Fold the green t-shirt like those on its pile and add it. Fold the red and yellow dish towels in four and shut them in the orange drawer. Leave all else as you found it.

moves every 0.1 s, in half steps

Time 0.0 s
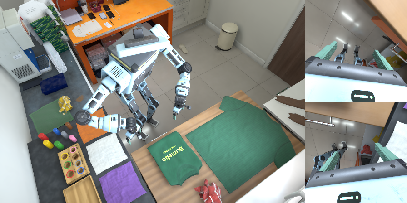C555 R449846401501600499441500419110e375767402 L537862462500600500441500419110e553804537

hold
E510492
E536472
E569446
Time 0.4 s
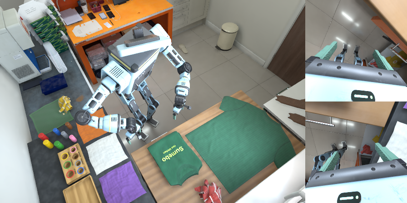C555 R449846401501600499441500419110e375767402 L537862462500600500441500419110e553804537

E597424
E608415
E600421
E571444
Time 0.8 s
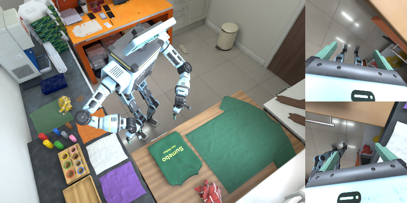C555 R449846401501600499441500419110e375767402 L537862462500600500441500419110e553804537

hold
hold
hold
hold
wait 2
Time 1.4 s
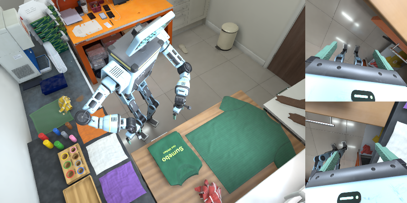C555 R449846401501600499441500419110e375767402 L537862462500600500441500419110e553804537

hold
E492499
E470496
E439491
E406486
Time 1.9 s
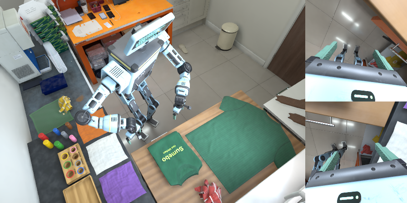C555 R449846401501600499441500419110e375767402 L537862462500600500441500419110e553804537

E378482
E358480
E350479
E355479
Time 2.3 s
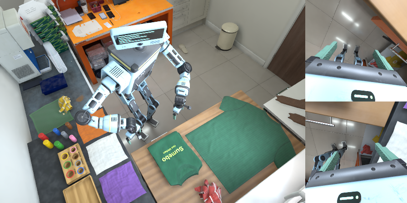C555 R449846401501600499441500419110e375767402 L537862462500600500441500419110e553804537

E371481
E396485
E429490
hold
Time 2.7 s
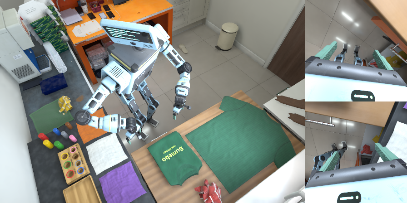C555 R449846401501600499441500419110e375767402 L537862462500600500441500419110e553804537

hold
hold
hold
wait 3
E505500
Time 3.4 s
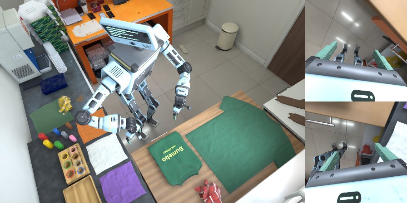C555 R449846401501600499441500419110e375767402 L537862462500600500441500419110e553804537

E518499
E538498
E562496
E587494
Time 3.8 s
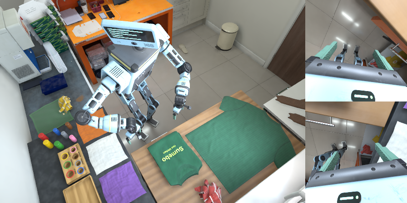C555 R449846401501600499441500419110e375767402 L537862462500600500441500419110e553804537

E610492
E630491
E648490
E662489
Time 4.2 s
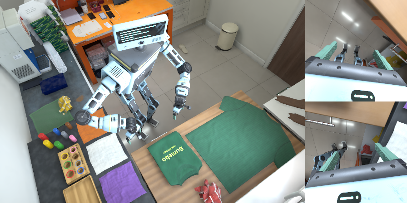C555 R449846401501600499441500419110e375767402 L537862462500600500441500419110e553804537

E672489
E678488
E681488
E679488
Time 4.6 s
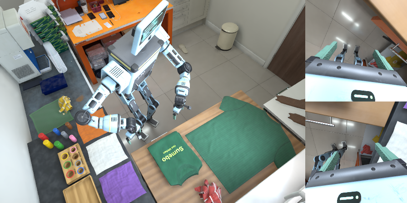C555 R449846401501600499441500419110e375767402 L537862462500600500441500419110e553804537

E673489
E661489
E647490
E630491
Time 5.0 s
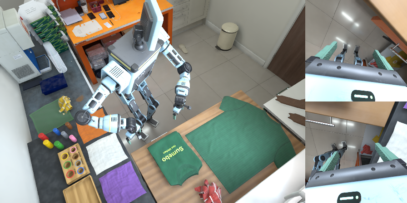C555 R449846401501600499441500419110e375767402 L537862462500600500441500419110e553804537

E609493
E586494
E561496
E535498
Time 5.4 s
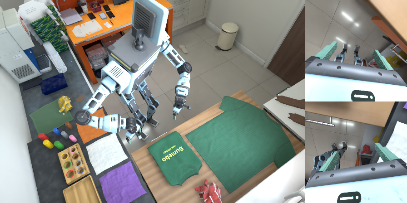C555 R449846401501600499441500419110e375767402 L537862462500600500441500419110e553804537

hold
hold
hold
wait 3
E499500
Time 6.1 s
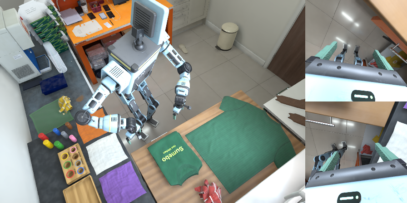C555 R449846401501600499441500419110e375767402 L537862462500600500441500419110e553804537

E486504
E462511
E431520
E401529
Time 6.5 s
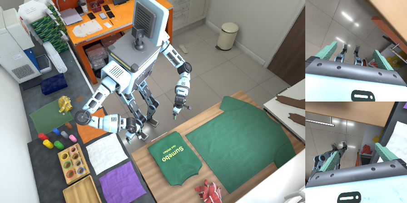C555 R449846401501600499441500419110e375767402 L537862462500600500441500419110e553804537

E374537
E355543
E344546
E342546
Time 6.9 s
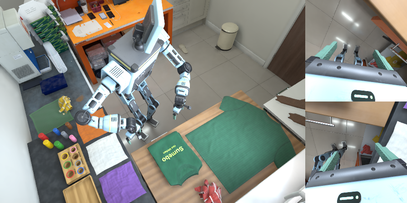C555 R449846401501600499441500419110e375767402 L537862462500600500441500419110e553804537

E349544
E365539
E390532
E422523
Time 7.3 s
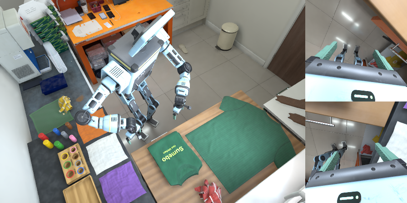C555 R449846401501600499441500419110e375767402 L537862462500600500441500419110e553804537

E455513
hold
hold
hold
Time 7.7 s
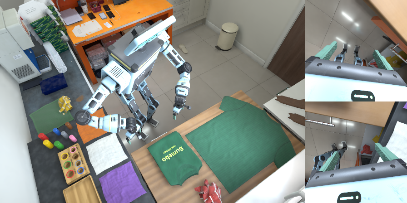C555 R449846401501600499441500419110e375767402 L537862462500600500441500419110e553804537

hold
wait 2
R510488501497500497496 L507484510497500497496
R523472502497500494490 L516468521496500493490
R538458503494500492500 L525452535493500490500
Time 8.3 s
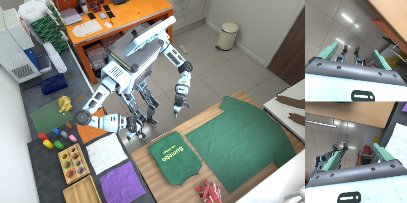C555 R451843402503600498441500419100e375767401 L539858464503600498441500419100e555803540

R548452504491500489492 L529444542491500489492
R558454506490500488500 L534440549490500488500
R567464505490500488492 L537444551490500485492
R575478505490500485500 L541454553490500485500
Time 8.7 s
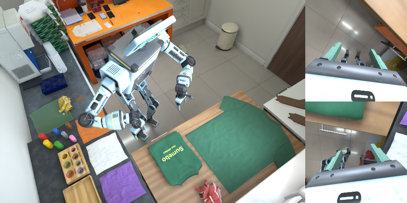C555 R463834403512599491441500420084e380778402 L546846475512599491441500419084e563800552

R578492505490500485494 L542462554491500486494e531476566
R581498505488500486500 L541468556491500486500e527474570
R585500504488500486493 L541470556490500485493
R589498505490500485500 L541474556490500485500
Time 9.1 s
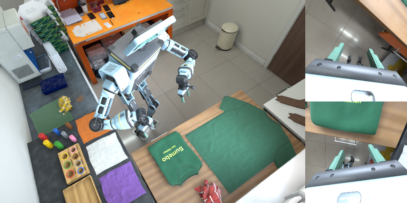C555 R481833404522596483441500420071e394794403 L555838487523596483441500419071e568795568

R592500505490500485493 L541476556491500486493
R598498505490500485500 L541476556490500485500
R598498505488500486494 L542480554490500485494
R595498505488500486500 L541486553491500486500
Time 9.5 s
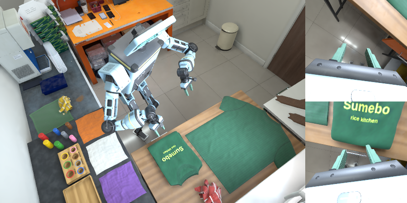C555 R500832405531592477441500420058e412805406 L562834497532592476441500419058e569790585

R591498503491500486497 L538490550491502489497
R575500502494500489500 L531494540493502490500e496472560
R555500503494500492500 L520496528494500492500
R528500502 L512498514
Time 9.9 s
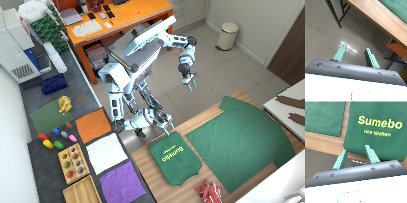C555 R517832406539588471441500420055e425809409 L570832507539587471440500420055e568785598

R508498500
hold
R500500500
hold
B501502499
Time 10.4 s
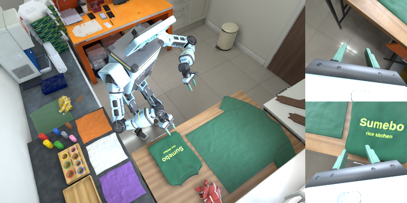C555 R520832406540587470441500419055e426810409 L570832508540587470441500420055e568785599

B502505496
B504509493
B506513491
B507517489
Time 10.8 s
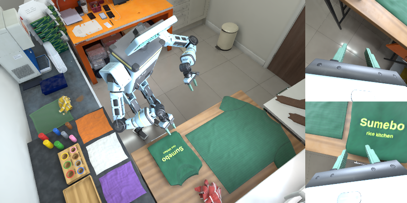C555 R521832406540587470439500421055e427810411 L573832508540587469439500421055e573785598

B509520486
B510523483
B512526482
B513528480
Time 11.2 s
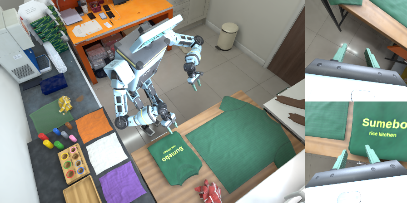C555 R524832408538587468436500424055e431810418 L582832507538587468435500424055e586785598

B514531478
B515533476
B516534475
B516536475
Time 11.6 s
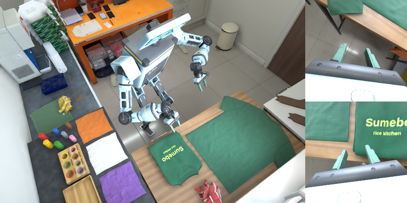C555 R530832411536587465430500428055e437810427 L594832505536587465430500428055e604785595

B517537474
B517538473
B518538472
B518538473
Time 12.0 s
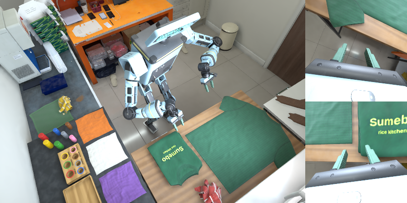C555 R536832413533587462425500434055e445810437 L607832502533587462425500434055e625785591

B517537474
B516537474
B516536474
B516534475
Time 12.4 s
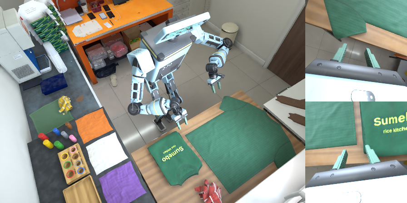C555 R542832415530587460420500441055e453810446 L621832498530587460420500441055e645785585

B515532477
B514530479
B512528480
B511525482
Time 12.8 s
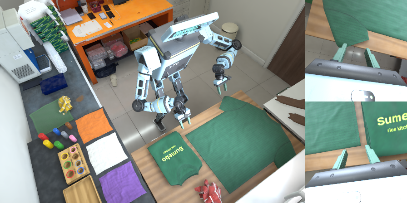C555 R548832416527587458416500446055e461810453 L631832494527587458416500446055e662785579

B510522485
B509518487
B507515489
B505512492
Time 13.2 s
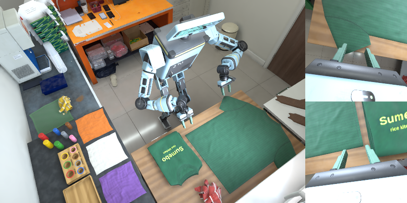C555 R551832417525587457414500450055e466810457 L638832490525587457414500450055e672785575

B503508494
hold
hold
hold
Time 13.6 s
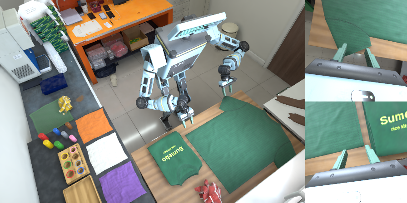C555 R552832417525587457413500451055e467810458 L639832490525587456413500451055e674785573

E507507
E523524
E539539
E542542
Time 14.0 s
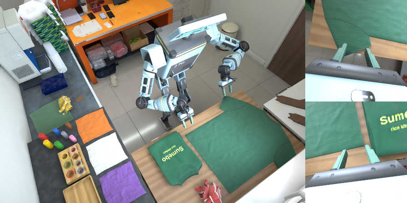C555 R552832417525587457413500450055e467810458 L639832490525587456413500451055e674785574

hold
hold
hold
hold
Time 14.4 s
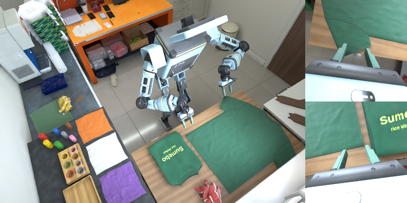C555 R552832417525587457413500450055e467810458 L639832490525587456413500451055e674785573

hold
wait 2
R501510498 L502510501
R503520495500500500497 L504520500500500500497
R505532491 L506530501
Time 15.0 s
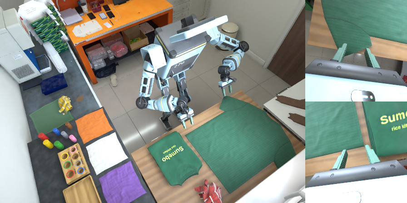C555 R552834416525587457413500451053e467810459 L640834490525587456413500451052e674785574

R506538490500498500497 L508538502
R507544488 L510546503500498500500
R507546488 L510548503500498500495
R507548488 L510548503
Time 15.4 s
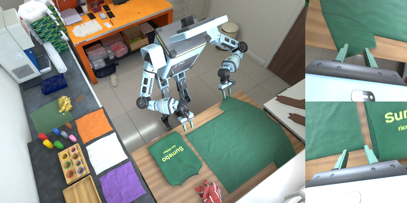C555 R553843414525587457414500450050e468812460 L642843490525587457414500450047e673788576

R507548488500498500495 L510548503
R507546488 L510546503
R506542490 L508542502501498498497
R505534491 L506532501e497506498
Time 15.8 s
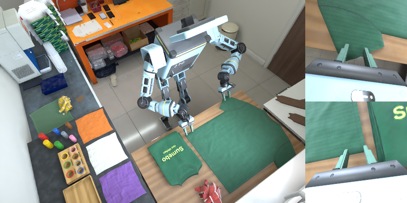C555 R555853411525587457414500449045e469814462 L644853491526587457414500449044e671792578

R504524493 L504524500
R502512497 L504512500
hold
hold
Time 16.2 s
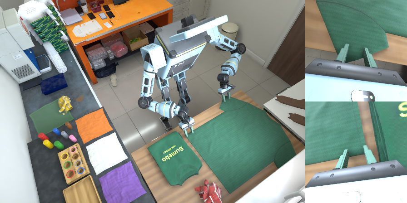C555 R555857410525587457414500449045e470815463 L644857491526587457414500449044e671792577

hold
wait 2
R500504500 L500502500
R500506500 L500506500
R500508500 L500508500
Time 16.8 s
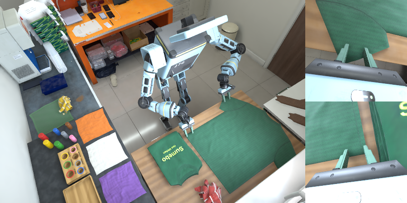C555 R555857410525587457414500449045e470815463 L645857491526587457414501449044e670792577

R500508500 L500508500
hold
R500502500499500497497
hold
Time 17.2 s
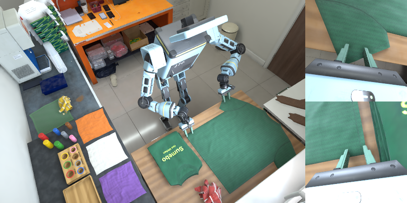C555 R555858410526586457414501449042e470815464 L645858491526587457414500449044e670792577

R500500500500500500500
hold
hold
R501502498
R501504498500500500497 L500502500500500500494
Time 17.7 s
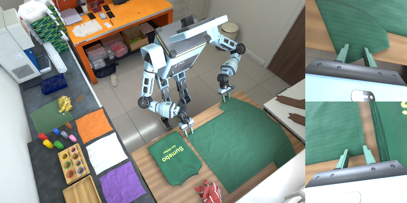C555 R555859410526586457414500449040e470815464 L645858491526587457414500449044e670792577

hold
R502502501
L500502500
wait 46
R502502501500500500494 L500502500500500500495
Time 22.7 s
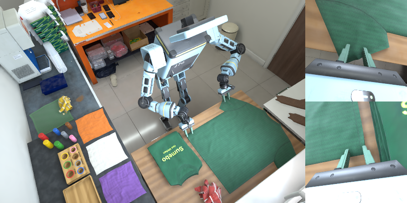C555 R555859410526586457414500449039e470815464 L644858491526586457414500449038e670793577

hold
hold
hold
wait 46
R502502501502500501495 L500502500500500500494
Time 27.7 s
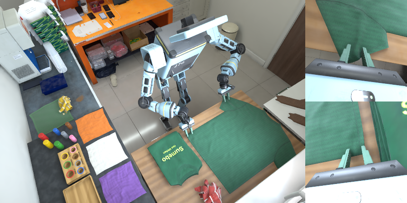C555 R555859410526586457414500449033e470815464 L644858491526586457414500449033e670793578

hold
hold
hold
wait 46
R502502501501500498494 L502502501502500501495
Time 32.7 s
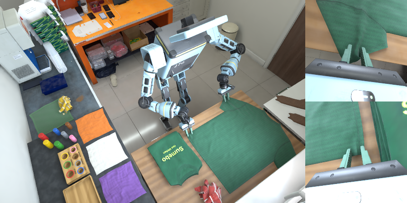C555 R556859410525587457414500449028e471815464 L644858491526586457414500449026e670793578

hold
hold
hold
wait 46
R502502501500500500494 L500502500500500500494
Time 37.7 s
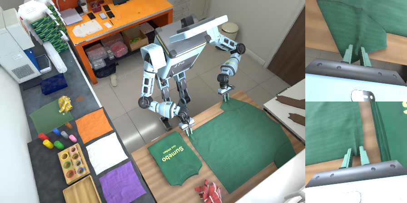C555 R556859410526587457414500449020e470815464 L644858491525587457414500449022e670792578

hold
hold
hold
R502502501500500500495 L502502501501500498494
hold
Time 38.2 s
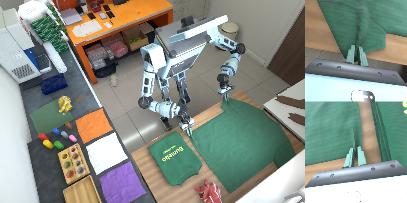C555 R556859411526587457414500449011e471816464 L644858491526586457414500449011e670792578

L500502500
R502502501500500500497 L500502500500500500497
R502502501500500500497
R502502501500500500497
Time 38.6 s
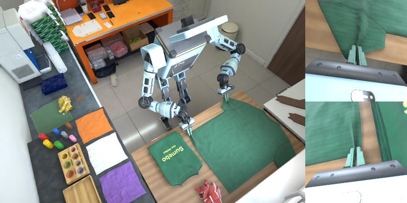C555 R556859411526586457414500449007e471816464 L644858491526586457414500449006e670793578

hold
R500502500500500500504
R500502500500500500495 L500502500502500501495
R502502501
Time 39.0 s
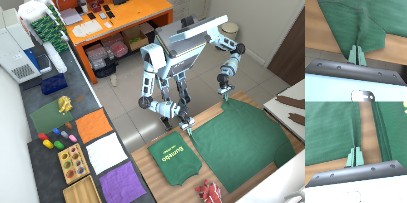C555 R556859411526586457414500449004e471816464 L644858491526587457414500449003e670793577

hold
hold
hold
hold
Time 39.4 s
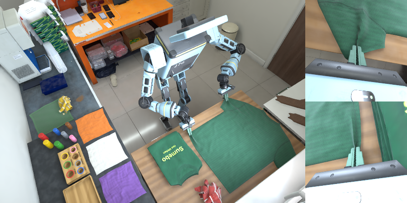C555 R556859411526586457414500449003e471816464 L644858491526587457414500449003e670793577

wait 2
R498494503 L498494503
R495484509 L495484509502500501500
R491474511 L490476513503500502500
R490474517 L487476518505500503500
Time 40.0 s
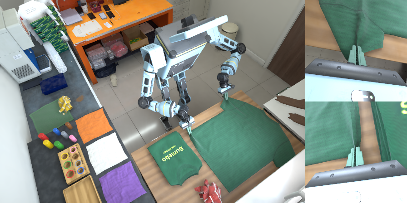C555 R556855413526586457414500449003e470815464 L643855493525587458414500449003e671791578

R485484522503500502500 L483486522509500505500
R483494525505500503500 L480496528512500507500
R482498527505500503500e481496501 L479502529514500508500
R482498531505500503500 L478502531513500510500
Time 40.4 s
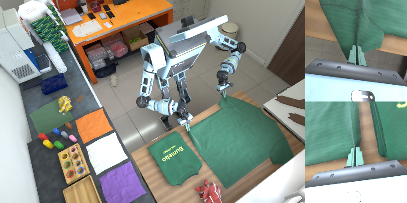C555 R552853418525588459414500449003e466815464 L639853498521591465414500449003e671790579

R481498533505500503500 L477502535514500508500
R480500535505500503500 L477502535514500508500e503492502
R478500534505500503500 L476504537516500509500
R477500535505500503500 L478502538516500509500
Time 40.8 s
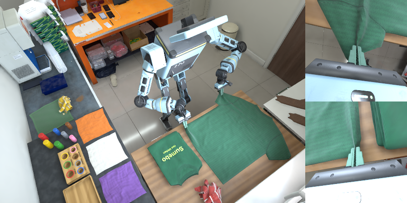C555 R548853425523590463414500449003e462815466 L634854506515596475414500449003e672789580

R477500540505500503500 L475502539514500508500
R476500542504500505500 L474500541514500508500
R473500542504500505500 L475502543513500510500
R472500544505500503500 L474502545513500510500
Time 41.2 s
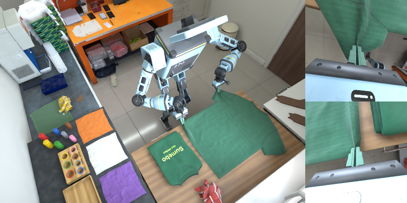C555 R543853434520592466414500449003e457814469 L629854515509598485414500449003e672789582

R471502546505500503500 L473502547514500508500
R471502546505500503500 L472500549514500508500
R471500546505500503500 L472500549512500507500
R474500545 L476500546512500507500e502494508
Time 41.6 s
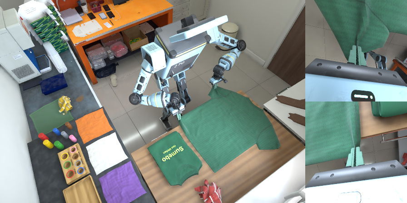C555 R537853444519593469414500449003e451814473 L623854525503600495414500449003e672789585

R479502536503500502500 L481502537510500506500
R485502526503500502500 L486500524507500504500
R490500513 L492500514
hold
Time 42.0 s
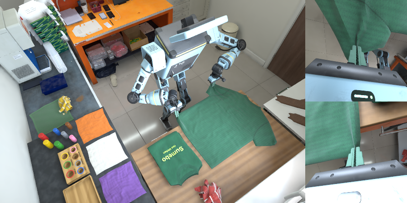C555 R533853450518594471414500449003e447813475 L620854531500600500414500449003e672788586

hold
hold
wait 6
R500498500502500501500e502496492 L501488498502500501500
R500496500503500502500 L503474495505500503500
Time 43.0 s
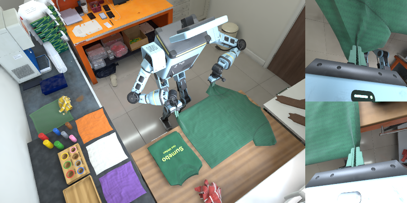C555 R533853450518594471414500449003e447813475 L620853531500600501414500449003e672788586

R501492498507500504500 L506460490507500504500
R502490497509500505500 L508452486509498505500
R503488495509500508500 L511450481509498505500
R504486493509500508500 L513450477510500506500
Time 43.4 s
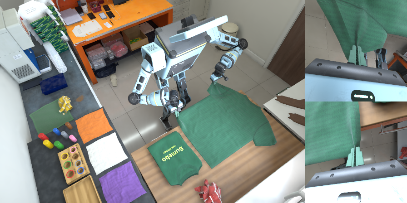C555 R533851450514596477414500449003e450813472 L621843528497600506414500448003e674785582

R505482491512500507500 L516450472509500505500
R507480488514500508500 L518452469506500506500
R510478483514500508500 L523456465505500503500
R514476480514500508500e532486463 L525458461505500503500
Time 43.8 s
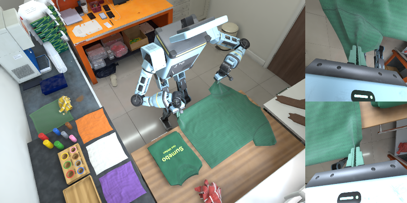C555 R535847447509599486414500449003e457813467 L625833522493599512414500449003e676781576

R513478477514500508500e529474454 L525462457505500503500
R511480476513500510500e527470453 L527466453505500503500
R513484477514500508500e528472456 L529474454505500503500
R513486477514500508500e528470459 L530478452503500502500
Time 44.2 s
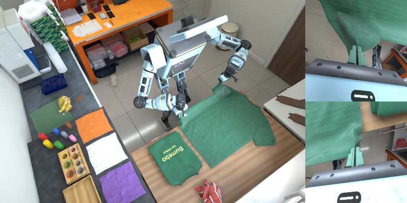C555 R538842442503600496414500448003e463807457 L631825512491598516414500449003e676779569

R513490477516500509500e529470461 L530482452503500502500
R514490476516500509500e531468462 L529482450505500503500
R514492476516500509500e531470465 L530488448505500503500e499484458
R516492477516500509500e532470468 L532490447505500503500e499472458
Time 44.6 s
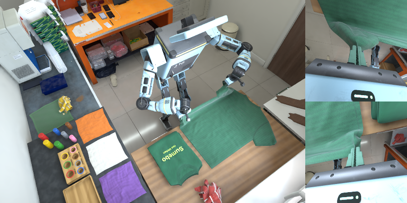C555 R541840437495600508414500448003e469801449 L638822501489597519414500449003e675777560

R516494477516500509500e533468470 L531494449505500503500e496478459
R514498476514500508500e532468472 L531498449505500503500e493480457
R514502476514500508500e533472475 L530506451507500504500e492480454
R514502476514500508500e535472479 L530508448507500504500e487486451
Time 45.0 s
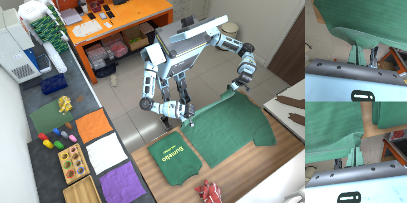C555 R544840432489597519414500448003e477794443 L645821490486596524414500448003e674773550

R514504476514502508500e537472480 L529512450509500505500
R513506477514502508500e538472482 L530514452509500505500
R514508480514500508500e539474483 L529520454507502504500
R514508480514500508500e541476484 L529522454507502504500
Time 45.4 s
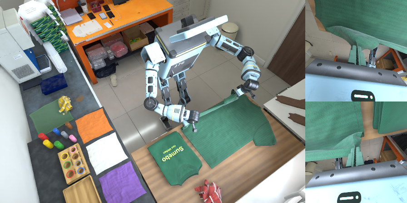C555 R547841427483594530414501449003e485788439 L651824479482594530414500449003e669772539

R511510481512500507500e543482490 L526526459508500502500
R511510481510500506500e540486495 L521526464506500501500
R508508486509500505500e534488497 L517524470503500502500
R504510493507500504500e524492498 L511522481503500502500
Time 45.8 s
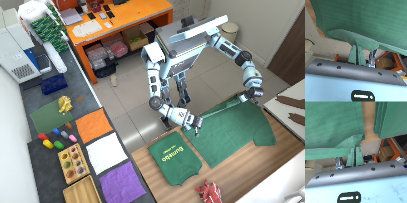C555 R549843423478590538414501449003e493785438 L656829470480592534414500449003e662773528

R503504495 L508510491
hold
hold
hold
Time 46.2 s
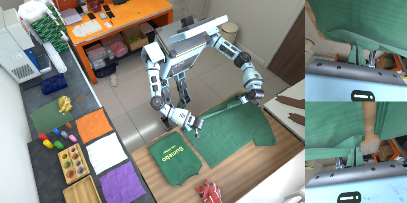C555 R549844423477589539414501449003e495784438 L657831469480592535414500449003e660773526

hold
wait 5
R498500503 L497500501 B502501500
R497500505 L495500504 B503501500
R497500505 L496500507 B504500500
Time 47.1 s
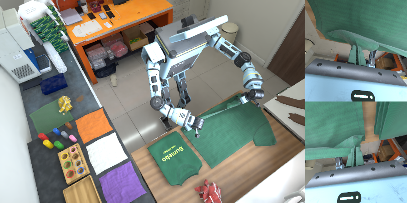C555 R550844423478589539414501449003e495784437 L657830469480592535414500449003e661773526

R493500508 L495500509 B505500500
R491500511 L492500509 B506500500
R492500514 L491500511 B507500500
R492500514 L492500514 B509500501
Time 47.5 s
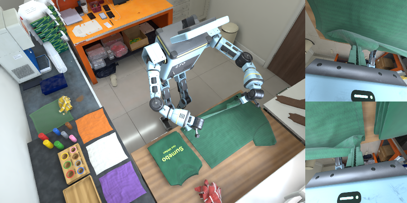C555 R549844423478589539414501449003e493785435 L657831469480592535414500449003e664774526

R489500515 L492500514 B510500501
R488500516 L489500515 B511500501
R486500520 L487500518 B511500501
R485500522 L486500520 B512501501
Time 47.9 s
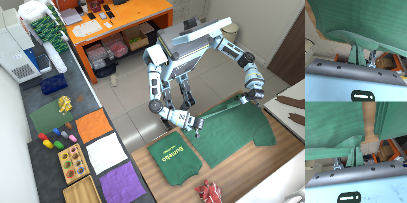C555 R550844423477589539414501449003e491786431 L657831469480591535414500449003e669775527

R484500523 L486500520 B513501500
R484500523501500503500 L486500520 B514500500
R484502523 L485500522 B514500501
R482500524 L482498524 B515500502
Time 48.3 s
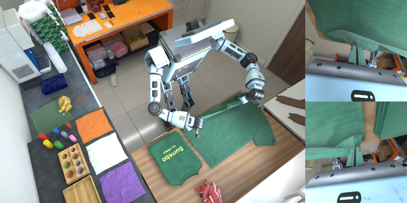C555 R550844423476589539414500448003e490787427 L657831469480591535414500449003e674776526

R482498527 L482498527 B516500501
R481500528 L483500525 B516501501
R480502526500502500500 L484500523 B516501501
R481500528 L482500527499502502500 B517500501
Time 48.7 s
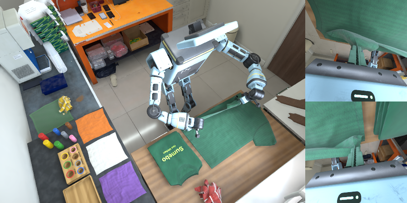C555 R550844423477589539414500449003e488788422 L657831469479591535414500448003e680777526

R481500528 L481500528 B517500501
R481500528e474496501 L480500526 B517500501
R481500528 L483500525e510496518 B517501501
R481498528 L482500527 B517501501
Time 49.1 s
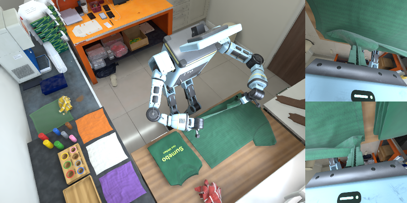C555 R550844422477589539414500449003e487788416 L657831469479591535414500449003e686778524

R481498528 L482498527 B517500501
R481500528 L482500527 B516500501
R479502527 L483498525 B516500501
R482500527 L483500525 B516501501
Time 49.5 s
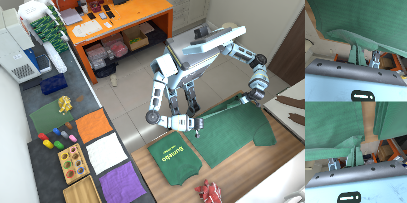C555 R549844423477589539414500449003e486788411 L657831469479591535414500449003e691778523

R482500527500502500500 L483500525 B516501501
R483500525 L484500523 B515500501
R484500523 L485500521500502500500 B514500501
R485500521 L485500521 B513500501
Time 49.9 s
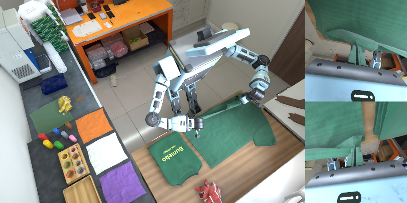C555 R550844422477589539414500449003e486788407 L657831469479591535414500449003e696778521

R487500522 L486500520 B512500501
R488500521 L489500519 B512500501
R487500518 L487498518 B511501501
R488500516 L489498514 B510501500
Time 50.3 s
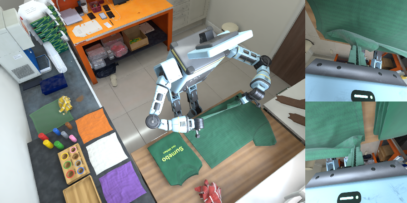C555 R550844422477589539414500449003e486788403 L657831469479591535414500449003e699779520

R489500514 L492500514 B509500500
R490500513 L492500514 B508500500
R491500511 L492500509 B506500501
R494500510 L493500508 B505500501
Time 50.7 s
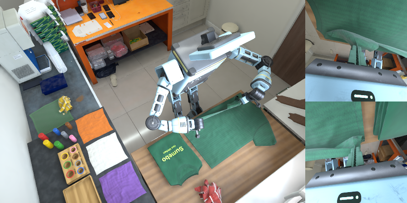C555 R550844422477589539414500449003e485788401 L657831469479591535414500449003e701779519

R495500509 L495500509 B504500500
R497500505 L497500505 B503500500
L498500503 B502500500
R499500502
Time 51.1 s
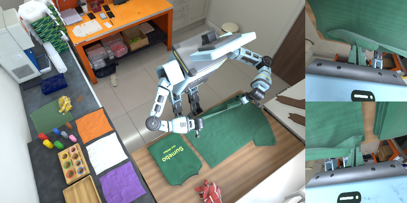C555 R550844422477589539414500449003e486788400 L657831469479591535414500449003e702779519

hold
hold
hold
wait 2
E500506
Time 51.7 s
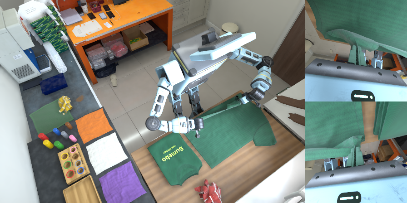C555 R550844422477589539414500449003e485788400 L657831469479591535414500449003e702779519

E500521
E500534
E500532
hold
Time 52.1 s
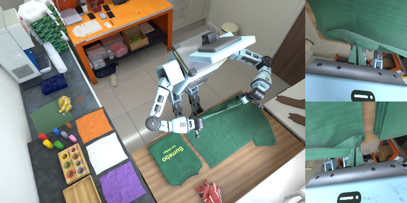C555 R550844422477589539414500449003e485788400 L657831469479591535414500449003e702779519

hold
hold
hold
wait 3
R502502497503500502500 L503504495503500502500
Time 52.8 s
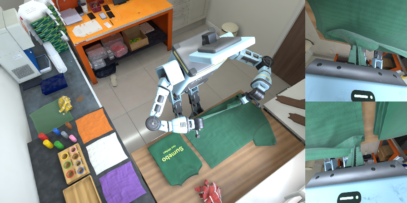C555 R550844422477589539414500449003e485788400 L657831469479591535414500449003e702779519

R504504493507500504500 L507510488509500505500
R506506490510500506500 L512516484514500508500
R507508488514500508500 L514520480515500509500
R507508488515500509500 L515524479517500510500e487504460
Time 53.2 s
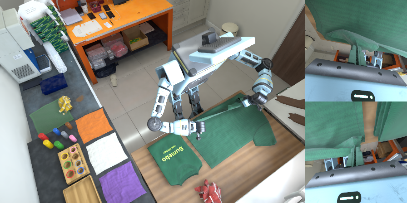C555 R551845420473585546414500449003e489789400 L659834465474587543414500448003e700781514

R507510488515500509500 L513526478519502511500e487496452
R506512490515500509500e528502491 L512526479519502511500e486494450
R505512491517500510500e532494486 L510530483521500512500e483498450
R505512491517500510500e533492485 L509530485521500512500e479500450
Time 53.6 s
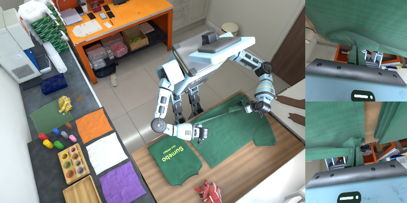C555 R552848418467576556414500449003e495790398 L662839461467576555414500449003e697780503

R504514493517500510500e533492487 L507532488519500511500e474504450
R503514495515500509500e532494489 L506534490520500510500e470506449
R503516495515500509500e534496490 L507536492522500511500e464512448
R502516497515500509500e532500494 L504536493519500511500e461522453
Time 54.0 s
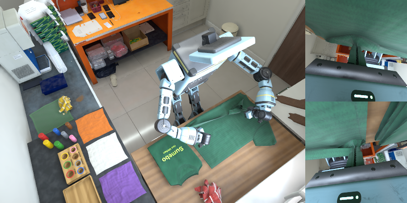C555 R553851417462566565414500449003e503789395 L664847458460564566414500449003e690782492

R502514497514500508500e530502497 L502534497517500510500e459522456
R501512498510500506500e524502498 L500528500514502508500e462518463
R500510500507500504500e518500497 L500520500509502505500e470514473
R500506500503500502500 L500510500505500503500e483506485
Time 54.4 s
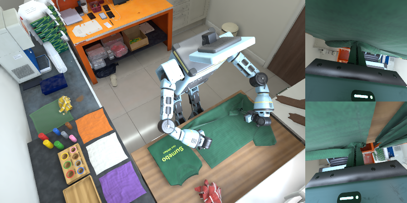C555 R553853417458558570414500449003e508789395 L664853457457554572414500449003e682786484

Le496502495
hold
hold
L501500498
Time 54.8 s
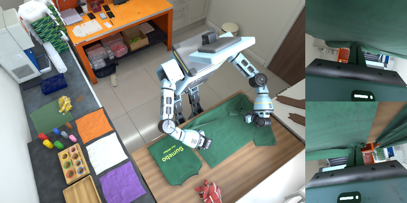C555 R553854417458558570414500449003e508789395 L664853457457553573414500449003e682786484

hold
hold
hold
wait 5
R501500498 L504498493
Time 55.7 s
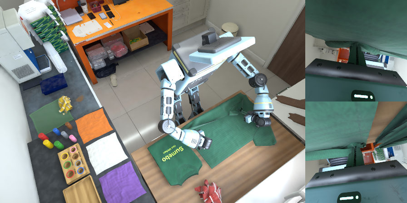C555 R553854417458558570414500449003e508789395 L665853457457553573414500449003e681786483

R502500497502500501516 L509498485500500500516
R502500497 L508498486
R502498497500500500528 L504498493500500500535
R503496495 L503496495498500499500
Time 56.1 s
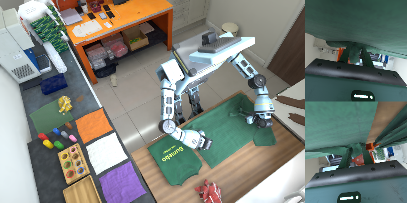C555 R554854416458557570414500449040e509789395 L666852455456553573414500449040e679786481

R504496493497500498512 L504496493497500498512
R509488485488500493500 L509488485488500493500
R513478475479500488505 L513480475479500488505
R519468469476500486500 L518472471476500486500
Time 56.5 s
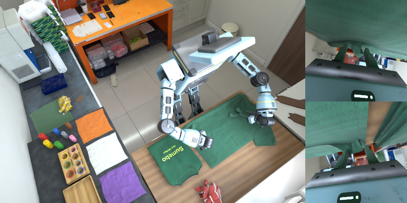C555 R556850412462567564414500448050e507786393 L668849451460563567414500449050e683782483

R520466467475500487500 L519468472476500486500
R520466467474500485500 L517466475476500486500
R518470471474500485500 L516470481476500486500
R516472473476500486500 L515472486475500487500
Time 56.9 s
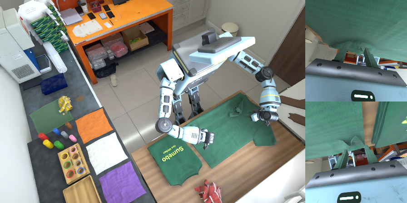C555 R560843405470582549414500448050e503780391 L672842446468578554414500449050e690774488

R516472473476500486500 L514472488475500487500e531462530
R516472473476500486500 L512472488478500487500
R515472474476500486500 L512472488478500487500
R513476478476502486500 L510474492479500488500
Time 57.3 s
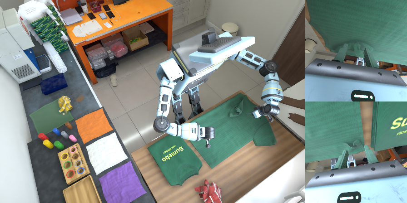C555 R564837399480592533414500449050e500775390 L674836444477589539414500449050e696767494

R512476479479500488500 L510474495481500489500
R509482485483500490500 L508480495485500491500
R507486488488500493500e490484497 L505486496488500493500
R504492493493500496500 L501492498493500496500
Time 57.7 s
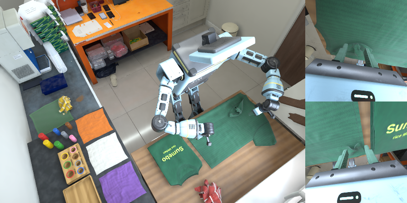C555 R566833396487597522414500449050e497771390 L675833443483594530414500449050e700763499

R501498498
hold
hold
R500502507500500500497 L494500510500500500497
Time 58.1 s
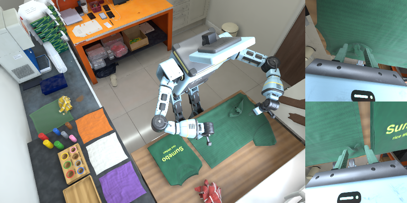C555 R566833396487597522414500449050e496771390 L675832444483594529414500449048e700763500

R500502516497500498500 L488500521498500499492
R499502525495500497496 L479500532
R500504531493500496490 L472500539496500500495e514492532
R501506533491500495500 L470502543495500497500
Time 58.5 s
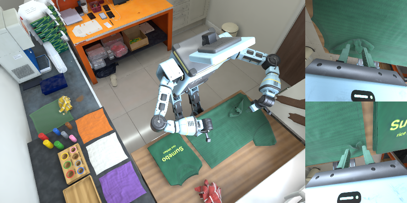C555 R566834402489598518414500449037e495771390 L670833451484595527414500449037e702762505

R503508534491500495494 L469502544495500497494
R505510534491500495500 L466502545497500498500
R508512533491500495495 L466502545497500498495
R506512532491500495500 L467502543497500498500
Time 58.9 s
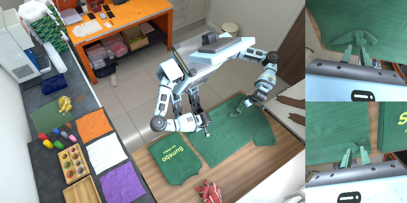C555 R567836409493599511414500449026e495773391 L663833461486596524414501449026e705762513

R508514530493500496500 L465502542496500500500
R510516530493500496500 L464504541494500499500
R515518530493500496500 L463510543495500497500e504500521
R516522531493500496500 L462518545495500497500
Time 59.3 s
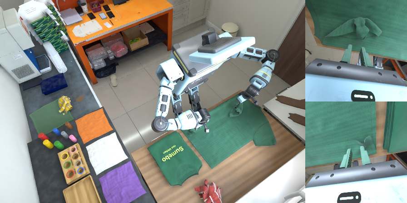C555 R570839415496600506414500449026e497777391 L655835470488597520414500449026e706763518

R517526529493500496497 L460524544493500496497
R513530524493500496500 L466532538493500496500
R509534520493500496500 L474538528493500496500
R503542511495500497500 L484548516
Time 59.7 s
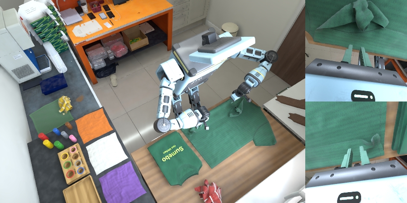C555 R572847421499600501414500448023e501782392 L648842478491598515414500449023e706767521

R498546503e499516506 L495556504
R496548500 L501562498
R495546497 L502558497
R490530497 L504538493
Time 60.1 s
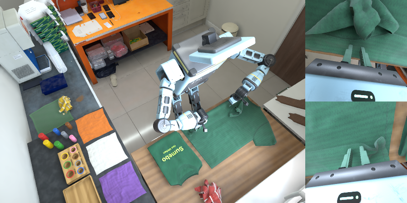C555 R571857420499600500414500449023e501786394 L648855477491598516414500449023e704773520

R487512495 L511516486e498500492
R481502489 L519502472e501490487
R476500486 L527500458
R473500484 L535502449
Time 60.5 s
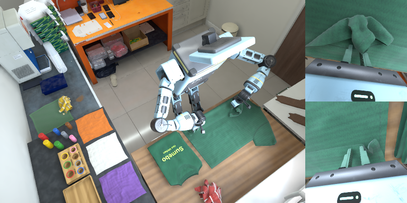C555 R567857418500600500414500449023e496785395 L653856470491598515414500449023e703773517

R472500481 L542500441
R472502481 L543500440
R472500481 L541500440
R474500482 L539500447
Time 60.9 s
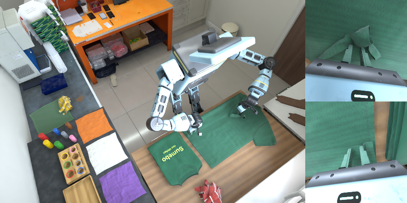C555 R561857414500600500414500448023e489782396 L661856459491598515414500449023e702773511

R473502484 L539502451e491494472
R474502485 L539502451
R475502483 L540502449
R474502485 L540504449
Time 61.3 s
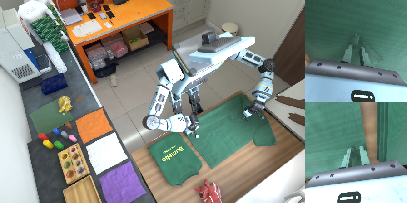C555 R555858410500600500414500449023e483780398 L671856446491598515414500449023e700772505

R476500486 L538502453
R479500485 L534502460
R484500484498500499506 L528502465498500499505
R491496483497500498500 L525496471498500496500
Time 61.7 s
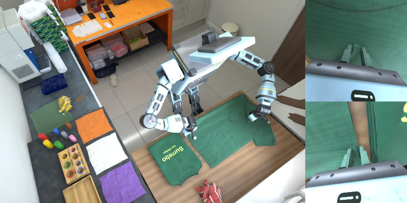C555 R551858407500600499414500449023e479778399 L678857438491599514414500449028e697773499

R498490480495500497510 L524488472494500494505
R507478476493500496500e496482495 L523478474490500494500
R515466472493500496515 L519470476490500494505e507478500
R524456468493500496500 L518460478490500494500e508472502
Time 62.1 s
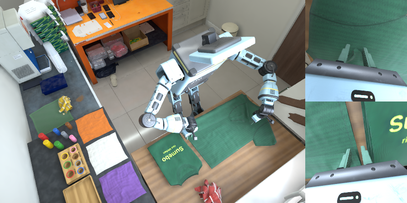C555 R553852401503600494414500449037e478774398 L682851432496600508414500449038e698771498

R529450464493500496512 L517454480491500495504e509474505
R532446463493500496500 L514450485491500495500e511474509
R534450467493500496500 L509454489491500495500
R530456474495500497500 L507458492493500496500
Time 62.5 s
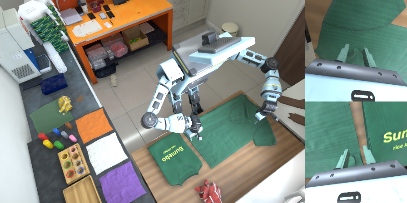C555 R560841394506599489414500449042e480771396 L685841429500600501414500449042e700765500

R521468480497500498500 L505468496497500498500
R512484488 L501484498498500499500
R505496496498500499503 L500496500500500500503
L500500500500500500500
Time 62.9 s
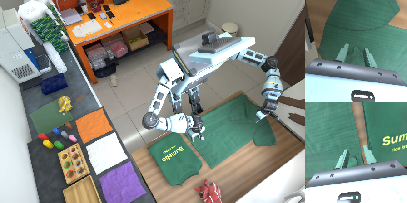C555 R562838392507599488414500449045e482770395 L685838429500600500414500449045e701763501

L500500500
hold
hold
R511500486502500501500 L506500490497500498500
R524500468 L516500477491500495497
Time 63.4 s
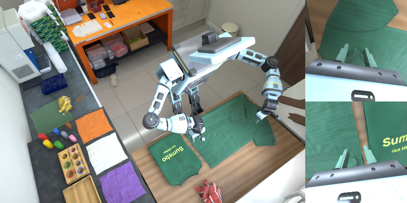C555 R564838390507599488414500449045e483770394 L686838427501600498414500449045e700763501

R537502450503500502500 L525502466488500493500
R545504441503500502500e551500482 L530504457485500491500
R551506435503500502500e558500481 L533504450481500489500
R551510435503500502497e561504483 L535504446479500488500
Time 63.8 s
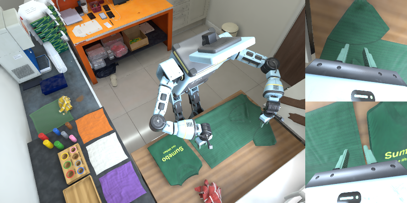C555 R574839376505599491414500449045e493770391 L693838418509599486414500449042e699764499

R547512437505500503500e561506488 L537508445479500488500
R543514440505500503500 L536508444479502488500
R541516443503500502500 L536508444479500488500
R538522448503500502500 L535514446479500488500
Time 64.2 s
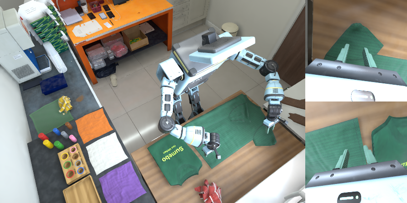C555 R582842365503600495414500449045e507772388 L700840407516595473414500449042e697767495

R534528451503500502500 L535522446481500489500
R530536455503500502500 L535534446485500491500e476522467
R525546462503500502500 L533548450488500493500
R522550467503500502500 L530552455488500493500
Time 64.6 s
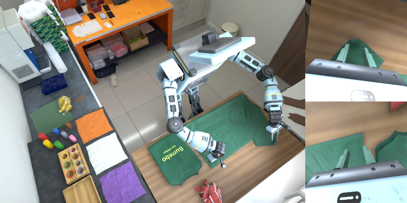C555 R589851354501600499414500448042e520776389 L709848394523589461414500449042e691772488

R515544474 L522546467490500494500
R509536485502500501500 L517536475493500496500
R505518491 L508518486
L502508497498500499500
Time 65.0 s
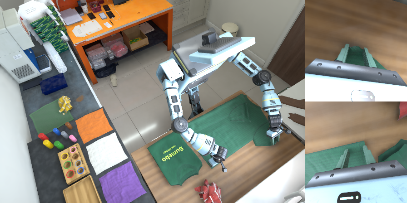C555 R591857351500600500414500448042e529780391 L712855389526587457414500449042e685778483

L500500500
hold
hold
R498504499 L499504502
R501508498 L498510503
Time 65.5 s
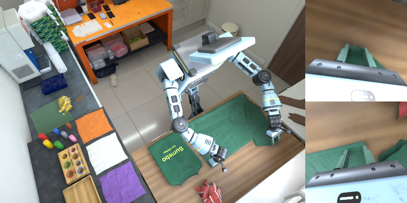C555 R591857351500600500414500448042e528780391 L712855389526587457414500449042e685779483

R501510498 L498512503
R503510499 L498512503
R501510498 L498512503
R501510498 L500512504
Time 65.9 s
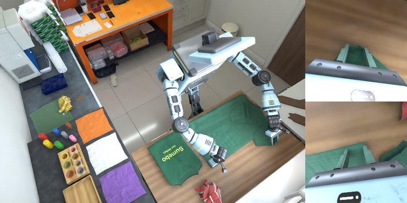C555 R591859351500600500414500448042e530781392 L711857390526586457414500449042e685780483

hold
hold
hold
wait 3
R502502501500500500493 L498510503503500499493
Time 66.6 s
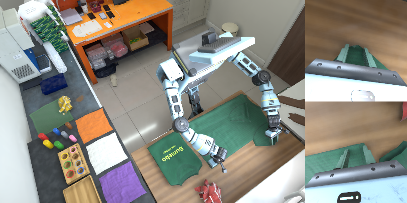C555 R591860351500600500414500449042e530782392 L711857390526586456414499449042e685780483

R503504502500500500490 L496510502503500499490
R504504500500500500493 L496510502503500499490
R504504500500500500490 L501508503503500499490
R503504502 L499508502
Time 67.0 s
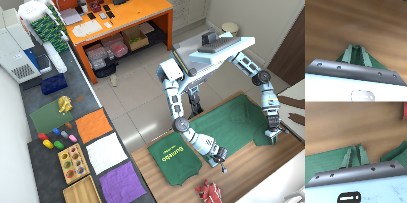C555 R592860351500600500414500449022e531782392 L710857390526586456414500449023e685780483

R503504502501500498492 L499508502502500501490
R503504502e503494499
R503504502500500500494 L500506500503500499496
hold
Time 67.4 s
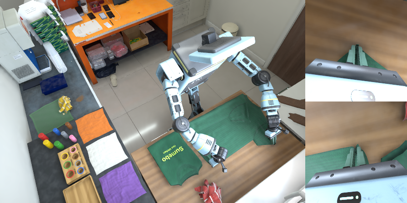C555 R592860351500600500414500449008e531781392 L710857390526586456414499448008e684780483

R503504502500500500495 L497506501502500501495
R503504502
R503504502 L498506499
R503504502
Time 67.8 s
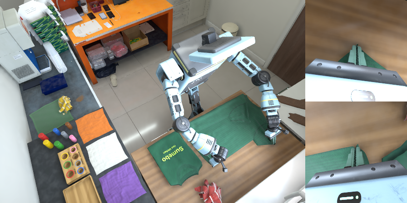C555 R593860352500600500414500449003e531781392 L710857389526587457414500448003e684780483

hold
hold
hold
R500494500 L497492501
R497484501498500499500 L496476502
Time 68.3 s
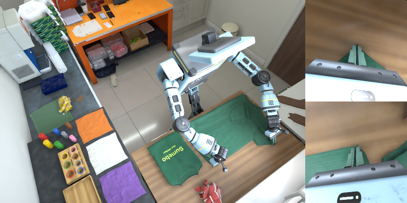C555 R593859352500600500414500449003e531781392 L709857389525587457414500448003e685780483

R493472500495500497500 L497458505
R490466501493500496500 L495448509e528464519
R491462504491500495500 L492440514502500501500e532458521
R490464508490500494500 L488440521503500502500e529460525
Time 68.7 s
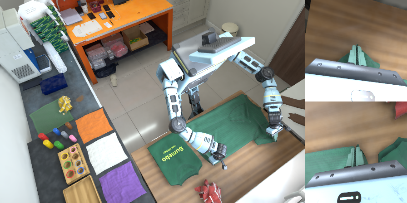C555 R591852352503600494414500449003e524777390 L708846392525587458414500448003e691772487

R490468513490500494500 L484442527505500503500
R491470515490500494500 L480444533507500504500
R490474520490500494500 L477452538509500505500
R490474520488500493500 L477452538509500505500
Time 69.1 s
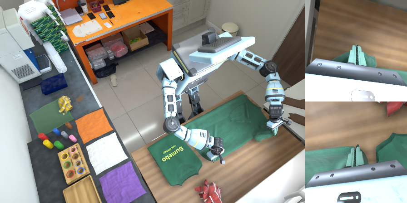C555 R589846356508599486414500449003e514774389 L704834399523589462414500448003e696765494

R489476519488500493500 L474456543509500505500
R486478520488500493500 L472460546509500505500
R486482524490500494500 L472466551509500505500e518472532
R485484526490500494500 L471470552510500506500e516472531
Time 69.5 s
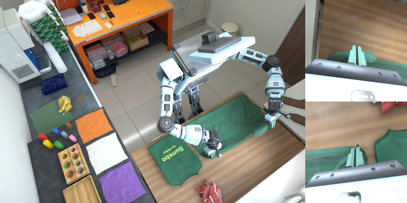C555 R587840360513596477414500449003e505773389 L698825409520592467414500449003e701759501

R485488526488500493500 L467476555510500506500
R485490526488500493500 L465480554510500506500
R485490526488500493500 L466484557512500507500
R483492525488500493500 L465488558512500507500
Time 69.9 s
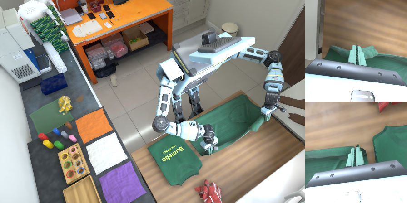C555 R583838366519593468414500449003e498772390 L690820422515596475414500449003e704756508

R482494526488500493500e467496508 L465490558512500507500
R484496527488500493500 L465494558512500507500
R485498526488500493500 L465500558510500506500e509490528
R484504527490500494500 L464506560509500505500
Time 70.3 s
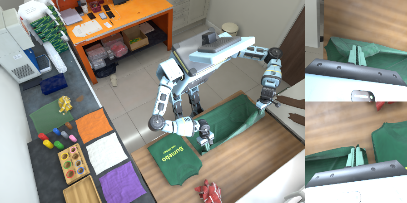C555 R580837372524589460414500449003e491773392 L683819435511598483414500449003e706754514

R485504526490500494500 L465508558509500505500
R485504526490500494500 L465512558509500505500
R485506526490500494500 L465518558509500505500
R486508524491500495500 L468520558506500506500
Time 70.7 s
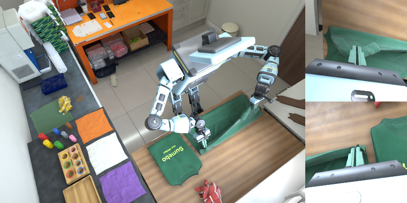C555 R576837378528584453414500449003e486775394 L675822447507599489414500449003e707755520

R486512524490500494500 L467522555504500505500
R486514524490500494500 L468524553503500502500e503502525
R487516522490500494500 L469532551
R488518521488500493500 L471536548
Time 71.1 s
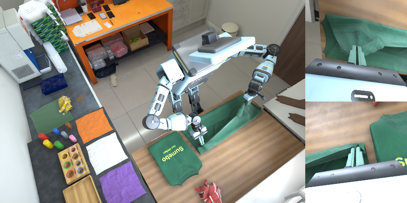C555 R573840383531579447414500449003e483778397 L668827459506599491414500449003e707757526

R488522521488500493500 L473542545498500499500
R489522519490500494500 L475544541493502496500
R491522515490500494500e495514509 L478546536485502491500
R492526514490500494500 L480548533476500486500
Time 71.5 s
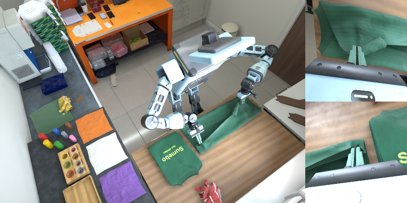C555 R571845387535573441414500449003e480782400 L663837468509598485414501449003e707763531

R494524510491500495500 L485544526472500485500
R496522507493500496500 L489540519472500485500
R498520503493500496500 L492534514473500484500
R498518503495500497500 L492528509473500484500
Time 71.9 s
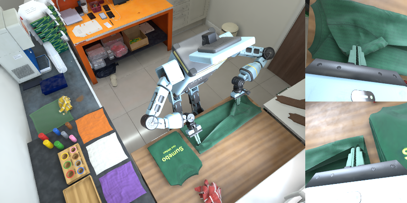C555 R570849389537568437414500449003e480786402 L660845473519593468414500449003e706771537

R496514502497500498500 L494524506473500484500e490534508
R499512502497500498500 L495522504473502484500e490532508
R500510500 L499516502474502485500e489532510
R500508500498500499500 L499512502475500487500e490530508
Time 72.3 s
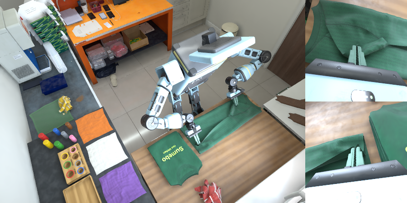C555 R570853389539566435414500449003e480788403 L659851474531580449414500449003e703778539

R500506500497500498500 L500508500480500490500
L501504498486500492500
L501502498491500495500
hold
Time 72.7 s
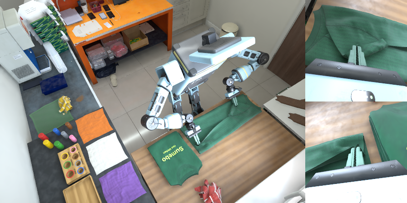C555 R570853389539564434414500449003e480788403 L659852474535572440414500449003e702782539

L500500500
hold
hold
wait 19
R500498500 L502494497505500503500
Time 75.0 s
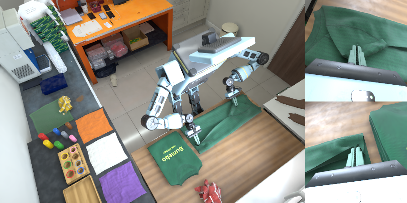C555 R570853389539564434414500449003e480788403 L659852474535572441414500449003e702782539

R501496498502500501500 L504488493513500505500
R503494495 L507482488518500509500
R503492495502500501500 L510478483521500512500
R503490495502500501500 L514474480524500514500
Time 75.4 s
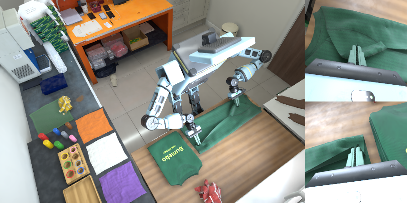C555 R570852388539565435414500449003e480788403 L661848471529582451414500449003e704777538

R504488493503500502500 L516468477526500515500
R505488491503500502500 L515466474526500515500
R505488491504500500500 L516464470522500513500e510454476
R505488491504500500500 L518460466517500510500
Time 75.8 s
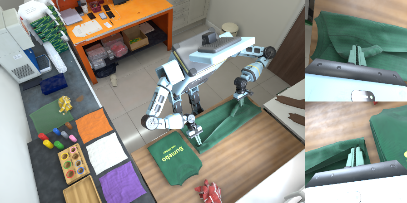C555 R571849386538567437414500449003e481786402 L664840465520592466414500449003e706768534

R503488490505500503500 L523454462512500507500
R505490491505500503500 L524456461510500506500
R507486488505500503500 L526456457510500506500
R507488488505500503500 L528462454510498506500
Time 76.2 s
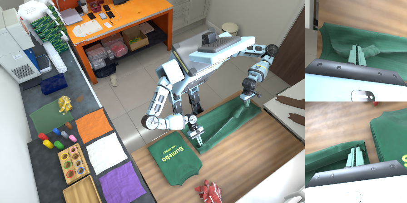C555 R572846384536571439414500449003e481783400 L670830456516595473414500449003e707761530

R508490486505500503500 L532468451507498504500
R509492485505500503500 L535474446
R510492483503500502500 L540478438498500499500e497484466
R512492479503500502500e512486488 L541482431495500497500e497484463
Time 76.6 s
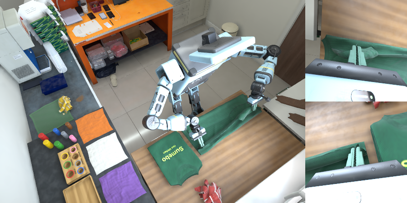C555 R574845381535573442414500449003e483781399 L678825443515596475414500449003e707757523

R512492479505500503500 L544484431496500495500
R511492481505500503500 L540486438495500497500
R509496485503500502500 L533490450495500497500
L518494471495500497500
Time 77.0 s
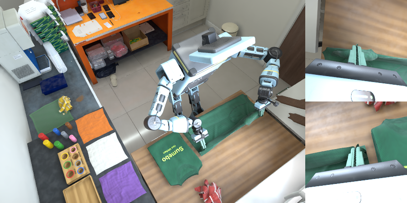C555 R577843377533576444414500449003e485779396 L686822431517594471414500448003e706756516

L500498496
R495502509498500499500 L484506527497500498500
R491504515497500498500 L471514552497500498500
R489506519495500497500 L464520564497502498500
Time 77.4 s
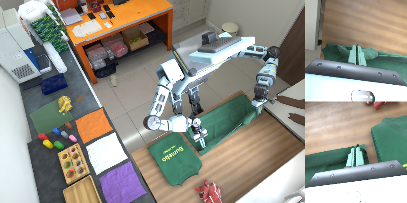C555 R576844379534575443414500449003e485780397 L681824438519593469414500449003e707757520

R489506519495500497500 L462522563495500497500e506508541
R490508517495500497500 L466528557491500495500e504510535
R491510515495500497500 L470532550488500493500
R491510515495500497500 L473538545486500492500
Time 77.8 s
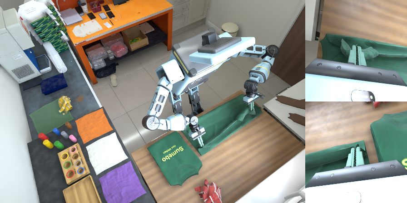C555 R573846383536571440414500449003e482782399 L674830450523590462414500449003e707760528

R492510514493500496500 L475540541486500492500
R493514512493500496500 L477544538485500491500
R493516512495500497500 L479546534481500489500
R492516509495500497500 L481546528477500488500
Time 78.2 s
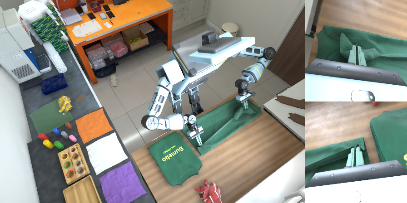C555 R572849385538568437414500449003e481785401 L669840458530582451414500448003e706768533

R493516508495500497500 L484544523473502486500
R494516506495500497500 L488544521474502485500
R494516506e501504503 L490542517476500486500e486542503
R495514504498500499500 L490534513481500489500
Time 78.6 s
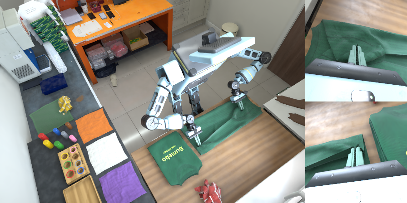C555 R570852387539565435414500449003e481787402 L667850462538568438414500449003e704779536

R498510503498500499500 L493524508486500492500
L496514502
L500504500497502498500
hold
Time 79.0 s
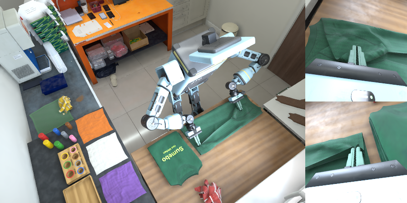C555 R570853387539565434414500449003e481788403 L666852463539564434414500449003e702782536

L502500501500500500500
hold
hold
R500500500500500500510 L498498499500500500510
R500500500500500500507 L500498500500500500507
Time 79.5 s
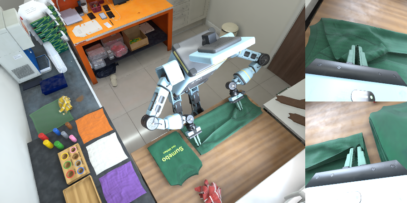C555 R570853387539565434414500449013e481788402 L666852463539564434414500449011e702782536

L501500498
hold
hold
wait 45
R500500500500500500518 L500500500500500500518
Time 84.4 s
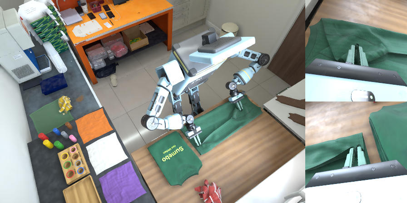C555 R570853387539565434414500449010e481788402 L667852463539564434414500449010e702782536

R500498500 L500498500
R500494500500500500518 L500494500502500501521
R499484497507500504500 L501484498509500505500
R499476497514500508500 L502476497517500510500
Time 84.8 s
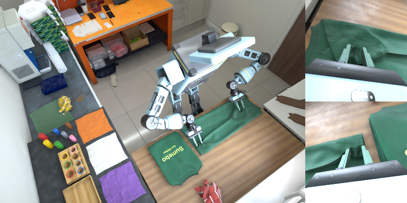C555 R570851387538568437414500449034e480787402 L667849462537568437414500449034e703781537

R502466497517500510500 L505466496522500513500
R503462495521500512500 L507460492524500514500
R506468494522500513500 L507464488524500514500
R507476492524500514500 L508476486525500513500
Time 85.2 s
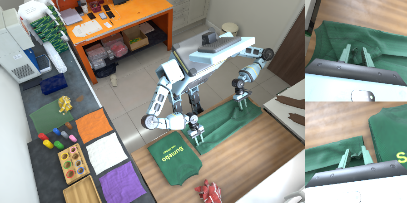C555 R571844386531580448414500449034e481780399 L668842461529581450414500449034e705772536

R508482491526500515500e521468477 L510480483525500513500e508464475
R511482490526500515500 L511480478522498513500e508464472
R513484487524500514500 L513482475522498513500
R514486485524500514497 L515486472524500514497
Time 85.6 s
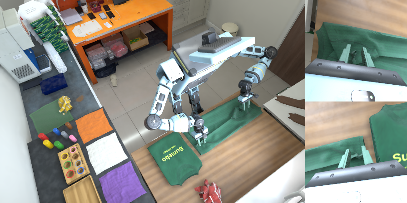C555 R573840383521591463414500449034e486774394 L670838456521591465414500449033e707765530

R516488484526500515500 L517488468524500514500
R518488483526500515500 L519488465524500514500
R519492484523500512500 L519492465522500513500
R518494483522500511500 L517494464519500511500
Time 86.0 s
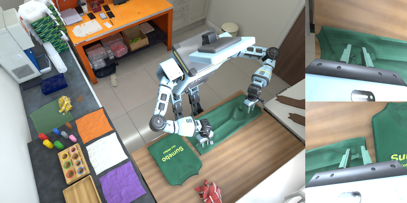C555 R577838379512597480414500449031e494771391 L674835448511598481414500449031e707761522

R514498485517500510500 L514498469515500509500
R512498488512500507500 L512498477512500507500
R508500495507500504500 L506500490
hold
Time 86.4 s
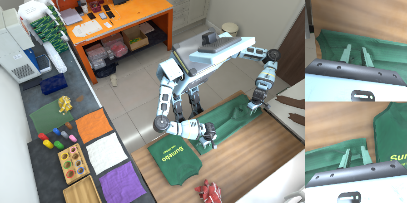C555 R579838377507599488414500449031e499771389 L676835444507599488414500449031e706760516

hold
hold
R497510498 L497512498
R493522496500500500497 L493524496500500500497e497504486
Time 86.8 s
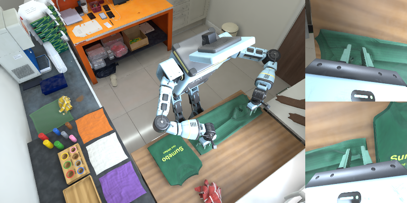C555 R579838377507599488414500449031e499771389 L676836444507599488414500449031e706761516

R491536495 L489534498
R490542497e498510503 L487540499500500500500
R490550501 L485552505
R491554507 L488554509
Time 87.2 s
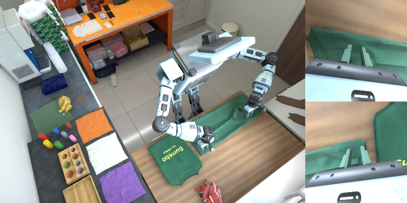C555 R577849377507599488414500449028e499774390 L673846444507599488414500449028e704764513

R491552511 L488552516
R491542515 L488542521500500500497
R489526519 L482524529500500500497
R487510522 L480508537
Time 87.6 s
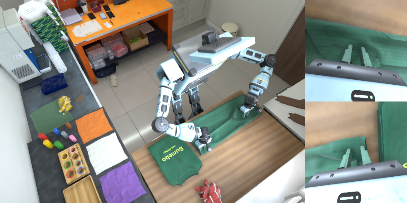C555 R575857380507599488414500449028e498778392 L670854449507599488414500449025e704769514

R484500523 L475500546
R482502526 L474500552e507498527
R481502528 L471500555e507498527
R481500528 L471500555e505500531
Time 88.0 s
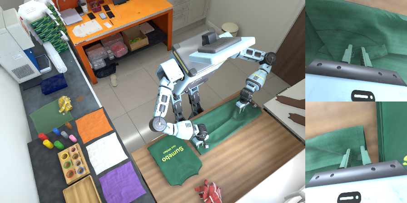C555 R571857386507599488414500449028e494779393 L664854461507599488414500449025e705769520

R481500528502500501500 L469500556502500501500e502504527
R480500530505500503500 L469500556505500503500e502504524
R474504536509500505500 L465504558507500504500e502506520
R473500533509500505497 L462502559509500505500
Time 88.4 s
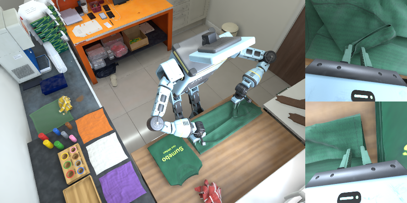C555 R566857393505600492414500449028e490778394 L657854473505600492414500449025e705770526

R472504535509500505496 L464506560510500506500
R476502532509500505500 L469504556509500505500
R481502531509500505500e496494500 L479504546509500505500
R490500529509500505506 L490502536510500506505
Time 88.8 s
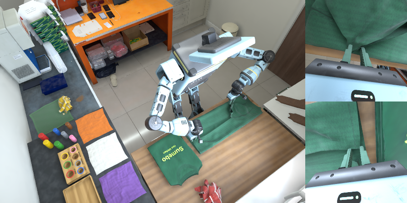C555 R561857400501600498414500449024e487778395 L651855484501600498414500449026e705772530

R497492524 L501496526509500505500
R502486524502500501504 L508490519507500504504
R505474526 L509480517509500505500
R510464527500500500504 L510472515509500505503
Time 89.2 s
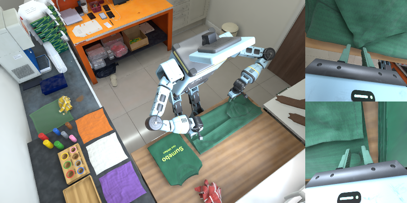C555 R562853406500600500414500449037e488777395 L652852489497600505414500449037e706769534

R513454529 L511464513507500504500
R515448530500500500503 L512458512507500504504
R517444529 L510456511508500502500e505470515
R517444526 L508456510507500504500
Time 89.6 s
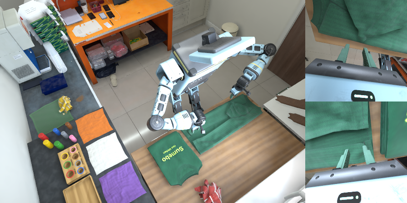C555 R564843411501600500414500449040e490775393 L654844491495599509414500449041e707764538

R514454523 L506464506505500503500
R510466518 L504474505
R507482509 L501486503502500501500
R501494503502500501503 L502494501
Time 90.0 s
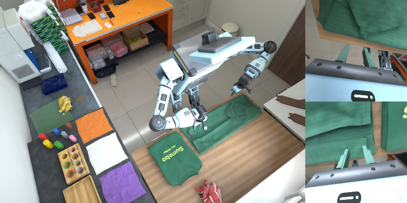C555 R567835415500600500414500449040e493773391 L655838492493599511414500449041e707761541

R500500500 L500500500
hold
hold
L500500500
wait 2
R510500503496504500500 L504500489497504498500
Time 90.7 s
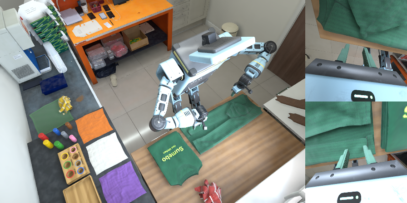C555 R567835415500600500414500449043e494773391 L655838492493599512414500449041e707761541

R521500508491508499500 L507498476492508498500
R531500514489512498500 L511498462487512499500
R541500518487514499500e559510491 L513498452484516500500
R547498519482518499500e572512492 L514496445480518498500
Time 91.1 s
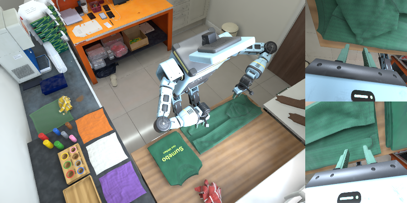C555 R573835418500600493410497456043e503775390 L657837485494600503410496457041e707761539

R550498518480520498500e578516495 L515496444479518497500
R550498521483520497500 L514496441479520497500
R551498519483520497500 L514494441479520497500
R551498519482520499500 L515494439478520498500
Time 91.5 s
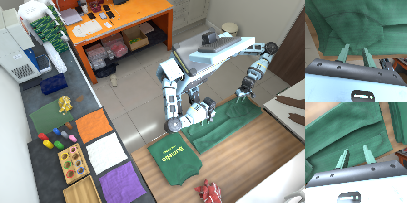C555 R584835422500598479404494471043e520779390 L660836472496599488405493471041e707761536

R550498521482520499500e589502511 L514496441478520498500e502496489
R550498521482518499500e590484510 L513496443479520497500
R550496518480518498500e591476515 L514494441479518497503
R549496520480520498500e590476521 L514494441478518498500
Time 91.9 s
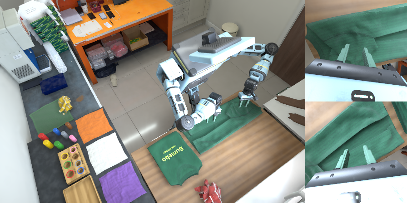C555 R595834426497594466401492487043e540778393 L663835459495596473401491487043e708760534

R548498522483520497500e587476526 L513494443478520498500
R549498523483520497500e585474530 L513494443479520497500
R550496521482520499500e583472536 L512494442479520497500
R550496521482518499500e580472541 L512494442479520497500
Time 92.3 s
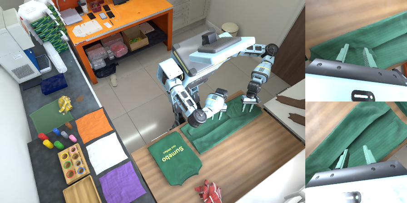C555 R606834431492589455400493503043e559772400 L666834446492591459400492503044e707760531

R548496522483518497500e575474545 L513496443480518498500
R548496522483520497500e571474549 L512496444479518499500
R548494522483520497500e567476556 L511492443478520498500
R546496521483518497500e558488556 L510494448479520497500
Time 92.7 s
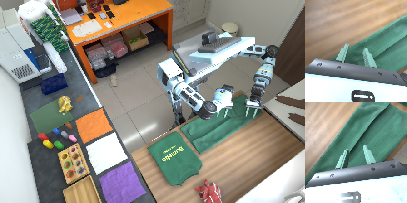C555 R617833436487582445402496519043e575766411 L669833433486583446402496519044e707761528

R540498519485516498500 L510496452483516497500
R533498515487512499500 L508498463487512499500
R524496510491508499500 L506494471488510500500
R512500507496504500500 L502498485494506499500
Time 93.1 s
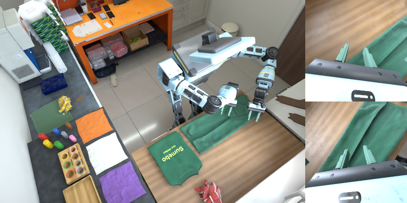C555 R624832439481577439404499529043e583767420 L671832425481577439404499529044e707762525

R503500502
hold
hold
hold
B499501499
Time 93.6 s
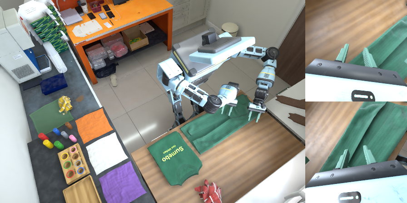C555 R625832439481576438404500529043e583767421 L671832424481577439404500530044e707762524

B498504497
B497506495
B496509494
B495511492
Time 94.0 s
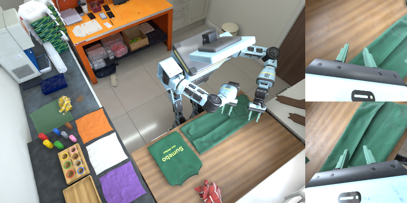C555 R625832441480576439405500530043e583767423 L671832425481577439405500531044e708762525

B494514489
B493516487
L502500501 B492518486
B491521485
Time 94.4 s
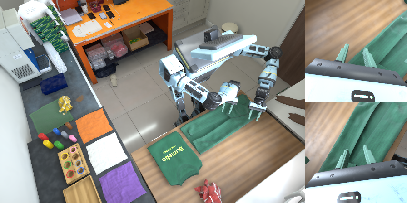C555 R627832445478576439406500534043e584767428 L672832427478577440406500534044e713762525

B490523483
B489525481
B488527479
B487529478
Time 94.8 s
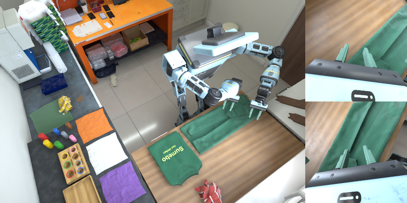C555 R630832451475576441408500539043e587767437 L674832431475577441408500539044e721762527

B487531477
B486532475
B485533474
B485535474
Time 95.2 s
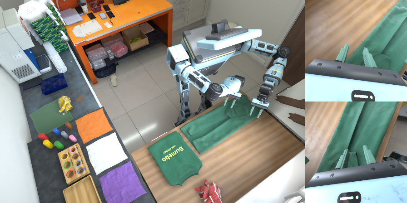C555 R634832458470576443411500546043e590767448 L677832435471577443411500546044e730762527

B485536473
B484537472
B483538471
B483539470
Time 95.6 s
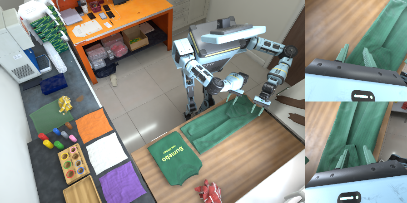C555 R640832467466576445415500553043e595767460 L681832440466577446416500554044e742762527

B483540470
B483540470
B483541469
B483541469
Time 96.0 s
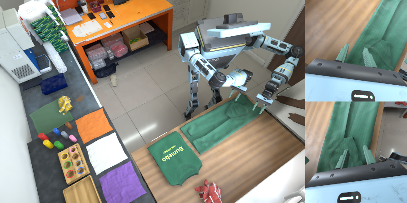C555 R647832475461576449421500561043e602767473 L685832445461577449421500561044e754762526

B483540469
B483540469
B483540469
B483539470
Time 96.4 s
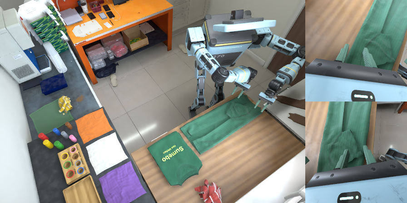C555 R655832483456576453427500568043e609767484 L690832449456577453427500568044e766762523

B483539471
R500500500 B484538472
B484537472
B484535473
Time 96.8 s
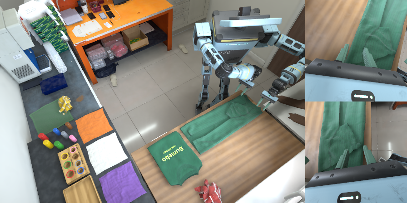C555 R663832490452576457433500574043e618767495 L695832453452577457433500575044e777762520

B485534474
B486533475
B487531476
B487529478
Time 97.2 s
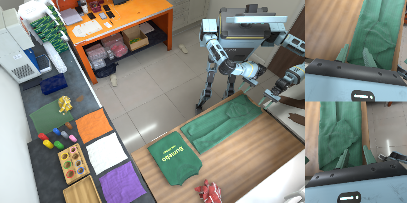C555 R670832495449576461439500579043e626767504 L699832456449577461439500579044e786762516

B488528479
B489526480
B489523482
B490521484
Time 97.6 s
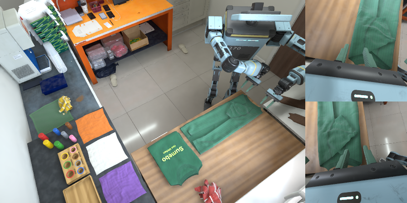C555 R677832499447576464444500583043e632767510 L703832458447577464444500583044e794762513

B492519486
B493517487
B493515489
B494512491
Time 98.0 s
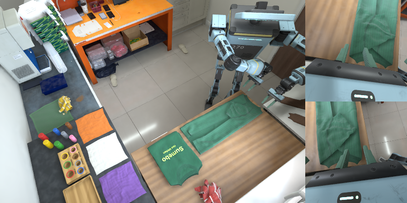C555 R681832501445576466447500585043e637767514 L706832459446577466448500585044e798762511

B496510492
B497507494
B498504496
B499502499
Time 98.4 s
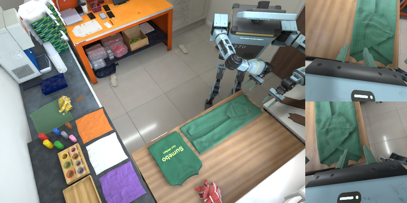C555 R683832502445576467449500586043e639767516 L707832459445577467449500586044e800762509

hold
hold
hold
E504500
E519500
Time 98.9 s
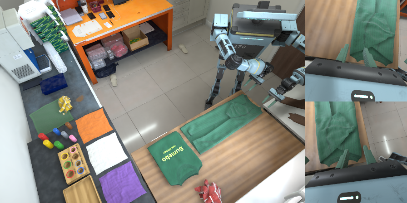C555 R683832502445576467449500586043e639767516 L707832459445577467449500586044e801762509

E537500
E543500
hold
hold
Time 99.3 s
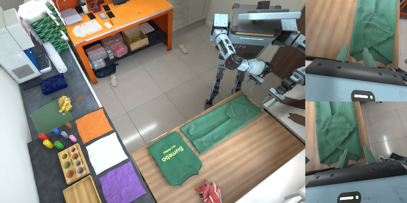C555 R683832502445576467449500586043e639767516 L707832459445577467449500586044e801762509

hold
hold
hold
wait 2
R500510498 L498510500
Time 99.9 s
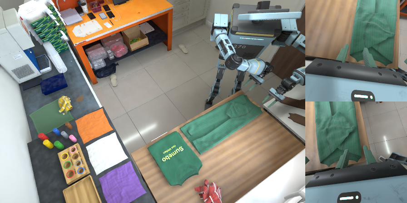C555 R683832502445576467449500586043e639767516 L707832459445577467449500586044e801762509

R502522496e500526506 L498522502
R502536494e500540510 L498536502
R502544494e502540510 L496544502
R504550492e504542512 L494552504
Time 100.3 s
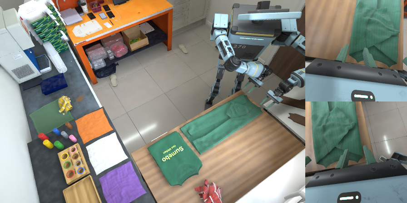C555 R683841500444576467449500586043e640774518 L706840460445577467449500586044e799766509

R504554492e504548518 L494554504
R504552492e502550520 L496550504
R504546492500500498500e502546520 L496546504500500502497
R504538494e502538516 L498540504
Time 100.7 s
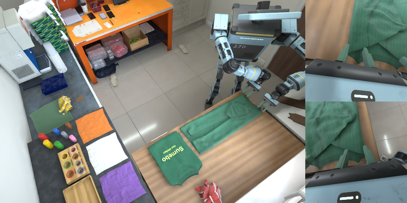C555 R684851499445577467449500586043e641785522 L705851460444576467449500586041e796772508

R502526494e502526512 L498526502500500500500
R500514498 L498516502
hold
hold
R500500500
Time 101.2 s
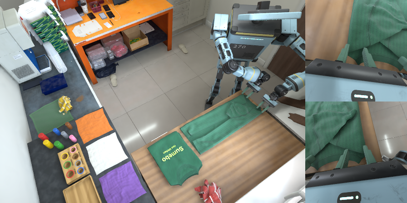C555 R684854498445577467449500586043e641788523 L705854461445577467449500586041e795774508

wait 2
R500504500 L500504500
R500510500e500514508 L500508500
R500512500 L500512500
R500512500 L500512500
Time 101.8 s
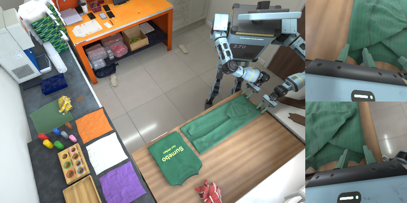C555 R684856498445577467449500586043e641790524 L705855461445577467449500586041e795775508

R500510500 L500512500
R502510500e500514508 L500508500
L500504500
L500502500
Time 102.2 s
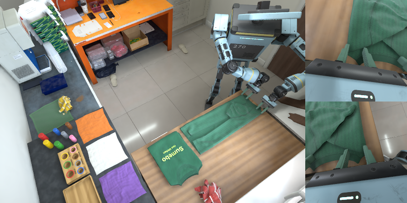C555 R684858498445577467449500586043e641792526 L705857461445577467449500586041e794776508

R498500500500500500497
R498500500500500500496
R500500500
R500500500500500500503
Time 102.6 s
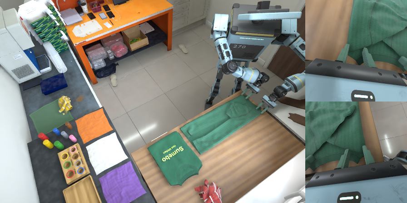C555 R684857498445577467449500586039e641792526 L705857461445577467449500586041e794776508

hold
hold
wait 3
R500502500 L500502500
R500504500 L500504500
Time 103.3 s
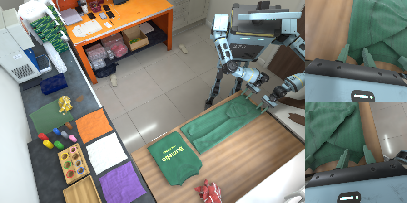C555 R684858498445577467449500586042e641792526 L705857461445576467449500586041e794776508

R500506500
R500506500e500512506 L500504500
L500506500
hold
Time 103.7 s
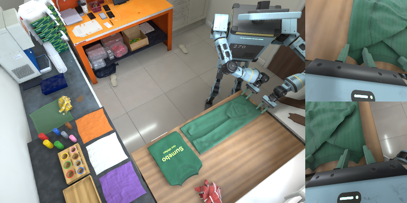C555 R684858498445576467449500586042e641794526 L705857461445576467449500586041e794777508

hold
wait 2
R502504498500500498493 L500504500502500500494
R502504498500500498490 L500504502502500500490
R502504496500500500493 L498506504500500500493
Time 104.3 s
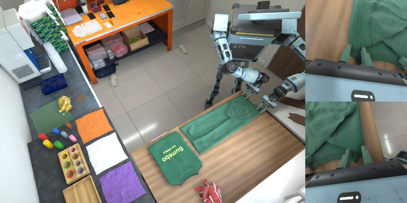C555 R684858498445577467449500586029e641794526 L705857461444576467449500586028e794776508

R502504496500500500490e500510508 L498506504500500500490
R502504496e498516510 L498504504
R502504496500500498490e498514508 L498506504502500498492
Re498512506 L498506506
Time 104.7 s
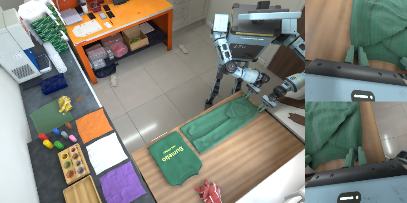C555 R684858497445577467449500586013e642796528 L704857461445576467449501586014e794777508

R502504496500500498496 L498506506502500500495
Re500512508
R502504496500500500497 L498506504502500500497
Re500518512
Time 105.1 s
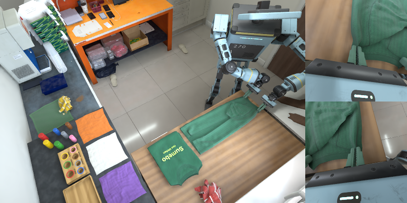C555 R685858497445577467449500586004e642797529 L704857462445576467449500586004e794777509

R500506498500500500504e496526516 L500506502502500500504
R500506500500500498495e496526516 L500506502502500500495
R500504498
L498506502
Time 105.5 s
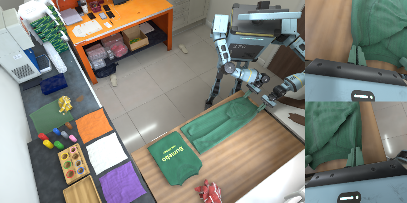C555 R685858497445577467449500586003e641801532 L704857462444576467449500586004e794777509

hold
hold
hold
R496494494502500496500 L496496500502500496500
R492482492504500494500 L492484496504500494500
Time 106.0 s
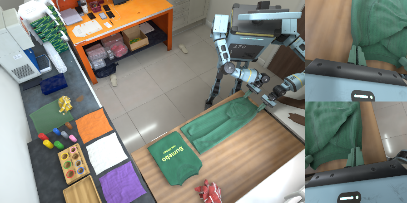C555 R684857496446578468449500586003e641801531 L703856462446578468449500586004e794777508

R486466490506500490500e466484481 L488468490506500490500
R486454492508500486500e457478477 L488454490508500486500
R486446492510500484500e455468471 L486444490510500484500
R486442492510500484500e455456465 L486442492512500482500
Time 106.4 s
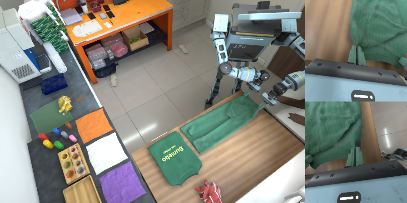C555 R681847494455585473448500586003e632797526 L700846460454585473449500586004e790770503

R484440490512500482500e451444463 L484440490512500480500
R482442490514500480500e449440467 L482442488512500480500
R482444488514500480500e447438471 L480442486512500480500
R480444488514502480500e447438475 L480444488514500480500
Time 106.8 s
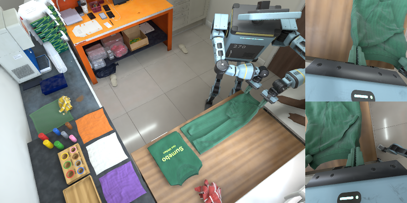C555 R678834492468593481448500586003e621784519 L697833458468593481449500586004e783760497

R478444489514502480500e445436479 L478444487514500480500
R478444487512500480500e444436485 L476444485511500478500
R476446485513500478500e444454495 L476446485511500478500
R474448485513500478500e446474503 L474448485512500480500
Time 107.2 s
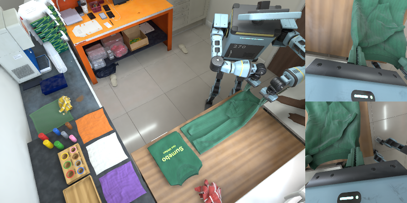C555 R672822489483598490449500586003e609771516 L692821455483598490449500586004e770751492

R472452483514500480500e450484507 L472454483514500480500
R468452481512500480500 L468454481513500478500
R465454479512500480500 L466454481511500478500
R463458479512500480500 L463456479512500480500
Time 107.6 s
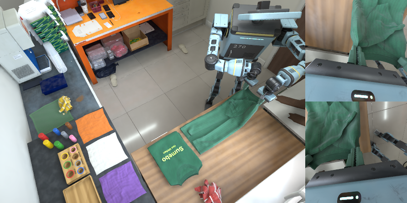C555 R665811485499600499449500586003e598768518 L684811450499600499449500586004e753746489

R463460479512500482500 L465460479510498482500
R466464481512500484500 L468466481510498482500
R472472483510500486500 L472472485508500484500
R480482486506500490500 L480482488506500490500
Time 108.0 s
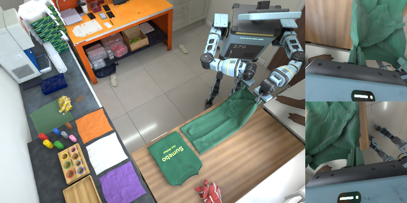C555 R658804481511599507449500586003e591767520 L677803447511599506449500586004e734744489

R490490494 L490490492502500496500
L498498498500500498500
R502500500500500500500 L502500500
hold
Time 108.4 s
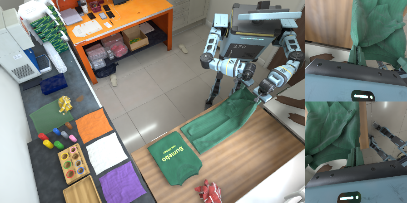C555 R658803480512599507449500586003e590767521 L677803446512599507449500586004e730744490

hold
hold
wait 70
B501499500
hold
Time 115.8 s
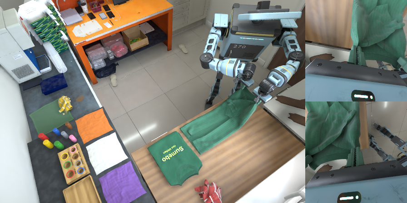C555 R658803480512599507449500586003e590767520 L677803446512599507449500586004e730744490

B501499500
hold
B501499500
B501498500
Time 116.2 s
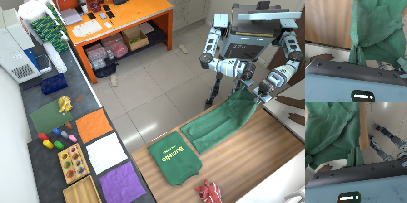C555 R657803480512599507449500586003e590767520 L676803446512599507449500586004e729744490

B502498500
B503497500
B503497500
B503496500
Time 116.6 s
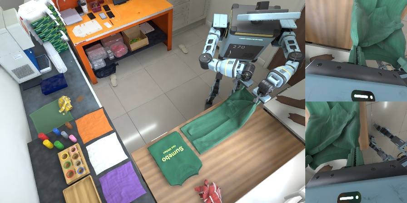C555 R656803479512599507449500586003e588767519 L675803445512599507449500586004e728744489

B504495500
B505495500
B506494500
B506494500
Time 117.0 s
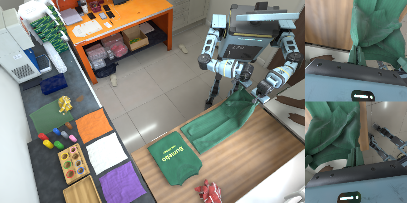C555 R653803477512599507449500586003e586767518 L672803443512599507449500586004e725744487

B506493500
B506493500
B506493500
B507493500
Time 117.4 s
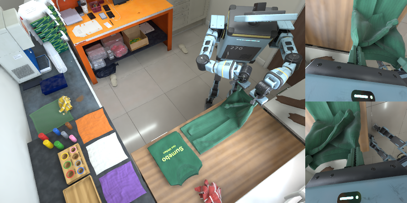C555 R650803476512599507449500586003e582767516 L669803442512599507449500586004e722744485

B507492500
B507492500
B507492500
B507492500
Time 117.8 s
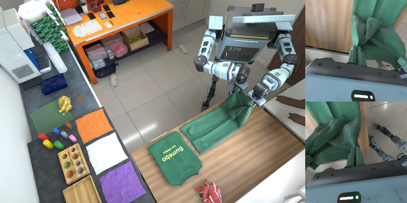C555 R646803473512599507449500586003e578767513 L665803439512599507449500586004e718744483

B507492500
B507492500
B507492500
B507493500
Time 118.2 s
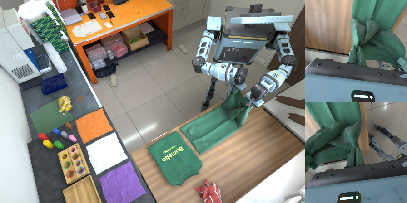C555 R642803471512599507449500586003e574767511 L661803437512599507449500586004e714744481

B507493500
B506493500
B506494500
B505494499
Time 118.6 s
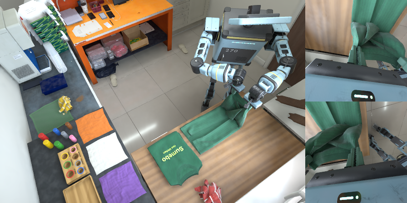C555 R638803469512599507449500586003e571767509 L657803434512599507449500586004e710744478

B505494499
B505495500
B504496500
B503496500
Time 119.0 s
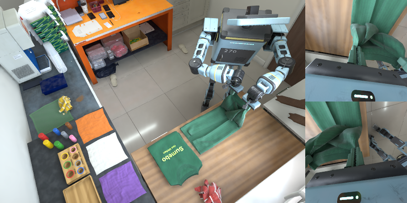C555 R635803467512599507449500586003e568767507 L654803433512599507449500586004e708744477

B503497500
B502498500
B502498500
hold
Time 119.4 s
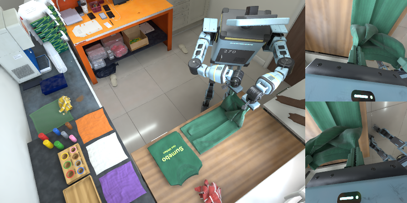C555 R634803466512599507449500586003e567767507 L653803432512599507449500586004e706744476

hold
hold
hold
hold
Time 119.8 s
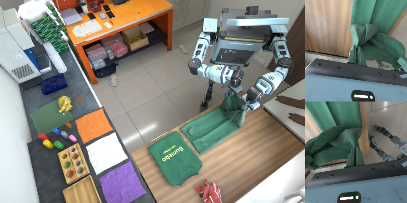C555 R634803466512599507449500586003e567767507 L653803432512599507449500586004e706744476

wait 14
R502500498 L502500498
R506500496 L506500496 B499497500
R512500494 L512500494 B498493500
R516500492 L516500492 B497490500
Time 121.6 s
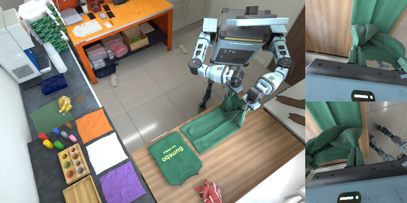C555 R635803466512599507449500586003e567766507 L654803432512599507449500586004e706744476

R518500490 L518498490 B496489500
R522500489 L522500487 B496488500
R524498487 L526500487 B496487501
R522500487 L522500487 B496488501
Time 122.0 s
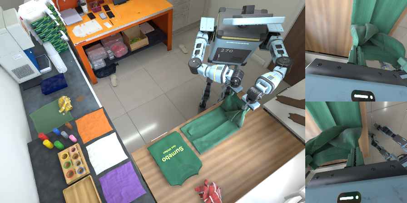C555 R634803466512599507449500586003e567766507 L654803432512599507449500586004e704744479

R516500490 L516500490 B497490500
R514500494 L514500494 B498492500
R510500496 L510500496 B499495500
hold
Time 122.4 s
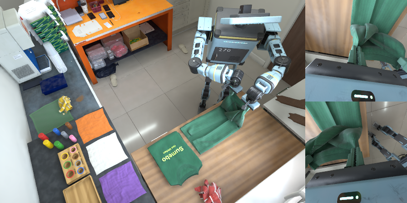C555 R634803466512599507449500586003e567765508 L653803432512599507449500586004e703744480

hold
R502500502 L502500500 B501500501
L502500502 B501499501
R502500502 B502498501
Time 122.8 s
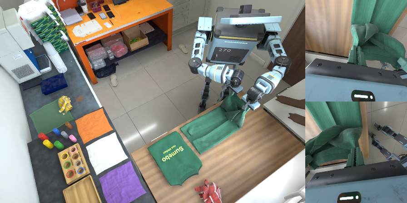C555 R634803466512599507448500586003e567765507 L654803432512599507449500586004e703744480

R502500504500502500500 L500500504500502500500 B502497501
R504500506 L504498504 B502496502
R504500506 L506498504 B503496503
R506500506 L504498504 B504495503
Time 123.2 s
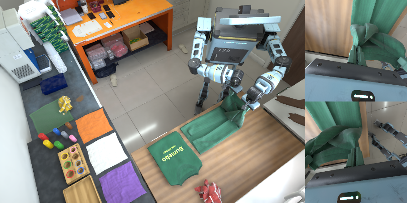C555 R634803466512599507449500586003e566766506 L653802432512599507449500586004e704744479

R506500506 L504502504500502500500 B504495503
R506500506500502500500 L504502504 B504495503
R508500508 L506498508 B504494504
R510500510500502500500 L506498508500502500500 B505493504
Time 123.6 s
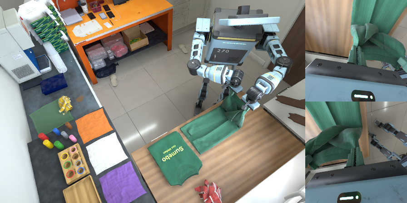C555 R634803466512599507449500586003e565766504 L653803432512599507449500586004e704744478

R508500510500502500500 L506500508 B506493504
R508500508 L506500506500502500500 B506493505
R510500508500502500500 L508500506500502500500 B506492505
R510500512500502500500 L510500510500502500500 B506491505
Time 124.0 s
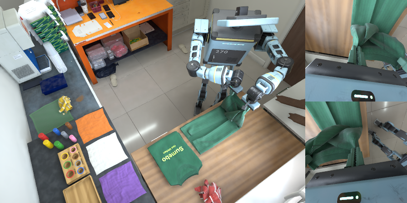C555 R634803466512599507449500586003e563767501 L653803432512599507449500586004e705743477

R510500512500502500500 L508498512500502500500 B507491505
R510500512500502500500 L506498510500502500500 B507491506
R512500510500502500500 L510500508500502500500e516490502 B508490506
R514500512500504500500 L512502510500502500500 B508490506
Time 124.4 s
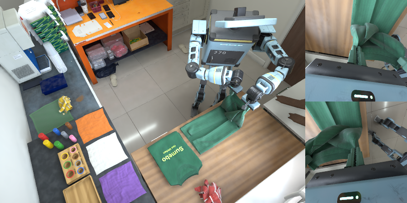C555 R634803466512599507449500586003e561767497 L653803432512599507449500586004e706742476

R514500514 L510500510500504500500 B508489507
R514500514500502500500 L510500512 B508489507
R514500514500502500500 L510498512500502500500 B509489507
R513500515500502500500 L512498512500502500500 B509489507
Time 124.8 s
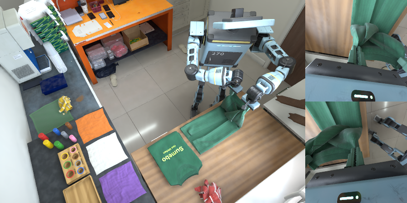C555 R634803466512599507449500586003e559768492 L653803432512599507449501586004e707741475

R515500515500504500500 L514500511500504500500 B509488507
R515500515 L511500513 B510488507
R515500517500502500500 L509500515500502500500 B510487508
R515500517500504500500 L511500513500504500500 B510487508
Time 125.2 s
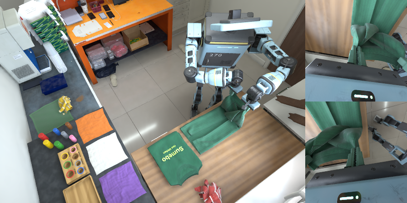C555 R634803466512599507449500586003e557768487 L653803432512599506449501586004e707741474

R517500517 L513500513 B510487508
R517500515500504500500e508496499 L513498515500504500500 B510487508
R517500515 L513500515 B510487508
R517498517500504500500 L513500513500502500500 B510487508
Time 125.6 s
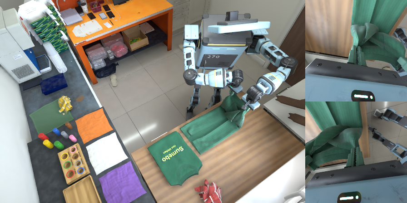C555 R634803466512599507449500586003e555768481 L653803432512599506449501586004e708741473

R516500518 L513500513502504500500 B511486509
R516500518500502500500 L515500516 B511486509
R516500516500504500500 L513500513500504500500 B511486509
R518500518 L513498513 B510486508
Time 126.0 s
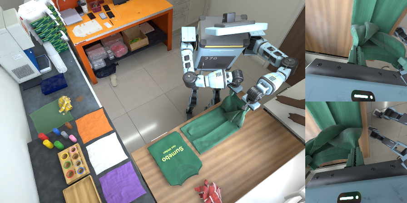C555 R634803466512599507449500586003e554768475 L653803432512599507449500586004e708741473

R518500518500504500500 L514498516500504500500 B510486508
R516500518 L512500516e515490508 B511487508
R518500518500504500500 L512500514500504500500 B511486509
R518500515 L514500512 B511486509
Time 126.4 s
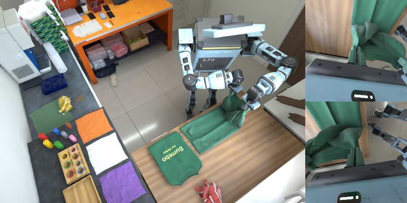C555 R634803466512599507449500586003e554769469 L653803432512599507449500586004e708739472

R516502516500504500500 L514500516500504498500 B511486508
R516500517 L514498516 B511487508
R518500517500502498500 L514500514500504500500 B510487508
R517500517500504500500 L514500512 B510487509
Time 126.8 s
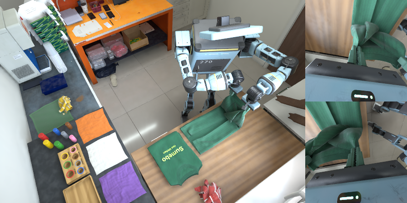C555 R634803466512599507449500586003e553769464 L653803432512599507449500586004e708739472

R517500517500504500500 L512498512500502500500 B510487508
R515498517500502500500 L512498514500504500500 B510487508
R515500517500504500500 L514500515 B510487508
R515500515 L512500512500502500500 B510487508
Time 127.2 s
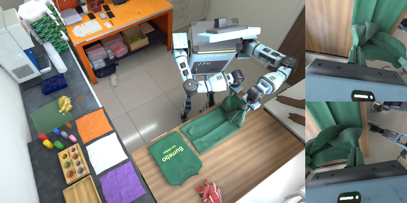C555 R634803466512599507449500586003e553769459 L653803432512599507449500586004e708739473

R517500516500502500500 L512500513500504500500 B510487507
R515500515500502500500 L512500513 B509488507
R513500515500504500500 L512500513500502500500 B509488507
R515500516 L512498513500504500500 B509489507
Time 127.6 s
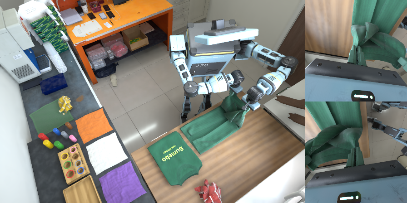C555 R634803466512599507449500586003e554769455 L653803432512599507449500586004e707739473

R513500513500502500500 L512498513 B509489507
R513500513500504500500 L510500510500502500500 B508489507
R513500513 L510500511500502500500 B508490507
R513500513500502500500 L510500511 B508490506
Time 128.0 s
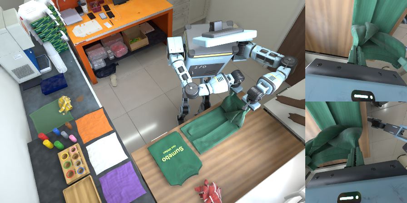C555 R634803466512599507449500586003e554769451 L653803432512599507449500586004e707739474

R512500511500502500500 L510500511500502500500 B507490506
R512500511 L508500508500504498500 B507491506
R509500513500502500500 L508498510 B507491505
R512500511500502500500 L510500509500502500500 B507492505
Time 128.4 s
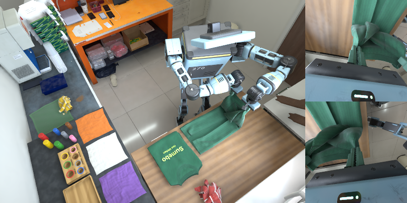C555 R634803466512599507449500586003e555769448 L653802432513599507449500586004e706739474

R510500509500502500500 L508502508 B506492505
R510500511500502500500 L506500508500502500500 B506493505
R508500510 L506500508 B505493504
R508500508501502498500 L507498506500502500500 B505494504
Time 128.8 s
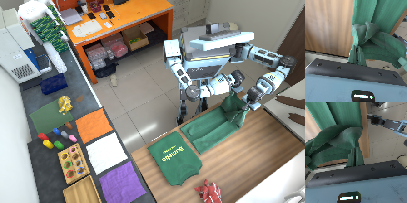C555 R634803466511599507449500586003e555769446 L653803432512599507449500586004e706739475

R507500506 L507500506 B504494503
R507498506500502500500 L505500505 B504495503
R507500506e506490500 L505500505500502500500 B504495503
R507500506e506492500 L505500505 B503496503
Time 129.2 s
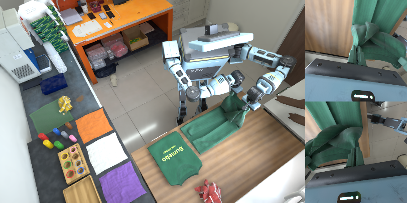C555 R634803466512599507449500586003e555769444 L653803432512599507449500586004e706740475

R503500505 L503500503e505496505 B502496502
R503498505 L503498503e499492502 B502497502
R503500505 L501498502 B502497502
R501502502500502500500 L502500501
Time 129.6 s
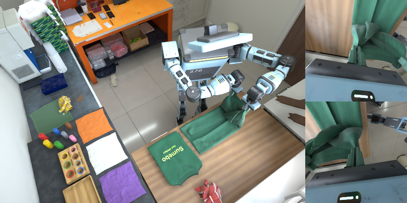C555 R634803466512599507448500586003e555768443 L653803432512599507449500586004e705739476

R502500501 L502500501 B501499500
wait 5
L500500500
hold
hold
B500499500
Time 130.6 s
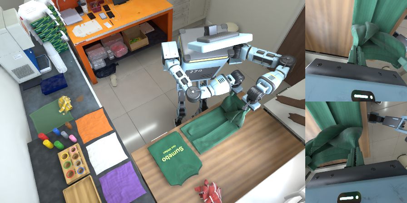C555 R634803466512599507449500586003e555768443 L653803432512599507449500586004e705739475

B502496500
B504491500
B507486500
B509480500
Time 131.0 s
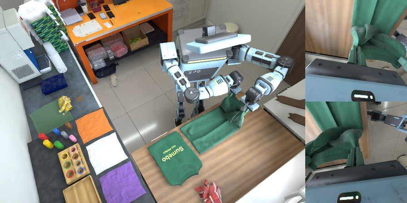C555 R630803463512599507449500586003e552768441 L649803429512599507449500586004e702739474

B511476500
B513472500
B514469500
B515467500
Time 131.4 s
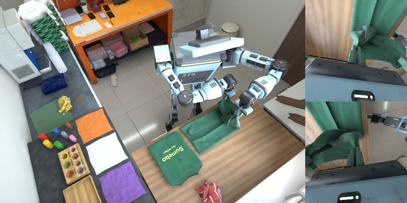C555 R618803456512599507449500586003e541768434 L637803422512599507449500586004e691739467

B516465500
B517464500
B517464500
B516464500
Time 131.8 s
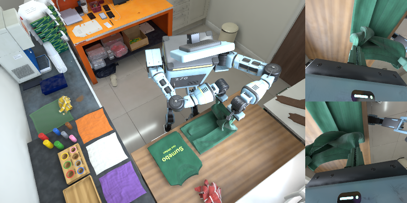C555 R603803447512599507449500586003e526768425 L622803413512599507449500586004e676739458

B515465500
B514468500
B513471500
B512475500
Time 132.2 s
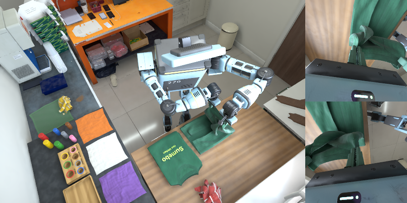C555 R590803439512599507449500586003e513768417 L609803405512599507449500586004e663739450

B510479500
B508483500
B505488500
B503494500
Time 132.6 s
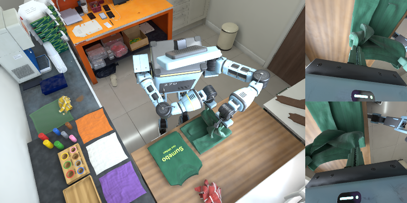C555 R584803435512599507449500586003e506768413 L603803401512599507449500586004e655739446

hold
hold
hold
hold
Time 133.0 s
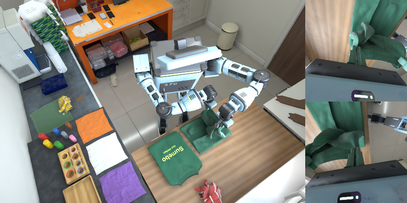C555 R584803436512599507449500586003e505768412 L603803401512599507449500586004e655739445

hold
hold
hold
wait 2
R494510498501500496500 L494510498501500496500
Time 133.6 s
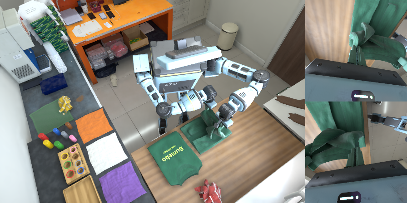C555 R584803436512599507449500586003e505768412 L603803401512599507449500586004e655739445

R489520495504500493500 L489520495504500493500
R479530492507500490500 L482530491507500490500
R476538491508500486500 L476538489508500488500
R472544488509500484500 L474546488509500484500
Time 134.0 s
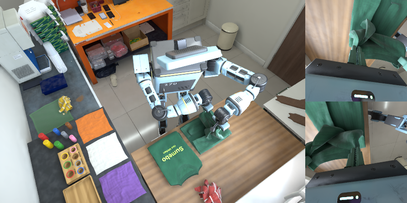C555 R580810434520597511449500586003e497775410 L600809400519597512449500586004e649741438

R473546486511500484500 L472546488509502484500
R470546487511500483500 L471546485509502484500
R470548487509500482500 L471548485509500484500
R469546485509500482500 L469546485509500482500e431522457
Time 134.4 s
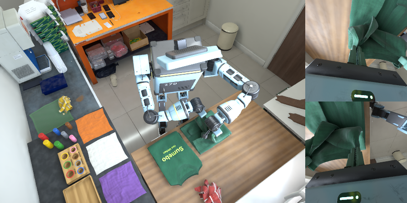C555 R574820431532593519449500586003e482787411 L594819396531593519449500586004e636746428

R470544483511500483500 L469546485509500482500e426524460
R470544483511500483500 L469544485509500484500
R470546483509500484500e434534518 L469544485509500484500
R470546483509500484500e437530521 L470546483509500482500
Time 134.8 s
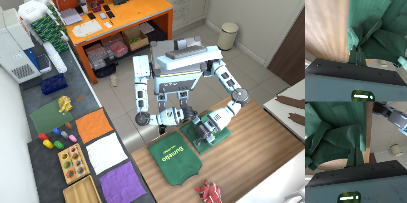C555 R568828428542587525449500586003e467795414 L588827393542587525449500586004e620753420

R470544483511500483500e441532524 L470546483509500482500
R472544483511500483500e446532528 L469546485509502484500
R472546483509500484500e452530530 L471548485509502484500
R473546484509500484500e458526529 L473546486509500484500
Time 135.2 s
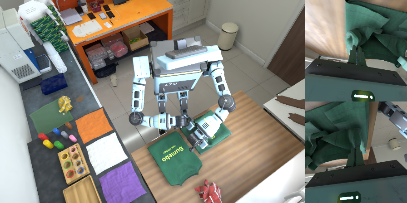C555 R561839423554578532449500586003e456802420 L581839389554578532449500586004e602762417

R473550484509500484500 L475550486508500486500
R477546485508502486500 L477546487508500486500
R479540487508502488500 L481542488506500487500
R484534491505500491500 L484534491505500489500
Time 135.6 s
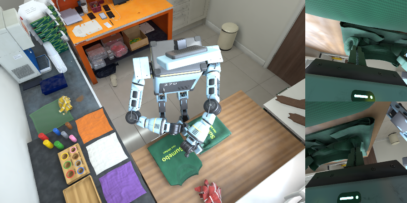C555 R556849420562570536450500586003e449807426 L575849386562570537449500586004e582775420

R488526492504500493500 L489524495504500493500
R495514496 L494512498
hold
L502502499498500499500
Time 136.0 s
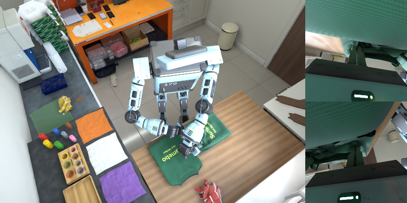C555 R554853419564567538450500586003e448809428 L573852385564567538449500586004e573781424

R500502500
hold
hold
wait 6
R492500498 L496502493496500505500
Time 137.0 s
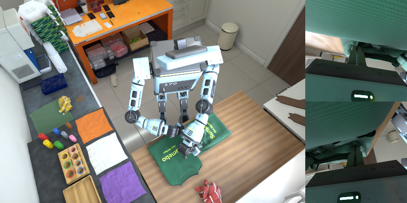C555 R554853419564567538450500586003e448809428 L574852385564567537449501586004e573781424

R485500495 L491502489495500511509
R480500496 L487502486491500516500
R480502496500500500523 L486502485491500518522
R486502498 L491500487492500512500
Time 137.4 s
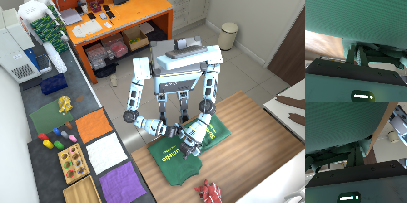C555 R550853418564567537450500586008e444809429 L571852382557575533449500586019e579778421

R491498502500500500529 L495498490496500507519
R490490499497500503500 L495494490496500507500
R488482497495500509503 L492484491495500509500
R487464496492498512500 L488464490495500511500
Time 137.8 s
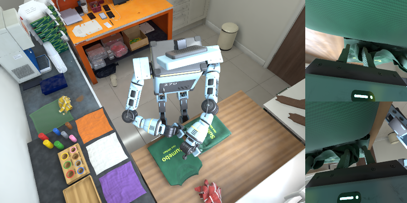C555 R548851418562569536450500586040e443807428 L570850380552580530449500586038e582775420

R485448494491498516500 L487452488492500514500e542450483
R489454495488500519500 L491458489489500517500e553450484
R492470498487500523500 L495472494491500518500e555460491
R498480499486500525500 L501480498490500520500
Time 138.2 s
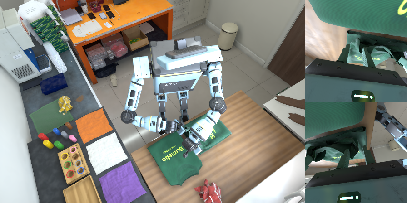C555 R545842417551580530449500586040e443800422 L568842379542587525449500586038e592765417

R502482501484500527496 L502480499487500521497
R505484504484500527500e539468466 L506482502487500521500
R509486505484500527497 L509486505487500521500
R511488505484500527500 L513486506487500521500
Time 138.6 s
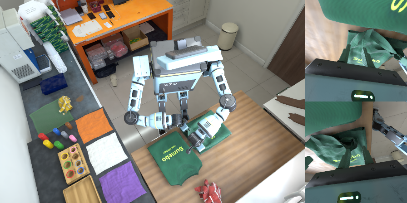C555 R546838418535592520449501586034e451794415 L569838379528595516450501586035e607759417

R516488509486500527500 L519488508489500522500
R519490512486500527500 L522490511489500522500
R523492515484500527497 L526492512487500521496
R527494516484500525500 L525494514487500521500
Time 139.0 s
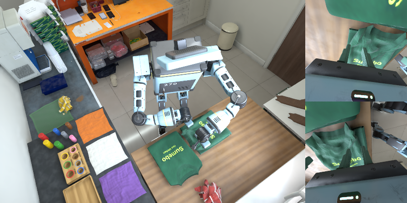C555 R551836420515598509450500586031e465789410 L573836382512599507450500586034e624757422

R527496514487500523500 L527496516491500518500
R524498511490500520500 L523498515492500514500
R518498509492498514500 L518500509495500511500
R508500507 L509500505498500506500
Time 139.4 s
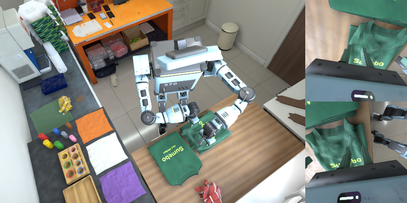C555 R556835423501600500449500586031e479786410 L578835385501600500450500586031e636757428

L501500502
Le498492499
hold
hold
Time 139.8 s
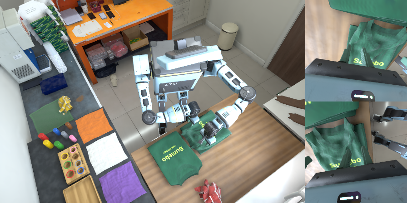C555 R556835423500600500449500586031e480786410 L578835385500600500450500586031e636756428

hold
hold
R491506495499500504503 L493506496497500503503
R481516488496500507510 L484514491496500507511
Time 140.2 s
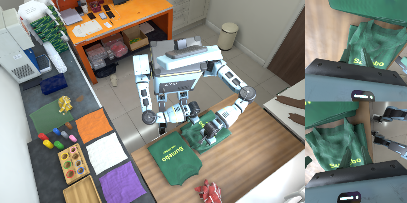C555 R555836423499600500449500586035e480786410 L578836385499600499450500586034e636756428

R472526483493500508500 L474524488495500509500
R468534482492500512509 L471530485493500510508
R471540485492500514500 L473538486492500514500
R477544487492500514500e504504501 L480542490491500516500
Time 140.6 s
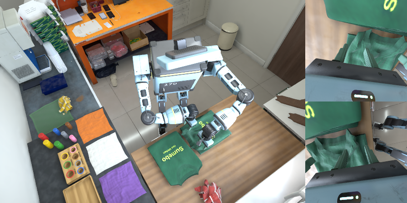C555 R549843419491599494449500586050e478787410 L572842382491599495449500586050e634762428

R486544492495500511500e507506504 L489544495493500510500
R495542496496500505500e507512506 L494542498496500505500
R500536500 L496534499
R499528502499500502503 L499530502499500502503
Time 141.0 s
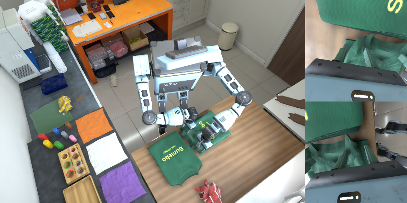C555 R547852418485599491449500586050e479790411 L570851381486599492450500586050e634768428

R500514500
L502506501
hold
hold
hold
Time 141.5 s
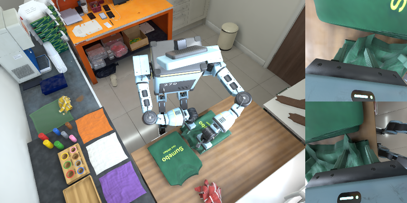C555 R547854418485598491449500586053e480790412 L570853381485598491449500586053e634769429

hold
R500506500 L500506500
R500512500 L500512500
R500516500 L500516500
R500516500500500500497 L500516500
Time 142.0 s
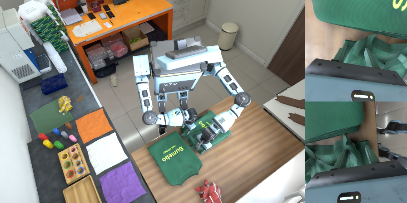C555 R547856418485598491449500586053e480791412 L570855381485598491449500586053e633770429

R500516500 L500516500500500500497
R501514498 L500514500500500500509
R500510500 L502510501
hold
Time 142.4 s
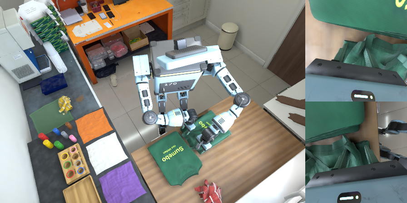C555 R547858418485598490449501586050e480792413 L570857381485598491449500586051e633771429

L500510500
hold
R500508500502500501503
hold
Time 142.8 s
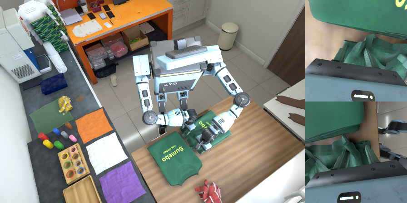C555 R547858418485598490449501586053e480792413 L570857381485598492449499586051e633771429

hold
R501506498502500501497
hold
hold
hold
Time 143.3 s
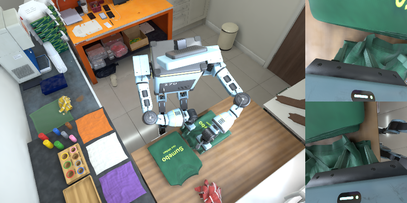C555 R547858418485598490449501586050e480792413 L570857381485598492449499586051e633771429

R499508502499500498500 L502510501502500501500e496498499
R499508502495500496500 L502510501507500504500
R498508499493500496503 L502510501509500505500
R499508502495500496500 L502508501509500505500
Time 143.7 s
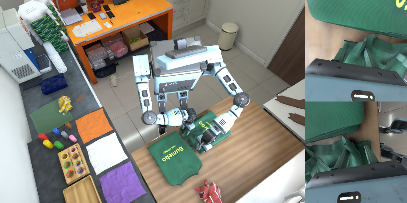C555 R547858418488598486450506586052e478793413 L570857381482598496449494586051e632772429

R499508502497500497500
R500508500500500500497 L500506500502500501500
hold
hold
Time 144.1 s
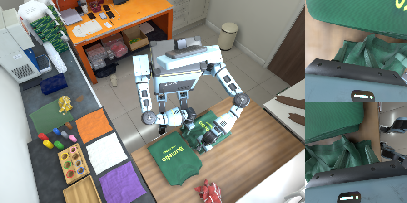C555 R547859418489598485450508586053e478793413 L570857381480598499450491586051e632772429

R500506500500500500496
R500506500500500500509
hold
hold
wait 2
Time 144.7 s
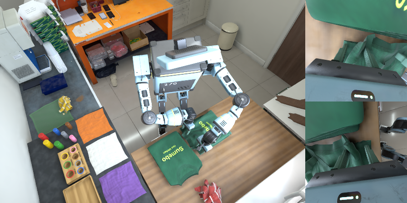C555 R547858418489598484450508586052e478793413 L570857381480598499450491586051e632772429

R498508499500500500494 L501506502500500500494
R501508498500500500490 L501506502500500500490
R501506498502500501490 L499506502
R501506498502500501490 L499506502501500498490
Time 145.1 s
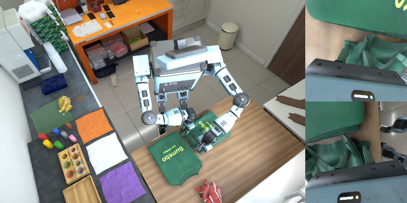C555 R548858418490598484450508586033e478793413 L570857381480598499449491586035e632772429

L499506504
R498506499499500502494 L501506502498500499494
R501506498 L501506502
R501508498502500501493 L501506502500500500493
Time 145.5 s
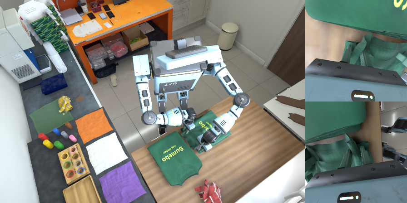C555 R548858417489598484450509586021e478793413 L570857382480598499449491586020e632772429

hold
R498506499502500501493 L500506500501500498493
L499506502
R498508499501500502494 L501506502498500499495
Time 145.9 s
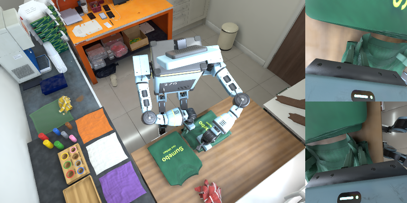C555 R548858417490598484450509586009e478793413 L569857382481598499449491586010e632772429

hold
R500506500 L499506502500500500495
R501506498 L499506502501500498495
L499506502
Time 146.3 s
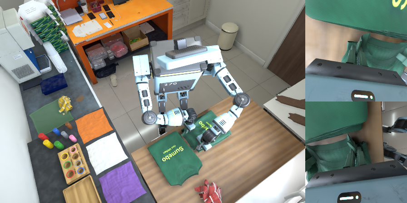C555 R548858416489598484450508586008e479792413 L569857383481598499449491586008e632772429

hold
hold
hold
R500498500501498502500 L499496502498500499500
R502488501505498506500 L500486500494500500500
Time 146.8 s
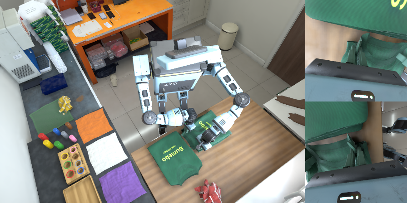C555 R548858416488598485449507586008e479792413 L569856383481598498449492586007e633772429

R504476501506500508500e517484492 L501476498490500499500
R505464504506500508500e519478491 L501466498488500499500
R507456506503500509500e523478494 L500458500489500501500
R507452504501500511500e526476495 L501452498490500505500
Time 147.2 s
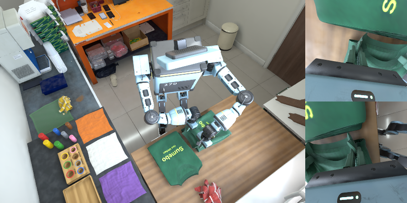C555 R550849417482598488449501586007e483788412 L569849383481598490449499586007e637767430

R505454504497500512500 L504454501491500508500
R505454504495500511500 L504452501493500510500e531474515
R505456504495500511500 L506456502493500510500
R505460504495500509500 L508460502493500508500
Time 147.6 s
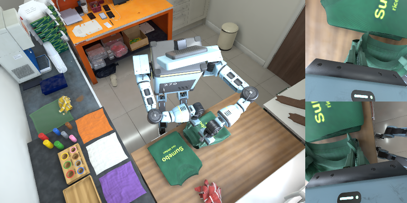C555 R551840418474595485449500586007e489784411 L570839383474595484449500586007e643762433

R503468503496500507500e521472498 L508468502496500507500
R501478502496500505500e518472497 L504476501496500505500
R502488501499500504500e511482497 L502488501
R499498502
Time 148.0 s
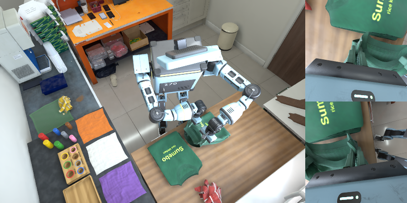C555 R551835418471594483449500586007e492779410 L571835384471594482449500586007e646760436

hold
hold
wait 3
R502502501 L502502499
hold
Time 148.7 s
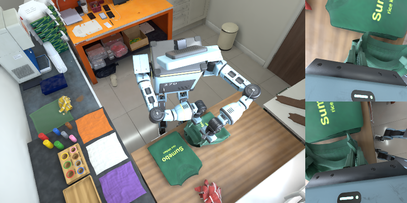C555 R551835418471594483449500586007e492779410 L572835384471594482449500586007e647760436

hold
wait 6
R501488502499500502500e507480496 L502488501499500502500
R505474504499498502500e515458492 L506472502
R509458505497496503500e519446491 L512458503497498503500
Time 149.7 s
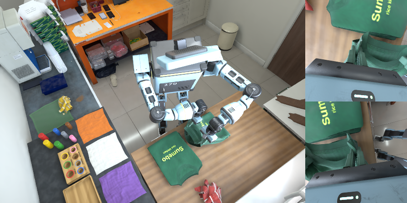C555 R552833418470594482449500586007e494774409 L572832384470594482449500586007e648759437

R510448507496498505500e523438492 L513450506497496503500
R510440507498498506500e526426495 L513440506496496505500
R509436505498496506500e524414497 L513434506496496505500
R505434504496496505500e520408502 L513432506496496505500
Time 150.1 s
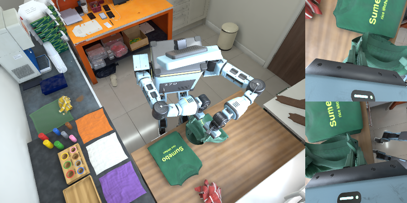C555 R554820420467592479447500585007e499759408 L575819385467592479446500584007e653754442

R501434502496496505500e517408505 L511434505496496505500
R500430500498492506500e512406510 L510430507496492505500
R498430499498488506500e510406515 L512432510496490505500
R497424497496486505500e504398522 L511422505494488505500
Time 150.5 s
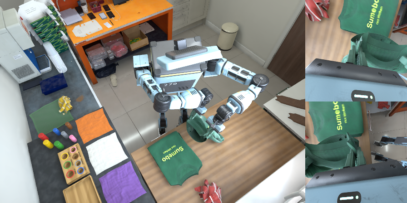C555 R554805420465590475442500581007e502738410 L577805387464590475442500582007e658748447

R493426496496486505500e498418520 L510426507496486505500
R492428493496486505500e492442514 L508428507496484505500
R490434493496486505500e487458509 L508434507496484505500
R488444492496484505500e485454510 L505442504496484505500
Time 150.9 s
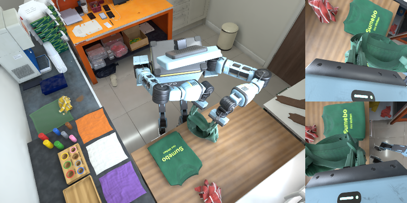C555 R553790419465588468433500574007e500724413 L579789389464588468433500575007e661742451

R486452492496484505500e484444518 L502450501497482503500e502484507
R484460491499482504500e478444519 L498460501498480501500e498482501
R481468488500478500500e467460507 L495468503500478500500e493480494
R473468486500478500500 L493466504498478499500e491474495
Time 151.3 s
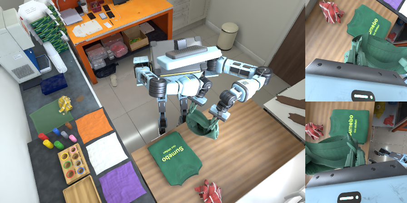C555 R549781416468587461423500564007e495713416 L579780390468587462423500564007e660738452

R469472485500478500500 L487472509500478500500
R467474484500478500500 L484474512500476500500
R463478483502478501500 L481478513500476500500
R461482482502478501500 L481478513499478502500
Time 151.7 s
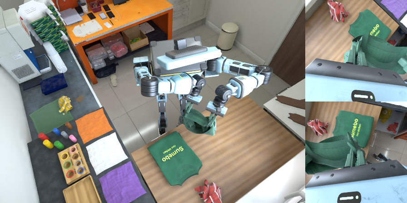C555 R542775413475587457414500550007e484709415 L576775392475587457413500550007e658733450

R463484483500478500500 L479482515499478502500
R465488484500478500500 L479488515500478500500
R465492484500478500500 L481492515500478500500
R465494485500478500500 L479494515500476500500
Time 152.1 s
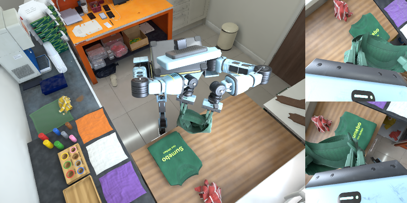C555 R534773409483587453406500535007e471709413 L572772395482587453406500535007e653729446

R467494486500478500500 L477494514500476500500e469474478
R465496484500478500500 L473494515500478500500e463472477
R465496484500478500500 L471496514500478500500e461472476
R465498485501478502500 L468498516502478501500e458478473
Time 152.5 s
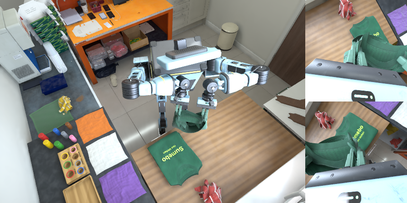C555 R528772406490587451402501521007e458711413 L567771398490586451402500521007e646723441

R465494485500478500500e435506508 L466494515502476501500e453472474
R463498485500476500500e432508511 L464496516502476501500
R463498485500478500500e433516509 L462496516499478502500
R465500485502480501500e438530505 L462500516500480500500
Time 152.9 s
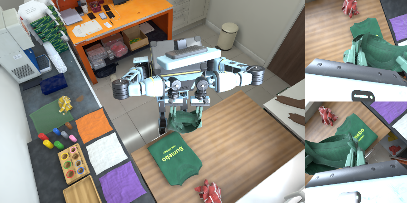C555 R519771402499587450400500501007e444713415 L559770402499587450400500501007e635718436

R469498487500480500500e443528508 L467500513500480500500
R474500490500484500500e453522509 L472500510502484501500
R481498492500490500500 L478498510500488500500
R491500495
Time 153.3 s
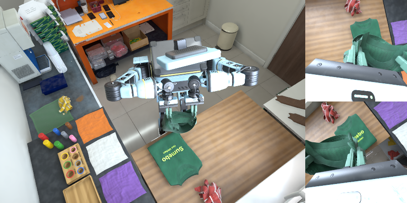C555 R513771400505587450401500490007e434718416 L552770404506587450401501489007e625714432

R498500499500498500500
R500500500
L500500500
hold
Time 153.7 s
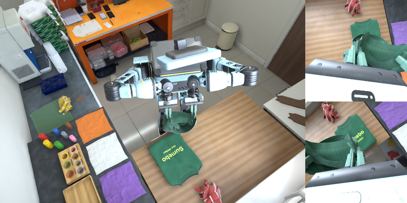C555 R512771400506587450401500489007e433719417 L552770404506586450401501489007e625714432

hold
R500498500
L500498500
hold
hold
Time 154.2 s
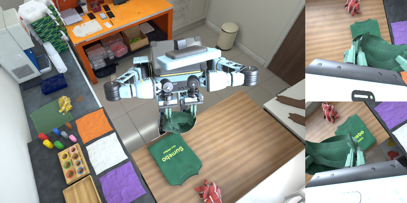C555 R512771400506587450401500489007e433719417 L552770404506586450401501489007e625714432

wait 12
B500497503
B499493507
B499488510
B499483514
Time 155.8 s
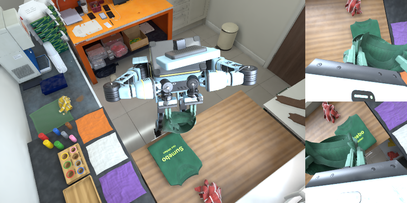C555 R512771399506587450401500487007e431719415 L552770404507586450401500488007e623714434

B499480517
B499476520
B499473523
B499470526
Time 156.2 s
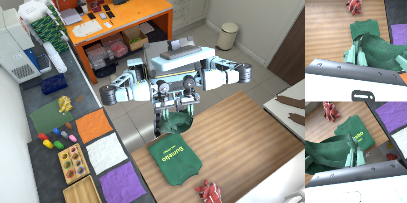C555 R508771398510587451402500481007e427719408 L547770405510586451402500481007e617714439

B499468528
B499465530
L500500500 B498463531
B498463532
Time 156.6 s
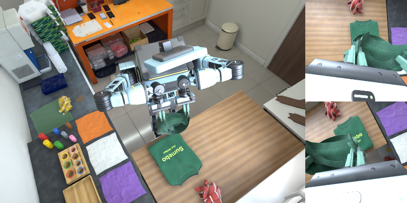C555 R503771395513587452404500474007e421719398 L542770406514586452404500474007e608714445

B499463532
B499463532
B499463532
B499463532
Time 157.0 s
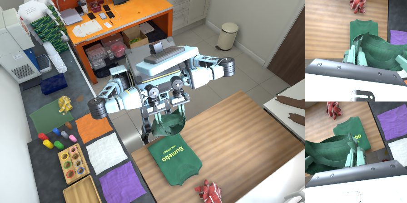C555 R497771391519587454407500463007e415719387 L534770406519586453407500463007e597714452

B499465530
B498468527
B498471525
B499473523
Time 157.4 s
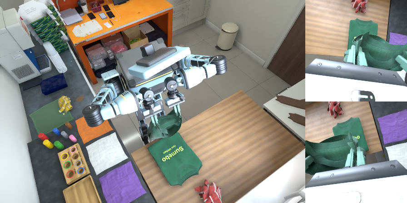C555 R492771387523587455411500455007e411719376 L528770405523586455410501455007e587714456

B499476521
B499480517
B499484514
B499488510
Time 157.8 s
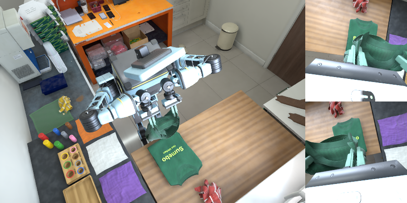C555 R489771385525587457413500451007e410719369 L524770404525586457413501451007e580714459

B500493507
hold
hold
hold
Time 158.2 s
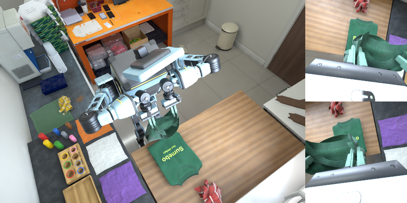C555 R489771384526587457414500449007e409719367 L524770404526586457414501450007e579714459

hold
hold
hold
hold
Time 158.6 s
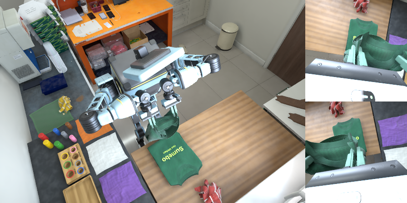C555 R489771384526587457414500449007e409719368 L523770405526586457414501450007e579714459

hold
hold
hold
hold
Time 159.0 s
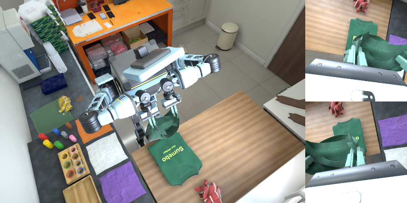C555 R489771384526587457414500449007e409719368 L524770405526586457414501450007e579714459

hold
hold
E498500
E481497
E457492
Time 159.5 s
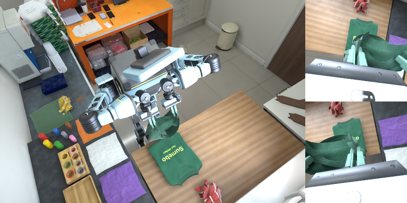C555 R489771384526587457414500449007e409719368 L524770405526586457414501450007e579714459

E441488
E445489
hold
hold
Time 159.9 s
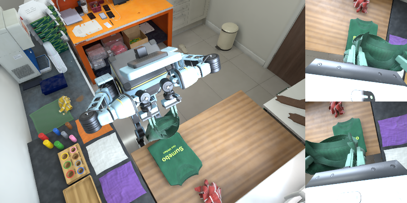C555 R489771384526587457414500449007e409719368 L524770405526586457414501450007e579714459

hold
hold
hold
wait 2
R503504488 L503504488
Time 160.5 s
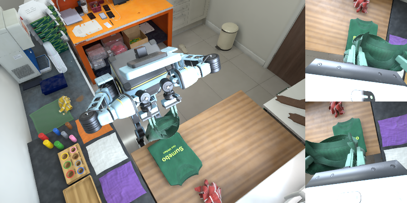C555 R489771384526587457414500449007e409719368 L524770405526586457414501450007e579714459

R509510477 L509510477
R511518468 L513518468
R511524463 L513526464
R513530464 L512532466
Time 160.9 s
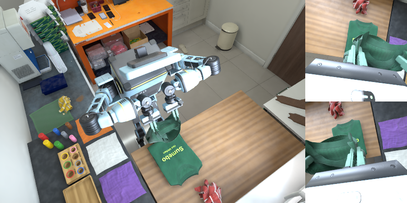C555 R491774378525587457414500449007e409722366 L526773398526587457414501450007e579718457

R512536470 L511536472499498502500
R509544480 L511544481
R507550486 L509550486
R507548486e508520493 L509550486e500524491
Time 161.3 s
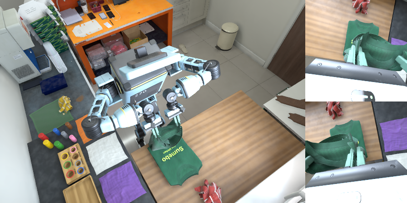C555 R493782373525587457414500449007e410729364 L528781394525587457414500449007e580724454

R510546483 L509548482e499522488
R513542477 L513542477
R516538470 L518540471
R522534464 L522534464
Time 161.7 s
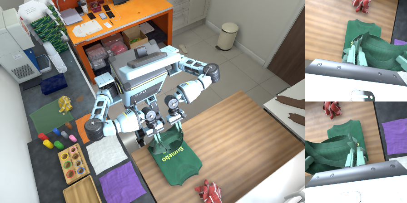C555 R496793368525587457414500449007e412733363 L531792388525587457414500449007e580729452

R524534463 L523534462
R523534460 L523534460
R523532460 L523534460
R522534464e516516499 L523536465501500498500e494518488
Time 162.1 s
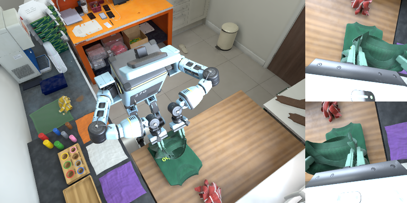C555 R501799360525587457414500449007e415739362 L535799381525587457414500449007e580735450

R521538466502498501500e516516499 L523536466
R520536467e516518499 L520536467502500501500
R520538467502500501500 L519538469
R520538467 L519540469
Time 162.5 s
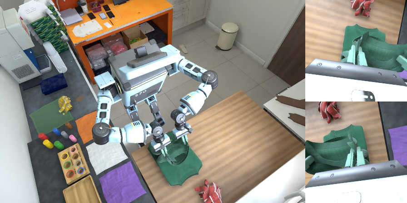C555 R506809352525587458414500449007e419743361 L540808372525587458414500449007e578740448

R519538469 L520540467502498501500
R519538469502500501500 L519540469
R519540469 L519538469502500501500
R519540469502500501500 L519540469
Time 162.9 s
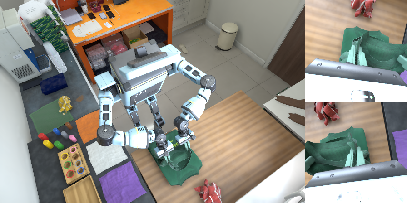C555 R510816346524588459414500449007e423748361 L544815366525588459414500449007e576746445

R519540469 L519540469501500503500
R519540469502500501500e525518503 L518540471
R519540469502500501500 L518540471502500501500
R518540471502500501500 L520542472e479524483
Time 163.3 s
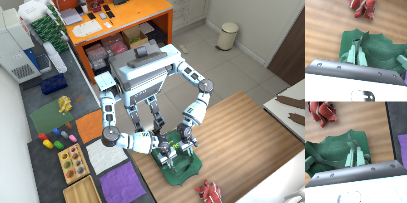C555 R515826338523589460414500449007e429753362 L549825358523589460414500449007e574753442

R516540472502500501500 L517542473502498501500
R516540472502500501500 L517540475502498501500
R516538476 L513538477502500501500
R513528482502500501500 L513528482502500501500
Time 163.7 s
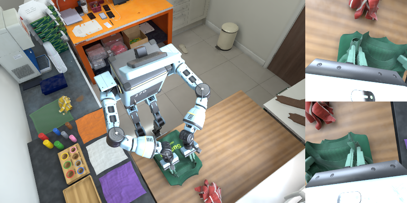C555 R518835332522590462414500449007e434759363 L553834352523590462414500449007e569759439

R509520486 L509522486
R503510493
L501504498
R500500500
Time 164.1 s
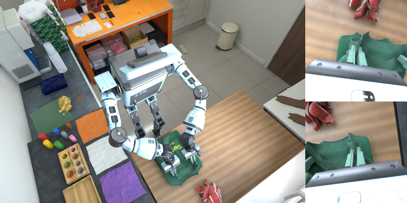C555 R519837330522590462414500449007e436761364 L554837351523590462414500449007e567762438

hold
hold
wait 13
R502506496 L502506496
R506512492 L504512491502500501500
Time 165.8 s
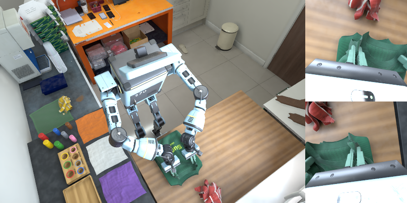C555 R519838330522590462414500449007e436762364 L554838350522590462414500449007e567762438

R508520488502500501500 L507522490
R507526486 L510526489
R506530487 L508532488502498501500
R507532490 L505532489
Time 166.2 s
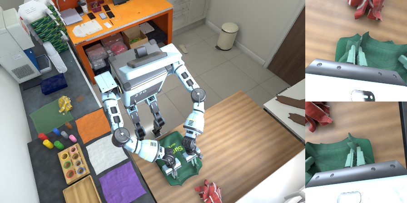C555 R521843327522590463414500449007e439766366 L556843348522590463414500449007e563767437

R505532489500500500500e518516509 L506532492
R504532491 L507532494
R503526495 L506526496
R500520496 L504520497
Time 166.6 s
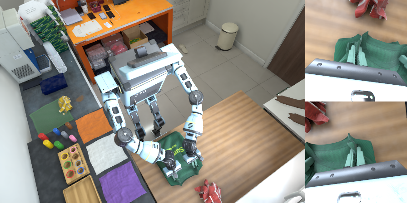C555 R522850326522590463414500449007e443769368 L557849346522590463414500449007e560771436

L501512498500500500500
hold
hold
hold
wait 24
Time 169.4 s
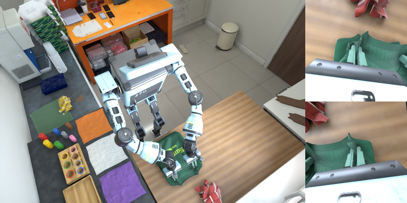C555 R522851325522590463414500449007e443770368 L557850346522590463414500449007e559772436

R499502497502500501503 L504502500500500500503
R495502496502500501511 L507502503500500500511
R494502495500500500500 L507502503
R493502497500500500509 L507500503500500500509
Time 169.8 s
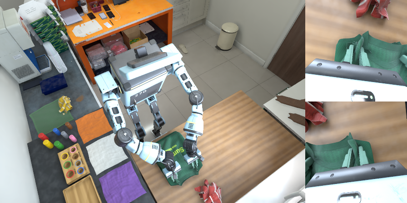C555 R521851325521591464414500449018e442770368 L558850347522590463414500449018e560772436

R493502497 L507502503
R494500495500500500509 L507502503500500500509
R494502495 L507502503
R494502495500500500509 L507502503500500500509e504492500
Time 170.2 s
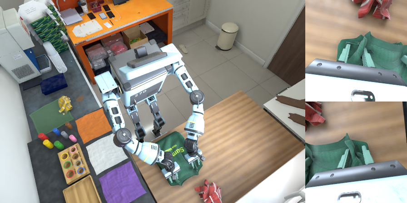C555 R519851324521591464414500449036e441770367 L559850347522590463414500449036e562772437

R493502497 L507502503
R493502497500500500509 L507502503500500500509
R494502495 L507502503
R495502496 L507502503
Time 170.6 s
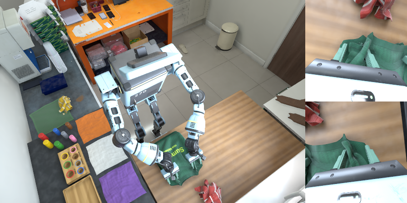C555 R518851323521591464414500449054e439770367 L561850348522590463414500449054e563771438

hold
R498502499
hold
hold
R498492499500500500503 L501492503500500500503
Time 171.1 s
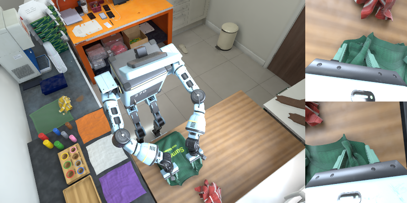C555 R517851323522591464414500449054e439770367 L561850349521590463414500449054e563771438

R496480500500500500505 L502480505500500500505
R495468502 L502468505
R493460506500500500492 L497462505501500498492
R496454509e485464490 L493454506
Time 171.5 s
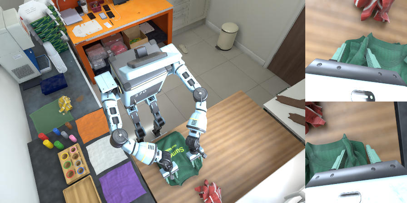C555 R516845323522591464414500449055e436766365 L562844350522590463414500449056e567767439

R498454514499500502489 L488454507502500501488
R499456520 L485456508
R502462523500500500496 L482462509500500500496
R504470520 L480468508
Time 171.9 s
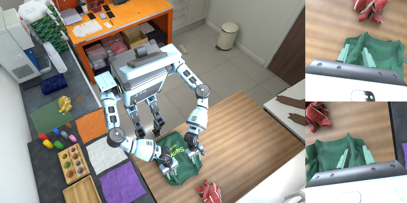C555 R516835327521591463414500449040e433760363 L558835352522591464414500449040e570761440

R504478515 L482476505
R502490510 Le499486497
R501496503 L497498501
hold
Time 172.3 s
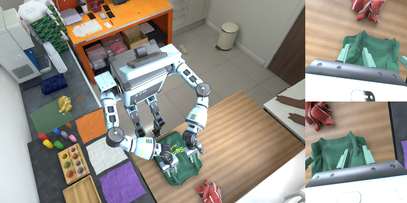C555 R516832330521591463414500449040e433758363 L556832353522591464414500449040e570758440

hold
hold
R499502502 L499502502 B501500500
R497502505 L496500505 B503500500
R494500508 L495500506 B504500500
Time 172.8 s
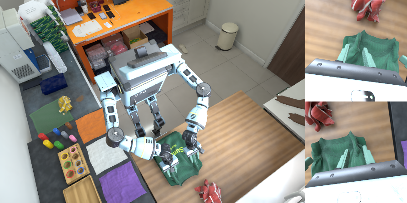C555 R516832330522591463414500449040e433758362 L556831353522591464414500449040e571758440

R493500510 L494500508 B506500500
R491500514 L491500514 B508501500
R490500515 L490500515 B510501500
R490502517 L490502517 B511500500
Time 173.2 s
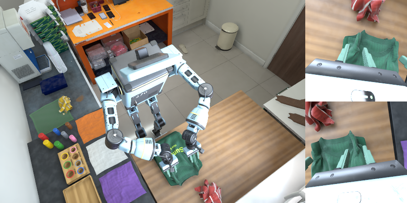C555 R516832330522590463414500449040e432757359 L556831353522591464414500449040e574757438

R486502520e488490497 L487502518 B512500501
R483500521 L483500521 B513501501
R484500524 L484498524 B514501500
R483500525 L483500525499500502500 B515501500
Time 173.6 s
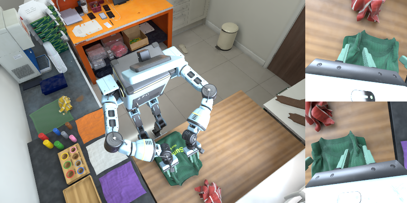C555 R517832330522590463414500449040e432756354 L556831353522591464414500449040e580756435

R482500524 L482500524 B516500500
R481500526 L481500526e508490506 B516500500
R481502526 L481500526e506488505 B516501500
R483500527 L481500526 B516501501
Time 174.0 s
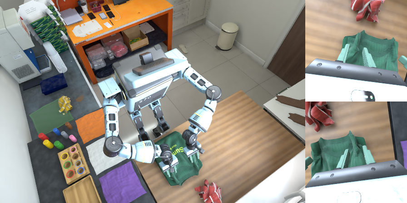C555 R516832329522591463414500449040e432756347 L556832353522591463414500449040e585754431

R484500528 L483500527 B516501501
R483502525 L483502525 B516500500
R482502524 L484500524 B515500500
R482500523 L485500522 B514501500
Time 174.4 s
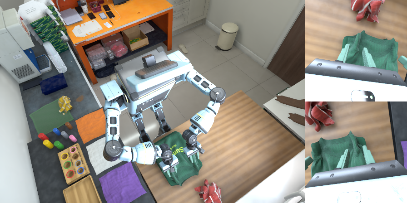C555 R516832329522591464414500449040e433756341 L556832353522591464414500449040e590754426

R485500522 L485498522 B513501501
R488500521e494494499 L488500521 B512500501
R490500517 L488500516 B510500500
R489498513 L489500513500502500500 B508500500
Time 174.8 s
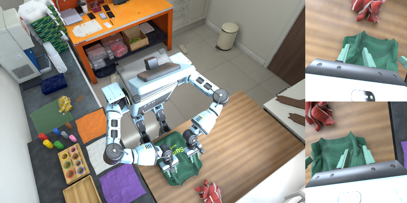C555 R517832329522591464414500449040e434755337 L556832353522591464414500449040e594754423

R491500514 L490498511e500492500 B507501500
R495500511 L495500511 B506501500
L497500507 B504500500
R497500501
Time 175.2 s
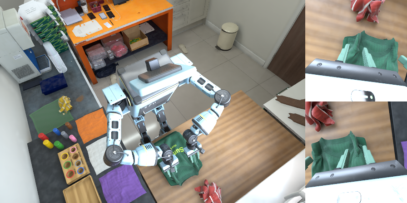C555 R517832329522591464414500449040e434755334 L556832353521591464414500449040e596753421

hold
L497498501
hold
hold
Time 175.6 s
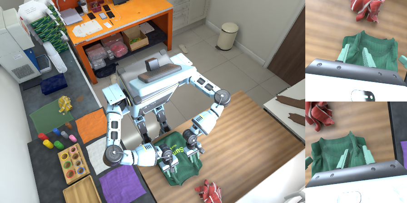C555 R516832330522591464414500449040e434755334 L556831353522591464414500449040e596753421

R500502500
hold
hold
hold
R500500500500494500500 L501500498500506500500
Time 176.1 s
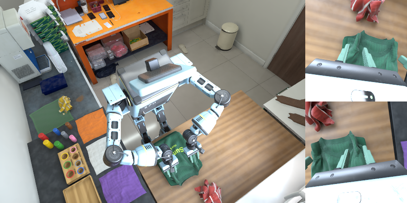C555 R517832330522591464414500449040e434755334 L556832353521591464414500449040e596753421

R502498501500486500500 L502498496500514500500
R502496501500478500500 L503496495500524500500
R504496502502470501500 L503496495501530498500
R504496500501466503500 L503496495503532499500
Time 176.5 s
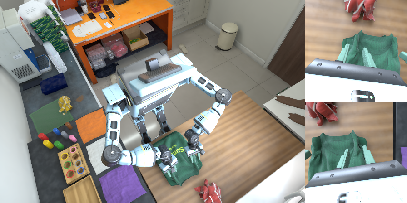C555 R517832330527591468423500436040e431754334 L556831352516591461407500464040e598752423

R504496500499466502500 L501496494503534499500
R506496501500464500500e489486499 L501498494500536500500
R507496503502464501500 L500498496500538500500e510490511
R506496501502464501500 L500498496501538498500
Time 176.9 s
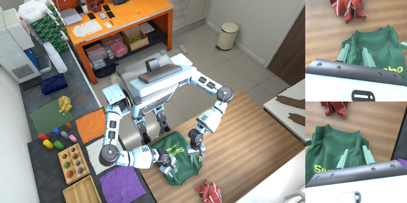C555 R518831330533591476443499418040e429752334 L556831351505591459400501490040e600751426

R507496499500464500500 L498496495501536498497
R506500501501464503500 L495502496503536499497
R508496502501464503500 L496498494502536501500
R507498503500462500500 L497498496502536501500
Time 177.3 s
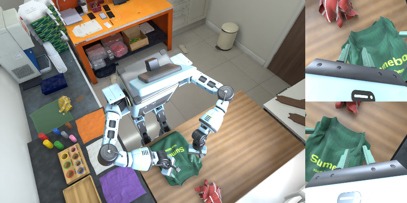C555 R520830330537592486467499405040e428750334 L556830349494592460402501517037e602750427

R508500502500462500497 L495500497501536498500
R508498502502464501500 L494498495501536498500
R508498502502464501500e507496499 L495500496503538499500
R508500502500462500500 L495500496503538499500
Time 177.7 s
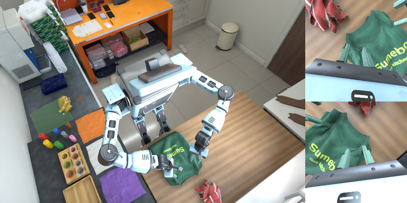C555 R521830330539592497494499400037e428750334 L554829348484592464410501544037e602751427

R508500502499462502500 L495500497500536500500e497506496
R508498502499464502500 L493498497500536500500
R507500503502464501500 L493502497503536499500
R507502503502462501500 L493504497503538499500
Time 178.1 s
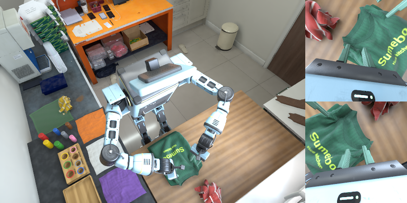C555 R523830331538592508522499402037e430752334 L553830348475592471425500566037e601753427

R509500500500462500500 L493500497501538498500
R508500502500462500500 L493500497501536498500
R510502503500466500500 L491502496500534500500
R515512505501478498500 L487514489498522504500
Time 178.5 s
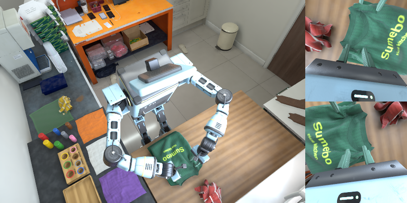C555 R525830331534592518547500412037e434756334 L551829347468593479446500584037e599757425

R522524506503492495500e521516501 L483528485497508505500
R519538507504498495500 L482536487497502505500
R512542503503500495500 L490542493497500505500
R499542497 L504544502e496522503
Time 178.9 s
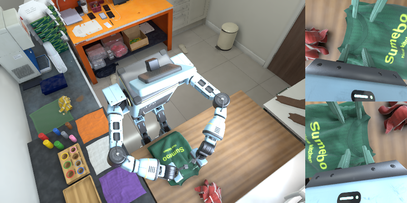C555 R529837332536591521551500414037e438761335 L548837344463591479449499586037e596764423

R485540490 L517542510
R476536486 L524536514
R470534483 L528534516
R468526480 L533526518
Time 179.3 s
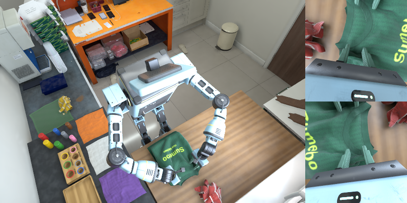C555 R524845330537591521551500414037e435766336 L553845347463590479449500586037e598768425

R465520481 L536520522500500500497
R463514480500500500497 L538514523500500500496
R462510477500500500496e474500499 L538510523
R458508476e474496499 L542508524501500498503
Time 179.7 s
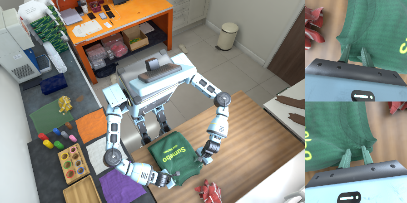C555 R516849325537591521551500414033e429767336 L561848351463590478449500586033e602770431

R458504476500500500503 L542506524
R466498479499500502500 L537498520501500498500
R473494483497500505500 L530494517502500496500e514484513
R478476485497500507500 L523476511503500493500
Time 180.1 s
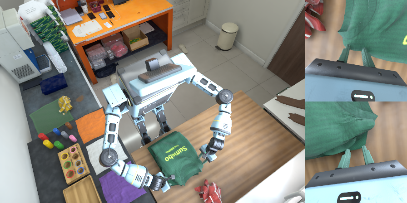C555 R508849320535591520551500414036e424766336 L568848356465591479449500586036e606769435

R481460489496500509500 L520460510504500491500
R482454491496500509500 L517454510507500490500
R483454494493500510500 L514454511507500490500
R481458498493500510500 L513458515505502489500
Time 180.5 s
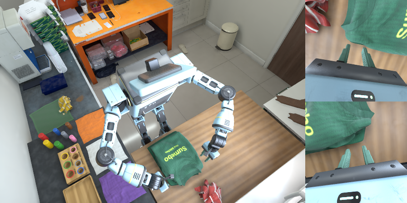C555 R504840318529594517551500414036e421760335 L572839358471594483449500586036e608761436

R479462499495500511500e492464498 L513460519505500489500
R473464500494500513500 L511462523507500490500
R472462502494500513500 L510464525508500488500e505460507
R472466507495500511500 L508466526507500490500e505462507
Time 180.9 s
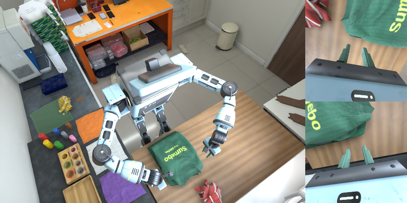C555 R499831318521597512551500414036e419752335 L575831363479597488449500586036e610753438

R474470508496500509500 L507468523504500491500
R477478507497500507500 L506478520505500494500
R484482506497500505500 L504482515504500495500
R492490503498500504500 L502490510502500496500
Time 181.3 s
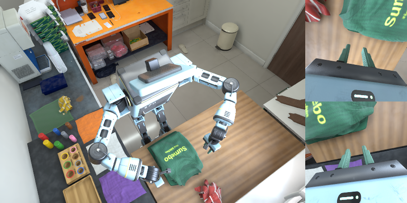C555 R494826320516598509550500414036e415748336 L576825368484598491449500586036e611748440

R497498501
hold
hold
R507500512500498500506 L485500499500500500505
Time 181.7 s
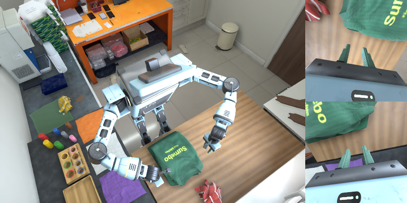C555 R494826320515598509550500414037e415748336 L576825368485598491449500586039e611748441

R514500527501498498515 L469500500499500502515
R518500540501500498500 L454502502
R521502548501502498512 L447502503499500502511
R523504553501500498500e514494498 L441504503498500504500e489496481
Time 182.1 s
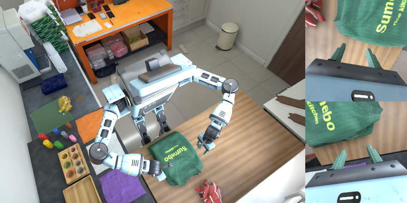C555 R498826329516598509551500414063e416748336 L566825369484598490449500586062e610748438

R522508555502500496511e514496498 L438506504498500504512
R520508554 L441508507498500504500
R519510553504500497512 L443510508498500504511
R518512551 L448512511498500504500
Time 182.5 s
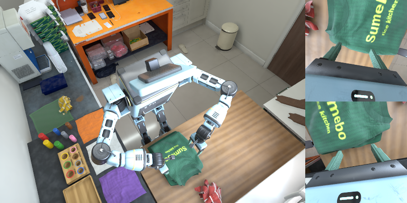C555 R503828341518598511550500414086e419748335 L553828370482598489449500586085e607748434

R517514548502500496511 L448512511498500504512
R514516545502500496500 L453514511498500504500
R510518543502500496503 L456516512498502504500
R509522542 L459522516
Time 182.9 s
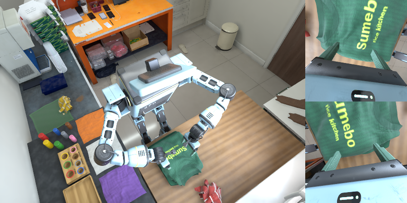C555 R506831351521597512550500414100e422750335 L543831373480597488449500586098e605750431

R504530542e519510498 L461530517499500502500e487512485
R501540534 L468540516e487516485
R500546522 L480546510500500500503e488524488
R498550513 L490550506e491530491
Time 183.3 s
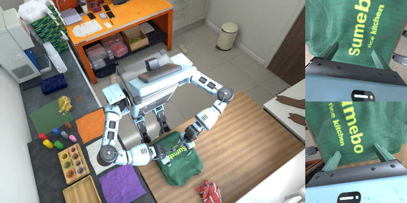C555 R506839357521597512551500414100e426754335 L538839376479597488449500586101e602754427

R496548503 L496546503e494528495
R499540497 L501540503e496524498
R499528497 L502530501e498516499
R498516499 L502516501
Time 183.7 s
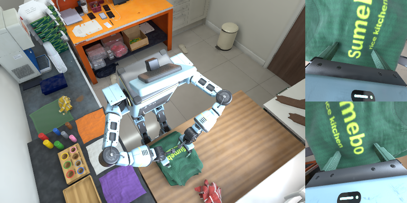C555 R506848358521597512551500414100e428759335 L537848376479597488449500586100e601759427

L502506501
hold
hold
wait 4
R498486499 L502486501
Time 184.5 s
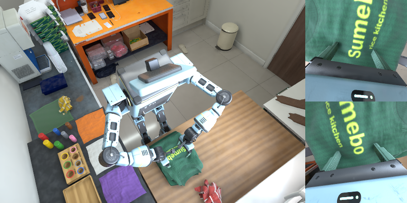C555 R506848358521597512551500414100e428759335 L538848376479597488449500586100e601760427

R498468499 L502468501
R496454498 L504454500
R495450497500500500495 L506448501500500500495
R493448488499500502500 L514448502
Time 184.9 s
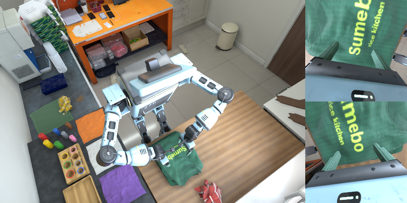C555 R505839357521597512550500414095e424754335 L539839377479597488449500586101e603755428

R489454481498500504496 L521454503501500498490
R483458470498500504500e479470503 L536458499502500496500e514466518
R478462458498500504495e476470504 L547462498503500495496
R472466447498500504500 L563466497503500495500
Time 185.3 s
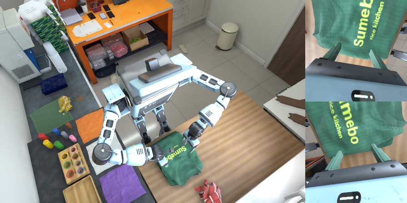C555 R501830351519598510550500414086e420748335 L546829377482598489449500586087e606748433

R468472438498500504496 L572472497504500497496
R467476431498500504500 L580478496504500497500
R467484431498500504500 L580484494502500496500
R471492440 L567492495502500496500
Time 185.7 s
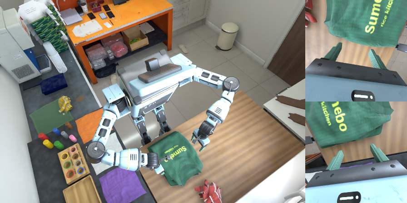C555 R494825336516598509550500414082e412746337 L562824376484598491449500586083e611746441

R478498454499500502500 L550498497502500496500e508494515
R488500474 L528500498
R495498491499500502497 L509500500500500500497
R500498500
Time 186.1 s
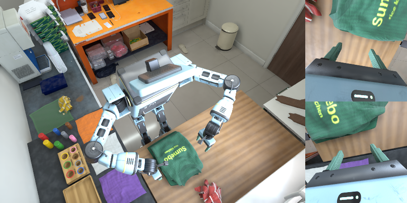C555 R491824330515598509551500414079e410747337 L569824376485598491450500586083e613745443

L500500500
hold
hold
hold
R502500496500506500500e504494500 L501500503500496500500
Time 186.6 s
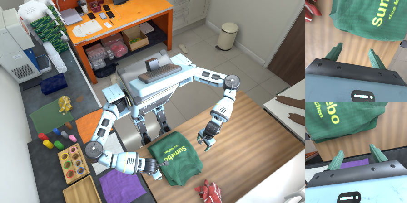C555 R491824330515599509551500414079e410747337 L569824376485598491450500586080e613745443

R503502490499512497500e502494501 L505500504498494499497
R504502482499518497500 L507498508497490501500
R503504479499524497496 L506498510496488503500
R505500476497528496500 L508496511496486503500
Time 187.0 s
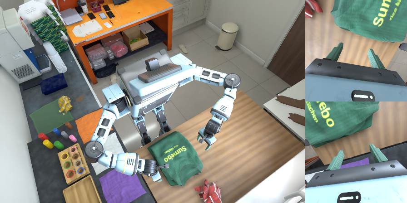C555 R492825327517598506539499408075e410746337 L570823377485598488444501583077e614745446

R504500473497530496500 L510496511496486503500
R504502473499530497500 L510496511496486503500
R504502473499530497497 L510496511496484503496
R505502471497530496500 L510496511496484503500
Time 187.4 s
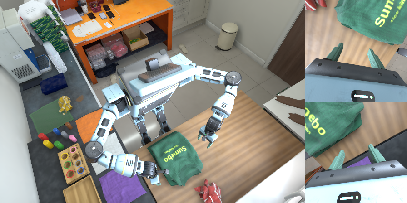C555 R493825321520598501517497402072e410747337 L572822380484597484435502576073e616744451

R504502473497530496500 L510496511496484503500
R502502472497530496500 L510496511496484503500
R502502472497530496496e503496499 L510498511497486501496
R504502473497530496500e505494498 L510498511497486501500
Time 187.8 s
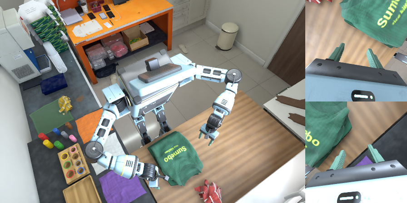C555 R493825315523597494494495400068e410747337 L574822382485597480426503567068e618745456

R504502473497530496500e505498498 L510496511496486503500e506494520
R502500472499530497500e507498499 L510494511496484503500
R502502472499530497496 L511494510495484502497
R504504473497530496500 L510498511496486503500
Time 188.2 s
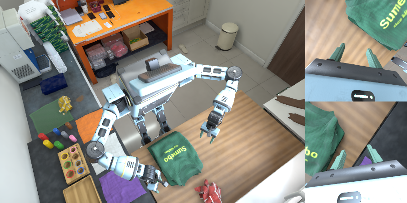C555 R494825309523597489474495403064e412746337 L576821384486596476420503559065e619743461

R504504473497530496500 L510500511496486503500
R504500473497530496500 L510496511496484503500
R502500472497530496496 L510496511496484503496
R502502472499530497500 L510496511496486503500
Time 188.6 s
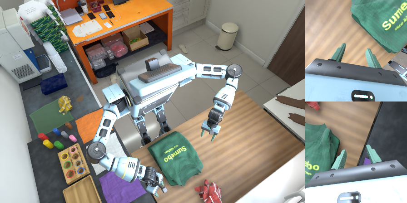C555 R495826303522596481450494413060e414747336 L578820387487595471412503548061e621744466

R501502474499530497500 L510496511496486503500
R502502472497530496500 L512496512497484501500
R502500472497530496496 L510496511497484501496
R502502472497530496500e517494497 L510496511496486503500
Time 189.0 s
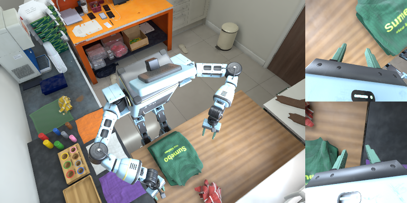C555 R495826297520595475432495427056e416748336 L580819390489594468407503538057e621745471

R501502474498530495500 L511496510495486502500
R502500472497530496500 L512496512495484502500
R501500474499530497496 L512496512496484503497
R501502474499530497500 L512498512496484503500
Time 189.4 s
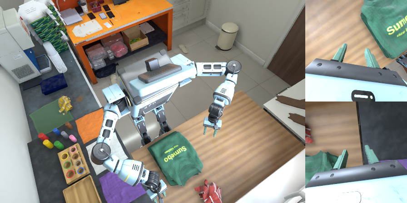C555 R495826291516594470417496444052e420748335 L583819392492593463404502527055e622746477

R501502474497530496500 L510496511496486503500
R502502472497530496500 L510496511496486503500
R501502474497530496497 L510496511496484503496e499498520
R501502476499528497500 L510498511497486501500e500496518
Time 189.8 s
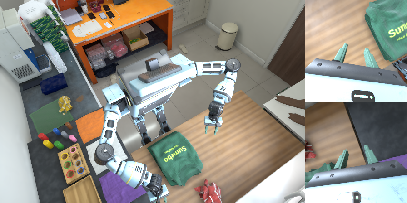C555 R496827285511593466406498465049e424749335 L585818395494591460401501516050e622747482

R500502478499526497500 L510496511497488501500
R502504483499520497500 L506498510499490502500
R502496486496514498500 L506496505497492501500
R501500494498508499500
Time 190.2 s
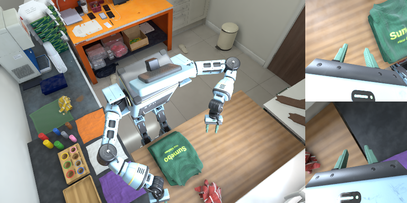C555 R496827281507593463402500480049e427750334 L587817397497591458400500508051e622747485

hold
R500500500
hold
hold
B500502500
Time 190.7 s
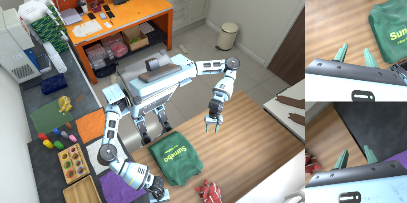C555 R496827281507593463402500481049e427750334 L587817397497591458400500507051e622747485

B500505500
B500509500
B500513500
B500516500
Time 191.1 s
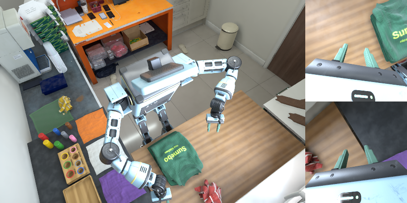C555 R500827283507593463402500481049e430750336 L590817399497591458400500508051e625747487

B501519499
B501522499
B500526500
B500528500
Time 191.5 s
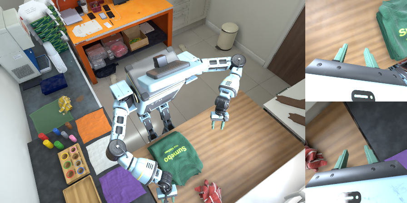C555 R508827288507593463402500481049e438750341 L599817404497591458400500508051e634747492

B500531499
B501533499
B501534500
B501536500
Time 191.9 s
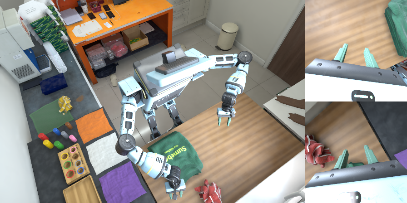C555 R521827295507593463402500481049e451750348 L612817411497591458400500508051e646747498

B500537499
B500538499
B501539499
B501539500
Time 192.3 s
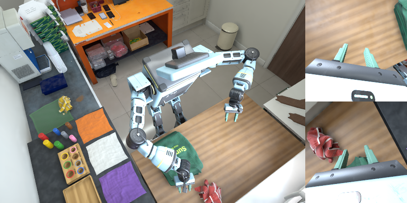C555 R535827304507593463402500482049e465750356 L626817419497591458400500508051e660747506

B501539500
B501538499
B500537499
B500536500
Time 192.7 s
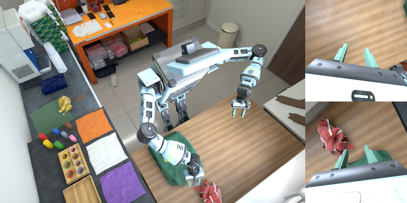C555 R549827312507593463402500482049e479750365 L641817427497591458400500508051e675747514

B501534500
B501532499
B500530499
B500527500
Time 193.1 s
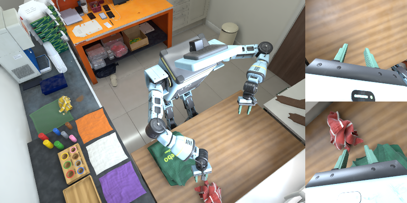C555 R561827318507593463402500482049e491750372 L652817433496591458400500508051e687747521

B501525500
B501522499
B500519499
B500515500
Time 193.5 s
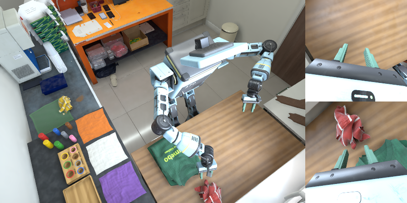C555 R569827323507593463402500482049e500750377 L661817438496591458400500509051e696747526

B500511500
B500508500
hold
hold
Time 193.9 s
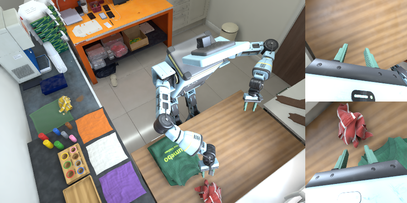C555 R571827324507593463402500482049e503750378 L663817439496591458400500509051e699747527

R498500499
hold
hold
hold
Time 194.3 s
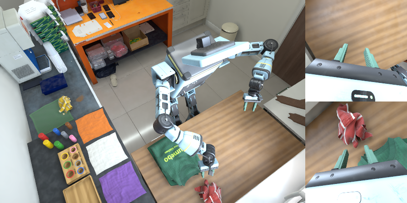C555 R571827324507593463402500482049e503750378 L663817439496591458400500509051e699747527

R502510501
R502524501
R503536499
R503544499
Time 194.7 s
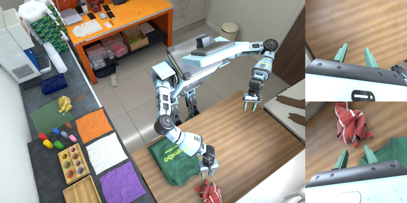C555 R571833324507593463402500482049e504753378 L663817439496591458400500509051e699747527

R504550497
R504554497
R506556496
R506554496e525528503
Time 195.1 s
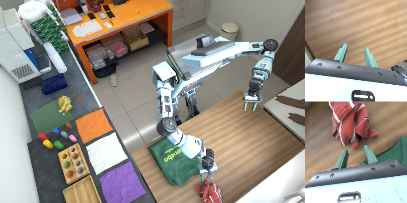C555 R572845324507593463402500482049e508760379 L663817439496591458400500509051e699747527

R504550495e525524503
R503546495500500500500
R501538494
R501526494
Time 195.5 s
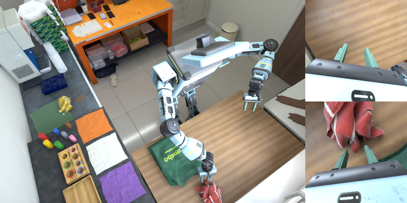C555 R573854322507593463402500482049e512765380 L663817439496591458400500508051e699747527

R500514496
hold
hold
hold
R499504502
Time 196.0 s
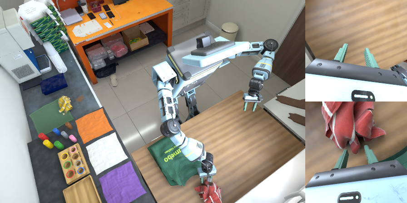C555 R573855322507593463402500482049e513767380 L663817439496591458400500509051e699747527

R499510502
R499512502
R500512500
R500512500
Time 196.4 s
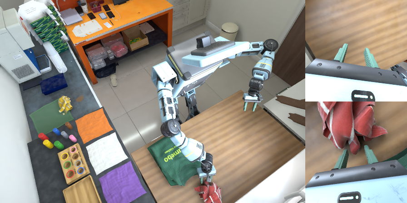C555 R573858322507593463402500482049e514768380 L663817439496591458400500509051e699747527

R499510502
R499506502
hold
hold
hold
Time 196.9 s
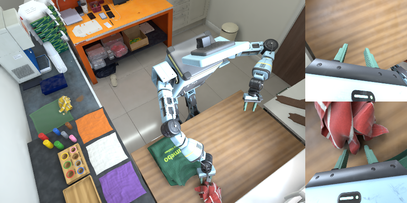C555 R573859322507593463402500482049e514769380 L663817439496591458400500509051e699747527

R500500500500500500491
R503500499500500500483
hold
R504500502500500500492
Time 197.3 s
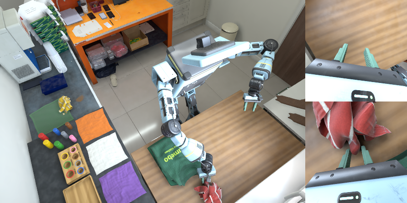C555 R573859322507593463402500482032e514769380 L663817439496591458400500509051e699747527

hold
R504500502500500500492
hold
R503500499500500500493
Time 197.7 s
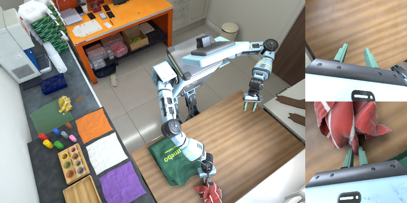C555 R574859323507593463402500482010e515769381 L663817439496591458400500509051e699747527

R503500499
R504500500500500500495
R504500502
hold
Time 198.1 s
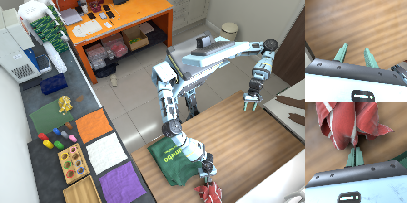C555 R574859323507593463402500482003e515769381 L663817439496591458400500509051e699747527

R502500501
hold
R500500500500500500490
hold
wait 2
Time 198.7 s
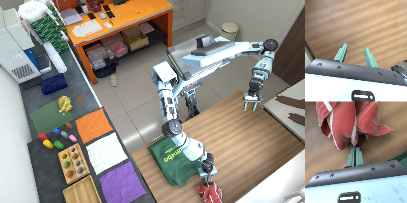C555 R575859323507593463402500482003e515769381 L663817439496591458400500509051e699747527

R503484499502498501500
R507466499502496501500
R513446500503492499500
R517436501504490500500e494460493
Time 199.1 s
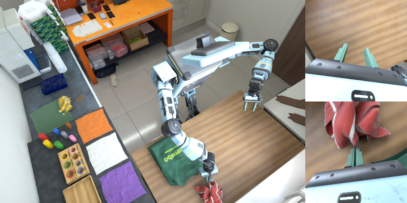C555 R576852323508593464402500479003e514766380 L663817439496591458400500509051e699747527

R522428504505486503500
R527426508505484503500
R532426513505482503500
R534426516505478503500
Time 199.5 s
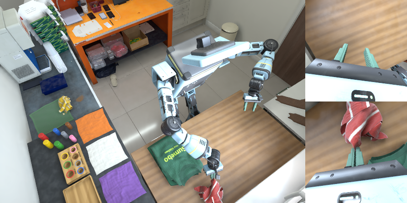C555 R582836324510594469405500468002e514757379 L663817439496591458400500509051e699747527

R541428521505478503500e513462500
R545430526505478503500e519460502
R545432532505478503500
R544432534505478503500
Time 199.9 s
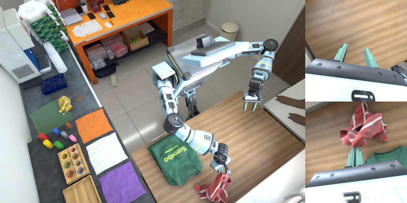C555 R591821330513596474412499452002e517749379 L663817439496591458400500508051e699747527

R538436536505478503500
R535434539505476503500
R532436544505474503500
R532436546505472504500e514464507
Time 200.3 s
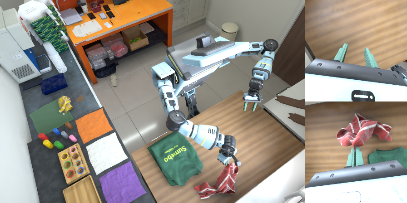C555 R599806338515597481422500438002e520743380 L663817439496591458400500509051e699747527

R530438549505472504500
R529438551505472504500
R528440553504472506500
R530438554504470506500
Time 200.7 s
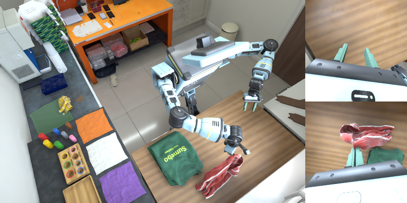C555 R605793349515598487437499423002e524736381 L663817439496591458400500509051e699747527

R530440554506470505500
R525442554506472505500e524468514
R524442553504472506500
R520442551504472506500
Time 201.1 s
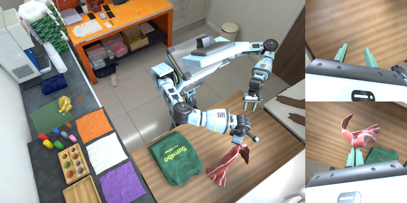C555 R611780361513599493455499411002e529730384 L663817439496591458400500509051e699747527

R515442553504474506500
R509442555501476507500
R504442557501476507500
R500442562503474508500e512464517
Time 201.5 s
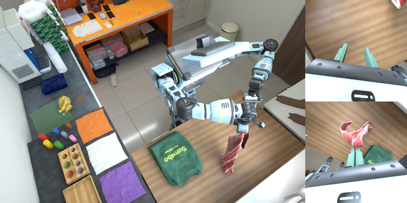C555 R613767373509600497473499404002e533724388 L663817439496591458400500509051e699747527

R495444562503474508500e507464519
R492446565503476508500e508468517
R488450563503478508500e506470516
R487452556501480507500
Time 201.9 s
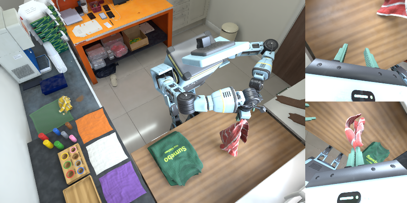C555 R612755387503600499491500400002e535716391 L663817439496591458400500509051e699747527

R488462545502482505500
R491474533500486504500
R496486518
hold
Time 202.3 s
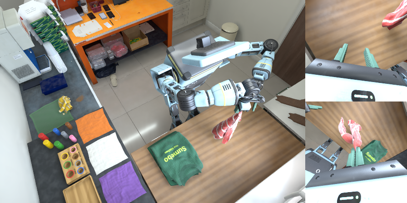C555 R610749395500600499501499400002e535713393 L663817439496591458400500509051e699747527

hold
hold
hold
hold
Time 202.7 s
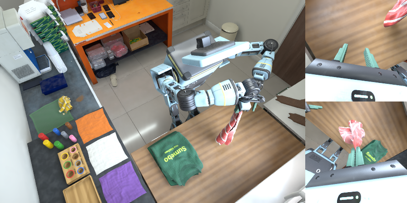C555 R610749395500600500500500400002e535713393 L663817439496591458400500509051e699747527

R499502497
hold
hold
hold
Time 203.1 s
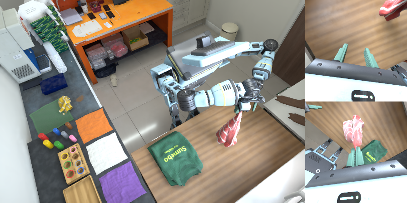C555 R610749395500600500500500400002e535713393 L663817439496591458400500509051e699747527

hold
hold
hold
hold
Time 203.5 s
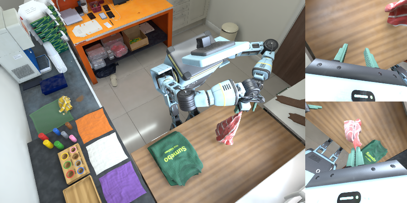C555 R610749395500600500500500400002e535713393 L663817439496591458400500509051e699747527

hold
hold
hold
hold
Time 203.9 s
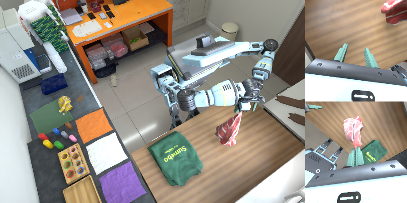C555 R610749395500600500500500400002e535713393 L663817439496591458400500509051e699747527

hold
hold
hold
hold
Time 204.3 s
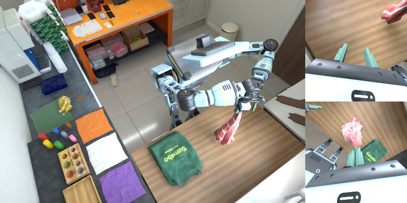C555 R610749395500600500500500400002e535713393 L663817439496591458400500509051e699747527

hold
hold
hold
hold
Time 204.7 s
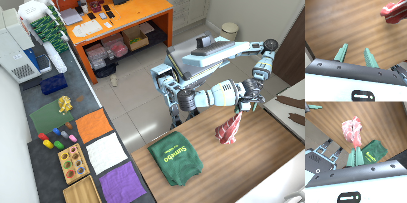C555 R610749395500600500500500400002e535713393 L663817439496591458400500509051e699747527

hold
hold
hold
hold
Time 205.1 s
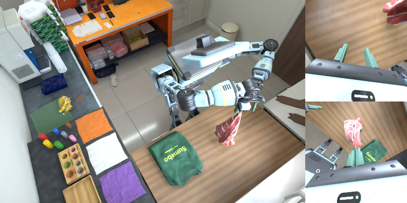C555 R610749395500600500500500400002e535713393 L663817439496591458400500509051e699747527

hold
hold
hold
hold
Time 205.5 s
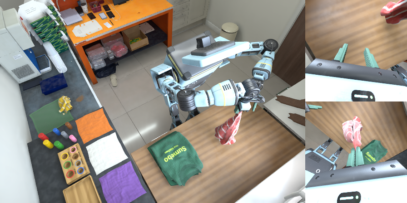C555 R610749395500600500500500400002e535713393 L663817439496591458400500509051e699747527

hold
hold
hold
hold
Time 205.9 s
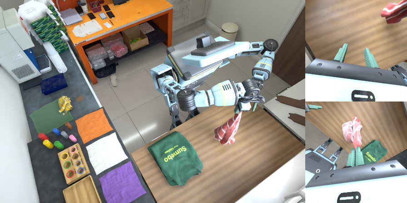C555 R610749395500600500500500400002e535713393 L663817439496591458400500509051e699747527

hold
hold
hold
hold
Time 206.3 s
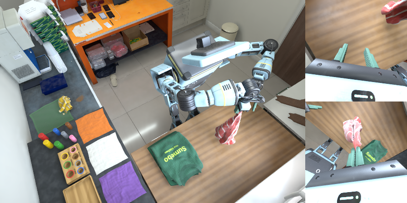C555 R610749395500600500500500400002e535713393 L663817439496591458400500509051e699747527

hold
hold
hold
hold
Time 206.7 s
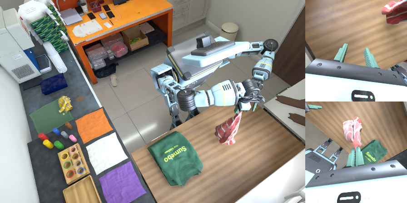C555 R610749395500600500500500400002e535713393 L663817439496591458400500509051e699747527

hold
hold
hold
hold
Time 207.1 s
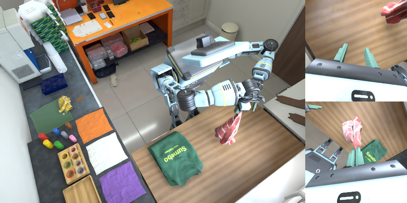C555 R610749395500600500500500400002e535713393 L663817439496591458400500509051e699747527

hold
hold
hold
L497502496494500499500
L494504493487502499500
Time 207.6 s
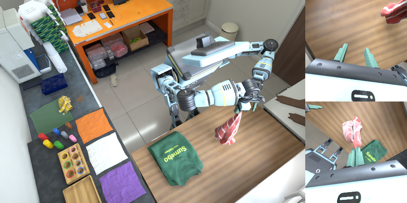C555 R610749395500600500500500400002e535713393 L663817439497590456400501508051e699747528

L492504489481504498500
L487502485477504498500
L482502483472504498500
L479502484470506497500
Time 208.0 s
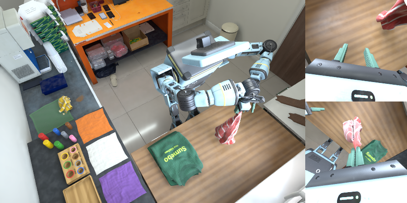C555 R610749395500600500500500400002e535713393 L660818436497581442401504511051e699751530

L477500483469506496500
L473498483469506496500
L471496482470506497500
L471494482470504497500
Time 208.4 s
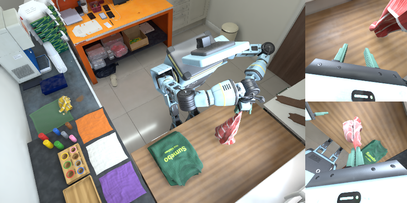C555 R610749395500600500500500400002e535713393 L654818432496566425401509514051e699757532

L472494480469504496500
L469494481469506496500
L465492481469506496500e496536489
L465488481469506496500
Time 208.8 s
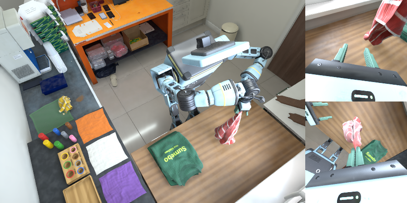C555 R610749395500600500500500400002e535713393 L648817428495548412402515514051e698766531

L461484479469506496500
L458480480469504496500
L454474481469504496500
L453470482470506497500
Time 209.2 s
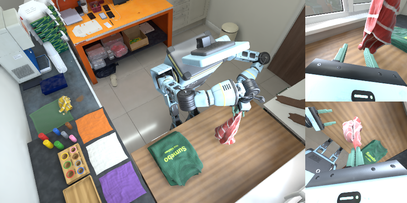C555 R610749395500600500500500400002e535713393 L639812423492527404403521514051e696775527

L452470484470506497500e488536468
L454470485473504496500
L462476487479502497500
L474482490486502498500
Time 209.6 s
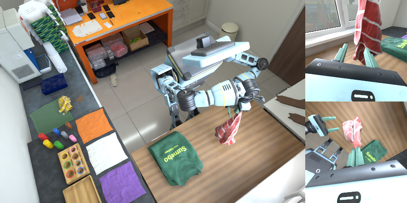C555 R610749395500600500500500400002e535713393 L630807420490510401404525513051e693782520

L485490495492502498500
hold
L500500500
hold
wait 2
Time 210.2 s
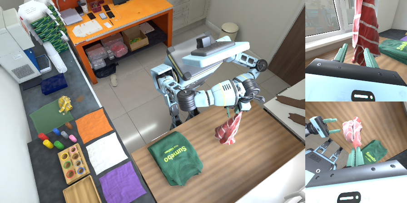C555 R610749395500600500500500400002e535713393 L628805419489505401404527512051e693784519

L499500493
L500502487500500500497
L499502478
L499502473
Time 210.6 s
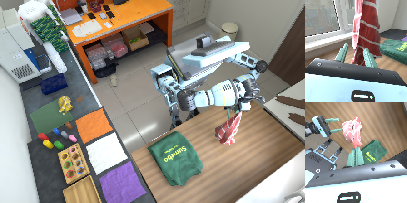C555 R610749395500600500500500400002e535713393 L627805415489505401404527512048e692784517

L499502469
L498504466
L499502469e494500471
L500502471e495498473
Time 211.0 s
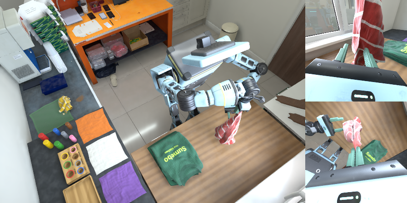C555 R610749395500600500500500400002e535713393 L627806409489505401405527512048e691785511

L499502478e496500480
L499502484e495502487
L500500491
L499500497
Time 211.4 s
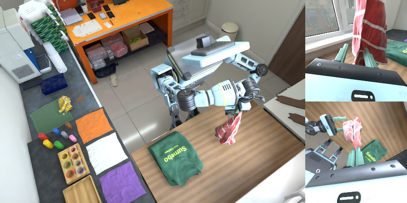C555 R610749395500600500500500400002e535713393 L627806406489505401405527512048e690785508

hold
hold
L500500500499500502460
L500500500499500502460
L500500500500500500460
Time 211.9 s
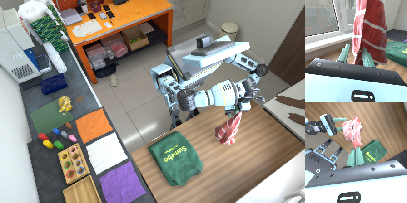C555 R610749395500600500500500400002e535713393 L627806406489505401404526512031e690786508

L500500500500500500469
hold
hold
hold
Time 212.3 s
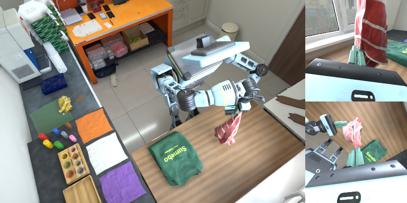C555 R610749395500600500500500400002e535713393 L627806406489505401404526512002e690786508

hold
hold
hold
hold
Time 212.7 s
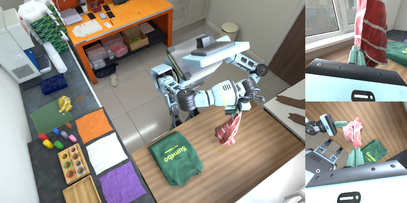C555 R610749395500600500500500400002e535713393 L627806406489505401404526512002e690786508

hold
hold
hold
hold
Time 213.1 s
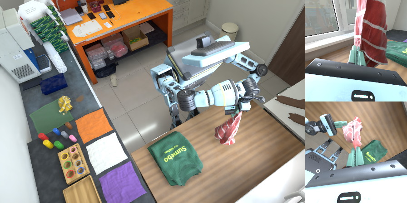C555 R610749395500600500500500400002e535713393 L627806406489505401404526512002e690786508

R498500499500496500500 L504494502505502498500
R496502498500494500500 L509490504511506494500
R495502497500492500500 L514484507517508492500
R491504496500492500500 L520482509520510490500
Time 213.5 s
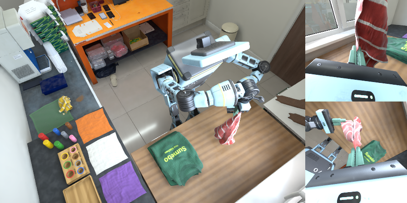C555 R609750394500600500505500400002e534713393 L629804407485514402406529519002e693780509

R489504495502490501500 L521478512523512489500
R489504495502490501500 L521474512526512488500
R488504497500488500500 L519472511527514489500
R488506497500488500500 L519472511527514489500e513398506
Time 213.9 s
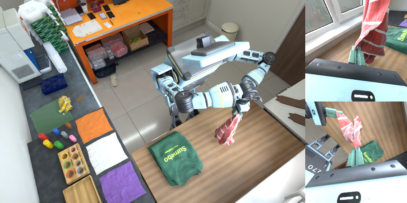C555 R606751393500600500513500401002e532715391 L634798410478534408411532533002e698762512

R489506495501488498500 L519472511527512489500e505392503
R488506492501490498500 L517472510527512489500
R487506494500490500500 L515472509527514489500
R487506494500488500500 L514470509527514489500e479378492
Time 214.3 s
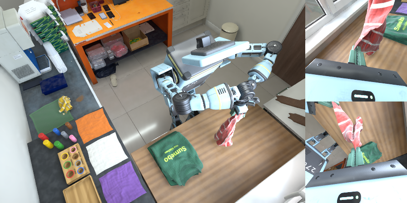C555 R604752392500600500521500402002e529716390 L637792412473553419418531548002e697739512

R487504494500488500500 L512468508527512489500
R488506497500490500500 L508470506526512488500e455376483
R490508498500492500500 L506478507522510491500e450396483
R493502497500494500500 L505480504516508494500e448408484
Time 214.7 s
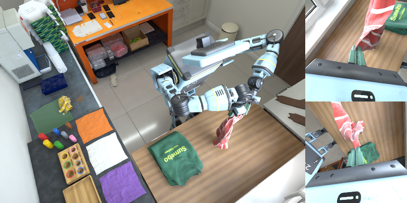C555 R602753391500600500528500404002e527717388 L639786414472567432424528559002e689714509

R495498497500494500500 L506478501511504494500e454426489
R495504497 L508484502511504494500e469456494
R493504497500496500500 L505484503512506493500e490486502
R491504496500492500500 L507474503518508491500e515520509
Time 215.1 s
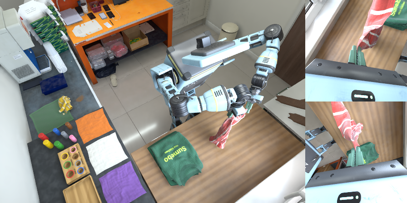C555 R600754390500600500530500405002e525718388 L641782414473573437427527563002e682704508

R489506495500488500500 L507466508524510491500e527538508
R487506494500488500500 L507462508527512490500e519530498
R485506495500488500500 L508460506527514490500e507516486
R485508495500490500500 L508460506527514489500e501510478
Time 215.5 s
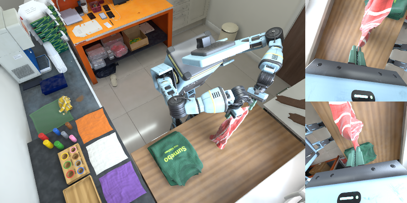C555 R597755389500600500539500408002e523719387 L643773416474586457436517575002e686709508

R486506493500490500500 L506458507527512489500e496504471
R486508493500488500500 L507460508527512489500e488496468
R486508493500488500500 L508456506525512490500e480486466
R486508496500490500500 L504460506525510490500e481490465
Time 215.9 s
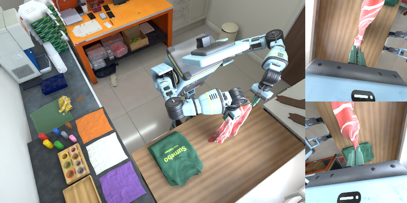C555 R594757388500600500547500412002e519720385 L644764417478595477444507583002e684709502

R486506496500492500500 L502462505522510491500e483494466
R491506496500492500500 L503470504517508492500e485496471
R493504497 L503480504511506494500
R496500498500498500500 L503490504
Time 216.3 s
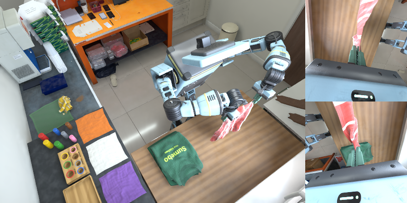C555 R592758387500600500550500414002e517722385 L644758418482598489449500586002e680708496

hold
L500500500
hold
hold
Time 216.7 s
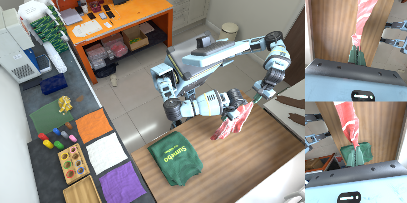C555 R592758387500600500550500414002e517722385 L644758418482598489449500586002e680707496

hold
hold
hold
hold
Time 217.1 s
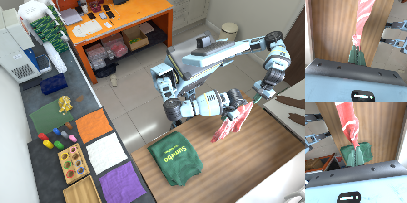C555 R592758387500600500550500414002e517722385 L644758418482598489449500586002e680707496

hold
hold
hold
hold
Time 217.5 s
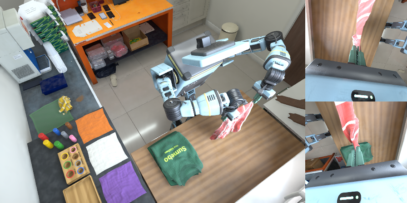C555 R592758387500600500550500414002e517722385 L644758418482598489449500586002e680707496

hold
hold
hold
hold
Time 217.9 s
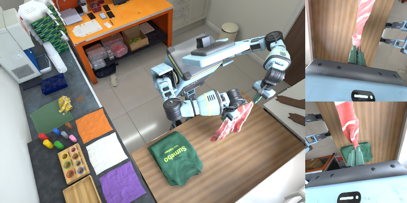C555 R592758387500600500550500414002e517722385 L644758418482598489449500586002e680707496

hold
hold
hold
hold
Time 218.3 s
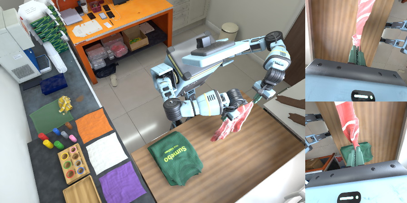C555 R592758387500600500550500414002e517722385 L644758418482598489449500586002e680707496

hold
hold
hold
hold
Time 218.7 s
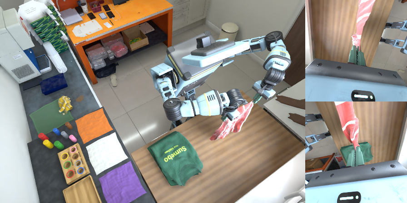C555 R592758387500600500550500414002e517722385 L644758418482598489449500586002e680707496

R492500512502500501500 L494502513502500501500
R484502525504500502500e487496500 L490502526504500502500
R476504537505498503500e482494500 L483502541504500502500
R469504547506498505500 L477504553505500503500
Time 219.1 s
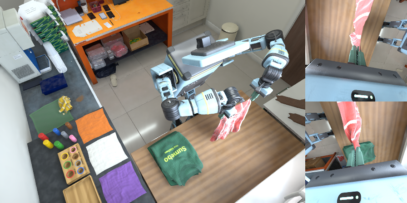C555 R588759393499600503551503414002e514721385 L641758425481598491449498586002e681707499

R464506554508500506500 L472506560505500503500e521516530
R462506557510500507500 L470506563506500505500e521518530
R461506559510500507500 L470506563506500505500e517514530
R460506561509500504500 L468504564507502503500e519518526
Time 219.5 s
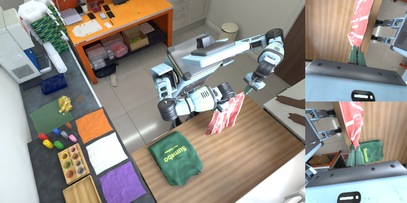C555 R580760406494599509550511414002e510721384 L635760438479598495449493586002e685710506

R459506565509500504500 L464506567507502503500
R457504568508500506500 L462506571506500505500
R455506572506500505500e480492504 L459506573508500506500e515518525
R454506574506500505500e480488504 L458504575508500506500e511518519
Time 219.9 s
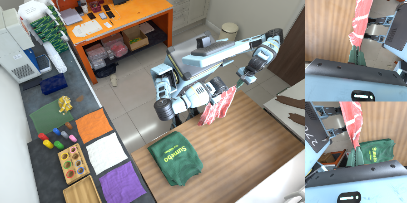C555 R571761421492599514550516415002e505720384 L626762454476597500450488586002e689713512

R462508562506500505500 L463506564509500504500e508508517
R472512545505498503500 L472512545507500503500
R491530515505498503500 L491532515
R505548489 L507548490503500504500
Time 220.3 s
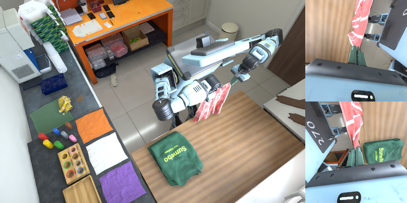C555 R566766429490598518550521416002e503721384 L622766461474597503450484585002e690715514

R516554470 L518552471
R524548458 L525548461500500500500e502518477
R530536450 L530538450e500512476
R534526441e513516495 L534526441497500496500
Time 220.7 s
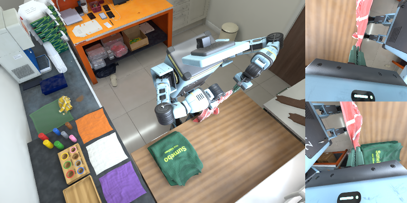C555 R571775420489598519550522416002e505728382 L627775452474596503450483585002e691720509

R537522436e517512497 L538522438
R538522434 L539522436496500498500
R535530439498500499500 L537528440496500498500
R533530443 L536530442
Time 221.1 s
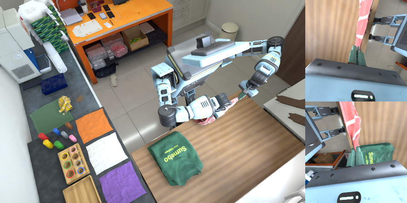C555 R579780407490598518550521416002e509731381 L635780440475597501450486585002e691723503

R533536445496500498500 L533538445496500498500
R530542446495500497500 L531542448
R529546447e519518498 L533546449497500496500e495516469
R528546449496500498500 L530548450e492516470
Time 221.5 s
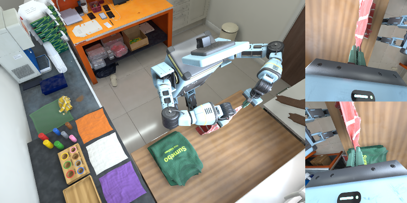C555 R585789396491598516550518415002e513736380 L641789428476597499450488586002e690727496

R528548449496500498500 L529548452496500498500e494520471
R528552449495500497500 L529550452
R529552452 L528552454498500499500
R529550452495500497500 L528550454497500496500
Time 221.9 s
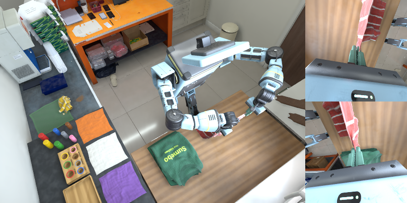C555 R592800386492599514550516415002e518741380 L647800418477597498449490586002e689732490

R527550451495500497500 L528550454
R527548451495498497500 L528548454496500498500
R527548451494498495500 L528548455495500497500
R527550453494500495500e525520503 L528548455495500497500e487524472
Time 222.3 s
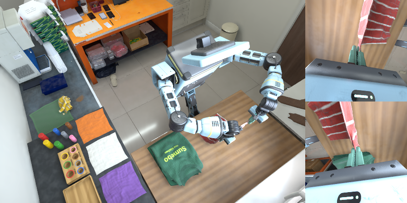C555 R598810375495599510551511414002e524747380 L653810408479598495449493586002e687739483

R527550453493500497500 L527550457496500498500
R527550453491500496500 L525548456496500498500
R526550455491500496500 L527548457495500496500
R526552455493500497500 L525550456495500496500
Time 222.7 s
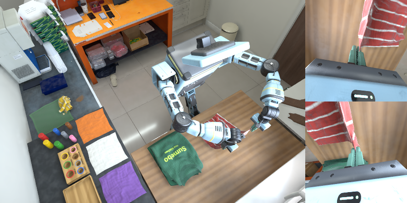C555 R603821366497600505551505414002e530753381 L659821398480598492449497586002e683746476

R524548458493500497500 L523548460496500498500
R521544461493500497500 L521544464496500498500
R517536468 L517536473496500498500
R512526479496500498500 L511526481
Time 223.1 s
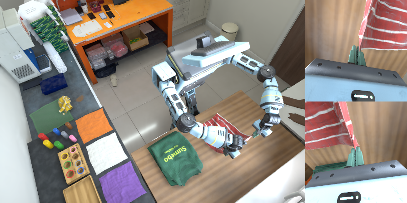C555 R607830358499600501551502414002e536759384 L663830391481598490449499586002e679754470

R507512490 L507512490
R502504496 L502504496498500499500
hold
hold
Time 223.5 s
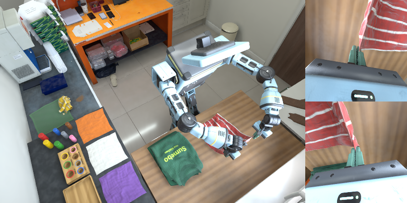C555 R608831357500600500551500414002e538760385 L663831390482598489449500586002e678755469

hold
R495492506502500501500 L496492509e505484504
R491484515504500502500 L491482518
R484476524507500503500 L488474525
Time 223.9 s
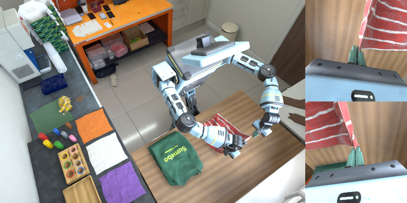C555 R607828360499600502550502414002e536759384 L662828393482598489449500586002e679752471

R479474534510498507500 L482474534
R475470539512500508500e482478491 L480470537
R474472541512500508500e480478491 L477470540500500500500
R472474545512500508500 L472474545
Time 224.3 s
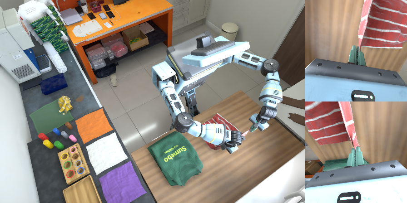C555 R602822368494599510550512414002e532755382 L657822401482598489449500586002e684747477

R472478546512500508500 L470478545e519476531
R473474547513500506500 L471478544e515474529
R471480548513500506500 L468482545e512476526
R471486548512500508500 L465488546e512482526
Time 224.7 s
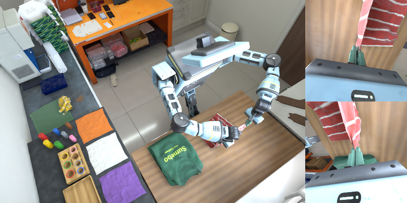C555 R595818379489598519549522416002e526753381 L650818411482598489449500586002e687742483

R471490548510498507500 L464492543498500499500e509484522
R473500547510498507500 L466502539e508490517
R474510545511500505500 L466510535496502498500e506494511
R473524543511500505500 L464524534495502497500e505500509
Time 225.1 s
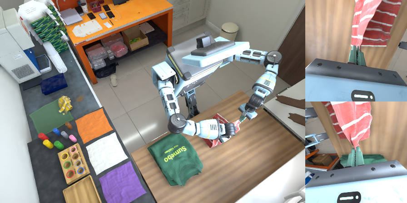C555 R590819389485595526548530418002e522753380 L643820420483598488450502586002e689739487

R475530539510500507500 L466528530493500497500
R477536540510500507500 L468536531495500497500
R476542542511500505500 L467544533495500497500
R478542538509500504500 L467542529495500497500
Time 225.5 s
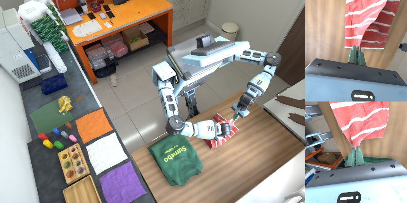C555 R584827398481593533547538420002e520758380 L636828427486598483449507586002e690742488

R478542538509500504500 L463540527495500497500
R479538536510500507500 L463538527493500497500e494518484
R479536536510500507500e497522501 L463536527491500496500e492520483
R481536535511500505500e496520503 L464536525489500495500
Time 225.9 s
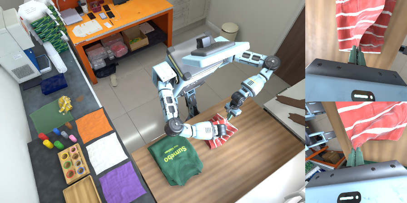C555 R580835405477589539545545423002e518764380 L628836433489597478449513585002e689746484

R481534535511500505500 L462534524487500494500
R479536535510500507500 L462536524487500494500
R480538533508500506500 L465536523489500495500
R480538533509500504500 L467538522490500493500
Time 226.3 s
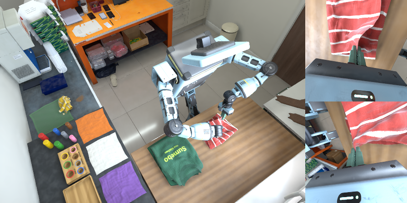C555 R575844413473585545543552427002e518770381 L620844438493595470450523584002e687755481

R480540533511500505500 L470540521488500492500
R479544535512500508500 L473544520481500489500
R481548535514500509500 L477546520476500486500
R483544532513500506500 L487540518474500485500
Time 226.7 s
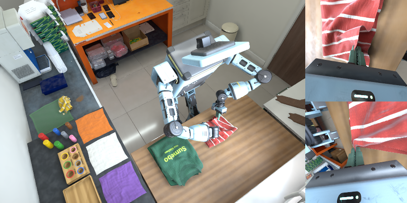C555 R571853420469579553540561432002e518778383 L615854442501590457453539580002e683770478

R485536522511500505500e506524510 L499530517474500485500
R490524513510500507500 L522518524476500486500e511560552
R494514508508500506500 L543510531479500488500e530556587
R497508505 L551504533481498489500e531540594
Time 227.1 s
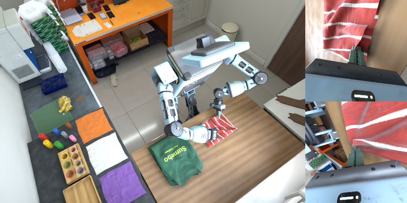C555 R569858423466574558538567436002e519782385 L621858448509581443458555572002e684783488

L545500530483498490500e524528584
R498500499 L534498522486500491500e518518566
L524500516490500493500e511512547
R498498499 L514498509e506504525
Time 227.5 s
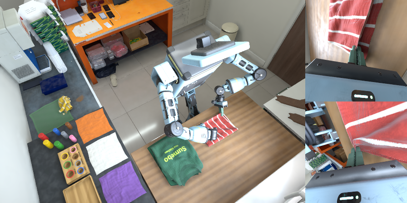C555 R569858423466574557538567436002e519782385 L627857452514575436461564566002e688787503

L505500503498500499500
hold
hold
R497500501 L502500510502500501500
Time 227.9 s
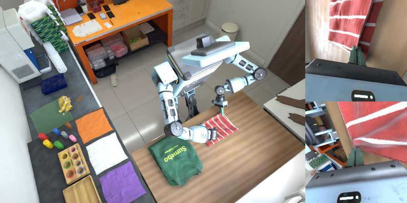C555 R569858423466574558538567436002e519782385 L627857453514575436461564566002e688787504

R494498504500500500514 L506498516505500503514e509496524
R494492504 L507492514511500505500
R495488497500500500510 L506486510514500509520
R486488491498500499500 L512488512517500510500
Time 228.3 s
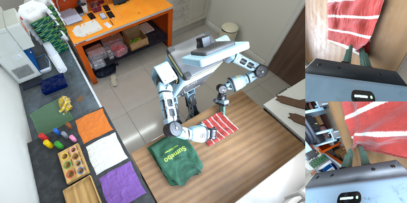C555 R567856424466574558538567436022e517781384 L629855456510581442458556571022e691784508

R478486485496500498500 L520490518523500513500
R473488483496500498500 L527492524524502514500
R472488480495500497505 L529492523524502514505
R483488485490500493500 L524488511523500513500
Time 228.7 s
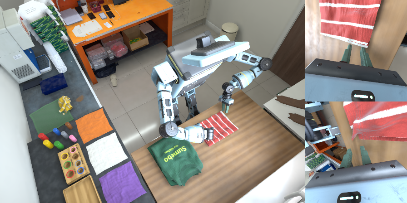C555 R562853420468577555539563433027e511778383 L634853460501590457453538580027e696774514

R496484489481500489503 L516484499523500513500
R501478494477500487500 L511478494523500513500
R503474495477500487500e481464489 L514474493521500512505
R505470494477500487500 L515470492522500510500
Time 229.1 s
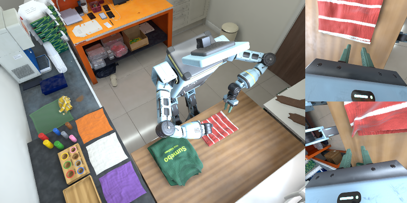C555 R562848418476588541545547424030e505772381 L637848459492596472450520584032e698764514

R506466492477500487505 L515466492522500510503
R507462490477500487500 L513462491519500511500
R509462491479500488500 L513464491519500511500
R508468493485500491500 L511470492515500509500
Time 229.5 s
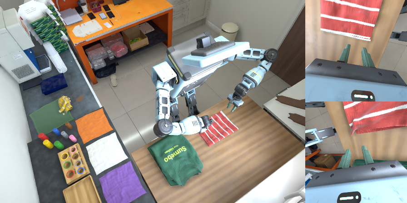C555 R564840416485595526548530418035e502765379 L640840457484598486449504586035e698755513

R505476494490500493500 L508478493513500506500
R503488495493500497500 L504488497
R501496498
hold
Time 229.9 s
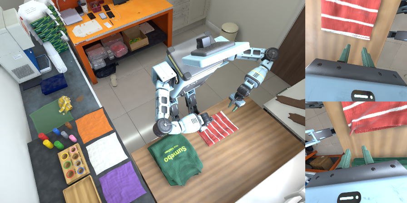C555 R564838416487597522549525416035e501763379 L640838456482598490449500586035e698752512

L502500501
hold
R504498500500506500500 L502498496499498502500
R507496499498514499500 L502498492
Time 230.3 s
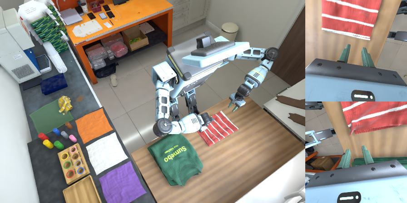C555 R565838416488597522546525415035e501763379 L641838456482598489449500586035e698752512

R512494499495522497500 L503496488498496504500
R516494499493528497500 L502496486496496505500
R518492500493534497500e500492500 L503496484496496505500
R520492500493536497500 L504496482498494504500
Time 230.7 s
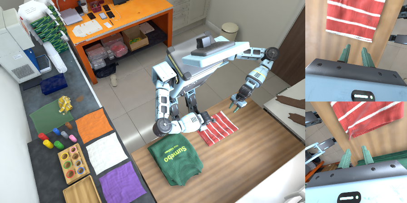C555 R568836415495598519526520406035e501762379 L641837453479597486446500584035e698752513

R522492499491536496500 L504494482497494505500
R522494501491536496500 L504496482496494505500
R521494503491536496500 L504496482496494505500
R521494503493538497500 L501498483496496505500
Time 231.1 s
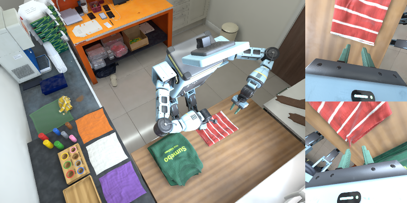C555 R573835416502599513500513401035e502762379 L642836449476596483442501582035e698752513

R522496504493536497500 L501498483496496505500
R522496504491536496500 L503498484497494505500
R522496506490536498500 L503498484497494505500
R522496506492536498500e524500500 L504498482496494505500
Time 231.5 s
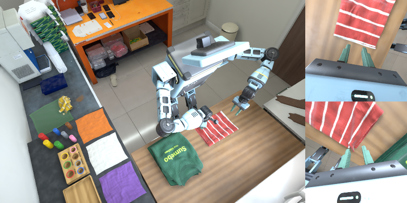C555 R578834417507600506473508404035e506763379 L642835445474594479439500579035e698753513

R522498506493536497500e524500500 L504498482496494505500
R522498506491536496500 L503498484496496505500
R521498508491536496500 L501498485497496505500
R521498508491538496500 L503498484497494505500
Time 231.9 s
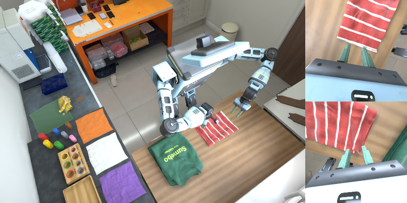C555 R582833418511599497448503414035e511764379 L643835441471593476436500577035e698753513

R521500508491538496500 L503500484496494505500
R523498508491536496500 L501500485496494505500
R522498510493536497500 L501498485496494505500
R520500509493536497500 L503500484496496503500
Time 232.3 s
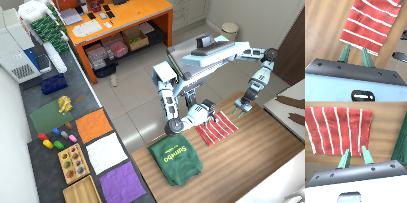C555 R587833420511599489427500432035e519767381 L644835438469591472433500574035e698754512

R519500511490536498500 L503500484496494503500
R519502511489536499500e551508513 L501500485496494505500
R520502514491536500500e553508514 L502502486496494505500
R522502515489536499500e551512518 L502502486496494505500
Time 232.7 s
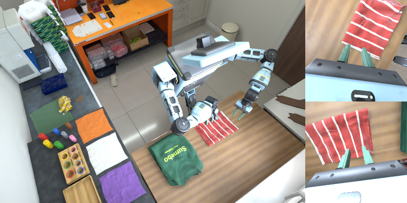C555 R591833423508598480413497451035e529769383 L644835435468589468430500571035e698755512

R521504516489536499500e552516522 L501502483496494503500
R522504515489536499500e551516524 L501502483496494503500
R523508517491536500500e550520526 L501506485496494505500
R524506520491536500500e551520528 L502504486496494505500
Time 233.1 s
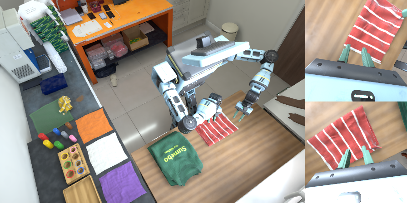C555 R595834426501596471403495477035e540773388 L644836431467587464427500568035e698757511

R523506522489536499500e553508529 L502504486496494503500
R522508524490536498500e557492529 L500506487496494503500
R522508524490536498500e554494532 L500506487496494505500
R524510524491536500500e549508536 L501506485496494505500
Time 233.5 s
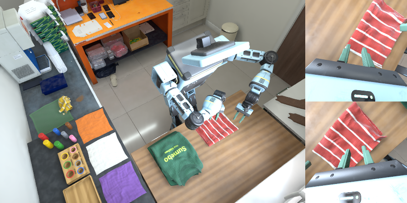C555 R601836432492593464401495509035e552773395 L645837428466585460423500564035e698758510

R526510525491536500500e551498537 L502506486495492502500
R525512527489536499500e550494539 L501508487496492503500
R524512529489536499500e545506541 L500508487496494505500
R524512529492534498500 L500508487496494505500
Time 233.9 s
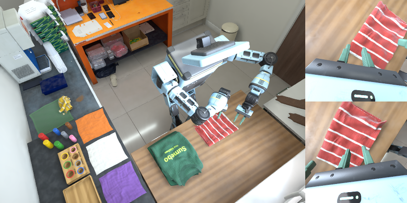C555 R607839438482591462407497536035e562774404 L645839425466583455420500560035e697760509

R522512528492532498500 L501508487496494503500
R521510525492530498500 L501506487496496503500
R518510522494524499500 L500506491496496503500
R515506516496518500500 L499504493497496501500
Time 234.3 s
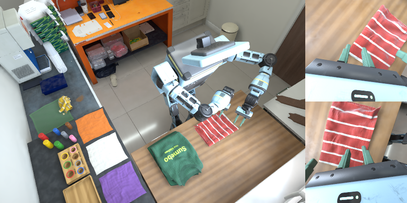C555 R611841443474589461416499555035e569778412 L645840422466581452418500557035e697762509

R506504510 L499502497
hold
R500500500500500500500 L500500500
hold
hold
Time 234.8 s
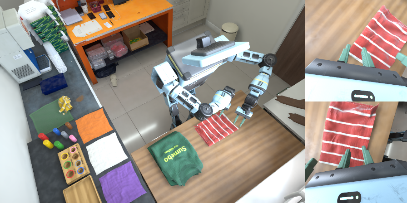C555 R611841444473588462418500557035e570779414 L645840422467581452418500557035e697762508

B499502497
B498507492
R500500500 B497513485
B495518480
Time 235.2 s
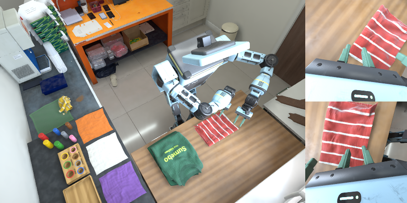C555 R612841445472588462419500559035e570779416 L645840422465581453420500559035e699762507

B494522475
B493527470
B492530466
B492533462
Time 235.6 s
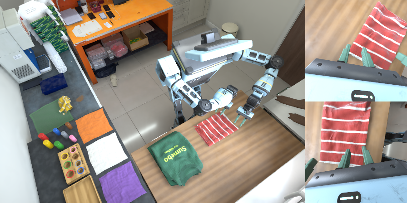C555 R615841448469588465425500567035e570779423 L646840423461581456425500567035e707762503

B491535460
B491536459
B491537458
B491537459
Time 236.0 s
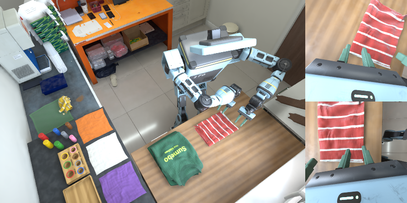C555 R620841452464588469434500575035e572779432 L647840423456581462434500575035e718762495

B491536459
B491534461
B492531464
B493528468
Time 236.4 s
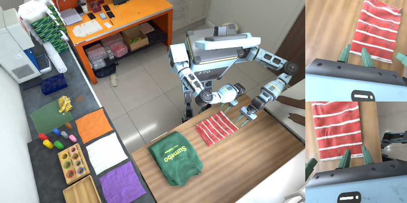C555 R624841456461588474443500582035e575779442 L648840423452581467443500582035e727762486

B494525472
B495521477
B496515482
B497510488
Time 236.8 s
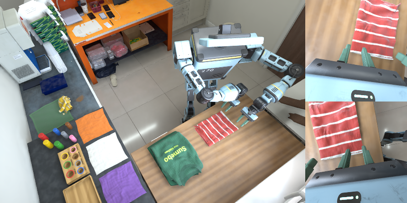C555 R628841457459588476449500586035e577779447 L649840423450581470449500586035e732762480

B498505494
hold
hold
R500502500 L500502500
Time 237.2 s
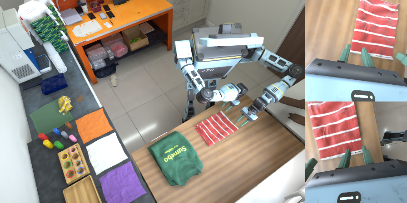C555 R627841457459588477449500586035e577779448 L649840423450581470450500586035e733762480

R500510500 L498510500
R498520500 L496520500
R496530498 L494530500
R496538496 L494540498
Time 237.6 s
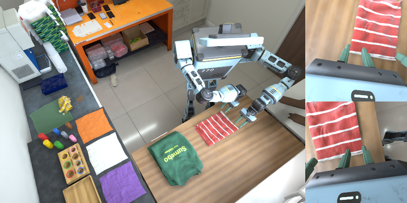C555 R627846457459588477449499586035e577781448 L648845423449581470450500586035e731765479

R496542496 L492544498
R496542498 L492542500
R496534498 L494532500
R498524498 L496524500
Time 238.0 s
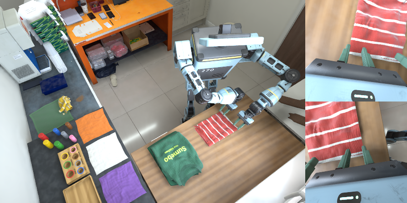C555 R626854456459588477449500586035e577785450 L646853423450581470450500586035e729770477

R498514500 L498514500
hold
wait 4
R502500500
hold
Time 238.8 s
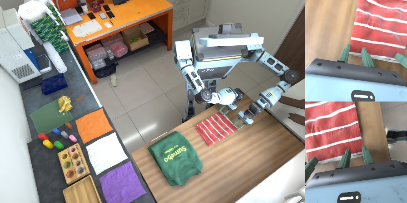C555 R626856456459588476449500586035e576786451 L646855423450581470449500586035e728771477

hold
hold
R500504500 L500504500
R500508500 L500510500
R500510500 L500512500
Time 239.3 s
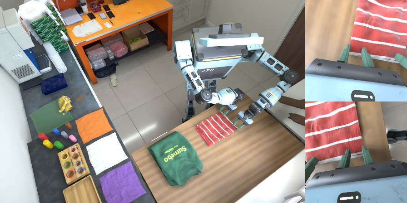C555 R626856456459588477449500586035e577787451 L646855423450581470449500586035e728772477

R500510500 L500512500
R500510502 L500510500
R500510502e504498500 L500510500
R500506500
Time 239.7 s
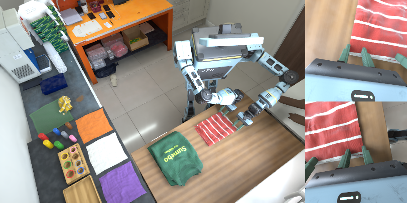C555 R626859456459588476449500586035e577787451 L646857423449581470449500586035e727773476

hold
hold
R500502498500500500493 L500504500500500500493
R502502498500500500490 L500504502500500500490
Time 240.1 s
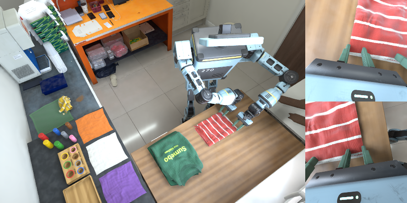C555 R626859456459588476449500586028e577787451 L646857423449581470449500586034e728773476

R502502498500500500493 L500504502500500500490
R500504498500500500490 L500504500500500498490
R500504496 L500504500
R500504496500500500492 L500504502500500500493
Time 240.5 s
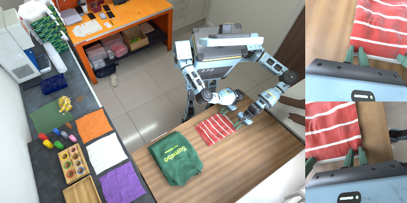C555 R627859456459588476449500586016e578787451 L646857423449581470450500586015e728773476

R500504496 L500504502
R500504498 L500502502500500500495
R500504498
R500504498502500500495 L500502502
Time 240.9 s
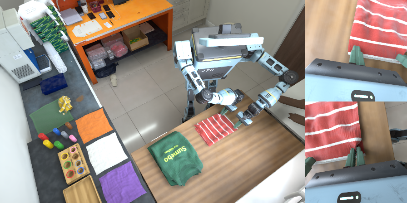C555 R627859455459588476449500586006e578787452 L646857424449581470450500586000e728774477

hold
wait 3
R498502500 L500500500
R498498500 L500496500
R500494500 L502494498
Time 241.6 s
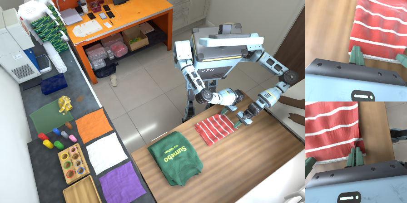C555 R627859455459588476449500586002e578787451 L646857424449581470450500586000e728774477

R500492500500500500521 L500490498500500500524e500488496
R498490500498500498500 L500490498502500500500
R496490502496500498536 L500492496502500500535
R494494506 L500496494504500502500
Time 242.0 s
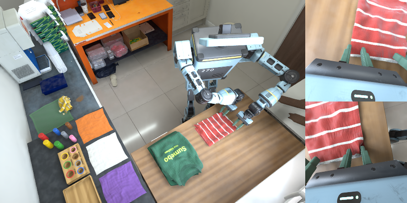C555 R627857455460588475449502586036e577786451 L646855424449581471449499586036e728771476

R494496508498500498518 L502496490504500502517
R494496506498500498500 L502496490
R494496506 L500498492
R496500504498500500500 L500500496
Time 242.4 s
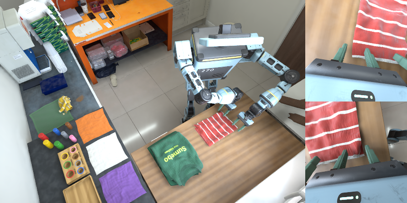C555 R625856457461588474449503586054e576786450 L646855422448581472449497586053e727770475

R500500500
hold
R500500500
hold
R500506500 L500504500
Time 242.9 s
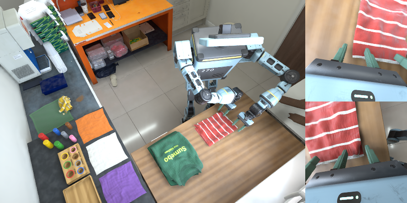C555 R625856457461588473449504586054e576786450 L646855421448581472449497586053e727770475

R500510500 L500510500
R500510500 L500512500
R500510500 L500512502
R500512500 L500510502
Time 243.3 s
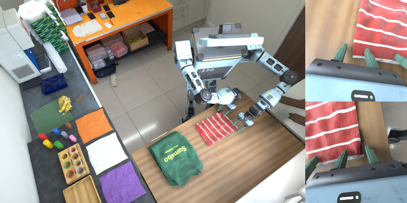C555 R625858457461588473449504586054e576787451 L646857422448581472449497586053e726771475

R500510500 L500510500
R500506500
L500504500502500500500
hold
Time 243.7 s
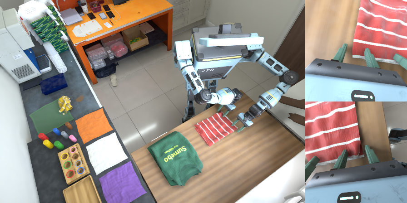C555 R625859457461588473449504586054e576787451 L646858422448581473449497586053e726771474

L502504500500500500500
hold
hold
R500504500 L500506500
R500504500502500500494 L500506500500500500494
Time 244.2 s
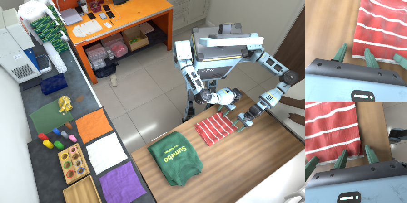C555 R625859457461588473449504586054e576788451 L646858422448581473449496586053e726771474

L500506502
R500504498502500500495 L500506502500500498494
R502504496 L500506502
R502504496502500500494 L500506502500500498495
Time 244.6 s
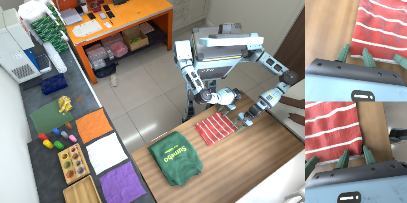C555 R626859457461588473449504586043e576787451 L646858422448581473450496586042e726772474

R502504496 L500506504
R500504498500500502495 L500506502500500498494
R502504496 L500506504
R502504496502500500495 L500506502500498500495
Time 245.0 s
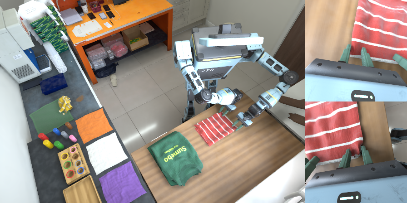C555 R626859456461588473449504586032e577787451 L645858423448581473450496586032e726772475

L500506502
R500504498502500500494 L500506502500500498494
R502506496 L500506504
R502506496502500500495 L500506502500500498495
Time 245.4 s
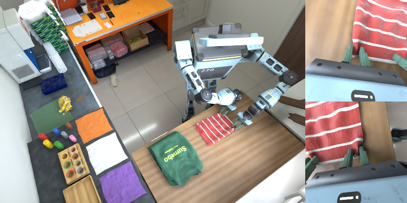C555 R626859455461588473449504586021e577787451 L645858424448581473450496586021e726772475

L500506504
R500506498502500500494 L500506502500500500494
R502506496 L500506504
R502506498500500500497 L502506502500500498496
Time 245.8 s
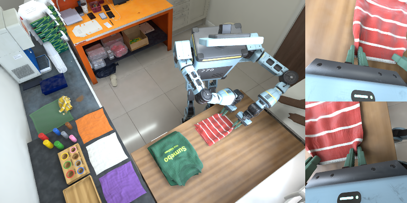C555 R627859454461588473450504586011e577787451 L644858424447581473450496586011e727773475

R502506496 L500506502
R500506498502500500495 L500506502
R502506496 L500506504
hold
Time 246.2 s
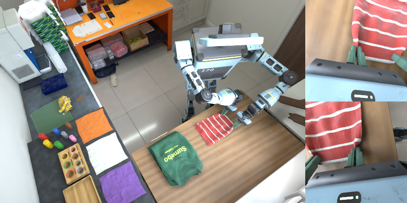C555 R627859454461588474450504586003e577787451 L644858425448581473450496586006e727773476

R500506498
L500506502
hold
L500506502500500500495
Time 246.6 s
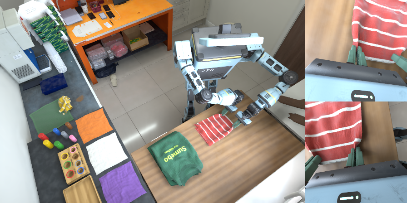C555 R627859454461588474450503586003e577787451 L644858425448581473450497586006e727773476

hold
hold
hold
hold
R500494500502500498500 L502498502502498496500
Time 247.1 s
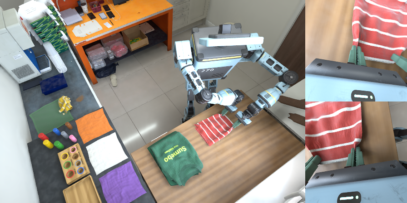C555 R628859454461588474450503586003e577787451 L644857425448581472450497586003e727773476

R502482500506500496500e492486488 L504486502502498492500
R502468502508500494500 L504470498500500488500
R500458504510500492500 L502460496502500486500
R494454500512500490500 L496458496506500484500e488464478
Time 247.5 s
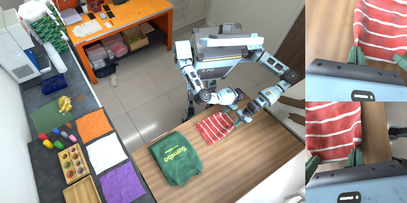C555 R628851454466592479450501586003e574784448 L645851425455586474449500586003e728770475

R486454494510500488500 L488456490508500482500e478460466
R476456488510500486500 L476456484510500482500e466462456
R468460482510500484500 L466460482512500482500
R466464480510500484500 L462462476510500480500
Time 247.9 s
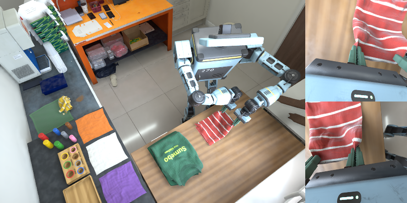C555 R622842451477596486450501586003e562780442 L639841422467593481450500586003e721762467

R464470480510500484500 L460470476510500480500
R462478480510500484500 L462476478512500480500
R462480478510500484500e426488488 L462478478514500478500
R462482478512500484500 L462482478514500476500
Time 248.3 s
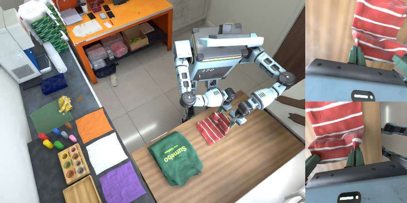C555 R615837447488599492449501586003e546777438 L632837418480597489450499586003e706757456

R460484478512500484500 L460486476512500476500
R460490478510500486500 L460488478512500476500
R462492478508500486500 L462490478510500478500
R468496482508500490500 L470494482508500484500
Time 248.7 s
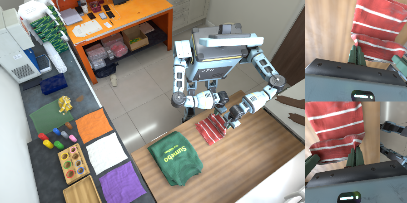C555 R606834441500600500450500586003e530777439 L622833412499600499450500586003e688755448

R476498488506500492500 L476498488506498488500
R490500494 L488500494
hold
R500500500 L502502500500500500500
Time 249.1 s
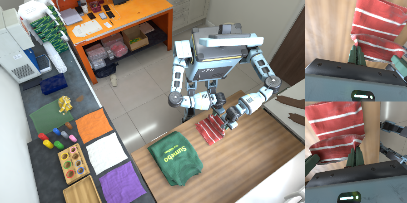C555 R604834440503600502449500586003e525777440 L620833411503600502449500586003e681755447

hold
hold
hold
hold
L502500500
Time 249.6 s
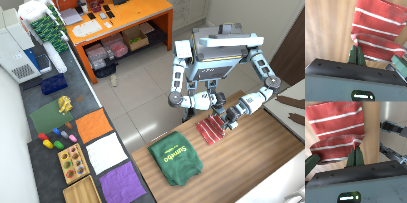C555 R604834440503600502449500586003e525777440 L620833411503600502449500586003e681755447

R502502502 L504500500
R504500504 L504500502 B501498500
R506500504 L506500502 B502497500
R508500504 L506500502 B502496500
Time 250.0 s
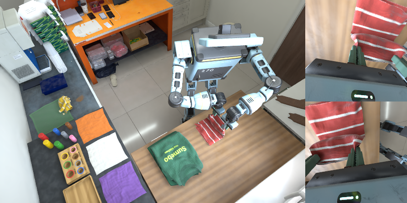C555 R604834440503600502449500586003e525777439 L620833411503600502449500586003e682755447

R510502504 L510500504e508492502 B502495500
R512500508 L512500506e510490502 B503494500
R512500510 L512500508 B503493500
R514502508 L514502508 B503492500
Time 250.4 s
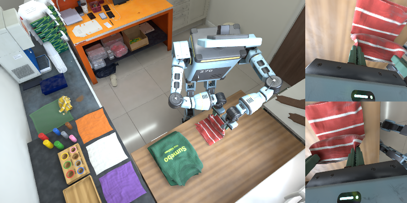C555 R604834440503600502449500586003e525778438 L620834411503600502449500586003e681754446

R516500508 L518498508 B504491500
R518498512 L518500510 B505491500
R518500512e518496496 L520502510 B505490500
R520500512 L520500510 B505489500
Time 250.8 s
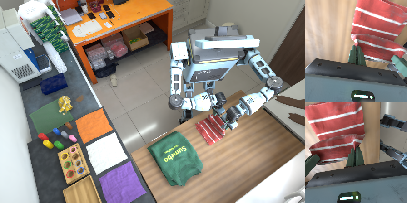C555 R604834440503600502449500586003e525778435 L620834411503600502449500586003e682753445

R522500514 L522498512 B505488500
R522500514 L524500514 B506488500
R524500514 L526502514 B506487500
R526500514 L526500512 B506487500
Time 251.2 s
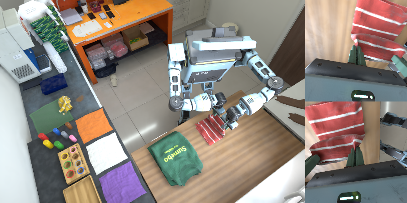C555 R604834440503600502449500586003e525778432 L621833411503600502449500586003e682753443

R526500516 L526500514 B506486500
R526500518 L526500516 B507486500
R528500518 L528500516e526490512 B507485500
R528500516 L530500514e526488512 B507485500
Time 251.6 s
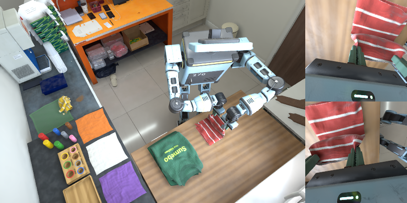C555 R604834440503600502449500586003e526779429 L620833411503600502449500586003e682752442

R528500516 L530500516 B507485500
R528502518 L530500516 B507485500
R530500518 L530498516 B507484500
R530500518 L530500516 B507484500
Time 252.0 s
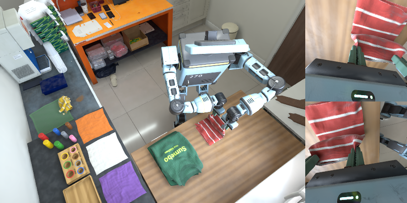C555 R604834440503600502449500586003e526780426 L620833412503600502449500586003e682750442

R528500518 L530500516 B507484500
R528500518 L530500516 B507485500
R530500518 L530502516 B507485500
R530500516e530494504 L530500516 B507485500
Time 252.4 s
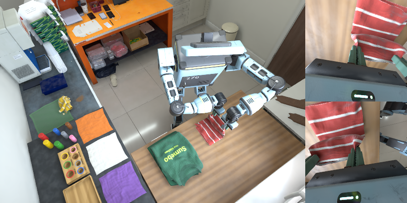C555 R604834440503600502449500586003e527781424 L620833412503600502449499586003e682750442

R526500516 L528500514 B507485500
R526498516 L528500514 B507486500
R526500516 L528500514e520492516 B507486500
R526500516 L528500514 B506487500
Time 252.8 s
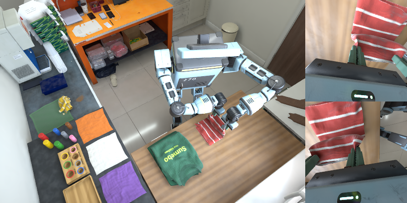C555 R604834440503600502449500586003e527780421 L620833411503600502449499586003e681749442

R524500516 L524500514 B506487500
R522500514 L524500514 B506488500
R520500512 L522500510498502498500 B505488500
R520500512 L522500510 B505489500
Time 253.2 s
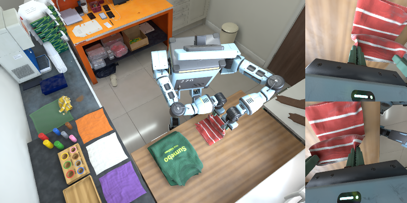C555 R604834440503600502449500586003e527781420 L620833411503600502449500586003e681749443

R520500514 L520500510 B505490500
R518500512 L520500510 B505491500
R516500510 L518500508 B504492500
R514500508 L516500506 B503492500
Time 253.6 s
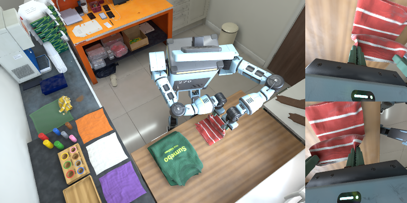C555 R604834440503600502449500586003e527781420 L620833411503600502450500586003e680749444

R512500510 L512500506 B503493500
R510500508 L510498506 B503494500
R508500506 L512500504 B502495500
R508500506 L510500502 B502496500
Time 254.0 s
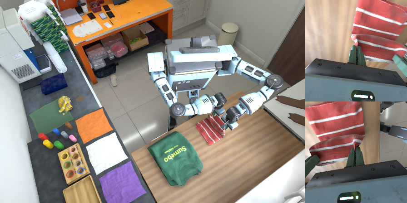C555 R603834440503600502449500586003e527781419 L620833411503600502450500586003e680749445

R506500506 L506500504 B501497500
hold
L502500500 B501499500
hold
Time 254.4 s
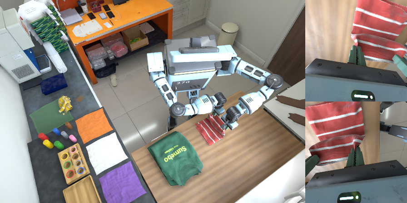C555 R603834440503600502449500586003e527781419 L620833412503600502450500586003e679749445

R500500500
hold
hold
R494502498502500496500 L494502496502500496500
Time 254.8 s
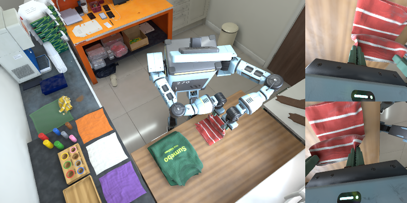C555 R603834440503600502449500586003e527781419 L620833411503600502450500586003e679749445

R486504494504500492500 L486504490504500492500
R476508490508500488500 L478508482506500488500
R472512488510500486500 L474510480508500486500
R468514488512500484500 L472514478510500482500
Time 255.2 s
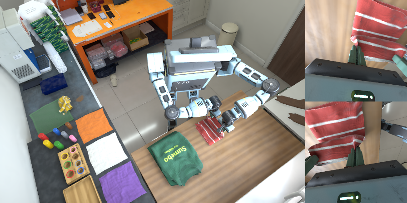C555 R598836437513599507450501586003e518784417 L615835408512599508450499586003e672749437

R466514490512500482500 L470516476510500480500
R466518490512500480500 L470518474508500480500
R468520490514498480500 L472518474508500480500
R468522492514498482500 L474520476510500480500
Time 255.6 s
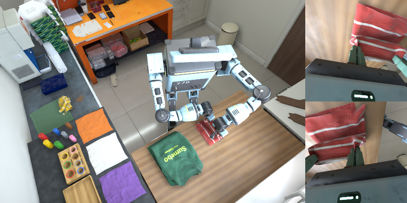C555 R593839434526596513450501587003e502791416 L609838404524596516449499586003e657752427

R468522494514498482500 L476522476508502478500
R468524496514498482500e432524512 L476524476508502478500
R470526496516498480500e434524516 L476526476508502478500
R470528498516498480500e438526520 L478526476508502478500
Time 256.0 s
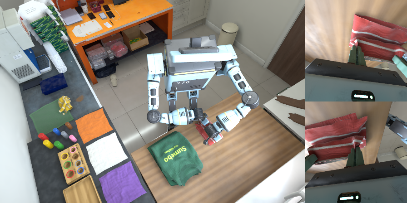C555 R586845430542588522451501587003e487796418 L602844400540588525449498586003e640758420

R470530498514498482500 L480528476508502478500
R470528498514496482500 L480526476508502478500
R470528498516496482500 L480526476508502478500
R472526498514498482500 L482524476506502480500
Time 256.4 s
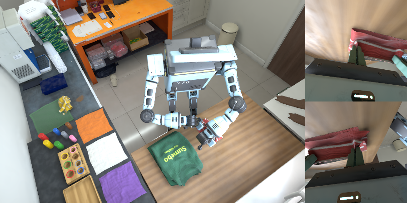C555 R580850427554579529451501587003e476801423 L597850396552579533449498586003e622767418

R474526500514498484500 L484522478506502480500
R478520502512496488500 L490516482504502484500
R482516504508496492500 L494512484502504488500
R490510508506496496500 L500506486
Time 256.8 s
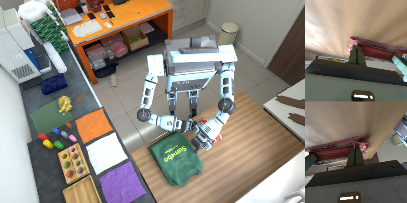C555 R576853425561572532451502587003e469804428 L593853394559572536449499586003e608774420

L504504490498502496500
L508500492
hold
hold
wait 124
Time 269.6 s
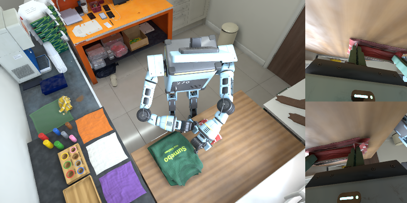C555 R576854425561572533451501587003e469805428 L593853394559572537449499586003e607775421

R502496514500496504500 L512494494494502502500
R508490516498496508500 L520486498492502506500
R516482518496496514500 L526478502490502512500e564452486
R522478522494496518500 L530474506490502514500
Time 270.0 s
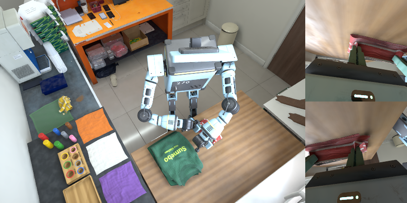C555 R578851426558576531451501587003e472803426 L595851395555576534449499586003e615770419

R526472524492496520500 L534468508488502516500
R528472526492496520500 L538468512488502516500
R530468526492496518500 L540464512488502516500
R530468526494498518500 L540464512488502516500
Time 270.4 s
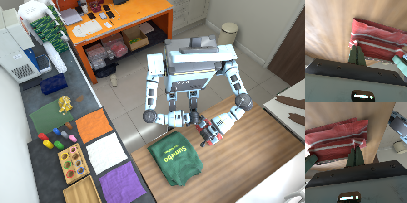C555 R585845430547584526450501587003e482798420 L602844399546584528449499586003e633760419

R532468528494498518500e562470474 L538464512488500514500
R532468528492498518500 L540466514488500514500
R534472528492496518500 L542470514490500514500e572462526
R536474530494496516500 L542472514490502514500
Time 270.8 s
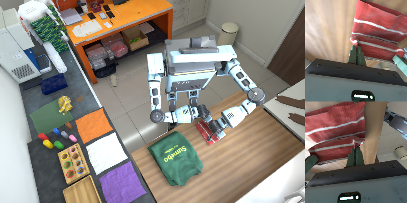C555 R592838434537591520450501587003e495792416 L609837404535591522449499586003e649752423

R536478532494498518500 L544478514488502514500
R536482532492498518500 L544480514486500516500
R538484532492498520500 L546482516486500516500
R538486532492498520500 L548484516488502514500
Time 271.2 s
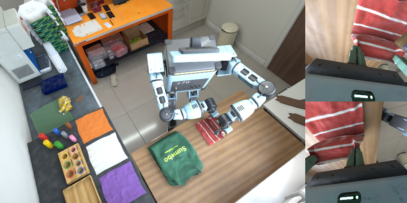C555 R600834438527595514450502587003e511787416 L616834408525595516449499586003e665748432

R538488532494498518500 L548486516488502514500
R534492532494498516500 L542490514488500514500
R528494528496498514500 L536494510490500510500
R520496522498498510500 L528496504492502506500
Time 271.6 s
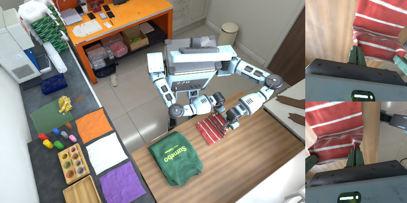C555 R609832443515599507450501587003e526783420 L625831414513599510449498586003e678747444

R510498516500498506500 L518496498
R500500512
hold
hold
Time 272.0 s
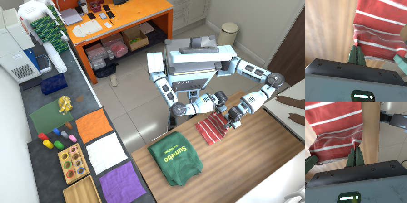C555 R610832444513599505451502587003e529782421 L627831415512599509450498586003e680747446

hold
R492504506506498500500 L498502488496500496500e486492486
R484508502508498496500 L490506484498500492500
R474512498510498490500 L480510478502500488500
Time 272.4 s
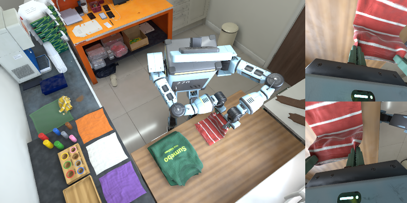C555 R609832444515599507451501587003e526783420 L626832414514599509449499586003e678746444

R468516494510498488500 L474516476504500486500
R466520492512498488500e440522486 L472518474506502484500
R466520492512496486500e436522488 L472520474506502484500
R464522492514496484500e432528494 L470522474506502482500
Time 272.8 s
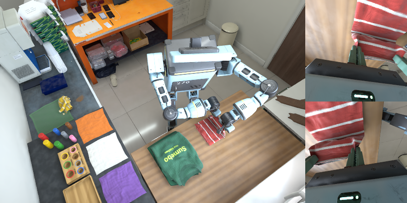C555 R603836440525596513450502587003e513788417 L620836410524596516449498586003e666749433

R464524492514498484500 L470522474506500482500
R466524494514498484500 L472522474506500482500
R468526494512498484500 L472524476506502482500
R468526494512498484500 L474526476506502480500
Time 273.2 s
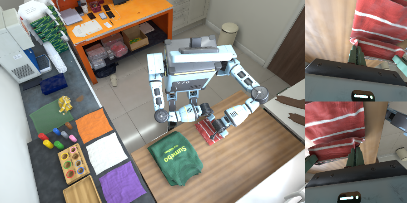C555 R596841436538591520451502587003e498794417 L613841406535591523449498586003e652753424

R468528492514498484500 L474526476506502480500
R468528494514496484500 L474526478506502482500
R468528494512496484500 L474528478508502482500
R468528494512498484500 L476526478508502482500
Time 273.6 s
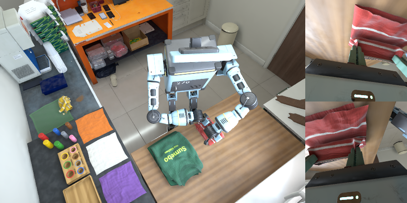C555 R589847433548583526450501587003e486800421 L606846402547583529449498586003e636761419

R468528494512498484500 L476526476506502482500
R470526494512498486500 L476524478506502482500
R472524496512496486500e464512518 L480524480506502484500
R478520498510496488500e472508514 L486518482504502486500
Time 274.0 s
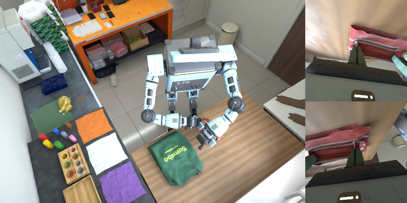C555 R583852430558575532451501587003e476804425 L600852399556575535449498586003e620769419

R484516502508498492500 L492514486502502490500
R490510506 L498508490
hold
hold
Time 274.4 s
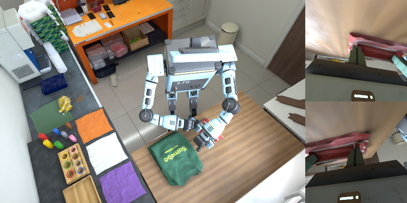C555 R582854429561572533451501587003e473805427 L598853397559572536449499586003e615773419

R498502508502496502510 L506498492498502498510
R498502506502496502522 L504498492498502498523
R494498502 L498496490
R490492490500498500515 L488494494498502500512
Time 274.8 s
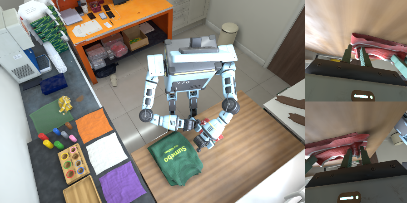C555 R581854429560572535450500587025e473804427 L598853396560572535449500586026e614773419

R480488484 L476488490
R474484480 L470484488
R478480484496500508500 L476480492496500506500
R490476492492500514504 L488476498492500514505e530462490
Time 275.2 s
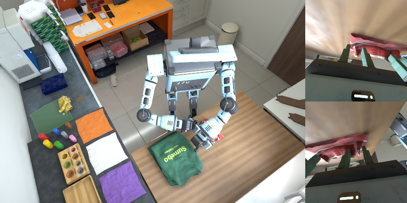C555 R576850425557575533450500586039e470802425 L593849394558575533450501586039e611771419

R502470498490500516500 L498470500492500518500e544452488
R504468498492500516500 L500466502492500516500
R502472496494500512500 L498470502494500512500
R502476496494500508500 L500478502496500508500
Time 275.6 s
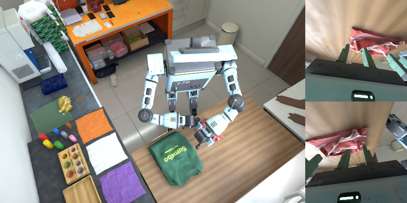C555 R577843425550582529450500586039e473796421 L593842395550582529450500587039e620762417

L500488500
R500496500500500502500 L500496500498500502500
hold
hold
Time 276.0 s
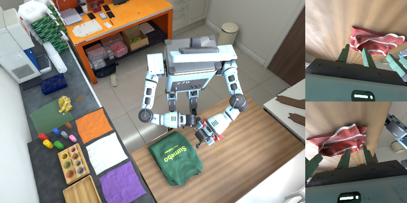C555 R577842425548583528450500586039e474795420 L593841395548583528450500587039e622760417

hold
hold
hold
hold
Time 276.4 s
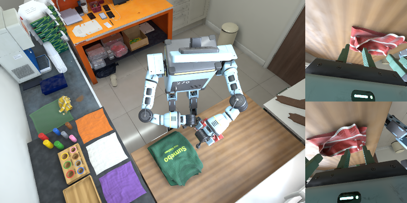C555 R577842425548583528450500586039e474795420 L593841395548583528450500587039e622760417

hold
hold
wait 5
R510500504496500502500 L508500504500498504497
R520500508492502506492 L518500510498498508492
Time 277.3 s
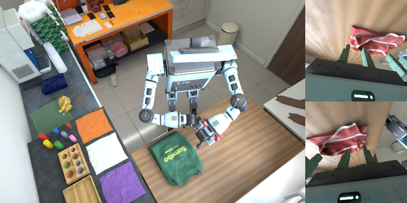C555 R578842425548584527450501586039e474795419 L594841395547584528449500586031e623760417

R528498514488502510500 L528498514498498514500
R532500516486504512488 L532498518498498518492
R536500516484504514500e556486484 L534500520496496522500
R536500516482504514493 L532502522496496522493
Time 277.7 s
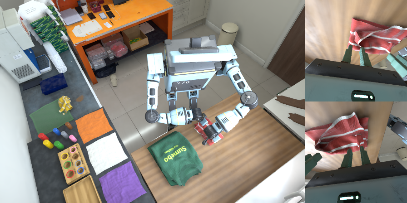C555 R585842429540590516452506587018e484793417 L601841400534590526448494585017e638758420

R536500514482504514500 L532500520496496522500
R532502512482504514493 L526500518496496522494
R530502508482502516500 L524500518496496522500
R528504506484502516500e560500506 L522504518496498522500e560494530
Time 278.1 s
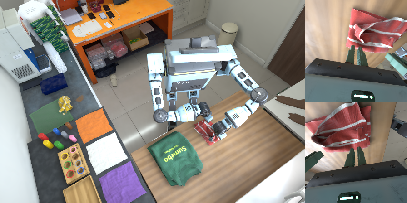C555 R592842431530595503453512587010e498791415 L606842404517595524447488584010e654757426

R526512504486502512500e552518518 L520514516498498520500
R524524504488502510500e544532526 L518524516498498516500
R520536502488502510500e538538530 L514534514498500514500
R516542500490500508503e528538532 L510540510498500512503
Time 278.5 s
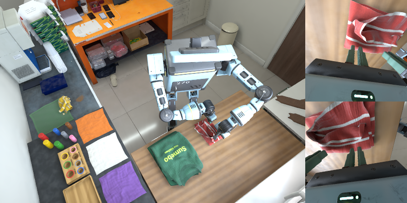C555 R597849432522597494453516587010e508797420 L610848407505597522448483584010e663758431

R506546498494500504500e510542534 L504544504498500508500
R496544496498500502495e494542532 L496542498498500502497
R488530496e486532522 L488530494
R480512494e480522512 L482512488
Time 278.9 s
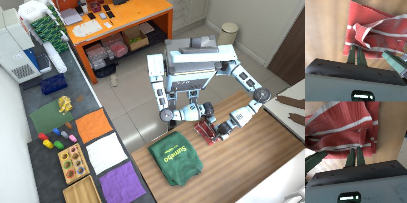C555 R597856431520598492452517586007e509805427 L609855407503598522448483584006e662763431

R470504490502500500500e468520508 L474502482498500500500
R458502486e460512502 L468500476496500498500
R452500484504500502500 L464500472
R450500486 L462500468498500498500
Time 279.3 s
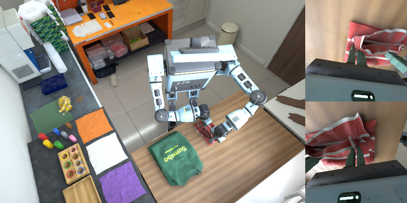C555 R587856428519598494452515587007e501807427 L602855401504598520448485584006e656764428

R452500488504500502500 L466502470498500498500
R452500490504498502500 L468502468496500496500
R452500492506498500500 L468502466496502496500
R450502492506500500500 L468502464496502496500
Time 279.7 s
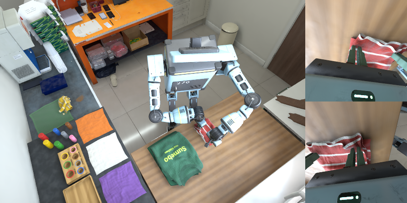C555 R576857426519598498451511587007e490807427 L594856394507598517449489585006e647766424

R452502492506500500500e454492496 L470502466496500494500
R460502492506500500500 L474502470496500494500
R470498494508498500500 L482500478496502494500
R480494494508498500500 L488496484496502494500
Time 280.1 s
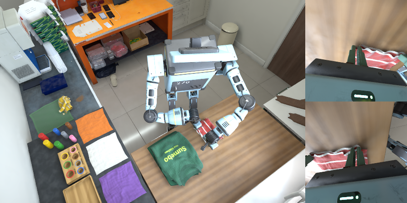C555 R568857424519598503451507587007e481806426 L590856388512598515449493586006e638767421

R486484496508498500500 L492484488498500492500
R490470498508498498500 L492470492498500492500
R492460498508500498500 L492458494496502492500e488468492
R496456498508500498500 L496456496498502492500e492464494
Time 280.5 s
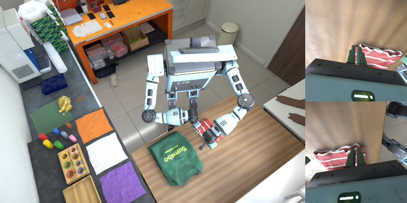C555 R566851424520598508450503587007e478804425 L588850386517598513449498586006e634764419

R498460498508498498500 L500462498498500494500
R500470500 L500472500500500496500
R500484502 L500484500
L500494500500500498500
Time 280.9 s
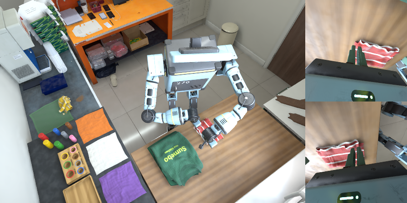C555 R566844424521597512449500586007e478802423 L588843386521597512449500586006e634759419

hold
hold
hold
R498490498500494502500 L506490504498496502500
R494480496498488504500 L514478510496492506500
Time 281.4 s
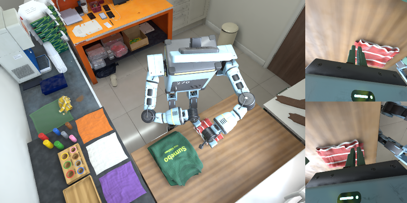C555 R566844424520597512448500585007e479801423 L588843386521597512448500586006e635759419

R490468496494482506500 L526466514494486508500
R484462496492476508503 L532460520494482508503
R480458492492472510500 L534454522494480510500
R474460490492470512500e502458474 L534456522492478512500e568466528
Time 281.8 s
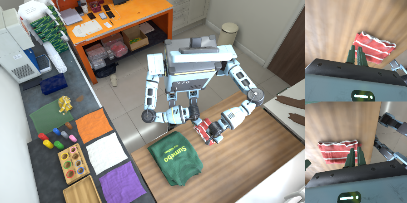C555 R563836422513599510434501575009e480796419 L595834391513599509438501579009e648753423

R472464488490470510503 L536464522492476510500
R470472486490470508508 L534472522492476510505
R466478484488470508500 L530478520490478510500
R462480482486470506505 L530480518486480508500
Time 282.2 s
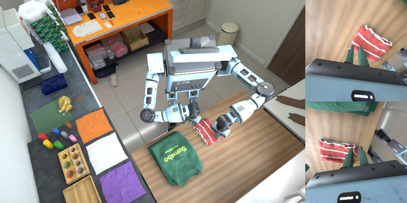C555 R556829419505600503419502558017e477788415 L602828395504600503425501566014e662748430

R458482480486470504500 L530484518486480506500
R456482480486470504505 L530486518488480506505
R452482478484470504500 L530484518488480508500
R448486476486470504505 L530486516486480508500
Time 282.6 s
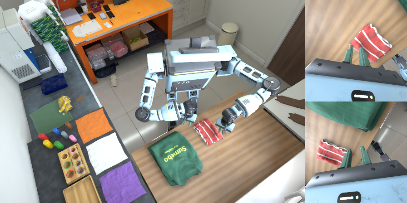C555 R546825415502600492408505538027e469783415 L608824400499600493416503554019e672746438

R444486474486472504500 L528488516486478506500e538490538
R440488472486472504505 L528488516488478506505
R434488470484470504500e432468520 L526488514486480508500
R430490470484470504505e426468526 L526492516486480508503
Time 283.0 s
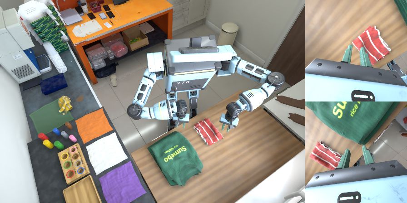C555 R533822409502598482401505516037e455777418 L614822403496598482408503539024e681745447

R428490468486472504500e424470536 L524492516486480506500
R426492468486472504504e424472544 L522492514488480506500
R426494466486472504500 L522494512488480506500
R430498470488474504500 L520498512488482506503
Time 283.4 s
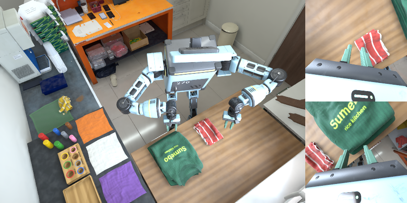C555 R517821402504596471400503494046e438771427 L619820406494596472403502525027e687747456

R444496474490480504500 L514496510490486504500
R458498482492486502500 L510498508494490504500
R478500488496492500500
R492500496498498500503
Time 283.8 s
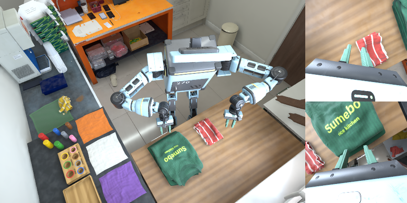C555 R508820397506594466402500482046e429768435 L621820408494594466401500517030e690748460

L500500500500500500500
hold
L500500500
R500500500
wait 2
E493497
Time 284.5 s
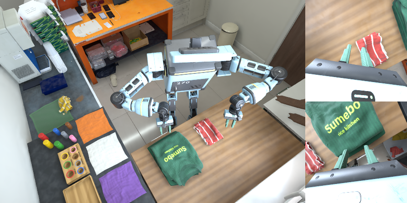C555 R508820397506594466402500482049e429768435 L621820408494594466401500517030e690748460

E473489
E442476
E408463
E379451
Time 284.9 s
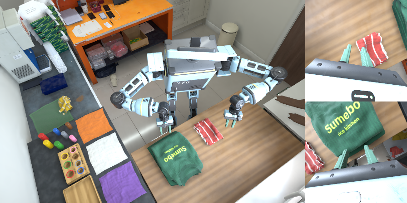C555 R508820397506594466402500482049e429768435 L621820408494594466401500517030e690748460

E361444
E353441
E358443
E375449
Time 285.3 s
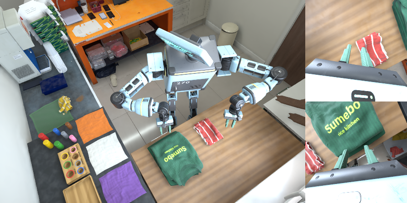C555 R508820397506594466402500482049e429768435 L621820408494594466401500517030e690748460

E402460
E437475
hold
hold
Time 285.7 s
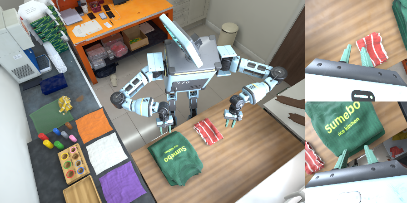C555 R508820397506594466402500482049e429768435 L621820408494594466401500517030e690748460

hold
hold
hold
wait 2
B500499498
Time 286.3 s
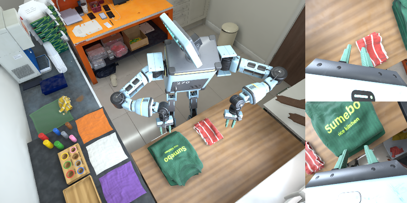C555 R508820397506594466402500482049e429768435 L621820408494594466401500517030e690748460

B501496493
B501493486
B501489479
B502486473
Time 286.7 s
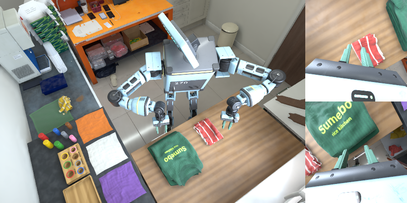C555 R499820399504594466401500487049e424768440 L613820404492594467402500522030e685748454

B502483467
B502479461
B503476455
B503474450
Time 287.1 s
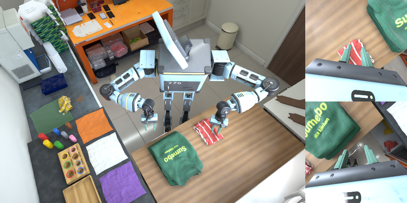C555 R477820405500594465400500500049e408768453 L590820396488594468406500534030e670748438

B503472446
B503469441
B503467437
B503465434
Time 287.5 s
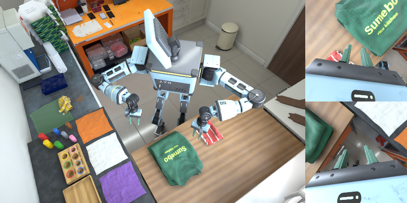C555 R446820418494594466402500518049e388768478 L556820388483594471414500550030e643748416

B503464432
B503463429
B503462427
B503461426
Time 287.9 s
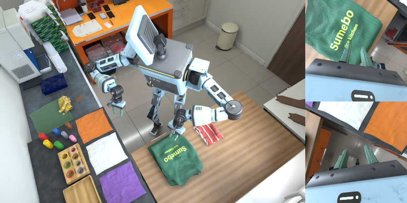C555 R417820438488594468407500536049e370768511 L519820388477594474425500566030e605748397

B503460425
B503461425
B503461425
B503462427
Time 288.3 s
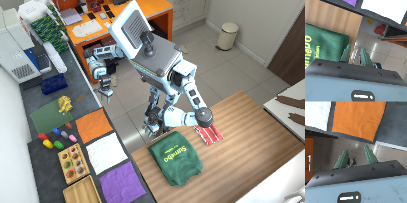C555 R385820473480594472419500559049e359768551 L471820398472594481444500583030e562748386

B503463429
B503464431
B503465434
B503467438
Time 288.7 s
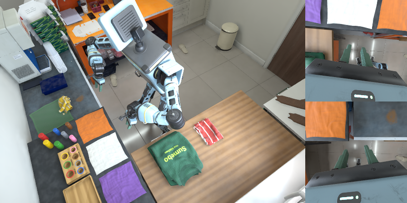C555 R368820502475594476431500572049e356768588 L439820413469594486460500592030e521748385

B503470442
B502472446
B502474451
B503477457
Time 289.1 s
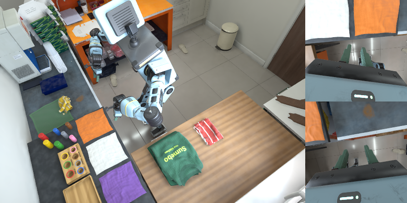C555 R358820531472594480444500583049e361768618 L413820432467594492476500597030e489748390

B503481463
B502484468
B501487474
B501490481
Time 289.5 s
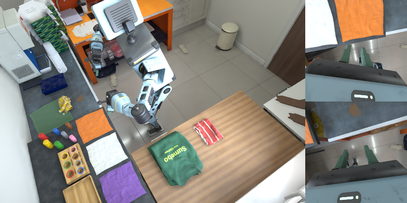C555 R354820550470594484453500588049e365768635 L398820445466594495486500599030e470748395

B501493488
B501497494
hold
hold
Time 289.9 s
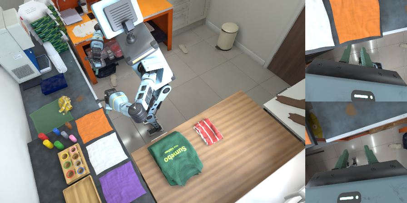C555 R353820553469594484455500589049e367768639 L396820448466594496488500599030e466748397

hold
hold
hold
hold
hold
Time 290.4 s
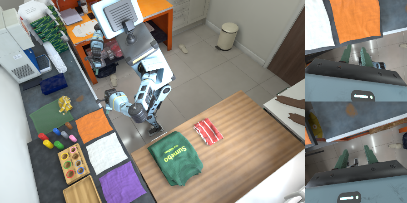C555 R353820553469594484455500589049e367768639 L396820448466594496488500599030e466748397

E504500
E520503
E547509
E580516
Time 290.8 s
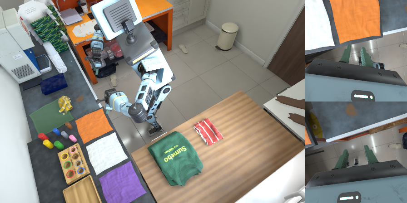C555 R353820553469594484455500589049e367768639 L396820448466594496488500599030e466748397

E610522
E634526
E648528
E651529
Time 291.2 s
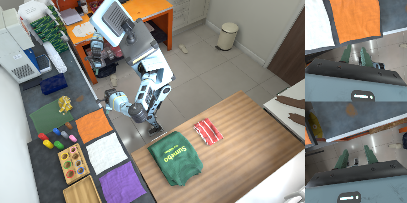C555 R353820553469594484455500589049e367768639 L396820448466594496488500599030e466748397

E641527
E621524
E593518
E558511
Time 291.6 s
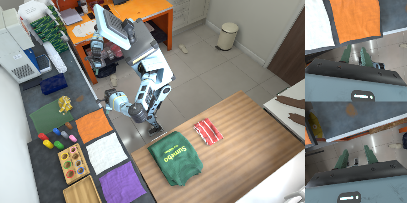C555 R353820553469594484455500589049e367768639 L396820448466594496488500599030e466748397

hold
hold
hold
hold
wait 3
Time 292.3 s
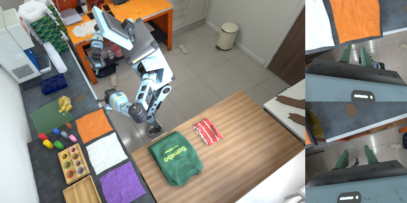C555 R353820553469594484455500589049e367768639 L396820448466594496488500599030e466748397

B503498501
B509493502
B516486503
B523480504
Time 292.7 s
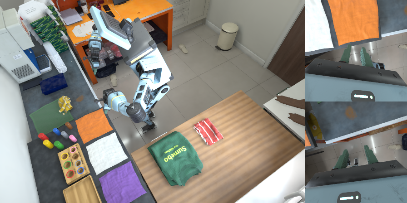C555 R347820554469594484454500589049e362768640 L391820449466594496487500599030e462748398

B529475505
B533471506
B537468507
B540466508
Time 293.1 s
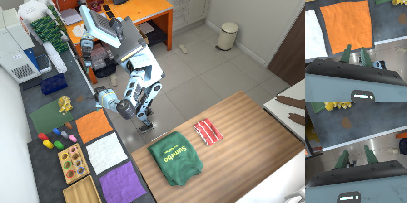C555 R331820558469594483453500588049e342768644 L376820453466594495485500599030e447748404

B541465508
B540465508
B537468507
B534470507
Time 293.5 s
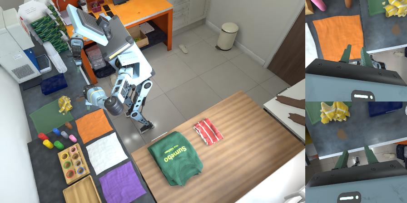C555 R306820562470594483450500587049e318768648 L354820459466594494483500599030e429748411

B530474506
B525479505
B519484504
B512490502
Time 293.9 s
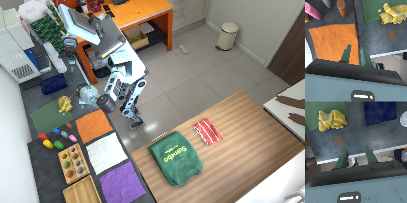C555 R293820564471594482449500586049e302768651 L342820462467594494481500598030e417748415

hold
hold
hold
hold
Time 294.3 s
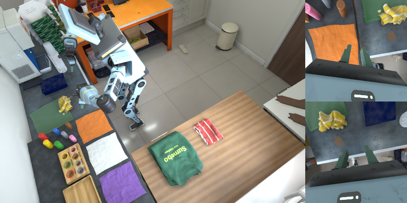C555 R293820564470594482449500586049e301768651 L343820461466594494481500598030e415748415

hold
R494510484499502502500
R490518464497506505497
R486528447496508509500
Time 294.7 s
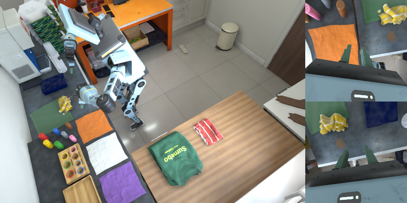C555 R291822559467593482452500588046e299770647 L342820462466594494481500598030e415748415

R479538437494510513496
R477546433495512515500
R478552434494512517500
R479556441492512516500
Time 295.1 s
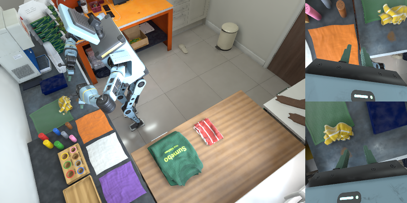C555 R287833545456588481459499591044e296779633 L342820462466594494481500598030e415748415

R479558448492512516497e504540446
R481560457492512516500e505538452
R482564465492512516500e512542457
R483568474495512515500e517544464
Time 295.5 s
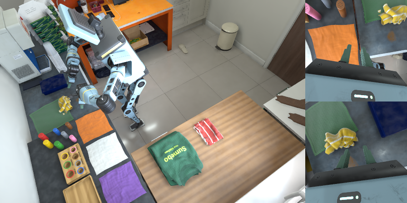C555 R282847536444581482468499595041e298788622 L342820462466594494481500598030e415749415

R483566481494512517496e520542467
R485566489494512517500e521544475
R487566494495512515500e522542477
R490554497496510513500e520532481
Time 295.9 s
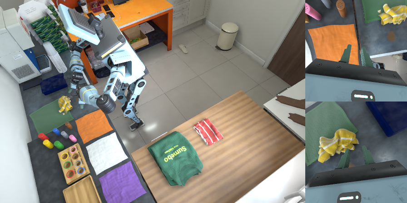C555 R279861534434573485477500597037e302797615 L342820462466594494481500598030e415749415

R493540501497506510500
R497522501
R499508502499502502500
hold
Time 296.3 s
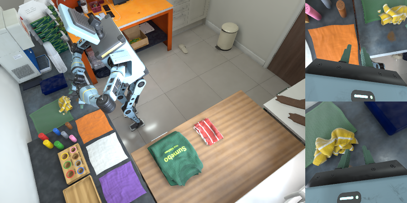C555 R279865534431571485479500598037e305800614 L342820462466594494481500598030e415748415

R500500500
R498500499
R495506502500496500500
R491512505499494502497
R488518507499492502500
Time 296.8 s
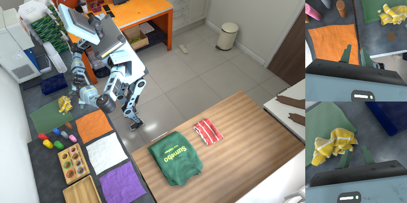C555 R277866534431570484477500597034e305800615 L342820462466594494481500598030e415748415

R486522506498492504500
R482526505498490504500
R481528502498488504500
R483528498498488504500
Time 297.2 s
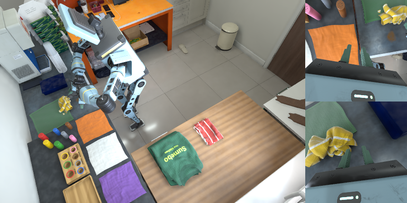C555 R274871535430568478470500595034e305801617 L342820462466594494481500598030e415748415

R486530498498492504496
R485532495499496502500e502506487
R484530492
R478518490
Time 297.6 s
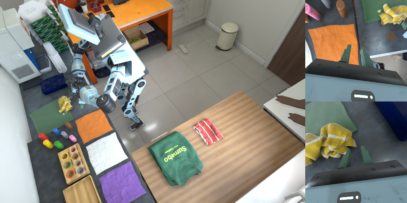C555 R271878534430567475466500594030e306803615 L342820462466594494481500598030e415749415

R476510491
R475504488
R473502487
R474500490
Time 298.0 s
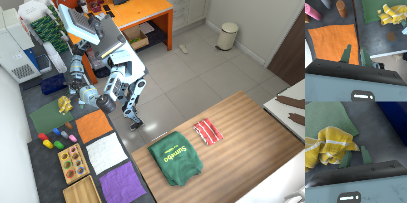C555 R265880532430567475466500594030e306803612 L342820462466594494481500598030e415748415

R482498491
R491498496
hold
hold
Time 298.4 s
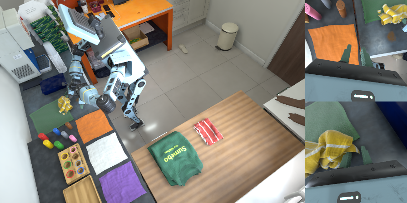C555 R262880530430567475466500594030e306803610 L342820462466594494481500598030e415748415

hold
R497500501505496503500
R497498501509490504500
R497496501515486505500e489484495
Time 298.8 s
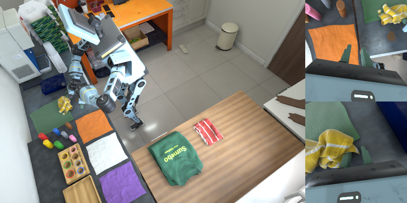C555 R262879531430567474462495592030e306802610 L342820462466594494481500598030e415749415

R496494503519482507503
R496494503521480508500
R496496503523478507500
R497496501523478507500
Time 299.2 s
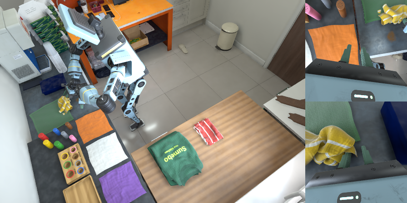C555 R261878531430567475449478583033e303799609 L342820462466594494481500598030e415748415

R498496499523478509500
R501498498523478509500
R499498497523478509496e489480486
R499500497523478507500
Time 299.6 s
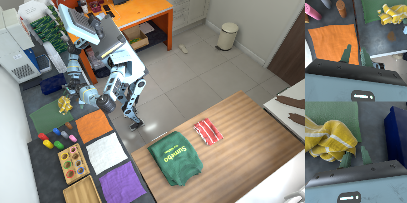C555 R261878531430567474438461568029e301795607 L342820462466594494481500598030e415748415

R497498496523478507500
R499500497523478509500
R499500497521480508497
R501500498515486505500
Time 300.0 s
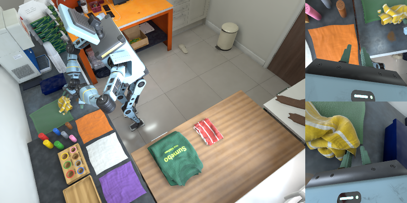C555 R261878530430567474431448550026e300792604 L342820462466594494481500598030e415748415

R499498497512490503500
hold
R500500500502498501500
hold
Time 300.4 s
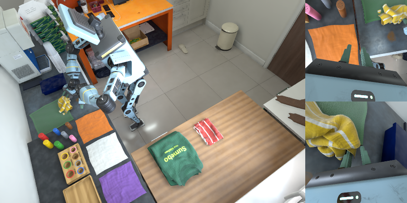C555 R261877530430567475430445546026e299792604 L342820462466594494481500598030e415748415

hold
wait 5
R503502499500500500493
R504504497500500500487
hold
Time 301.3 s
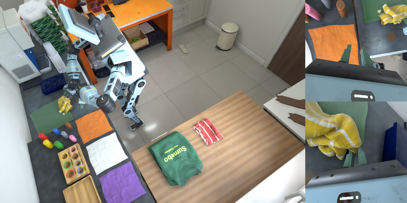C555 R261878530430567475430445546013e300792603 L342820462466594494481500598030e415748415

R501502498500500500495
R501502498
R502502496500500500495
R502502496
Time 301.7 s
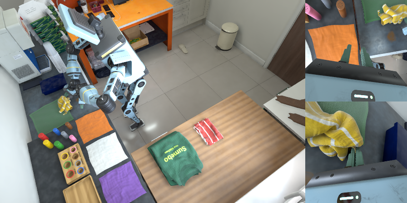C555 R261878529430567475430445546002e300792603 L342820462466594494481500598030e415748415

hold
R500502500
hold
hold
hold
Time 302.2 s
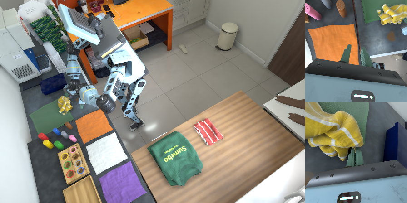C555 R261879529430567475430445546002e300793603 L342820462466594494481500598030e415748415

R504490500499498497500
R508478502501496494500
R511464501501494489500e481464516
R513456500502494487500e478456518
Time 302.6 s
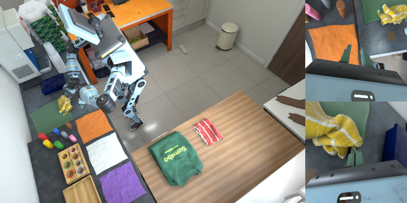C555 R263876529433569473428447544002e298789605 L342820462466594494481500598030e415748415

R512450497502494487500e477454520
R513450495501492485500e480454519
R512444493501490485500
R512444493501490485500
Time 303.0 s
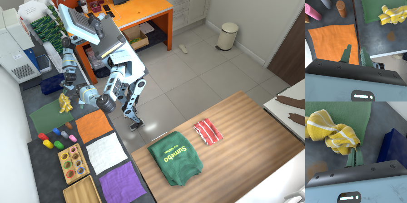C555 R266862528443576470420455539002e293778609 L342820462466594494481500598030e415748415

R513446491500492487500
R511444490500492487500
R513446491500490487500e489452508
R511444490502490487500
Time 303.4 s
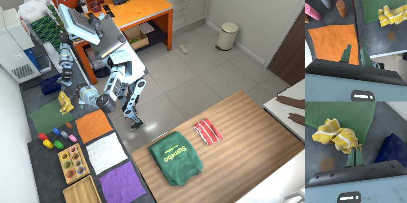C555 R269851526453582466413464533002e291769612 L342820462466594494481500598030e415748415

R512444488502492487500
R512444488501492485500
R511448490500492487500
R511452490499492488500
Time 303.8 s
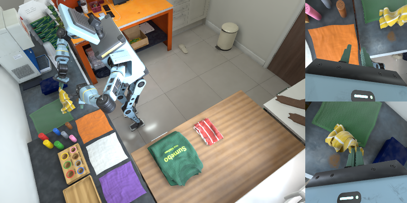C555 R271838524463586464408472528002e290760614 L342820462466594494481500598030e415748415

R510462489500492491500e497468501
R506472492501494494500
R503486495
R501494498499500497500
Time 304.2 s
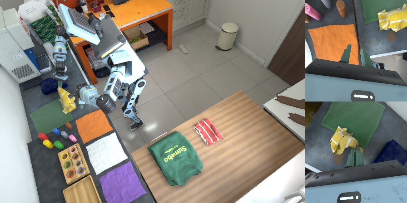C555 R273832522468587463406476524002e289755614 L342820462466594494481500598030e415748415

hold
hold
hold
hold
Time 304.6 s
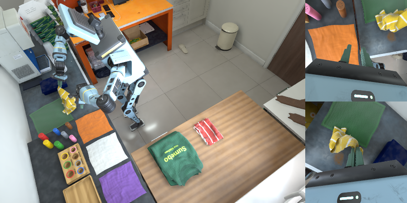C555 R273832522469587463406477524002e289755614 L342820462466594494481500598030e415748415

hold
hold
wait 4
R504488497501498498500 L497498501501504503500
R508472497 L494496504501508507503
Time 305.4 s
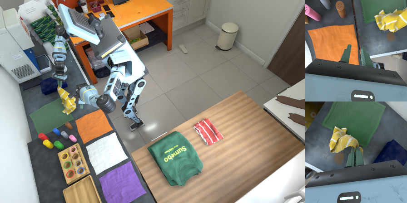C555 R273831522469588463406477524002e289754614 L342820462466594494483499598030e416748415

R513454495502498496500 L490494506501510512500
R519442493501496494500 L489492508502514514500
R520434492501496494500e501458503 L488490507503516517500
R521430492501496494500e503456499 L485490508505518518503
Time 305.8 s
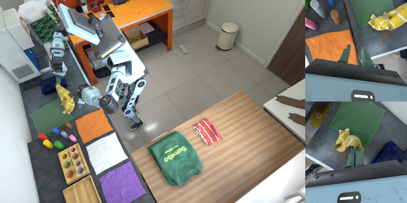C555 R277818521473589463404480522002e289748615 L339818463454589501494496600036e420750415

R522428491501494494500e504460502 L485490508505518518500
R520428492501494494500e504464500 L485488508502518519500
R521430492502496492500e504464500 L486490511502518519500
R522428491501496494500e505464503 L486488511505518518504
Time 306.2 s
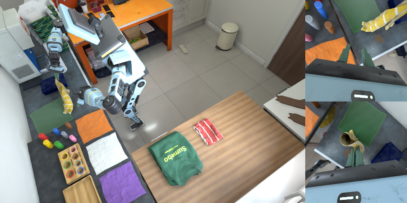C555 R281804519478590463403484519002e290739615 L336816465444583509507494600036e425751414

R522430491501496494500e505470498 L487488509505518518500
R520426490501496494500e507466495 L487488509502518519500
R520428492501496494500e508464497 L489490510503518517500
R521428492499494493500 L489490510505518518504
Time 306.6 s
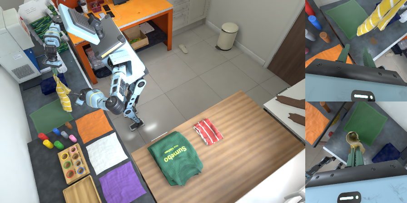C555 R286786517484591462402489515002e292731615 L333813468435573521523493597044e429752414

R521430492502494492500 L488490512505518518500
R522428491501496494500 L486488511502518519500
R522428491501496494500 L487488509502518519500
R521428492501496494500 L489488510505518518504
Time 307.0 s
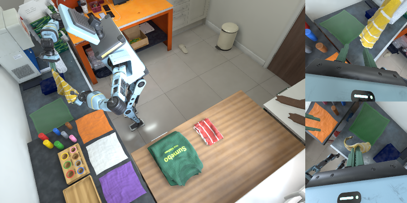C555 R291770515490592462401494512002e293726613 L330810470429563532537495593048e431753414

R520428492501496494500e512466488 L489488510505518518500
R520428490501496494500e514464485 L489488510502518519500
R520432492501496494500e513468486 L490490511503516517500
R519444493501496494500 L490494511505516513500
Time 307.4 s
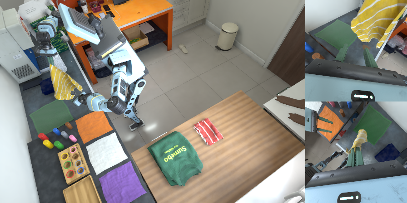C555 R295755513495593463400498509002e296719610 L327808472426552543549498587048e431752414

R514450494498496495500 L491490509503514512500
R511466496 L495494506500508509503
R505482498 L498496504500504504500
R503492499
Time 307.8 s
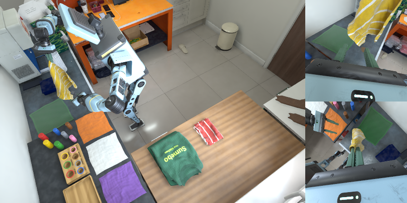C555 R297749513497593462400500508002e297716609 L326806473425547547553500584051e429750414

R500500500501500498500
hold
hold
hold
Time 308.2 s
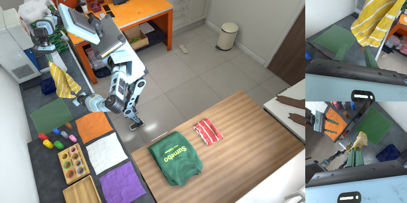C555 R297749513498593463400501508002e297716608 L326806473426547547553500585051e429749414

hold
hold
L501502498
hold
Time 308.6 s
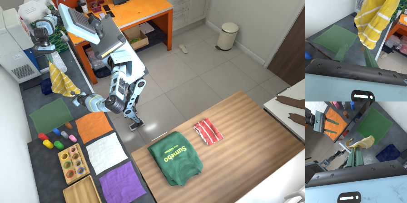C555 R297749513497593463400500508002e297716608 L326807473426547547553500585051e429749414

L500500500
hold
hold
hold
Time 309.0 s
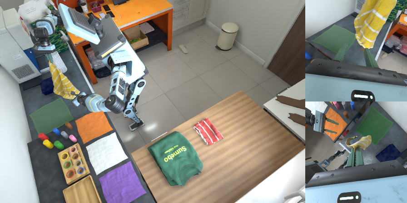C555 R297749513497593463400500508002e297716608 L326807473426547547553500585051e429749414

hold
hold
hold
hold
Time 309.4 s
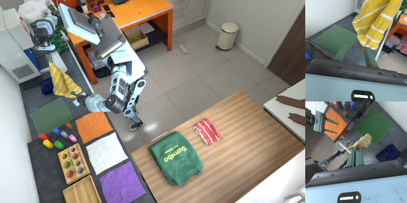C555 R297749513497593463400500508002e297716608 L326807473426547547553500585051e429749414

hold
hold
hold
hold
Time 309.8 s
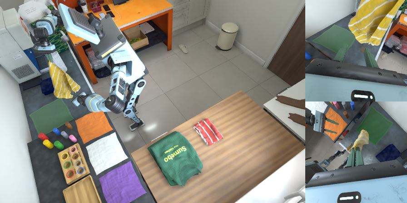C555 R297749513497593463400500508002e297716608 L326807473426547547553500585051e429749414

hold
hold
hold
hold
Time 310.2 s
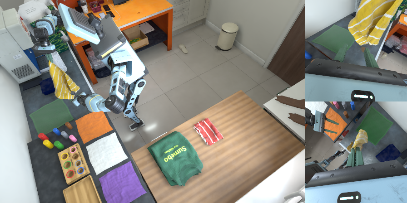C555 R297749513497593463400500508002e297716608 L326807473426547547553500585051e429749414

hold
hold
hold
hold
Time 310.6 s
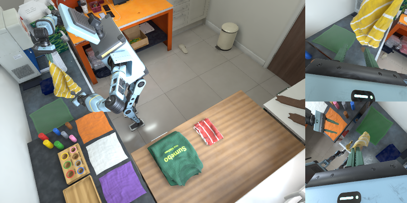C555 R297749513497593463400500508002e297716608 L326807473426547547553500585051e429749414

hold
hold
hold
hold
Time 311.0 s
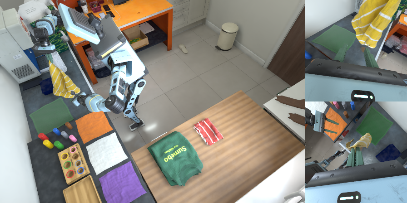C555 R297749513497593463400500508002e297716608 L326807473426547547553500585051e429749414

hold
hold
hold
hold
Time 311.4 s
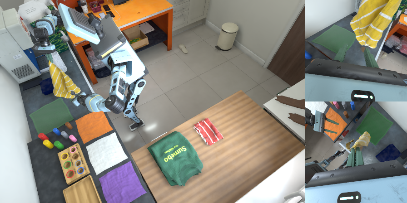C555 R297749513497593463400500508002e297716608 L326807473426547547553500585051e429749414

hold
hold
hold
hold
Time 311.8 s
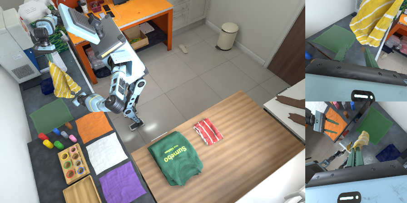C555 R297749513497593463400500508002e297716608 L326807473426547547553500585051e429749414

hold
hold
hold
hold
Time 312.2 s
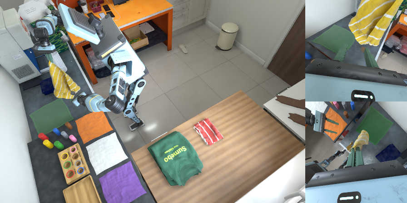C555 R297749513497593463400500508002e297716608 L326807473426547547553500585051e429749414

hold
hold
hold
hold
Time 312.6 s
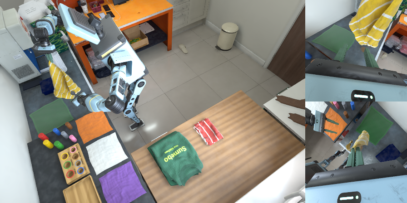C555 R297749513497593463400500508002e297716608 L326807473426547547553500585051e429749414

hold
hold
hold
hold
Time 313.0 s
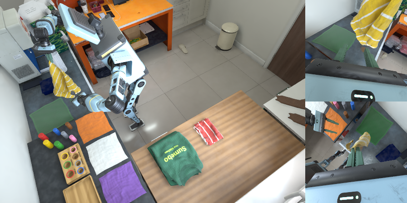C555 R297749513497593463400500508002e297716608 L326807473426547547553500585051e429749414

hold
hold
hold
hold
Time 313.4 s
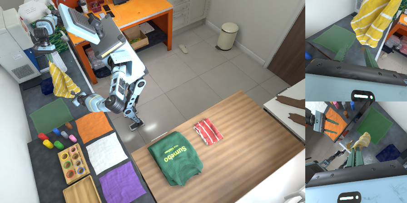C555 R297749513497593463400500508002e297716608 L326807473426547547553500585051e429749414

hold
hold
hold
hold
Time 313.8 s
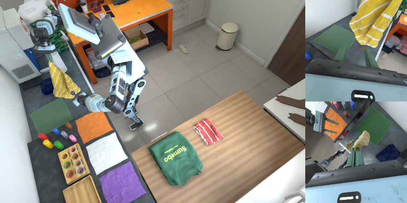C555 R297749513497593463400500508002e297716608 L326807473426547547553500585051e429749414

hold
hold
hold
hold
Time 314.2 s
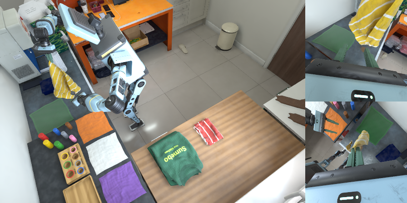C555 R297749513497593463400500508002e297716608 L326807473426547547553500585051e429749414

hold
hold
hold
hold
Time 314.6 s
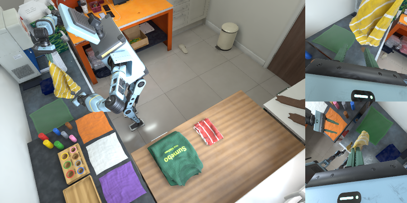C555 R297749513497593463400500508002e297716608 L326807473426547547553500585051e429749414

hold
hold
hold
hold
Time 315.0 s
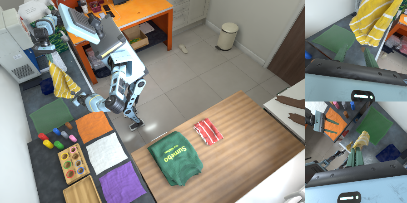C555 R297749513497593463400500508002e297716608 L326807473426547547553500585051e429749414

hold
hold
hold
hold
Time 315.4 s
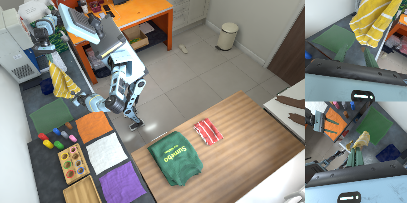C555 R297749513497593463400500508002e297716608 L326807473426547547553500585051e429749414

hold
hold
hold
hold
hold
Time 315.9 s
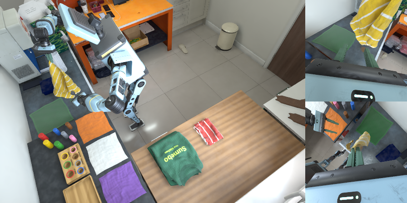C555 R297749513497593463400500508002e297716608 L326807473426547547553500585051e429749414

hold
hold
hold
hold
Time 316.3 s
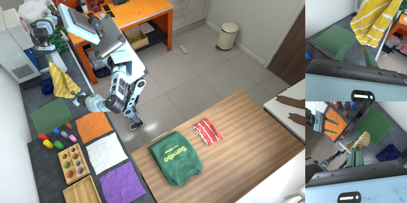C555 R297749513497593463400500508002e297716608 L326807473426547547553500585051e429749414

hold
hold
hold
hold
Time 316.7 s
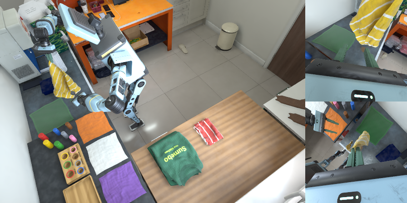C555 R297749513497593463400500508002e297716608 L326807473426547547553500585051e429749414

hold
hold
hold
hold
hold
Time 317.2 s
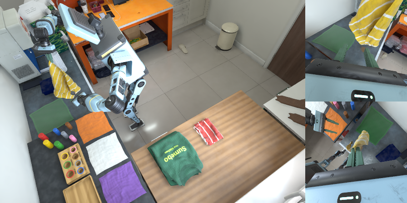C555 R297749513497593463400500508002e297716608 L326807473426547547553500585051e429749414

R500500500500496500500 L501502503502502501500
R498500499500494500500 L500504504
R498500499500490500500 L498506508501504503500
R498500499500488500500 L499508511501504503497
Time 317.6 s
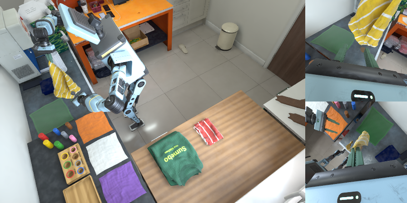C555 R297749513499593463400500503002e297717608 L326807474426546549555500584051e428749414

R496500500500486500500 L501508512503504504500
R496500500500484500500 L502510514504506502500
R498498499500484500500 L502510514504506502500
R498500499500484500500 L500508513503506504500
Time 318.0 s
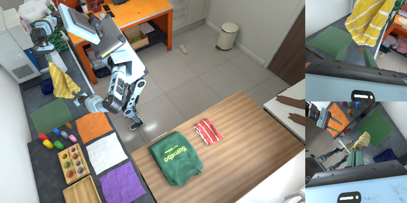C555 R296749512503593463400500493002e296718607 L326809477427544552558499581048e425750414

R498502499500484500500 L500510513503506504500
R497500501502484501500 L500508513503506504500
R497498501502486501500 L500510513503506504500
R496500498500486500500 L500510513503506504500
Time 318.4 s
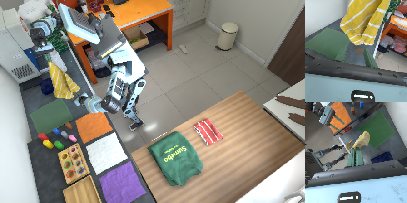C555 R295749513506593464402500481002e296720606 L326811480428540556562499579048e422750415

R498502499500484500500 L502510514504506502500
R497500501500484500500e501498494 L500510513504504502500
R497500501500484500500 L500508513503504504500
R496500500500484500500 L502508514503506504497
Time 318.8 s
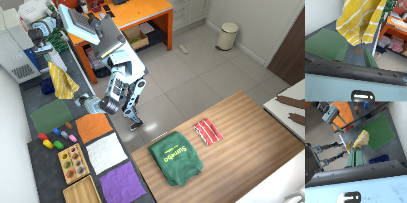C555 R295749513511593466405500470002e296721605 L327814483430538560564499576048e420752415

R496496498500484500500 L500506513503506504500
R497502501502484501500 L500510513501506503500
R497502501500486500500 L500510513503506504500
R497500501500486500500 L500510513503506504500
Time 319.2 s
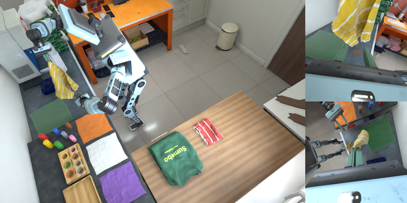C555 R294749513514593467409500459002e295722604 L327815485431535564568499573045e417753415

R496500500500484500500 L500510513503506504500
R496500498500484500500 L500510513503504504500
R498500499502484501500 L500510513504504502500e493512501
R497500501502484501500 L500508513504506502500e490512502
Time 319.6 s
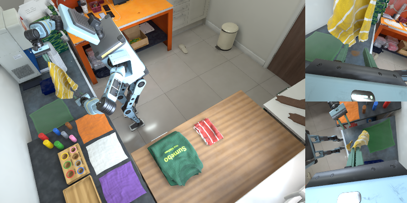C555 R293749512518594470414500449002e295723601 L327817488433532567570499571045e414755415

R497500501500484500500 L500508513503506504500
R496502500501484498500 L502510514503506504497
R496498500500484500500 L500508513503506504497
R497500501500486500500 L501510512503506504500
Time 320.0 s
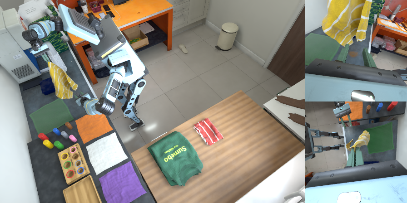C555 R293749513521594472421500439002e295724599 L327819491435529571574500568042e411758416

R497500501500486500500 L501510512
R497500501500486500500 L501508512502504501500
R497500501502490501500 L502506510502504501500
R498502499502492501500 L499504506501504503500e499510502
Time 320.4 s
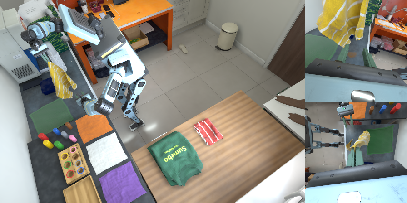C555 R292749513524594475427500432002e295725597 L327821494437527573576500565042e409759417

hold
R500500500 L500502500
hold
hold
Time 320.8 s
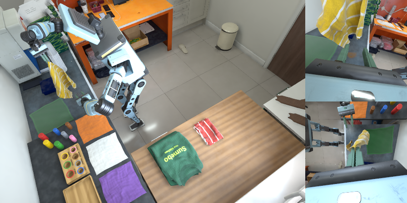C555 R292749513524594476428500430002e295724597 L327821494438526574576500564042e409761417

hold
hold
hold
hold
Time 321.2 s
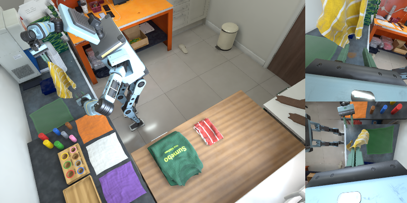C555 R292749513524594476428500430002e295724597 L327821494438526574576500564042e409761417

hold
hold
hold
hold
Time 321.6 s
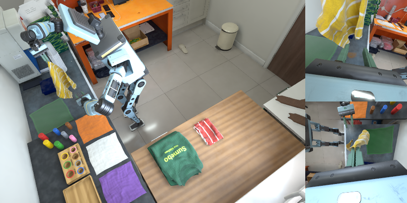C555 R292749513524594476428500431002e295724597 L327821494438526574576500564042e409761417

hold
hold
hold
hold
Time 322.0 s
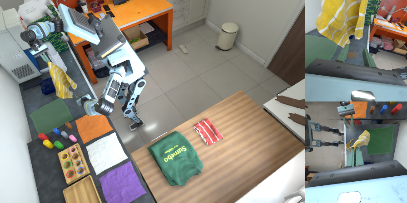C555 R292749513524594476428500431002e295724597 L327821494438526574576500564042e409761417

hold
hold
hold
L495504506503504499500
L489508513507508499500
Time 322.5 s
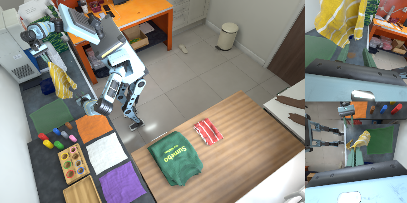C555 R292749513524594476428500431002e295724597 L326822495439525575578499563042e408760417

L482512520510510498500
L477516525512512497500e452518517
L474516527514516498500e450526521
L474514527515518496503e449528524
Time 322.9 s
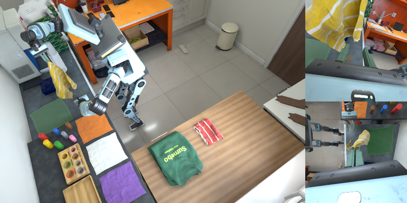C555 R292749513524594476428500431002e295725597 L321825500448518583584492554042e398764421

L473512529515518496500
L473512529514518498500
L471508528514516498500
L474506527512514497500e461530530
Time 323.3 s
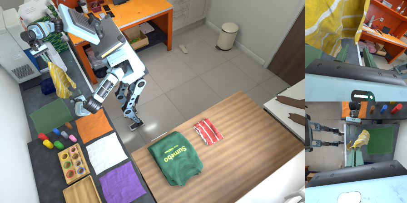C555 R292749513524594476428500431002e295724597 L314827506460510591590485541045e385768427

L476506531507508499500
L479506534503502499497
L482502538
L486502538500498500500
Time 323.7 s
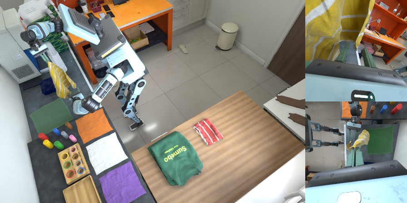C555 R292749513524594476428500431002e295724597 L310828514462508592591484539042e380773432

L492502531
L494500522
L498500513
hold
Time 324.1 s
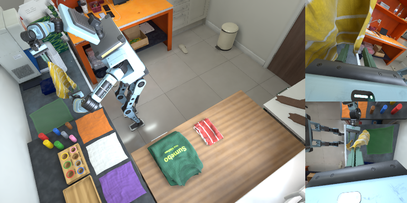C555 R292749513524594476428500431002e295724597 L309828518462508592591484539042e378775434

hold
hold
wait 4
L498498499500500500492
L498498499500500500483
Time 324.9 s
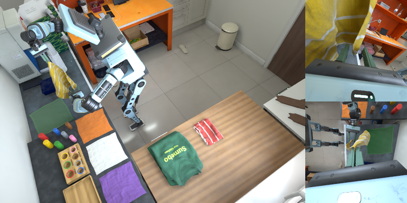C555 R292749513524594476428500431002e295725597 L309828518462508592591484539035e378775434

L498498499
L498498499500500500492
hold
L500498500500500500492
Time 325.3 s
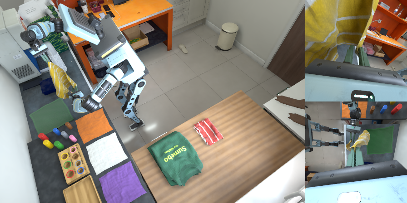C555 R292749513524594476428500431002e295724597 L309828518462508592591484539017e378775434

L499498502
L498496499500500500495
hold
L498498499
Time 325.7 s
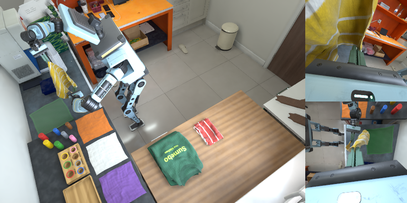C555 R292749513524594476428500431002e295724597 L309827517462508592591484539002e378774434

hold
hold
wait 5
R500500504 L503488495496500500500
R499500511503502504500 L504476487491500500500
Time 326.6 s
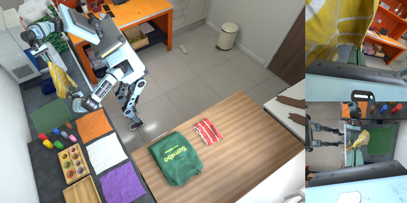C555 R292749513524594476428500430002e295725597 L309826517462509592591484539002e378773433

R500500518505504504500 L506464478485500499500
R501502521506504505500 L508456475480500499500
R502504523508504506500e500486518 L508448470479500499500
R501504525510506507500 L511448468479500499500
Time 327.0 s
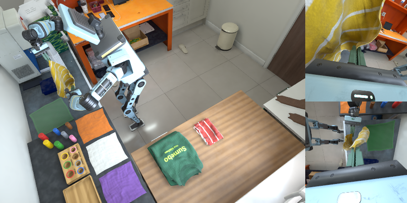C555 R292750517519596479426500433002e295723600 L310817512461521590590489542002e382759428

R501504525510506507500 L511448468476502500500
R500506527508506506500 L511448468476502500500
R499504526507506508500 L509448467477500498500
R499506526509506509500 L511450468477500498500e528420498
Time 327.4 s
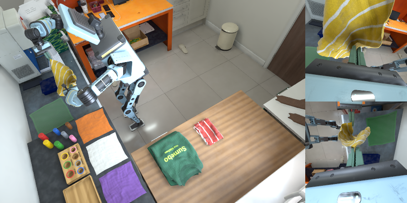C555 R292751523513598485422500437002e295721604 L313806505462537585590495543002e386740426

R500506527510506507500 L511450468475500497500e530424501
R500506527510506507500 L512452466476500495500e528424507
R500506529510506507500 L513452464473500492500e524412520
R499512530512506508500 L515456463470502488500e523412526
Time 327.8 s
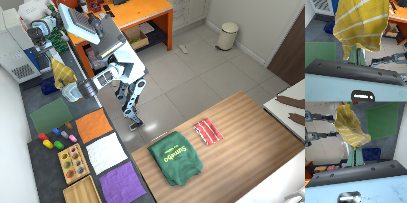C555 R292753529507599492420500441002e296719607 L316795497463554576590500543002e392723428

R496510531512508508500 L517454459471500486500e526418530
R498510532512508508500 L518454458471500486500e529428527
R499514530512506508500 L520456459471500486500e531442524
R497514530512508508500 L517456459471500486500e527452522
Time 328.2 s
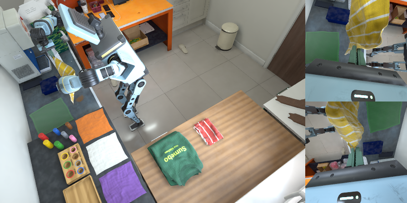C555 R292755536500600500416500445002e296719610 L320785489470572563590500543002e399707433

R497516530513508506500 L515460463471500486500e523458522
R499512526512508508500 L514456467469500485500e516456527
R500514522512508508500e505488507 L513462473469500485500e509458533
R501512521510508507500e508484506 L509462477471500486500e503462535
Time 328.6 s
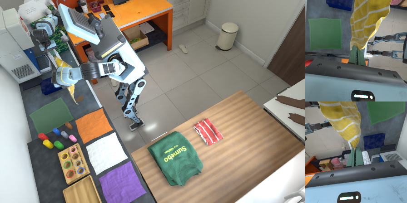C555 R291758541495599509413500450002e297717612 L323776481479587545590500543002e403698439

R503512517511506505500e508484502 L509466482473500487500e497468534
R502510514511506505500e507484499 L505466485470500488500e495470533
R503510512509506504500e505488498 L505470489470500488500e489474532
R504512511509504504500 L503472490473500487500e486478533
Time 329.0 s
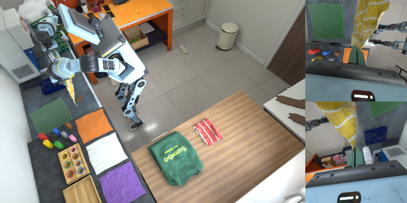C555 R292761545492598517411500454002e298714613 L325769478488596525590500543002e401691446

R502510510509504504500 L504474491475500488500e483482530
R501510507507504503500e506488496 L504478491475500488500e484488524
R502506505505502503500e510480498 L503480495480500490500e486492520
R503504504504502502500e508484497 L502490496486500493500e488496516
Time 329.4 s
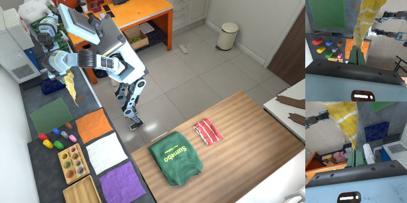C555 R292763547489597522410500456002e299712611 L326764476497600508590500543002e398689452

R501502503502502501500 L501494498
R500500500
hold
hold
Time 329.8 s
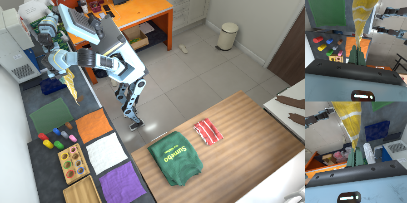C555 R292763547489597523410500457002e300711611 L326763476498600505590500543002e398688453

hold
hold
hold
hold
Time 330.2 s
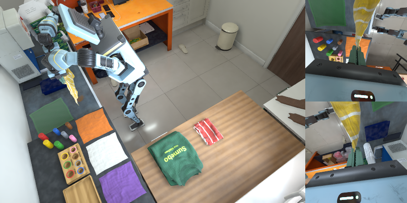C555 R292763547489597523410500457002e300711611 L326763476498600505590500543002e398688453

hold
hold
hold
hold
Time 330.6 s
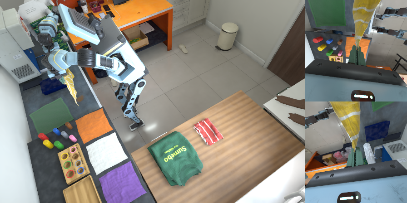C555 R292763547489597523410500457002e300711611 L326763476498600505590500543002e398688453

hold
hold
hold
hold
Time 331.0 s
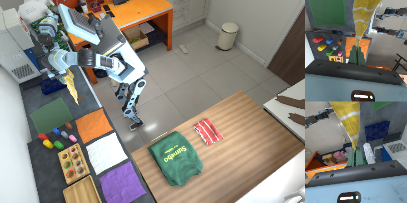C555 R292763547489597523410500457002e300711611 L326763476498600505590500543002e398688453

hold
hold
hold
hold
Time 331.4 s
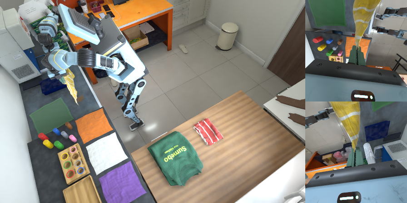C555 R292763547489597523410500457002e300711611 L326763476498600505590500543002e398688453

hold
hold
hold
hold
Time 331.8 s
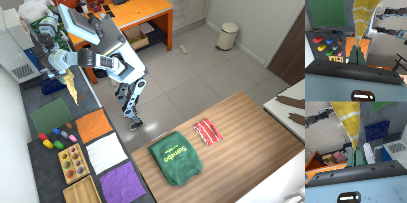C555 R292763547489597523410500457002e300711611 L326763476498600505590500543002e398688453

hold
hold
hold
hold
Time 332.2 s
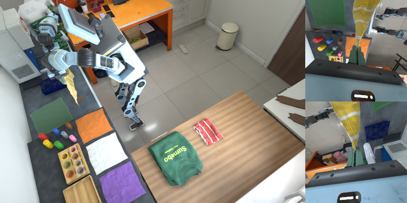C555 R292763547489597523410500457002e300711611 L326763476498600505590500543002e398688453

hold
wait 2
R502500505 L504500497
R504502511498500499500 L511502496e507506486
R506504516495500497500 L516504494e513510477
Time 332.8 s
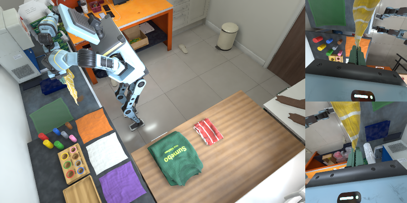C555 R293763548489597523410500457002e300711613 L327763476498600505590500543002e398689451

R508506520493502497500 L519506493e516510476
R509506522493502497500 L523506493e518512477
R508504524493500497500 L524504492e522510477
R508506524493500497500 L524506492e519512478
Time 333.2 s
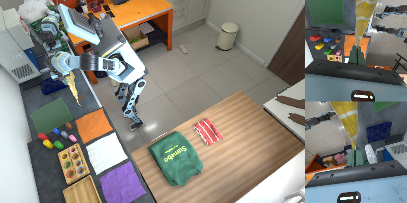C555 R294765552492598517410500457002e300713620 L332765474498600505590500543002e402691446

R508504521493500497500 L521504492e519512478
R507506517495500496500 L516504494500498500500e514512480
R505504513496500498500 L512502494e510510485
L506502496e504506491
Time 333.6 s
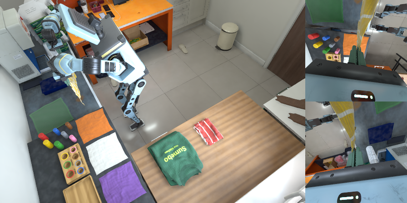C555 R296766556494599513410500457002e300714626 L336765473498600505590500543002e406693442

Le502504496
hold
hold
hold
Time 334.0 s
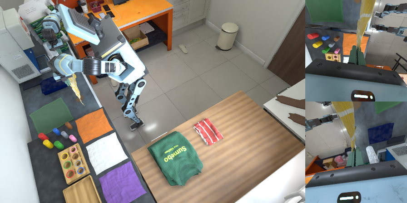C555 R296766557494599513410500457002e300714627 L336766473498600505590500543002e406694442

hold
hold
hold
hold
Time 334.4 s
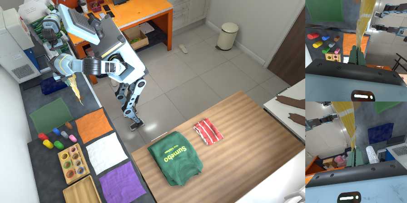C555 R296766557494599513410500457002e300714627 L336766473498600505590500543002e406694442

hold
hold
hold
hold
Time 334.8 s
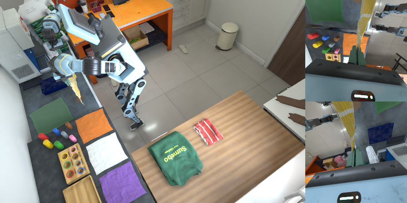C555 R296766557494599513410500457002e300714627 L336766473498600505590500543002e406694442

hold
hold
hold
hold
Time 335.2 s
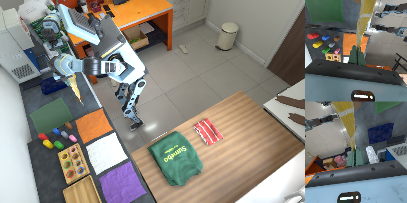C555 R296766557494599513410500457002e300714627 L336766473498600505590500543002e406694442

hold
hold
B498502502
B495505509
B490509518
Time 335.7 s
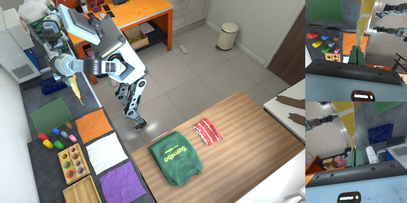C555 R297766555494599513410500456002e300714625 L338766472498600505590499544002e408694441

B485514528
B480518536
B475522545
B471526552
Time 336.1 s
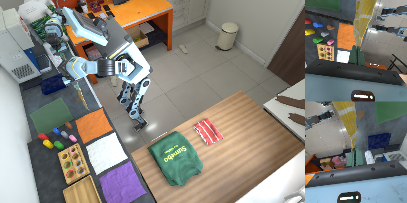C555 R308766540492599512415500447002e305714610 L358766461498600505585499553002e431694439

B467529559
B464531564
R504498501498500499500 B462532567
B460534570
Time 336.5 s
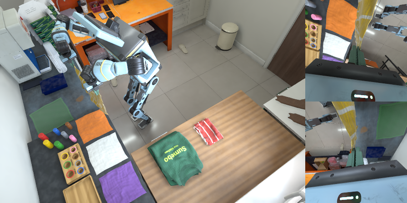C555 R334766516491599510427500432002e317715585 L398766448497600504573500568002e474694440

B460534571
B459534572
B460533571
B461533569
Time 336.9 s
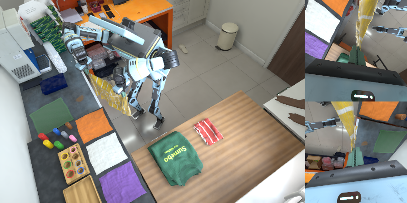C555 R368766496489599508443500418002e336715559 L445766443496600503556500583002e520694452

B464531565
B467529559
L496500500499500498500 B470526554
B474522547
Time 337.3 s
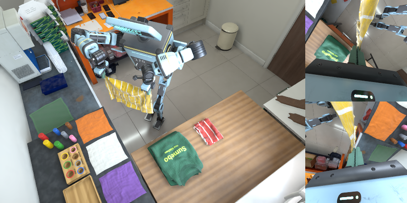C555 R400766485487599506459500409002e357715541 L485766447495600502540500592002e557694470

B479519539
B484515530
B489511521
B494506512
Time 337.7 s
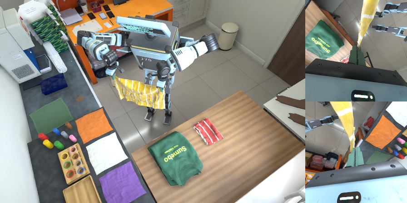C555 R417765482487599504468500405002e368715533 L505766453495600502531500595002e575694481

hold
B501502503
B502506506
B502510511
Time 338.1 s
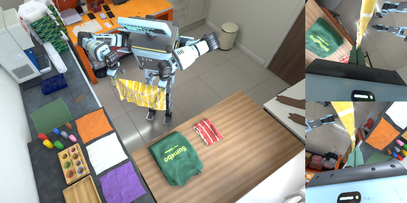C555 R418766480488599504470500405002e370715531 L507765452496600502530500595002e578694482

B502513514
L504500501 B503516518
B504519522
B504521525
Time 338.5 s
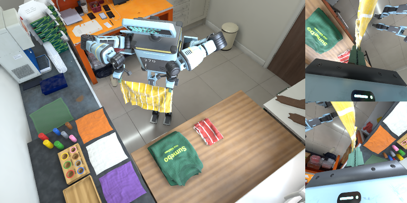C555 R430766473487599503475500403002e378715521 L520766450495600501525500597002e588694484

B505524528
B505527531
B505529534
B506531536
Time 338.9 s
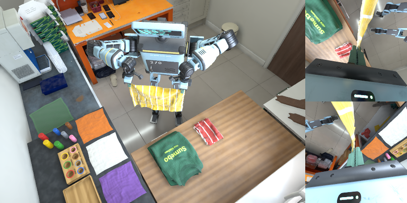C555 R449766462487599502484500401002e393715505 L541766447495600501516500599002e606694487

B507533538
B507535540
B507536542
B507537543
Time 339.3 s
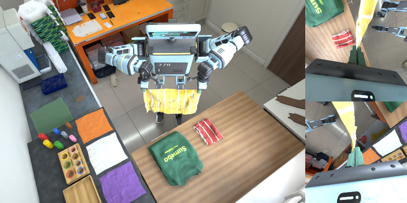C555 R476766450486599501496500400002e415715486 L569766447495600500504500600002e628694494

B507539544
B507539545
B507540546
B507540546
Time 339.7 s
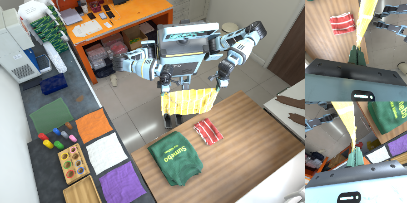C555 R508766441487599499510500400002e443715468 L600766450495600500490500599002e652694506

B507539546
B507538545
B507538544
B507537543
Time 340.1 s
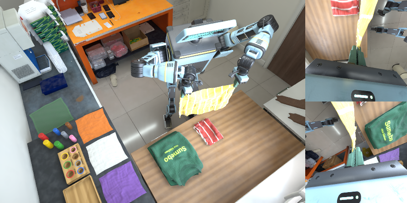C555 R540766436487599497523500403002e472715454 L630766458495600499476500597002e675694520

B507536542
B507535540
B507533538
B506531536
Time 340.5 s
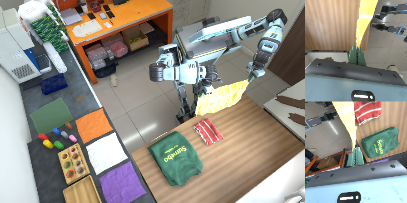C555 R570766436487599495535500406002e500715445 L657766469495600498464500593002e693694536

B505528533
B505526530
B505524527
B504521524
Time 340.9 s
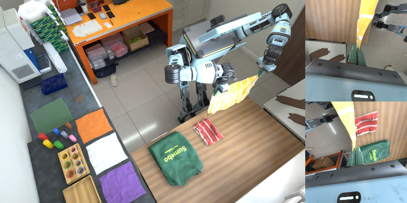C555 R592766438488599494544500410002e522715441 L675766479496600498456500590002e705694549

B504517521
B503515517
B503512514
B502509510
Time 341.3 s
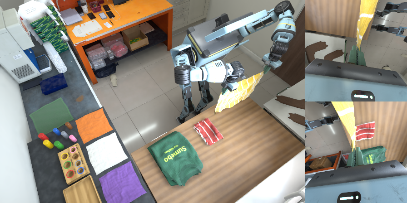C555 R604766440488599494548500412002e534715439 L685766485496600498452500587002e712694557

B501505506
hold
hold
hold
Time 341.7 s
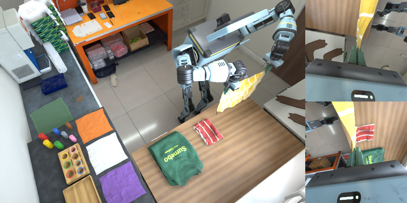C555 R607766441488599493550500413002e537715439 L688766487496600498450500587002e713694559

hold
hold
hold
hold
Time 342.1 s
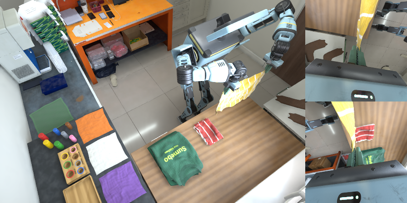C555 R607766441488599493550500413002e537715439 L688766487496600498450500587002e713694559

hold
hold
hold
E510506
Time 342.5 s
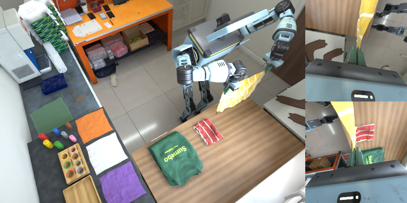C555 R607766441488599493550500413002e537715439 L688766487496600498450500587002e713694559

E530515
E547524
E548524
hold
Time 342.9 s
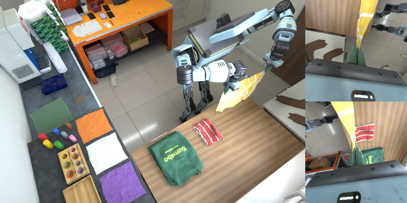C555 R607766441488599493550500413002e537715439 L688766487496600498450500587002e713694559

hold
hold
hold
hold
hold
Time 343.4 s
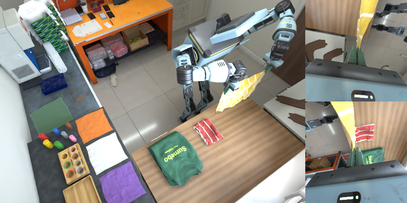C555 R607766441488599493550500413002e537715439 L688766487496600498450500587002e713694559

hold
hold
hold
R500508506 L500508508
R499518513504500498500 L502518518501500501500e519516509
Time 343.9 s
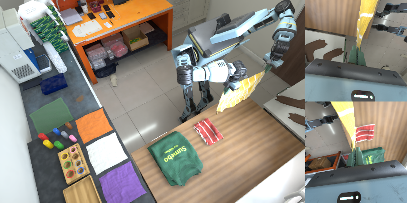C555 R607766441488599493550500413002e537715439 L688766488496600498450500587002e713694559

R497528521507498498500 L503528527503498503500e532530512
R496534526507498498500 L502536531504498504500e537538512
R493540529508498500500 L498540533504498504500e539546511
R490542532508500500500 L493544534506498503500e540550509
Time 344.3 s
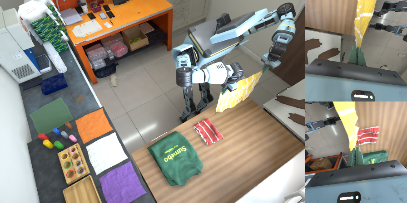C555 R607772446489599498550503414002e535718438 L688772493494600500450497586002e721702562

R486546533507500501500 L486548536507500504500e539554505
R481546534506500503500 L482546535504500504500e534552504
R480550531506500503500 L482548529504500504500e528548498
R484548524506500503500 L484548524506500503500e518534492
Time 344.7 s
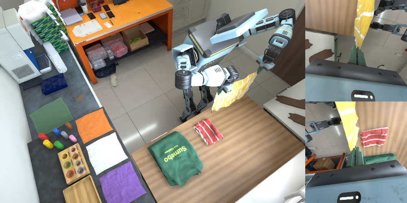C555 R603784454488599503550509414002e534722436 L684784501491599505450491586002e728713562

R495552506504498504500 L495554506506500503500e510526482
R507554490504500504500 L505554488504500504500e506522476
R513550477506500503500 L513550477504500504500
R520538469504500501500 L520540469504500501500
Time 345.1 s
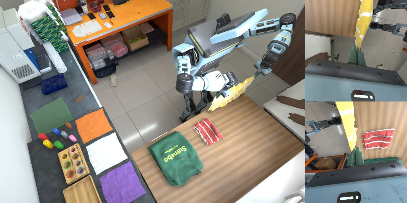C555 R603795452486599507550513414002e536728434 L685795500488599509450487586002e730718557

R523528462 L522528463
R527520455 L526520456
R528516450 L528516450
R531516447e525510496 L531516447
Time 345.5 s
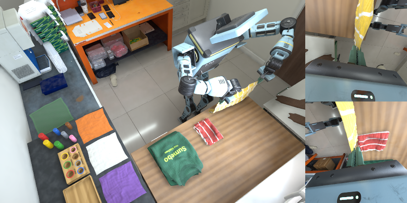C555 R608800444485599508550514414002e541732432 L690800492488599510450486585002e729722550

R530518449e527506497 L530520449
R527522455499500499500 L527524455497500500500
R526530459497500497500 L523528459496500499500
R523532459496500496500 L523532459496498496500
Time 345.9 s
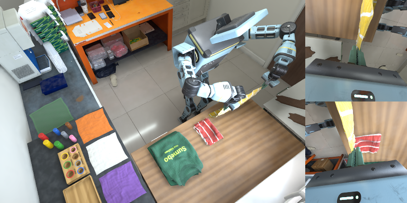C555 R615805433486599507550513414002e547735431 L697805480488599508450487586002e728726543

R523536459 L522538461497500497500
R523540459496498499500 L523540462497500497500
R522542463496498499500 L523542462494500497500
R522542463496500496500e525518499 L522544463
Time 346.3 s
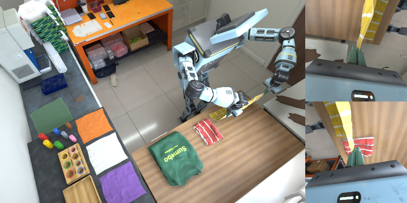C555 R620814424487599504551510414002e553740430 L702814472491599506450490586002e727731537

R522544463496500496500 L519544464496500499500
R522542463494500497500 L519542464496500496500
R522542463493500496500 L522542463493500496500
R522542463491500495500 L522542463491500495500
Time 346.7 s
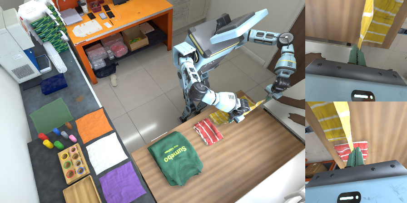C555 R625823416490599500551505414002e558745430 L706823464493600502450495586002e725738531

R521544465490500493500 L521542465490500493500e489520479
R521542465490500493500 L519542466490498493500e487520478
R519540466491500495500 L518542468491498495500
R518540471493500496500 L517542472493500496500
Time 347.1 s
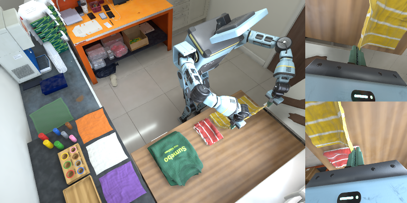C555 R629832408493600494550498414002e563751431 L711832456497600495449502586002e722743526

R513532477493500496500 L513532477493500496500
R509522484494500495500 L509520484494500497500
R505512491 L505510491
L501504496499500499500
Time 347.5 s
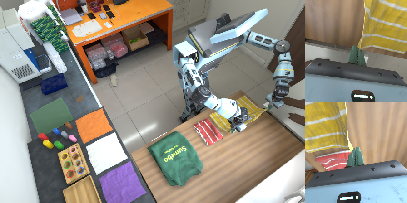C555 R631838404496599490550493414002e565755431 L713837452498600492449507586002e721747524

L500500500
hold
hold
hold
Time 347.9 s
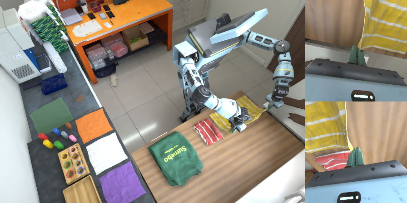C555 R632837404496599490550493414002e565755431 L713837452499600491449507586002e721747524

hold
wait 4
Le507518507
Le514534515
Le514542518
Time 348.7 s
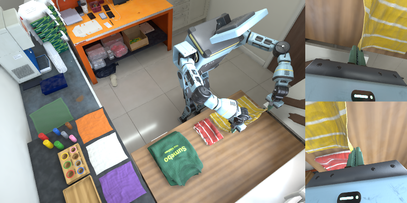C555 R631838404496599490550493414002e565755431 L713838452499600491450507586002e723751525

Le512542516
Le509542516
L500502500500498500500e506544514
L503498500e504542514
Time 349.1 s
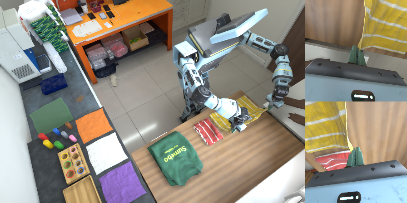C555 R632837404496599490550493414002e565755431 L713837452499600491449507586002e725760529

Le502546513
R500500500 L501502501e501544511
Le498546511
Le495544509
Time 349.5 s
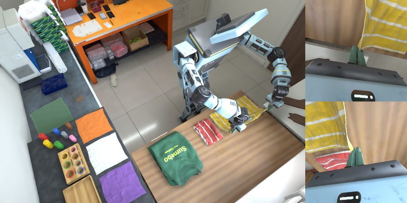C555 R631837404496599490550493414002e565755431 L713837452499600491450507586002e725770532

Le493544507
L500502500500498500500e489544506
Le488544505
L501500501e485542505
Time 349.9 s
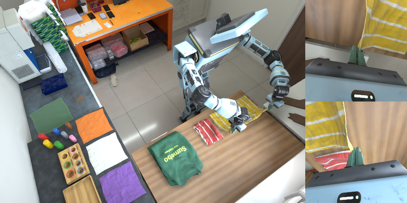C555 R631837404496599490550493414002e565755431 L713837452499600491449507586002e723779533

Le483544504
L500500500500500500500e480542501
Le477544498
L499500501e476540500
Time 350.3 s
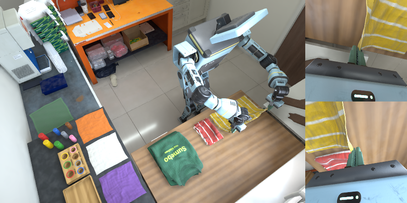C555 R631837404496599490550493414002e565755431 L713837452499600491450507586002e718788534

Le474540499
R499496504497498500500 L497498506e482530502
R493492510 L495494512499498499500e496518513
R490484518494500497500 L491484516494498497500
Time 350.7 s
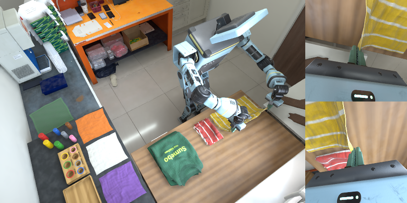C555 R631836406496599488551492414002e564753431 L712836454500599490449509586002e715795535

R484484526493500496500 L486484525491500498500
R482482532491500495500e467472495 L483482531490500499500
R481484534493500493500e469472496 L482484535490500499500
R479492535491500495500 L482488535489500498500
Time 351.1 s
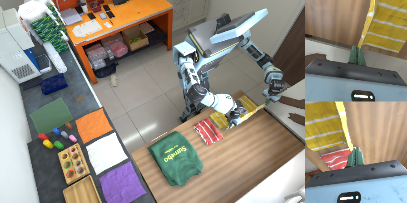C555 R627833412500599483550485415002e557748430 L709833460501599483450515585002e718797543

R479498535491500495500 L481494534487502499500
R479502535490500493500 L479502535486502501500
R479506535488500492500 L479506535484502499500
R478510537487500494500 L479510535483502498500
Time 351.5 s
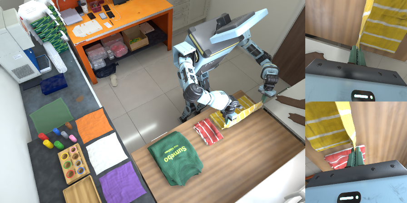C555 R623833420505597475549476416002e551746430 L704833467501596473451524584002e721800555

R476514535487500494500 L478512537483502501500
R481514534487500494500 L479514535483502501500
R481516534487500494500 L480514531482504500500
R480518531485500492500e493510499 L482516529481504497500
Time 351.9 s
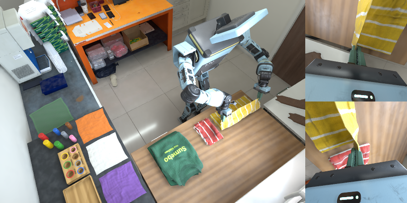C555 R618837428510593465547464420002e547748430 L699837476501591459453536580002e722803569

R482522529484500491500 L483520531480504498500
R483524528484500491500 L485524529480504498500
R483526528484500491500 L484524526480504498500
R484530526484500491500 L484526526480506498500
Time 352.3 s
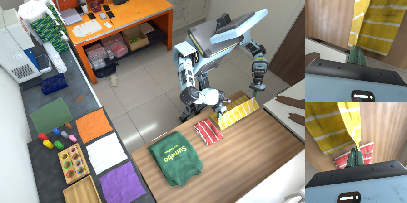C555 R614842435517587454545452425002e546753429 L695842482500584446456548575002e721805583

R484530526484500491500 L483528528480506498500
R484530526485500492500e490556505 L483530528481504497500e493494556
R484530526485500492500e488562508 L483530528483502495500e486500552
R484530526487500491500e488560511 L485528529486502495500e476508551
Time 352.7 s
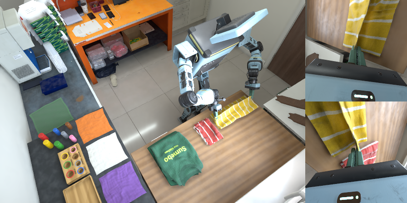C555 R611849440522581445541441430002e545765430 L692848488500576435459559569002e719804595

R484528526487500491500e486562512 L486528528487502494500e467516549
R484528524487500494500e489558515 L486528525487502494500e449530551
R486528522487500494500e491554516 L484526524488502492500e410556559
R488524519490500493500e489548515 L490524523491500495500e387564557
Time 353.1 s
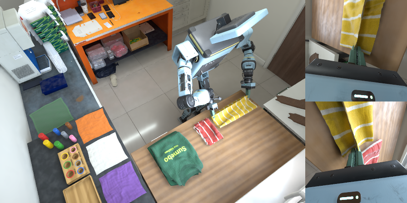C555 R608855446526574438538433436002e543777433 L688854493502570428463567564002e707811606

R491518516493500496500e488540513 L495522520493498496500e399550544
R496510507494500497500 L498514511496498496500e438526525
L499506504e474510509
R500502500
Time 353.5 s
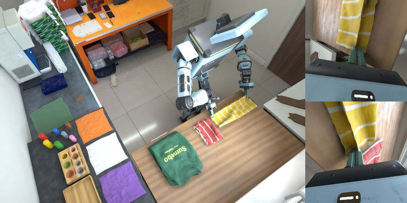C555 R607857447527572436536430438002e541783435 L688856495504567426464570562002e692818613

hold
hold
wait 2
R498500496
hold
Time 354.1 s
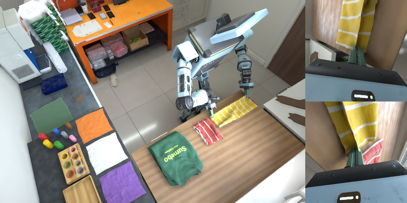C555 R606857447527572436537431438002e541783435 L688856495504568426463569562002e692818613

hold
R501500499500500500510 L501498499500500500510
R501496496500500500509 L503496497500500500509
R503494497500500500504 L503494497500500500506
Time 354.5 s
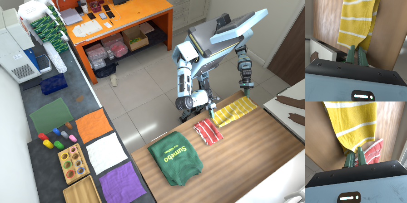C555 R607856446527572436537431438011e541782435 L688855494504568426463569562011e692818612

R497494506 L497494506501500501500
R491496516 L492496517
R482498527 L487498529501500501500e482494527
R476500532 L485500538504500501500e466496534
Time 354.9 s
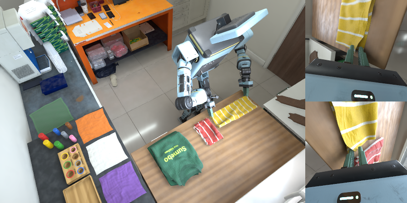C555 R604856450527572436537431438014e540783436 L686854499503569427463568563014e691817615

R478500534 L487502539e458498535
R482500529500500500503e488520511 L489502536503500503503e461498532
R490502520506500503500e486512506 L494500524507500504500
R498498511510498504503 L501496511510498504504
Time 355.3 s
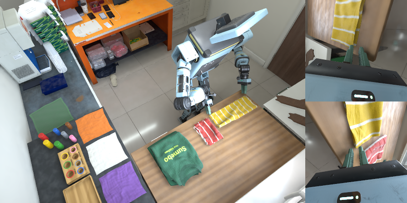C555 R601856456527574438537433436020e538786437 L684854505502572430462565566021e684816621

R503492505514498505500 L504492504512498505500
R503484505517498505503 L504486504513498506500
R505476507517498505500 L503478503515498508500
R506470505517496505503 L503472503515500508505
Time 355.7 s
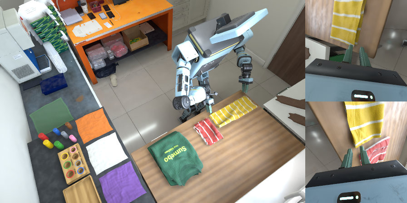C555 R602852457525582448541442429026e536782436 L685851506499578438458556571026e688817618

R507466501517496505500 L506468500513500506500
R507460498516498506500 L507462498513498506503e535500470
R508458500516498506500 L508460497513498506500e538500464
R510458498514498505504 L508460497512498508500e535500464
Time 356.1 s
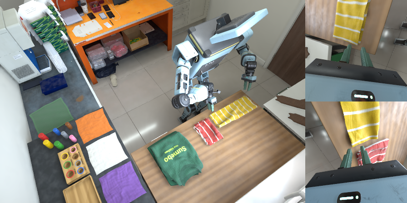C555 R603843457522588459545453424030e534773433 L687843506496584446455547576029e695817611

R508464497511498502500 L507466495509500505500
R505472497509498502500 L505474494507500504500
R504484498 L504486496
L501496499
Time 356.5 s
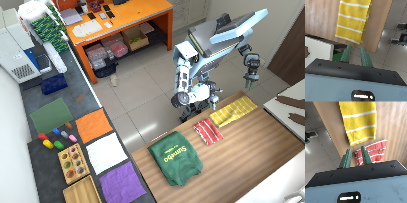C555 R604838457522591464546458422030e533768432 L688838505494586450454542578029e700817606

hold
hold
L500500500 B500502500
B500508500
B500517501
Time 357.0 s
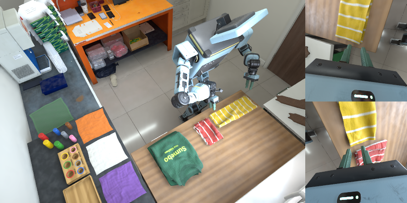C555 R605838457522591464546458422030e534768433 L688838506494586450454542578029e701817606

B500524502
B500527502
B500526502
B500521501
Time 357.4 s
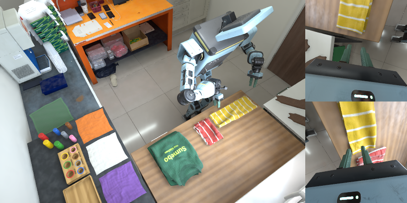C555 R616838463522591464547458422030e544768438 L699838512494586450453542578029e710817612

B500514501
hold
hold
hold
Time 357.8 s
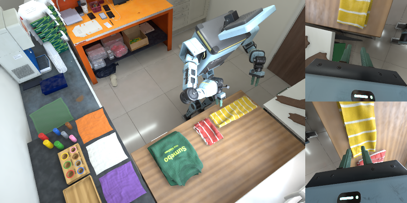C555 R619838465522591464547458422030e548768440 L702838514494586450453542578029e713817615

hold
hold
hold
hold
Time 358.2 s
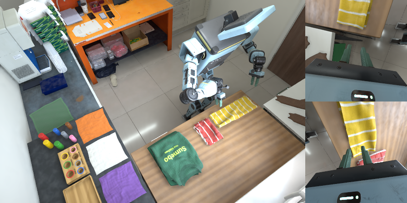C555 R619838465522591464547458422030e547768439 L702838514494586450453542578029e713817614

R509498505501506499500 L500496492501506499503
R520496510504514498500 L502492483506512497500
R532494515508520497500 L506488476508516497500
R538492518510526495503 L507486469510522495505
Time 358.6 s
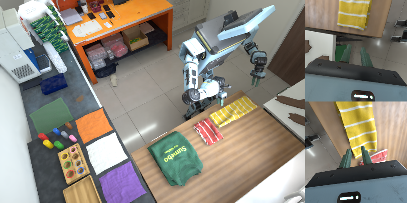C555 R623837467520591465539460417030e553770439 L702836511492588453460540582030e717817608

R542494522510532495500 L505488464510526495500
R546494523510534495500 L504488463511526494500
R549494526511534494500 L504490463511528494500
R549496526511532494503e557518509 L503490464511528494503
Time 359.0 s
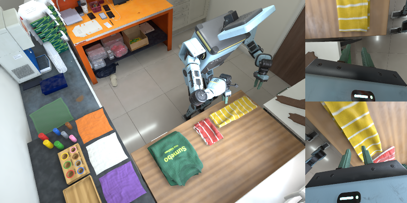C555 R633836472515593468515466407033e566775440 L703834503488592463480535592034e723816593

R548498525511532494500e556518510 L501494466511528494500
R549498526511534494500e553520513 L501494466511528494500
R548498525511534494500 L500496467511528494500e521478441
R551498524510534492503 L500496467511528494503e528466442
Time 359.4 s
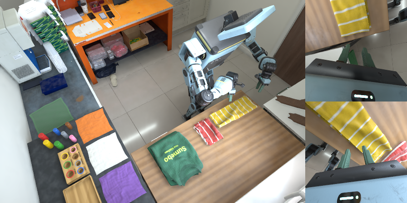C555 R643835477512595473490474404036e577779443 L704833496486595473502527596037e727813579

R549502526511534494500 L500500470512528492500e530462446
R549500523511532494500 L499500472511528494500e523464448
R549500523510532492500 L496500475510530495500e513472453
R549502523505530491500 L495502476508532497500e508476456
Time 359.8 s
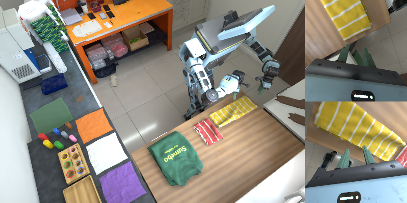C555 R654835483510597478464482408039e587784448 L704833490487598485524518596040e732805568

R551506522502530491500 L493506475506534497500e502482459
R552508520501530493503 L493510475506536497503e498486460
R551512522501528493500 L493514475507536498500e501482460
R551512522502528491500 L495516476507536498500e504476463
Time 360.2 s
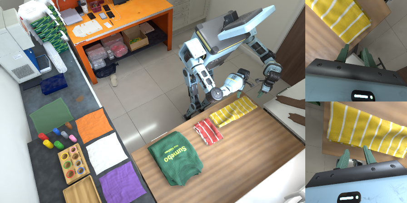C555 R665837487510597477444486418042e598788454 L703835485486599494548512587043e732801559

R551516522502528491500 L493520478506536500500e500482465
R551520522501528493500 L495522479504534498500
R552522520500528492500 L493526480507534498500
R550522519500528492503 L493526480507534498503
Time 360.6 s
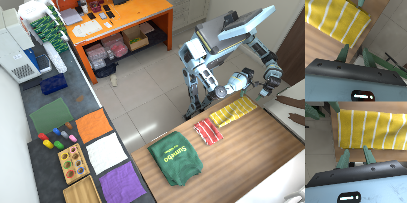C555 R677841492511596476427491432042e606792463 L701840480487599503570508571043e731798551

R548524519502526491500 L491528481506534497500
R543522518501524493500 L491526483504530498500
R533518514500520494500 L494522489504524498500
R525514512501514496500 L495516493503518500500
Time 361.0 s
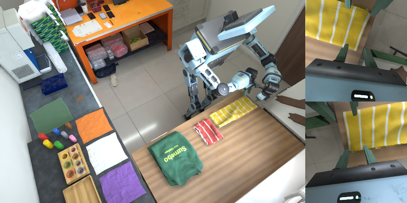C555 R686846496511596474415495447045e613795471 L700845476489599509584504554046e728798545

R514508505 L497508497501510499500
R504500501500502497500
L499500499
R500500500500500500500
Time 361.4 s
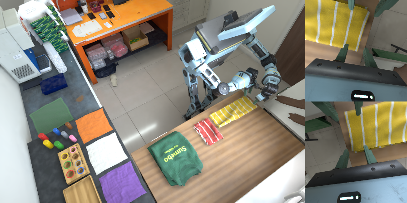C555 R687847496511596474414497450045e614796472 L699846476490599511586503550046e727798544

hold
R500500500
hold
R500506500 L499504499
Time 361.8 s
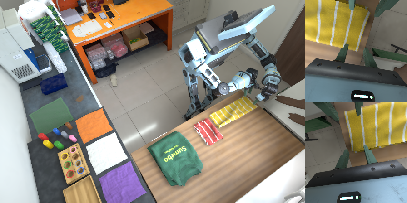C555 R687847496511596475414497450045e614796472 L699846476490599510586503550046e727798544

R501512499500500500503 L498510496
R503516500 L497516494
R503520500 L495520493
R501524501 L496524496
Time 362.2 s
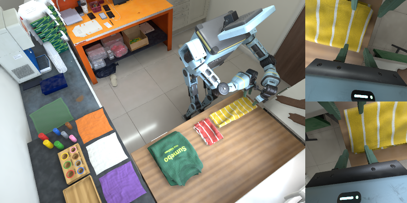C555 R688851496511596475414497450048e614797473 L699850474490599510586503551046e726799543

R501526499e500502503 L496526496
R501526499 L496526496
R501524499500500500503 L497524497
R500524500 L500524500
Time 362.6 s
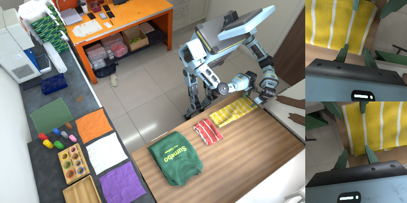C555 R688856496511596475414496449051e614798474 L698855474490599511586503550046e724800542

R501522501 L500522500
R500518503 L500518500
R499512501 L500514500
R500506500
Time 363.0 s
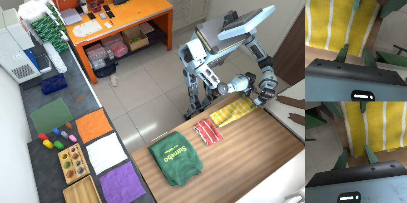C555 R688859496511596475414496449051e613799476 L698858474490599510586503551046e723801543

hold
hold
R499506499
R497506497500500500494 L499506499500500500496
hold
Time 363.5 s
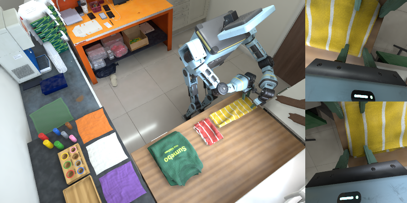C555 R688859496511596474414496449045e613799476 L698858474490599510586503551042e723801543

R497506497500500500495 L496506499501500501495
R496506496 L496506499
R496506496501500499494 L496506499500500500495
R494506495 L494506497
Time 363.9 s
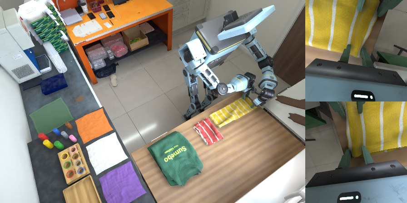C555 R687859496512596474414497449034e613800475 L697858473490599510586504551032e722802542

R496506496500500500496 L496506499501500499496
R494506495 L496506499
R496508496501500501495 L496506499501500501495
R494506495 L494506497
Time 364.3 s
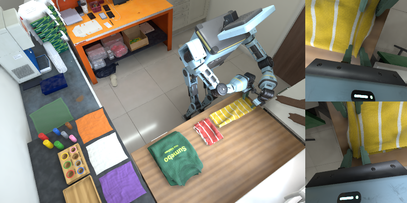C555 R686859495511596474414496449025e612800474 L696858473490599510586504551023e722802542

R496506496501502499495 L496506499500500500496
R494508495 L496506499
R494508495500500500495 L496506499501500499495
hold
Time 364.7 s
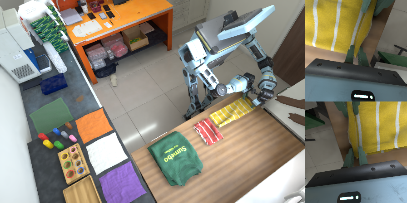C555 R686859495511596474414497449015e611800474 L696858472490599510586503551014e721802541

R496508496500500500495 L496506499501500501496
R494508495 L496506499501500501500
R494508495501500501497 L496506499500500500496
R491508495 L494506497
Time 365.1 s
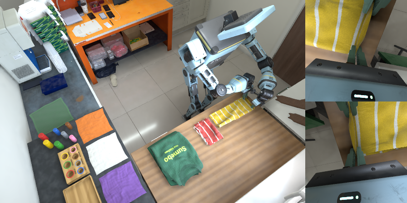C555 R685859494511596475414497449008e610800473 L695858472490599510586504551006e721802541

R493508496 L494506497
R493508496 L494506497
R493508496 L494506497
R493508496
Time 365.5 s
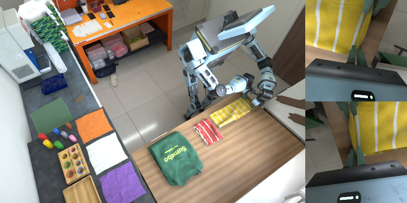C555 R684859494511596475414497449008e609800472 L694858472490599510586504551006e721802540

hold
hold
hold
R493498496499500501500 L496496496
R490486493497500503500 L491484495499500504500
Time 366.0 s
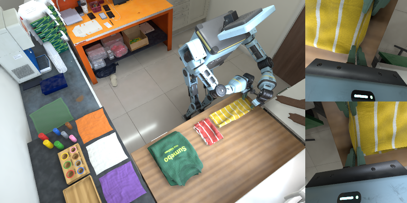C555 R683859494511596474414496449008e609800472 L694858472490599510586503551005e721802540

R487468491497500506500 L487470491497500506495
R484456491497500506500e502476483 L485458489497500506500
R480452490499500504500e496476478 L484454488497500503500
R478452488e490480475 L480452487
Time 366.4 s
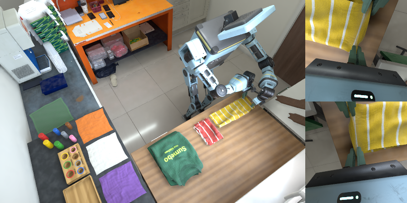C555 R680850491508596473414493449008e608796468 L691850469487599508586507551003e721799539

R474452487 L475452486
R472450483 L472448483
R471452484501500499500 L469450480501500499500
R469456483e476474464 L468456479e490468464
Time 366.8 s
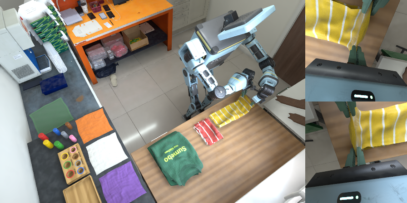C555 R674840488509596473414493449008e604793462 L685839466487599508586507550003e719796533

R467460480501500499500e475462459 L466460478501500499500e490464464
R465464479503500497500e468470460 L466464478501500496500e485464462
R464470480505500494500e457486467 L462470479504500493500e481460458
R461474481505500491500 L462470476505500491500e477452454
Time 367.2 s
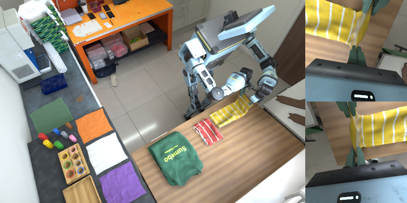C555 R667832483512596475414497449008e597787454 L677831462491599511586503551003e716788524

R459476476507500490500 L461474475505500491500e469454453
R458478475507500490500 L458478475507500490500e462454455
R458482478505500491500 L458482475507500490500e458456457
R461484478505500491500 L459482476505500491500e454466461
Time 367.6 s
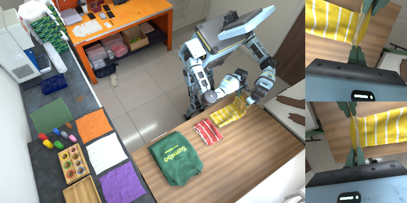C555 R658827478519596479414506449008e584786448 L668826457498599515586494551003e708777514

R468490482505500494500 L468490482504500493500e458480472
R475494486504500496500 L475494486
R487498494 L488498492500500497500
hold
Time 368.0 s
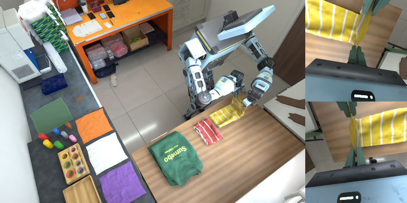C555 R652825475523596482414511449008e575786445 L663824453502599517586490551003e701774510

hold
hold
hold
hold
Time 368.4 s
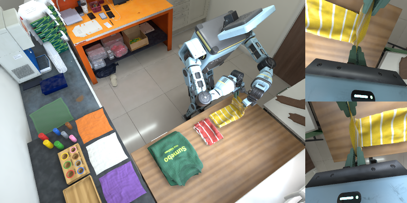C555 R653825475523596481414511449008e575786445 L663824453502599517586490551003e701774510

L500500500
hold
R501500501 L503500500
R504500504 L506500503 B500499498
R510500507 L510500507 B501497496
R513500509500498500500 L516500509500498500500 B501496493
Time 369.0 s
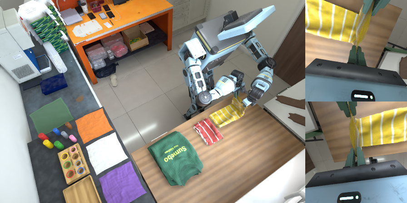C555 R653825475523596481414510450008e576786446 L663824454502599517586490550003e702775510

R518500513500496500500 L523500513501496499500 B501494491
R522500517500494500500 L528500517501494499500 B501493489
R527500521500494500500 L533500521500494500500 B501492487
R533500523500494500500 L537500524500494500500 B502491484
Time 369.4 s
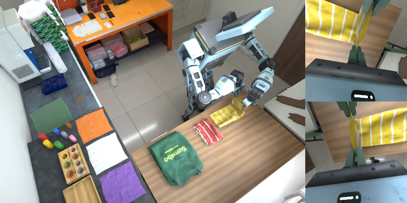C555 R653825475523596481414510450008e575787446 L663824454502598517586490550003e704776508

R536500525500492500500 L543500526500492500500 B502490483
R538502526500492500500 L545500527500492500500 B502489482
R540502530500492500500 L549500532500492500500 B502488480
R543500533503492500500e547494514 L553500533500492500500 B502488479
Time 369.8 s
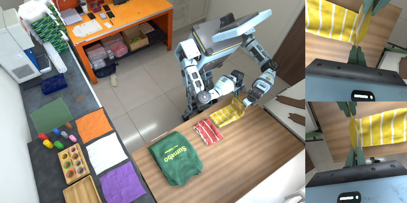C555 R653825475523596481414510449008e575787448 L663824454502599517586490551003e708777506

R546500532503492500500 L555500534500490500500 B502487478
R549500535500490500500 L559500535500490500500 B503487477
R548498536500490500500 L558500536501490498500 B503486476
R550500536500490500500 L558500536501490498500 B503486476
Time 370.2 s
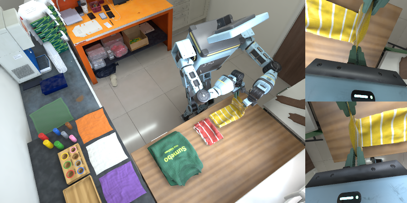C555 R653825475522596481414510450008e573786450 L663824453501599517586490551003e711778503

R548500536500490500500 L557500537500492500500 B502486477
R548500537501490498500 L558498536500492500500 B502486477
R548498536501490498500 L557498537500490500500 B502487477
R547500534500490500500e545490521 L556500535501490498500 B503487478
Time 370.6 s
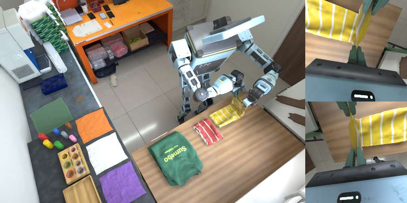C555 R653825475523596481414510450008e571786453 L663824454501598517586490550003e713778502

R546500532500492500500e544490520 L553500532501492498500 B503488479
R540500530500492500500e539494521 L550500529500492500500 B502488480
R536500530502492501500e535496520 L546500528498492499500 B502489481
R535498528501492498500 L542498527498492499500 B502490483
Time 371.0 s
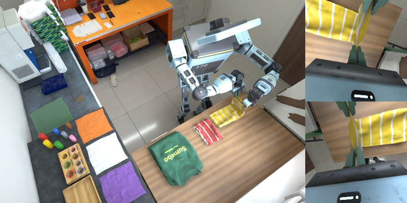C555 R653825475522596481414510450008e570784456 L663824453502598517586490550003e713777501

R533500524501494498500 L538500522500494500500 B501491485
R528502521502494501500 L536500518500494500500 B501492487
R522500519 L528498515 B501494489
R519500517500496500500 L523500512501496498500 B501495491
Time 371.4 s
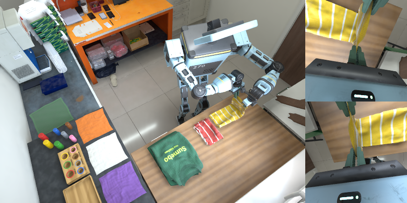C555 R653825475522596481414510450008e568783459 L663824454501598517586490550003e714776501

R514500513 L518500508 B501496494
R508500508 L511500505498498499500 B501497496
R503500503 L506498500
hold
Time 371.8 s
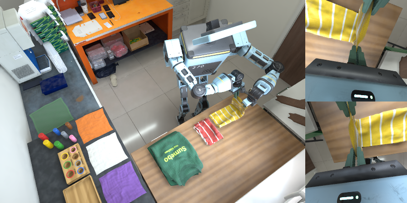C555 R652825475522596481414510450008e568783460 L663824453502599517586490550003e713776501

hold
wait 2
R500500500 L500500500500500500500
R500500500 L500500500
hold
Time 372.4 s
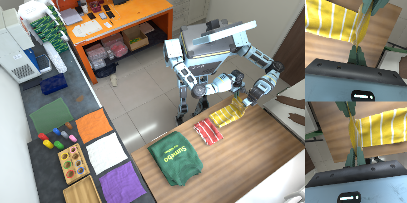C555 R653825475522596481414510450008e568783460 L663824454502599517586490550003e714776501

hold
hold
R493502497501500498500 L493502495502500496500
R483506493502500494500 L485506490502500494500
R475510488506500491500 L476510484505500493500e475496466
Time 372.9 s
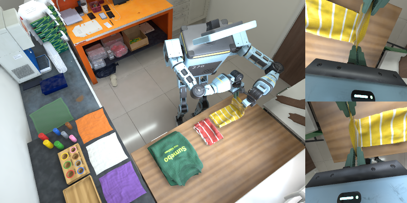C555 R651826474524595481414512450008e566784459 L662825453503598518586488550003e712777499

R470512483506500490500 L469512481506500491500e471486456
R466514482506500490500 L465514479505500487500e463482448
R466518484509498489500 L463516479505500487500e458484448
R464518481509498489500 L464516477507500488500e454482449
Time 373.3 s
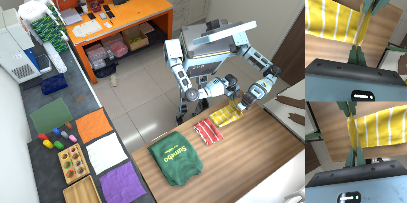C555 R644829470532594486416522451008e554789455 L655828449511597523584479550003e704774489

R464522481507500488500 L467520480507500488500e452484453
R466524484507500488500 L467522480507500488500e452492459
R467524485506500490500 L467524480506500490500e450496463
R468528483506500490500 L469528481505500489500e448494464
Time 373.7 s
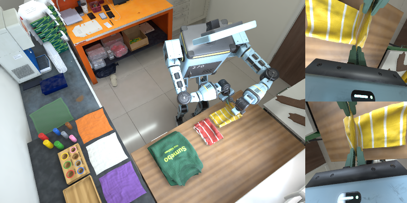C555 R637833466540591491418531452008e540794453 L647833444519594528582469548003e694772479

R470530483506500490500 L471528482505502489500e448498468
R470532483508500490500 L470530483506502490500
R470532483508500490500 L470532483506500490500
R470532483506500490500 L470532483505500489500
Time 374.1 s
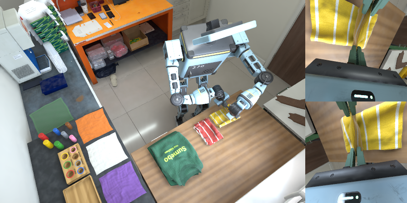C555 R630840462547588496421540454008e528799455 L641839441527591533579460546003e682773473

R472530484506500491500 L470530483504500491500
R472532484506500491500 L472530484506500491500
R472532484503500493500 L472530484505500493500
R470532483503500493500 L472534484503500493500
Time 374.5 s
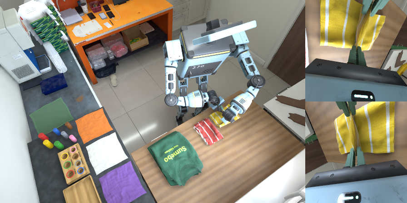C555 R624847458553585498424547455007e518802457 L635846437532587536576453545003e669777469

R472532484505500493500 L472534484503500493500
R474532485505500493500 L474530485503502493500
R477530486504500495495e470502505 L475528488502502494500
R481524488502500496500 L480524492502500496500
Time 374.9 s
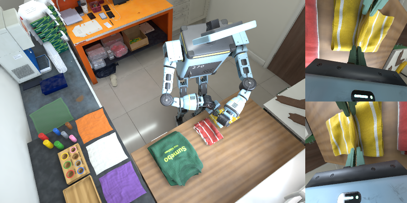C555 R618854455557582501426552457004e510804459 L629853433537585538574449543003e655781468

R488516493502500496500 L488518493502500496500
R493508497 L493508495
hold
hold
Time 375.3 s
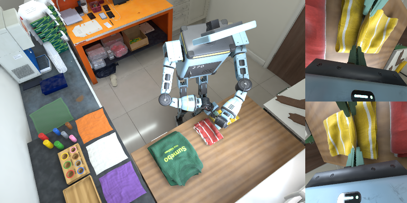C555 R616856454558581502427553457003e508804460 L627855432538584538573447543003e650782468

L502500501
hold
hold
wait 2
R503500499
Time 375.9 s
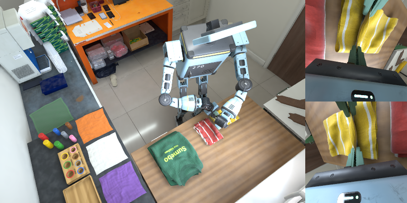C555 R617856454558582502427553457003e508804460 L627855432538584538573447543003e650782468

hold
R502498501
hold
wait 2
R498500499 L498500499
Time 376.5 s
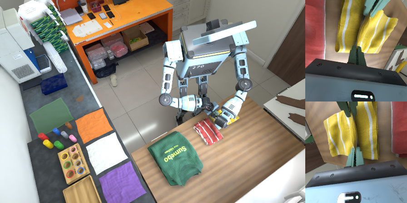C555 R617856454558582502427553457003e508804460 L627855432538584538573447543003e650782468

R495502496 L496500498
R493500495 L493500497
R491500494 L491500496
R490500494 L489500495
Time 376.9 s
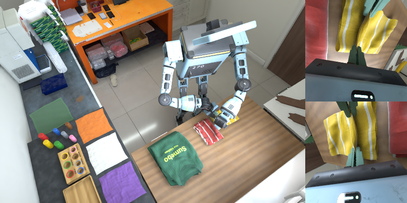C555 R616856453558582502427553457003e507804460 L626855432538584538573447543003e648782468

R489500495 L491500494
R493500497 L493500495
R494500498 L494500498
hold
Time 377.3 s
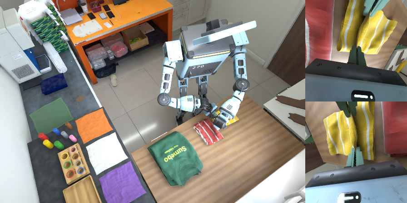C555 R614856452558582502427553457003e506803460 L624855431538584538573447543003e645782468

hold
hold
R501500498498500504509 L501500498499500502509
R501500498496500505510 L501500498498500506510
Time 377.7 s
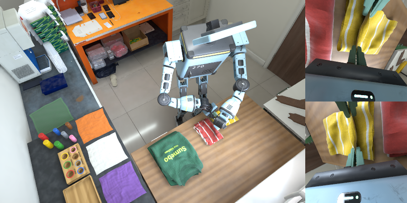C555 R614856452557582501426551457011e506803460 L624855430537585538574448543011e646782468

R500500500494500509505 L501500498495500511505
R499500502493500512493 L498500499493500512493
R500500500491500516505 L498500499492498514505
R500500500491500516515 L499500497491500516514
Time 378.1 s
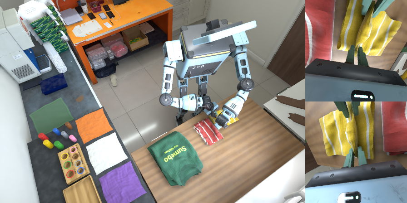C555 R614856452549587496422542454019e509802458 L624855430529590533578458546018e653782468

R500500500491500516500 L501500498491500516500
R498500499491500516504 L501500498490500515505
R500500500492500514500 L500500500490500515500
R499498497492500514503 L498498499492500514500
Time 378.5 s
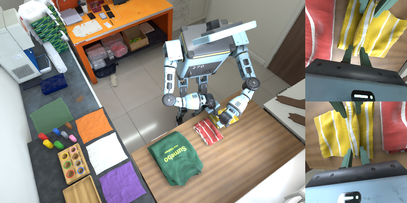C555 R614856452539592491418530452026e515801456 L624855430518595526583470548023e663781469

R498498499494500510500 L498498499495500511500
R498500499494500509500 L500500500497500507500
L500500500
L500500500499500502503
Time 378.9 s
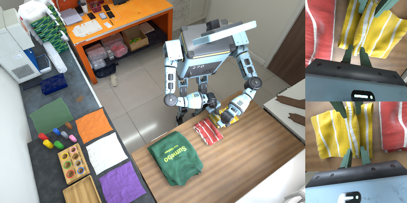C555 R614856452534593488416524451026e518800456 L624855430514596524584475549024e667781470

hold
L500500500
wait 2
R502500501498500504500 L500500500497500503500
R502502501495500507500 L500502500495500507500
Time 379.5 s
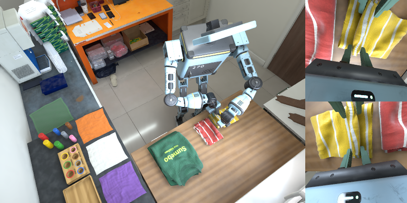C555 R613856452533594487416523451026e518800455 L624855430513596523584477549026e668781470

R502502501494500510500 L500504500494500510500
R498502499492500514497e525488491 L501504498492498514497
R496502498491500516500 L497502497491500516500
R493502495492500514500 L493502495492500514500
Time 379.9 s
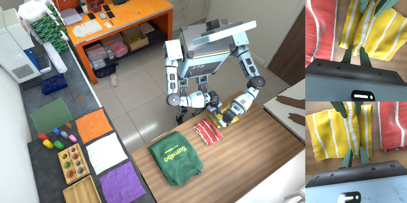C555 R613856452524595482414512450023e523798454 L624855430503598518586488550023e674782473

R484502491494500510500 L482502491494500510500
R472502484495500507497 L472502484497500507496
R468502483498500506500 L466502482498500506500
R471502482498500504497 L468502483498500504497
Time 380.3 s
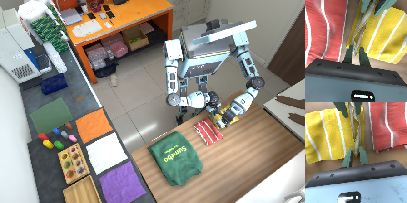C555 R608857449518596478414505450020e522797453 L618856427497599515586495550019e672783472

R477498486 L476498486
R484492491 L484494491
R491480494501500498500 L491480494
R497472497501500498503 L496470498501500498503
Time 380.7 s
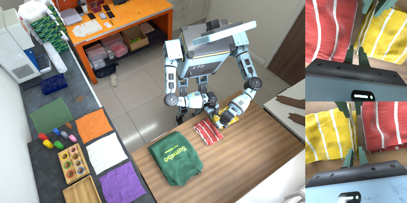C555 R605855447518596478414505450017e518796453 L614854425497599515586495550016e668783471

R502468501501500498500 L500466500502500496500
R503468503503500497500 L504468502502500496505
R503470503e499484491 L506470502
R507472503501500498500e502482490 L507470503502500496500
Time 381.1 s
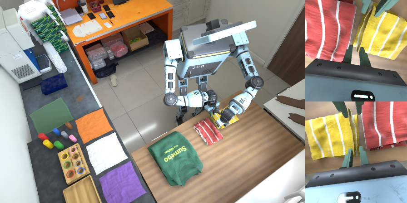C555 R605848447520596480414507450020e517793451 L615847425499599515586493550021e669779470

R509472504501500498500 L509472504
R510470506502500496503 L510472506
R512472507 L511472505503500499500
R512476507501500498500 L513474505502500496503
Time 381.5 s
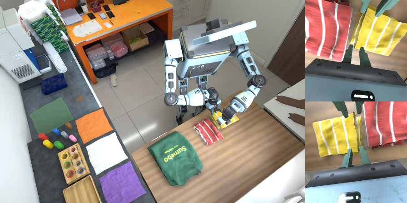C555 R607841449522596480414509450023e519791450 L617841426500599517586491550021e672776470

R510482506503500499500 L510482506
R509486506 L509486506
R506492502
hold
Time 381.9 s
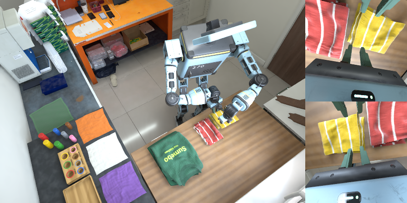C555 R609838450522596481414510450023e520790449 L619838427502599517586490550024e674774470

hold
hold
hold
R483498495498496499503 L507500505
R465494490497490501500 L513500510497502501505
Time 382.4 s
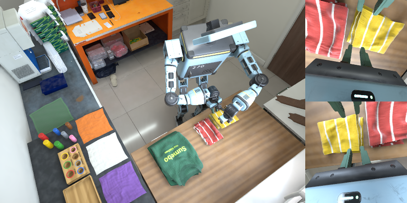C555 R607838449523596481415510448026e519790449 L620838428502599516586490550026e674774470

R448492485497484503500 L520500515495502502500
R437490481495482502503 L524500521494504504504
R428488479495480502500e424472501 L530500523494504504500
R427488479494478504500e422466505 L530500523494504504504
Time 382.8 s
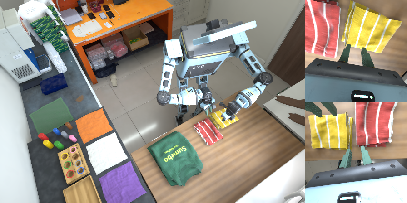C555 R593835445524595481423506436029e505785449 L625838433499599512588495548038e683775474

R430490480494476504500 L530500523492506503500
R438492483494476504503 L528500522492506503503
R446496484493476506500 L527502524494504504500
R452496485489476506500 L525502523495504502500
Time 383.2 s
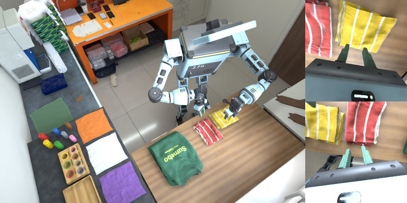C555 R580834441524595480436499423032e490780452 L631838438497600507589500545040e693774479

R457496484486476507500 L523502522495504502500
R459496485484474508500 L522504524497504503503
R461496484482474508500 L523504522497502501500
R462498487482474508503 L521506522497502501500
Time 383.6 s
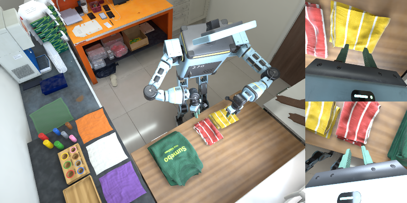C555 R571833438523593472453486413032e482776455 L636839443496600504590502543043e699775485

R465498486482474508500 L521508522497502501500
R467498486482472508500 L521510522497502501503
R469498487482472508500e467480517 L520512521497504501500
R470496488482474508500 L520512521497504501500
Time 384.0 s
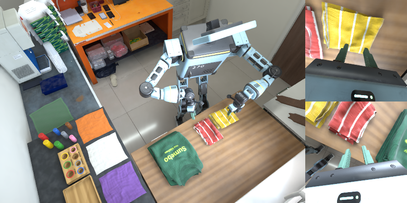C555 R563833435524590464473471408035e474773459 L641841448495600502591504540046e705775490

R474498489482474508500 L520512521497502501500
R476498490482474508504 L520514521497502501504
R480498492481472510500 L518516520497502501500e521498522
R484498491482474508500 L517516518496502500500e518496520
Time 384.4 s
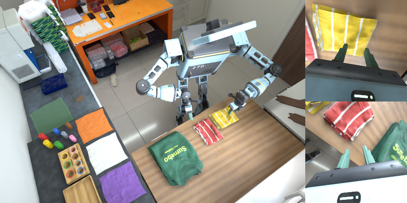C555 R559832433527586457494457410039e469770463 L645844452494600499592506539050e709776495

R490498494482476508500 L515514517495504502500
R493498495484478507500 L513514516
R496500498489482506500 L510514513
R499498497492486503500 L508510507
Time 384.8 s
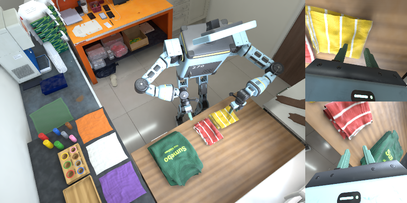C555 R557832432529583452508448415039e466769466 L647847455493600498592507538050e712776499

R498500499495492502500 L503504503498502499500
hold
L500500500500500500500
hold
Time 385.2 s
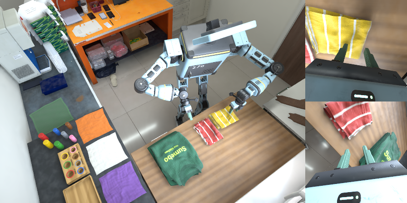C555 R557832432530582451512446417039e465769466 L647847455493600497593507537050e713776500

hold
L500504500
L501510503
L502514505
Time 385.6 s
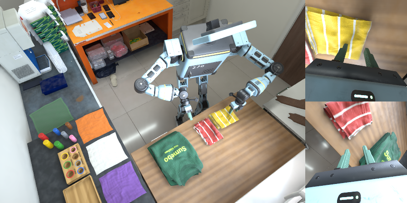C555 R557832432530582451512446417039e465769466 L647849456493600497593507537050e712777500

L503518503
L503522503500498500500
L501522503
L501522503
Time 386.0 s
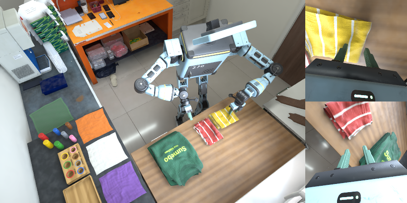C555 R557832432530582451512446417039e465769466 L648853456493600497592507538050e712779501

L499522502
L500522500
L500520500
L500516500
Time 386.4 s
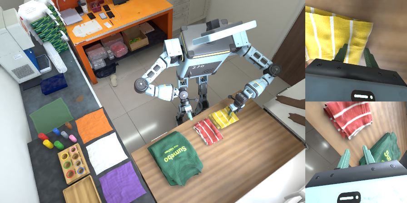C555 R557832432530582451512446417039e465769466 L648857456493600497592507538050e711781501

L500510500
L500506500
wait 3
L500502500
L500504500
L500506500
L500508500
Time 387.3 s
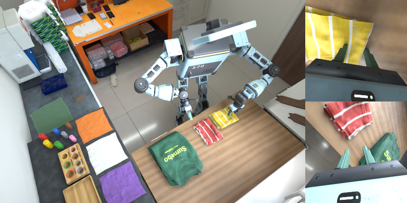C555 R557832432530582451512446417039e465769466 L648859456493600497592507538050e711782501

hold
hold
hold
L498508499500500500500
L498508499501500498500
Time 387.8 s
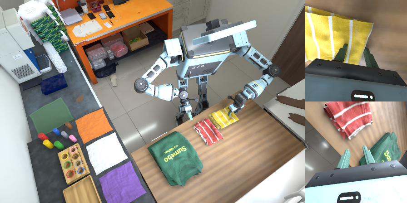C555 R557832432530582451512446417039e465769466 L648859456494600498592506538051e711782500

hold
L498506499
hold
hold
R501500498 L496506498500500500496
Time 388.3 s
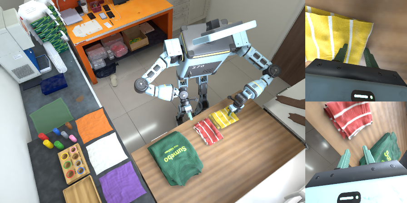C555 R557832432530582451512446417039e465769466 L648859456495600498592505538050e710782500

L494506498500500500491
L494506498
L496506498500500500495
L496506498
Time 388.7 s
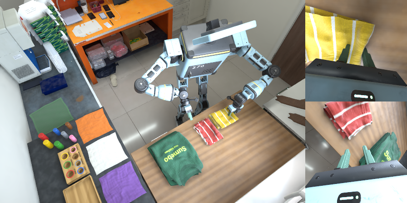C555 R557832432530582451512446417039e466769466 L647859456495600498592506538037e709782499

L498506499500500500494
L496506498
L496504498501500498495
hold
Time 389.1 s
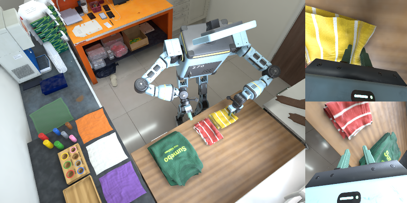C555 R557832432530582451512446417039e466769466 L646859455495600498592506538026e709782498

L496506498500500500495
L496506500500500500500
L496504500500500500494
L494504500
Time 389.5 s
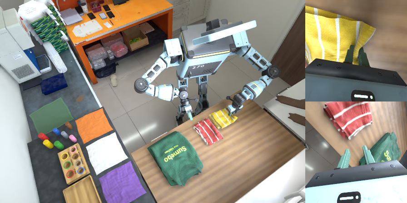C555 R557832432530582451512446417039e466769466 L645859455494600498592506538016e709783498

L496506498501500498495
L496506498
L494506498500500500495
L494506498
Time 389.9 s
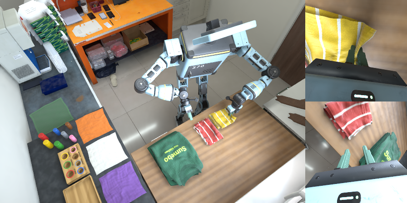C555 R557832432530582451512446417039e466769466 L644859455495600498592506538010e708783497

L494506498500500500495
L494506500500500500495
R500500500
L496506498
hold
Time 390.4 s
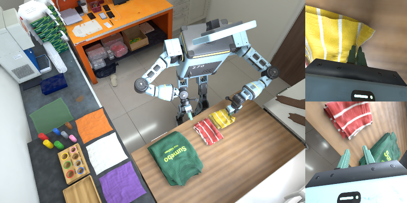C555 R557832432530582451512446417039e466769466 L644859454495600498592505538006e707783497

L498504499502500501490
hold
hold
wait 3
L496494498499500502500
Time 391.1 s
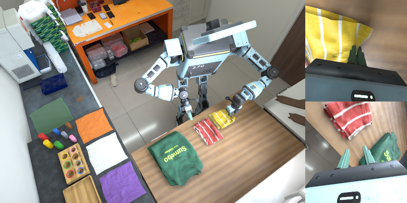C555 R557832432530582451512446417039e466769466 L643859454495600498592505538004e707783497

L496482498
L495468496498500504500e508480497
L493456495498500506500
L490450494498500506500
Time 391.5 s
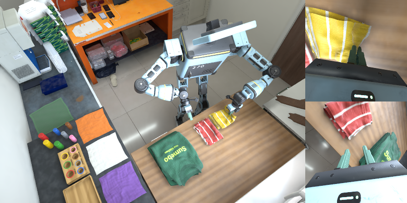C555 R557832432530582451512446417039e465769466 L643854454493600497592508538004e709780496

L488448493
L483450493500498500500
L479448489
L477450488501498498500
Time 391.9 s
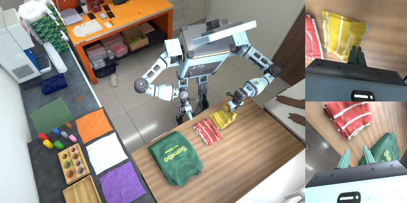C555 R557831432530582451512446417039e465769466 L639841452491600496592509539004e708776494

L475450488501496498500
L474452489
L476452490501498498500e483474474
L479450494503496497500
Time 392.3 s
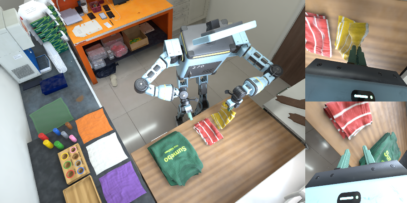C555 R557832432530582451512446417039e466769466 L633830450493600497591508540004e704771488

L484448498503496497500
L486446498502494496500
L487446501502494494500
L487446501505494493500
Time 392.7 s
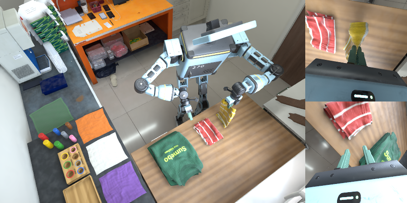C555 R557832432530582451512446417039e466769466 L630819450497600498590504544004e701766484

L490446503504492495500
L495448507502490496500
L502452512501490498500
L510456517500488500500
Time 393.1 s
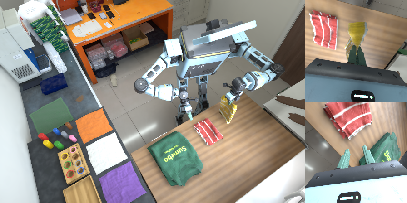C555 R557832432530582451512446417039e466769466 L629807451500600500587500550004e699760481

L516462524502488501500
L514470523502490501500
L512480518501494498500
L507490509
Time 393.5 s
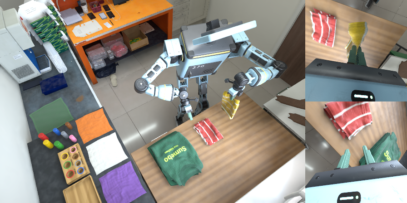C555 R557832432530582451512446417039e466769466 L632801456500600500583500556004e703757484

L501496503500498500500
hold
L500500500
hold
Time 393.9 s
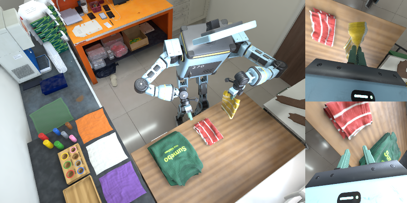C555 R557832432530582451512446417039e465769466 L632800456500600500582500557004e703757484

hold
hold
hold
hold
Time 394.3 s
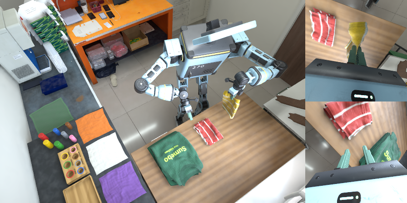C555 R557832432530582451512446417039e465769466 L632800456500600500582500557004e703757484

hold
hold
hold
hold
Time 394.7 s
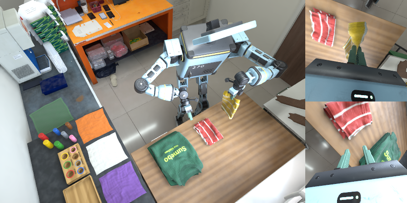C555 R557832432530582451512446417039e465769466 L632800456500600500582500557004e703757484

hold
hold
hold
hold
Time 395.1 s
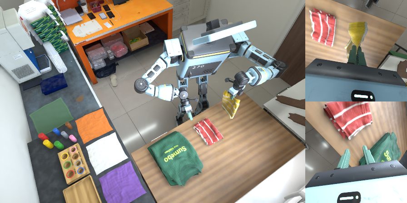C555 R557832432530582451512446417039e465769466 L632800456500600500582500557004e703757484

hold
hold
hold
hold
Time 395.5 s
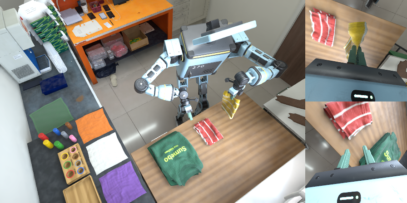C555 R557832432530582451512446417039e465769466 L632800456500600500582500557004e703757484

hold
hold
hold
hold
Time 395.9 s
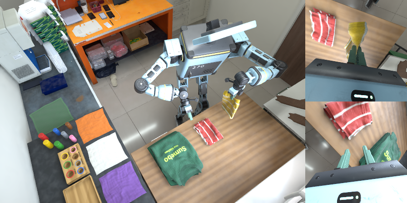C555 R557832432530582451512446417039e465769466 L632800456500600500582500557004e703757484

hold
hold
hold
B500498499
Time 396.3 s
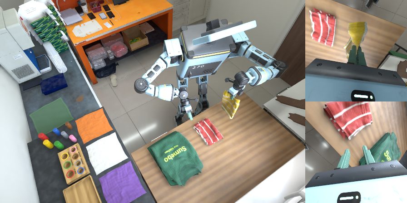C555 R557832432530582451512446417039e465769466 L632800456500600500582500557004e703757484

B499494497
B498490496
B497486494
B496482492
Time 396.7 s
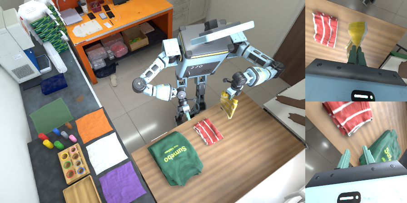C555 R553832432530582451511446416039e461769467 L629800456500600500583500556004e698757483

B496479490
B495476489
B495473488
B494470487
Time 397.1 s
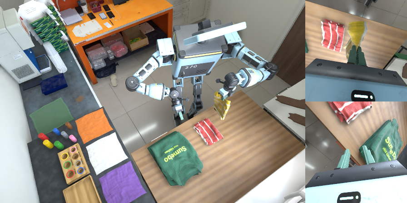C555 R538832434528582450508446416039e448769472 L614800454500600500585500553004e686757479

B493468486
B493466485
B493464484
B493463483
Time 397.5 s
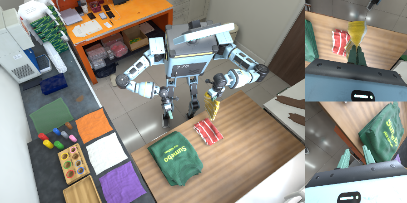C555 R517832436526582449504446416039e429769479 L595800454500600500587500549004e667757475

B492463483
B492462483
B492462483
B492462483
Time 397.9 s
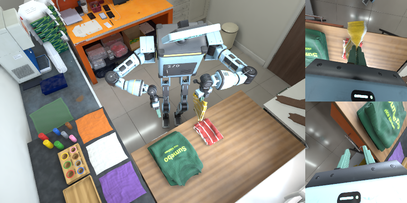C555 R495832441523582448500446416039e409769487 L573800454500600500590500544004e647757471

B492463483
B493464484
B493466485
B493468485
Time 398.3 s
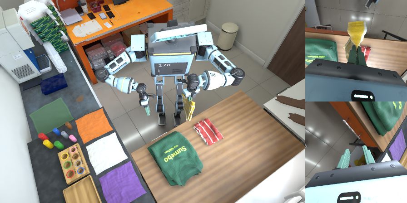C555 R474832446521582446496446416039e390769497 L552800455500600500592500540004e627757469

B494470486
B495473488
B495476489
B496479490
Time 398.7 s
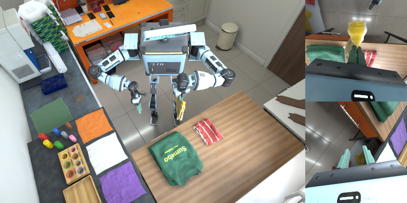C555 R457832450519582446492446416039e376769504 L536800456500600500593500536004e611757467

B497482492
B497485494
B498490496
B499494497
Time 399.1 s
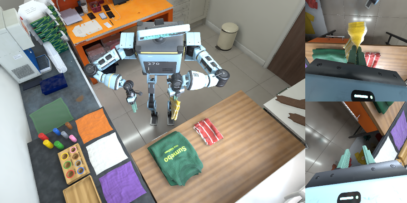C555 R449832453518582445491446416039e369769509 L528800458500600500594500535004e603757467

hold
hold
hold
hold
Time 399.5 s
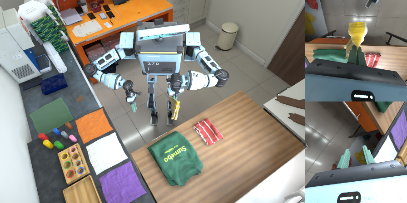C555 R448832453517582445491446416039e368769509 L527800458500600500594500534004e602757467

hold
hold
hold
hold
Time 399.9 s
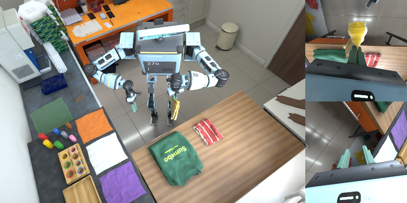C555 R448832453517582445491446416039e368769509 L527800458500600500594500534004e602757467

hold
hold
E487505
E464514
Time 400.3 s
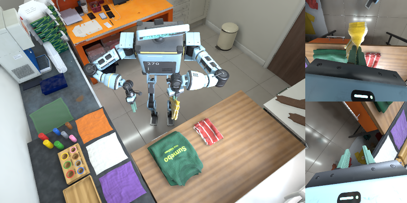C555 R448832453517582445491446416039e368769509 L527800458500600500594500534004e602757467

E443523
E441524
E459517
hold
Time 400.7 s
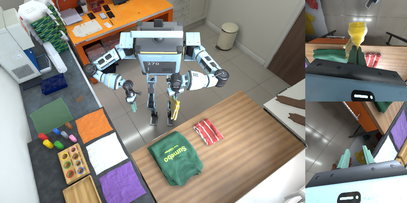C555 R448832453517582445491446416039e368769509 L527800458500600500594500534004e602757467

hold
hold
hold
hold
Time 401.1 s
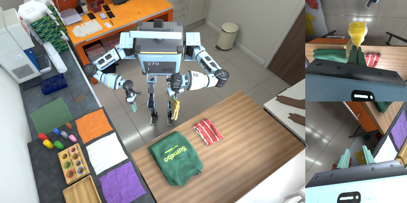C555 R448832453517582445491446416039e368769509 L527800458500600500594500534004e602757467

hold
hold
hold
hold
R506508501496494500500
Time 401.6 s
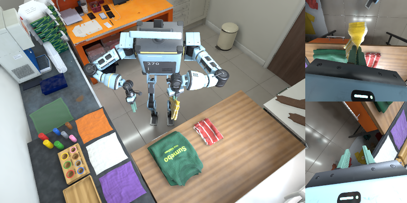C555 R448832453517582445491446416039e368769509 L527800458500600500594500534004e602757467

R514516502492488503500
R523524503488484503500
R529528502484480504500
R534536502483476506500
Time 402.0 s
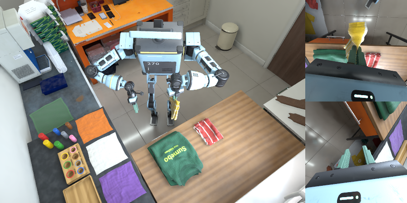C555 R453836454522578441502439421039e369773508 L527800458500600500594500534004e602757467

R536540498481474506500
R539540493481472506500
R539542491481472506500
R541542487480474504500
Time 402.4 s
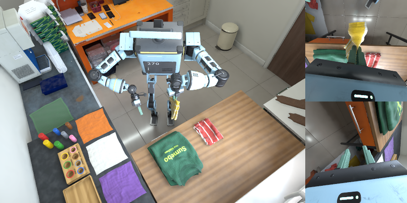C555 R461845453531570436520429432039e374781506 L527800458500600500594500534004e602757467

R538544483482474504500
R537544477484480502500
R539544473484488500500e534538484
R541544471485494496500
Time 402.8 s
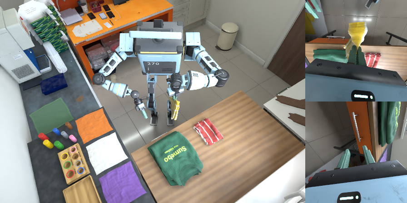C555 R470855448539562432531422446039e380789503 L527800458500600500594500534004e602757467

R542546466487498494500
R544548462489500493500
R545548460489502493500
R545546458489502493500
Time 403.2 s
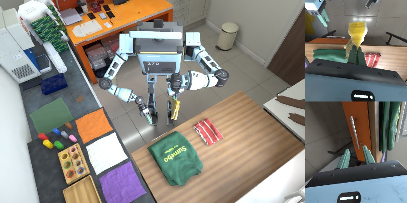C555 R479866440543554427528416453039e391800502 L527800458500600500594500534004e602757467

R543544458489500493500
R534534464491500495500
R525526473494500497500
R512512486
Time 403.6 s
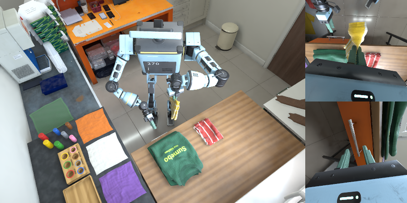C555 R487873432545548424525412459039e401809502 L527800458500600500594500534004e602757467

R504504498
hold
hold
R501504494
R506510487
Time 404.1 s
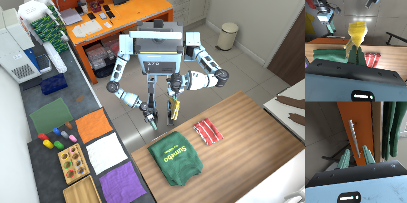C555 R488874432545547424524412459039e403810502 L527800458500600500594500534004e602757467

R512516482500500498500e523506491
R515520478
R515520472
R517522472
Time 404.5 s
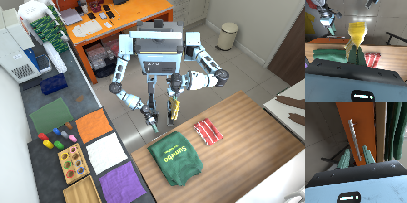C555 R491878426545547424524412459039e409812500 L527800458500600500594500534004e602757467

R518522469
R518520469
R518518469
R517518474
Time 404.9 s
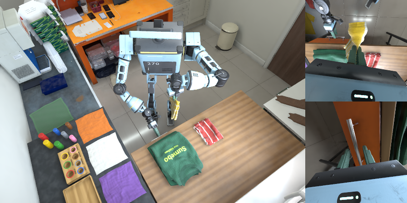C555 R495883420545547424524412459039e417814498 L527800458500600500594500534004e602757467

R513512478
R508508485
R503504492
R502502498
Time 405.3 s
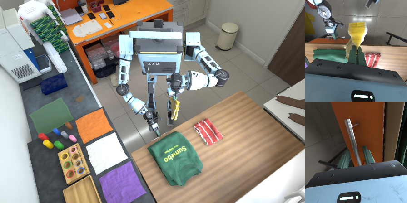C555 R497885416545547424524412459039e423815498 L527800458500600500594500534004e602757467

hold
hold
R500500500500500500491
R500500498500500500481
R502502498
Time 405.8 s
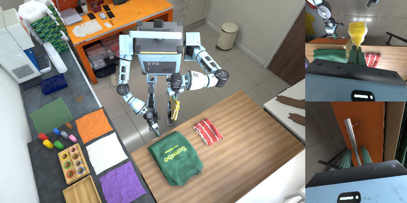C555 R497885416545547424524412459022e423815498 L527800458500600500594500534004e602757467

R502500498500500500488
R502500498
R500502498500500500494
R501502496500500500494
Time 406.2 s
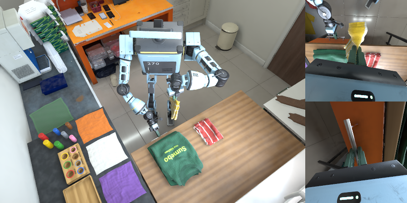C555 R497885416545547424524412460012e423815497 L527800458500600500594500534004e602757467

R501504496500502500494
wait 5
R500504500
R497504504
R493504511
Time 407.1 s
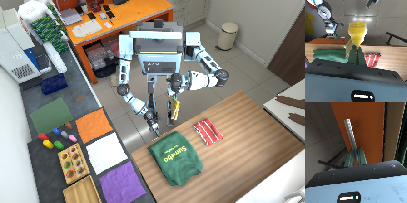C555 R497885416545547424524412460012e423815498 L527800458500600500594500534004e602757467

R488504520
R483504528
R480504533
R480504533
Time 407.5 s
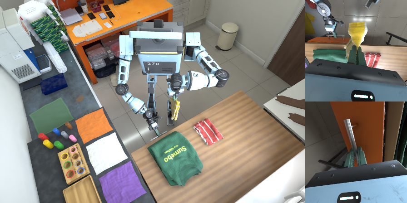C555 R495885419545547424524412460012e420815499 L527800457500600500594500534004e602757467

R482504532e471498510
R480504533
R480504531
R482504531
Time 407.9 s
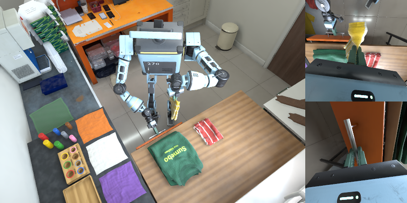C555 R493885423545547424524411460012e415815501 L527801457500600500594500534004e602757467

R481504529
R483504526
R487504522
hold
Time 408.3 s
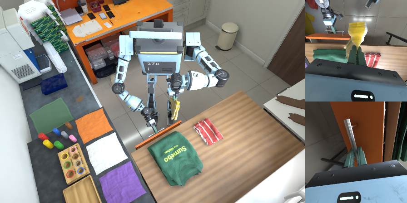C555 R491885426545546424524411460012e412815503 L527800457500600500594500534004e602757467

R492504513
hold
hold
R488504518
R483504526
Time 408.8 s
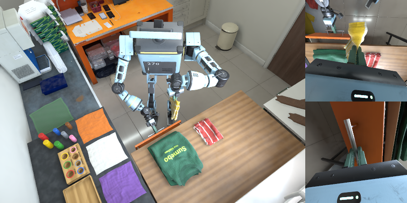C555 R490885428545546424524411460012e412816503 L527801457500600500594500534004e602757467

R478504535
R477504539
R473504544
R471502546502500500500
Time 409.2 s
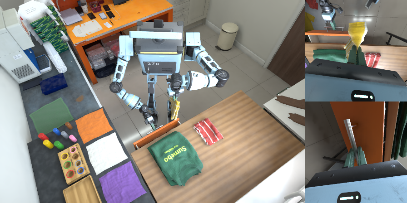C555 R486885434545546424524411460012e407816506 L527800457500600500594500534004e602757467

R471502546
R471502546
R471502546
R471502546e467492522
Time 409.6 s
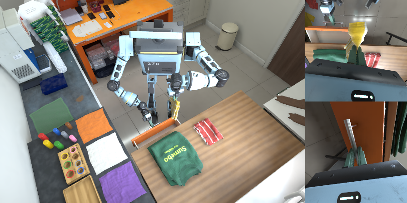C555 R482885441545546423524411460012e401816511 L527800457500600500594500534004e602757467

R471502546e469492522
R470502548e467492524
R470502548
R471502546
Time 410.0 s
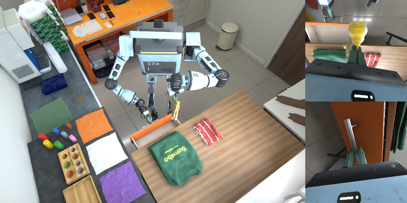C555 R477885449545546423524411460012e395815516 L527801457500600500594500534004e602757467

R473502544
R473502542
R476502535
R481502529
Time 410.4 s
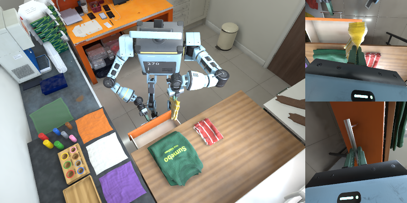C555 R474885455545546423524411460012e391814520 L527800457500600500594500534004e602757467

R486502520
R490502515
hold
hold
R490502515
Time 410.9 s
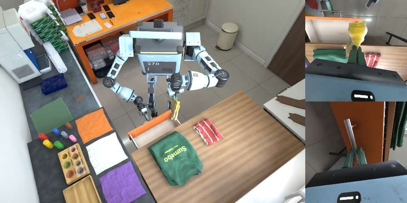C555 R474885456545546424524411460012e391814521 L527800457500600500594500534004e602757467

R486502520
R485502524
R483502524
R481502527
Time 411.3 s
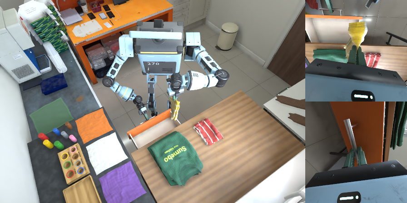C555 R472885458545546424524411460012e389814522 L527800457500600500594500534004e602757467

R481502529
R481502529
R481502529
R481502529
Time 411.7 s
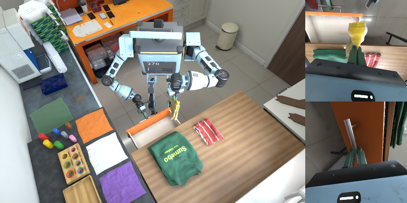C555 R470885462545546424524411460012e387813525 L527800457500600500594500534004e602757467

R481502527
R483502524
R486502520
R488502516
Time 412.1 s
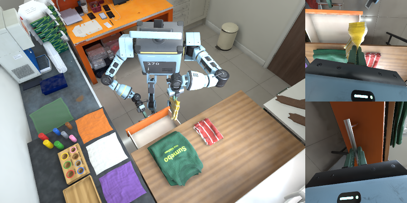C555 R469885464545546424524411460012e386813526 L527800457500600500594500534004e602757467

hold
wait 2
R490502515
R486502520
R485502524e487490506
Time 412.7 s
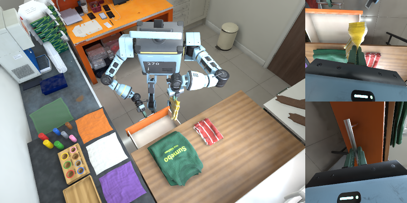C555 R468885465545546424524411460012e385812527 L527800457500600500594500534004e602757467

R483502526
R481502527
R481502529
R480502531
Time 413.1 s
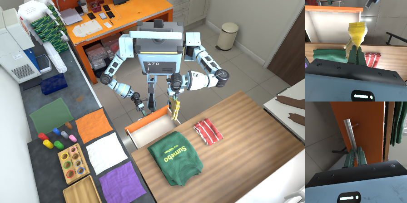C555 R466885468545546424524411460012e384811528 L527800457500600500594500534004e602757467

R480502531
R481502529
R483500526
R485502524
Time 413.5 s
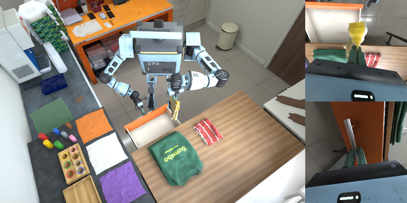C555 R464885472545546424524411460012e382810531 L527800457500600500594500534004e602757467

R486502520
R488502518
hold
hold
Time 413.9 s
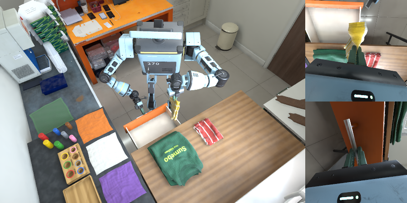C555 R463885473545546424524411460012e381810531 L527800457500600500594500534004e602757467

hold
L487502496498498502500
L473506491
L460512485499496504500
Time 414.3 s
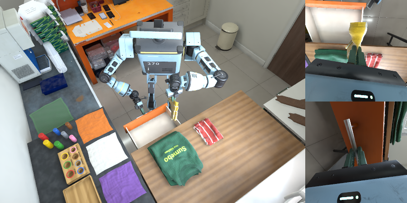C555 R463885473545546424524411460012e381810531 L524801456499600499593501535004e600757466

L449516480497494506500
L443520477497494508500
L438522475495492509500
L438522473495492509500
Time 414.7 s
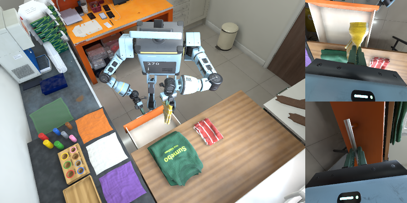C555 R463885473545546424524411460012e381810531 L511806450493600497591508540004e591761463

L438522475495492509500
L440524475495492509500
L440526475495492509500
L440526475495494509500
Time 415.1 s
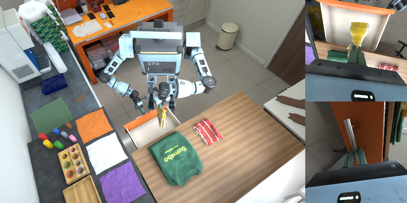C555 R463885473545546424524411460012e381810531 L498812444487599493588514545004e582765460

L440528475495494509500
L442528475495492509500
L443528477495492509500
L442528475495496509500
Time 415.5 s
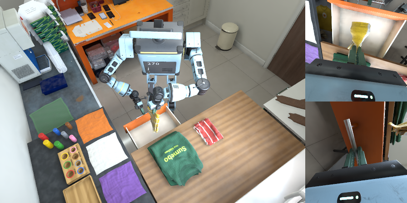C555 R463885473545546424524411460012e381810531 L486818439482598490585521549004e572769460

L440530475493498511500
L438532475492498513500
L438532473492500513500
L438532473492500513500
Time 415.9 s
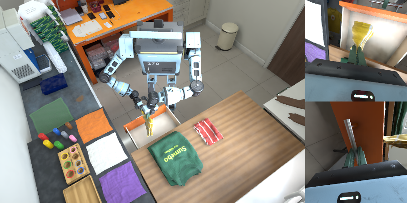C555 R463885473545546424524411460012e381810531 L472825432473595485582531548004e562774460

L438534473492500515500
L440534475492500515500
L445538477490500513500
L449540478490500513500
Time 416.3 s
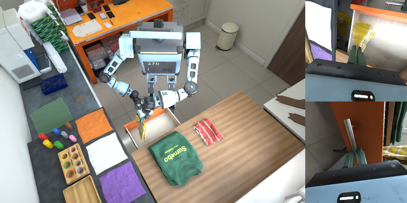C555 R463885473545546424524411460012e381810531 L460833427464591479578542546004e553779463

L455542481492500513500
L464546484493500511500
L470548486495500509500
L476552489
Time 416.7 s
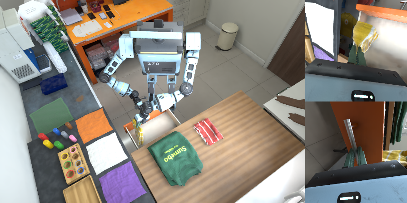C555 R463885473545546424524411460012e381810531 L452843423457587475575549544004e546785466

L483552492498500502500
L487546496
L492534499
L496518500
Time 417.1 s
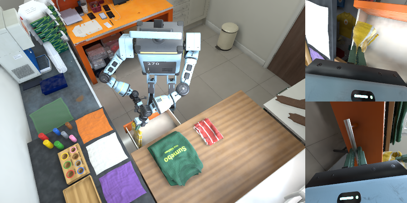C555 R463885473545546424524411460012e381810531 L450852421457587475575550544004e541789470

hold
hold
hold
hold
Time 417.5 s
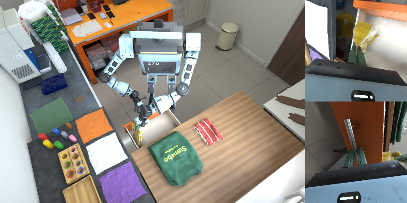C555 R463885473545546424524411460012e381810531 L450852421457587475575550544004e540789470

hold
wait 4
L498496500
L498490498
L496484499
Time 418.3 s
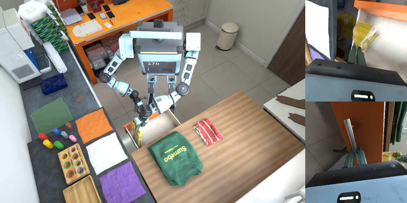C555 R463885473545546424524411460012e381810531 L450851421457587475575550544004e540789470

L494482499
L494480497
L494480497
L494482499
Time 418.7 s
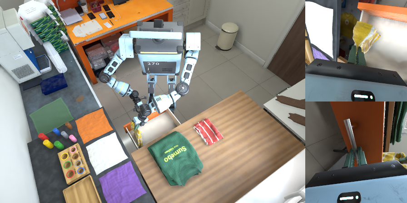C555 R463885473545546424524411460012e381810531 L449847421457587475575550544004e540787469

L496488499
L498494500
hold
hold
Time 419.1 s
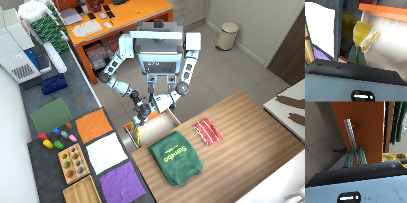C555 R463885473545546424524411460012e381810531 L448846420457587475575550544004e540786469

hold
hold
hold
L498498500
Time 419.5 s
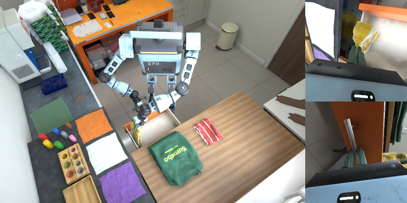C555 R463885473545546424524411460012e381810531 L448846420457587475575550544004e540786469

hold
hold
hold
hold
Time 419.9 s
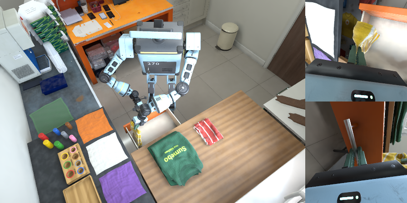C555 R463885473545546424524411460012e381810531 L448846420457587475575550544004e539786469

hold
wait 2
L498496500
L498494498
L496490497500500498500
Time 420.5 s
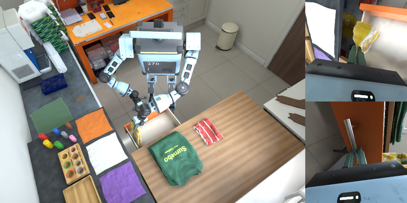C555 R463885473545546424524411460012e381810531 L448845420457587475575550544004e539786469

L494488497502500498500
L492486497502500498500
L494486497501500496500
L496488497
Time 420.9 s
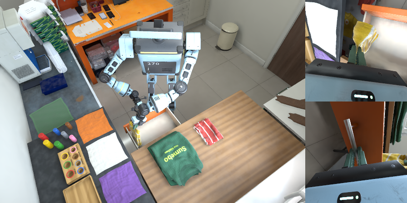C555 R463885473545546424524411460012e381810531 L447842419459588476576548545004e536784469

L496492499
hold
hold
L500498500
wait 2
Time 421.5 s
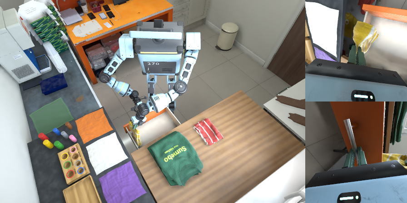C555 R463885473545546424524411460012e381810531 L447841419459588476576547545004e535783469

hold
hold
hold
L498510502
L500520504
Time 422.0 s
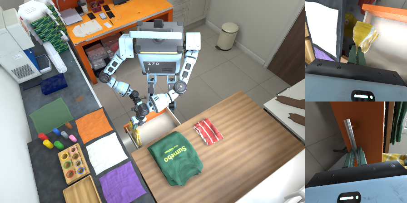C555 R463885473545546424524411460012e381810531 L446843419459588476576547545004e535783469

L505524505
L511524507
L520518514e527506493
L529510519e545506486
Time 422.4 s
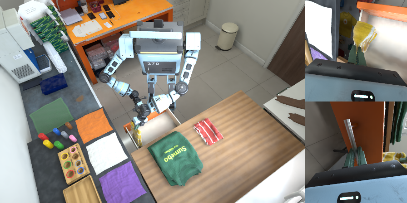C555 R463885473545546424524411460012e381810531 L450847421459588476576547545004e538785469

L539506521
L541510525
L537510524
L533516520
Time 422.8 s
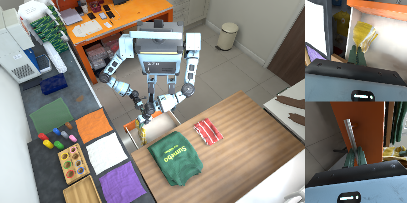C555 R463885473545546424524411460012e381810531 L459850426459588476576547545004e550788467

L531522520
L529524519
L529528519
L529530519
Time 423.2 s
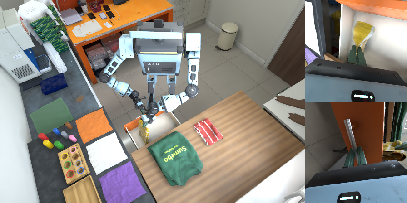C555 R463885473545546424524411460012e381810531 L465856430459588477576547545004e558791468

L529530519
L528530517
L527530519
L526530517
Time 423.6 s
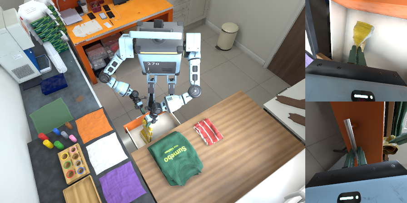C555 R463885473545546424524411460012e381810531 L471862433459588477576547545004e564795469

L526530517
L524532517e523510507
L524532517
L524532515
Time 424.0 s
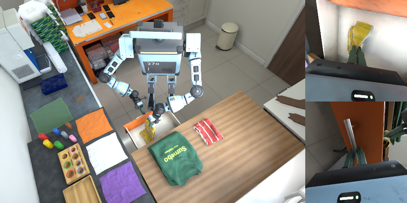C555 R463885473545546424524411460012e381810531 L477869437459588477576547545004e569798471

L524534515
L524534515
L522536515
L522534513498500500500
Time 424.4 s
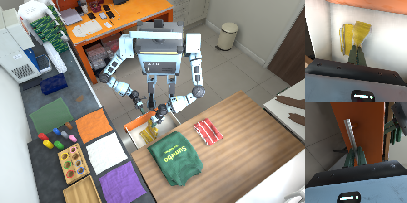C555 R463885473545546424524411460012e381810531 L482877440459588477576547545004e573802474

L522536513
L520536514
L518536512e507510509
L515532510
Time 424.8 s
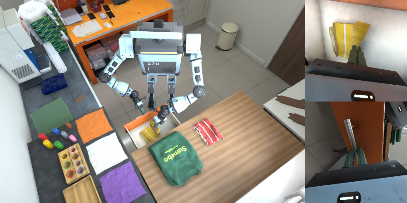C555 R463885473545546424524411460012e381810531 L487885442459588476576547545004e575805477

L511526509
L507520507
L504510503
hold
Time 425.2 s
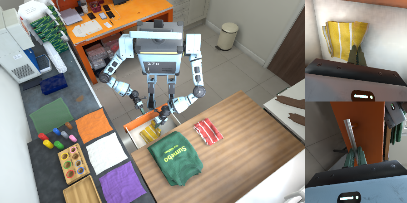C555 R463885473545546424524411460012e381810531 L488889443459588476576547545004e576807479

hold
hold
L500502502502500498500
L502508504
L504510503501500496500
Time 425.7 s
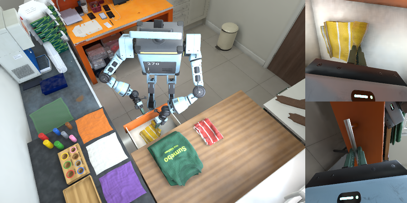C555 R463885473545546424524411460012e381810531 L489890444461589477577546545004e575807479

L507510505501500496500
L507510505503500496500
L507512505
L502506502502500498500
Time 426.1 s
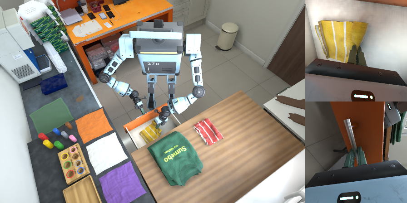C555 R463885473545546424524411460012e381810531 L490892444463590479578543546004e575807479

hold
hold
hold
L500500500501500496510
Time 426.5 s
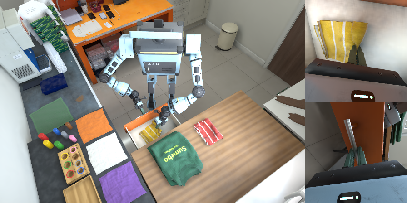C555 R463885473545546424524411460012e381810531 L490892444464591479578542546004e574807479

L500498502503500492518
L500496502505500489500
L502498504508500487500
L513500508510500485500
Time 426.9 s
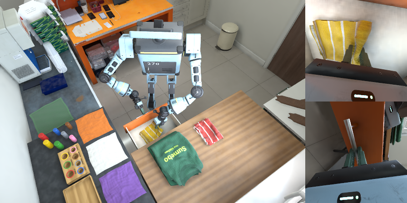C555 R463885473545546424524411460012e381810531 L491892445472595484581532548022e571806477

L524500515510500483500
L531500518510500483500
L533500520510500483497e501486490
L533502520510500483500
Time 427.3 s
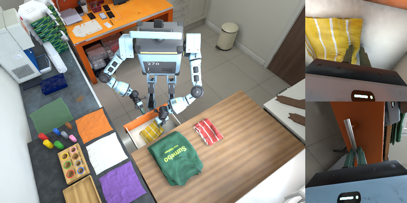C555 R463885473545546424524411460012e381810531 L498892449484598491585518550019e571804476

L531500518510500485496
L524500517508500487500
L516498512505500489497
L507492507
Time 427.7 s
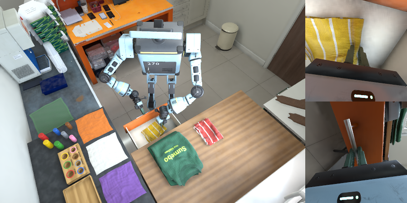C555 R463885473545546424524411460012e381810531 L502891452493600496586508551014e571802475

L502484502500500500500
L502478500
L502472500498500502497
L500466500498500502496
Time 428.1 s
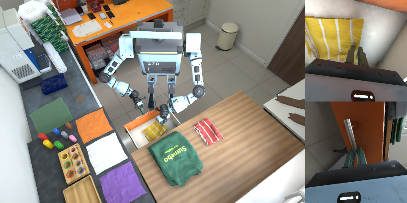C555 R463885473545546424524411460012e381810531 L503886452492600495586509551011e574800474

L500466500
L500470500500500502500
L498476500
hold
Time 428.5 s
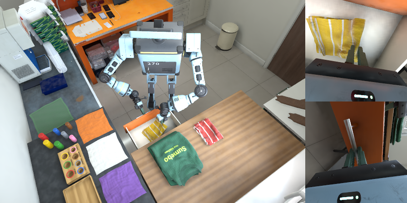C555 R463885473545546424524411460012e381810531 L503880452491599495586511550011e577798472

hold
L500500502
hold
L500500502498500500511
L502500502
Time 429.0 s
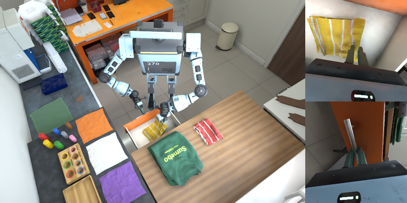C555 R463885473545546424524411460012e381810531 L503880452491599495586511550019e577798472

L504498501498500502521
L504496503499500504500
L506496503499500504507
L508492503498500502500
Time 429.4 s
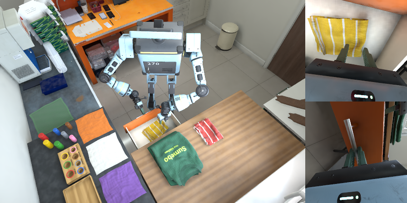C555 R463885473545546424524411460012e381810531 L504880453489599494585513550043e580798473

L508486503
L506480501
L504478501500500500503
L504480500e507486493
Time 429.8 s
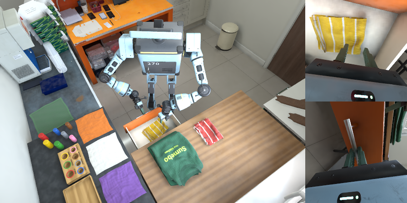C555 R463885473545546424524411460012e381810531 L506876453488599493585514550046e583796472

L502484500e505486493
hold
hold
hold
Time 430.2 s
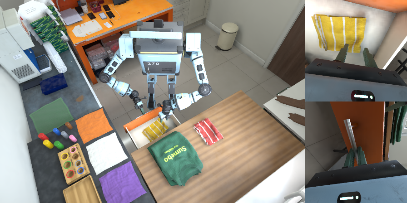C555 R463885473545546424524411460012e381810532 L506874453488599493585514550046e583794472

hold
L498498500500506500503
L496496499498514502506
L494494497498522502500
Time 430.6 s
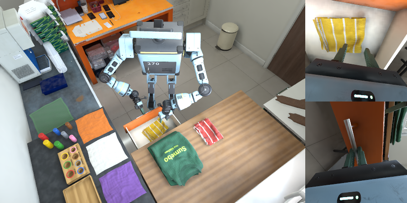C555 R463885473545546424524411460012e381810532 L506874452487599493589515544052e583794471

L494494497500528502505
L491494493500532502500
L491496491499534504504
L491496491499534504500
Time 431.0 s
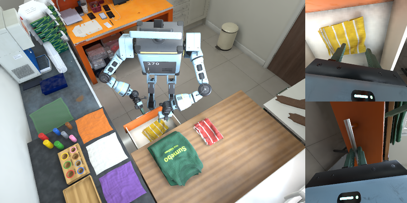C555 R463885473545546424524411460012e381810532 L504873451483598497596517521061e583792470

L491496493499536504505
L489498491498536502500
L489500489498534502504
L487498490498534502500
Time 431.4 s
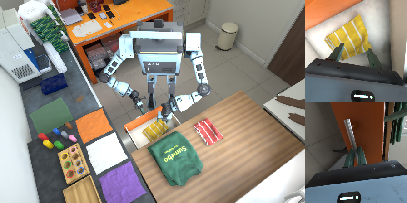C555 R463885473545546424524411460012e381810532 L502873449480598501598520495070e581790469

L487498490498534502503
L484500486490532503500
L482502482482528502503
L477504481478528503500
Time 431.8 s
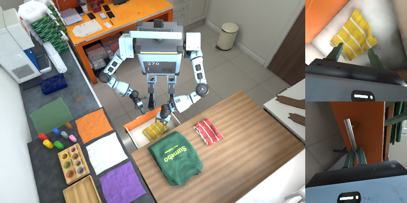C555 R463885473545546424524411460012e381810531 L498873445479598497594520471076e578790468

L471504481476528503503
L469506482476526503500e479496495
L467508480478526503503
L467510480478526503500
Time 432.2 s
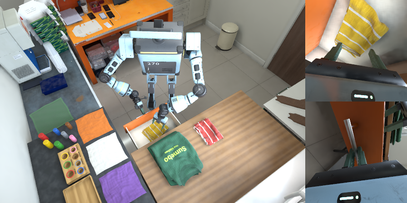C555 R463885473545546424524411460012e381810531 L492875440475596485585515449082e573789467

L467512482476526503500
L468514484476526503500
L470516484478528503505
L474518485478528503500
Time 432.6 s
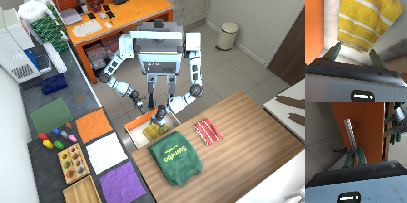C555 R463885473545546424524411460012e381810531 L485878436468592475572506431087e568791467

L478520487478526505500
L481524492482518504500
L487530494487508506500
L489540495493504507500
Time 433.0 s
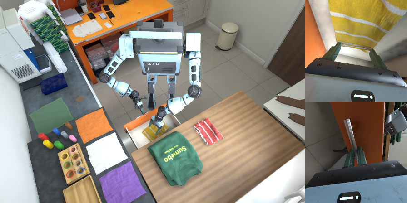C555 R463885473545546424524411460012e381810531 L482884434462587469564500423087e565795470

L494546497495502505500
L496540497495500505500
L496530499
L498516500
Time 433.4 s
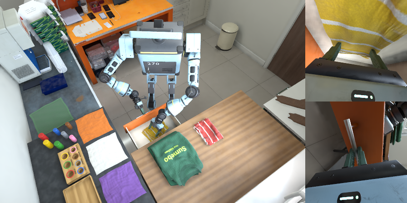C555 R463885473545546424524411460012e381810531 L481892433459585467563500422087e562802474

hold
hold
hold
L498502498
L494502497e490496497
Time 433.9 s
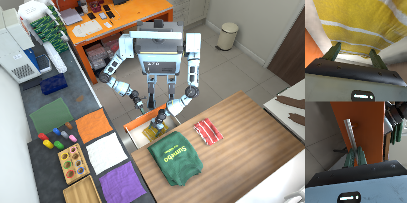C555 R463885473545546424524411460012e381810531 L480893433459585467563500423087e561802474

L492502497e488496498
L489500495498500502500e488498500
L487500494e486500502
L487500490
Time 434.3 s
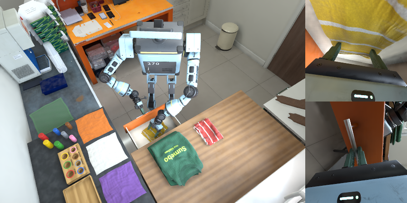C555 R463885473545546424524411460012e381810531 L478893431458584466563500423087e559801474

L487500490
L487500490
L491500493498500500500
L493500495
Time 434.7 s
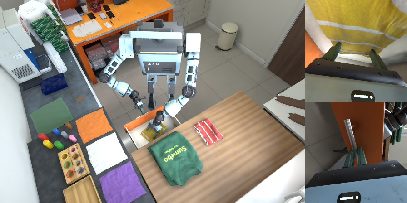C555 R463885473545546424524411460012e381810531 L476893430458584466563500423087e555801474

hold
hold
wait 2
L500492498500498500500
L498484498500496502500
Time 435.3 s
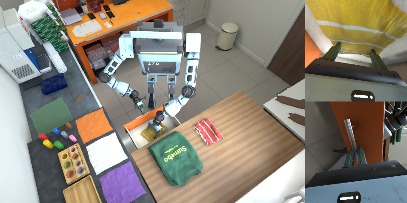C555 R463885473545546424524411460012e381810531 L476892429458584466564500423087e555801474

L498478496500494502500
L496476497502492502500
L495484493502492500500
L491494491500492500500
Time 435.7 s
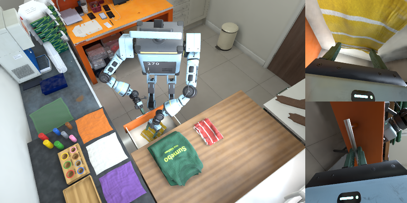C555 R463885473545546424524411460012e381810531 L475888428459584464568502426087e556800473

L484500486500490500500
L480504482500490500500
L480508482500492500500
L484512486
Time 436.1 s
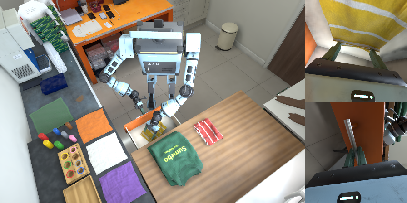C555 R463885473545546424524411460012e381810531 L471889424461584462572502431087e550801475

L486516488
L489518489498500502500
L493516493
L496512497498500500500
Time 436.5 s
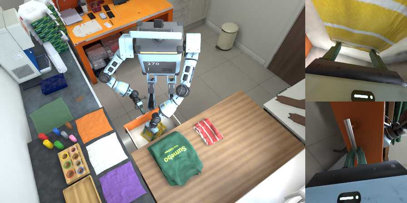C555 R463885473545546424524411460012e381810531 L469892422460583461573502431087e543803478

L498508498
hold
hold
L494504503500502502500
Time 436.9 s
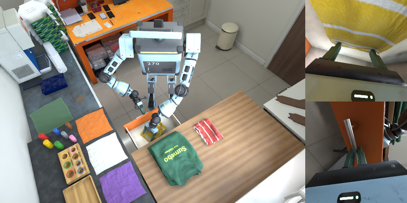C555 R463885473545546424524411460012e381810531 L468893421461583460573501431087e542803479

L486506502500506502500
L480506502500512502500
L476506503500514504500
L474506505500516504500
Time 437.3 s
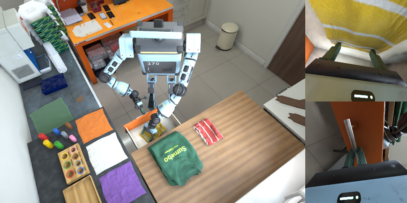C555 R463885473545546424524411460012e381810531 L465892420457582461568501427087e537803480

L474506505500518504500
L481506506500516504500
L487506508500514504500
L491508509500512504500
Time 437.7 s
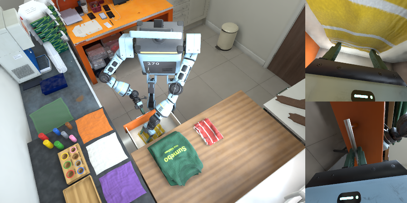C555 R463885473545546424524411460012e381810531 L461892420451580465559501419087e530804485

L495508511502508502500
L499508510
hold
hold
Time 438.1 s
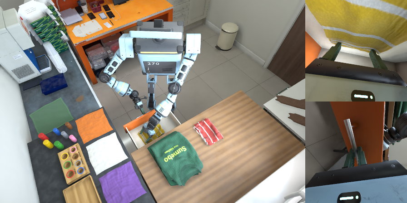C555 R463885473545546424524411460012e381810531 L460892420450579466557500418087e529804486

L499494508504502501500
L503484512
L512478513506502499500e560476450
L516476516506504497500
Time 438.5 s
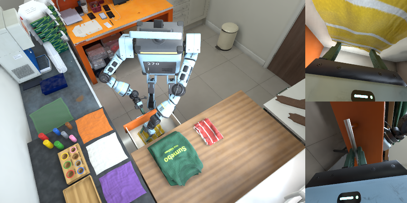C555 R463885473545546424524411460012e381810532 L461890422450580468556502417087e537801479

L523482521505502495500
L532490526505500495500
L540496529505500495500
L544498531505500495500
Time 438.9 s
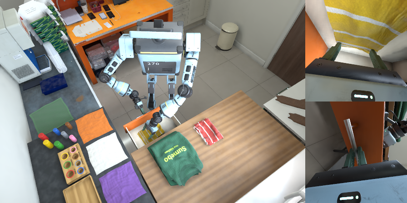C555 R463885473545546424524411460012e381810532 L468888427453583472556503417087e549797472

L544500531503498494500
L542498529503498494500
L537500526503500496500
L531502520503500496500e527492493
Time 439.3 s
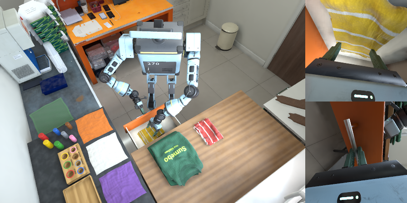C555 R463885473545546424524411460012e381810532 L477887433456586473556503418087e560796470

L524516517
L518526514
L514532512e504524516
L507524507e500520514
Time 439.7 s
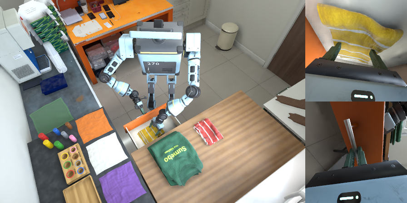C555 R463885473545546424524411460012e381810532 L482892436457587474557503418087e562799472

L502516504e497512508
hold
hold
L496506500
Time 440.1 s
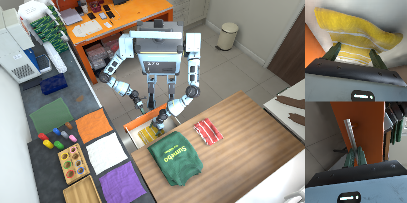C555 R463885473545546424524411460012e381810532 L482893436457587474557503418087e562800473

L492506499502502500500
L485508496502504502500
L481508492500504502500
L477508493500504502500
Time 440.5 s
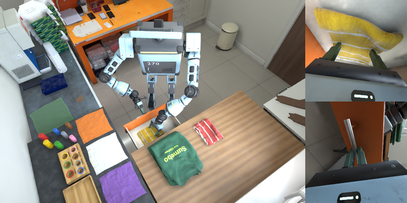C555 R463885473545546424524411460012e381810532 L480893435457586474555502417087e559799472

L475508491502506504500
L477508491502506502500
L479508493500506502500
L481508496
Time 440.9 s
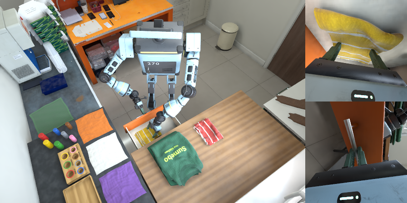C555 R463885473545546424524411460012e381810532 L475893432455585475552502415087e553799473

L486506498
L492506501502502502500
hold
hold
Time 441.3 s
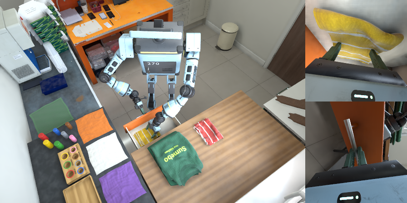C555 R463885473545546424524411460012e381810532 L473893431454585475551502414087e551799473

L501494506
L501480506
L502462502502500498500
L506448503504498498497
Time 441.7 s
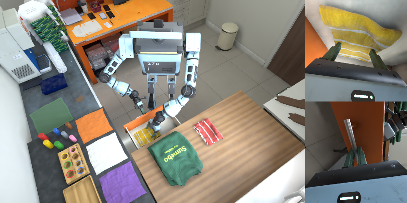C555 R463885473545546424524411460012e381810532 L474889432454586476551503414087e554796471

L513442504505492495500e531460474
L515440506507484493497e527460476
L519440508507480491500e528462478
L523442509509480491497e528464482
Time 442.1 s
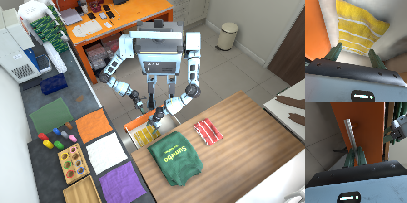C555 R463885473545546424524411460012e381810532 L477876433461589475560504420081e561788466

L528444511509480491500e530464484
L532444514507480491497e531464486
L536448518507480491500e533466488
L538446517509480493497e533464490
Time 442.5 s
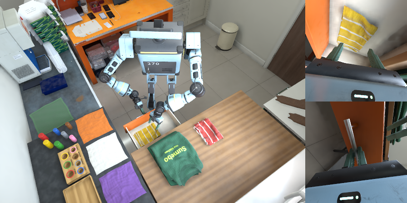C555 R463885473545546424524411460012e381810532 L484864436471592475572504430075e568780463

L539452519509480493500
L538458517507482491500
L532468516505486493500
L524476511503490496500
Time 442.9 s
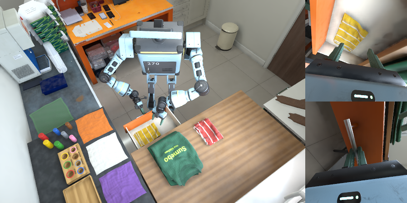C555 R463885473545546424524411460012e381810532 L492854440479595477580504440072e575774461

L513488506
L502496504502498500497
L498500502500500500497
hold
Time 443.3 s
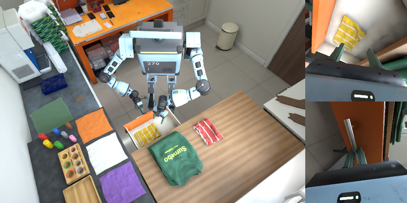C555 R463885473545546424524411460012e381810532 L494853441480595477582503443069e576774461

hold
L500500500
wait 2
L513486508504496500500
L530470514508490499497
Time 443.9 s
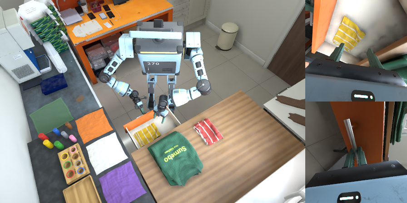C555 R463885473545546424524411460012e381810532 L496851442481596479583504444068e577773461

L549454520512484499500
L562444525516482498497e559460505
L571438523518478500500e568454510
L577438523518476500497
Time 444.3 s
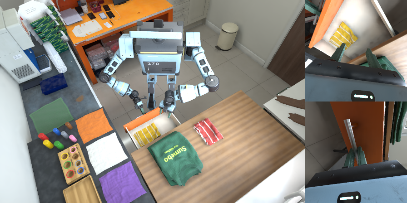C555 R463885473545546424524411460012e381810532 L510839447484598487590510458060e590765463

L581442520518476498500
L581452518520476498497
L582464512520476498500
L582476508520476498500
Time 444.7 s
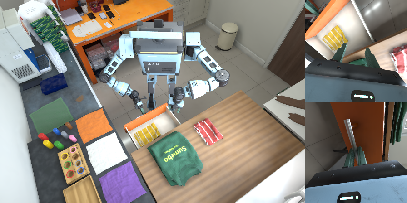C555 R463885473545546424524411460012e381810532 L528829451486599498596513477057e606759469

L583486502514476498500e561484539
L586494495508474497500e560488543
L590500491503474496500e558492547
L593502486501474496497e555494550
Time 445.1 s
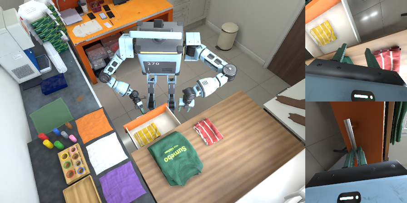C555 R463885473545546424524411460012e381810532 L547828449488599501599512497057e619757479

L598502482501474496500e555494554
L602502479500474496500e549494554
L604504475499474494500
L601504471499474494500
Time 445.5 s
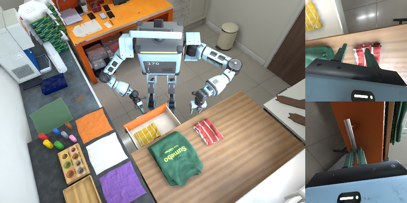C555 R463885473545546424524411460012e381810532 L568829444490600499598510516054e630756490

L595506468501474496500
L592506464501474496500
L584506461500474496500
L575510458500476496500
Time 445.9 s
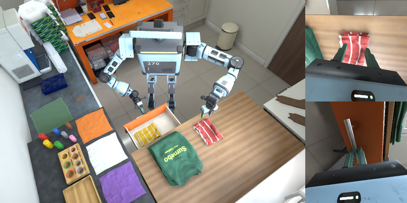C555 R463885473545546424524411460012e381810532 L588830436493600498593508536054e635756497

L567524455500480496500
L561538456500484498500e490506483
L553550459500486498500
L548554462500488498500
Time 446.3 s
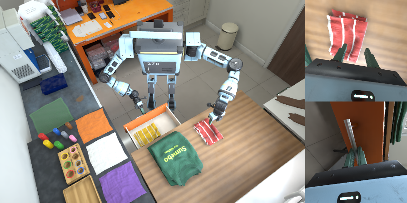C555 R463885473545546424524411460012e381810532 L601839426494600498588506547054e633758494

L536550469500490498500
L527538476500492498500
L513520488
hold
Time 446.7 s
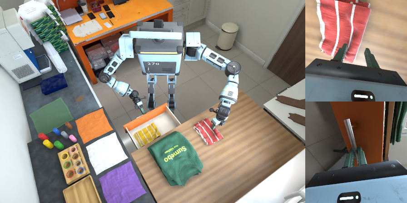C555 R463885473545546424524411460012e381810532 L606846422495600497586505551054e630762490

hold
hold
hold
L498504500
L496510499500502500500
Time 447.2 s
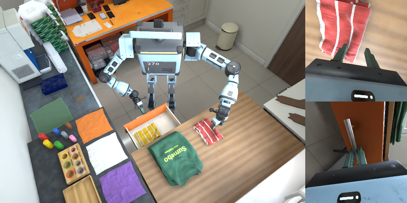C555 R463885473545546424524411460012e381810532 L605846422495600497586505551054e630762490

L494516499
L494520499500502500500
L494524499500504500500
L494526499
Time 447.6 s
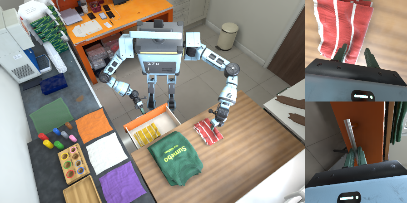C555 R463885473545546424524411460012e381810532 L604850421495600498587505549054e628764489

L496526500500502500500
L498526500
L500526500
L498522500
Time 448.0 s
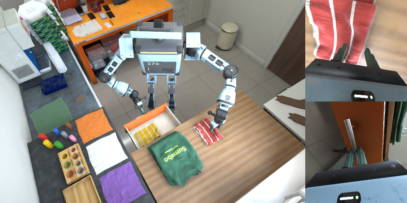C555 R463885473545546424524411460012e381810532 L604856421495600498588505548054e626767487

L498516500
L500512502
L500508502
hold
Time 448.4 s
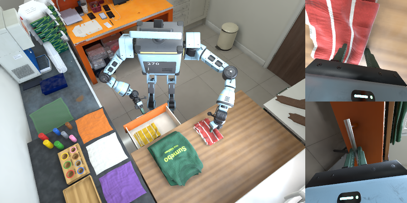C555 R463885473545546424524411460012e381810532 L604859421495600497588506548054e626768487

L500504502
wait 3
L498506500500502500493
L496506499
L496506499500500500493
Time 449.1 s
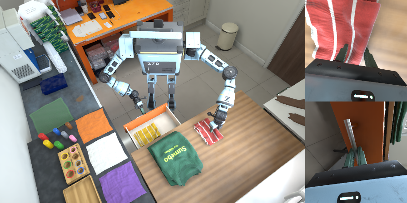C555 R463885473545546424524411460012e381810532 L603859420494600497588507547042e626768487

L496506499
L496506500502500498495
hold
L496506500500500498494
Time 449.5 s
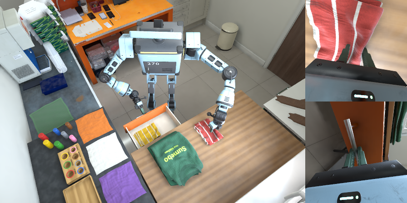C555 R463885473545546424524411460012e381810532 L602859420494600497588506548032e625768486

hold
L496506500502500500495
L494506499
L496506500500500498494
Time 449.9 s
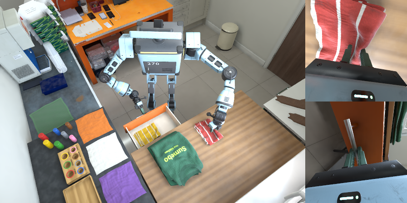C555 R463885473545546424524411460012e381810532 L601859419494600497588506548021e625768486

L494506499
L496506500502500500495
L496506500
L496506500500500500494
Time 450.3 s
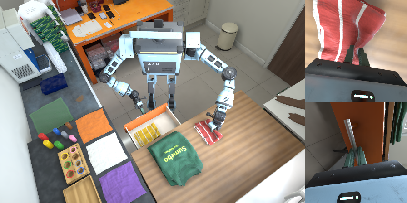C555 R463885473545546424524411460012e381810532 L601858419494600497588506548012e624768485

L494506499
L494506499500500500495
L494506499
L494508501
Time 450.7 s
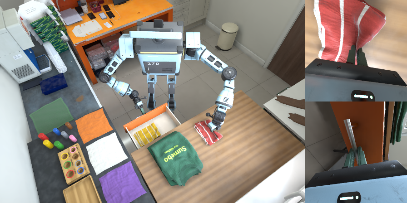C555 R463885473545546424524411460012e381810532 L600858418494600497587506548007e624768485

L492508501
L492508501
hold
hold
L496506500502502500500
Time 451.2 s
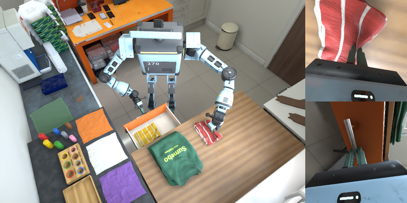C555 R463885473545546424524411460012e381810532 L600858418495600497587506548007e624768485

hold
hold
L496506502500500500500
hold
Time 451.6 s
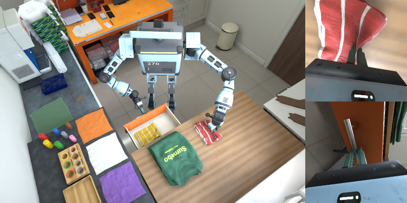C555 R463885473545546424524411460012e381810532 L600858418495600497588506548007e623768484

hold
L496496500
L496482500500500502500
L494462499499500504500
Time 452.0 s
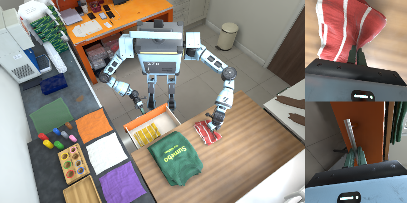C555 R463885473545546424524411460012e381810532 L599857418495600497588506548005e624768485

L494450497497500504495
L493442495
L491440493498500502500e508470503
L487438490500498502500
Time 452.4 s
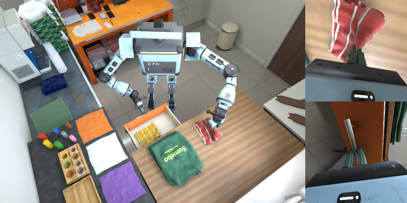C555 R463885473545546424524411460012e381810532 L598845417492600495588509547004e627762487

L483442490502498500500
L476442489502498498500
L475442491501498496500
L475442495501498496500
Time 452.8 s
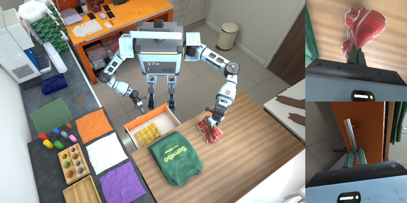C555 R463885473545546424524411460012e381810532 L593832415493600496587508549004e626758485

L478442501501498496500
L477440507503498496500
L471440514505498493500
L468448518503498494500
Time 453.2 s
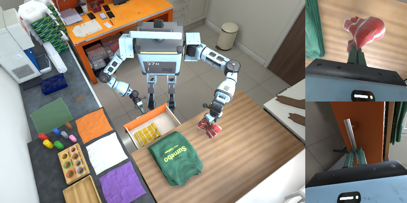C555 R463885473545546424524411460012e381810532 L588819416497600499587503550004e625753484

L464460521503498496500
L463476527e498482498
L462488531500500500500
L460494535498500502500
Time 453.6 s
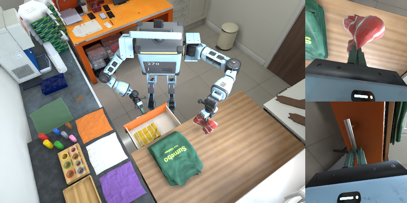C555 R463885473545546424524411460012e381810532 L580814422500600500586500551004e625749484

L459496539499500504500
L455498544499500504500
L453498546
L452498548498500502500
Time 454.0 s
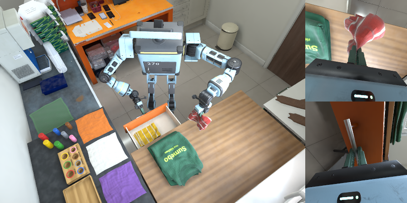C555 R463885473545546424524411460012e381810532 L571813431498600498586503551004e626749485

L452498550499500504500
L450498551499500504500
L451498546499500504500
L449498541e493494491
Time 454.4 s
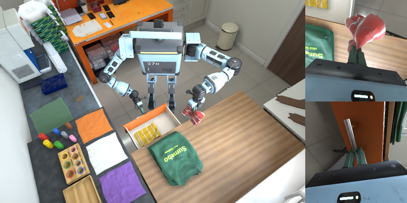C555 R463885473545546424524411460012e381810532 L561813442495600497586506550004e627749485

L448498539499500504500e488492487
L446500535499500504500
L443504529499500504500
L438506524499500504500
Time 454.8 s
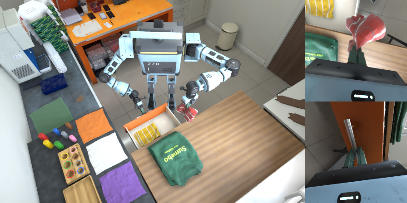C555 R463885473545546424524411460012e381810532 L549813449493600496586508551004e623749481

L434508520497500506500
L432512517497500506500
L431514513497500506500e455504465
L431516509
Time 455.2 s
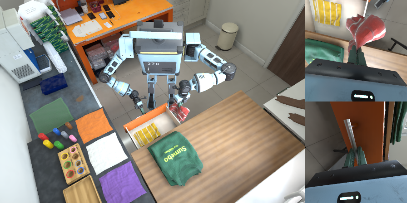C555 R463885473545547424524411460012e381810532 L535816453489599494586512550004e614750474

L434516504499500504500
L436520504499500506500
L443520499497500506500
L449522496497500504500
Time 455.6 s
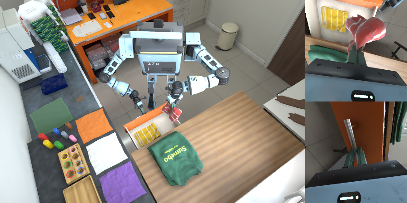C555 R463885473545547424524411460012e381810532 L522820453486599493585515550004e604753468

L453524494497500504500
L457530493497500504500
L461536491497500504500e468520488
L462544489497500506500e468524490
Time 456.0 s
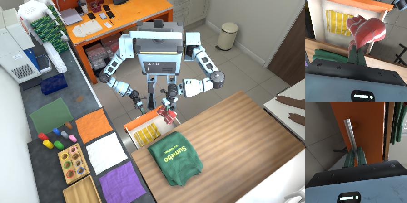C555 R463885473545547424524412460012e381810532 L512827451484598491585519550004e596758464

L464548486
L468552486499500504500
L472548483497500504500
L478540487
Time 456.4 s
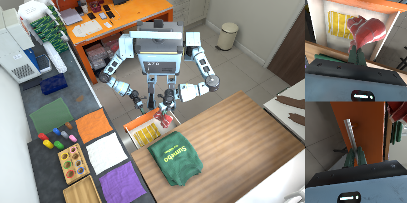C555 R463885473545547424524412460012e381810532 L505838447481597489584522549004e589765462

L485530490498500502500
L491514493
hold
hold
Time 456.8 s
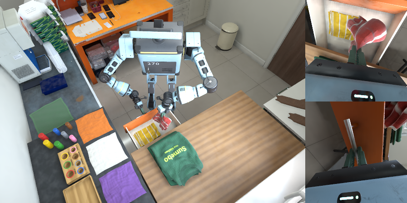C555 R463885473545547424524412460012e381810532 L503842446480597488584523549004e587768462

hold
L500500500
hold
hold
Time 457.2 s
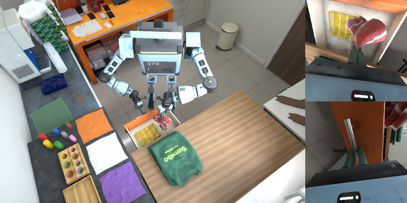C555 R463885473545547424524412460012e381810532 L503842446480597488584523549004e587768462

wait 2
L496504499498500502500
L489510495
L485518492
L483522490498500502500
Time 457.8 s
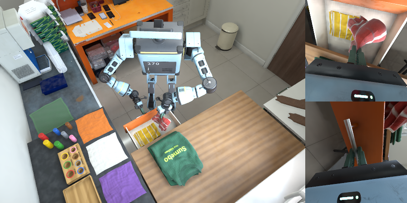C555 R463885473545547424524412460012e381810532 L501844445479597488584524549004e585769462

L483526492
L485528494498500502500e484512498
L489530495498500502500
L494532497499500504500
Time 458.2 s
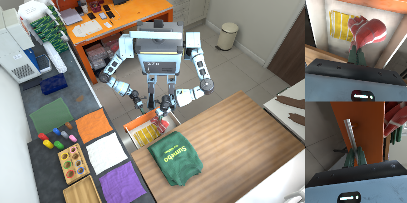C555 R463885473545547424524412460012e381810532 L499850443477597487583526549004e582773462

L496534500
L498534500
L500532502
L504528503
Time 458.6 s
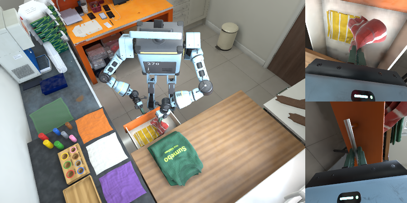C555 R463885473545547424524412460012e381810532 L498857443476596487583527549004e581777463

L513524508
L522520513
L528518517
L529516519e523502507
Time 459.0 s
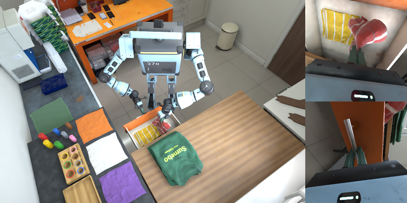C555 R463885473545547424524411460012e381810532 L502862445476596486583527549004e585780465

L529518519500500498500
L524520515
L524522515
L522520513
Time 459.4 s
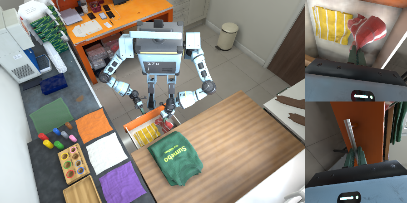C555 R463885473545546424524411460012e381810532 L508867449477596486583527549004e589781467

L522522513502500498500
L522524513
L522524513502500498500
L522524515502500498500
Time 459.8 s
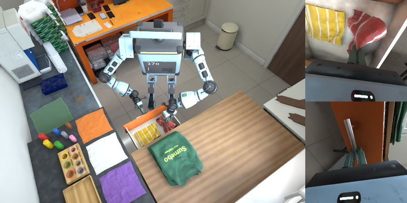C555 R463885473545546424524411460012e381810532 L513872451478597488584525549004e592784469

L520524514
L515522510502500498500e502504504
L513518508
L509512505500500498500
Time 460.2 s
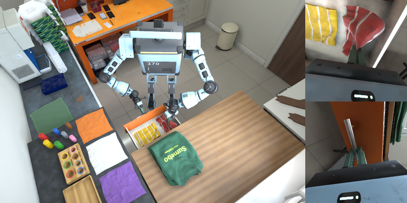C555 R463885473545546424524411460012e381810532 L516876453480597489584523549004e593785470

hold
L500502502
hold
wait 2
L498500498
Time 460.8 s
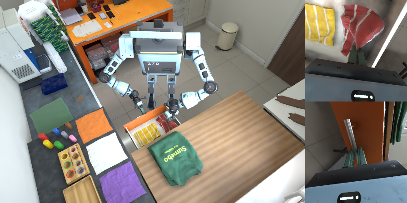C555 R463885473545546424524411460012e381810532 L518877454481597489584522549004e593786470

L494504497
L490508497
L489510495
L489510493
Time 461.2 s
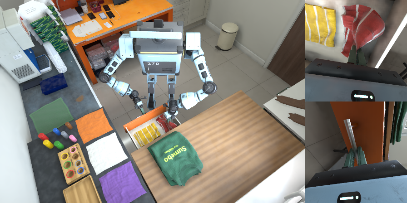C555 R463885473545546424524411460012e381810532 L516879453481597489584522549004e591787470

L487510494
L487512494
L487510494
L489508495
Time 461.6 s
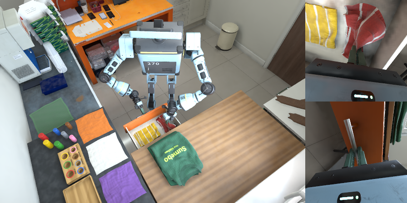C555 R463885473545547424524411460012e381810532 L513882451481597489584522549004e588789470

L492506497500500500500
hold
hold
hold
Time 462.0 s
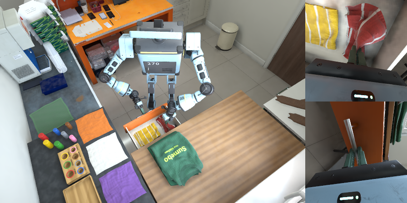C555 R463885473545547424524411460012e381810532 L512882451481597489584522549004e587789470

L502500502500500500510
L502500502500500498527
L502498502502500498500
L502494502502500498516
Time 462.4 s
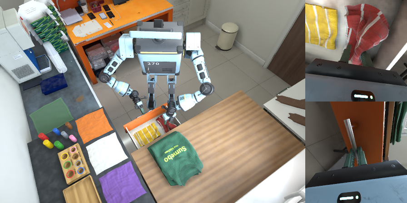C555 R463885473545546424524411460012e381810532 L513882451482598490584521549038e587789470

L504490501
L504484503502500498500
L504472503e507478491
L504462503502500498500
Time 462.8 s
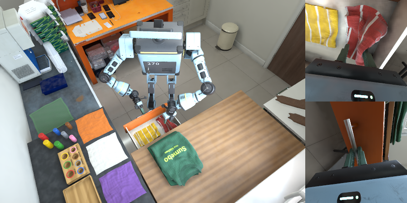C555 R463885473545546424524411460012e381810532 L514877452483598490585520550042e588786469

L502462502
L500464502500500498503
L500464502
L500466502
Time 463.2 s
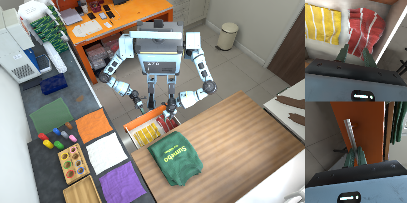C555 R463885473545546424524411460012e381810532 L514869452484598490585519550045e590782467

L500466502
L498466502502500498500
L498466502e501476492
L498470502e501478494
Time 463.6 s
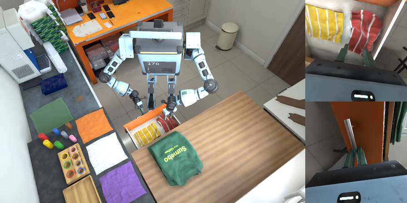C555 R463885473545546424524411460012e381810532 L514863453485598491585517550045e591778466

L498476502e503484496
L498482502
hold
hold
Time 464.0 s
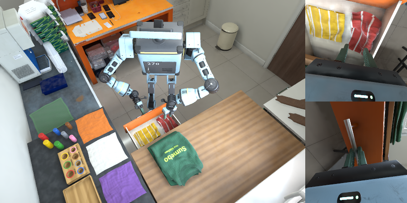C555 R463885473545546424524411460012e381810532 L514859453485598491585517550045e592775466

hold
L496508499502500498497
L492516499502500498494
L490524497501500496500
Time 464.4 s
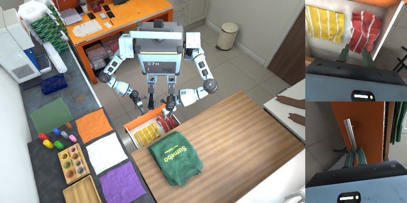C555 R463885473545546424524411460012e381810532 L513862453486599492585516550039e590776465

L490532497503500496496
L488538498503500496500
L488540498503500494497
L490542497503500494500
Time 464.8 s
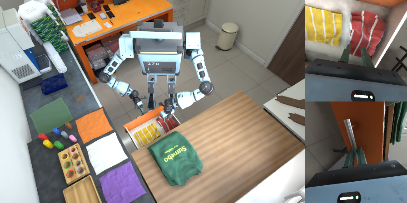C555 R463885473545547424524411460012e381810532 L511870452491599495586510550032e584781465

L490542497503500494496
L490540499503500494500
L492540499503500494500e468518502
L494542501503500496500e470518504
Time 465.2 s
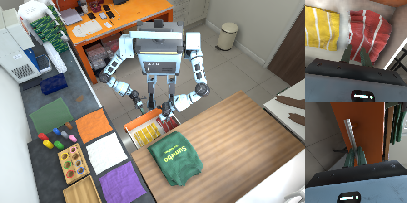C555 R463885473545547424524411460012e381810532 L509879451495600498586505550028e577786466

L496542502503500496497
L496542502501500494500
L496542502501500494500
L496540502501500496500
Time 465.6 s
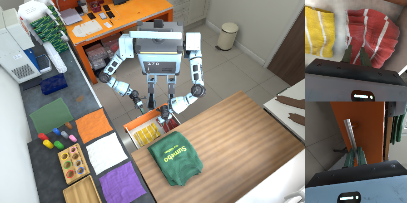C555 R463885473545547424524411460012e381810532 L508888451499600500586501551025e571791467

L500536502502500498500
L500528502
L500520502
L500512500
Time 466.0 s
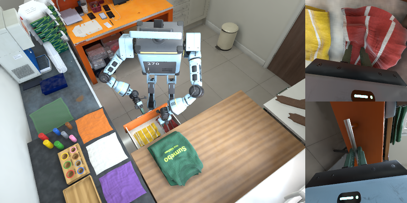C555 R463885473545547424524411460012e381810532 L508894452500600500586500551025e568795469

L500504500500500500497
L500502500500500498496
hold
L500502502500500500503
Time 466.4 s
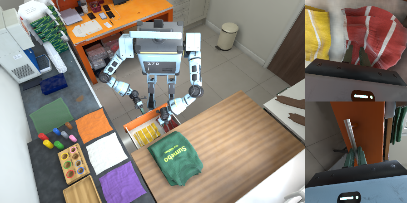C555 R463885473545547424524411460012e381810532 L508894451500600500586500550021e567795470

hold
hold
hold
L493502495
L485502490
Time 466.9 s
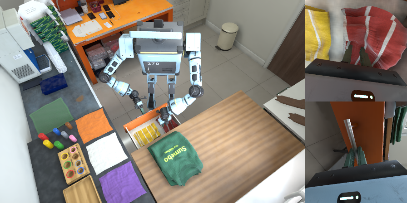C555 R463885473545547424524411460012e381810532 L508894451500600500586500550024e567795470

L478502489
L479500491502500500497
L484494498504500501500
L490488503509500505500
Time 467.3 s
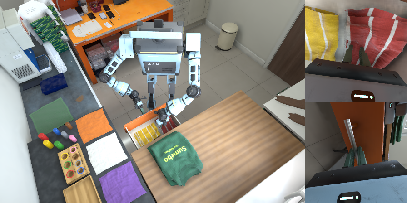C555 R463885473545547424524411460012e381810532 L504893449500600502586500550021e563796470

L490490513511500507500
L485496522511498507500
L480500531513498506500
L476500533513500506500
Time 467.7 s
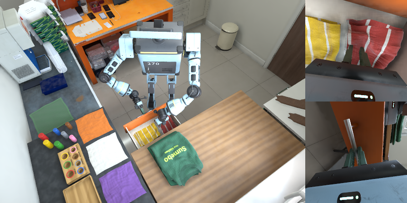C555 R463885473545547424524411460012e381810532 L500892453494599510586500551021e564797470

L476500533513500506500
L476500533511500509500
L476502535511500507500
L476502535511500507500
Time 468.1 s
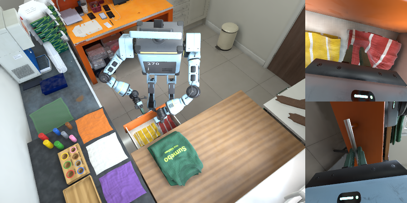C555 R463885473545547424524411460012e381810532 L495893461489598519586500551021e563799472

L478500531511500507500
L483498524511500507500
L490494513509500505500
L498488502
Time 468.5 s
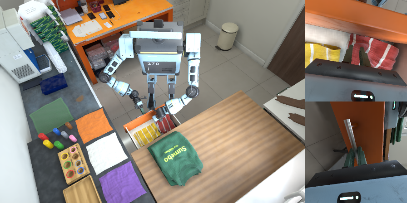C555 R463885473545547424524411460012e381810532 L491892466485595526586500551021e562801473

L503478496
L505468493
L507464491498500500500e516474482
L509466491496500499500
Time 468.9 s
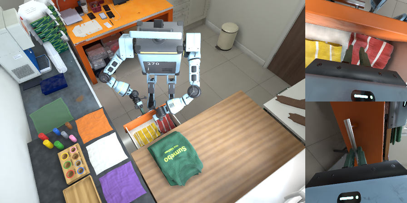C555 R463885473545546424524411460012e381810532 L492887465484595526586500551021e565797471

L507470493494500499500
L507472493494500499500
L509472491492500499500
L509470491492500497500
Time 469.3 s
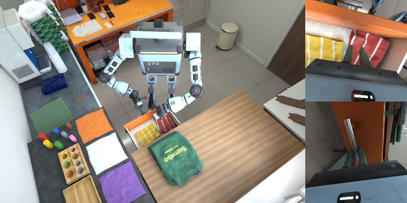C555 R463885473545546424524411460012e381810532 L495880463485597521586502551021e569792468

L511470491492500497500
L509472491492500499500
L509472491492500499500
L509472491492500499500
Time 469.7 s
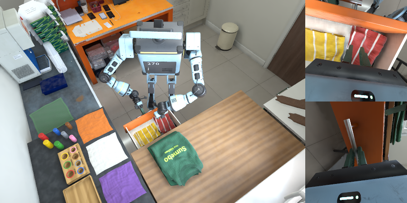C555 R463885473545546424524411460012e381810532 L497873461487598515586504551021e572788466

L511470491492500497500
L511472491492500497500
L511474491494500499500
L511476493494498499500
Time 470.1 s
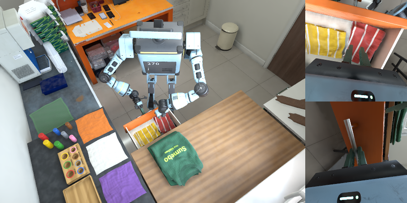C555 R463885473545546424524411460012e381810532 L499867459488599509586506551021e575784464

L507480493494500499500
L505486495496500499500
L504494498
hold
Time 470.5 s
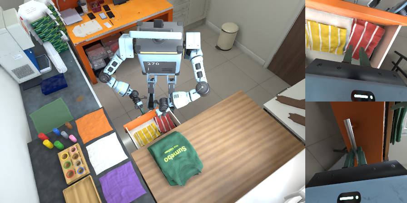C555 R463885473545546424524411460012e381810532 L501864458489599506586507551021e577782464

hold
hold
L506484501498500500504
L514466502498500500509e519474494
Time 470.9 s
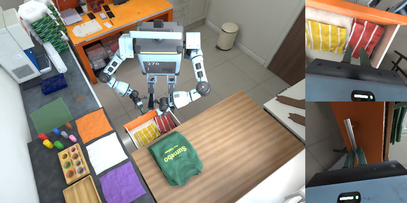C555 R463885473545546424524411460012e381810532 L501863458489599505586507551023e578781464

L525448503496500500500e532462494
L533440506496500500506e544460498
L541432505496500500500e551456502
L547434506496500499505
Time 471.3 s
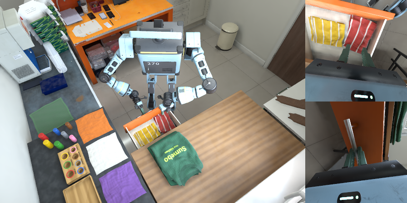C555 R463885473545546424524411460012e381810532 L510848459488599502586509550041e587772463

L551438506494500499500
L555442507494500499506
L559446507496504499500
L562450508496508497505
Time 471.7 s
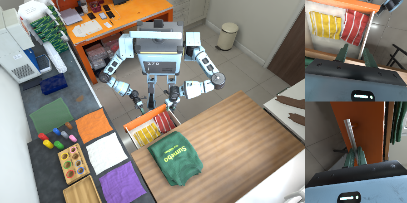C555 R463885473545546424524411460012e381810532 L520837460489599498586510549047e600764467

L565452508495508495500e560460527
L569454507495508495506e563460532
L573458507495508495500e566464540
L578460508493508495505
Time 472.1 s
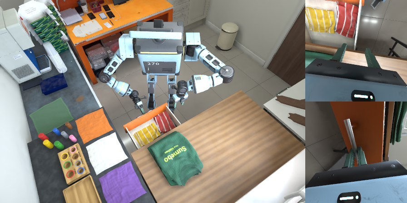C555 R463885473545546424524411460012e381810532 L538826462492600494590510542063e614756474

L580462508494508497500
L582466508496506497505
L580472508495506495500
L576478509495506495500
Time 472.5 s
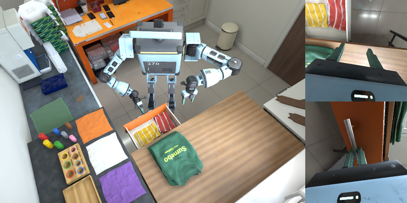C555 R463885473545546424524411460012e381810532 L555820464494599490592509537068e629752488

L563484506496506497500
L547490506498504496500
L525494503
L506498501500500498503
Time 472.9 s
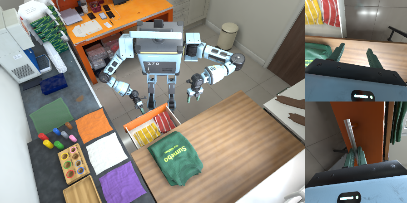C555 R463885473545546424524411460012e381810532 L563818465495599489593509535068e636752499

L500500500e502492500
hold
hold
hold
R498502500
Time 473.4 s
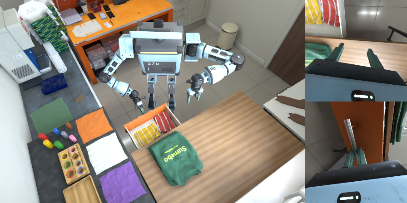C555 R463885473545546424524411460012e381810532 L563818465495599489593508535071e636751499

R503502492
R510502481
R518502467
R524502455
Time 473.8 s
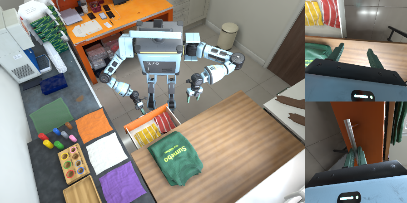C555 R464885472545547424524412460012e382810531 L563817466496599489593508535071e636751498

R528502448
R528502450
R528502450e528508464
R528502450
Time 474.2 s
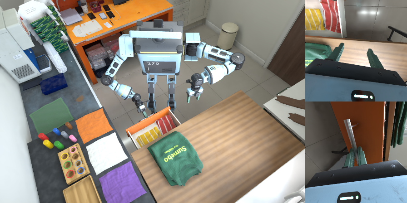C555 R469885463545547424525412460012e386812525 L563817466496599489593508535071e636750498

R528502450
R528502450
R528502452
R528502450
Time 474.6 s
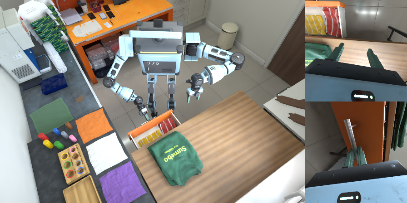C555 R474885454545547424525412460012e391814520 L563818466496599489593508535071e636750498

R528502450
R528502452
R526502452
R528502452
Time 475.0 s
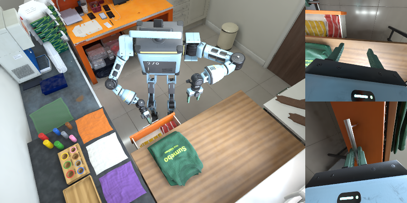C555 R479885446545547424525412460012e396815515 L563818466496599489593508535071e636750498

R528502450
R528502450e534502467
R528502452
R526502452
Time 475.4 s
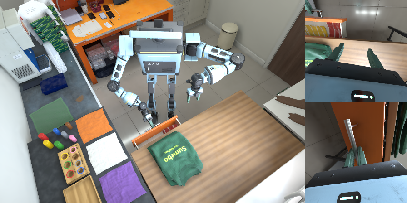C555 R484885438545547424525412460012e402815509 L563818465496599489593508535071e636751498

R528502452
R526502452
R528502452
R528502452
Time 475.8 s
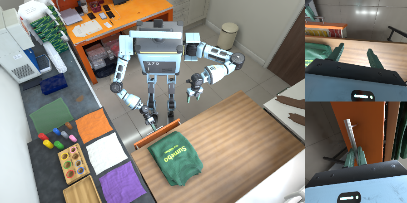C555 R489885430545547424525412460012e408815505 L563818466496599489593508535071e636750498

R526502452
R525502455
R523502459
R520502465
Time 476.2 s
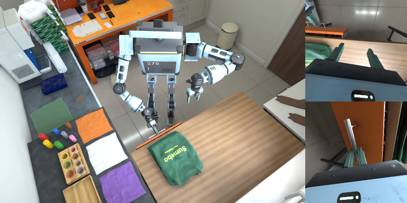C555 R493885423545547424525412460012e415815501 L563818466496599489593508535071e636750498

R517502472
R512502480
hold
hold
R506502487
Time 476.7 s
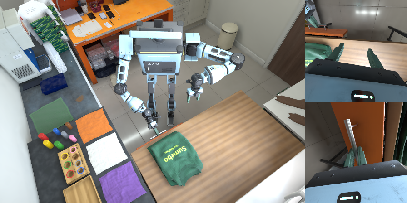C555 R494885421545547424525412460012e417815500 L563818465496599489593508535071e636750498

R508502485
R510502481
R511502478
R513502476
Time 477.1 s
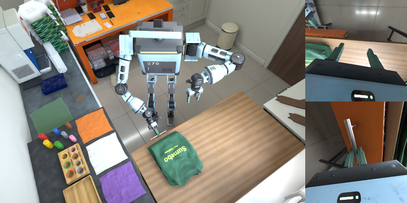C555 R495885419545547424525412460012e419815499 L563818466496599489593508535071e636750498

R513502476
R513500476
R513500478e523496487
R513500478e523496487
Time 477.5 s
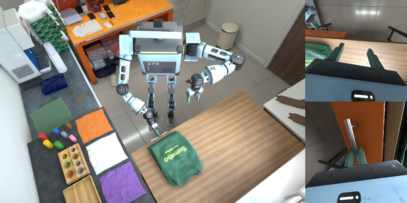C555 R497885417545547424525412460012e422815498 L563818465496599489593508535071e636751498

R511500478e523498491
R512500480e522500495
R510500483e520500496
Re517500494
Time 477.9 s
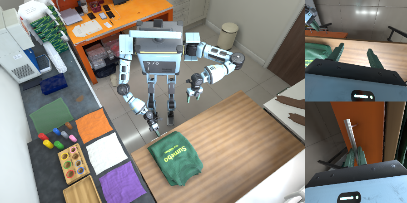C555 R497885416545547424525412460012e424815497 L563817466496599489593508535071e636750498

hold
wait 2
R506500487
R505500491500502498510
R503500494
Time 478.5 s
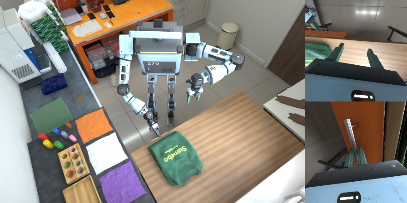C555 R497885416545547424525412460012e423815497 L563818465496599489593508535071e636751498

R501500496500502498520
R500502502500500500500
R499500504500500500510
hold
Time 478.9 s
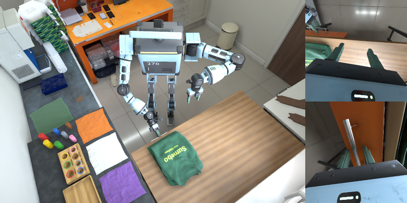C555 R497885415545547424524412460042e424815497 L563818465496599489593508535071e636751498

hold
hold
R495496511500500500504 L500500500500500500503
R489490524500500500510 L500500500500500500510
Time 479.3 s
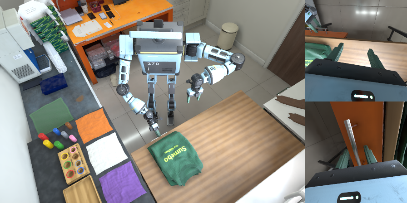C555 R497884417545547424524412459052e422815497 L563818465495599489593508535080e636751498

R482484534
R479478543500500500507 L498500500500500500508
R473472546
R469470544500500500506 L500500500500500500503
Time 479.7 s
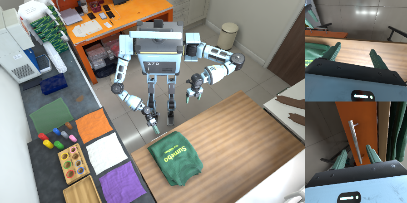C555 R491879426544547424524412459065e411813500 L563818465495599489593508535092e636751498

R464468537504502501500e444472501
R462466533510502501504
R461466529514504500500
R461466529514504500505 L500500500500500500503
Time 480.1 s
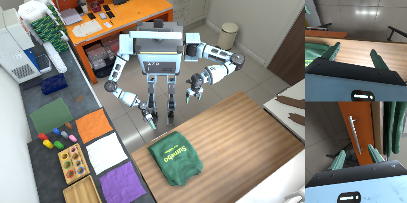C555 R483872434542553427523415452074e399806500 L563818465495599489593508535095e636751498

R461462529514504500500
R461462529514504502505
R461458527514504502500
R463456527514504502505 L500500500500500500503
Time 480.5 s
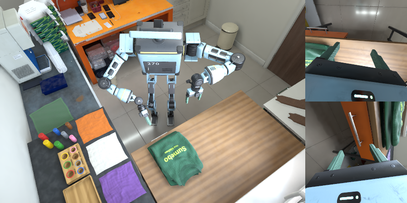C555 R475863440539561431522421443084e388797500 L563818465495599489593508535098e636751498

R463456525514504500500e460448501
R463454525512504500504e462446501
R465454523512504500500e464450504
R468458520512504502500
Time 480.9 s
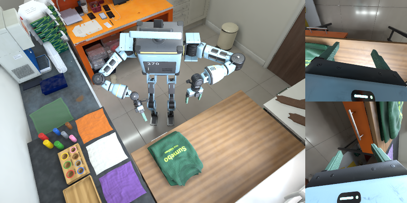C555 R467853445537568436521427435088e380786501 L563818465495599489593508535098e636751498

R476464515510502501500
R483476510508502501500 L500500500500500500503
R491488505
R496496500502500500503
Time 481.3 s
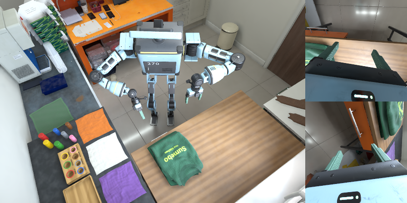C555 R463848447536571439520431431088e376780502 L563818465495599489593508535101e636751498

hold
hold
hold
hold
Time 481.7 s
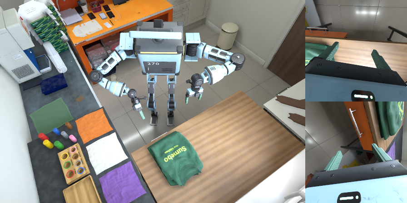C555 R463848447536571439520431431091e376779502 L563818465495599489593508535101e636751498

hold
hold
hold
hold
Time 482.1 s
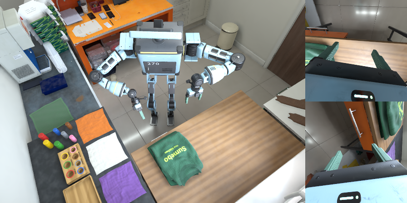C555 R463848447536571439520431431091e376779502 L563818465495599489593508535101e636751498

done
